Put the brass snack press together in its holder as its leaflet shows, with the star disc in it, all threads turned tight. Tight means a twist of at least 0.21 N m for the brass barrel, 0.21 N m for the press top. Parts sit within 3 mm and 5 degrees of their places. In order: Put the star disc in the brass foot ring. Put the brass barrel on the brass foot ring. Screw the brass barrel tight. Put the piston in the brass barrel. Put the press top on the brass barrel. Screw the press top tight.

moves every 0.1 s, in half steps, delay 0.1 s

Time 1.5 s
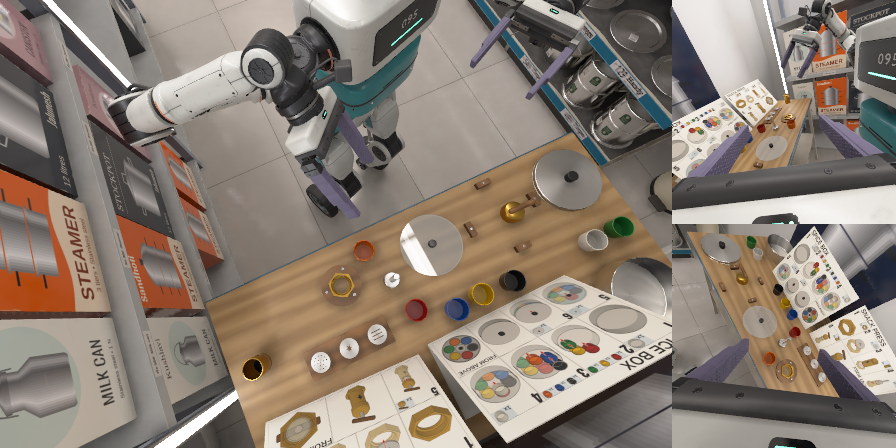C574 R508644308551576460476467409128e407628336 L584652372435522427427510568128e621686478

hold
B500500498
B500500492
B500500483
B500500475
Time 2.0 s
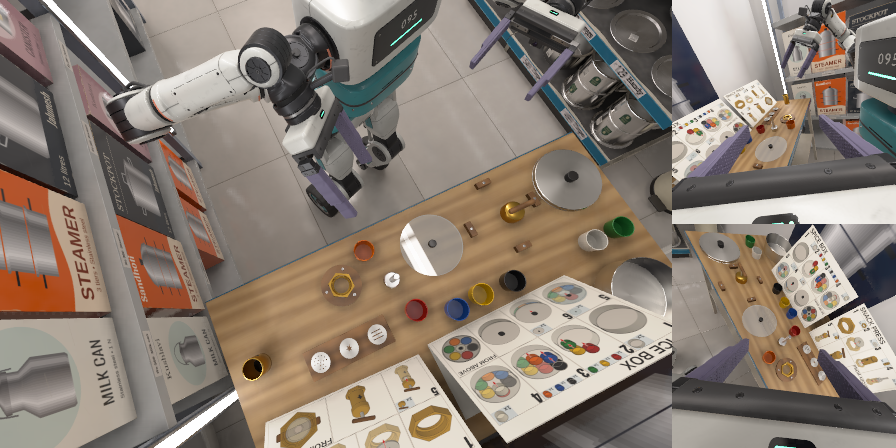C574 R505644308549576458474467409128e405628339 L582652370433522429429510570128e622686475

B500500467
R498500501 L499500498 B500500459
B500500452
R497500499 B500500446
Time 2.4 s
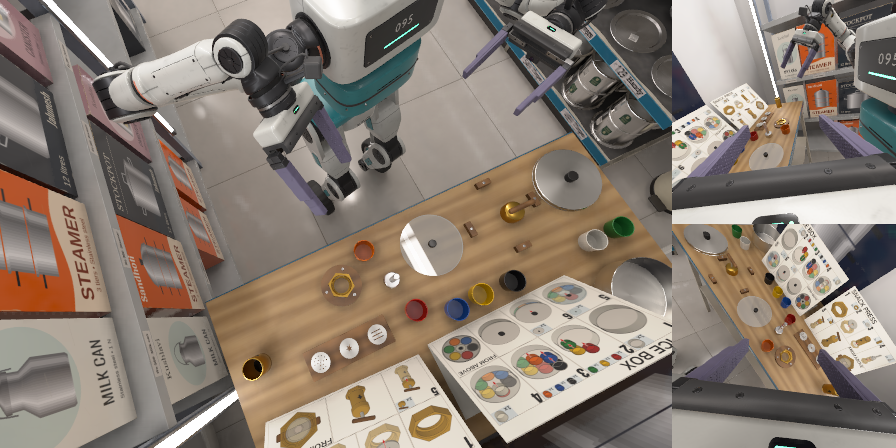C574 R490644310544576453463467413128e395628353 L575652361425522438438509578128e627686460

B500500440
B500500435
B500500431
B500500427
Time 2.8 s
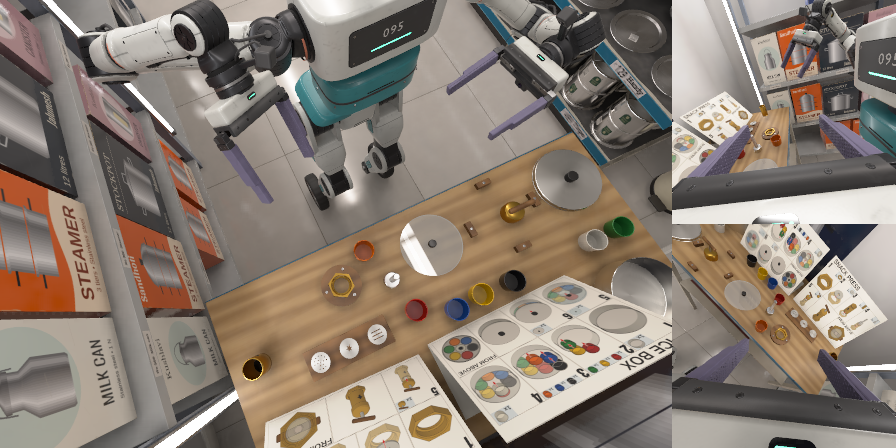C574 R467644316534576445447467422128e383628377 L561652349414522454455509589128e632686436

B500500424
B500500421
B500500420
L498500501 B500500420
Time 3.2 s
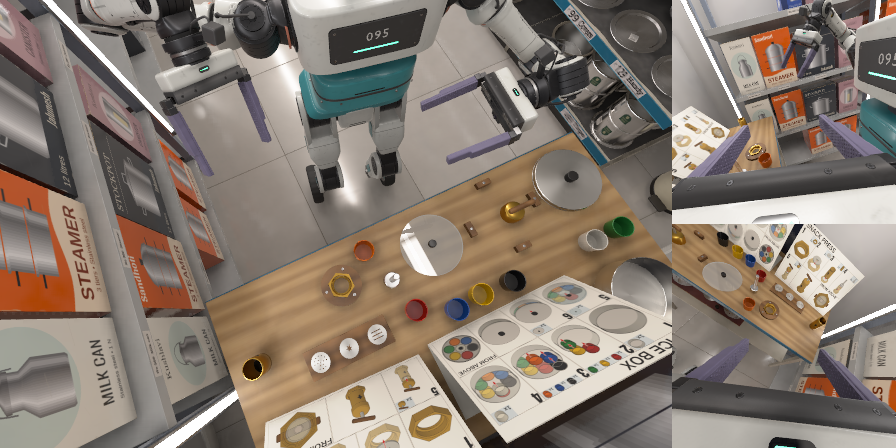C574 R442644329519576438429467437128e375628409 L541652338405522476478509597128e631686405

B500500421
L500500500 B500500422
B500500424
B500500427
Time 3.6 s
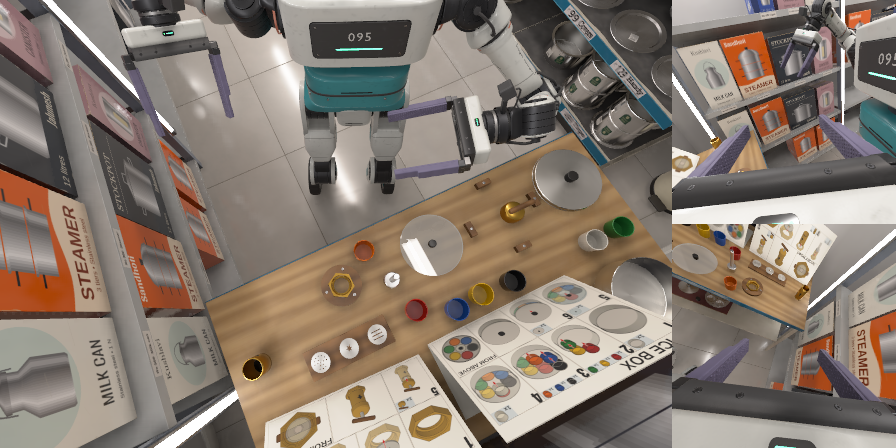C574 R420644348504576435416467457128e375628442 L518652333402522500502509600128e622686376

B500500431
B500500436
B500500441
B500500447
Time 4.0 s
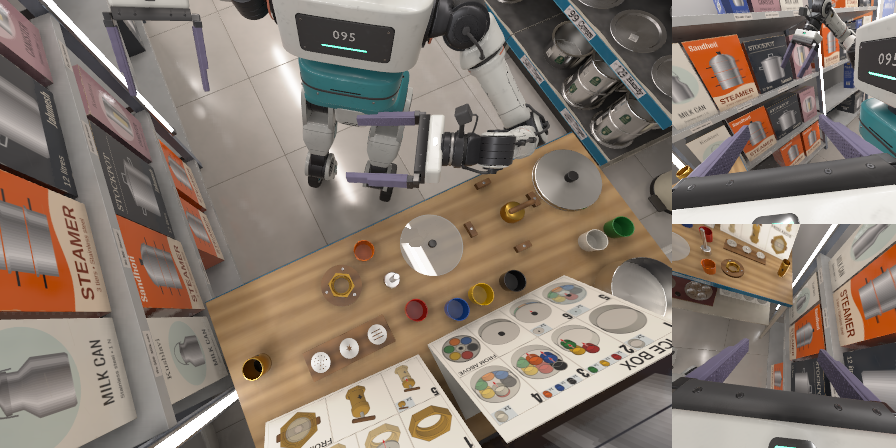C574 R407644367491576436409467474128e381628469 L500652333404522520522509597128e610686354

B500500454
L502500499 B500500461
B500500469
B500500476
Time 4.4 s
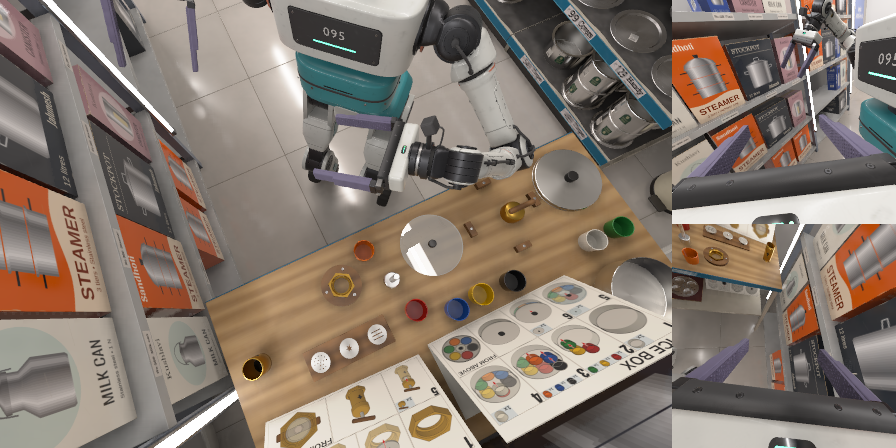C574 R400644381483576438407467486128e388628484 L488652335408522531534510594128e600686342

R501500497 B500500484
L502500499 B500500493
B505500497
B516500496
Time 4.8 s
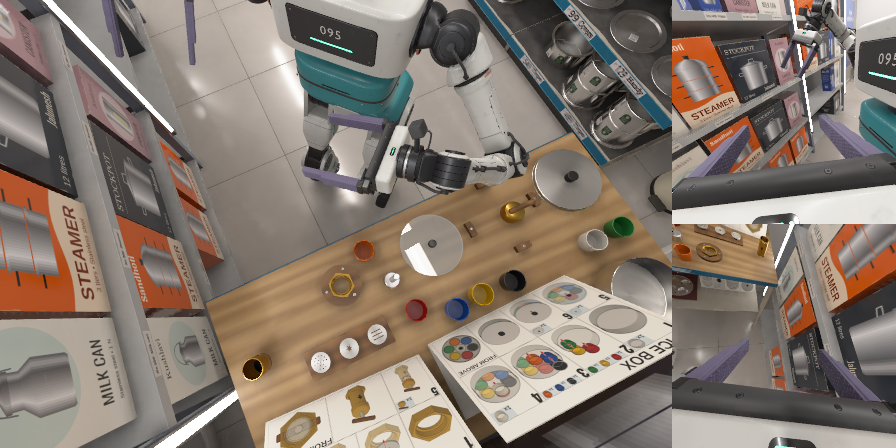C574 R399644383481576438406467489128e389628487 L486652335409522534537510592128e598686339

B529500491
B542499487
B551499484
B557499482
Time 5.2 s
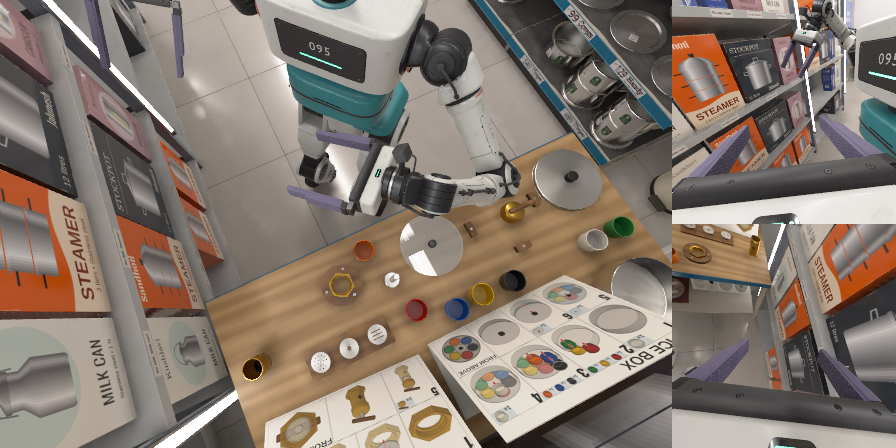C574 R390644372478576439406467492128e384628476 L475652320410522537540510591128e587686320

L500500500 B560499482
B559499482
B554499483
R501500502 B546500486
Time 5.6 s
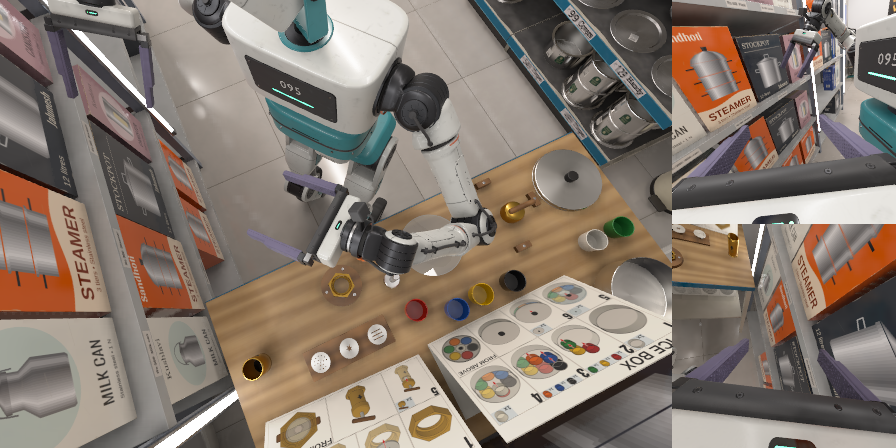C574 R375644354475576440406467498128e375628459 L457652299412522543545509589128e570686292

B535500489
B522500493
B509500497
hold
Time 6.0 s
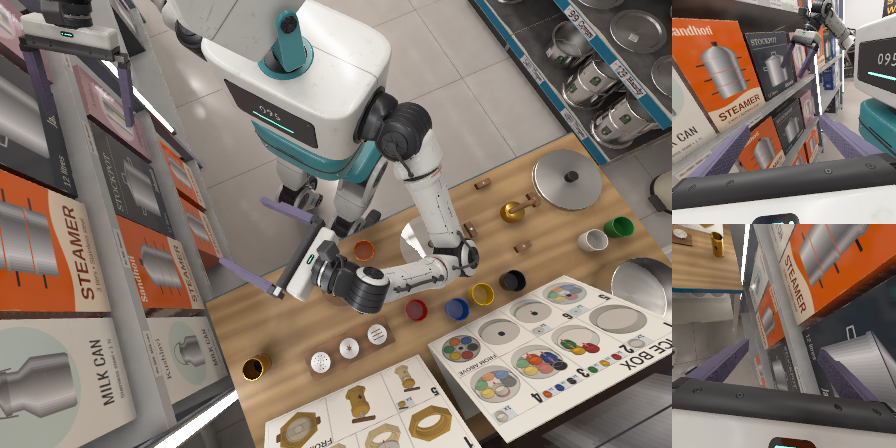C574 R369644347474576441405467500128e372628452 L450652290413522545548509587128e562686281

hold
hold
hold
hold
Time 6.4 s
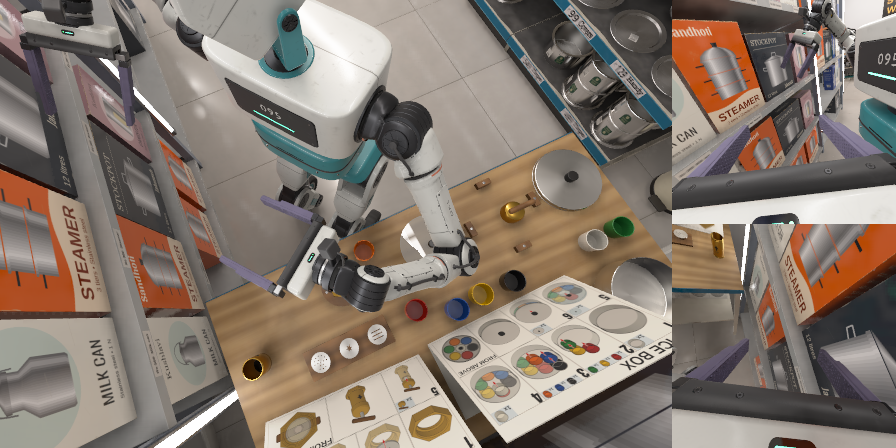C574 R369644348474576441406467500128e372628452 L450652290413522545547510588128e562686281

hold
L500500500460510520460
L500500500420520542460
L500500500407524547460
L500500500407524547460
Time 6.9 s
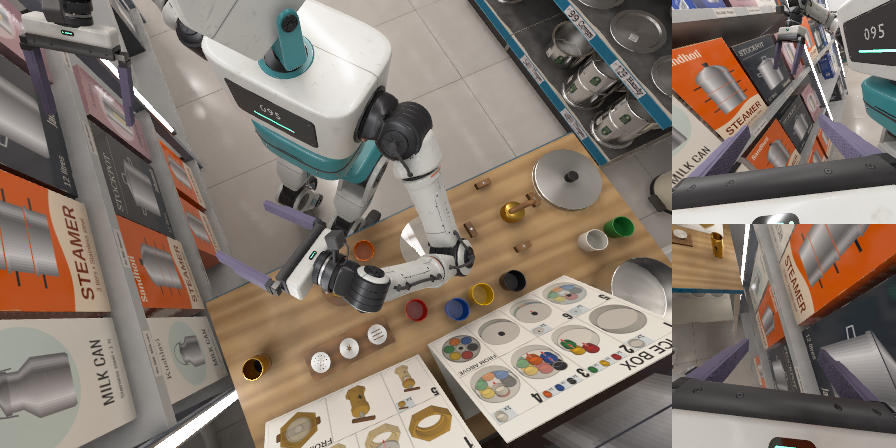C574 R369644348474576441406467500128e372628452 L450652290413521545549551571111e557690282

L499500498405524549466
L500500500405524549500e463526509
L498500501407522547500
L498500501407522547500
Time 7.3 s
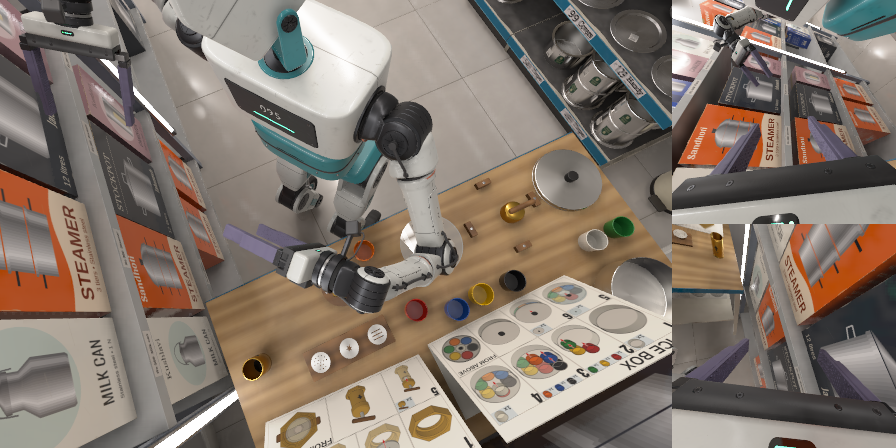C574 R369644348474576441406467500128e372628452 L450652290413522545527596506088e550696284

L500500500407524547500
L500500500407524547500
L500500500407524547500e466516506
L500500500405524549500
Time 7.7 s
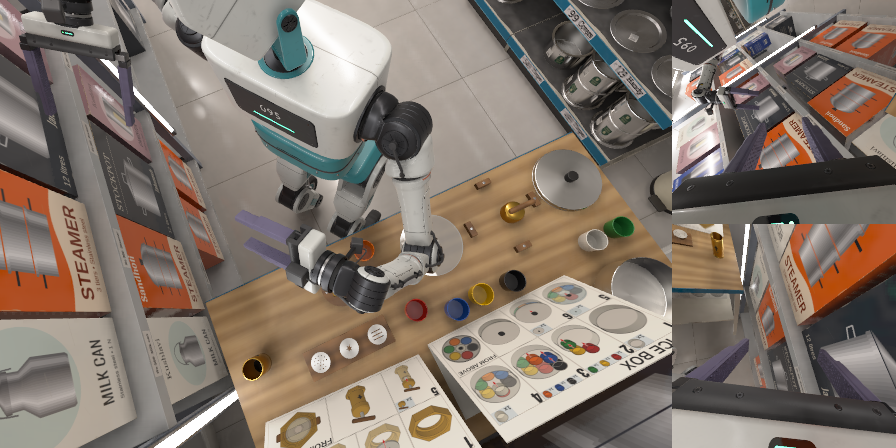C574 R369644348474576441406467500128e372628452 L450652290413521545488578438066e543699286

L500500500405522549500
L500500500407522547500
L500500500407524547500e470510504
L500500500407524547500
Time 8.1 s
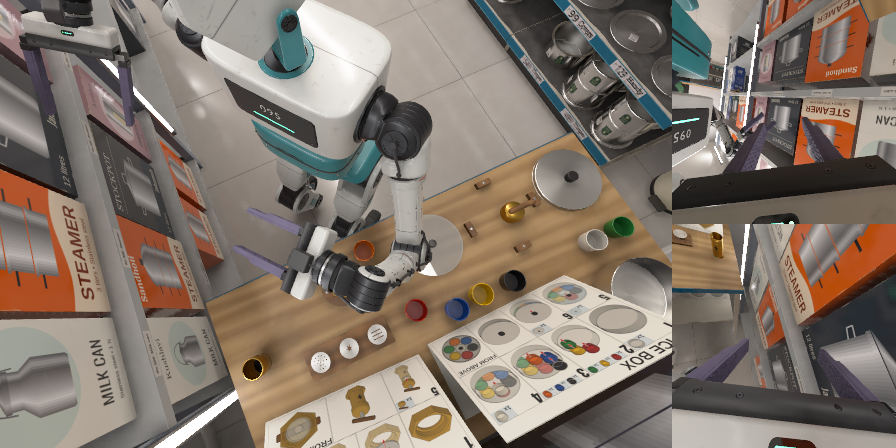C574 R369644348474576441406467500128e372628452 L450652290413522545456508411066e537702287

L500500500407522547500
L500500500405522549500
L500500500405524549500e474506507
L500500500407524547500
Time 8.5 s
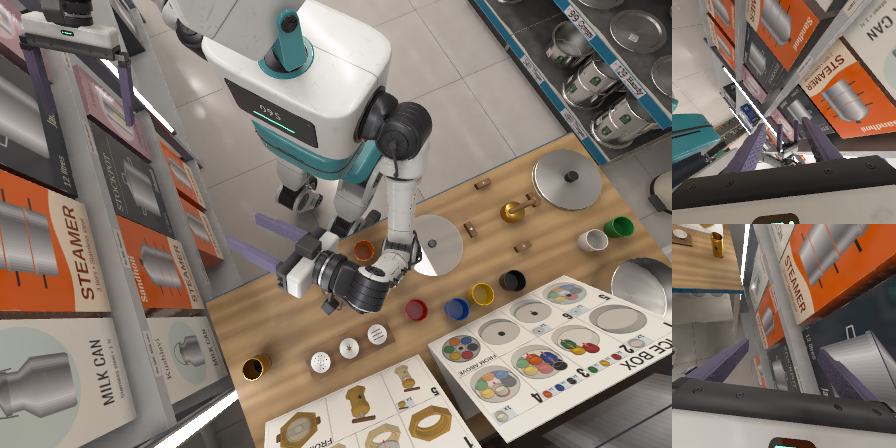C574 R369644348474576441406467500128e372628452 L450652290413522545453433442066e532703288

L498500501407522547500
L501502497412522544500
L511516484440514520500e514494492
L522532468471504494500e552480478
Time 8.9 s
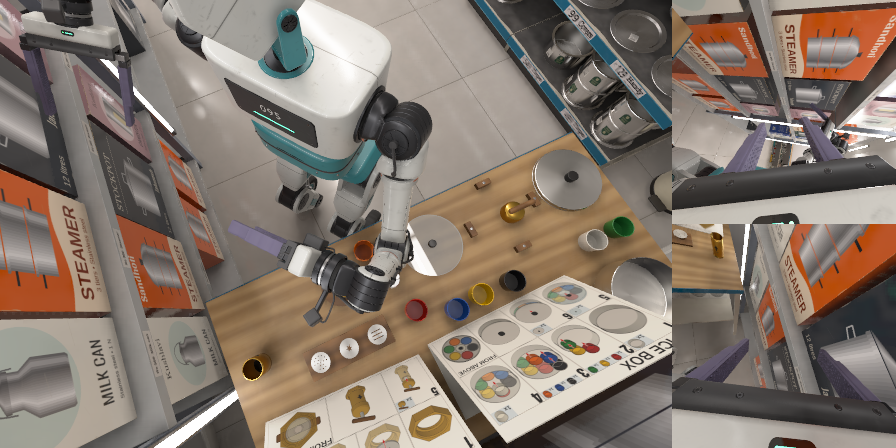C574 R369644348474576441406467500128e372628452 L451653290413523545477403505066e530703288

L534548451480498482500e583466470
L541558440478496476500e584462472
L545562435477498474500e579456475
L545562435477498474500e581448479
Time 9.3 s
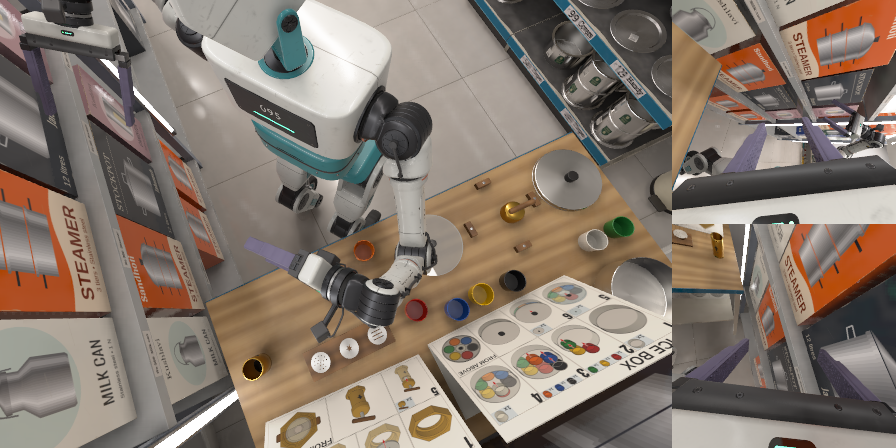C574 R370644348474576441406467500128e372628452 L458664278418543538463410522066e548695282

L546562434477496474500e573448486
L546560434477496474500e549460489
L543558436476496472500e536464490
L542556439474496473500e544454492
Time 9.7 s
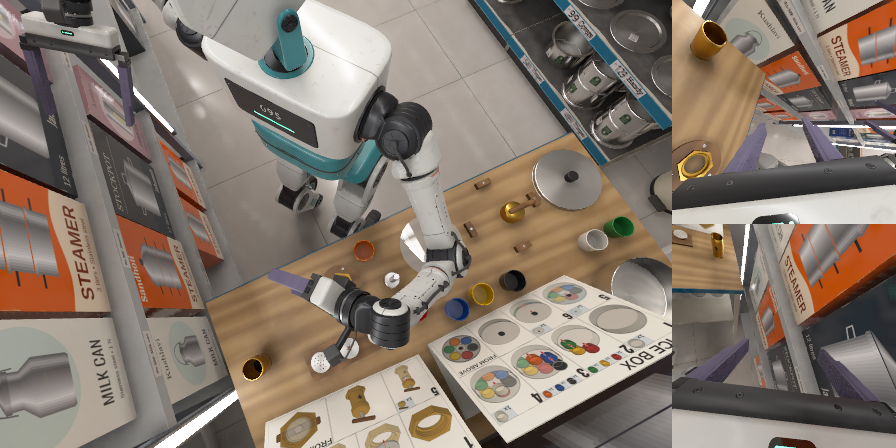C574 R370644348474576441406467500128e372628452 L469678264428564527446424536066e560685279

L542552442474496473500e538458493
L540550443476496472500
L538548444477496474500
L540548443475498475500
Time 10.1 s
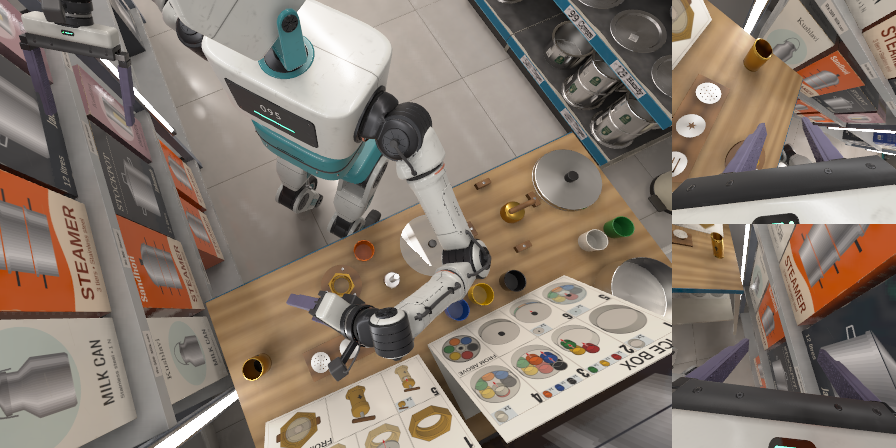C574 R369644348474576441406467500128e372628452 L478689250443581512431445547066e566678278

L541546444474498473500
L541546444474496473500
L540546443474496473500
L539548445477496474500
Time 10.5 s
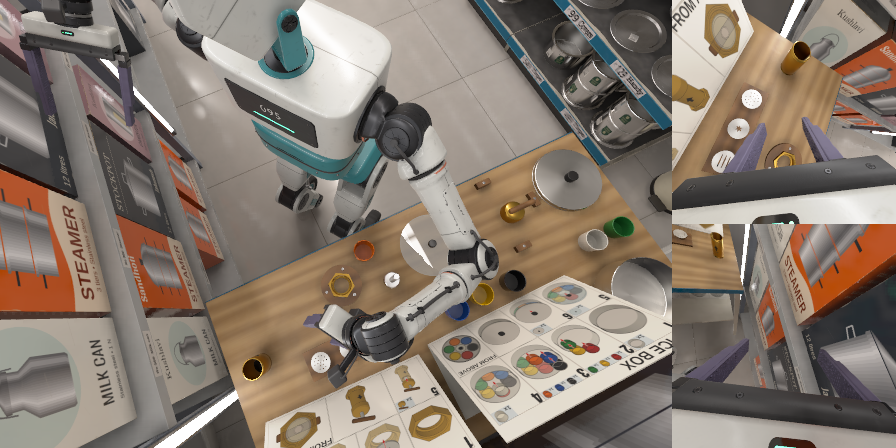C574 R369644348474576441406467500128e372628452 L487700238460592494422469554066e568675278

L535552450477496474500
L532554457475498475500
L522544470481498481500
L511532487487498487500
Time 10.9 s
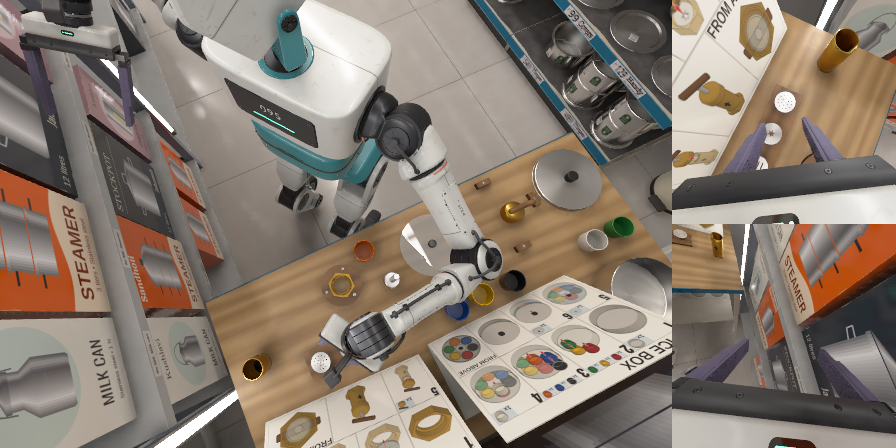C574 R369644348474576441406467500128e372628452 L494711227478595478417494556066e569675278

L502518496
L500506500
hold
hold
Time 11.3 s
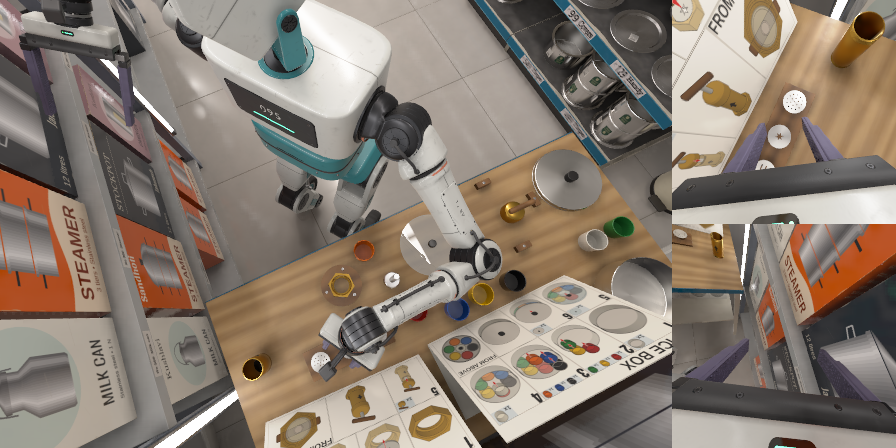C574 R369644348474576441406467500128e372628452 L495715226482595474417500555066e569676278

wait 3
L518514503
L535530507499500498500
L525532506
L508526502
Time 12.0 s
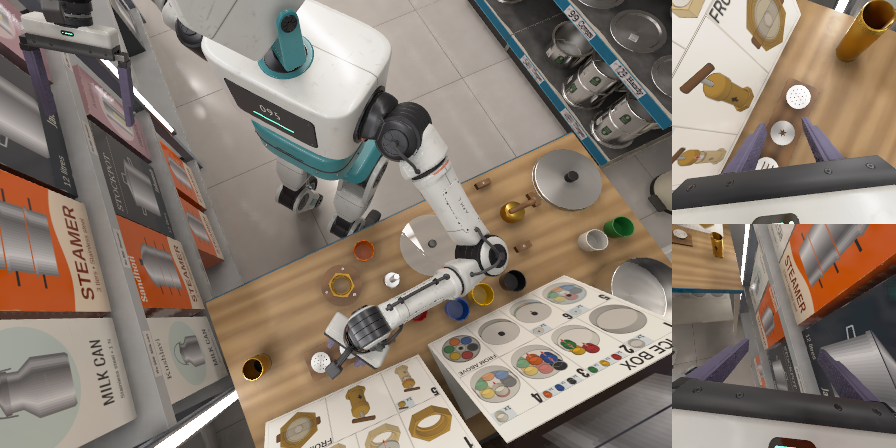C574 R370644348474576441406467500128e372628452 L500719227483595473417501555066e574675282

L502516499
hold
hold
L500500500500500500472
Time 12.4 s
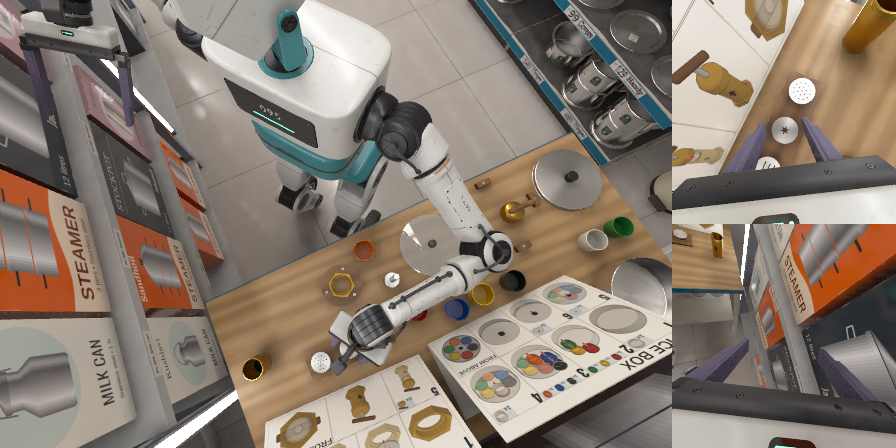C574 R369644348474576441406467500128e372628452 L500722227483595473417501555066e575675282

hold
hold
hold
hold
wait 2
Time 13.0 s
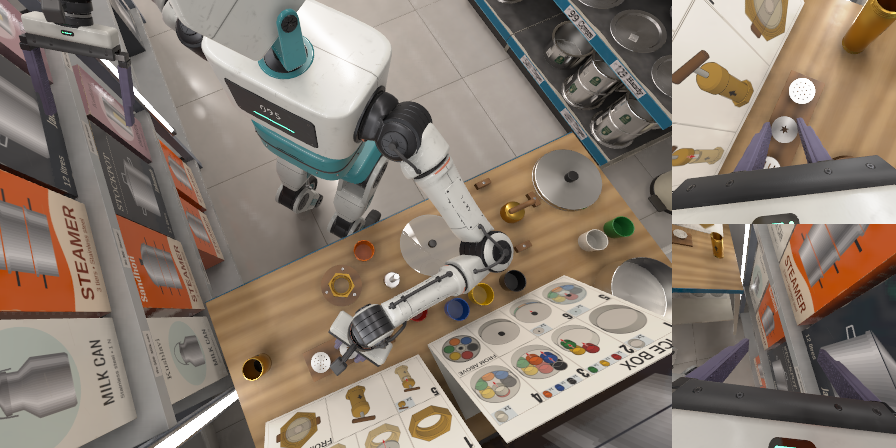C574 R369644348474576441406467500128e372628452 L500722227483595473417501555047e575675282

hold
L498486513500492500500
L498472527500484500500e497504499
L496474547500474500500
L493488565500466500500
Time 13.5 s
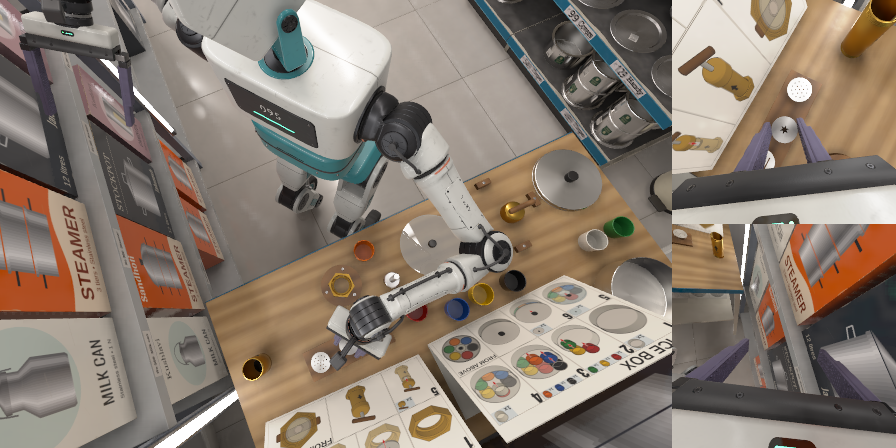C574 R369644348474576441406467500128e372628452 L500717233486595471411500545047e574676283

L494494571500464500500
L497496575503462501500e487512498
L495498576503462501500e484502489
L494498574502462499500e479498480
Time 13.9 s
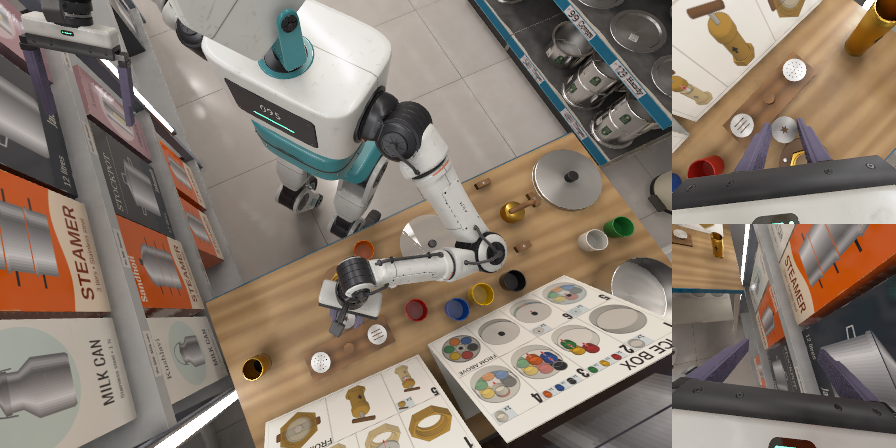C574 R369644348474576441406467500128e372628452 L498716250494595468401500517047e572678282

L494500574502464499500e473500479
L494504571502466499500e466506479
L497510556500470500500e471506483
L499512536500478500500e483498487
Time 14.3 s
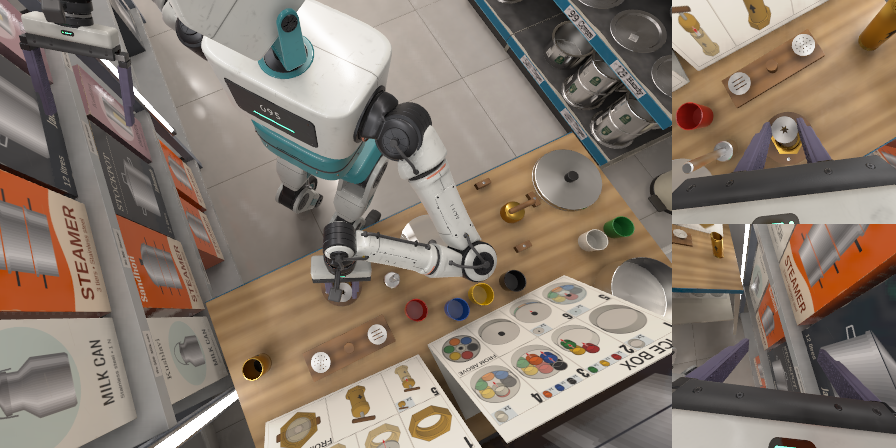C574 R369644348474576441406467500128e372628452 L497717265503594467400500491047e566679278

L499508517e493494493
L499504505503498501500e499498498
hold
hold
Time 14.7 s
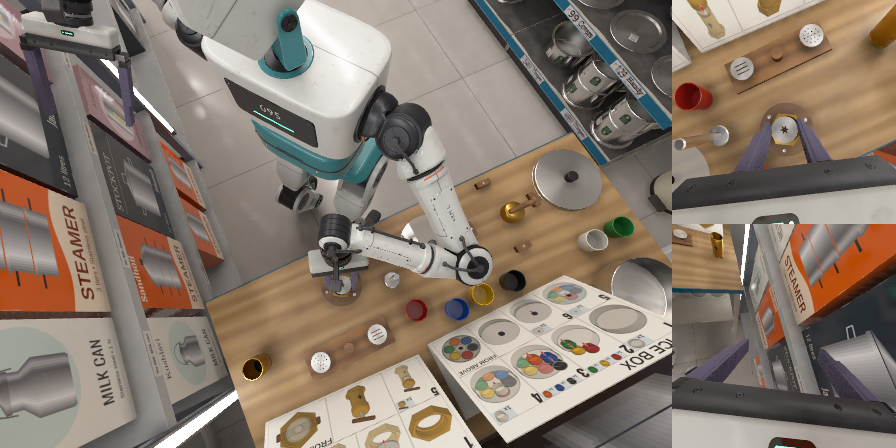C574 R369644348474576441406467500128e372628452 L497718267504595469401500487047e565678277

hold
L498510501
L495522503e502498499
L497522502e505492497
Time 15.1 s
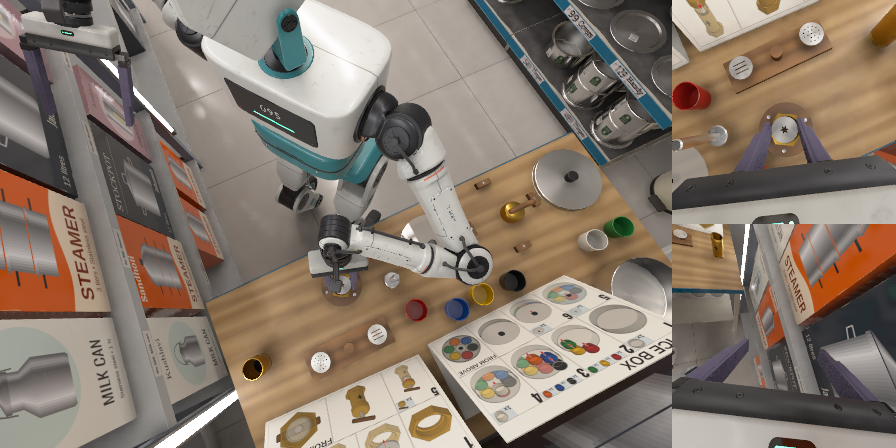C574 R369644348474576441406467500128e372628452 L497721267504595469401500487047e565678277

L500514500500500500517e506490499
L500508500e504494500
hold
hold
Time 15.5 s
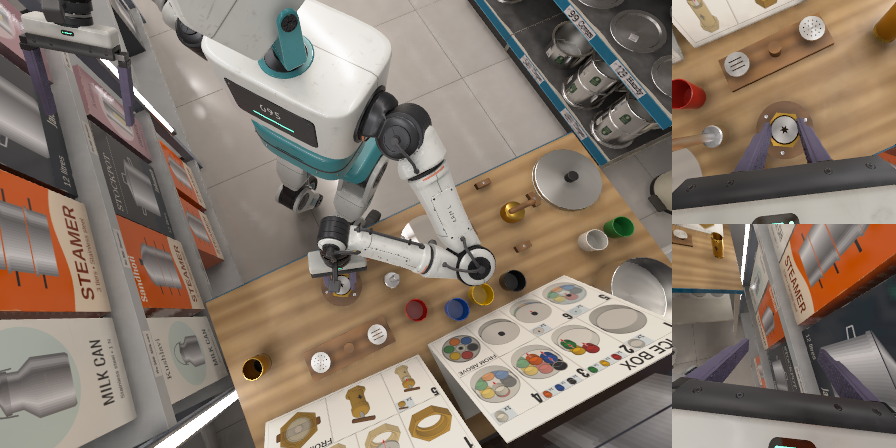C574 R369644348474576441406467500128e372628452 L497723267504595468401500487047e566677277

hold
hold
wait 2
L496476498503494501508e492482484
L489454490504486502500e479464466
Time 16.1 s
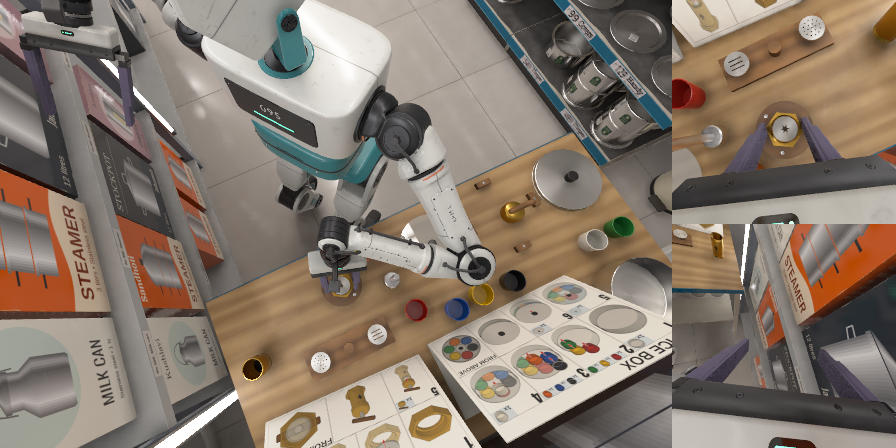C574 R369644348474576441406467500128e372628452 L497722268504595469401500486072e565675275

L472448473505476504500e464458456
L453452458509468506500e447456455
L442460447509464506500e442452456
L438470444509464506500e441450461
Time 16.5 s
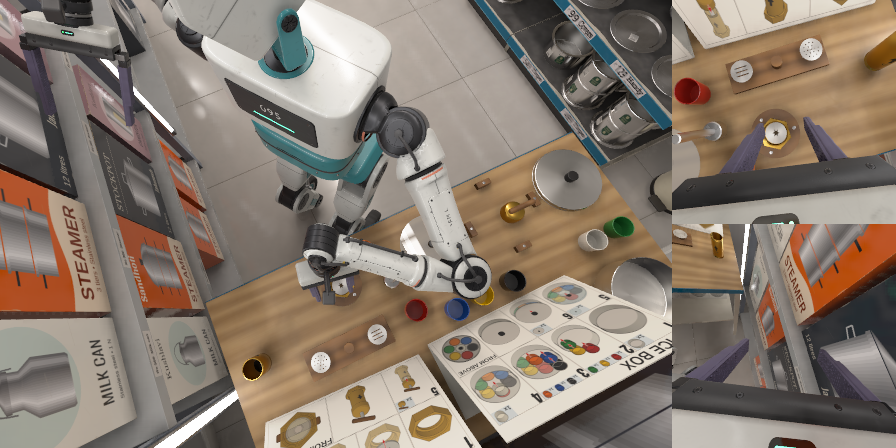C574 R369644348474576441406467500128e372628452 L489711260507597475406498466072e554665266

L437476443510466508500e448448469
L436478441508466509500e447448474
L436476441507466507500e449444477
L436476441507466507500e440452483
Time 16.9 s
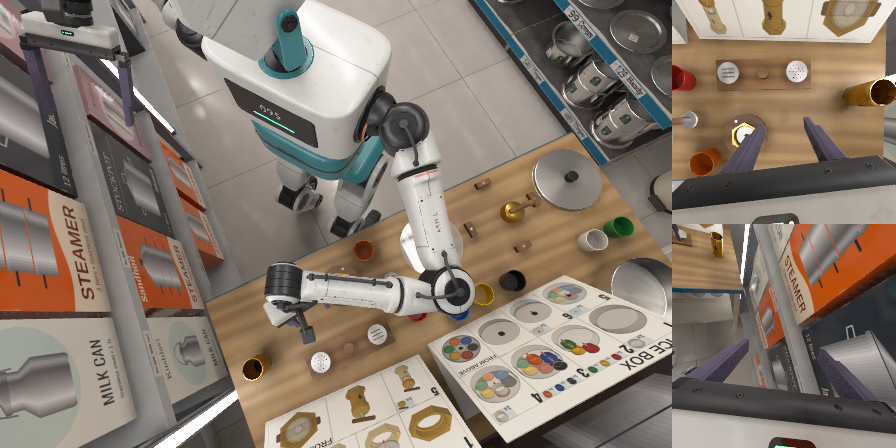C574 R369644348473576441406467500128e372628452 L475706247508598484419497442072e541653259

L436476441505464509500e437472489
L434478442506464510500e433486494
L433480440508466509500e428484497
L434482442507466507500
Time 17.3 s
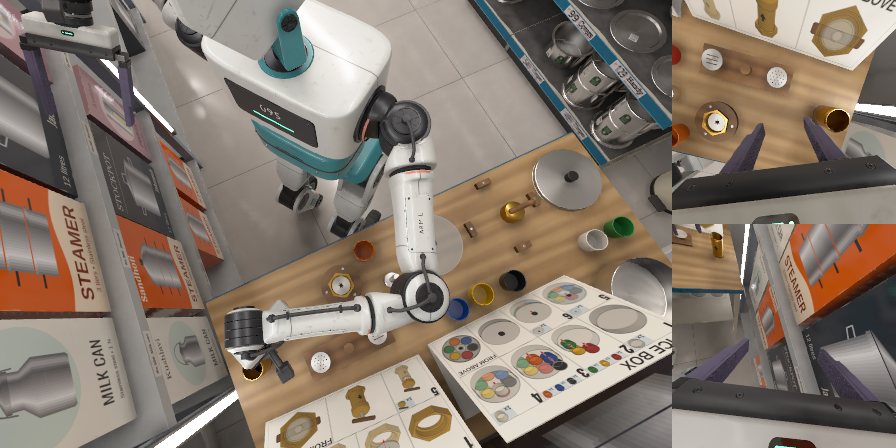C574 R369644348473576441406467500128e372629452 L460700234505600492438497421072e525647257

L434486442505466509500
L437494443504468507500
L455512457503474505500
L474526476503482505500
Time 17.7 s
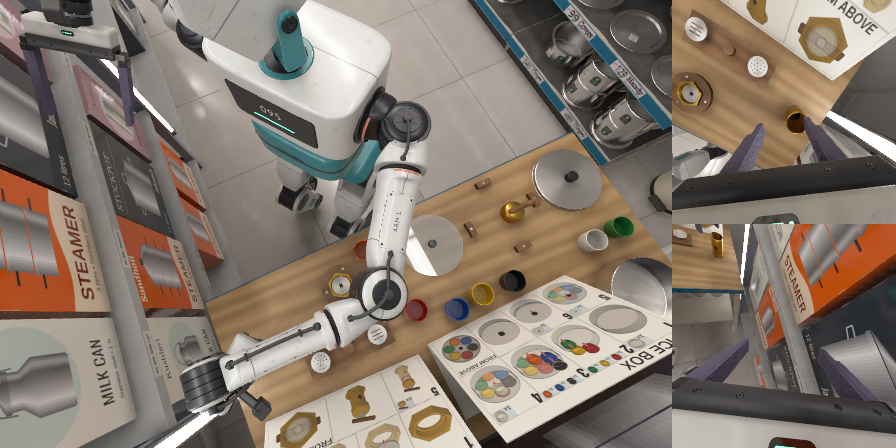C574 R369644348474576441406467500128e371629452 L446698222502600499460500408072e507644260

L489522490
L496508498498498501500
hold
hold
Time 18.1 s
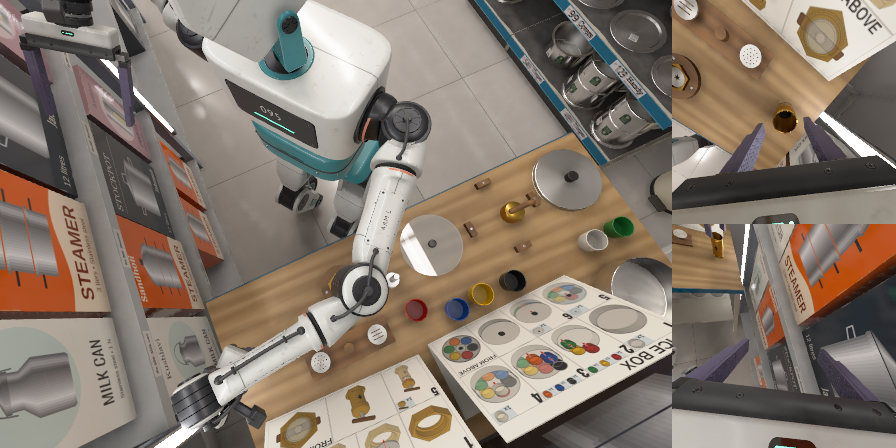C574 R369644348474576441406467500128e371629452 L444701220500600500466501406072e505645261

hold
L501520497
L501536495
L501544497
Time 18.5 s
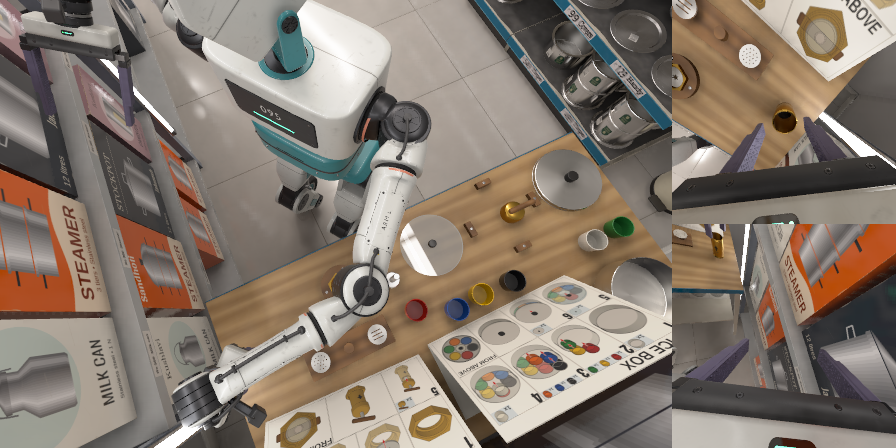C574 R369644348474576441406467500128e371629452 L444704219501600500466500406072e505647261

L499542498
L500532500498500501500
L500522500
hold
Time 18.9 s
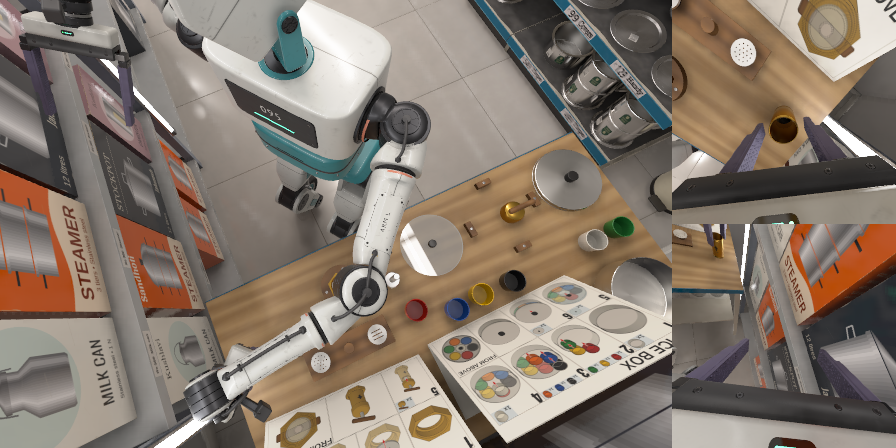C574 R369644348474576441406467500128e371629452 L444712219500600500466500406072e506651261

hold
L498500501500500500464
hold
hold
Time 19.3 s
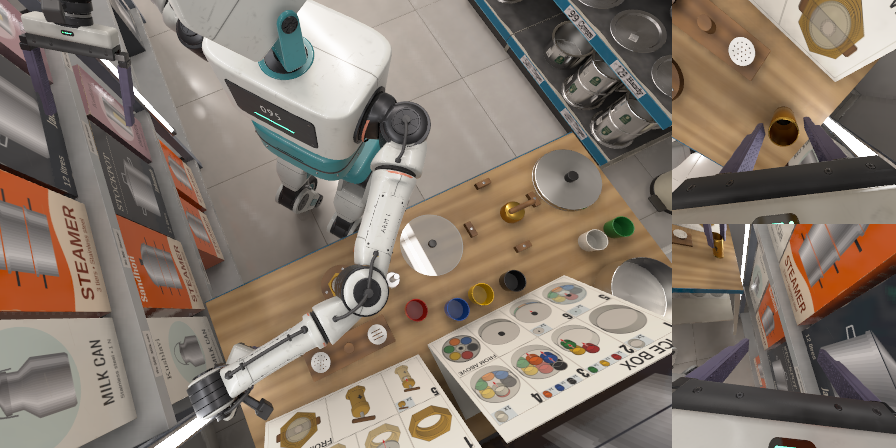C574 R369644348474576441406467500128e371629452 L444713219500600500466500406072e506651261

hold
hold
hold
hold
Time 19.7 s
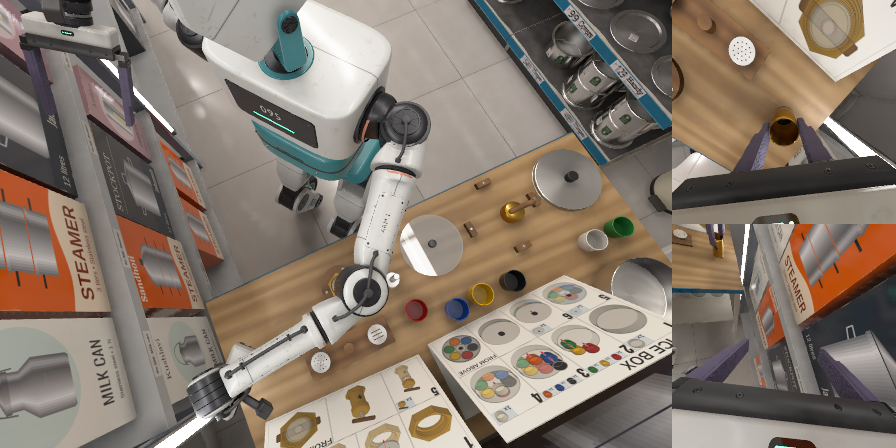C574 R369644348474576441406467500128e371629452 L444713219500600500466500406049e506651261

hold
L510484508500494500500
L522470521500484500500
L539468537501474502500
L555474551501466502500e580502486
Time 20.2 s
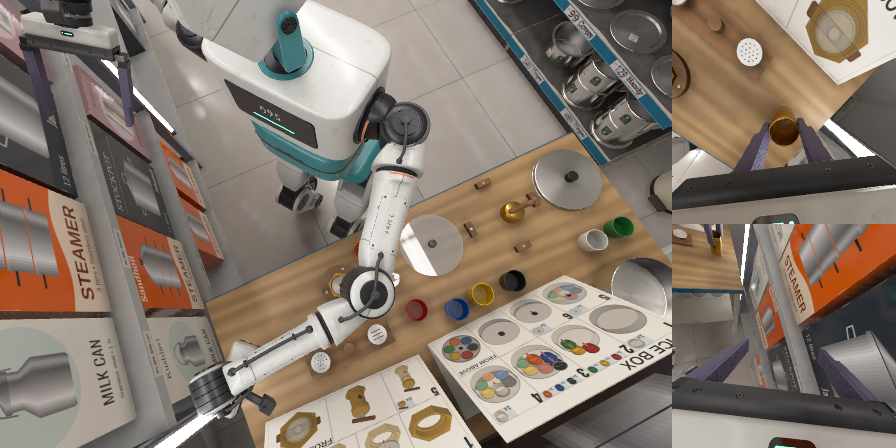C574 R369644348474576441406467500128e371629452 L447709222500600499474499403049e515652259

L563480557502464499500
L563486560502464499500
L563488560502462499500
L563486560503462501500
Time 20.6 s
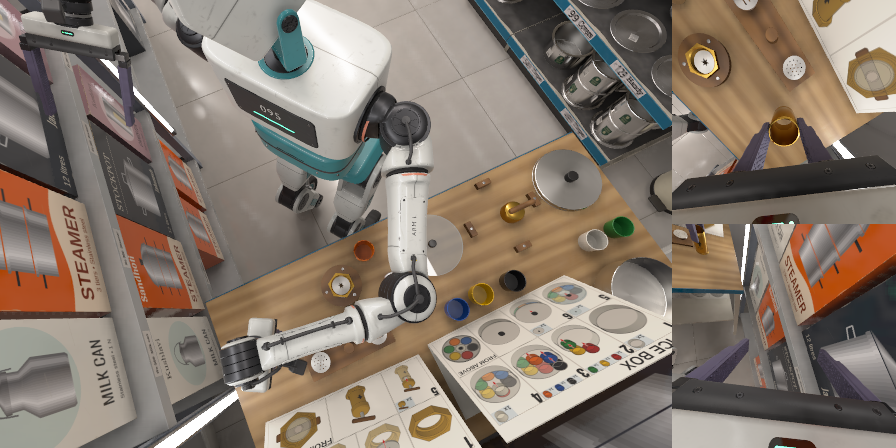C574 R369644348474576441406467500128e372629452 L461705235500600498502498400049e533654258

L562486558503462501500e572490507
L563486557503462498500e569480509
L562488558503462498500e567486513
L563488560502462499500
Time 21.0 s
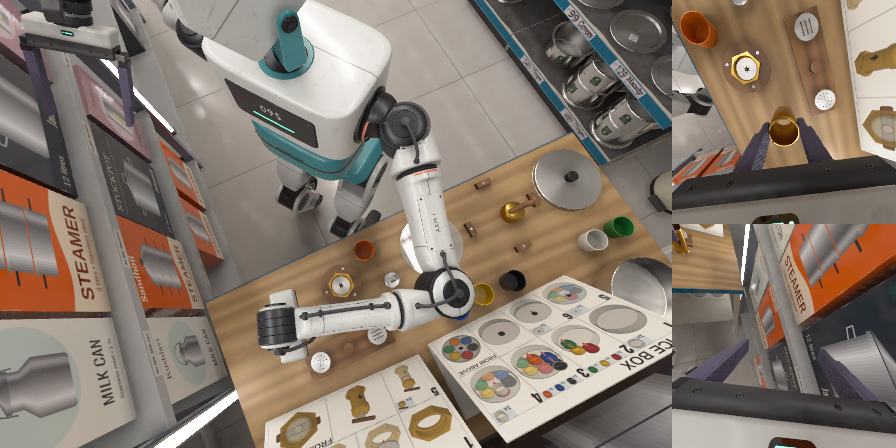C574 R369644348474576441406467500128e372629452 L475703248500600499531499405049e549651261

L562488558502462499500
L562490558503462501500
L562496558503464501500
L557506554502464499500
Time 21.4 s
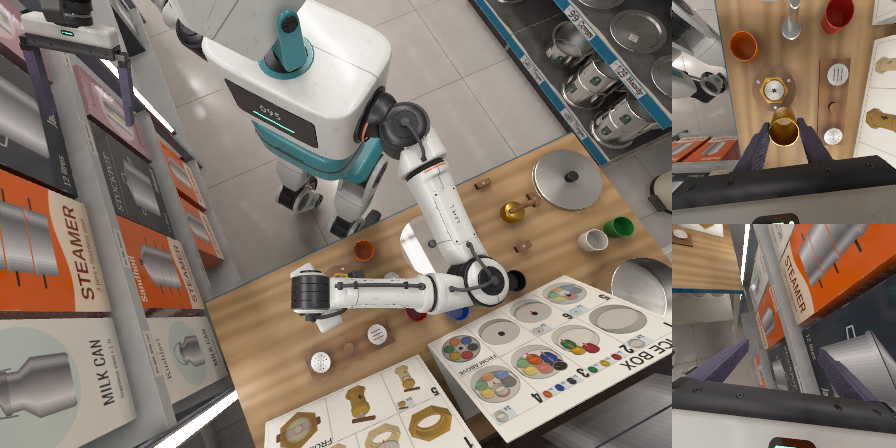C574 R369644348474576441406467500128e371629452 L489701261499600499557500418049e564650266

L540516539502470499500
L522522521502480499500
L510516508
L501504502500498500500
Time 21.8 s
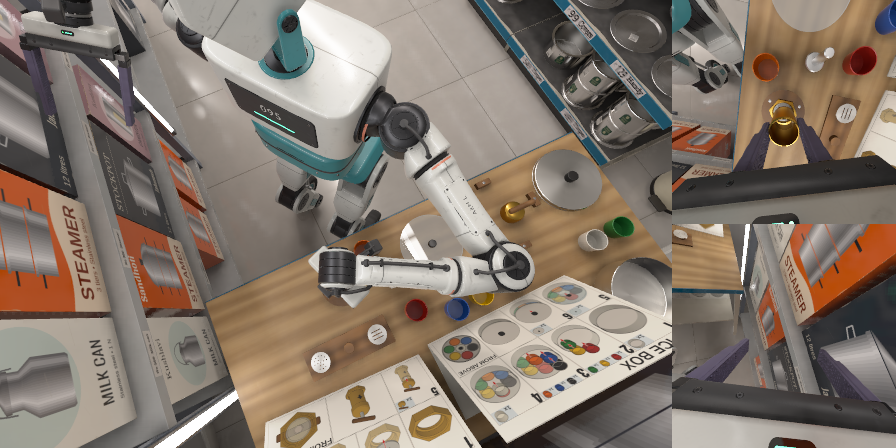C574 R369644348474576441406467500128e371629452 L497705269500600500572500430049e571651270

L500498500
hold
hold
hold
L499506503
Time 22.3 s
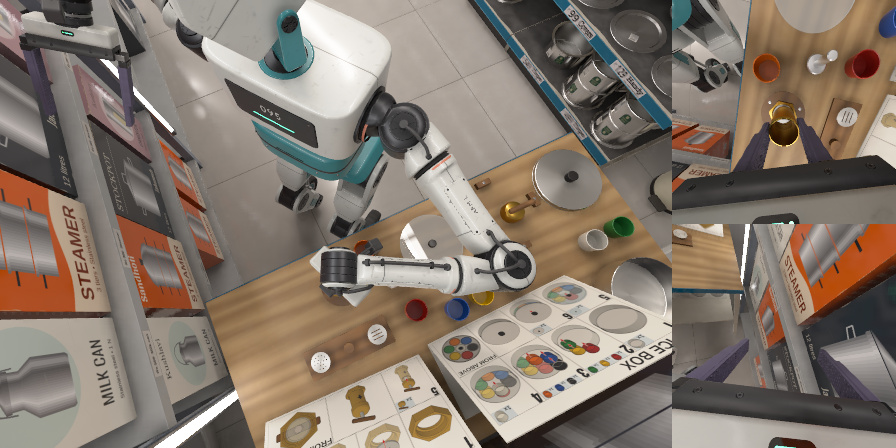C574 R369644348474576441406467500128e371629452 L497705269500600500572500430049e571650270

L498516504
L497518502
L498514501500506500500
L500506500500546500500
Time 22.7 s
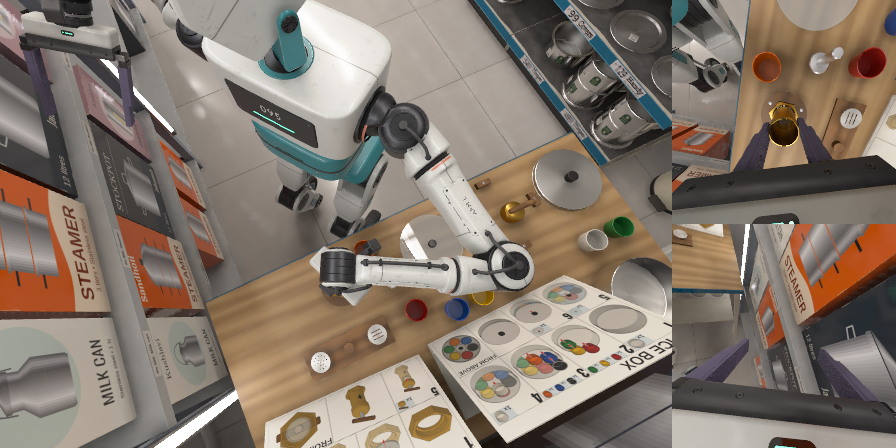C574 R369644348474576441406467500128e371629452 L496709269500600500571500429049e571652271

L500502500500588500500
L500502500502604499500e502492499
L500502500501608497500
L500502500499608498500
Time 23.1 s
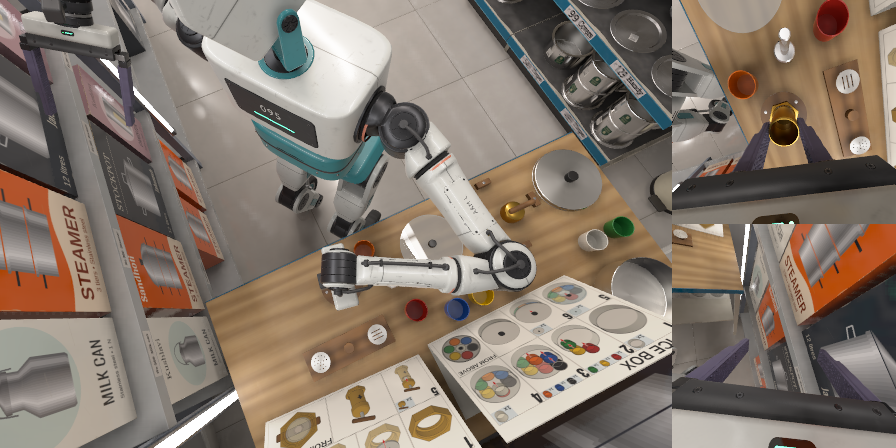C574 R369644348474576441406467500128e372629452 L496709269500600500504500400049e571651271

L500502500500608500500
L500502500500608500500
L500502500500608500500
L500502500500608500500
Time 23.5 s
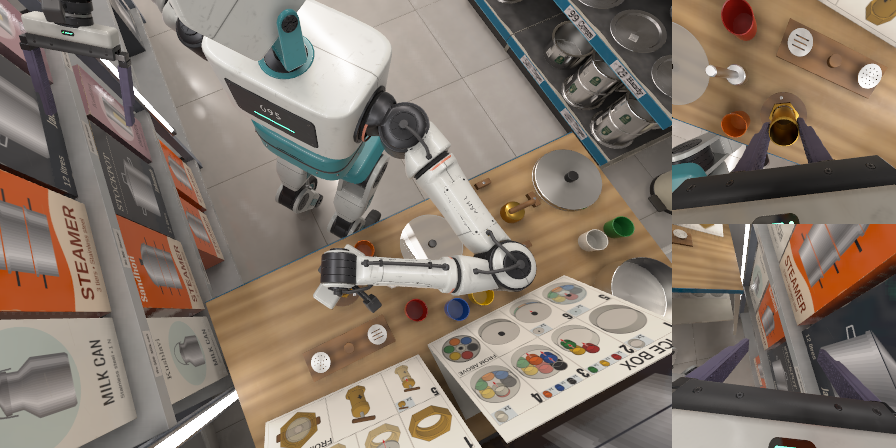C574 R369644348474576441406467500128e372629452 L496709269500600500428500430049e571651271

L500502500500608500500
L500500500499608498500
L500500500500608500500e497496499
L500502500500608500500
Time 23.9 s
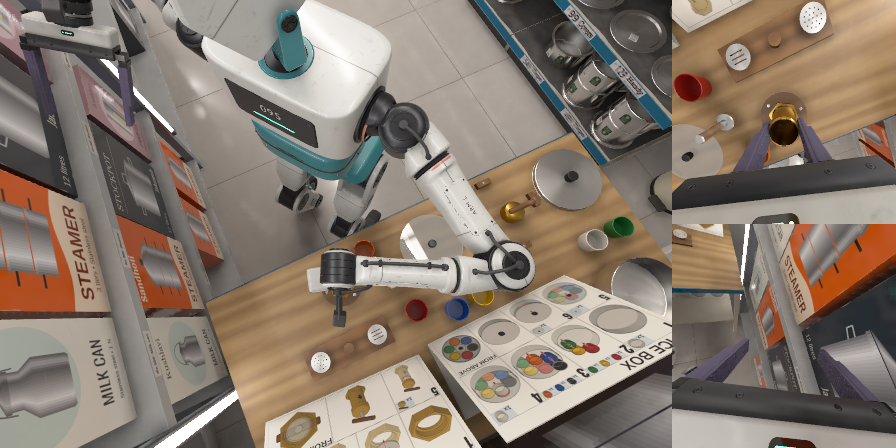C574 R369644348474576441406467500128e372628452 L496709269500600500400500506049e571651271

L500500500498608501500
L498500501500608500500
L498500501500608500500
L500500500500610500500e502494499
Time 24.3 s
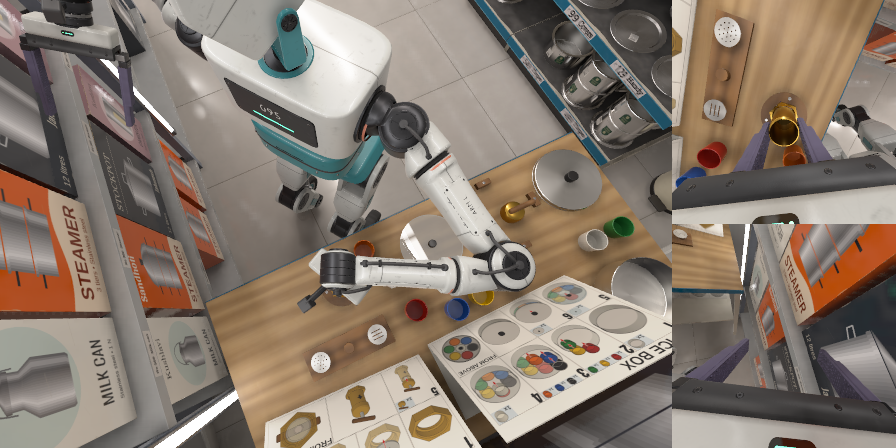C574 R369644348474576441406467500128e372628452 L496709269500600500437500578049e571651271

L500500500500602500500
L500500500500562500500
hold
hold
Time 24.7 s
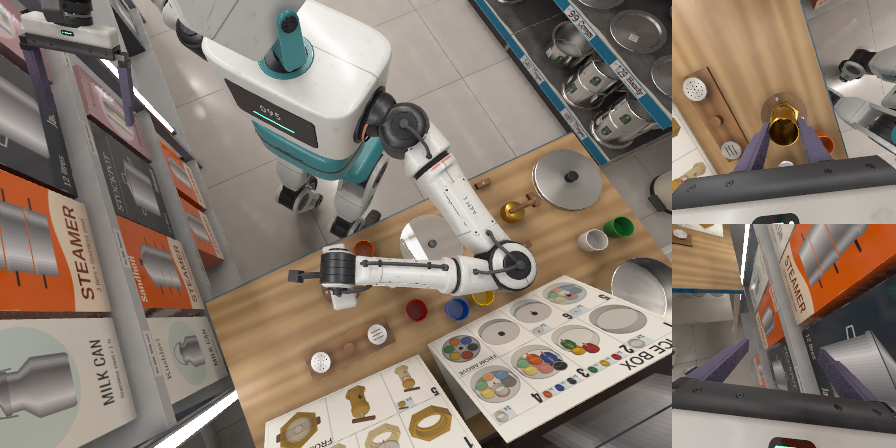C574 R369644348474576441406467500128e371629452 L496709269500600500482500598049e571650271

hold
L498502501500500500510
hold
hold
L500502500
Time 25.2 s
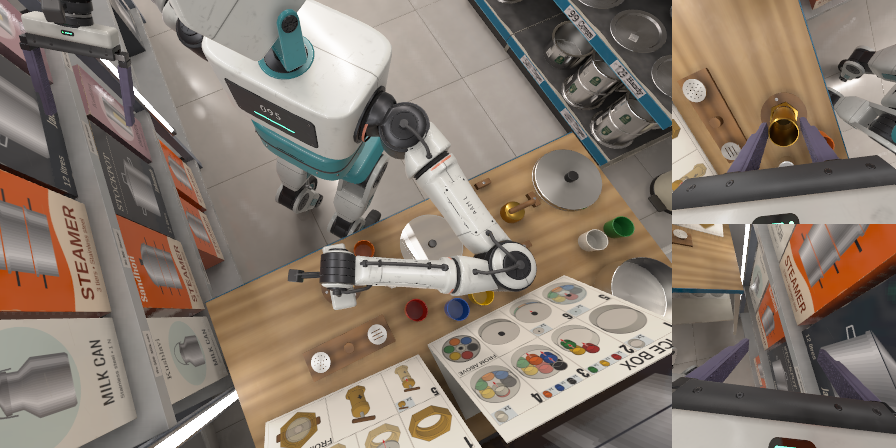C574 R369644348474576441406467500128e371629452 L496710269500600500482500598059e571650270

hold
hold
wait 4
L501500502498454501500
L501500502498408501500
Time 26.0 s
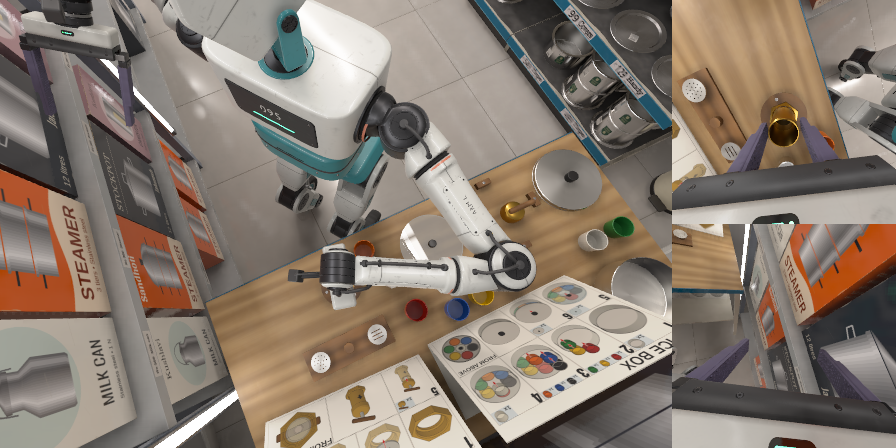C574 R369644348474576441406467500128e371629452 L496710269500600500467500595059e571650271

L500500500500394500500
L499500498500394500500
L499500498500394500500e499494498
L500500500500394500500
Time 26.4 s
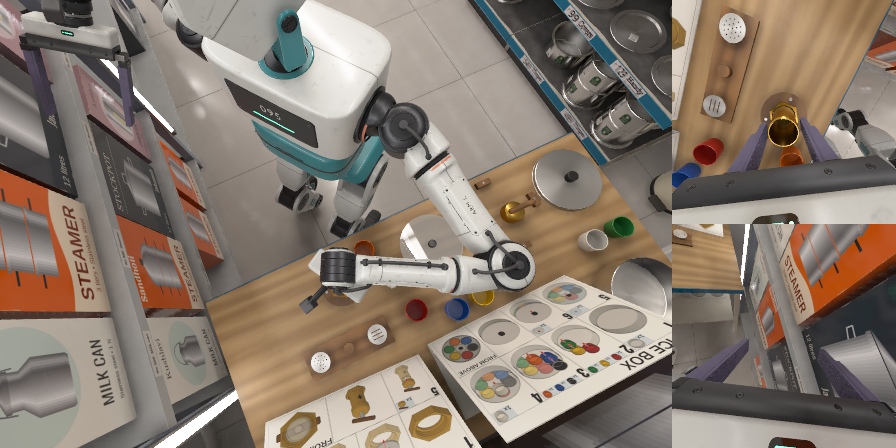C574 R369644348474576441406467500128e371629452 L496710269500600500409500541059e571651271

L500500500500394500500
L501500502500394500500
L500500500500394500500
L500500500500394500500
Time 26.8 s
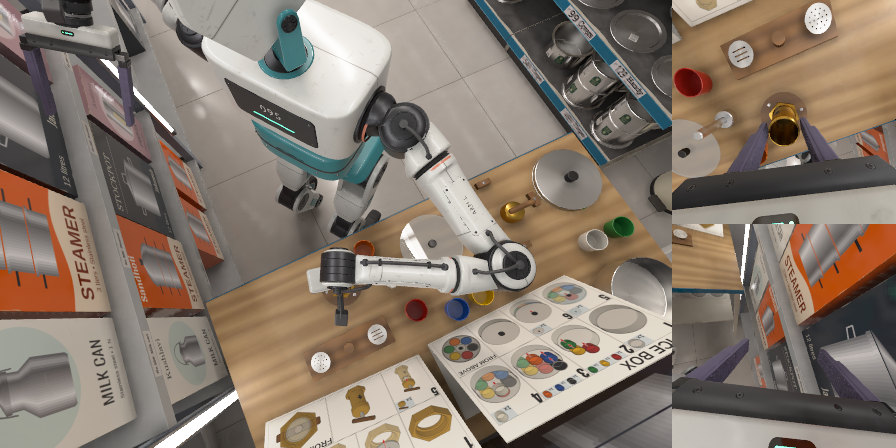C574 R369644348474576441406467500128e372629452 L496710269500600500408500461059e571651271

L500500500500394500500
L500500500500394500500
L500500500500394500500
L500500500500394500500e500496500
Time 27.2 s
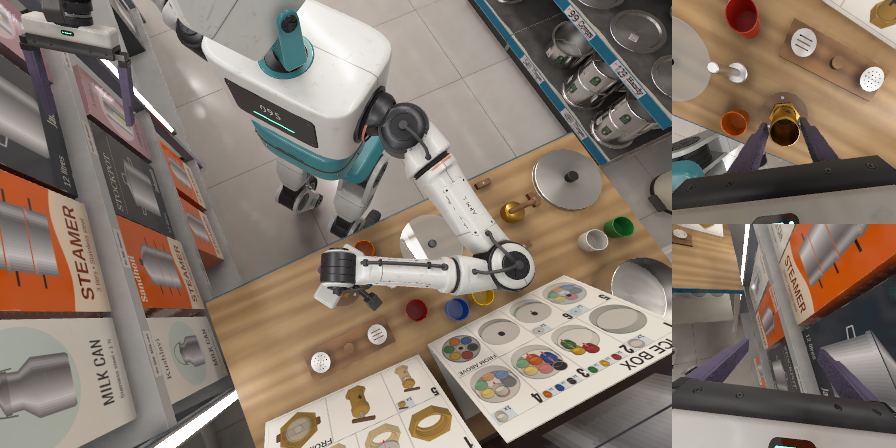C574 R369644348474576441406467500128e372629452 L496710269500600500466500406059e571652271

L500500500500394500500
L500500500500392500500
L500500500500392500500
L500500500500394500500
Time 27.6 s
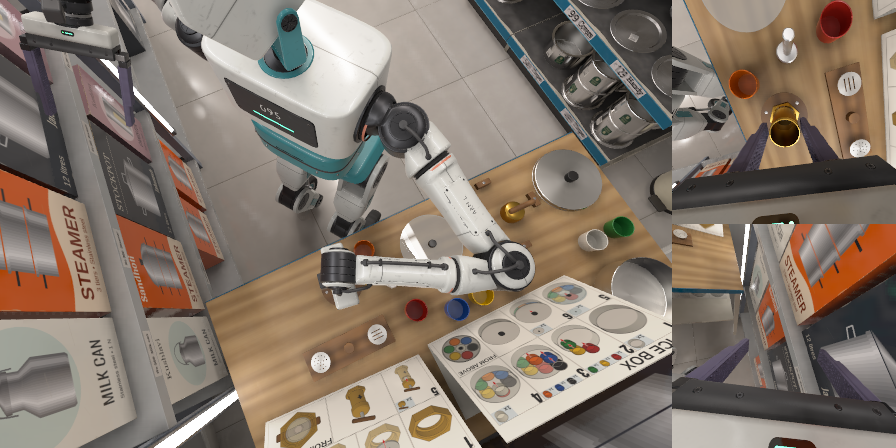C574 R369644348474576441406467500128e372628452 L496710269500600500546500411059e571652271

L500500500500394500500
L500500500500394500500e502494499
L500500500500394500500
L500500500500394500500
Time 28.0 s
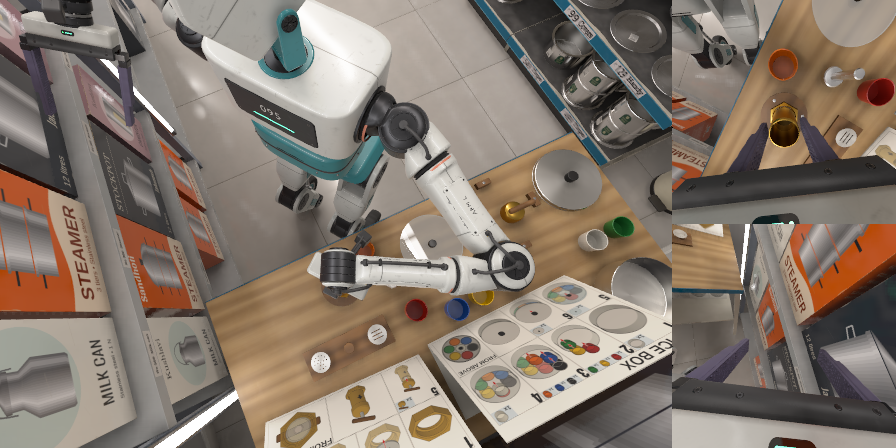C574 R369644348474576441406467500128e371629452 L496710269500600500596500473059e571651271

L500500500501394502500
L500500500500402500500
L500500500500440500500
L500500500500480500500
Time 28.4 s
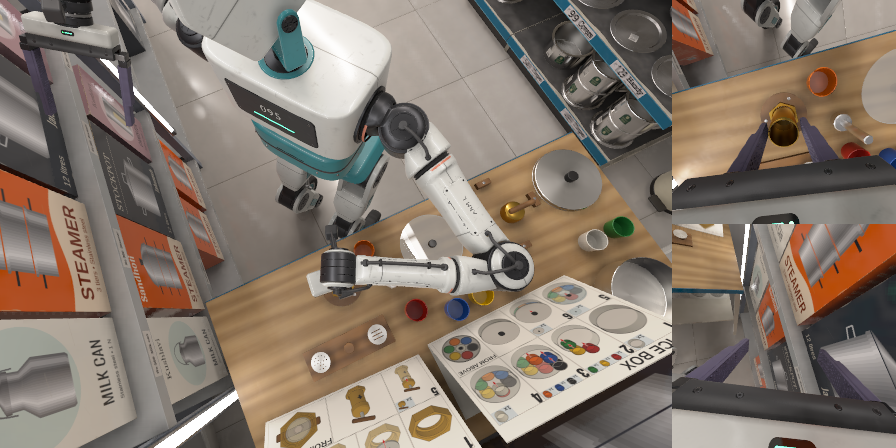C574 R369644348474576441406467500128e371629452 L496710269500600500592500539059e571652271

hold
L500500500500500500477
hold
hold
hold
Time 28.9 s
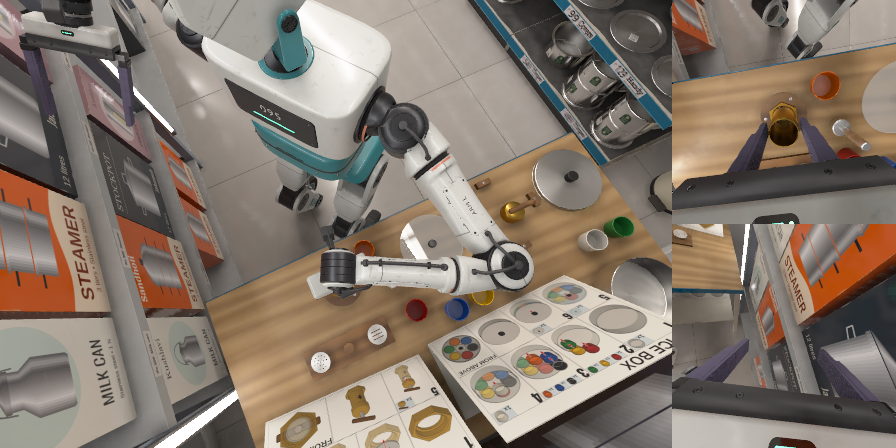C574 R369644348474576441406467500128e371629452 L496710269500600500591500540049e571652271

L500500500500508500500
L500500500500546500500
L500500500500586500500
L500500500500604500500
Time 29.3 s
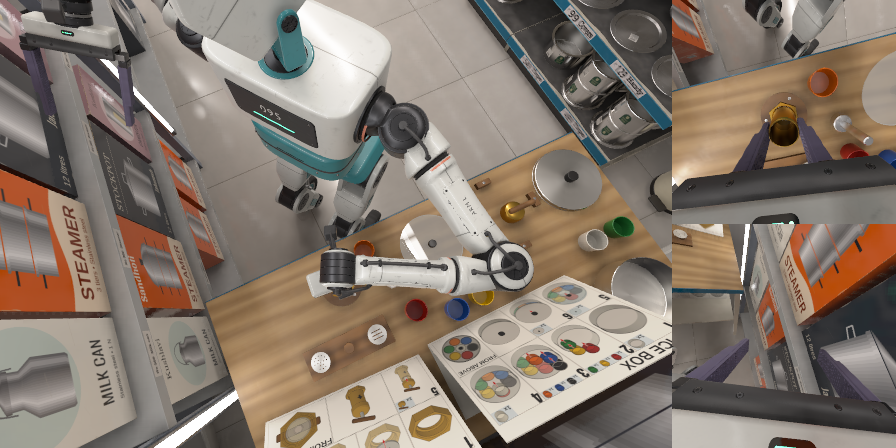C574 R369644348474576441406467500128e371629452 L496710269500600500599500517049e571652271

L500500500500606500500
L500500500500606500500e503494501
L500500500500606500500
L500500500500606500500
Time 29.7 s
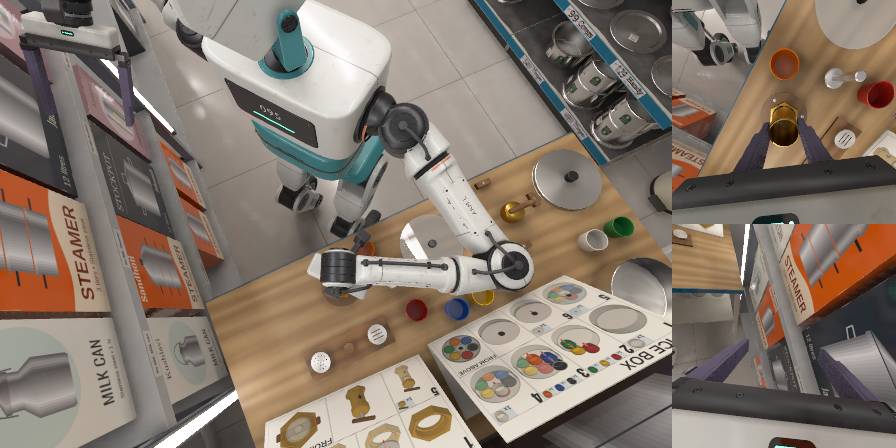C574 R369644348474576441406467500128e372628452 L496710269500600500580500439049e571652271

L498500501500608500500
L498500501500608500500
L498500501500606500500
L498500501500606500500e502492499
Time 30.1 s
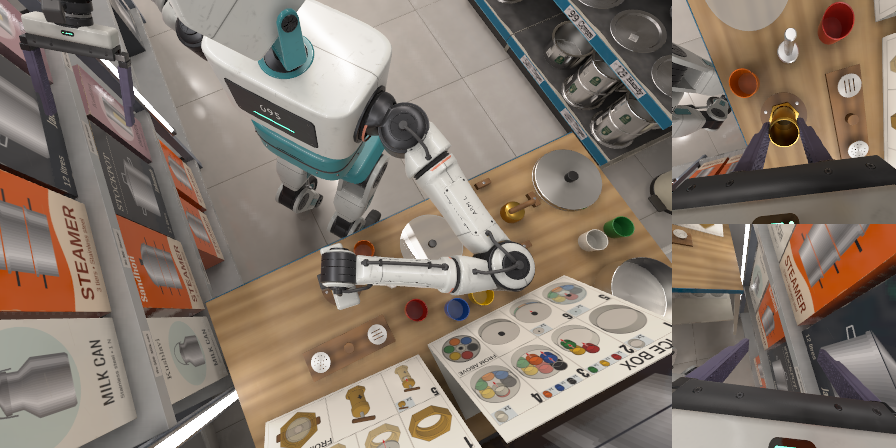C574 R369644348474576441406467500128e372628452 L496710269500600500509500400049e571652271

L498500501500606500500
L499500503500606500500
L499500503500608500500
L500500500500608500500
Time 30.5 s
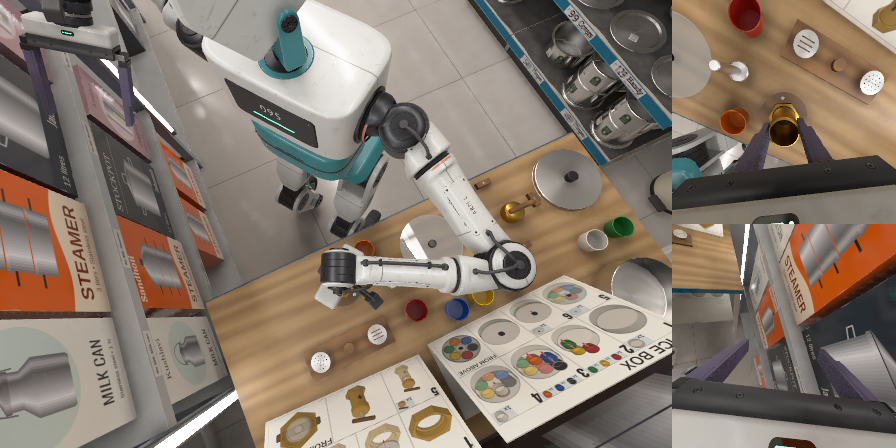C574 R369644348474576441406467500128e372629452 L496710269500600500434500425049e571651271

L500500500500606500500
L500500500500606500500
L501500502500606500500
L501500502500606500500e500494500
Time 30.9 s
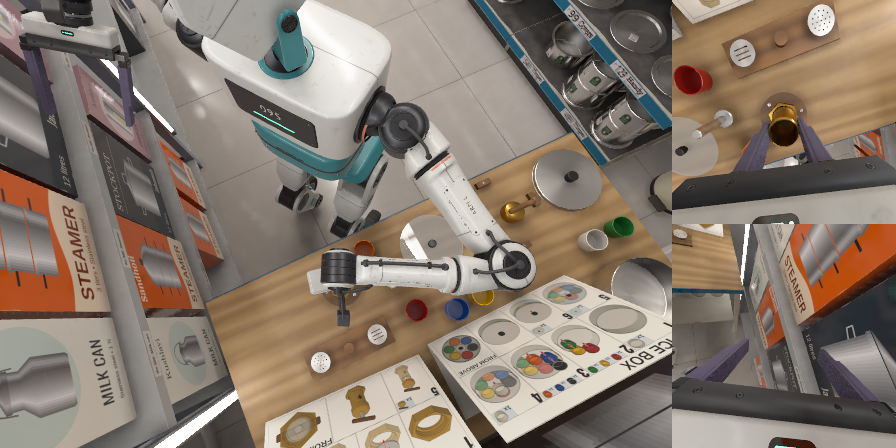C574 R369644348474576441406467500128e372629452 L496710269500600500400500498049e571651271

L501500502500606500500
L501500502500606500500
L500500500500608500500
L500500500500608500500
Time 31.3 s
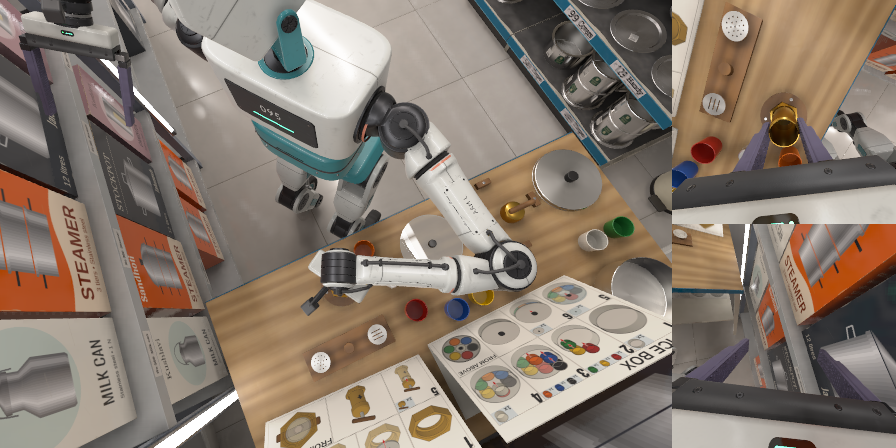C574 R369644348474576441406467500128e371629452 L496710269500600500430500572049e571651271

L500500500500598500510
L501500502500560500500
L500500500500520500500
hold
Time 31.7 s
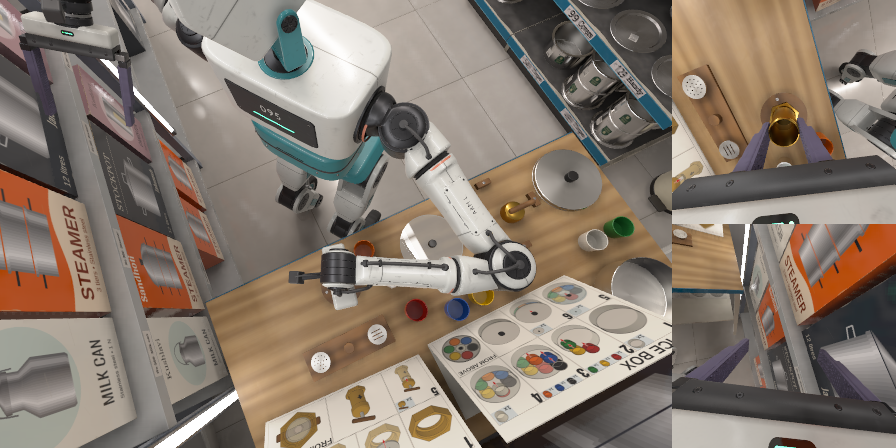C574 R369644348474576441406467500128e371629452 L496710269500600500481500598049e571651271

hold
hold
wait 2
L500500500500454500500e500496500
L500500500500410500500
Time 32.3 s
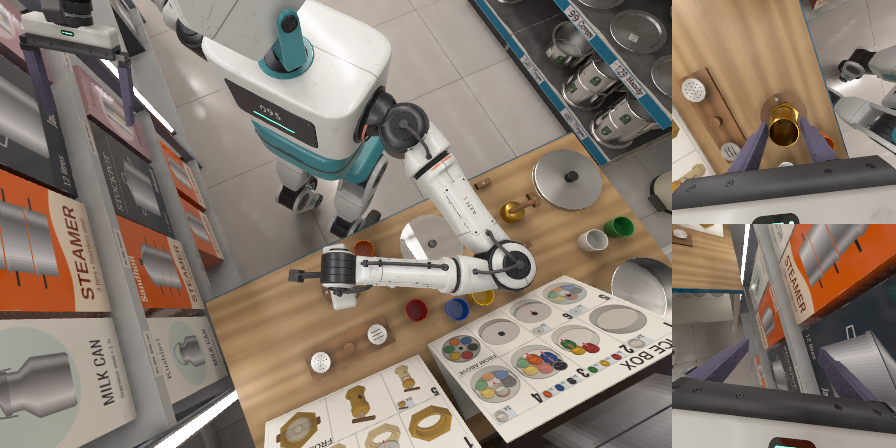C574 R369644348474576441406467500128e372628452 L496710269500600500476500597059e571651271

L500500500500396500500
L500500500500394500500
L500500500500392500500
L500500500500394500500e500498500
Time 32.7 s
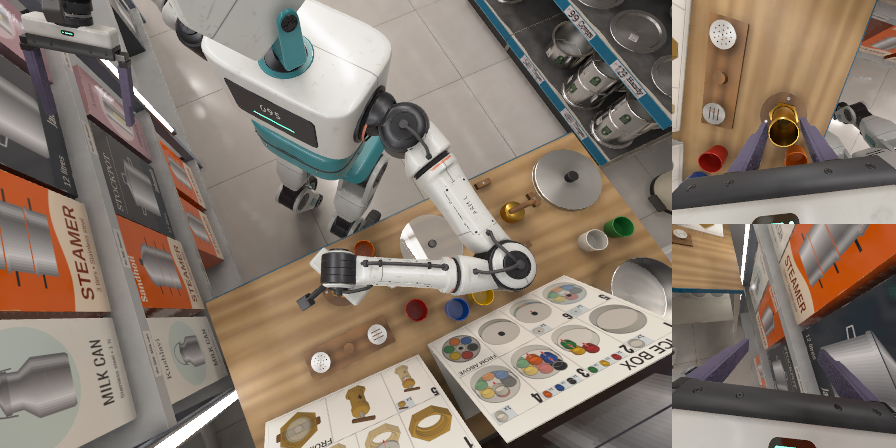C574 R369644348474576441406467500128e372628452 L496710269500600500413500550059e571651271

L500500500499394498500
L500500500500394500500
L500500500500394500500
L500500500500394500500
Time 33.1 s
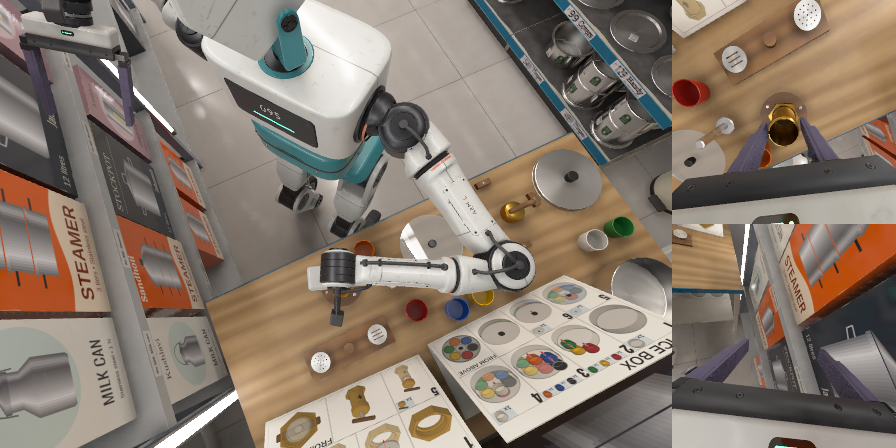C574 R369644348474576441406467500128e372628452 L496710269500600500404500471059e571651271

L500500500500394500500e497496499
L500500500500394500500
L500500500500392500500
L500500500500392500500
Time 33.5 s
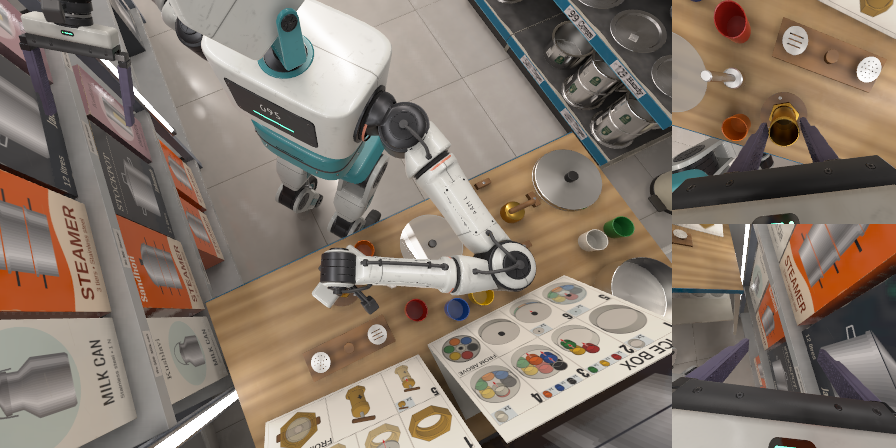C574 R369644348474576441406467500128e372628452 L496710269500600500456500410059e571651271

L500500500500394500500
L500500500500394500500
L500500500500394500500e502496499
L500500500500394500500
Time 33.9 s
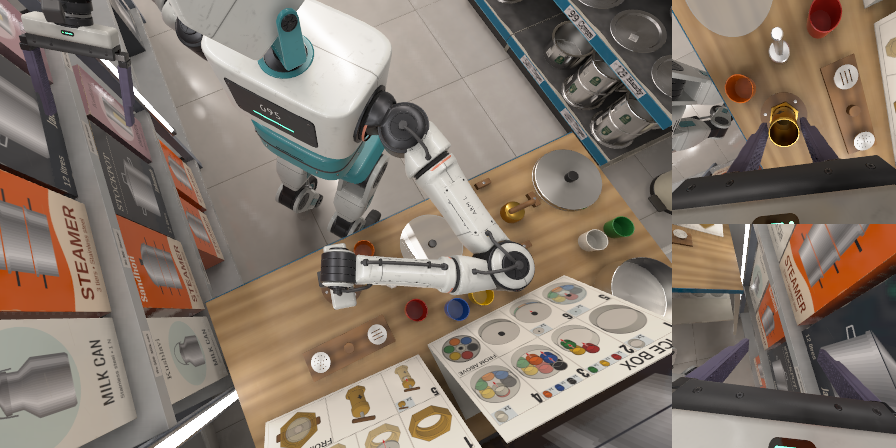C574 R369644348474576441406467500128e372628452 L496710269500600500537500407059e571651271

L500498500501394502500
L500500500501394502500
L500500500500394500500
L500500500500394500500
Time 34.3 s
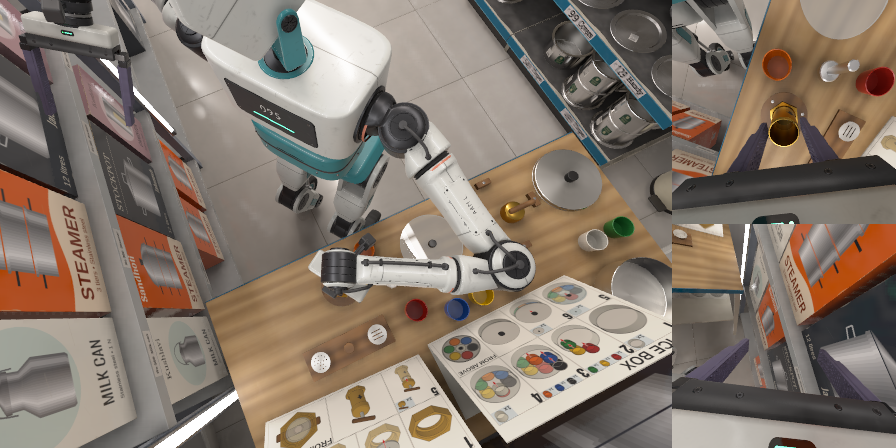C574 R369644348474576441406467500128e372628452 L496710269500600500593500464059e571652271

L500500500500394500500
L500500500500400500500e502494499
L500500500500438500500
hold
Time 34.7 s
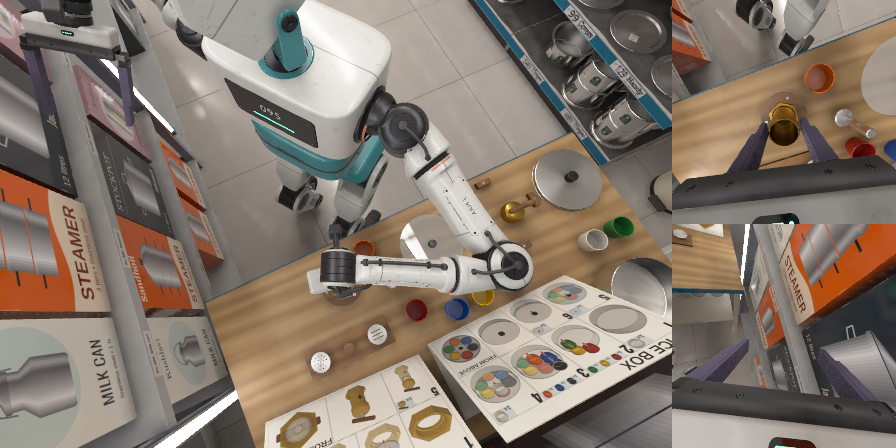C574 R369644348474576441406467500128e372629452 L496710269500600500593500537059e571652271

hold
L500500500501500502477
hold
hold
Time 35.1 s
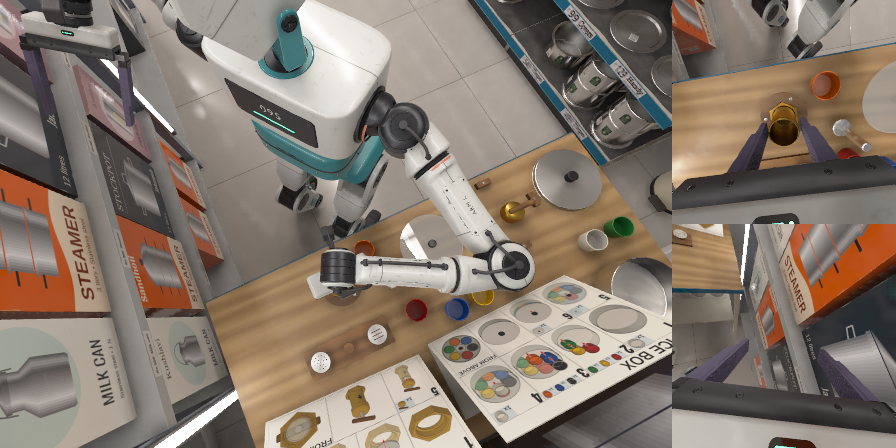C574 R369644348474576441406467500128e372629452 L496710269500600500591500541059e571651271

hold
hold
hold
L500500500500508500500
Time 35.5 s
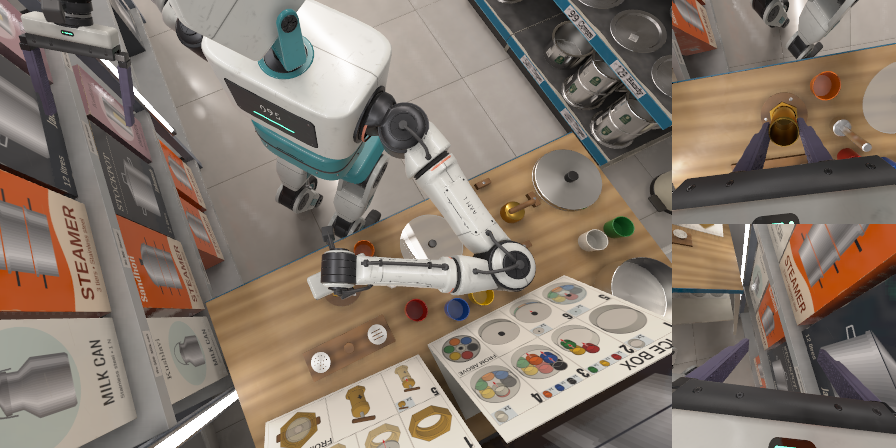C574 R369644348474576441406467500128e372629452 L496710269500600500591500541049e571651271

L500500500500546500500
L500500500500586500500
L500500500500604500500
L500500500500606500500
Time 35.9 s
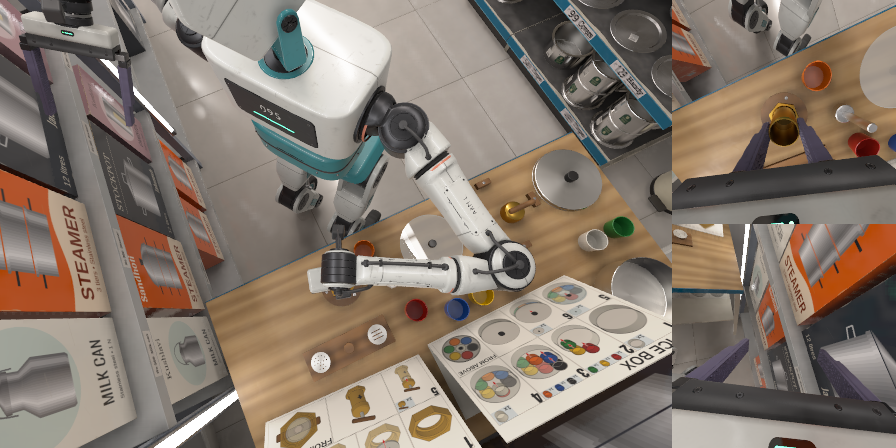C574 R369644348474576441406467500128e372629452 L496710269500600500600500497049e571652271

L500500500500606500500
L500500500500606500500
L500500500500608500500
L500500500500608500500
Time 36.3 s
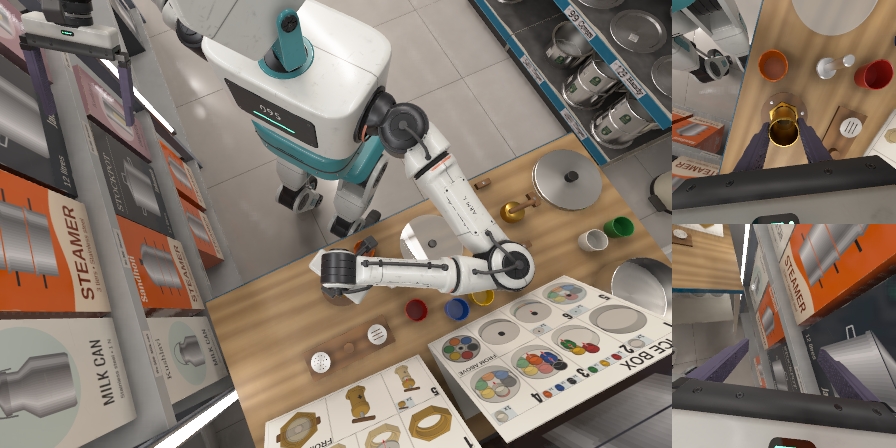C574 R369644348474576441406467500128e372629452 L496710269500600500566500425049e571652271

L500500500500606500500e502490499
L500500500500606500500
L500500500500606500500
L500500500500606500500
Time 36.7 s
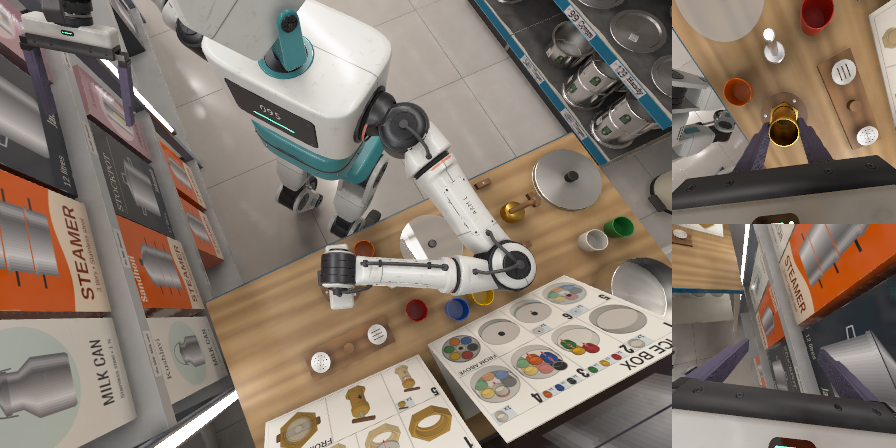C574 R369644348474576441406467500128e372629452 L496710269500600500489500401049e571651271

L500500500500606500500
L500500500500606500500
L500500500500608500500
L500500500500608500500
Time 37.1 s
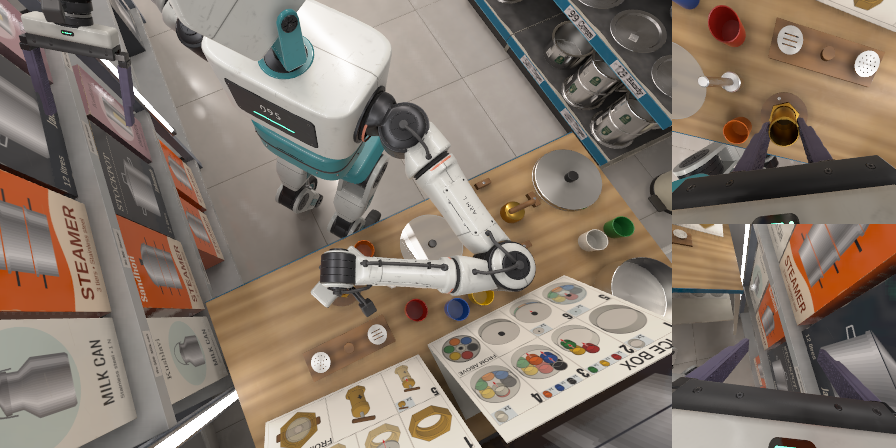C574 R369644348474576441406467500128e372629452 L496710269500600500420500440049e571651271

L500500500500606500500
L500500500500606500500
L500500500500606500500e503494501
L500500500500606500500
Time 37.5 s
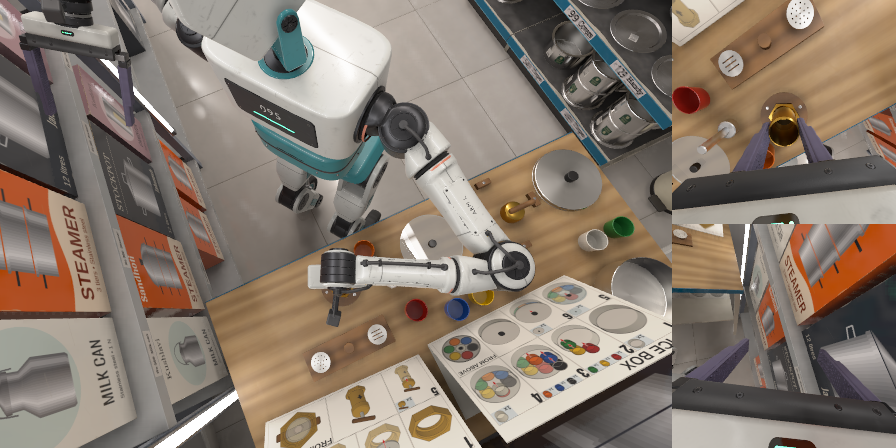C574 R369644348474576441406467500128e372628452 L496710269500600500402500518049e571651271

L500500500500606500500
L500500500500608500500
L500500500500608500500
L500500500500598500510
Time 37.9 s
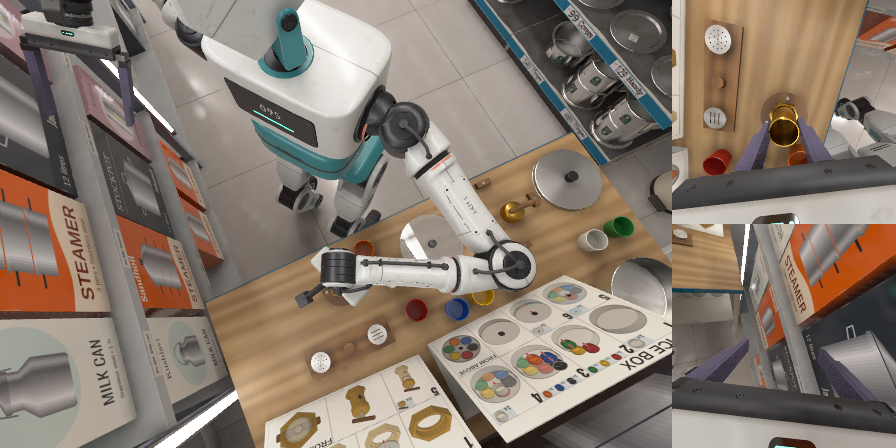C574 R369644348474576441406467500128e372628452 L496710269500600500447500585049e571651271

L500500500500560500500
L500500500500520500500
hold
hold
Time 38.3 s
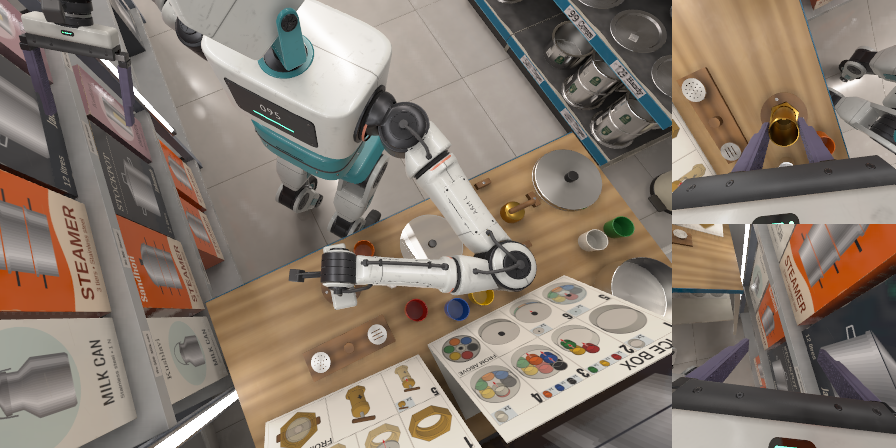C574 R369644348474576441406467500128e372628452 L496710269500600500482500598059e571651271

hold
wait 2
L500500500500454500500e499492498
L500500500500408500500
L500500500500394500500
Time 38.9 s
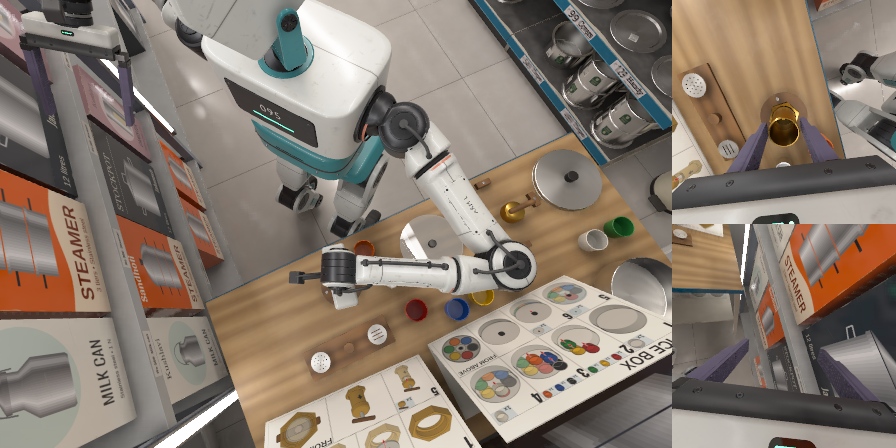C574 R369644348474576441406467500128e371629452 L496710269500600500458500591059e571650271

L501500502500392500500
L500500500500392500500
L500500500500394500500
L500500500500392500500
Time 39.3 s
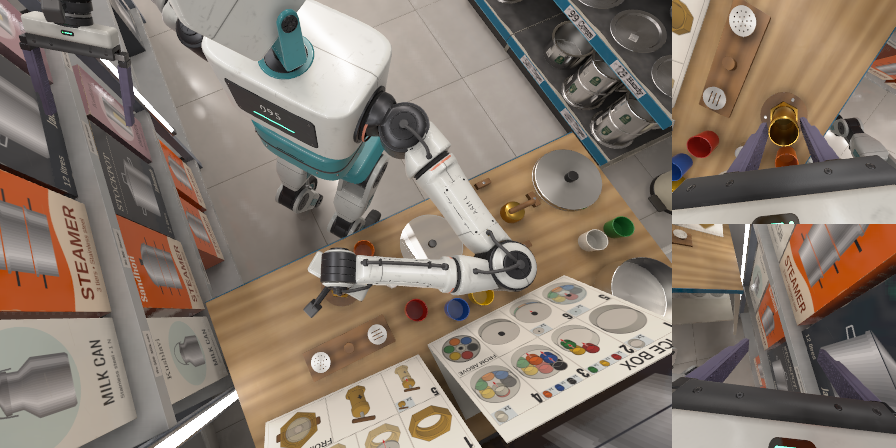C574 R369644348474576441406467500128e371629452 L496710269500600500405500530059e571651271

L500500500500392500500
L500500500500392500500e500498500
L500500500500392500500
L500500500500394500500
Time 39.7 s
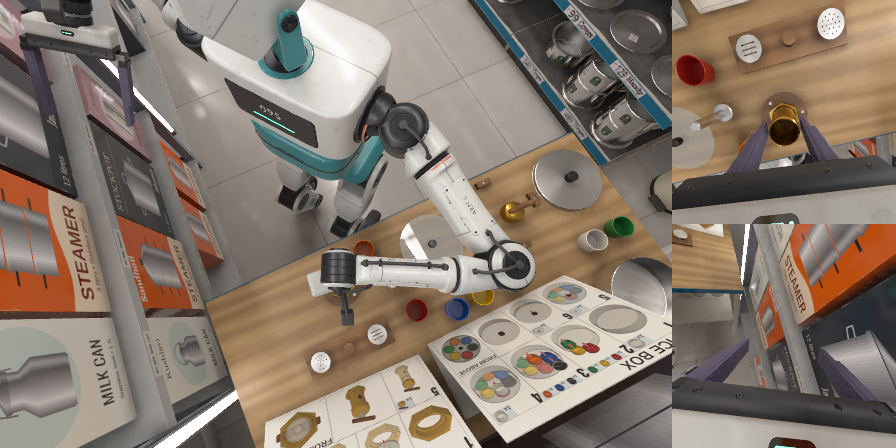C574 R369644348474576441406467500128e372628452 L496710269500600500414500450059e571651271

L500500500500394500500
L500500500500392500500
L498500501500392500500e499496498
L498500501500392500500
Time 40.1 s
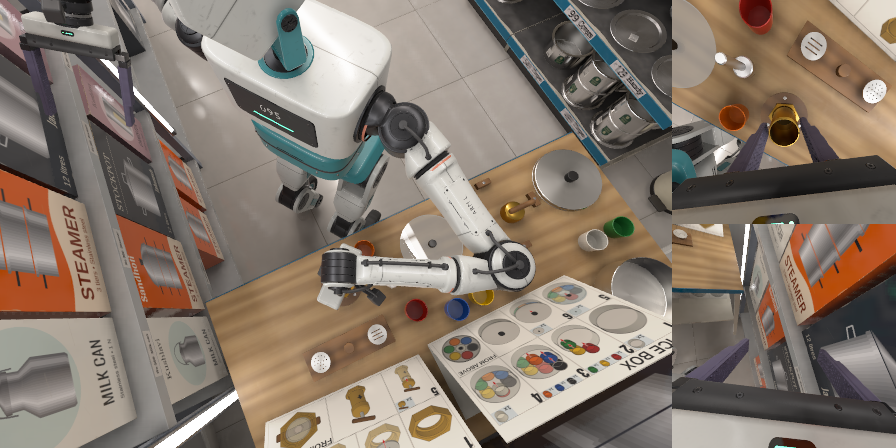C574 R369644348474576441406467500128e372628452 L497710269500600500479500402059e571651271

L500500500500392500500
L500500500500394500500
L500500500500394500500
L500500500500392500500
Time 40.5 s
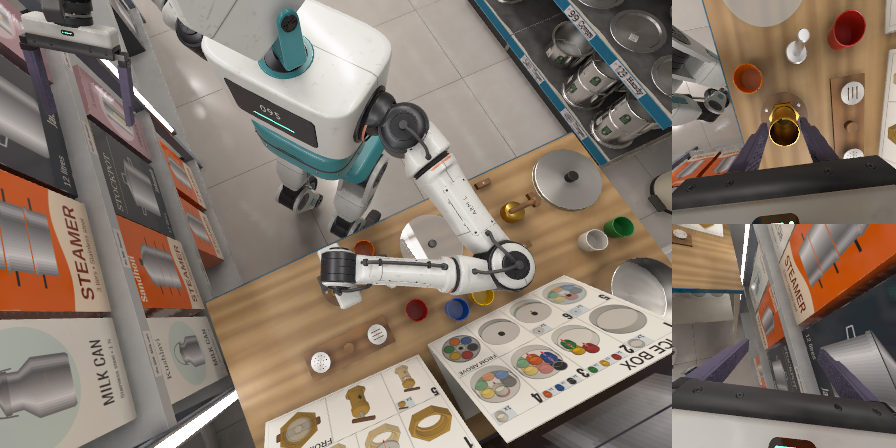C574 R369644348474576441406467500128e372628452 L496710269500600500558500418059e571652271

L500500500501392502500
L500500500501392502500
L500500500500392500500e502494499
L500500500500392500500
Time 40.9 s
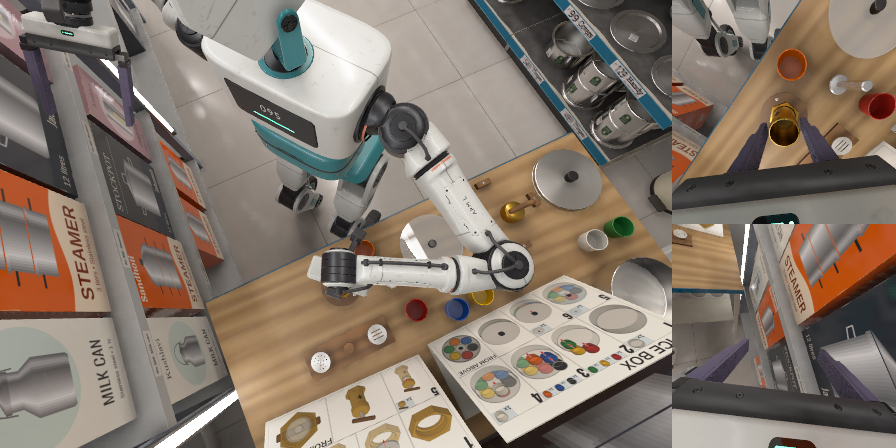C574 R369644348474576441406467500128e372628452 L496710269500600500599500488059e571652271

L500500500500394500500
L500500500500394500500
L500500500500392500500
L500500500501392502500
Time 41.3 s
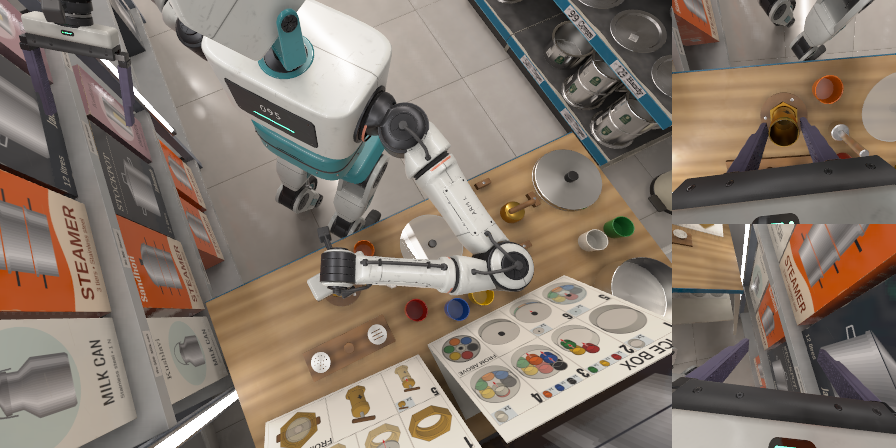C574 R369644348474576441406467500128e372628452 L496710269500600500576500565059e571653271

L500500500501400502500
L500500500500438500500
hold
hold
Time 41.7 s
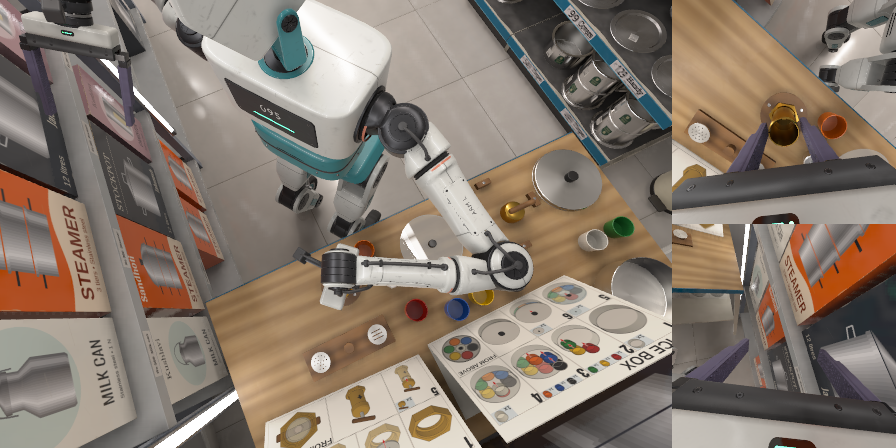C574 R369644348474576441406467500128e372628452 L496710269500600500527500596059e571653271

L500500500500500500477
hold
hold
hold
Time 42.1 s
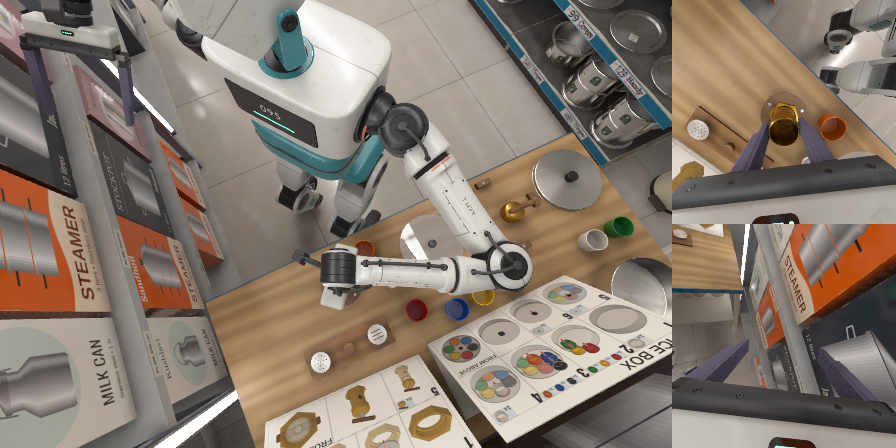C574 R369644348474576441406467500128e372628452 L496710269500600500526500596049e571653271

hold
hold
L500500500500544500500
L500500500500586500500e502490499
L500500500500600500500
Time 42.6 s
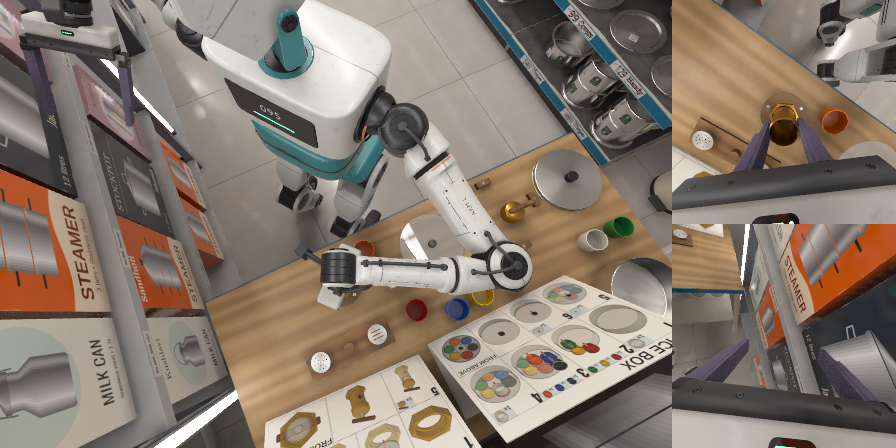C574 R369644348474576441406467500128e372629452 L496710269500600500556500583049e571652271

L500500500500600500500
L500500500500600500500
L500500500500600500500
L500500500500600500500
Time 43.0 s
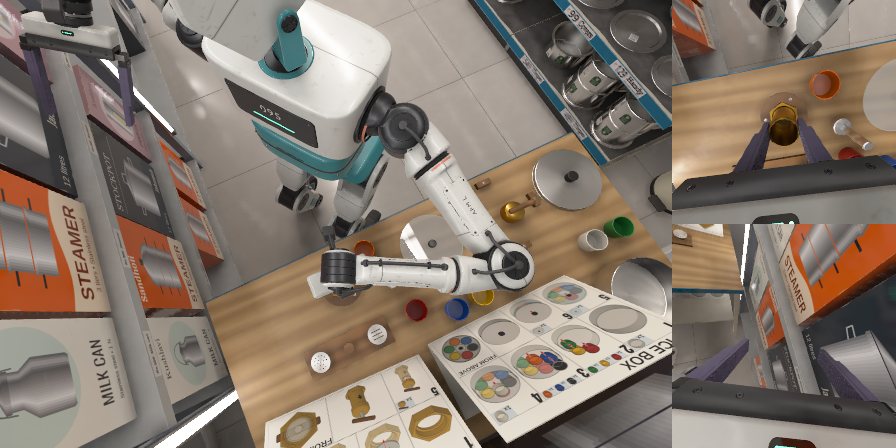C574 R369644348474576441406467500128e371629452 L496710269500600500598500520049e571652271

L500500500500600500500
L500500500500600500500
L500500500500600500500
L500500500500600500500
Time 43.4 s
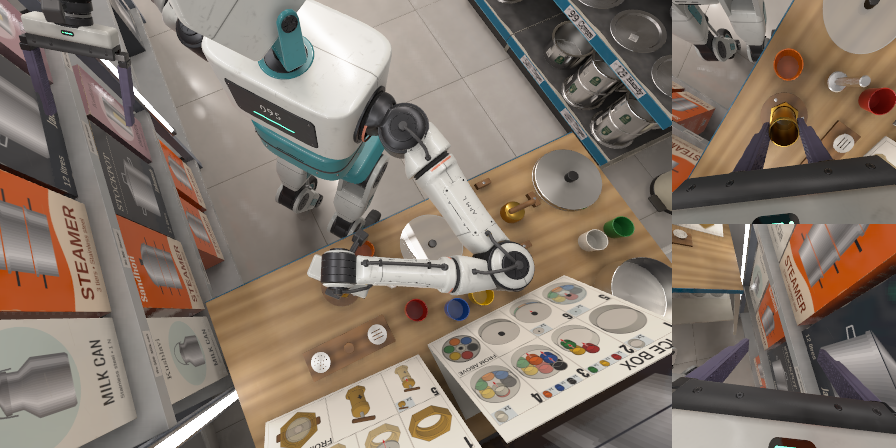C574 R369644348474576441406467500128e371629452 L497710269500600500584500446049e571652271

L500500500500600500500e500494500
L500500500500600500500
L500500500500600500500
L498500501500600500500
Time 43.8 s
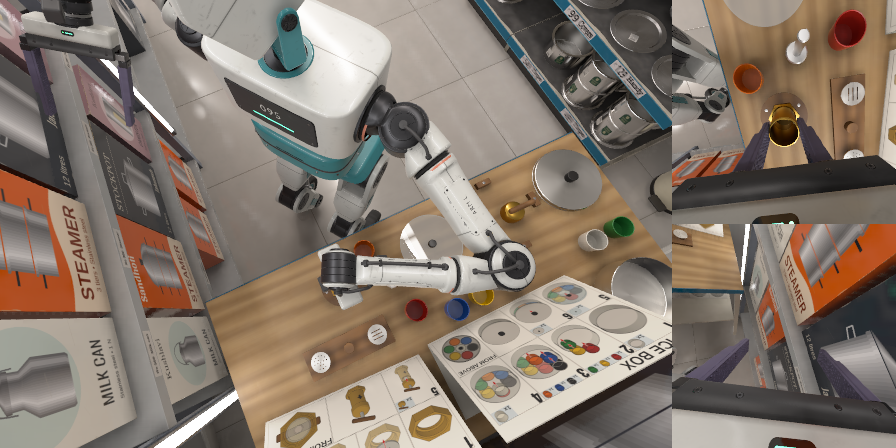C574 R369644348474576441406467500128e372628452 L497710269500600500522500402049e571652271

L498500501500600500500
L498500501500600500500
L498500501500600500500
L500500500500600500500e502492499
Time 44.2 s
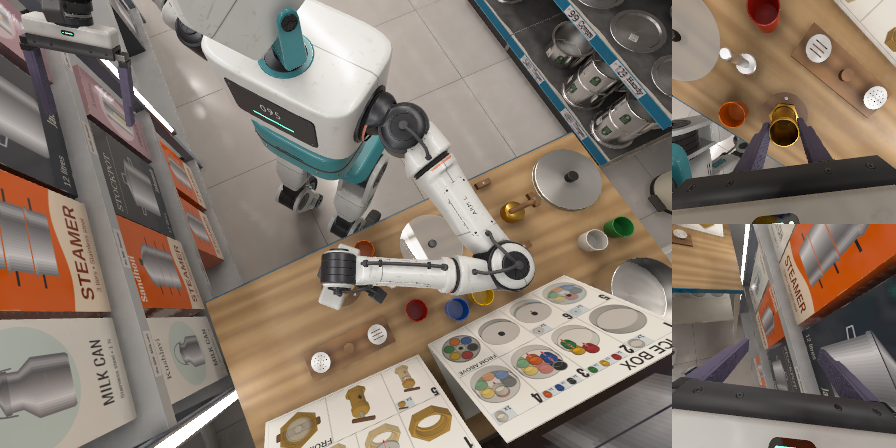C574 R369644348474576441406467500128e372628452 L496710269500600500448500415049e571652271

L500500500500600500500
L498500501500600500500
L498500501500600500500
L500500500500600500500
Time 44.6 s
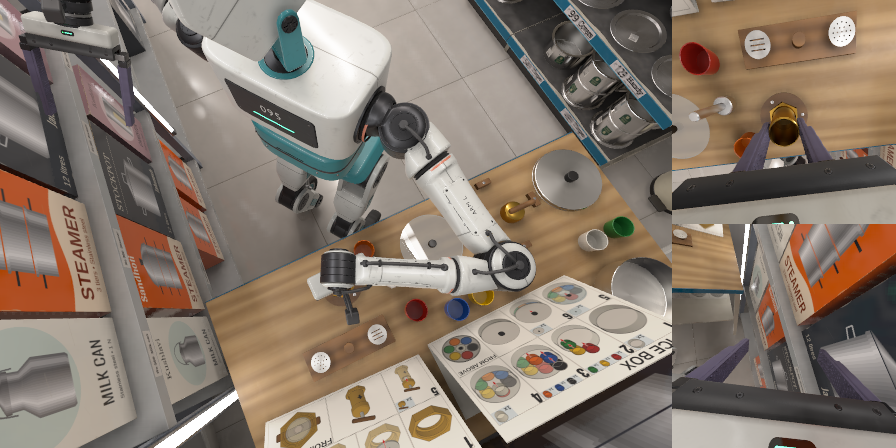C574 R369644348474576441406467500128e371629452 L496711269500600500403500475049e571651271

L500500500500602500500
L500500500500600500500
L500500500500598500500
L501500502500586500500e503492501
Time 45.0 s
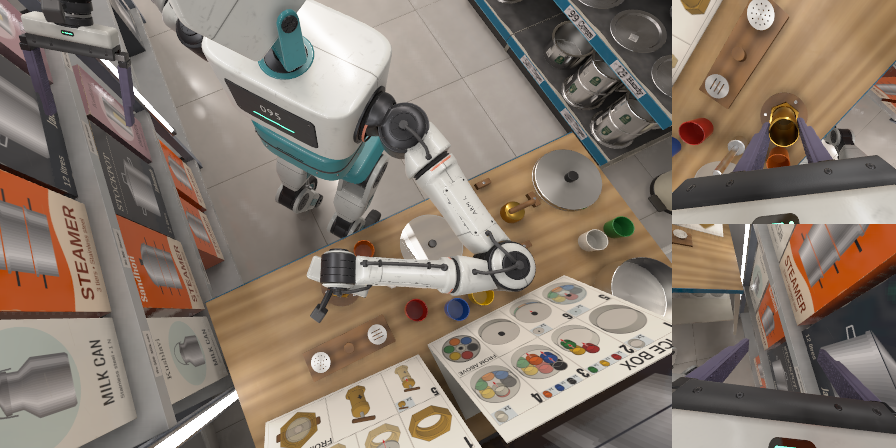C574 R369644348474576441406467500128e371629452 L496711269500600500413500550049e571651271

L501500502500574500500
L500500500500570500500
L500500500500566500500
L498500501500544500500
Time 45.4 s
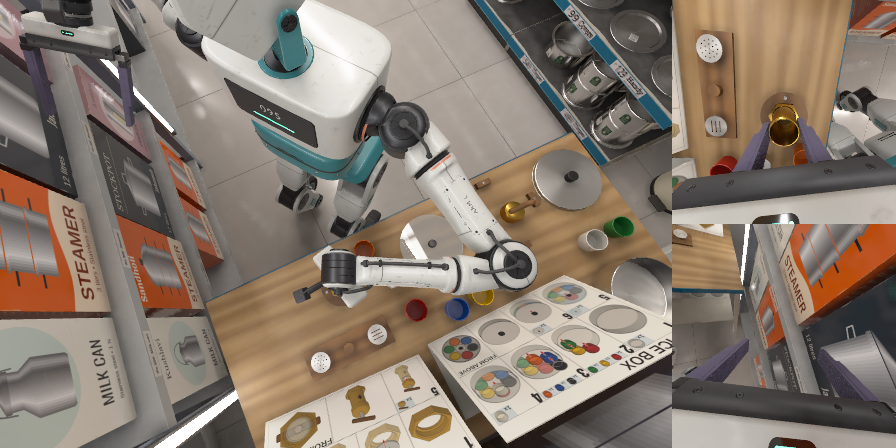C574 R369644348474576441406467500128e372628452 L496711269500600500450500586049e571650271

hold
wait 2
L500500500500502500517
hold
L500500500500500500500
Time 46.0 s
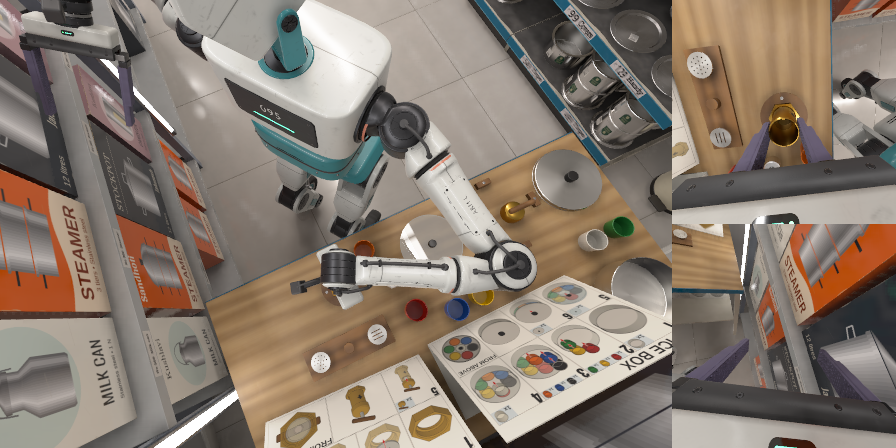C574 R369644348474576441406467500128e372628452 L496711269500600500456500590049e571650271

hold
L500500500
hold
hold
hold
L500500500500500500470
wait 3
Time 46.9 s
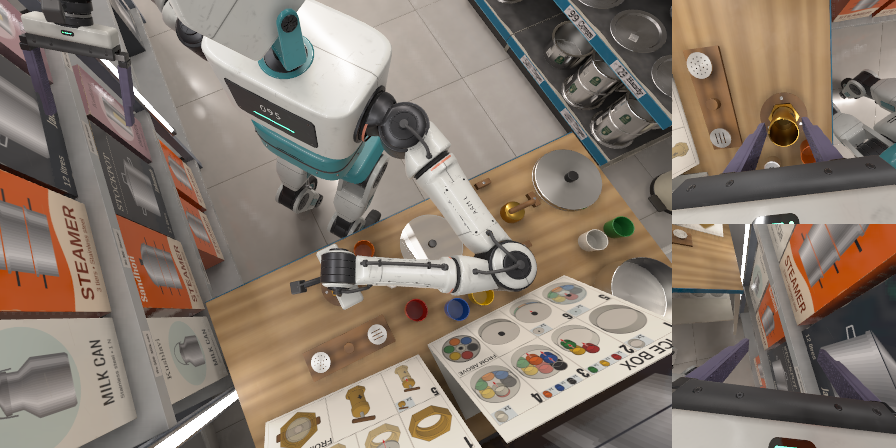C574 R369644348474576441406467500128e372628452 L496711269500600500456500590058e571650271

hold
hold
L500500500500508500500
L500500500500524500500
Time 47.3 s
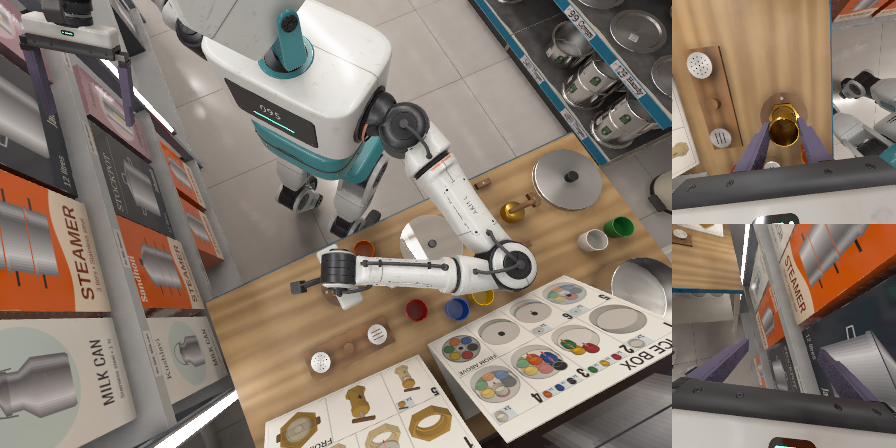C574 R369644348474576441406467500128e372628452 L496711269500600500457500590049e571650271

L500500500500528500500
L501500502500518500500
hold
hold
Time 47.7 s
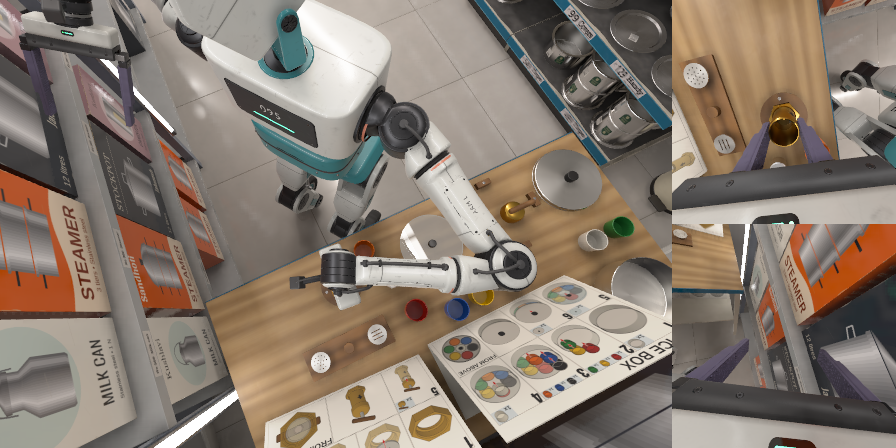C574 R369644348474576441406467500128e372628452 L496711269500600500467500594050e571650271

L500500500500506500516
hold
hold
hold
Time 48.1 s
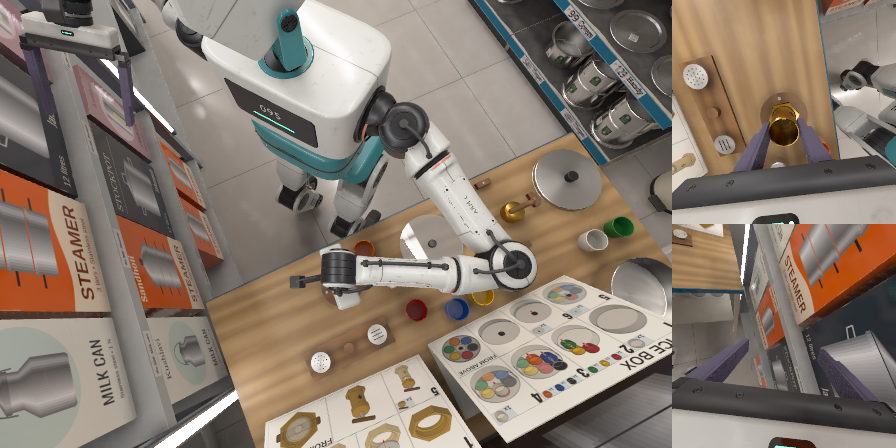C574 R369644348474576441406467500128e372628452 L496711269500600500468500595066e571650271

hold
hold
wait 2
L500478500
L500458500498500501500
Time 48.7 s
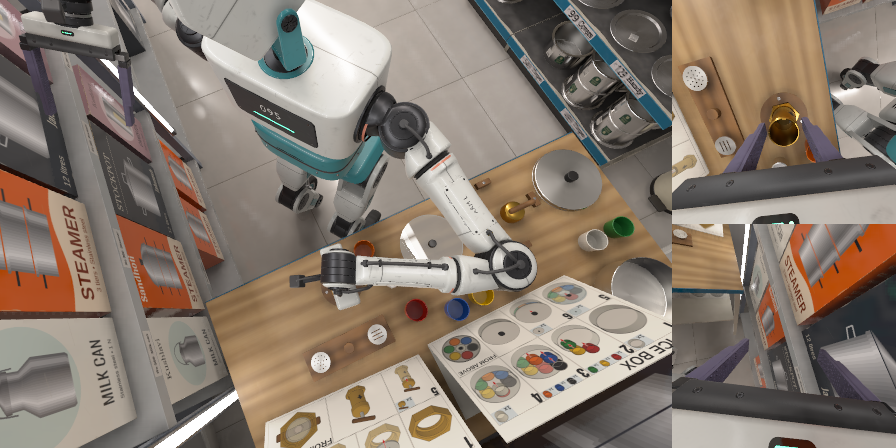C574 R369644348474576441406467500128e372628452 L497710269500600500469500595066e571650271

L497448499494500506500
L494448494491500512500
L491456485487500517500
L486466478482500520500
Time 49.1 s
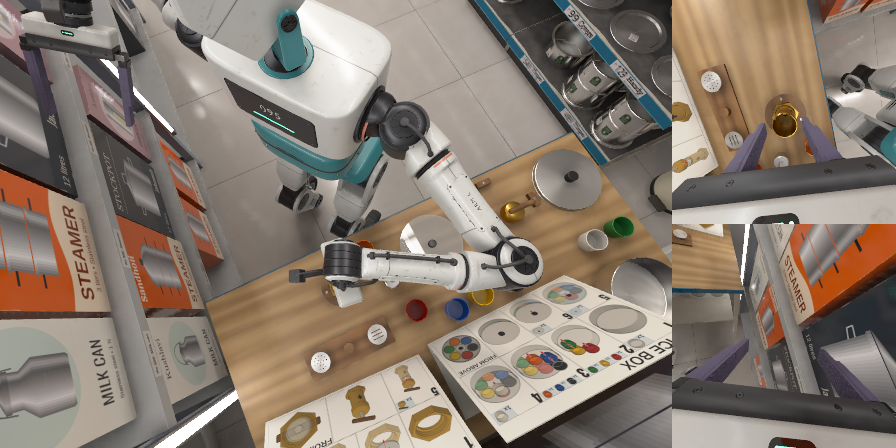C574 R369644348474576441406467500128e372628452 L495699268493600495469503595066e575646273

L482474474481500523500
L482478471483500522500
L485486476487500517500
L490490483491500512500
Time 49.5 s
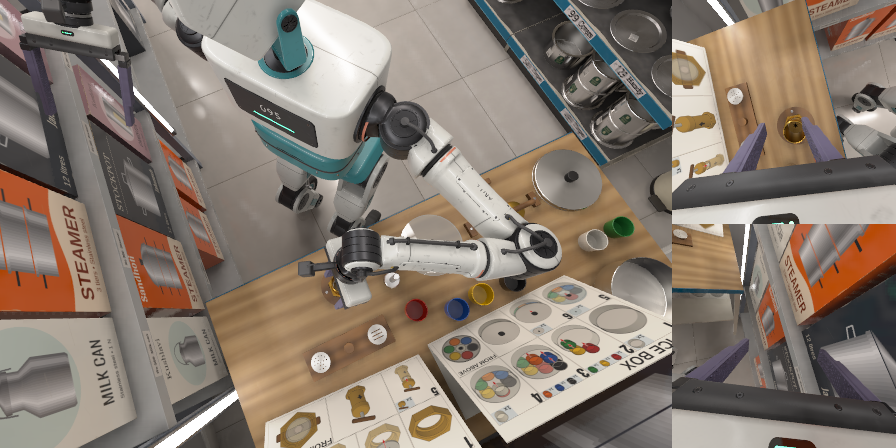C574 R369644348474576441406467500128e372628452 L492693262477596481468511594066e581644278

L495496491494500506500
hold
hold
hold
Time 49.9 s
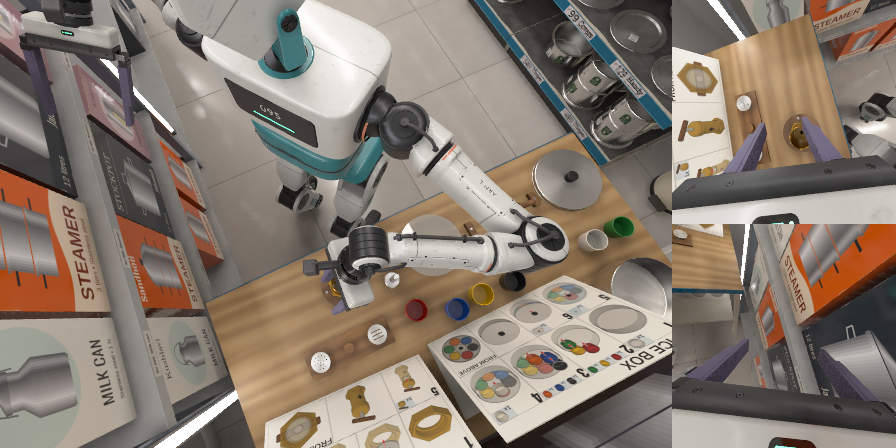C574 R369644348474576441406467500128e372628452 L491692261473594478467513594066e582644279

B499500503
B498500510
B497500521
B496500532
R502500499 L503500501 B495500542
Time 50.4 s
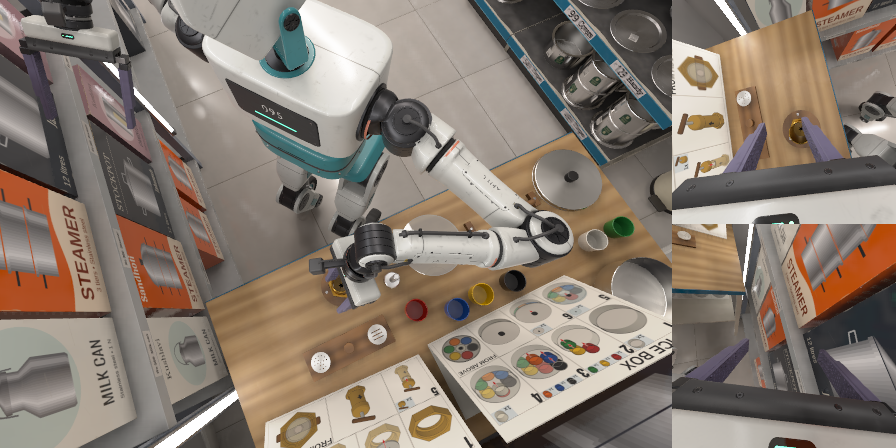C574 R371644344476576440406467495128e368628446 L497692262475594477463513592066e589644286

R502500499 B494500551
B492499558
B491499565
R500500500 B491499570
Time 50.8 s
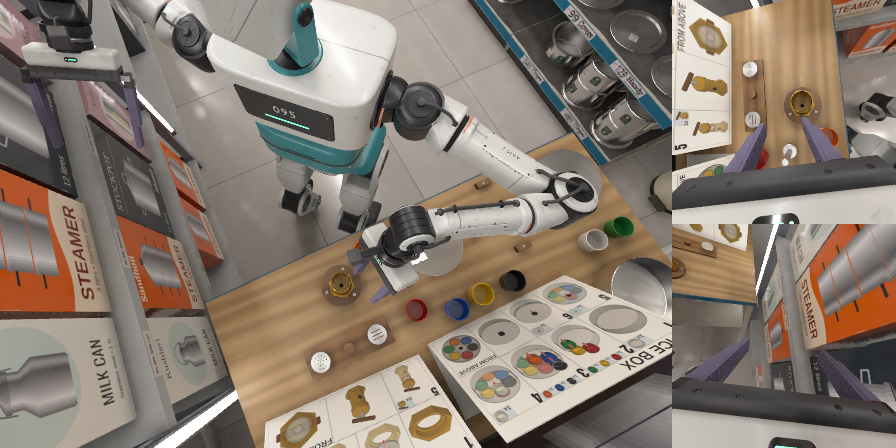C574 R380644328487576437408467480128e359628427 L517692269479594473448513585066e605644310

L502500499 B491500574
L502500499 B491500576
B490499576
B490499575
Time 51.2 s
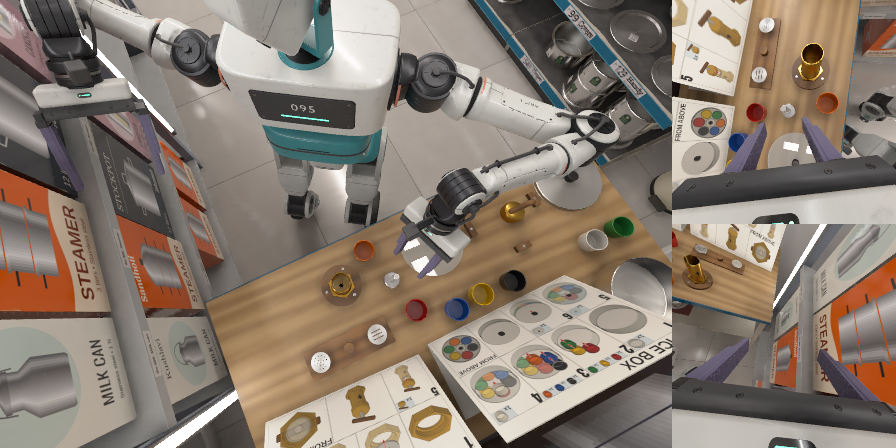C574 R396644309502576436415467459128e352628400 L543692283485594469430513571066e619644344

B491499572
B492500568
B492500562
B493500555
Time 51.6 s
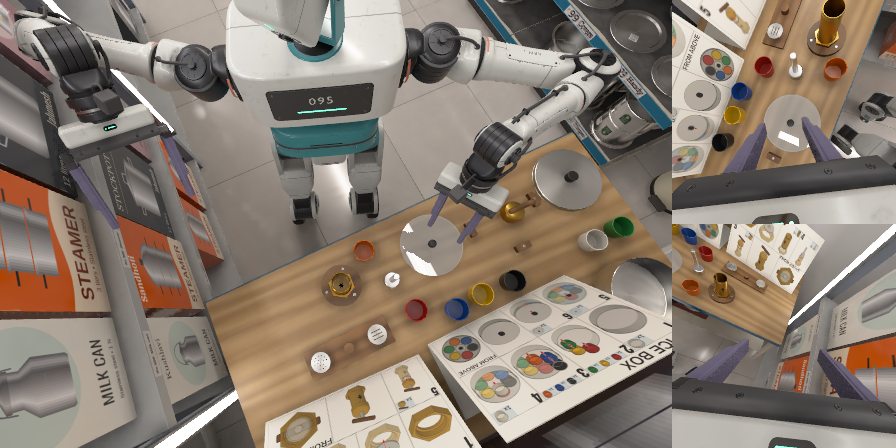C574 R414644295516576437426467441128e352628375 L564692302493594466417513554066e624644377

B494499546
L499500498 B495499537
B497500527
L499500498 B498500517
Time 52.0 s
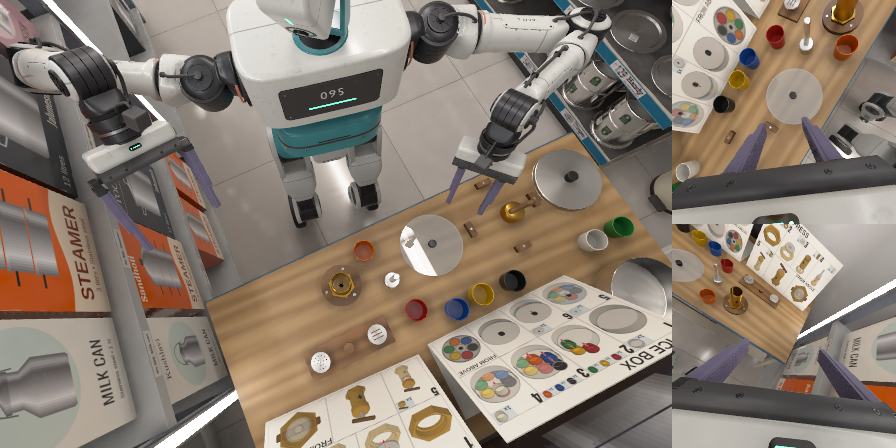C574 R427644289524576440434467432128e354628362 L574692316497594466410513542066e624644396

R498500501
L497500499
hold
hold
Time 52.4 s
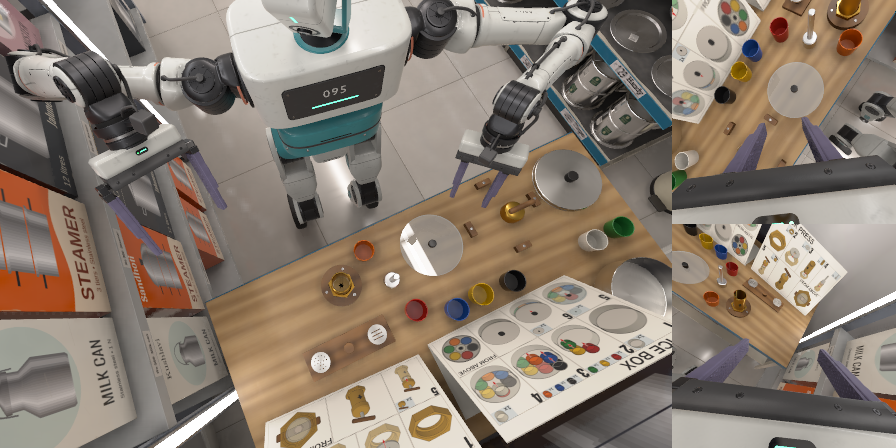C574 R428644289525576440436467431128e354628361 L575692318498594466409513540066e624644397

hold
hold
L496500498500500500474
L482502483501496502500
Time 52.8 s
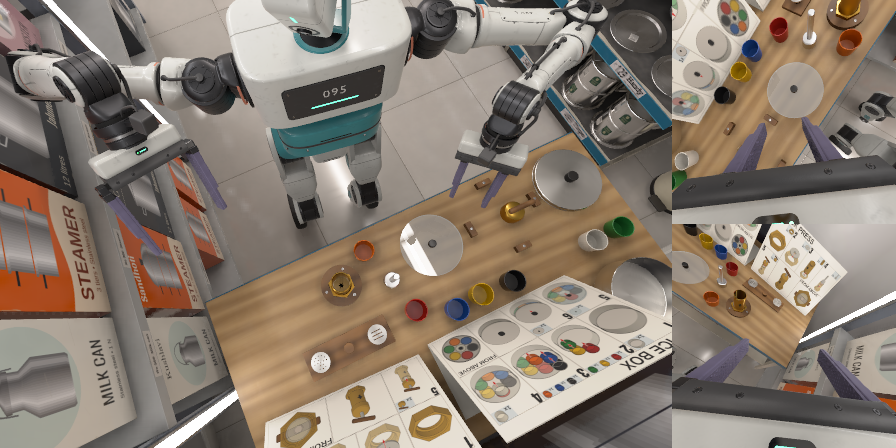C574 R428644289525576440436467431128e354628361 L575692318498594466409513540066e624644397

L466502464499494503500
L450504446498492504500
L438504437499488505500
L433504433499488505500
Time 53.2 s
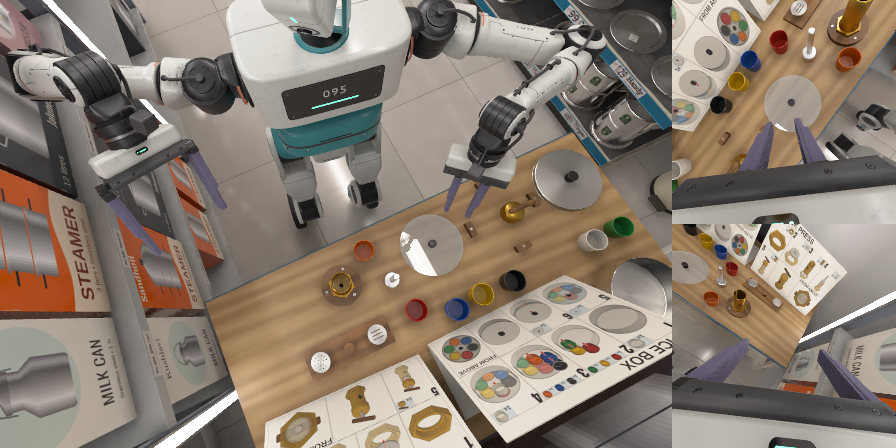C574 R428644289525576440436467431128e354628361 L564693307497594465406510534040e621649377

L431506430499488505500
L433506429499488505500
L434506430499488505500
L432504431497488507500
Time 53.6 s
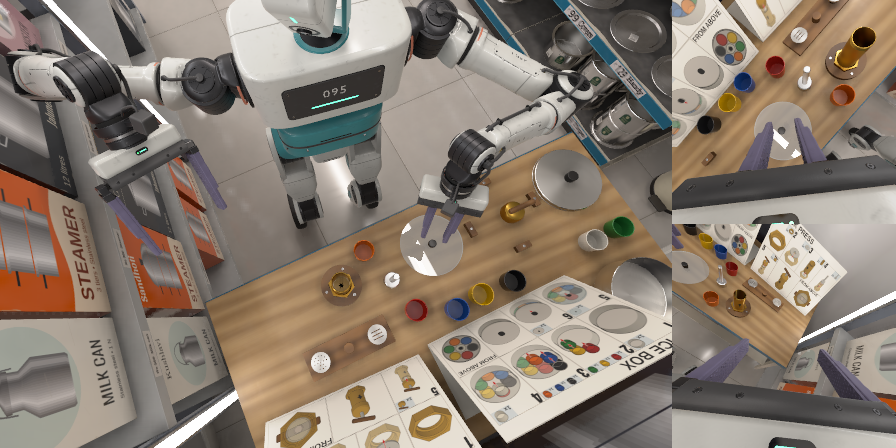C574 R428644289525576440436467431128e354628361 L549695291497594465403506525040e611652355

L432504431497488507500
L435504432497488507500
L438504437499490505500
L453502449499492505500
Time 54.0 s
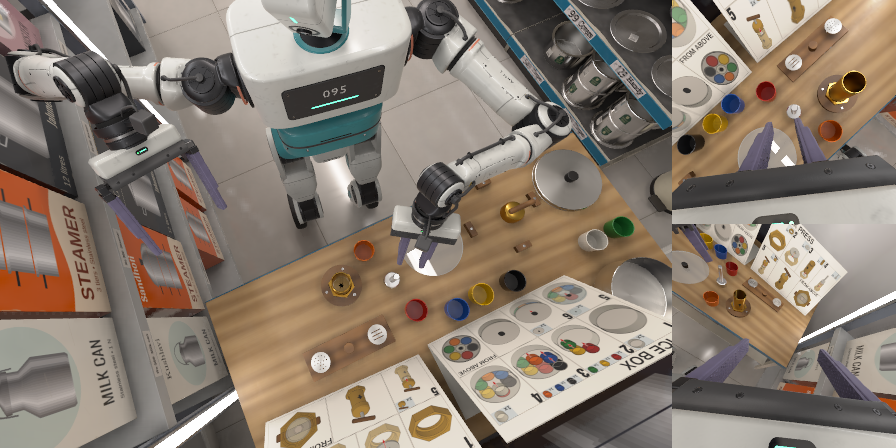C574 R428644289525576440436467431128e354628361 L535696276496593465401502516040e598653339

L467502466498494504500
L485502483
L497500495
hold
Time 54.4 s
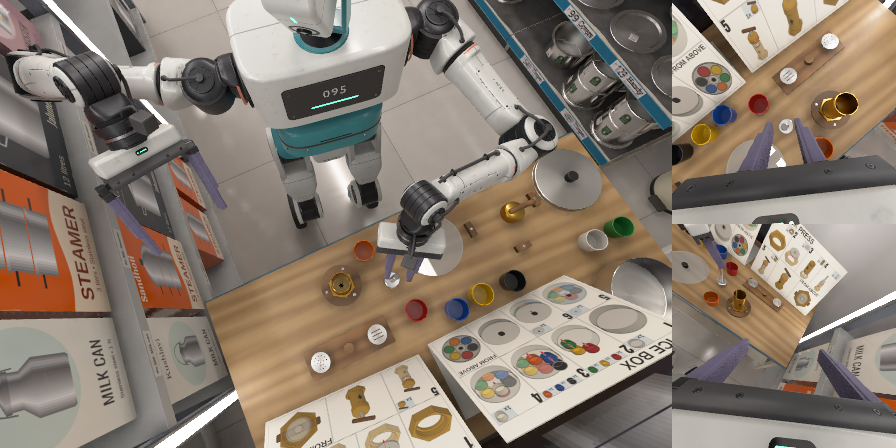C574 R428644289525576440436467431128e354628361 L530696272496593464401500513040e594654335

hold
hold
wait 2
L501500497
hold
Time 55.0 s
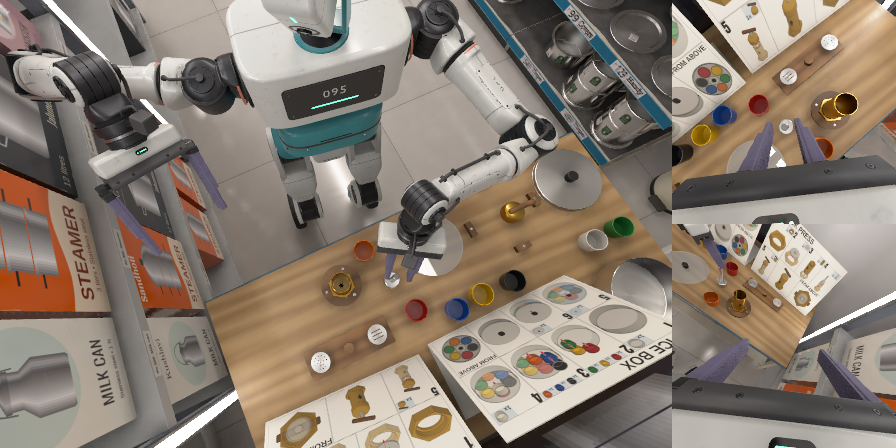C574 R428644289525576440436467431128e354628361 L530696271495593464401500513040e594654336

hold
hold
L500518500
L500536500
L500536500
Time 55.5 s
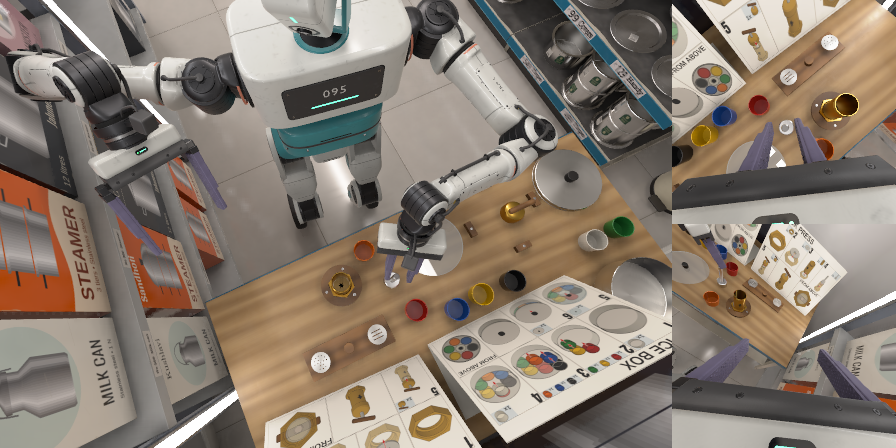C574 R428644289525576440436467431128e354629361 L530699271496593464401500513040e594656336

L500526500
hold
L500504500
hold
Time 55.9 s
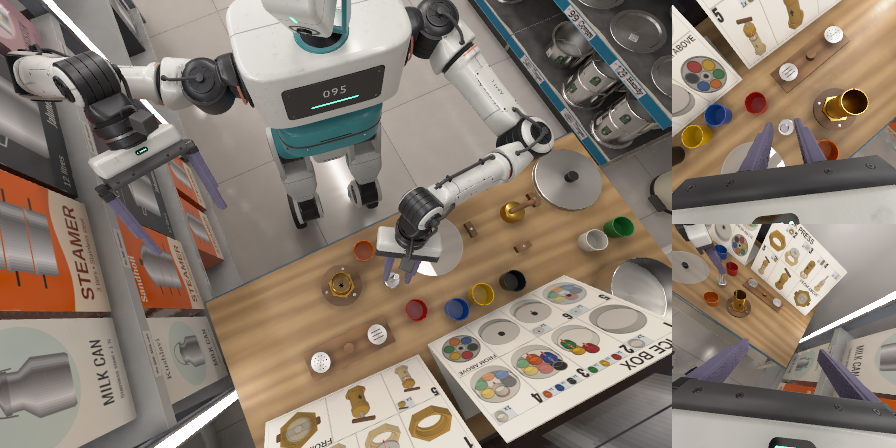C574 R428644289525576440436467431128e354628361 L530703271495593464401500513040e594657337

L500500500500500500460
hold
hold
hold
hold
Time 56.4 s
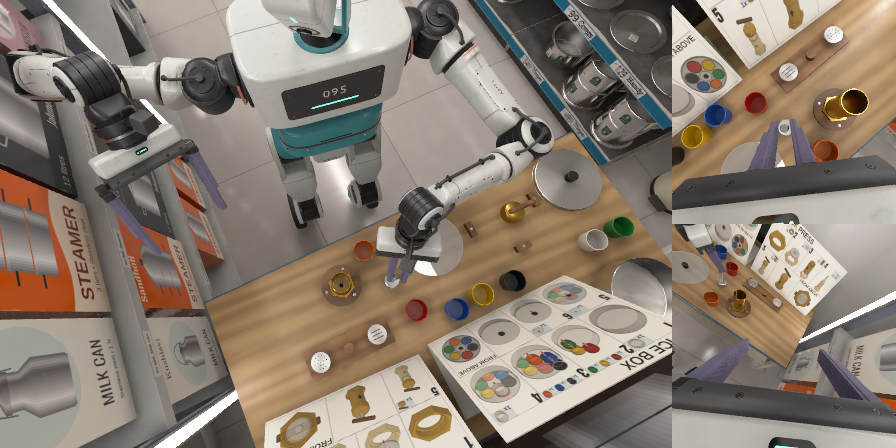C574 R428644289525576440436467431128e354628361 L530703271496593464401500513015e594657337

hold
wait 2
L498476501
L496448500
L487424498
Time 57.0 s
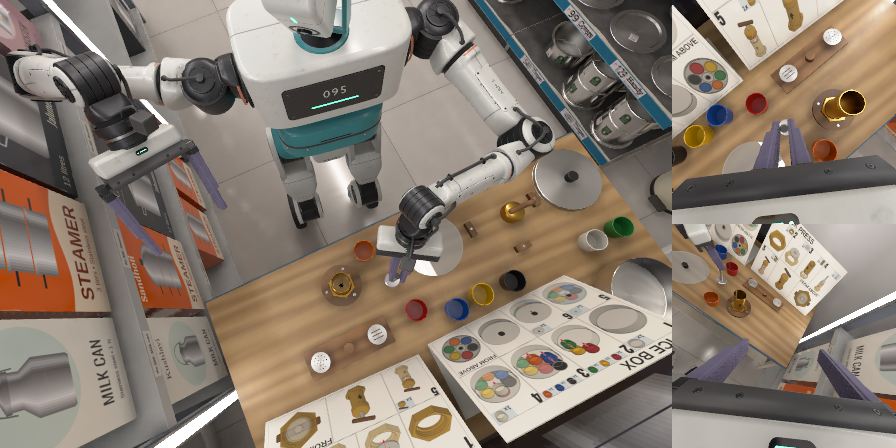C574 R428644289525576440436467431128e354628361 L530698271495593464401500513015e594655336

L475412497
L457414496e464444468
L439424495
L423442493
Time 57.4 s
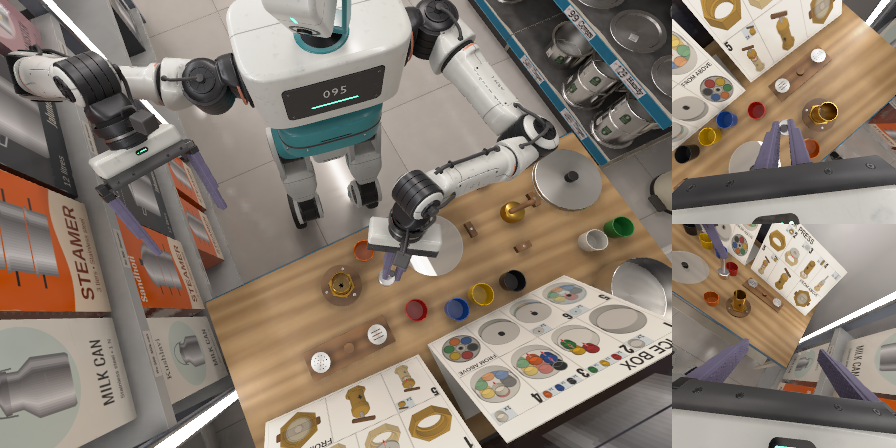C574 R428644289525576440436467431128e354629361 L521680270496593464401500513015e585643329

L413456492
L410470492
L413482492
L436502495
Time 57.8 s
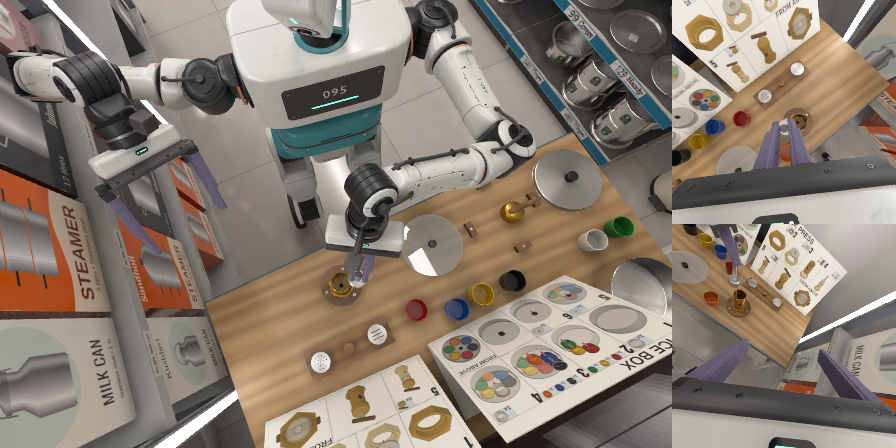C574 R428644289525576440436467431128e354629361 L501672269496593464401501513015e568637321

L463518497
L486516499499500503500
hold
L502500499
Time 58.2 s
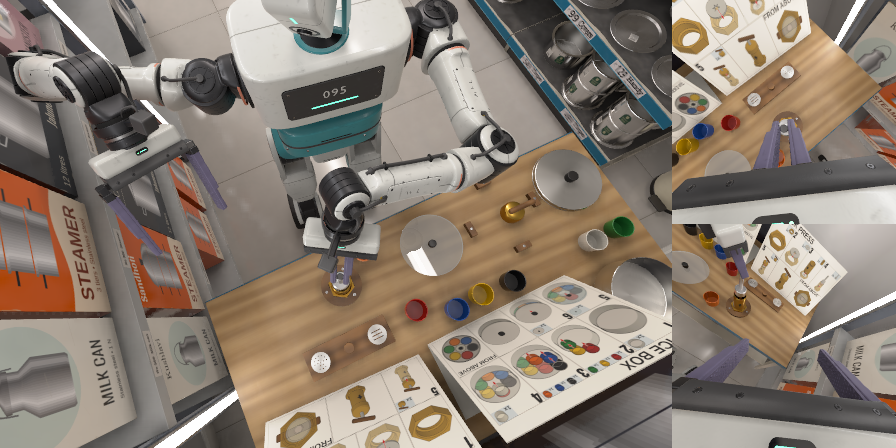C574 R428644289525576440436467431128e354629361 L496675268495593464401500513015e565638320

hold
hold
hold
L500508500
L498518501
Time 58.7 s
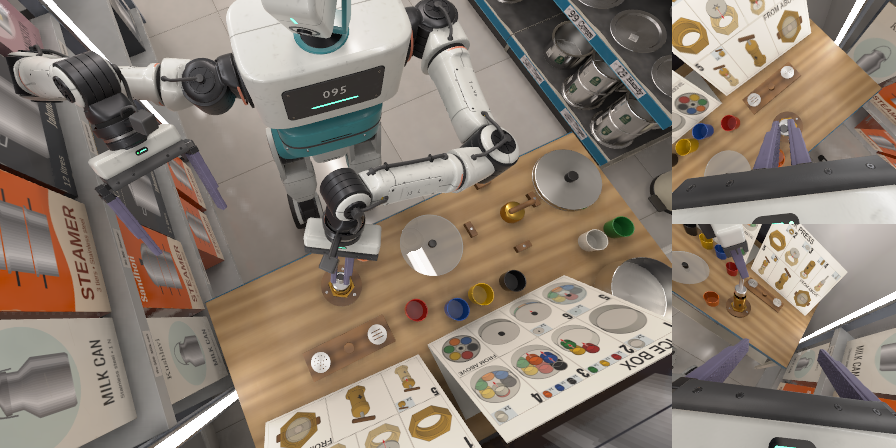C574 R428644289525576440436467431128e354629361 L497676268495593464401500513015e565638320

L498520501
L500520500
L500528500
L501540502
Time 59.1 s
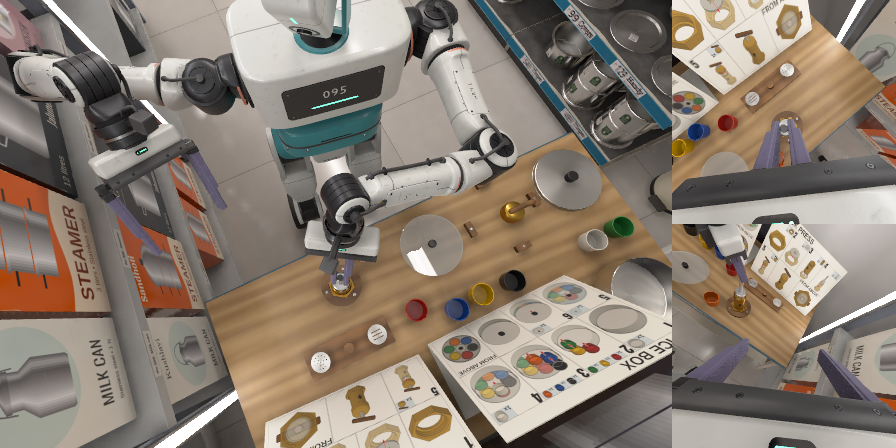C574 R428644289525576440436467431128e354629361 L496681268495593464401500513015e565642320

L501554502
L500564500
L498564501
L500554500
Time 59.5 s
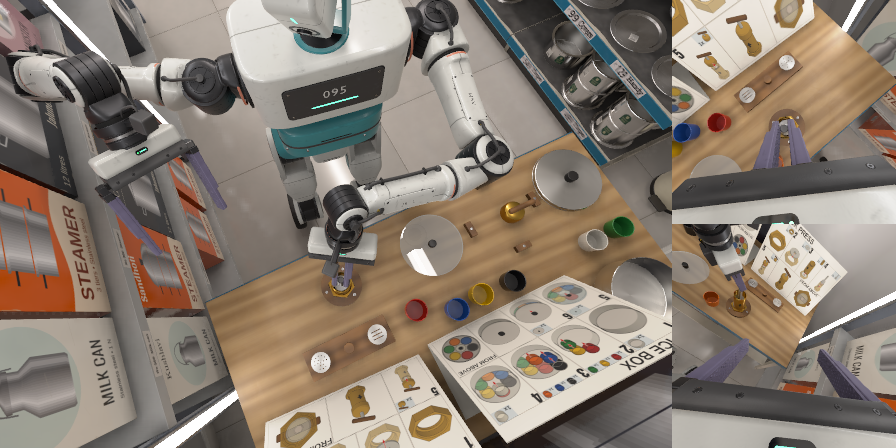C574 R428644289525576440436467431128e354629361 L496695268495593464401500513015e567649321

L500538500
L500524500500500500516
hold
hold
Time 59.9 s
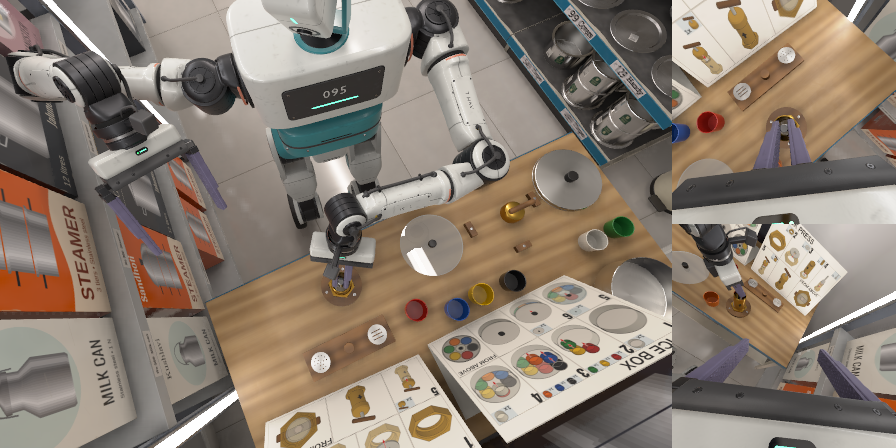C574 R428644289525576440436467431128e354629361 L496701268495593464401500513015e567652322

hold
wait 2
L500502500
hold
hold
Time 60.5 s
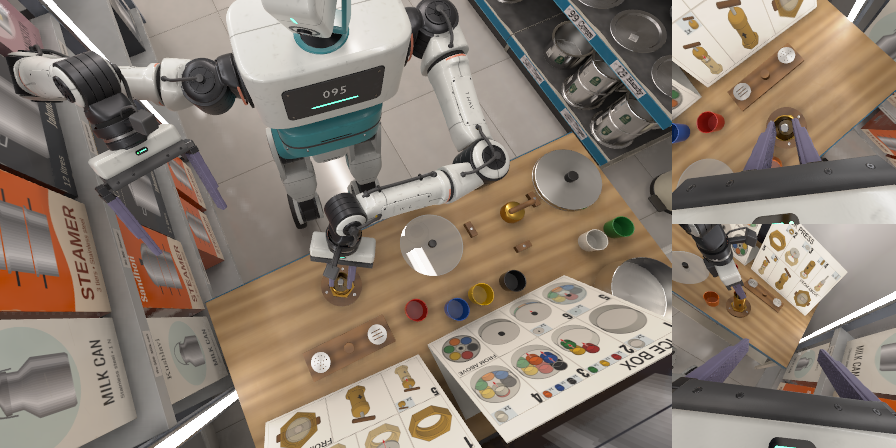C574 R428644289525576440436467431128e354629361 L496701268495593464401500513031e567652322

hold
L507476503500496500540
L519458507501490502540
L548468520505480504540
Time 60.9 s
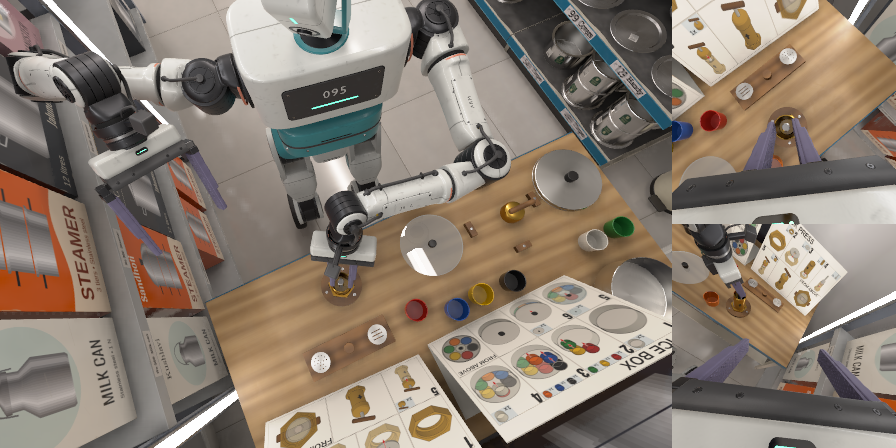C574 R428644289525576440436467431128e354629361 L498696269496593464400499509031e569650322

L575488531506470506540
L589502535506464506540
L589506535508462505523
L587508536508464505500
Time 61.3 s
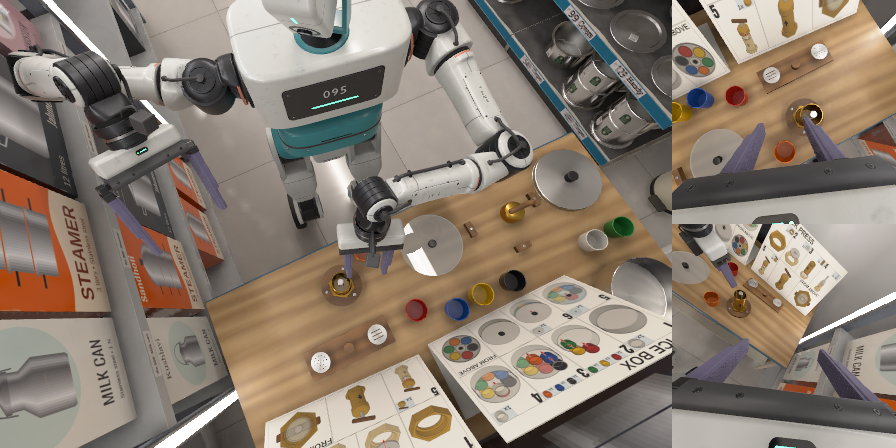C574 R428644289525576440436467431128e354629361 L516695276501594467402495483071e582652328

L587508536509464506500e565508540
L590510536509462506500e567486544
L589510535508462505500e563482546
L587508536508464505500
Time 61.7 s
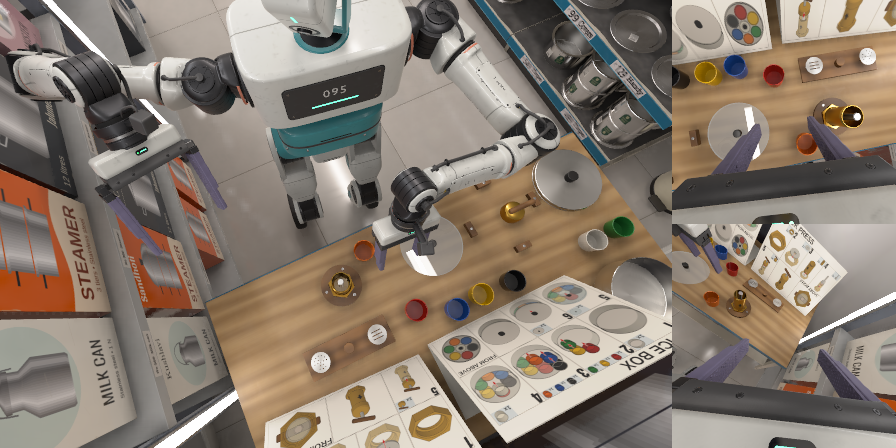C574 R428644289525576440436467431128e354629361 L536697284504596473411492456086e597651338

L586506537508464505500
L588508537508464505500
L587508536506464506500
L586508537506464506500
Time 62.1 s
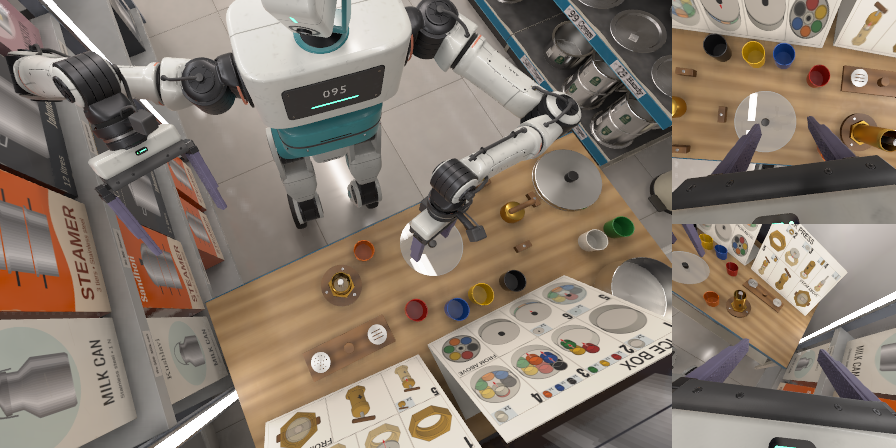C574 R428644289525576440436467431128e354629361 L556699292506598479427490432086e609652351

L586508537509464506500
L587508536509464506500
L586506534508464505500
L585508535508464505500
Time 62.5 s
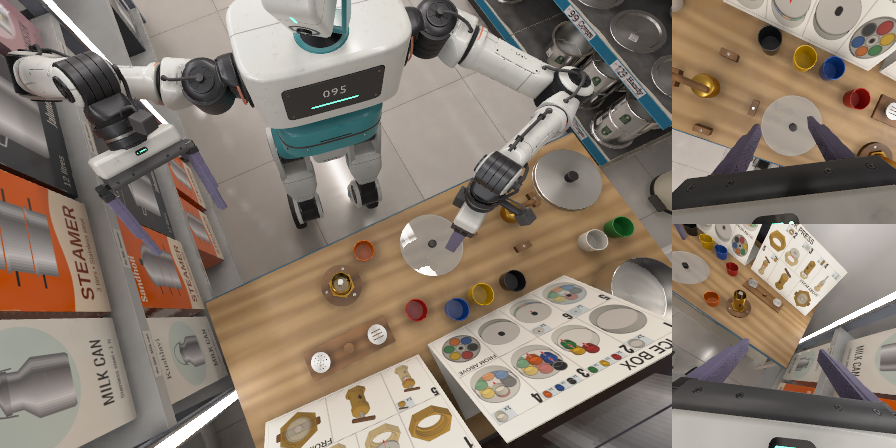C574 R428644289525576440436467431128e354629361 L575700300506599486449491414086e617652366

L586508537506464506500
L586508537506464506500
L587506536508464505500
L585506535508464505500
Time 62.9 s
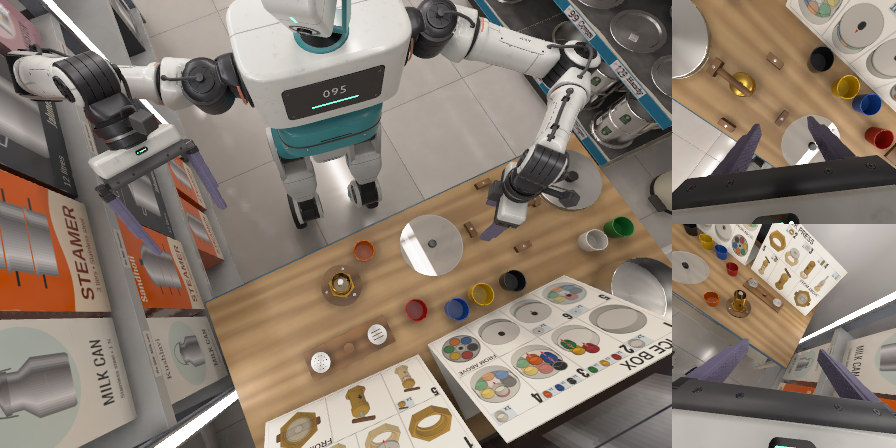C574 R428644289525576440436467431128e354629361 L594702309504600493476494403086e622651380

L585508535508464505500
L583510536506464506500
L579512534506466506500
L561514526505472504500
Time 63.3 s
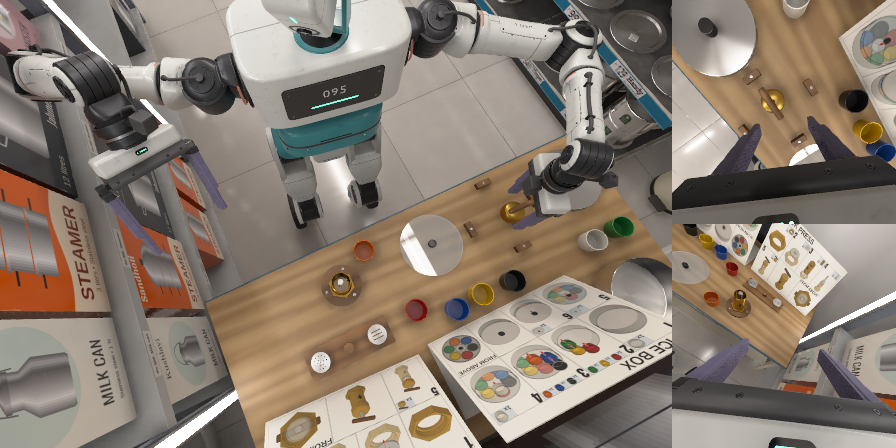C574 R428644289525576440436467431128e354629361 L613704316501600498503498400086e623649391

L539516518504480502500
L520510509
L505504501
hold
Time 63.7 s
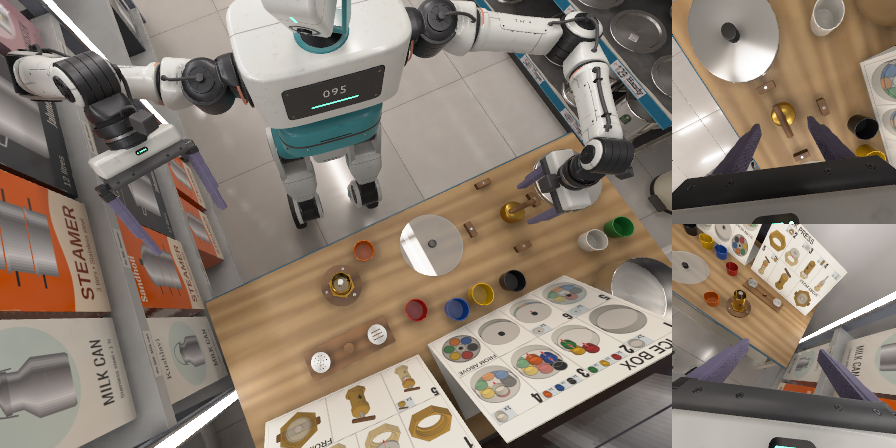C574 R428644289525576440436467431128e354629361 L618706319499600500512500401086e624648393

hold
hold
L500500500
L500504500
L501520502500498500500
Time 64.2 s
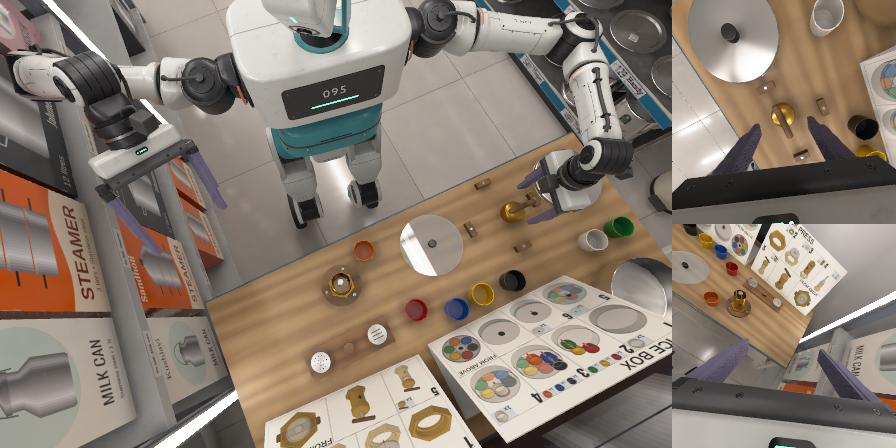C574 R428644289525576440436467431128e354629361 L618707319500600500512500401086e624649393

L502538503500496500500
L502554503e500500504
L501562502
L500558500499500498500
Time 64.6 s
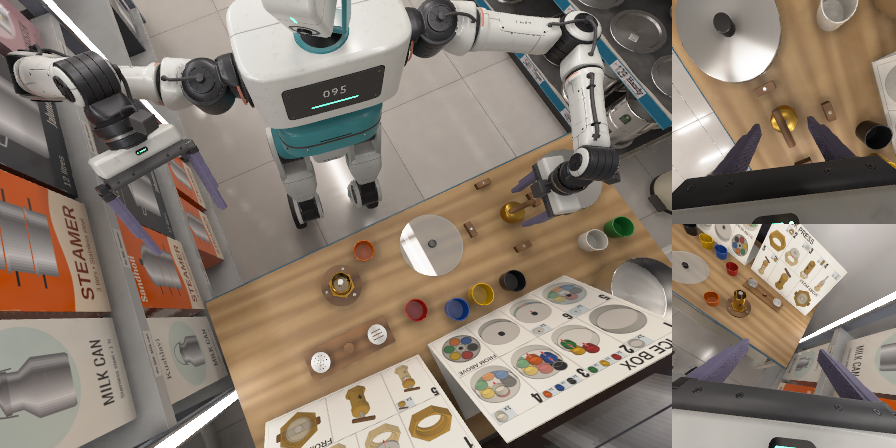C574 R428644289525576440436467431128e354629361 L619718319500600500514500401086e624649394

L500550500
L500536500
L500522500
L500510500
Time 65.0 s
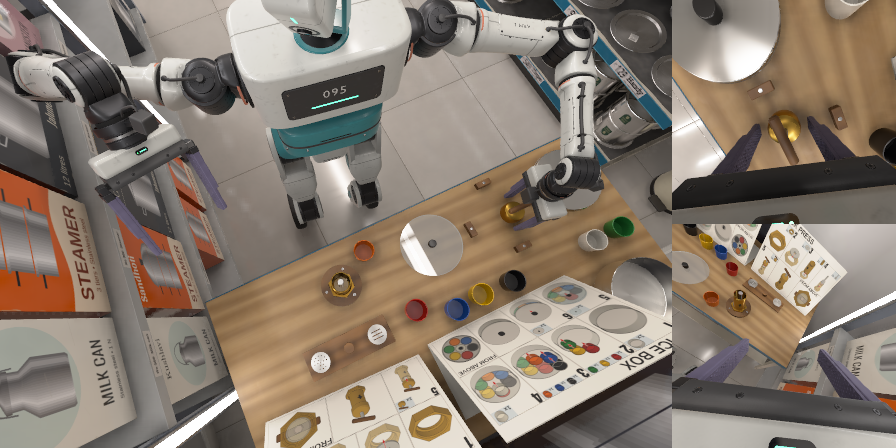C574 R428644289525576440436467431128e354629361 L619726319500600500514500401086e623651394

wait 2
L500500500500500500460
L500500500500500500460
L500500500500500500460
hold
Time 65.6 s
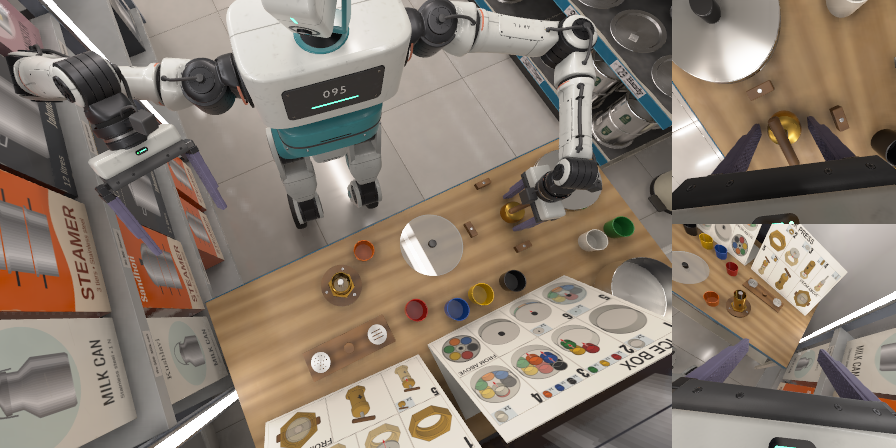C574 R428644289525576440436467431128e354629361 L619727319500600500514500401073e623651394

L500500500500500500472
hold
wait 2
L485482495500492500500
L468464487500484500500
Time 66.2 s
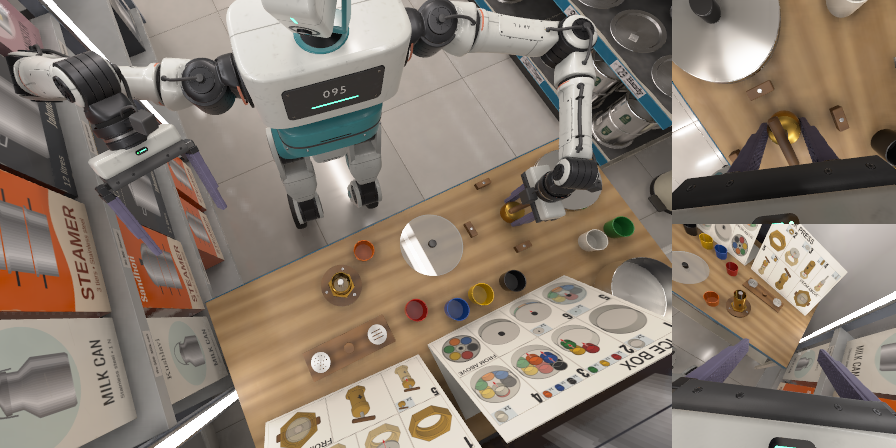C574 R428644289525576440436467431128e354629361 L618727319500600500515500401058e623651394

L441458473500476500500
L417464464501470502500
L409470462500466500500
L406472461500464500500
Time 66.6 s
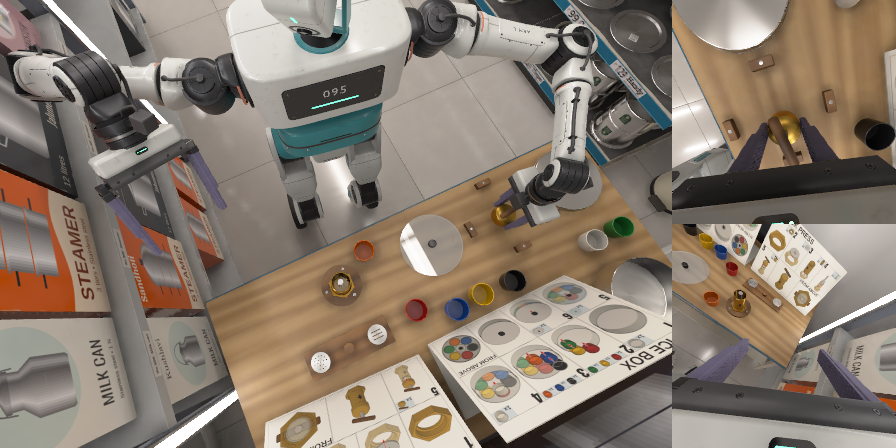C574 R428644289525576440436467431128e354629361 L604718313500600500534500406058e622653384

L404474462500464500500
L406474461500464500500
L406474461501464502500e472508423
L406474461499464503500e466502422
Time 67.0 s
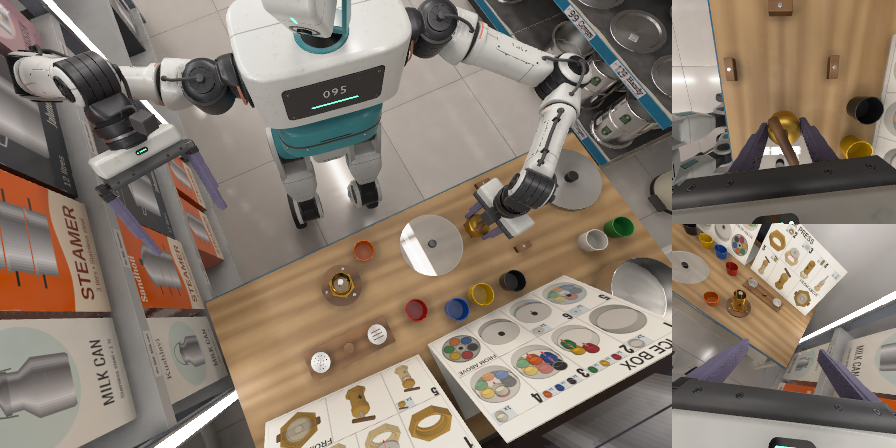C574 R428644289525576440436467431128e354629361 L583713304501600500559499419058e617656367

L406474461500464500500e461500421
L406474461500464500500e456492421
L406474461498464501500e454480425
L406474461498464501500e452468429
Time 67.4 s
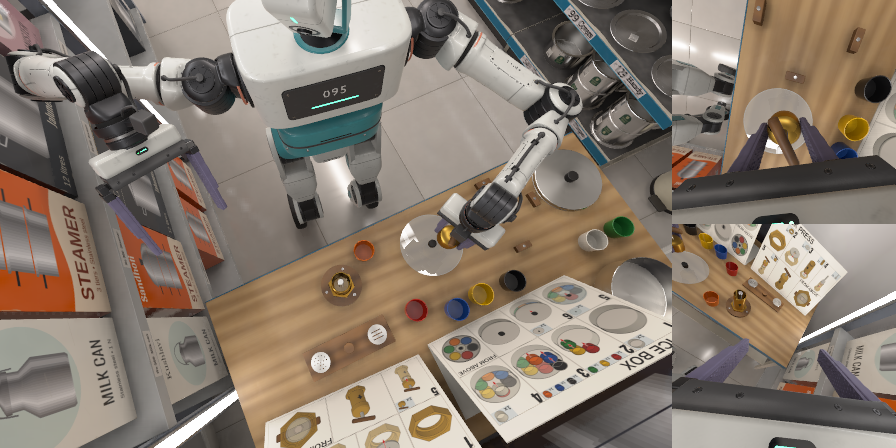C574 R428644289525576440436467431128e354629361 L562707296501600500579500439058e607654349

L408474460498464501500e447464432
L406472461499464503500e435472432
L406472461498464501500e428480436
L406474461498464501500e427464442
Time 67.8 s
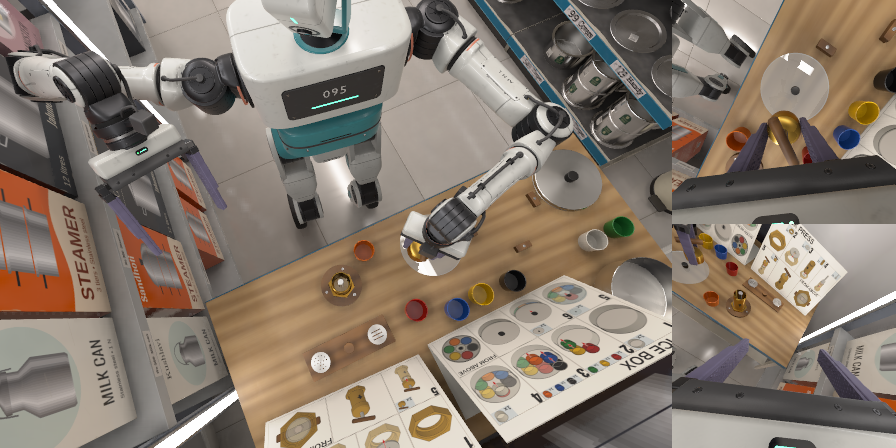C574 R428644289525576440436467431128e354628361 L540701287500600500593500463058e593648334

L406476461498464501500e424460448
L408472460498464501500
L407474463498466501500
L406476461498466501500
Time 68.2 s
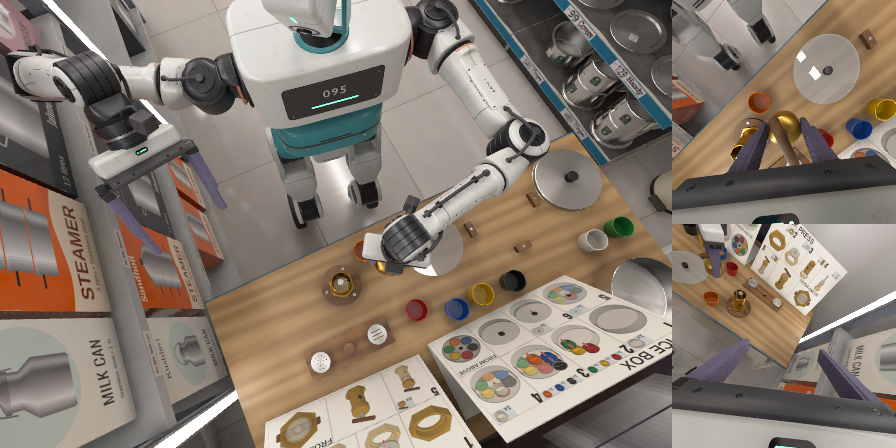C574 R428644289525576440436467431128e354629361 L520696278501600501600500490058e574641323

L406482461498464501500
L412490463498466501500
L437506473498474501500
L465520484498482501500
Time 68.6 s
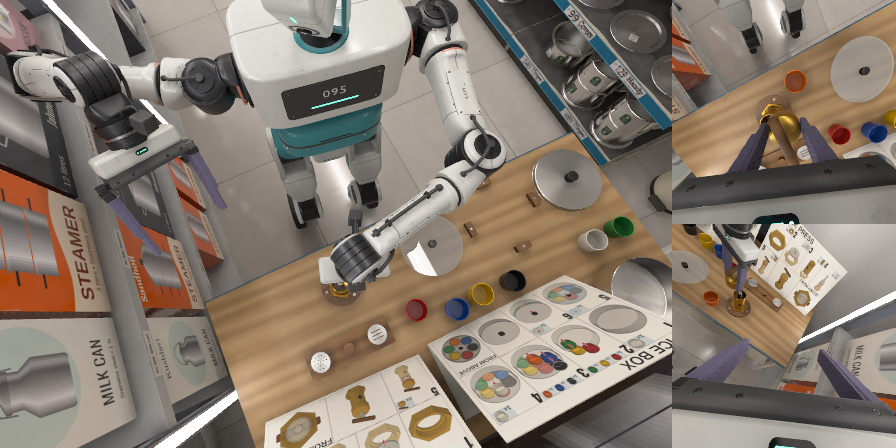C574 R428644289525576440436467431128e354629361 L499693270500600501599499516058e553639318

L486516492
L496506498498498501500
hold
hold
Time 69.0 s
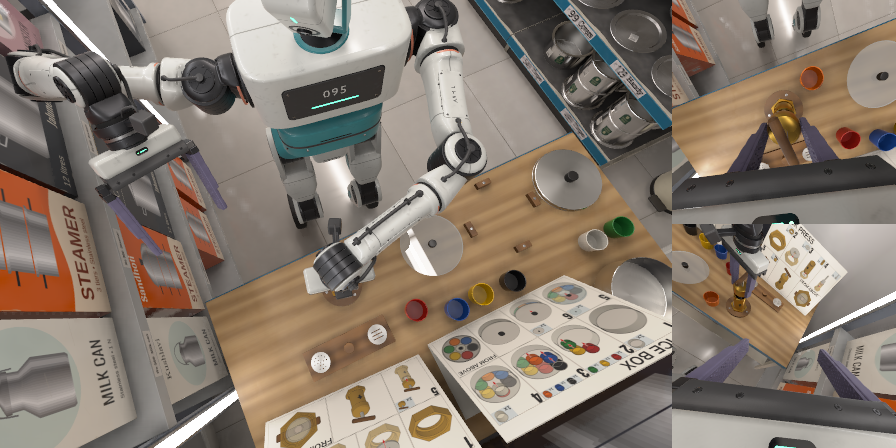C574 R428644289525576440436467431128e354629361 L496696269500600500597500522058e552640318

hold
L501512502
L499526503
L498524501
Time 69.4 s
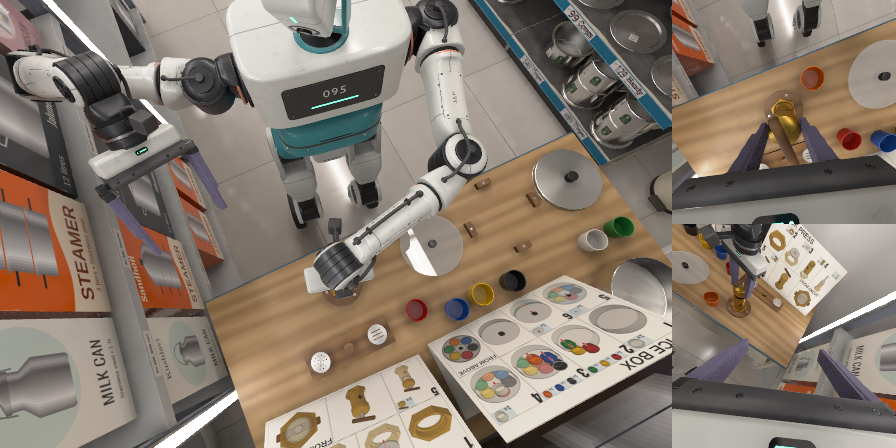C574 R428644289525576440436467431128e354629361 L496699269500600500598500522058e552642318

L500516500
L500512500
L500510500500508500500e503498501
L500506500500544500500e499494498
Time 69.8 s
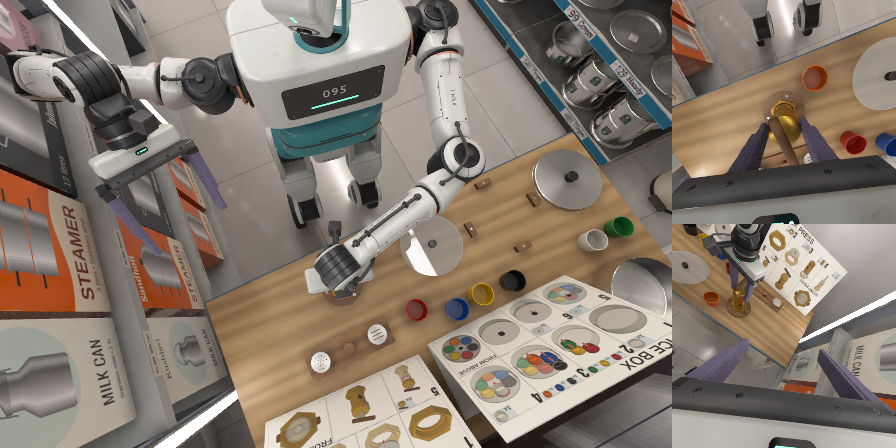C574 R428644289525576440436467431128e354629361 L496702269500600500598500520058e552643318

L502500499500584500500
L501500497500602500500
L499500498499604498500
L499500498499604498500e497494499
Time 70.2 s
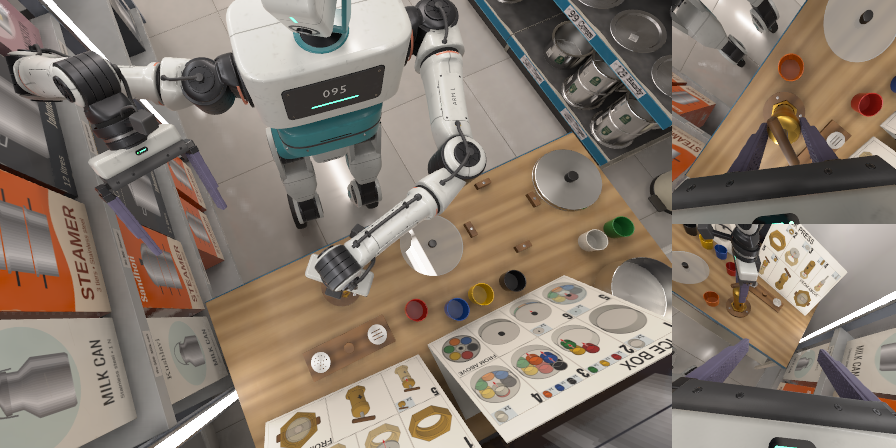C574 R428644289525576440436467431128e354629361 L496703269500600500587500450058e552643318

L499500498500604500500
L499500498500604500500
L500500500500606500500e502492499
L500500500500606500500
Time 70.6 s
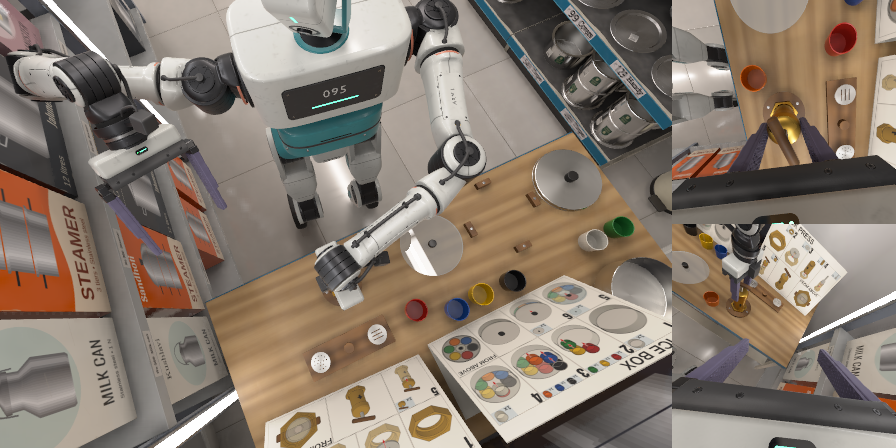C574 R428644289525576440436467431128e354629361 L496703269500600500524500403058e552642318

L499500498500604500500
L497500499500604500500
L498500501500604500500
L498500501500604500500e502496499
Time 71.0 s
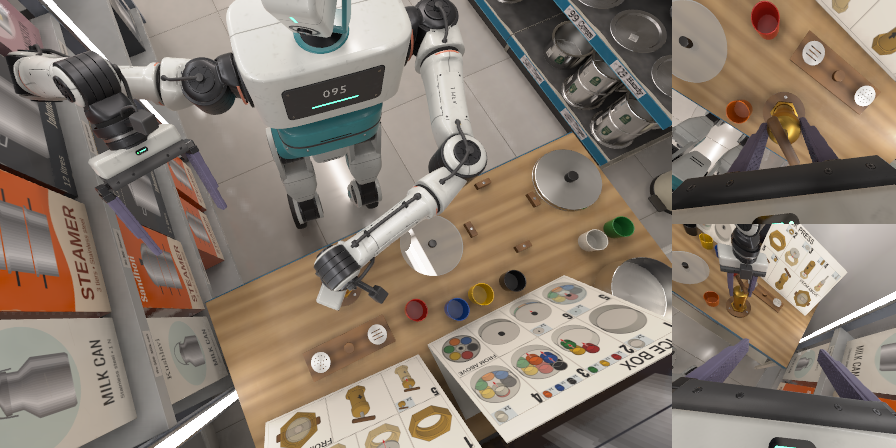C574 R428644289525576440436467431128e354629361 L496703269501600500447500416058e552642318

L498500501501606502500
L498500501501606502500
L500500500502604499500
L500500500500604500500e502496499
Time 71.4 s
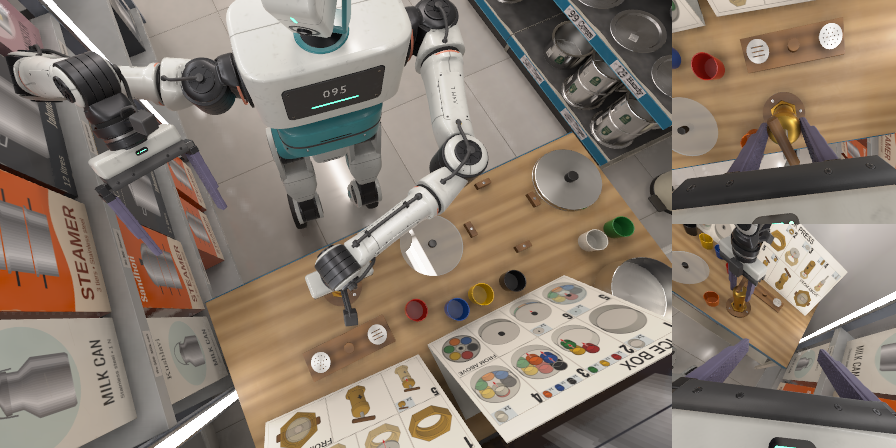C574 R428644289525576440436467431128e354629361 L496703269500600500402500481058e552642318

L501500502500604500500
L501500502502604499500
L500500500502598499500e496492500
L500500500500560500500
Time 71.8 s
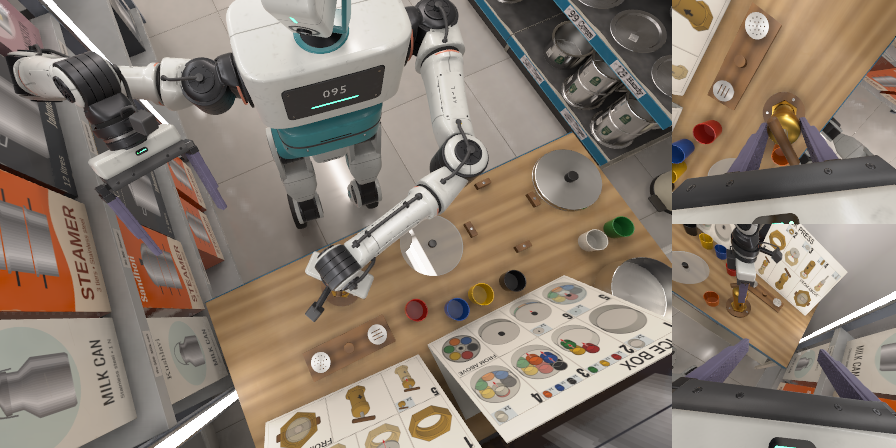C574 R428644289525576440436467431128e354629361 L496703269500600500417500556058e552641318

L500500500499520498500
hold
L500500500500500500500
L502502499500500500529
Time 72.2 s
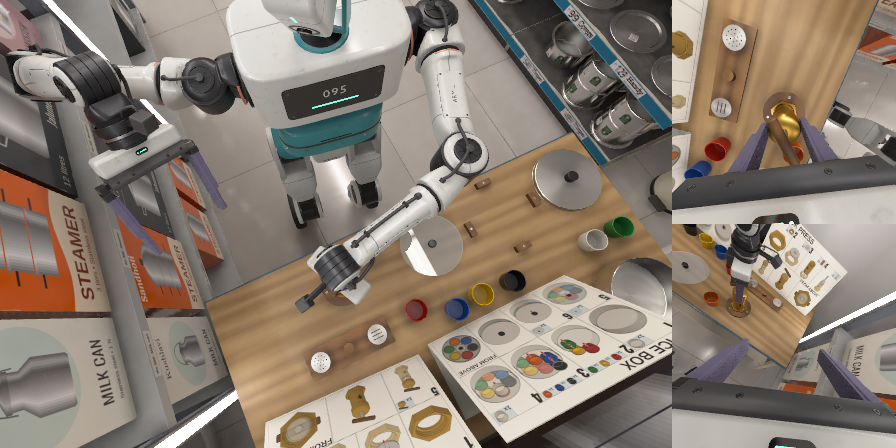C574 R428644289525576440436467431128e354629361 L496703269500600500422500563058e553640318

hold
hold
hold
L500500500
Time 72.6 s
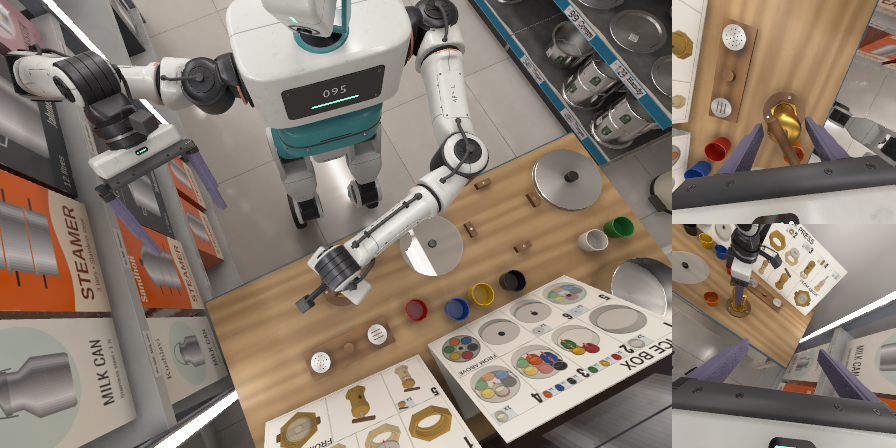C574 R428644289525576440436467431128e354629361 L496703269500600500422500563087e552641318

hold
hold
hold
L500500500500456500500
L500500500500412500500
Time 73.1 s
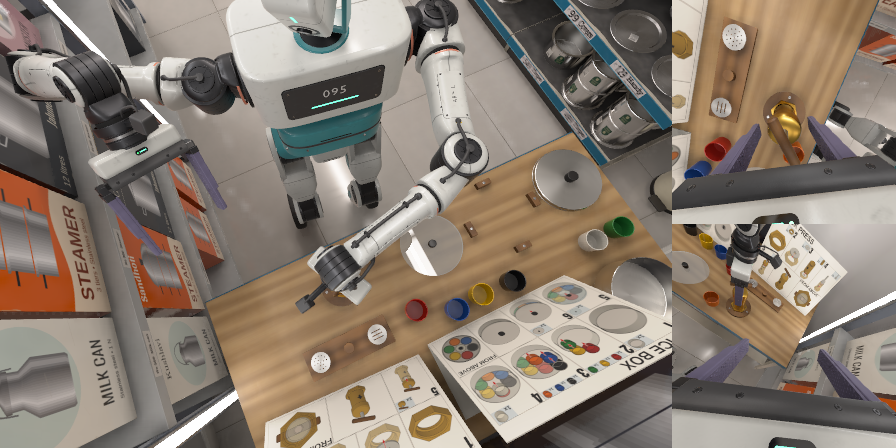C574 R428644289525576440436467431128e354629361 L496703269500600500414500552087e552641318

L500500500500398500500
L500500500500396500500
L500500500500396500500e502498499
L500500500499398498500
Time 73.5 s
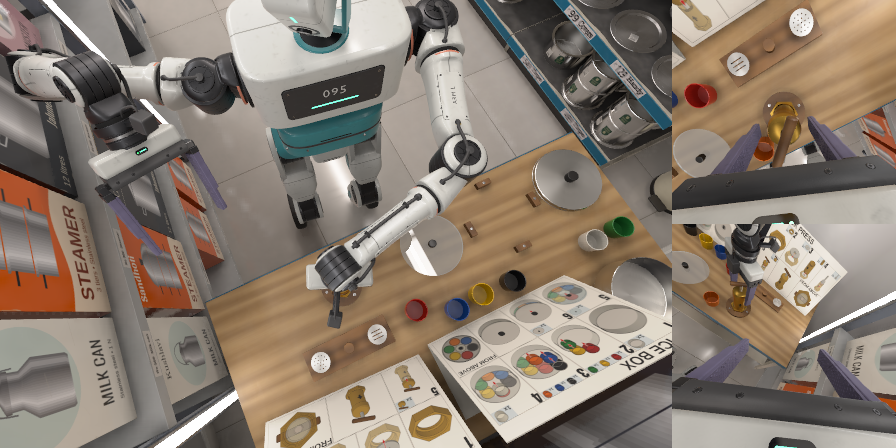C574 R428644289525576440436467431128e354629361 L496703269500600500403500475087e552641318

L500500500499398498500
L498500501500398500500
L500500500498398501500e504498500
L500500500500398500500
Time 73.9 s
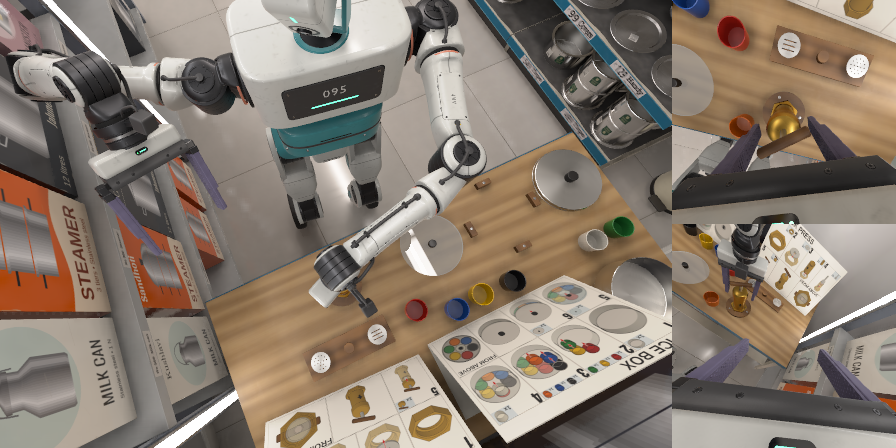C574 R428644289525576440436467431128e354629361 L496703269500600500450500414087e552642318

L500500500500396500500
L500500500500396500500
L501500502500398500500e503500501
L501500502500398500500
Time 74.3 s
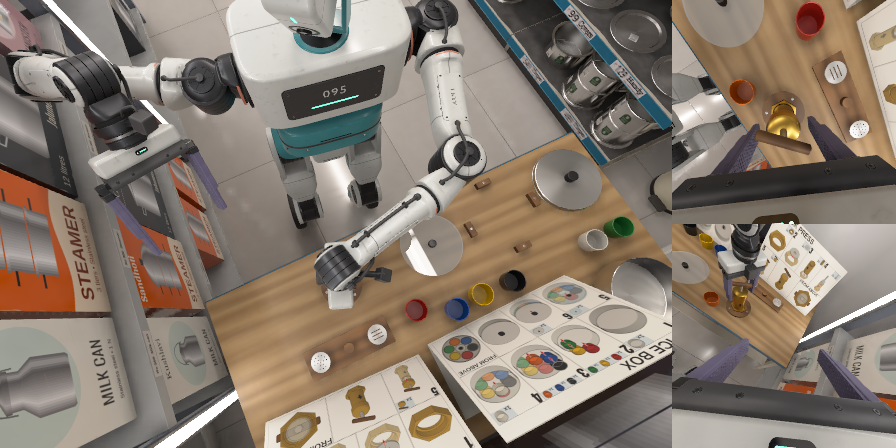C574 R428644289525576440436467431128e354629361 L496703269500600500527500404087e552642318

L500500500500398500500
L500502500500398500500
L500500500500398500500e500498500
L500498500500396500500
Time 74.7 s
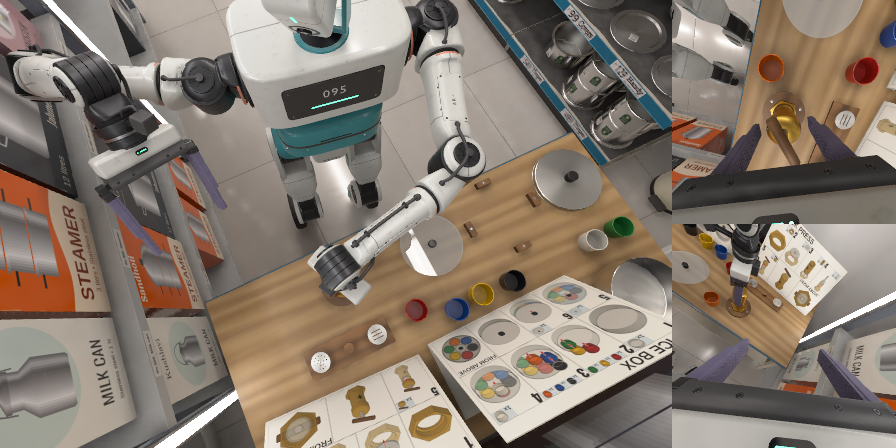C574 R428644289525576440436467431128e354629361 L496703269500600500587500452087e552643318

L500498500500396500500
L500502500500406500500
L500500500500442500500
L500500500500480500500
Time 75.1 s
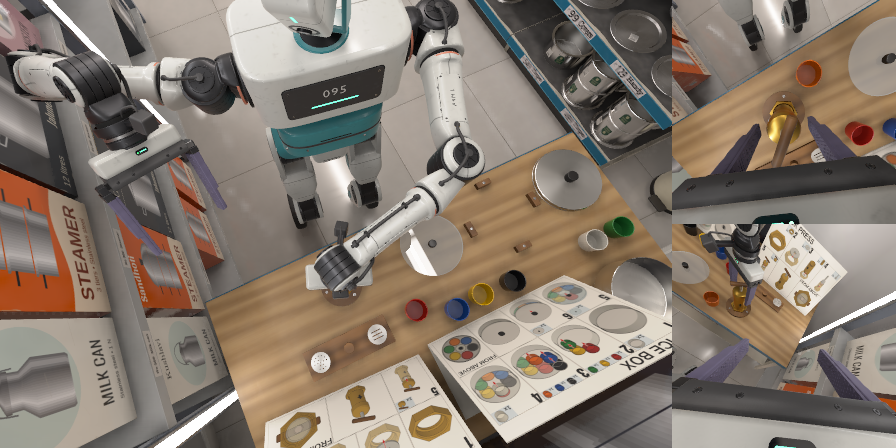C574 R428644289525576440436467431128e354629361 L496703269500600500599500515087e552644318

hold
L500500500500502500460
L500500500500502500460
L500500500500500500460
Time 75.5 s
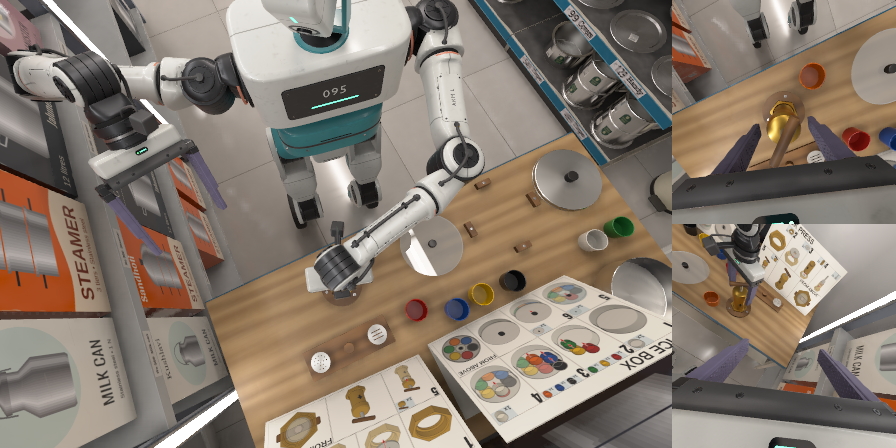C574 R428644289525576440436467431128e354629361 L496703269500600500599500516087e552644318

hold
hold
L500500500500500500473
hold
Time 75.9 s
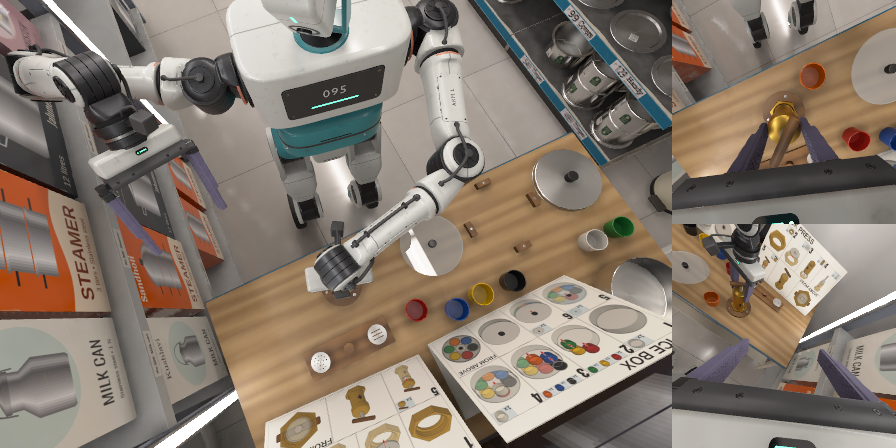C574 R428644289525576440436467431128e354629361 L496703269500600500599500516059e552644318

hold
L500500500500508500500
L500500500500544500500e503494501
L500500500500584500500
L500500500500600500500
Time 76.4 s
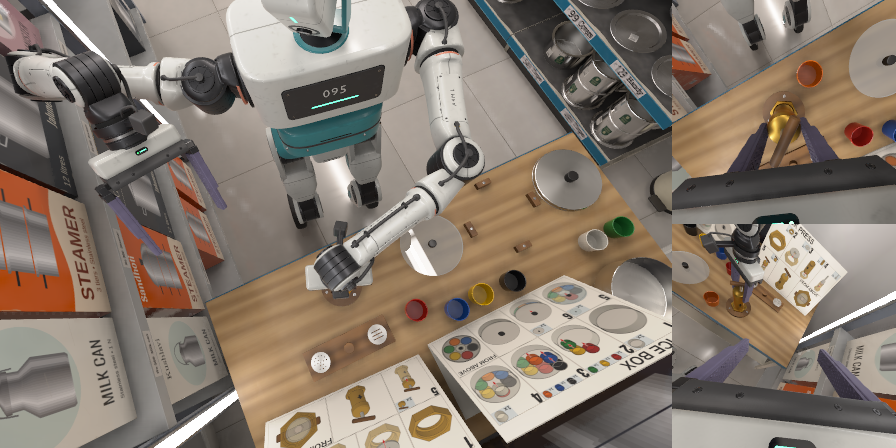C574 R428644289525576440436467431128e354628361 L496703269500600500600500492059e552643318

L500500500500602500500
L500500500500602500500e502494499
L500500500500602500500
L500500500502604499500
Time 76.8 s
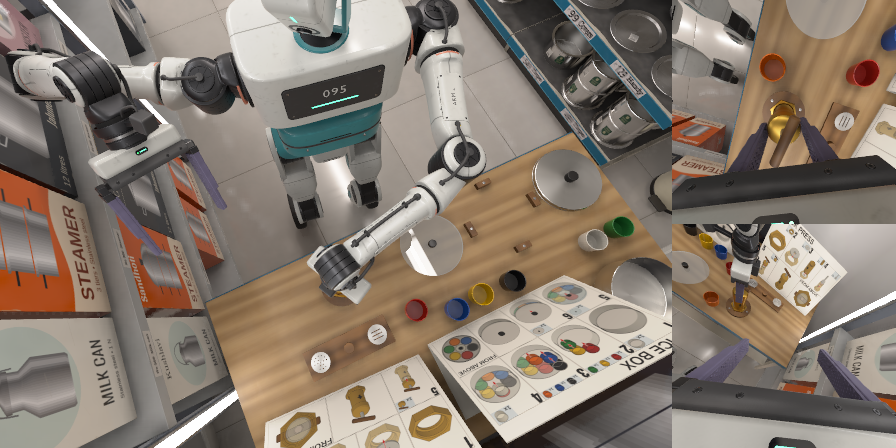C574 R428644289525576440436467431128e354629361 L496703269500600500564500424059e552643318

L500500500502604499500
L500500500500602500500e502492499
L500500500500602500500
L500500500502602499500
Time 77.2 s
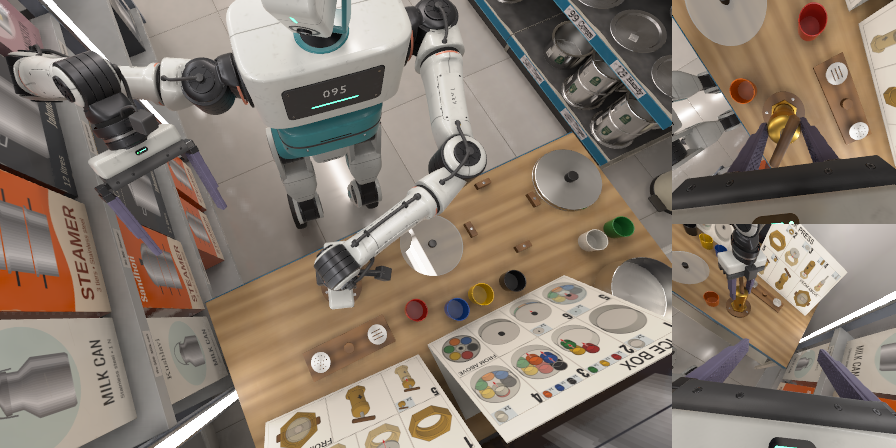C574 R428644289525576440436467431128e354629361 L496703269500600499490499400059e553642318

L500500500502602499500
L500500500502604499500
L500500500502604499500e500494500
L502500499500602500500
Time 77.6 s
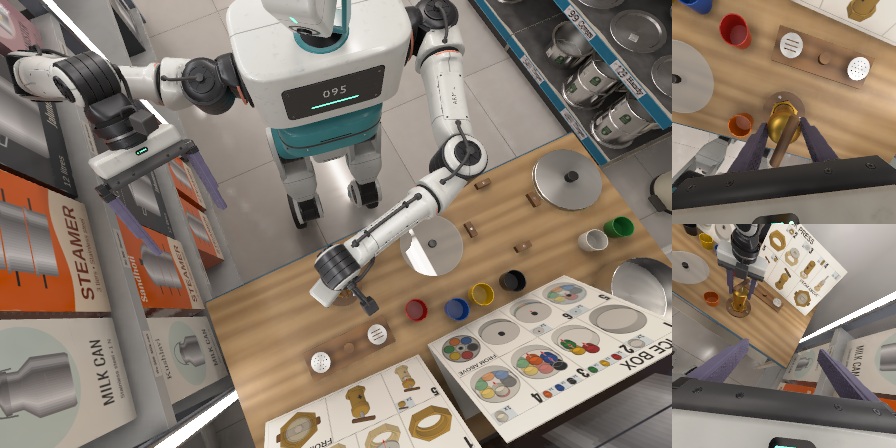C574 R428644289525576440436467431128e354629361 L496703269500600500422500437059e553642318

L502500499500602500500
L500500500501604497500
L500500500501604497500e497490502
L502500499500602500500
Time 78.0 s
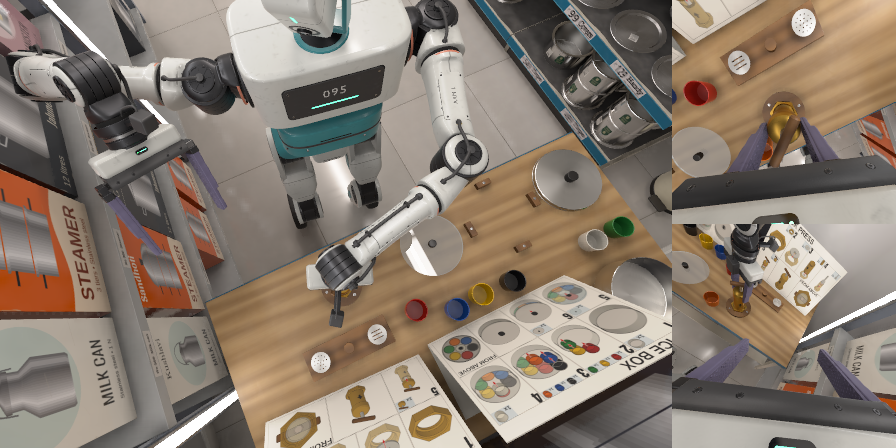C574 R428644289525576440436467431128e354629361 L496703269500600500401500512059e553641318

L502500499500594500528
L499500498499558498500
L499500498499520498500
hold
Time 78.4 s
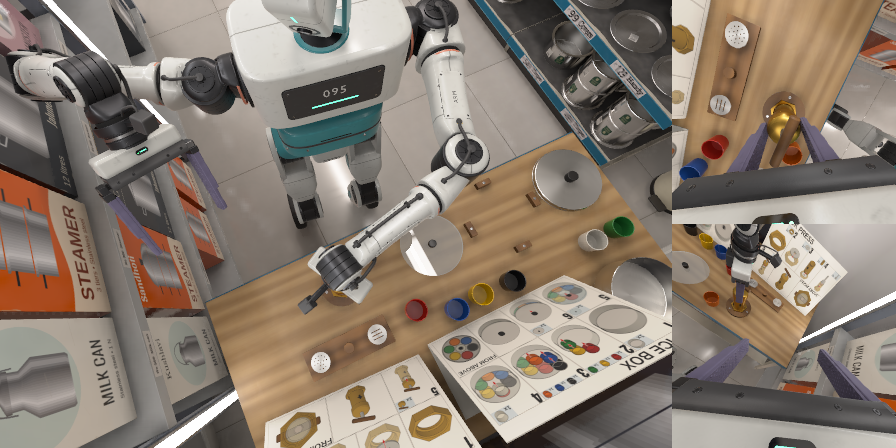C574 R428644289525576440436467431128e354629361 L496703269500600500422500563080e553641318

hold
hold
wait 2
L500500500500454500500
L500500500500410500500
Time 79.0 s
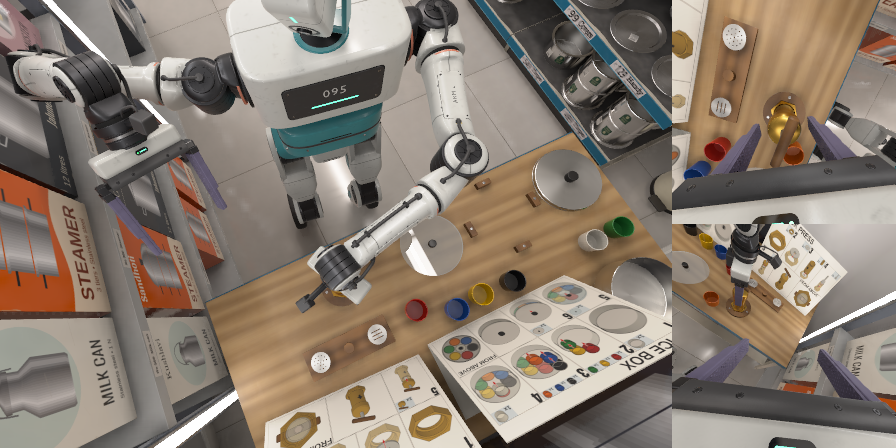C574 R428644289525576440436467431128e354629361 L496703269500600500419500559087e553641318

L500500500500396500500e499500498
L500500500500394500500
L500500500500392500500
L500500500500394500500e500498500
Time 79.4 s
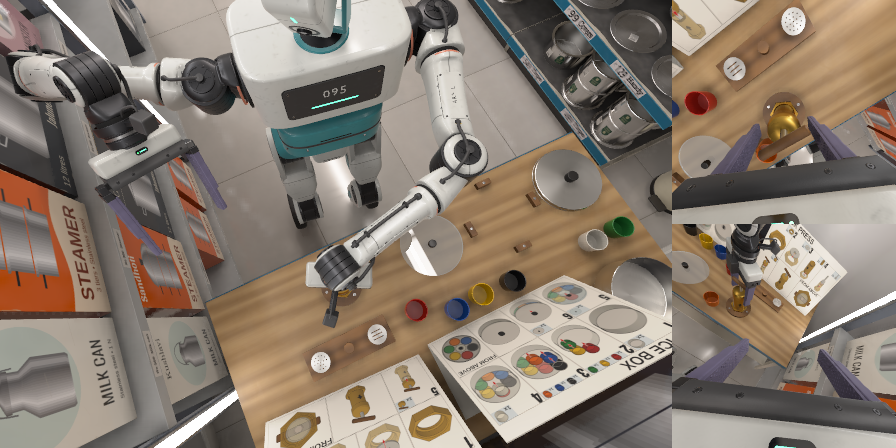C574 R428644289525576440436467431128e354629361 L496703269500600500402500482087e552642318

L500500500500394500500
L500500500500394500500
L500500500500394500500
L500500500500394500500e503498501
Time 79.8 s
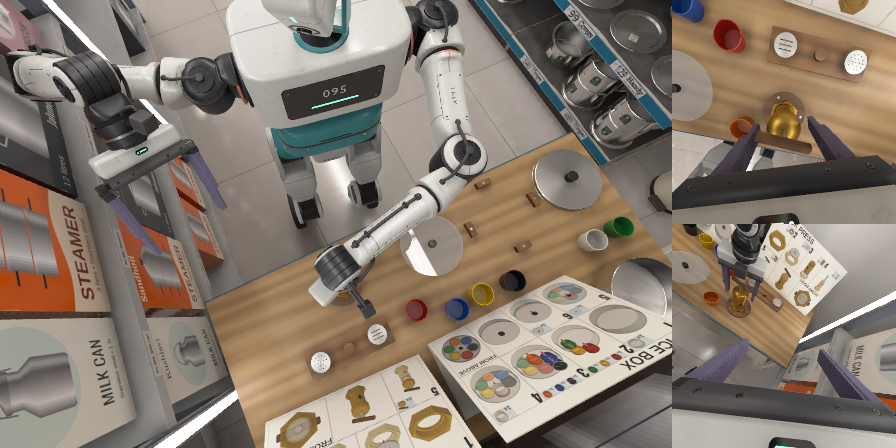C574 R428644289525576440436467431128e354629361 L496703269500600500446500416087e552642318

L501502502500394500500
L500500500499394498500
L500500500500394500500
L500500500500394500500e500498500
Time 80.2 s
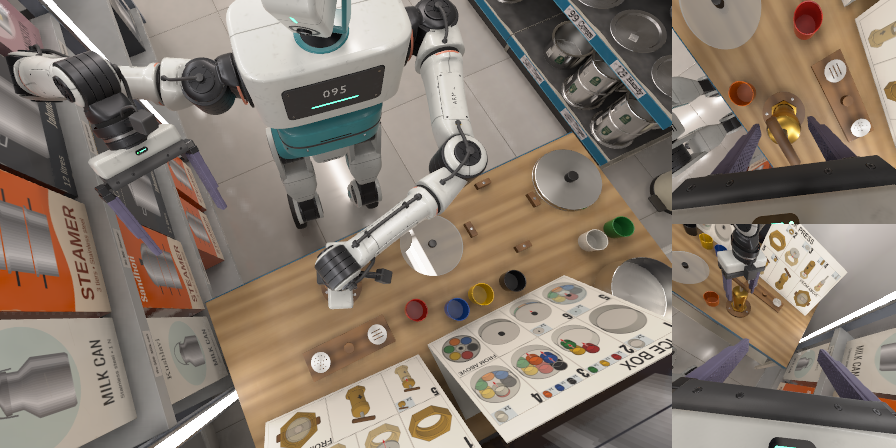C574 R428644289525576440436467431128e354629361 L496703269500600500525500403087e552643318

L500500500500394500500
L500500500500394500500
L500500500500394500500
L500500500500394500500e500498500
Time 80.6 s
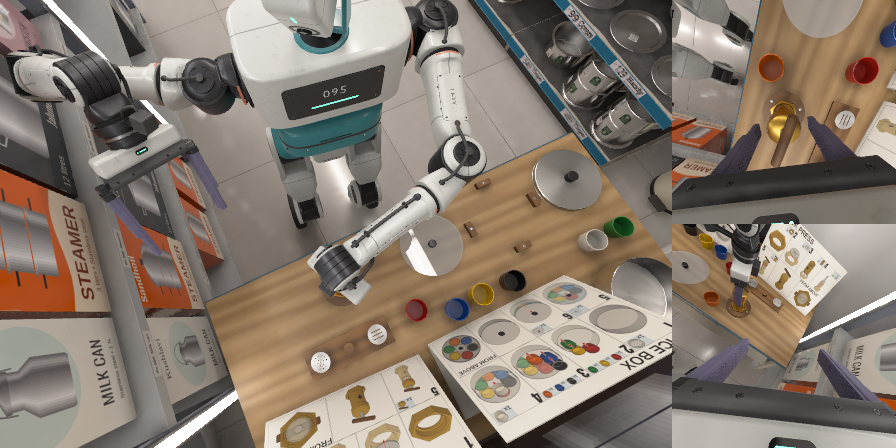C574 R428644289525576440436467431128e354629361 L496703269500600500588500453087e552643318

L500500500500394500500
L500500500498394501500
L498500501498394501500
L500500500500394500500
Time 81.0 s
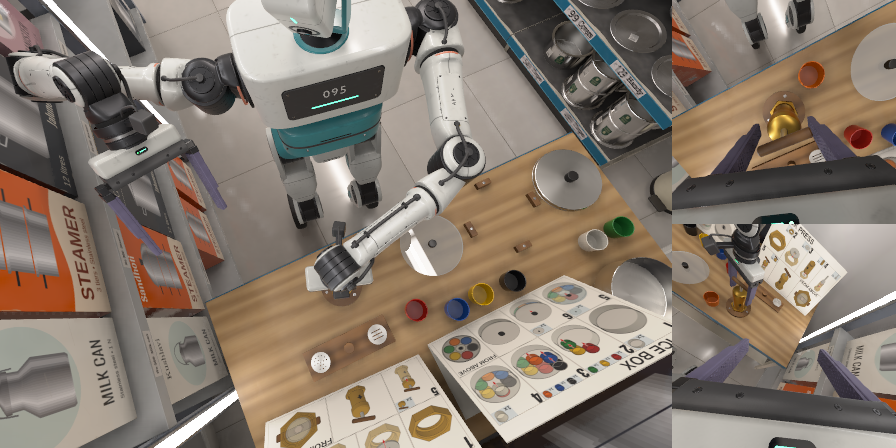C574 R428644289525576440436467431128e354629361 L496703269500600500595500532087e552644318

L500500500500394500500e501500502
L500500500500394500500
L500500500500394500500
L500502500500394500500
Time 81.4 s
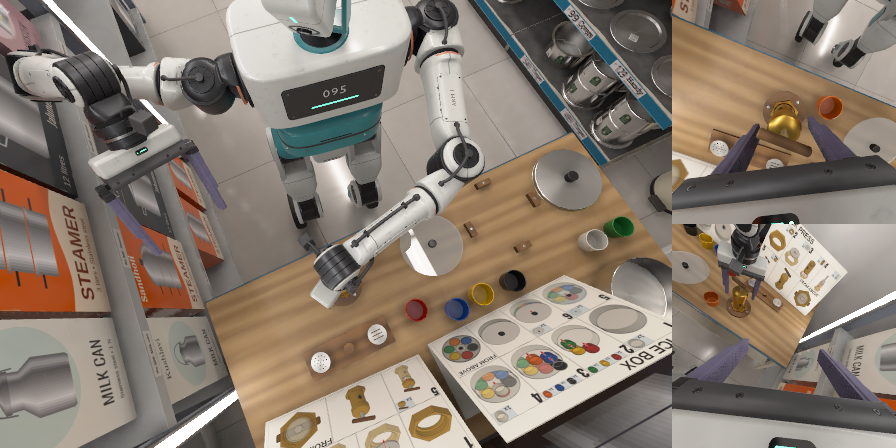C574 R428644289525576440436467431128e354629361 L496703269501600500541500591087e552645318

L500500500498394501500e502502499
L500500500498400501500
L500498500500438500500
hold
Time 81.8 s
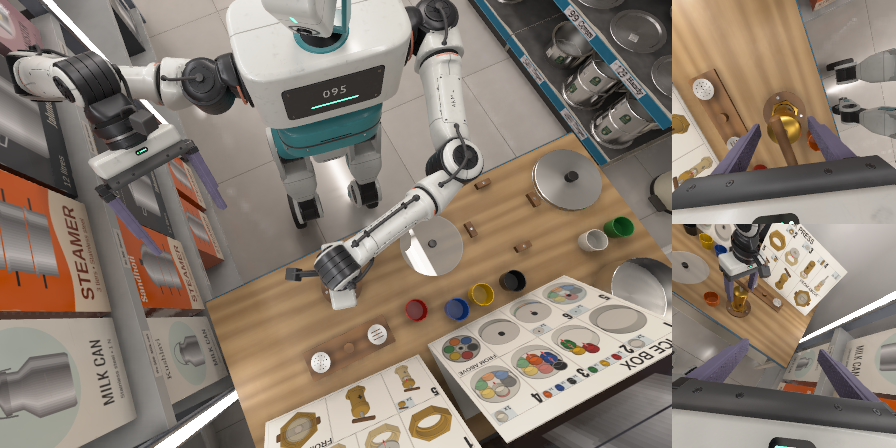C574 R428644289525576440436467431128e354629361 L496703269500600500467500594087e552646318

L500500500
L500500500500500500460
L500500500500500500460
L500500500500502500460
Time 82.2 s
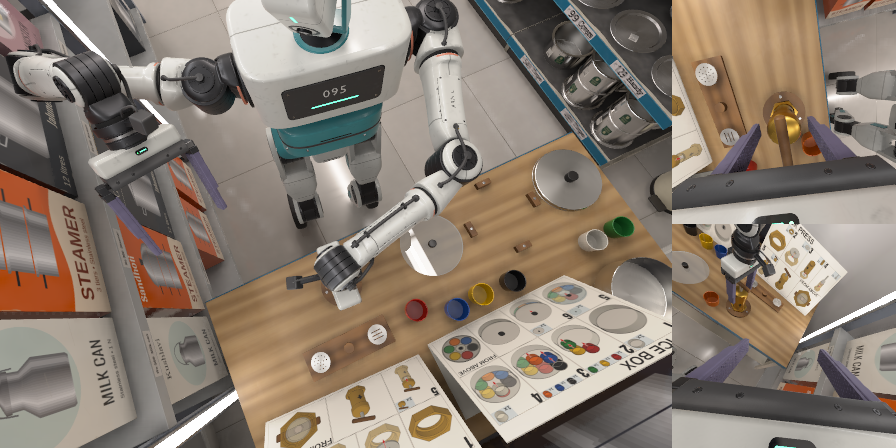C574 R428644289525576440436467431128e354629361 L496703269500600500464500593086e551646318

L500500500500502500469
hold
hold
L500500500500506500500
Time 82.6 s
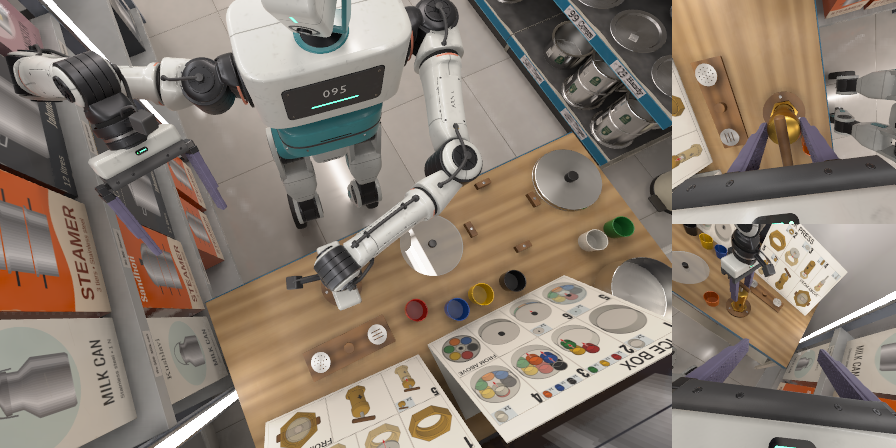C574 R428644289525576440436467431128e354629361 L496703269500600500464500593059e551646318

L500500500500544500500
L500500500500586500500
L500500500500604500500e502492499
L502500499500606500500
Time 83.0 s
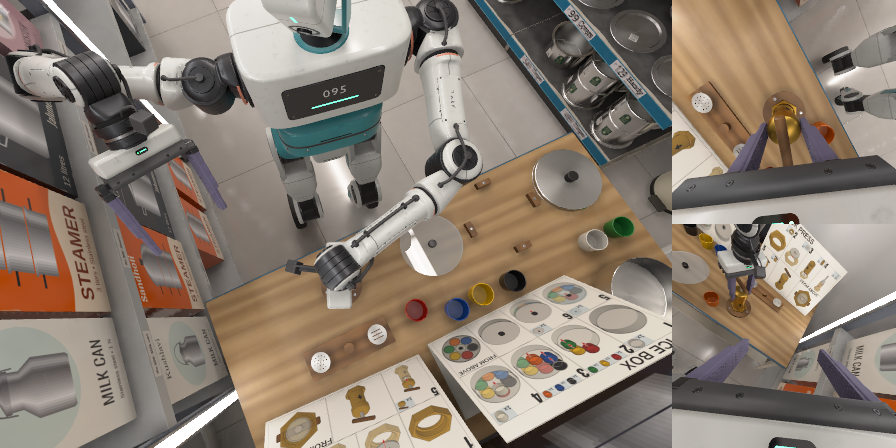C574 R428644289525576440436467431128e354629361 L496703269500600500518500598059e552645318

L502500499500606500500
L502500499500606500500
L500500500500606500500e502490499
L499500498500606500500
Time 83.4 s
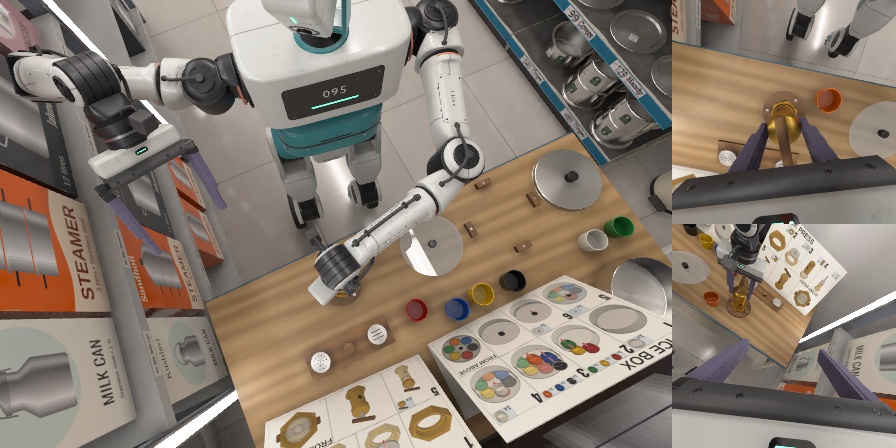C574 R428644289525576440436467431128e354629361 L496703269500600500584500554059e552644318

L499500498502606499500
L499500498502608499500
L500500500500608500500
L500500500500606500500e503494501
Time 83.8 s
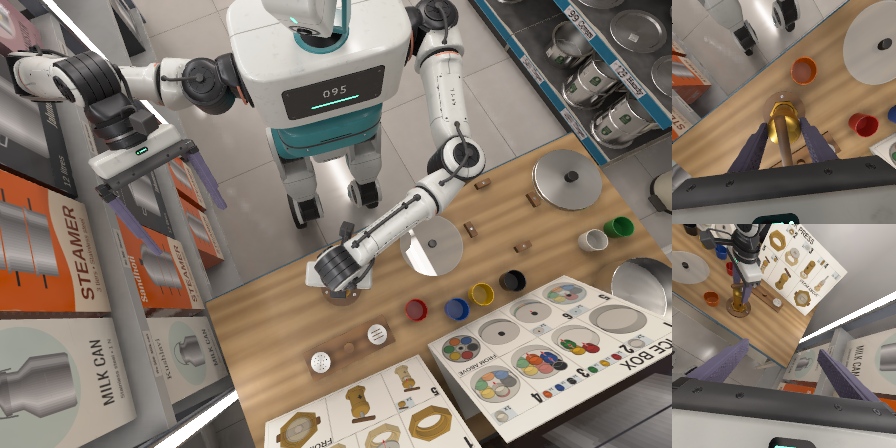C574 R428644289525576440436467431128e354629361 L496703269500600500597500474059e552644318

L500500500500606500500
L499500498500606500500
L499500498499606498500
L499500498499606498500e496490498
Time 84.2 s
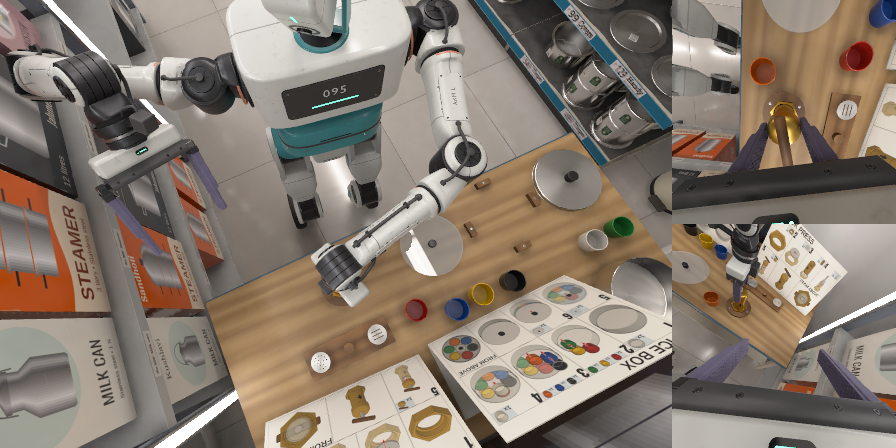C574 R428644289525576440436467431128e354629361 L496703269500600500547500412059e553643318

L499500498500606500500
L500500500500606500500
L500500500500606500500
L500500500499608498500
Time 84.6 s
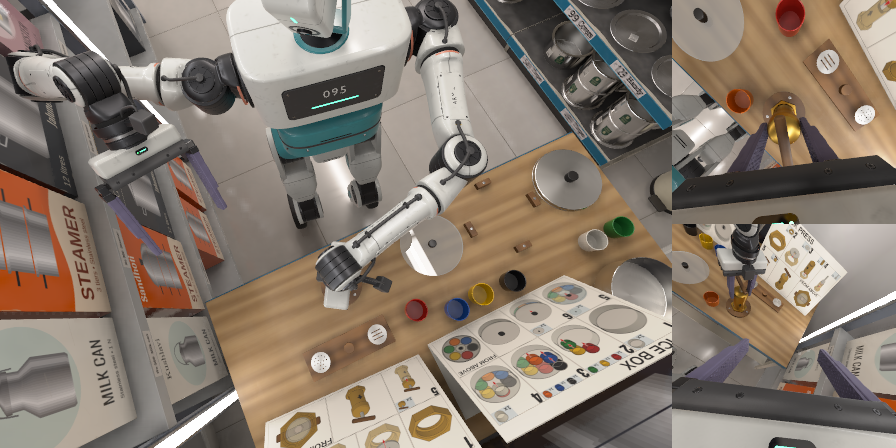C574 R428644289525576440436467431128e354629361 L496703269500600500468500405059e553642318

L500500500499608498500e502490499
L498500501500606500500
L498500501500606500500
L498500501500606500500
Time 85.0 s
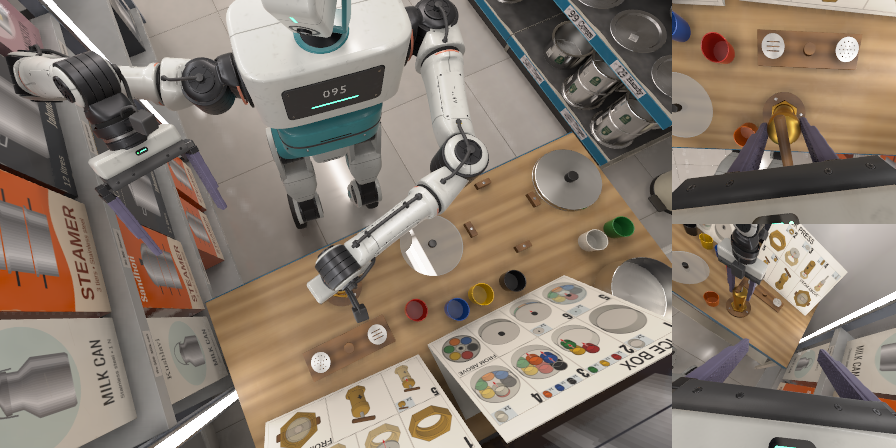C574 R428644289525576440436467431128e354629361 L496704269500600500408500460059e553642318

L500500500502606499500
L500500500502606499500e497494499
L500500500500606500500
L500500500500600500528
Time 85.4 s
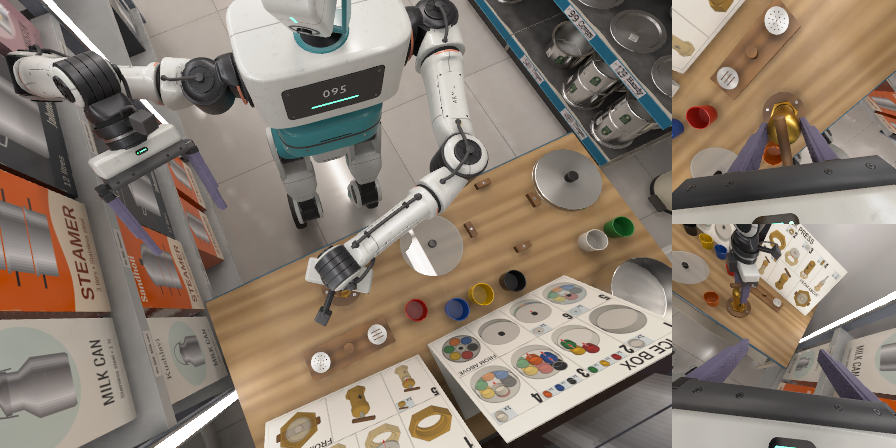C574 R428644289525576440436467431128e354628361 L496704269500600500408500540059e553641318

L500500500500562500500
hold
hold
hold
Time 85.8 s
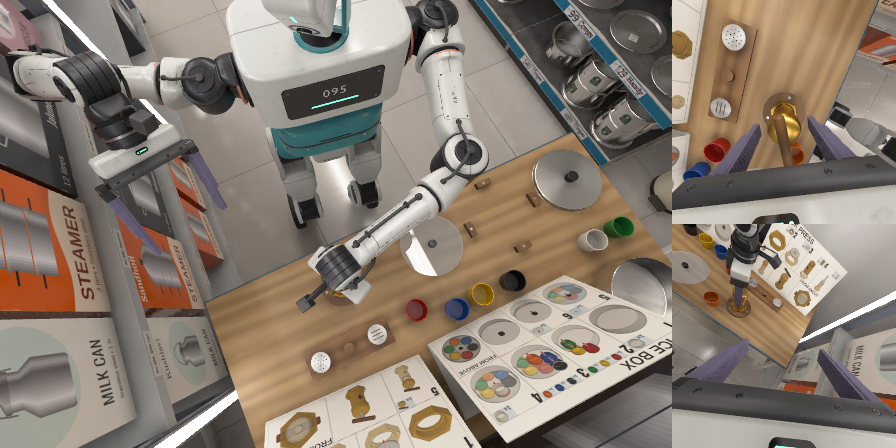C574 R428644289525576440436467431128e354628361 L496704269500600500422500563087e553642318

hold
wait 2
L500500500499454498500
L500500500500410500500e499498498
L500500500500396500500
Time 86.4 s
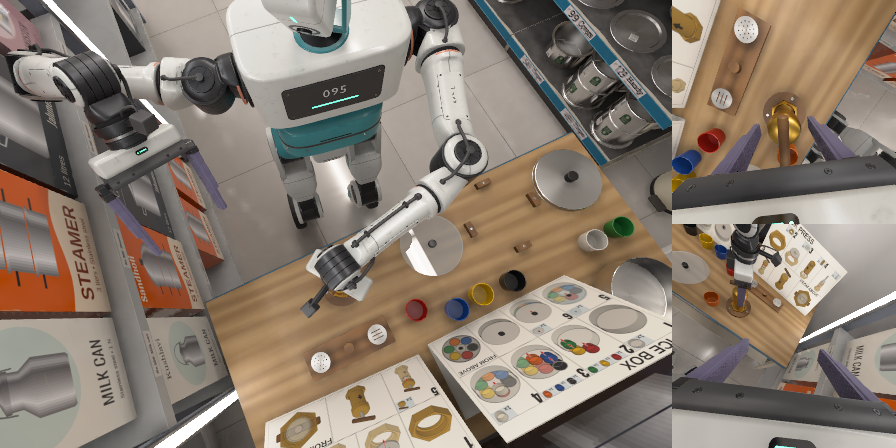C574 R428644289525576440436467431128e354629361 L496704269500600500406500533087e553641318

L502500499500394500500
L500500500500394500500e500498500
L500500500500392500500
L500500500500392500500
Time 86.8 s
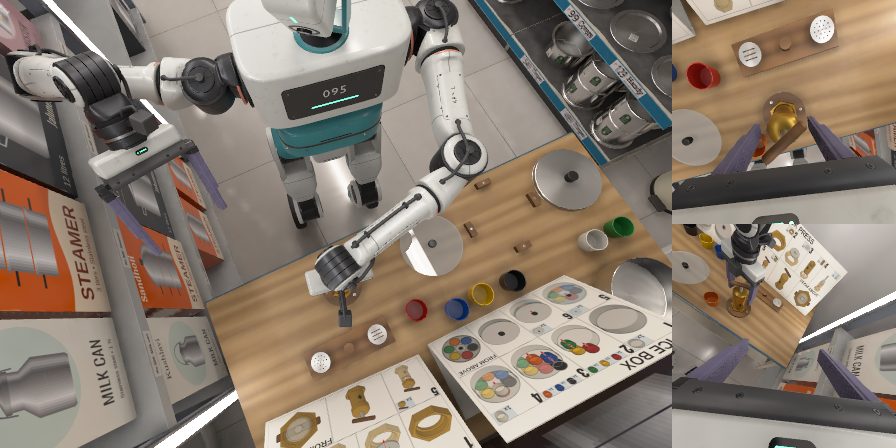C574 R428644289525576440436467431128e354628361 L496704269500600500412500453087e552641318

L501500502500394500500
L500500500500394500500e503498501
L500500500500394500500
L500500500500394500500
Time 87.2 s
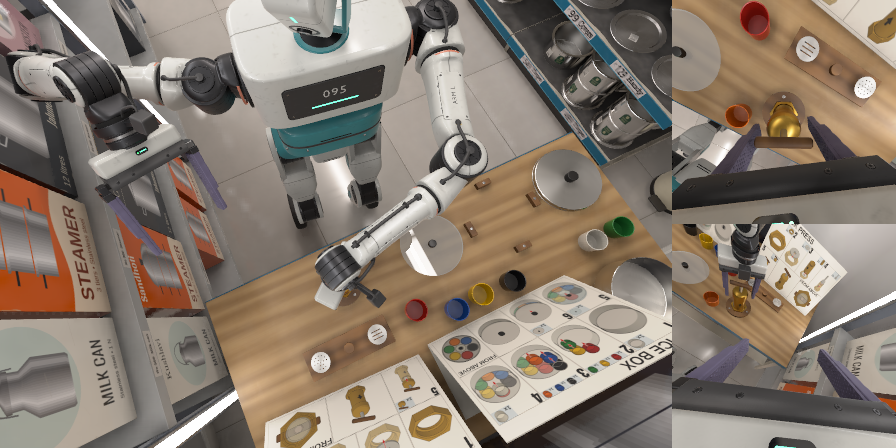C574 R428644289525576440436467431128e354629361 L496704269500600500475500403087e553642318

L500500500500394500500
L500500500500394500500e500500500
L498500501500394500500
L500500500500394500500
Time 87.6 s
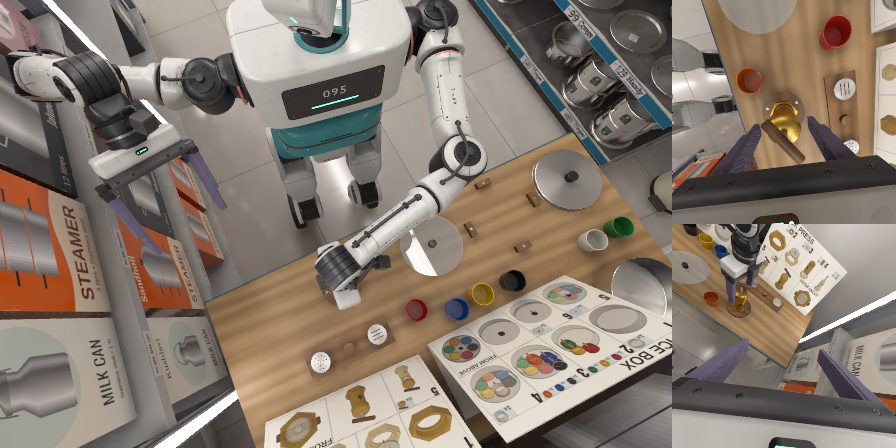C574 R428644289525576440436467431128e354629361 L496704269500600500554500416087e552643318

L500500500500394500500
L500500500500394500500e500498500
L500500500500394500500
L502500499500394500500
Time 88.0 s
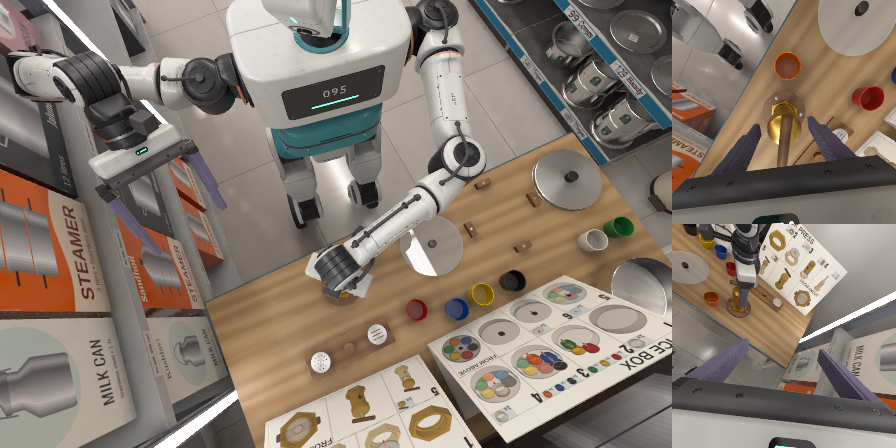C574 R428644289525576440436467431128e354629361 L496704269500600500598500482087e552643318

L500500500500394500500
L500500500500394500500e500500500
L500500500500394500500
L500500500500394500500
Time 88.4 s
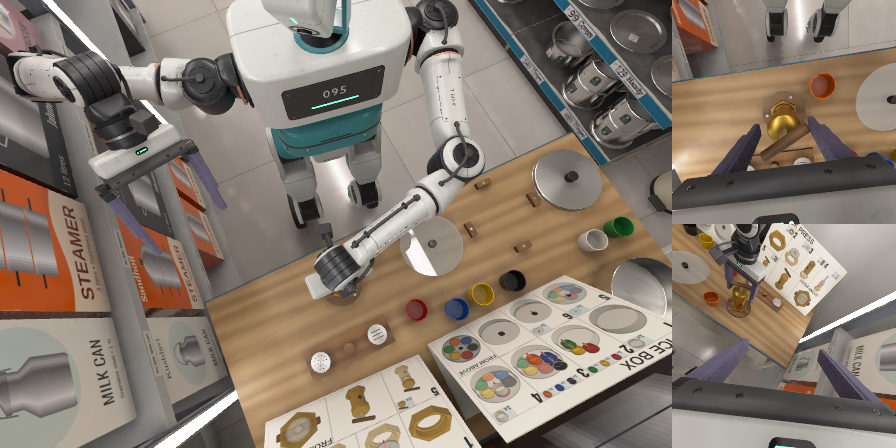C574 R428644289525576440436467431128e354629361 L496704269500600500580500560087e552644318

L498500501498394501500
L500500500498394501500e502502499
L500500500500394500500
L500500500500394500500
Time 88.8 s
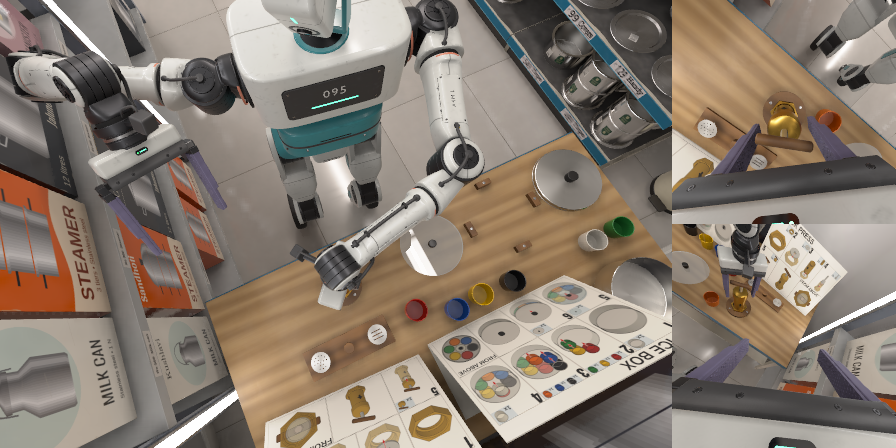C574 R428644289525576440436467431128e354629361 L496703269500600500511500599087e552645318

L500500500500402500500
L500500500500440500500
L500500500500480500500
hold
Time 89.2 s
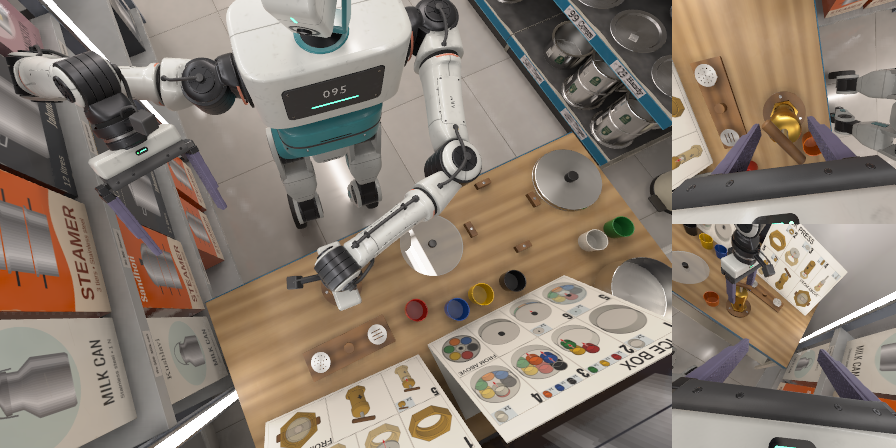C574 R428644289525576440436467431128e354629361 L496704269500600500464500593087e551646318

L500500500500500500460
L500500500500500500460
L500500500500502500460
L500500500500502500471
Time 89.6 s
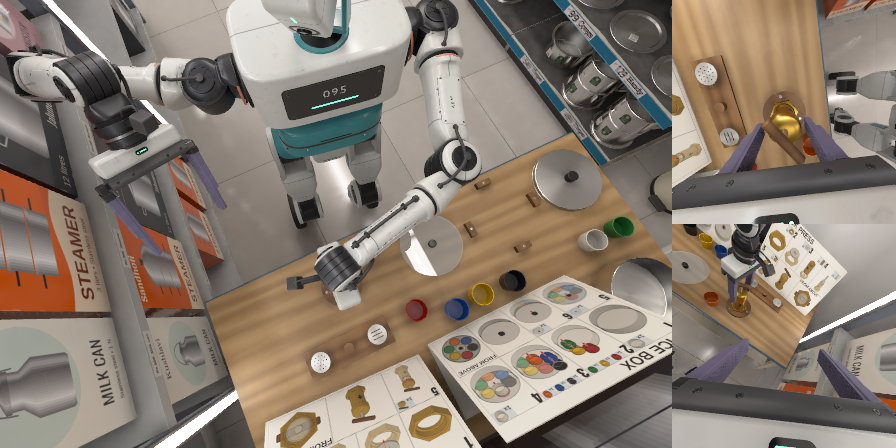C574 R428644289525576440436467431128e354629361 L496704269500600501464500593059e551646318

hold
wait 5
L500500500500544500500e505490501
L500500500500588500500
L500500500500600500500
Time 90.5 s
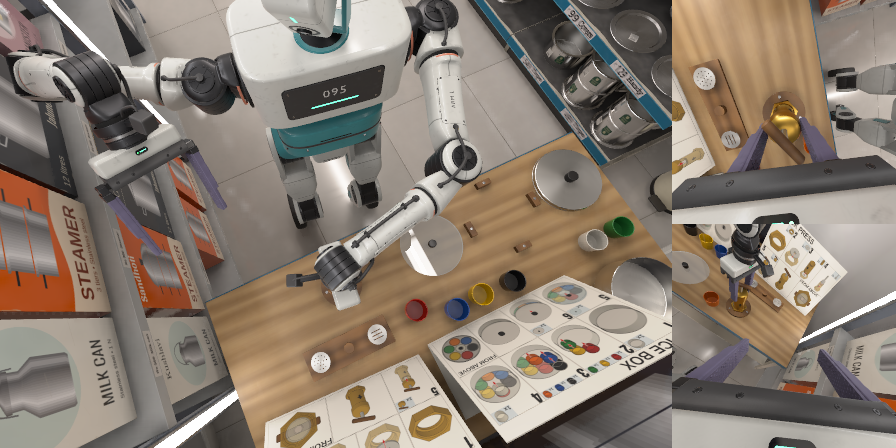C574 R428644289525576440436467431128e354629361 L496704269500600500487500599059e552645318

L500500500500602500500
L500500500500602500500
L500500500500602500500e502492499
L500500500500602500500
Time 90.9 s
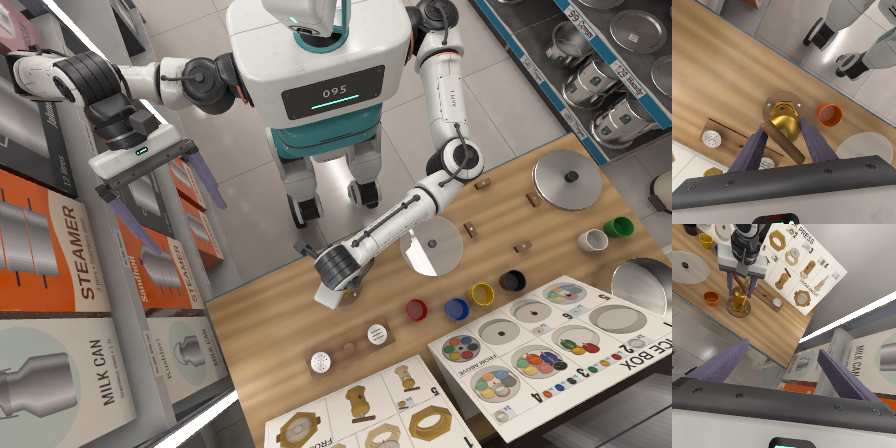C574 R428644289525576440436467431128e354629361 L496704269500600500561500579059e552644318

L499500498500602500500
L499500498502602499500
L500500500500602500500e502490499
L500500500500602500500
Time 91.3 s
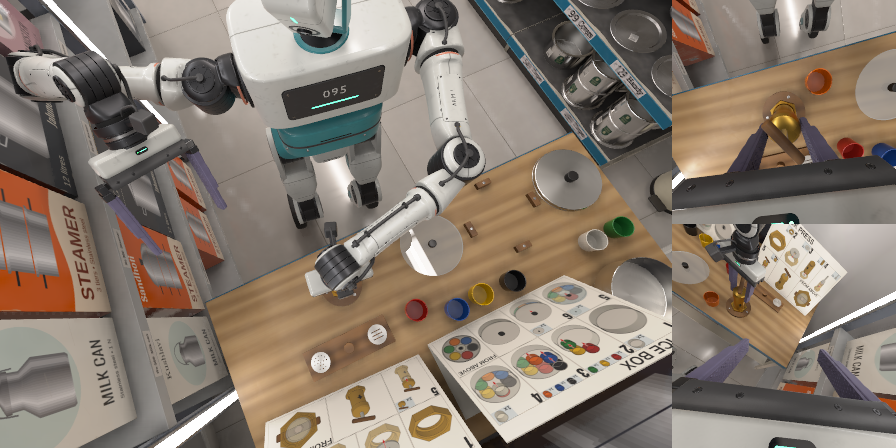C574 R428644289525576440436467431128e354629361 L496704269500600500599500512059e553643318

L500500500502604499500
L499500498500604500500
L499500498500602500500
L499500498500602500500
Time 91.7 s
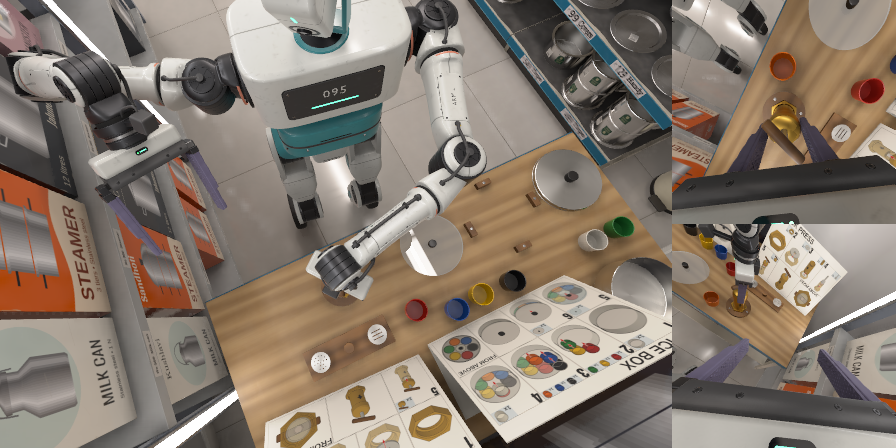C574 R428644289525576440436467431128e354629361 L496704269500600500578500438059e552643318

L500500500500602500500e499494498
L500500500500602500500
L500500500500602500500
L499500498500602500500e500494500
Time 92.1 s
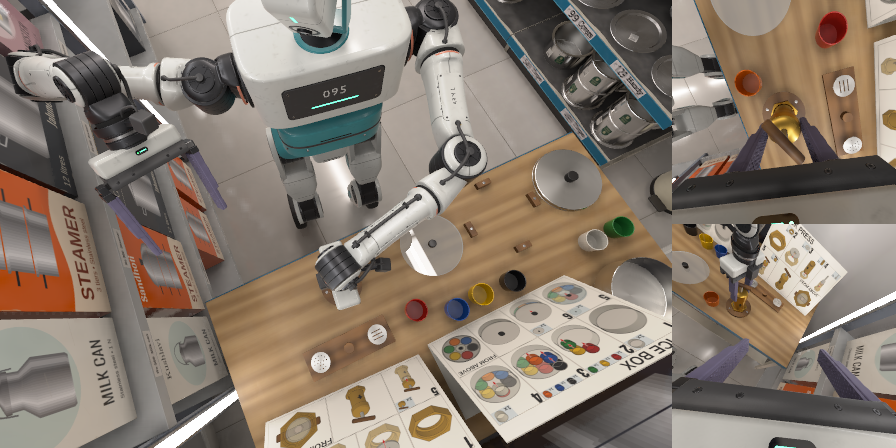C574 R428644289525576440436467431128e354629361 L496704269500600500511500401059e553643318

L499500498500602500500
L500500500500602500500
L500500500500602500500
L500500500500602500500
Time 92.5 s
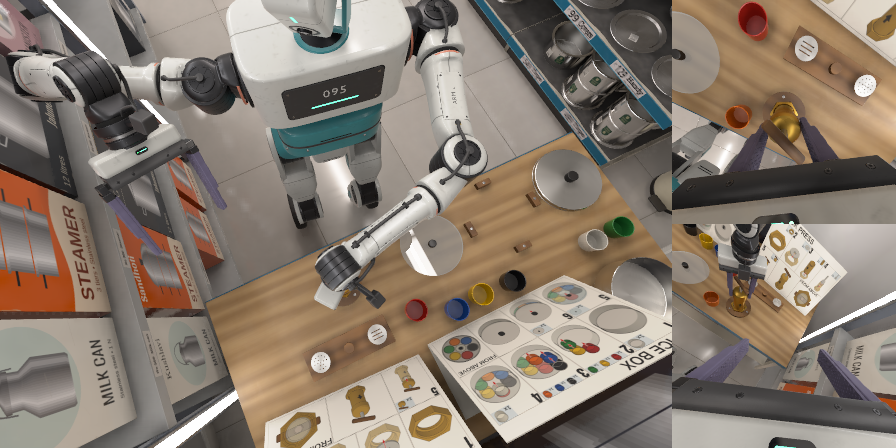C574 R428644289525576440436467431128e354629361 L496704269500600500437500422059e553642318

L500500500500600500500e499492498
L500500500500588500500
L500500500500574500500
L500500500500570500500
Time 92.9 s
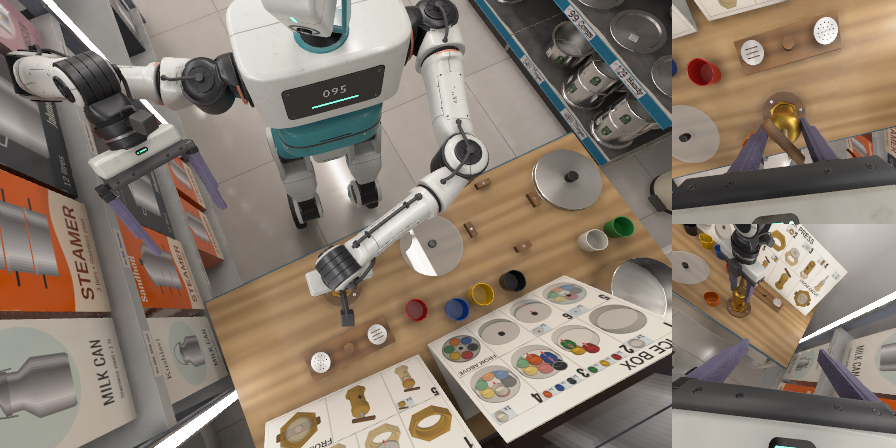C574 R428644289525576440436467431128e354629361 L496704269500600500402500482059e553642318

L500500500500564500500
L500500500500540500500
hold
L500500500499504498500
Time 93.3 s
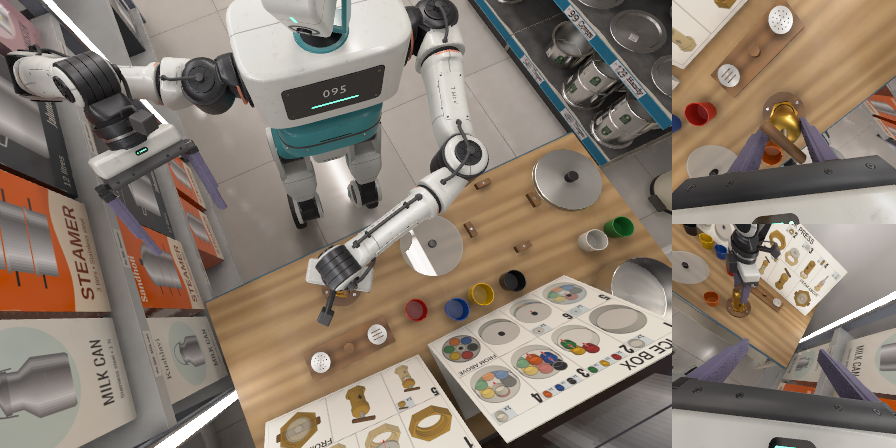C574 R428644289525576440436467431128e354629361 L496704269500600500402500518058e553642318

hold
L500500500502504499500
L500500500502516499500
L500500500500526500500
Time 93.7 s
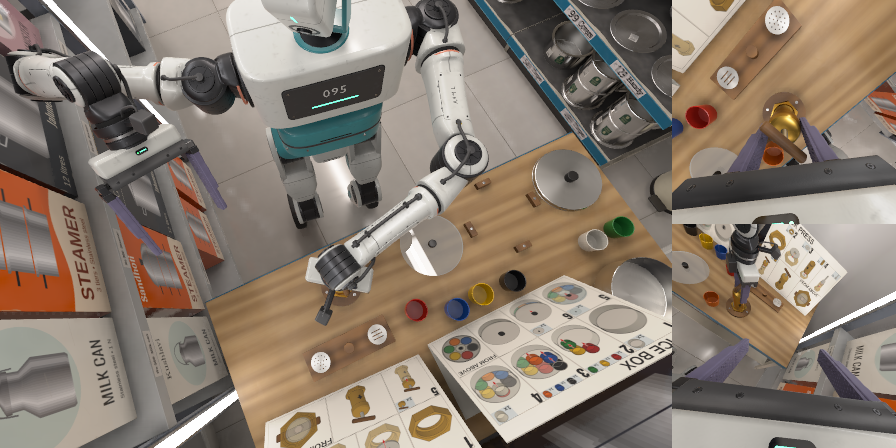C574 R428644289525576440436467431128e354629361 L496704269500600500402500521058e552642318

L501500502500524500500
hold
hold
L500500500500504500528
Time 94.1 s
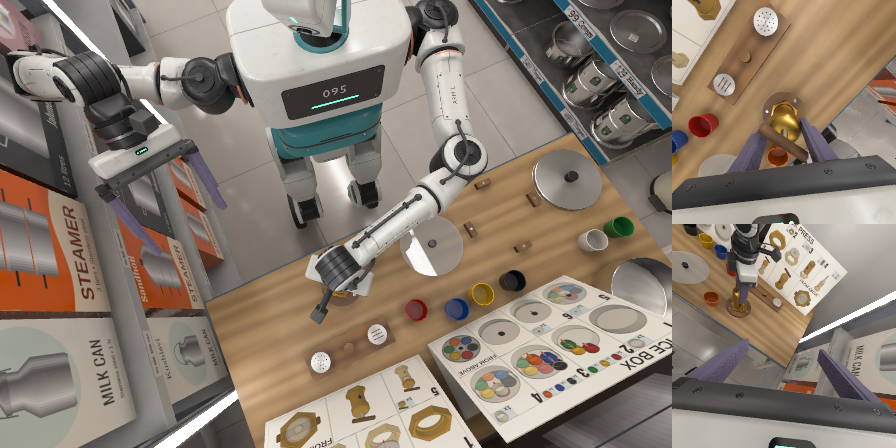C574 R428644289525576440436467431128e354629361 L496704269500600500405500531058e553642318

hold
hold
hold
hold
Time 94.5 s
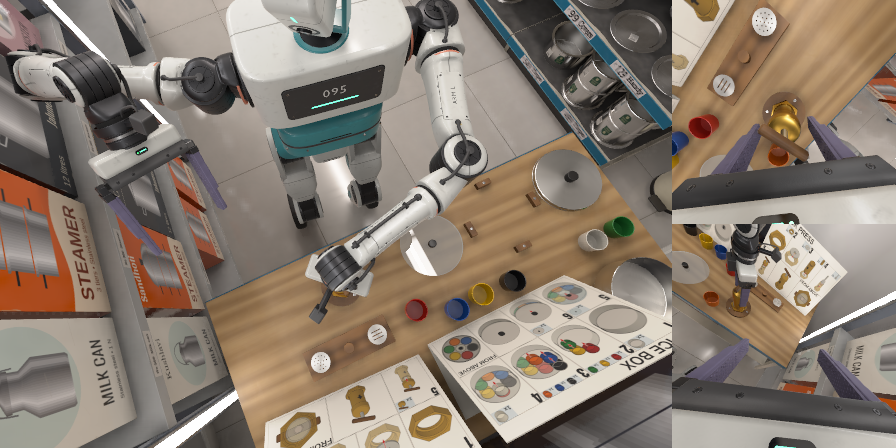C574 R428644289525576440436467431128e354629361 L496704269500600500405500532087e553642318

hold
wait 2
L500472500
L500442500e498462501
L500416500
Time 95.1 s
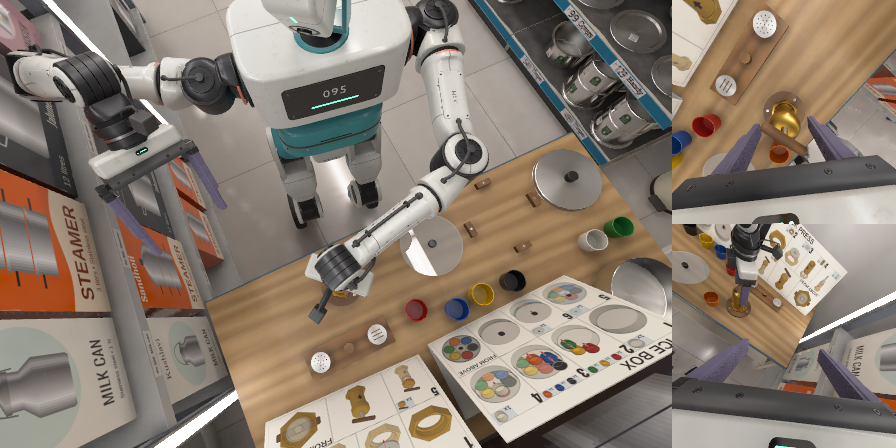C574 R428644289525576441436467431128e354628361 L496698269500600500405500533087e552638318

L500404500497500499500
L499412503484500505500
L502428508471500511500
L512444523468500513500
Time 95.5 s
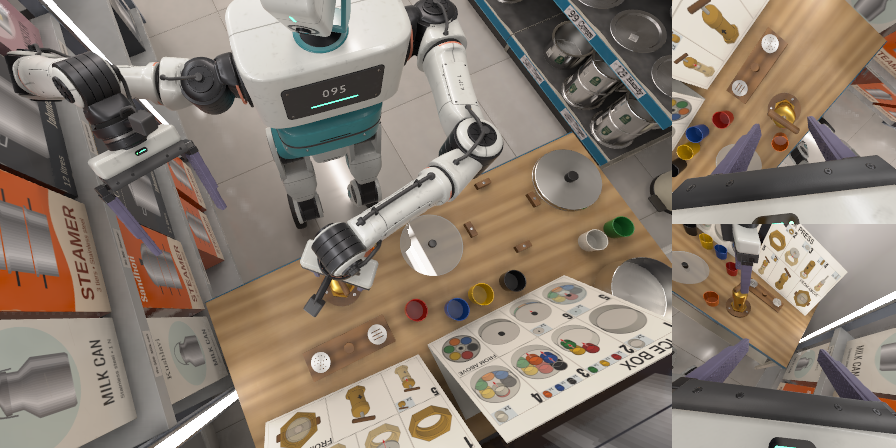C574 R428644289525576440436467431128e354628362 L496679270496599488405500533087e559629320

L517458539469500514500
L514476538476502510500e577492526
L511490529484502508500e549496519
L505498516493500504500
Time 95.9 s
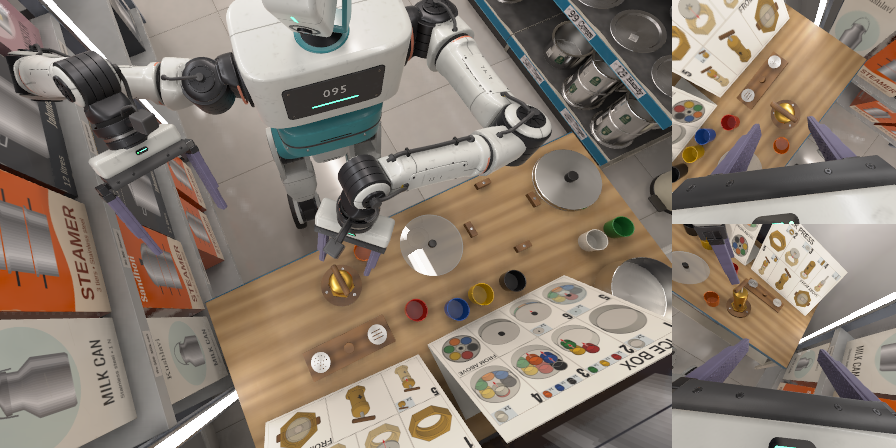C574 R428644289525576440436467431128e354629361 L500672277488594468406499533087e575628325

hold
hold
hold
L500500500
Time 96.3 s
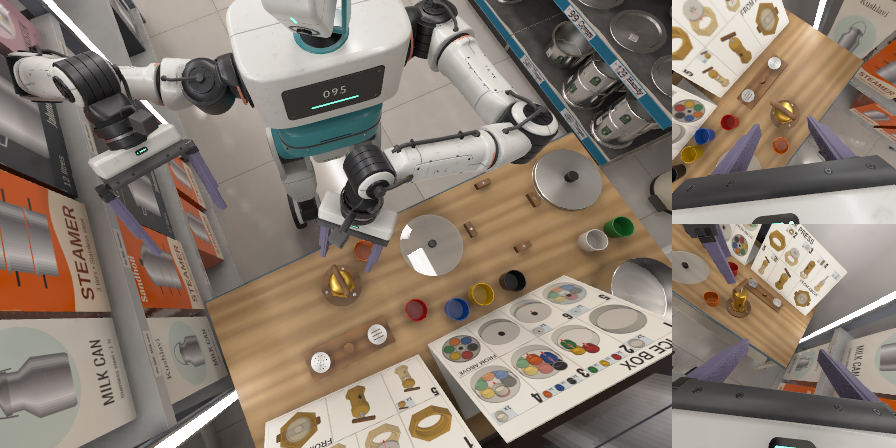C574 R428644289525576440436467431128e354629361 L500672278487594468406499533087e576628325

hold
hold
hold
hold
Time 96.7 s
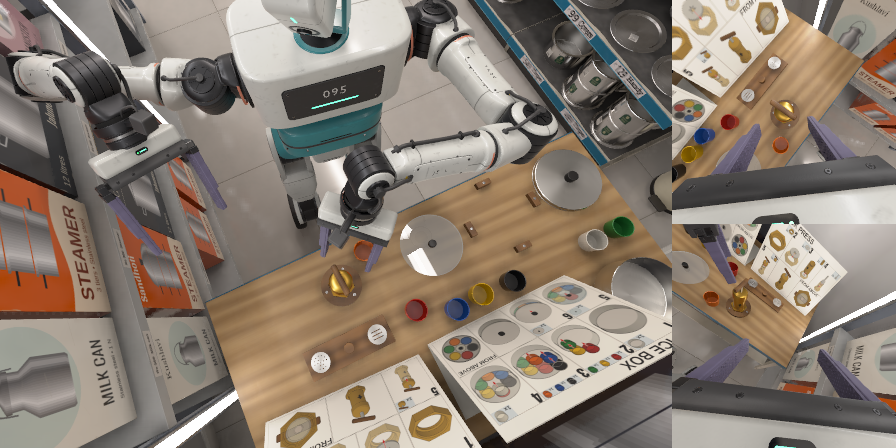C574 R428644289525576440436467431128e354629361 L500672278487594468406498533087e576628325

hold
hold
hold
hold
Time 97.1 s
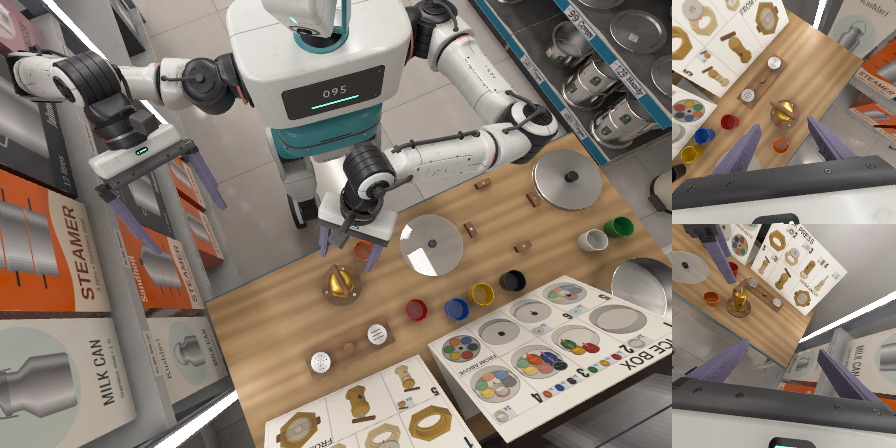C574 R428644289525576440436467431128e354629361 L500672278487594468406499533087e576628325

done
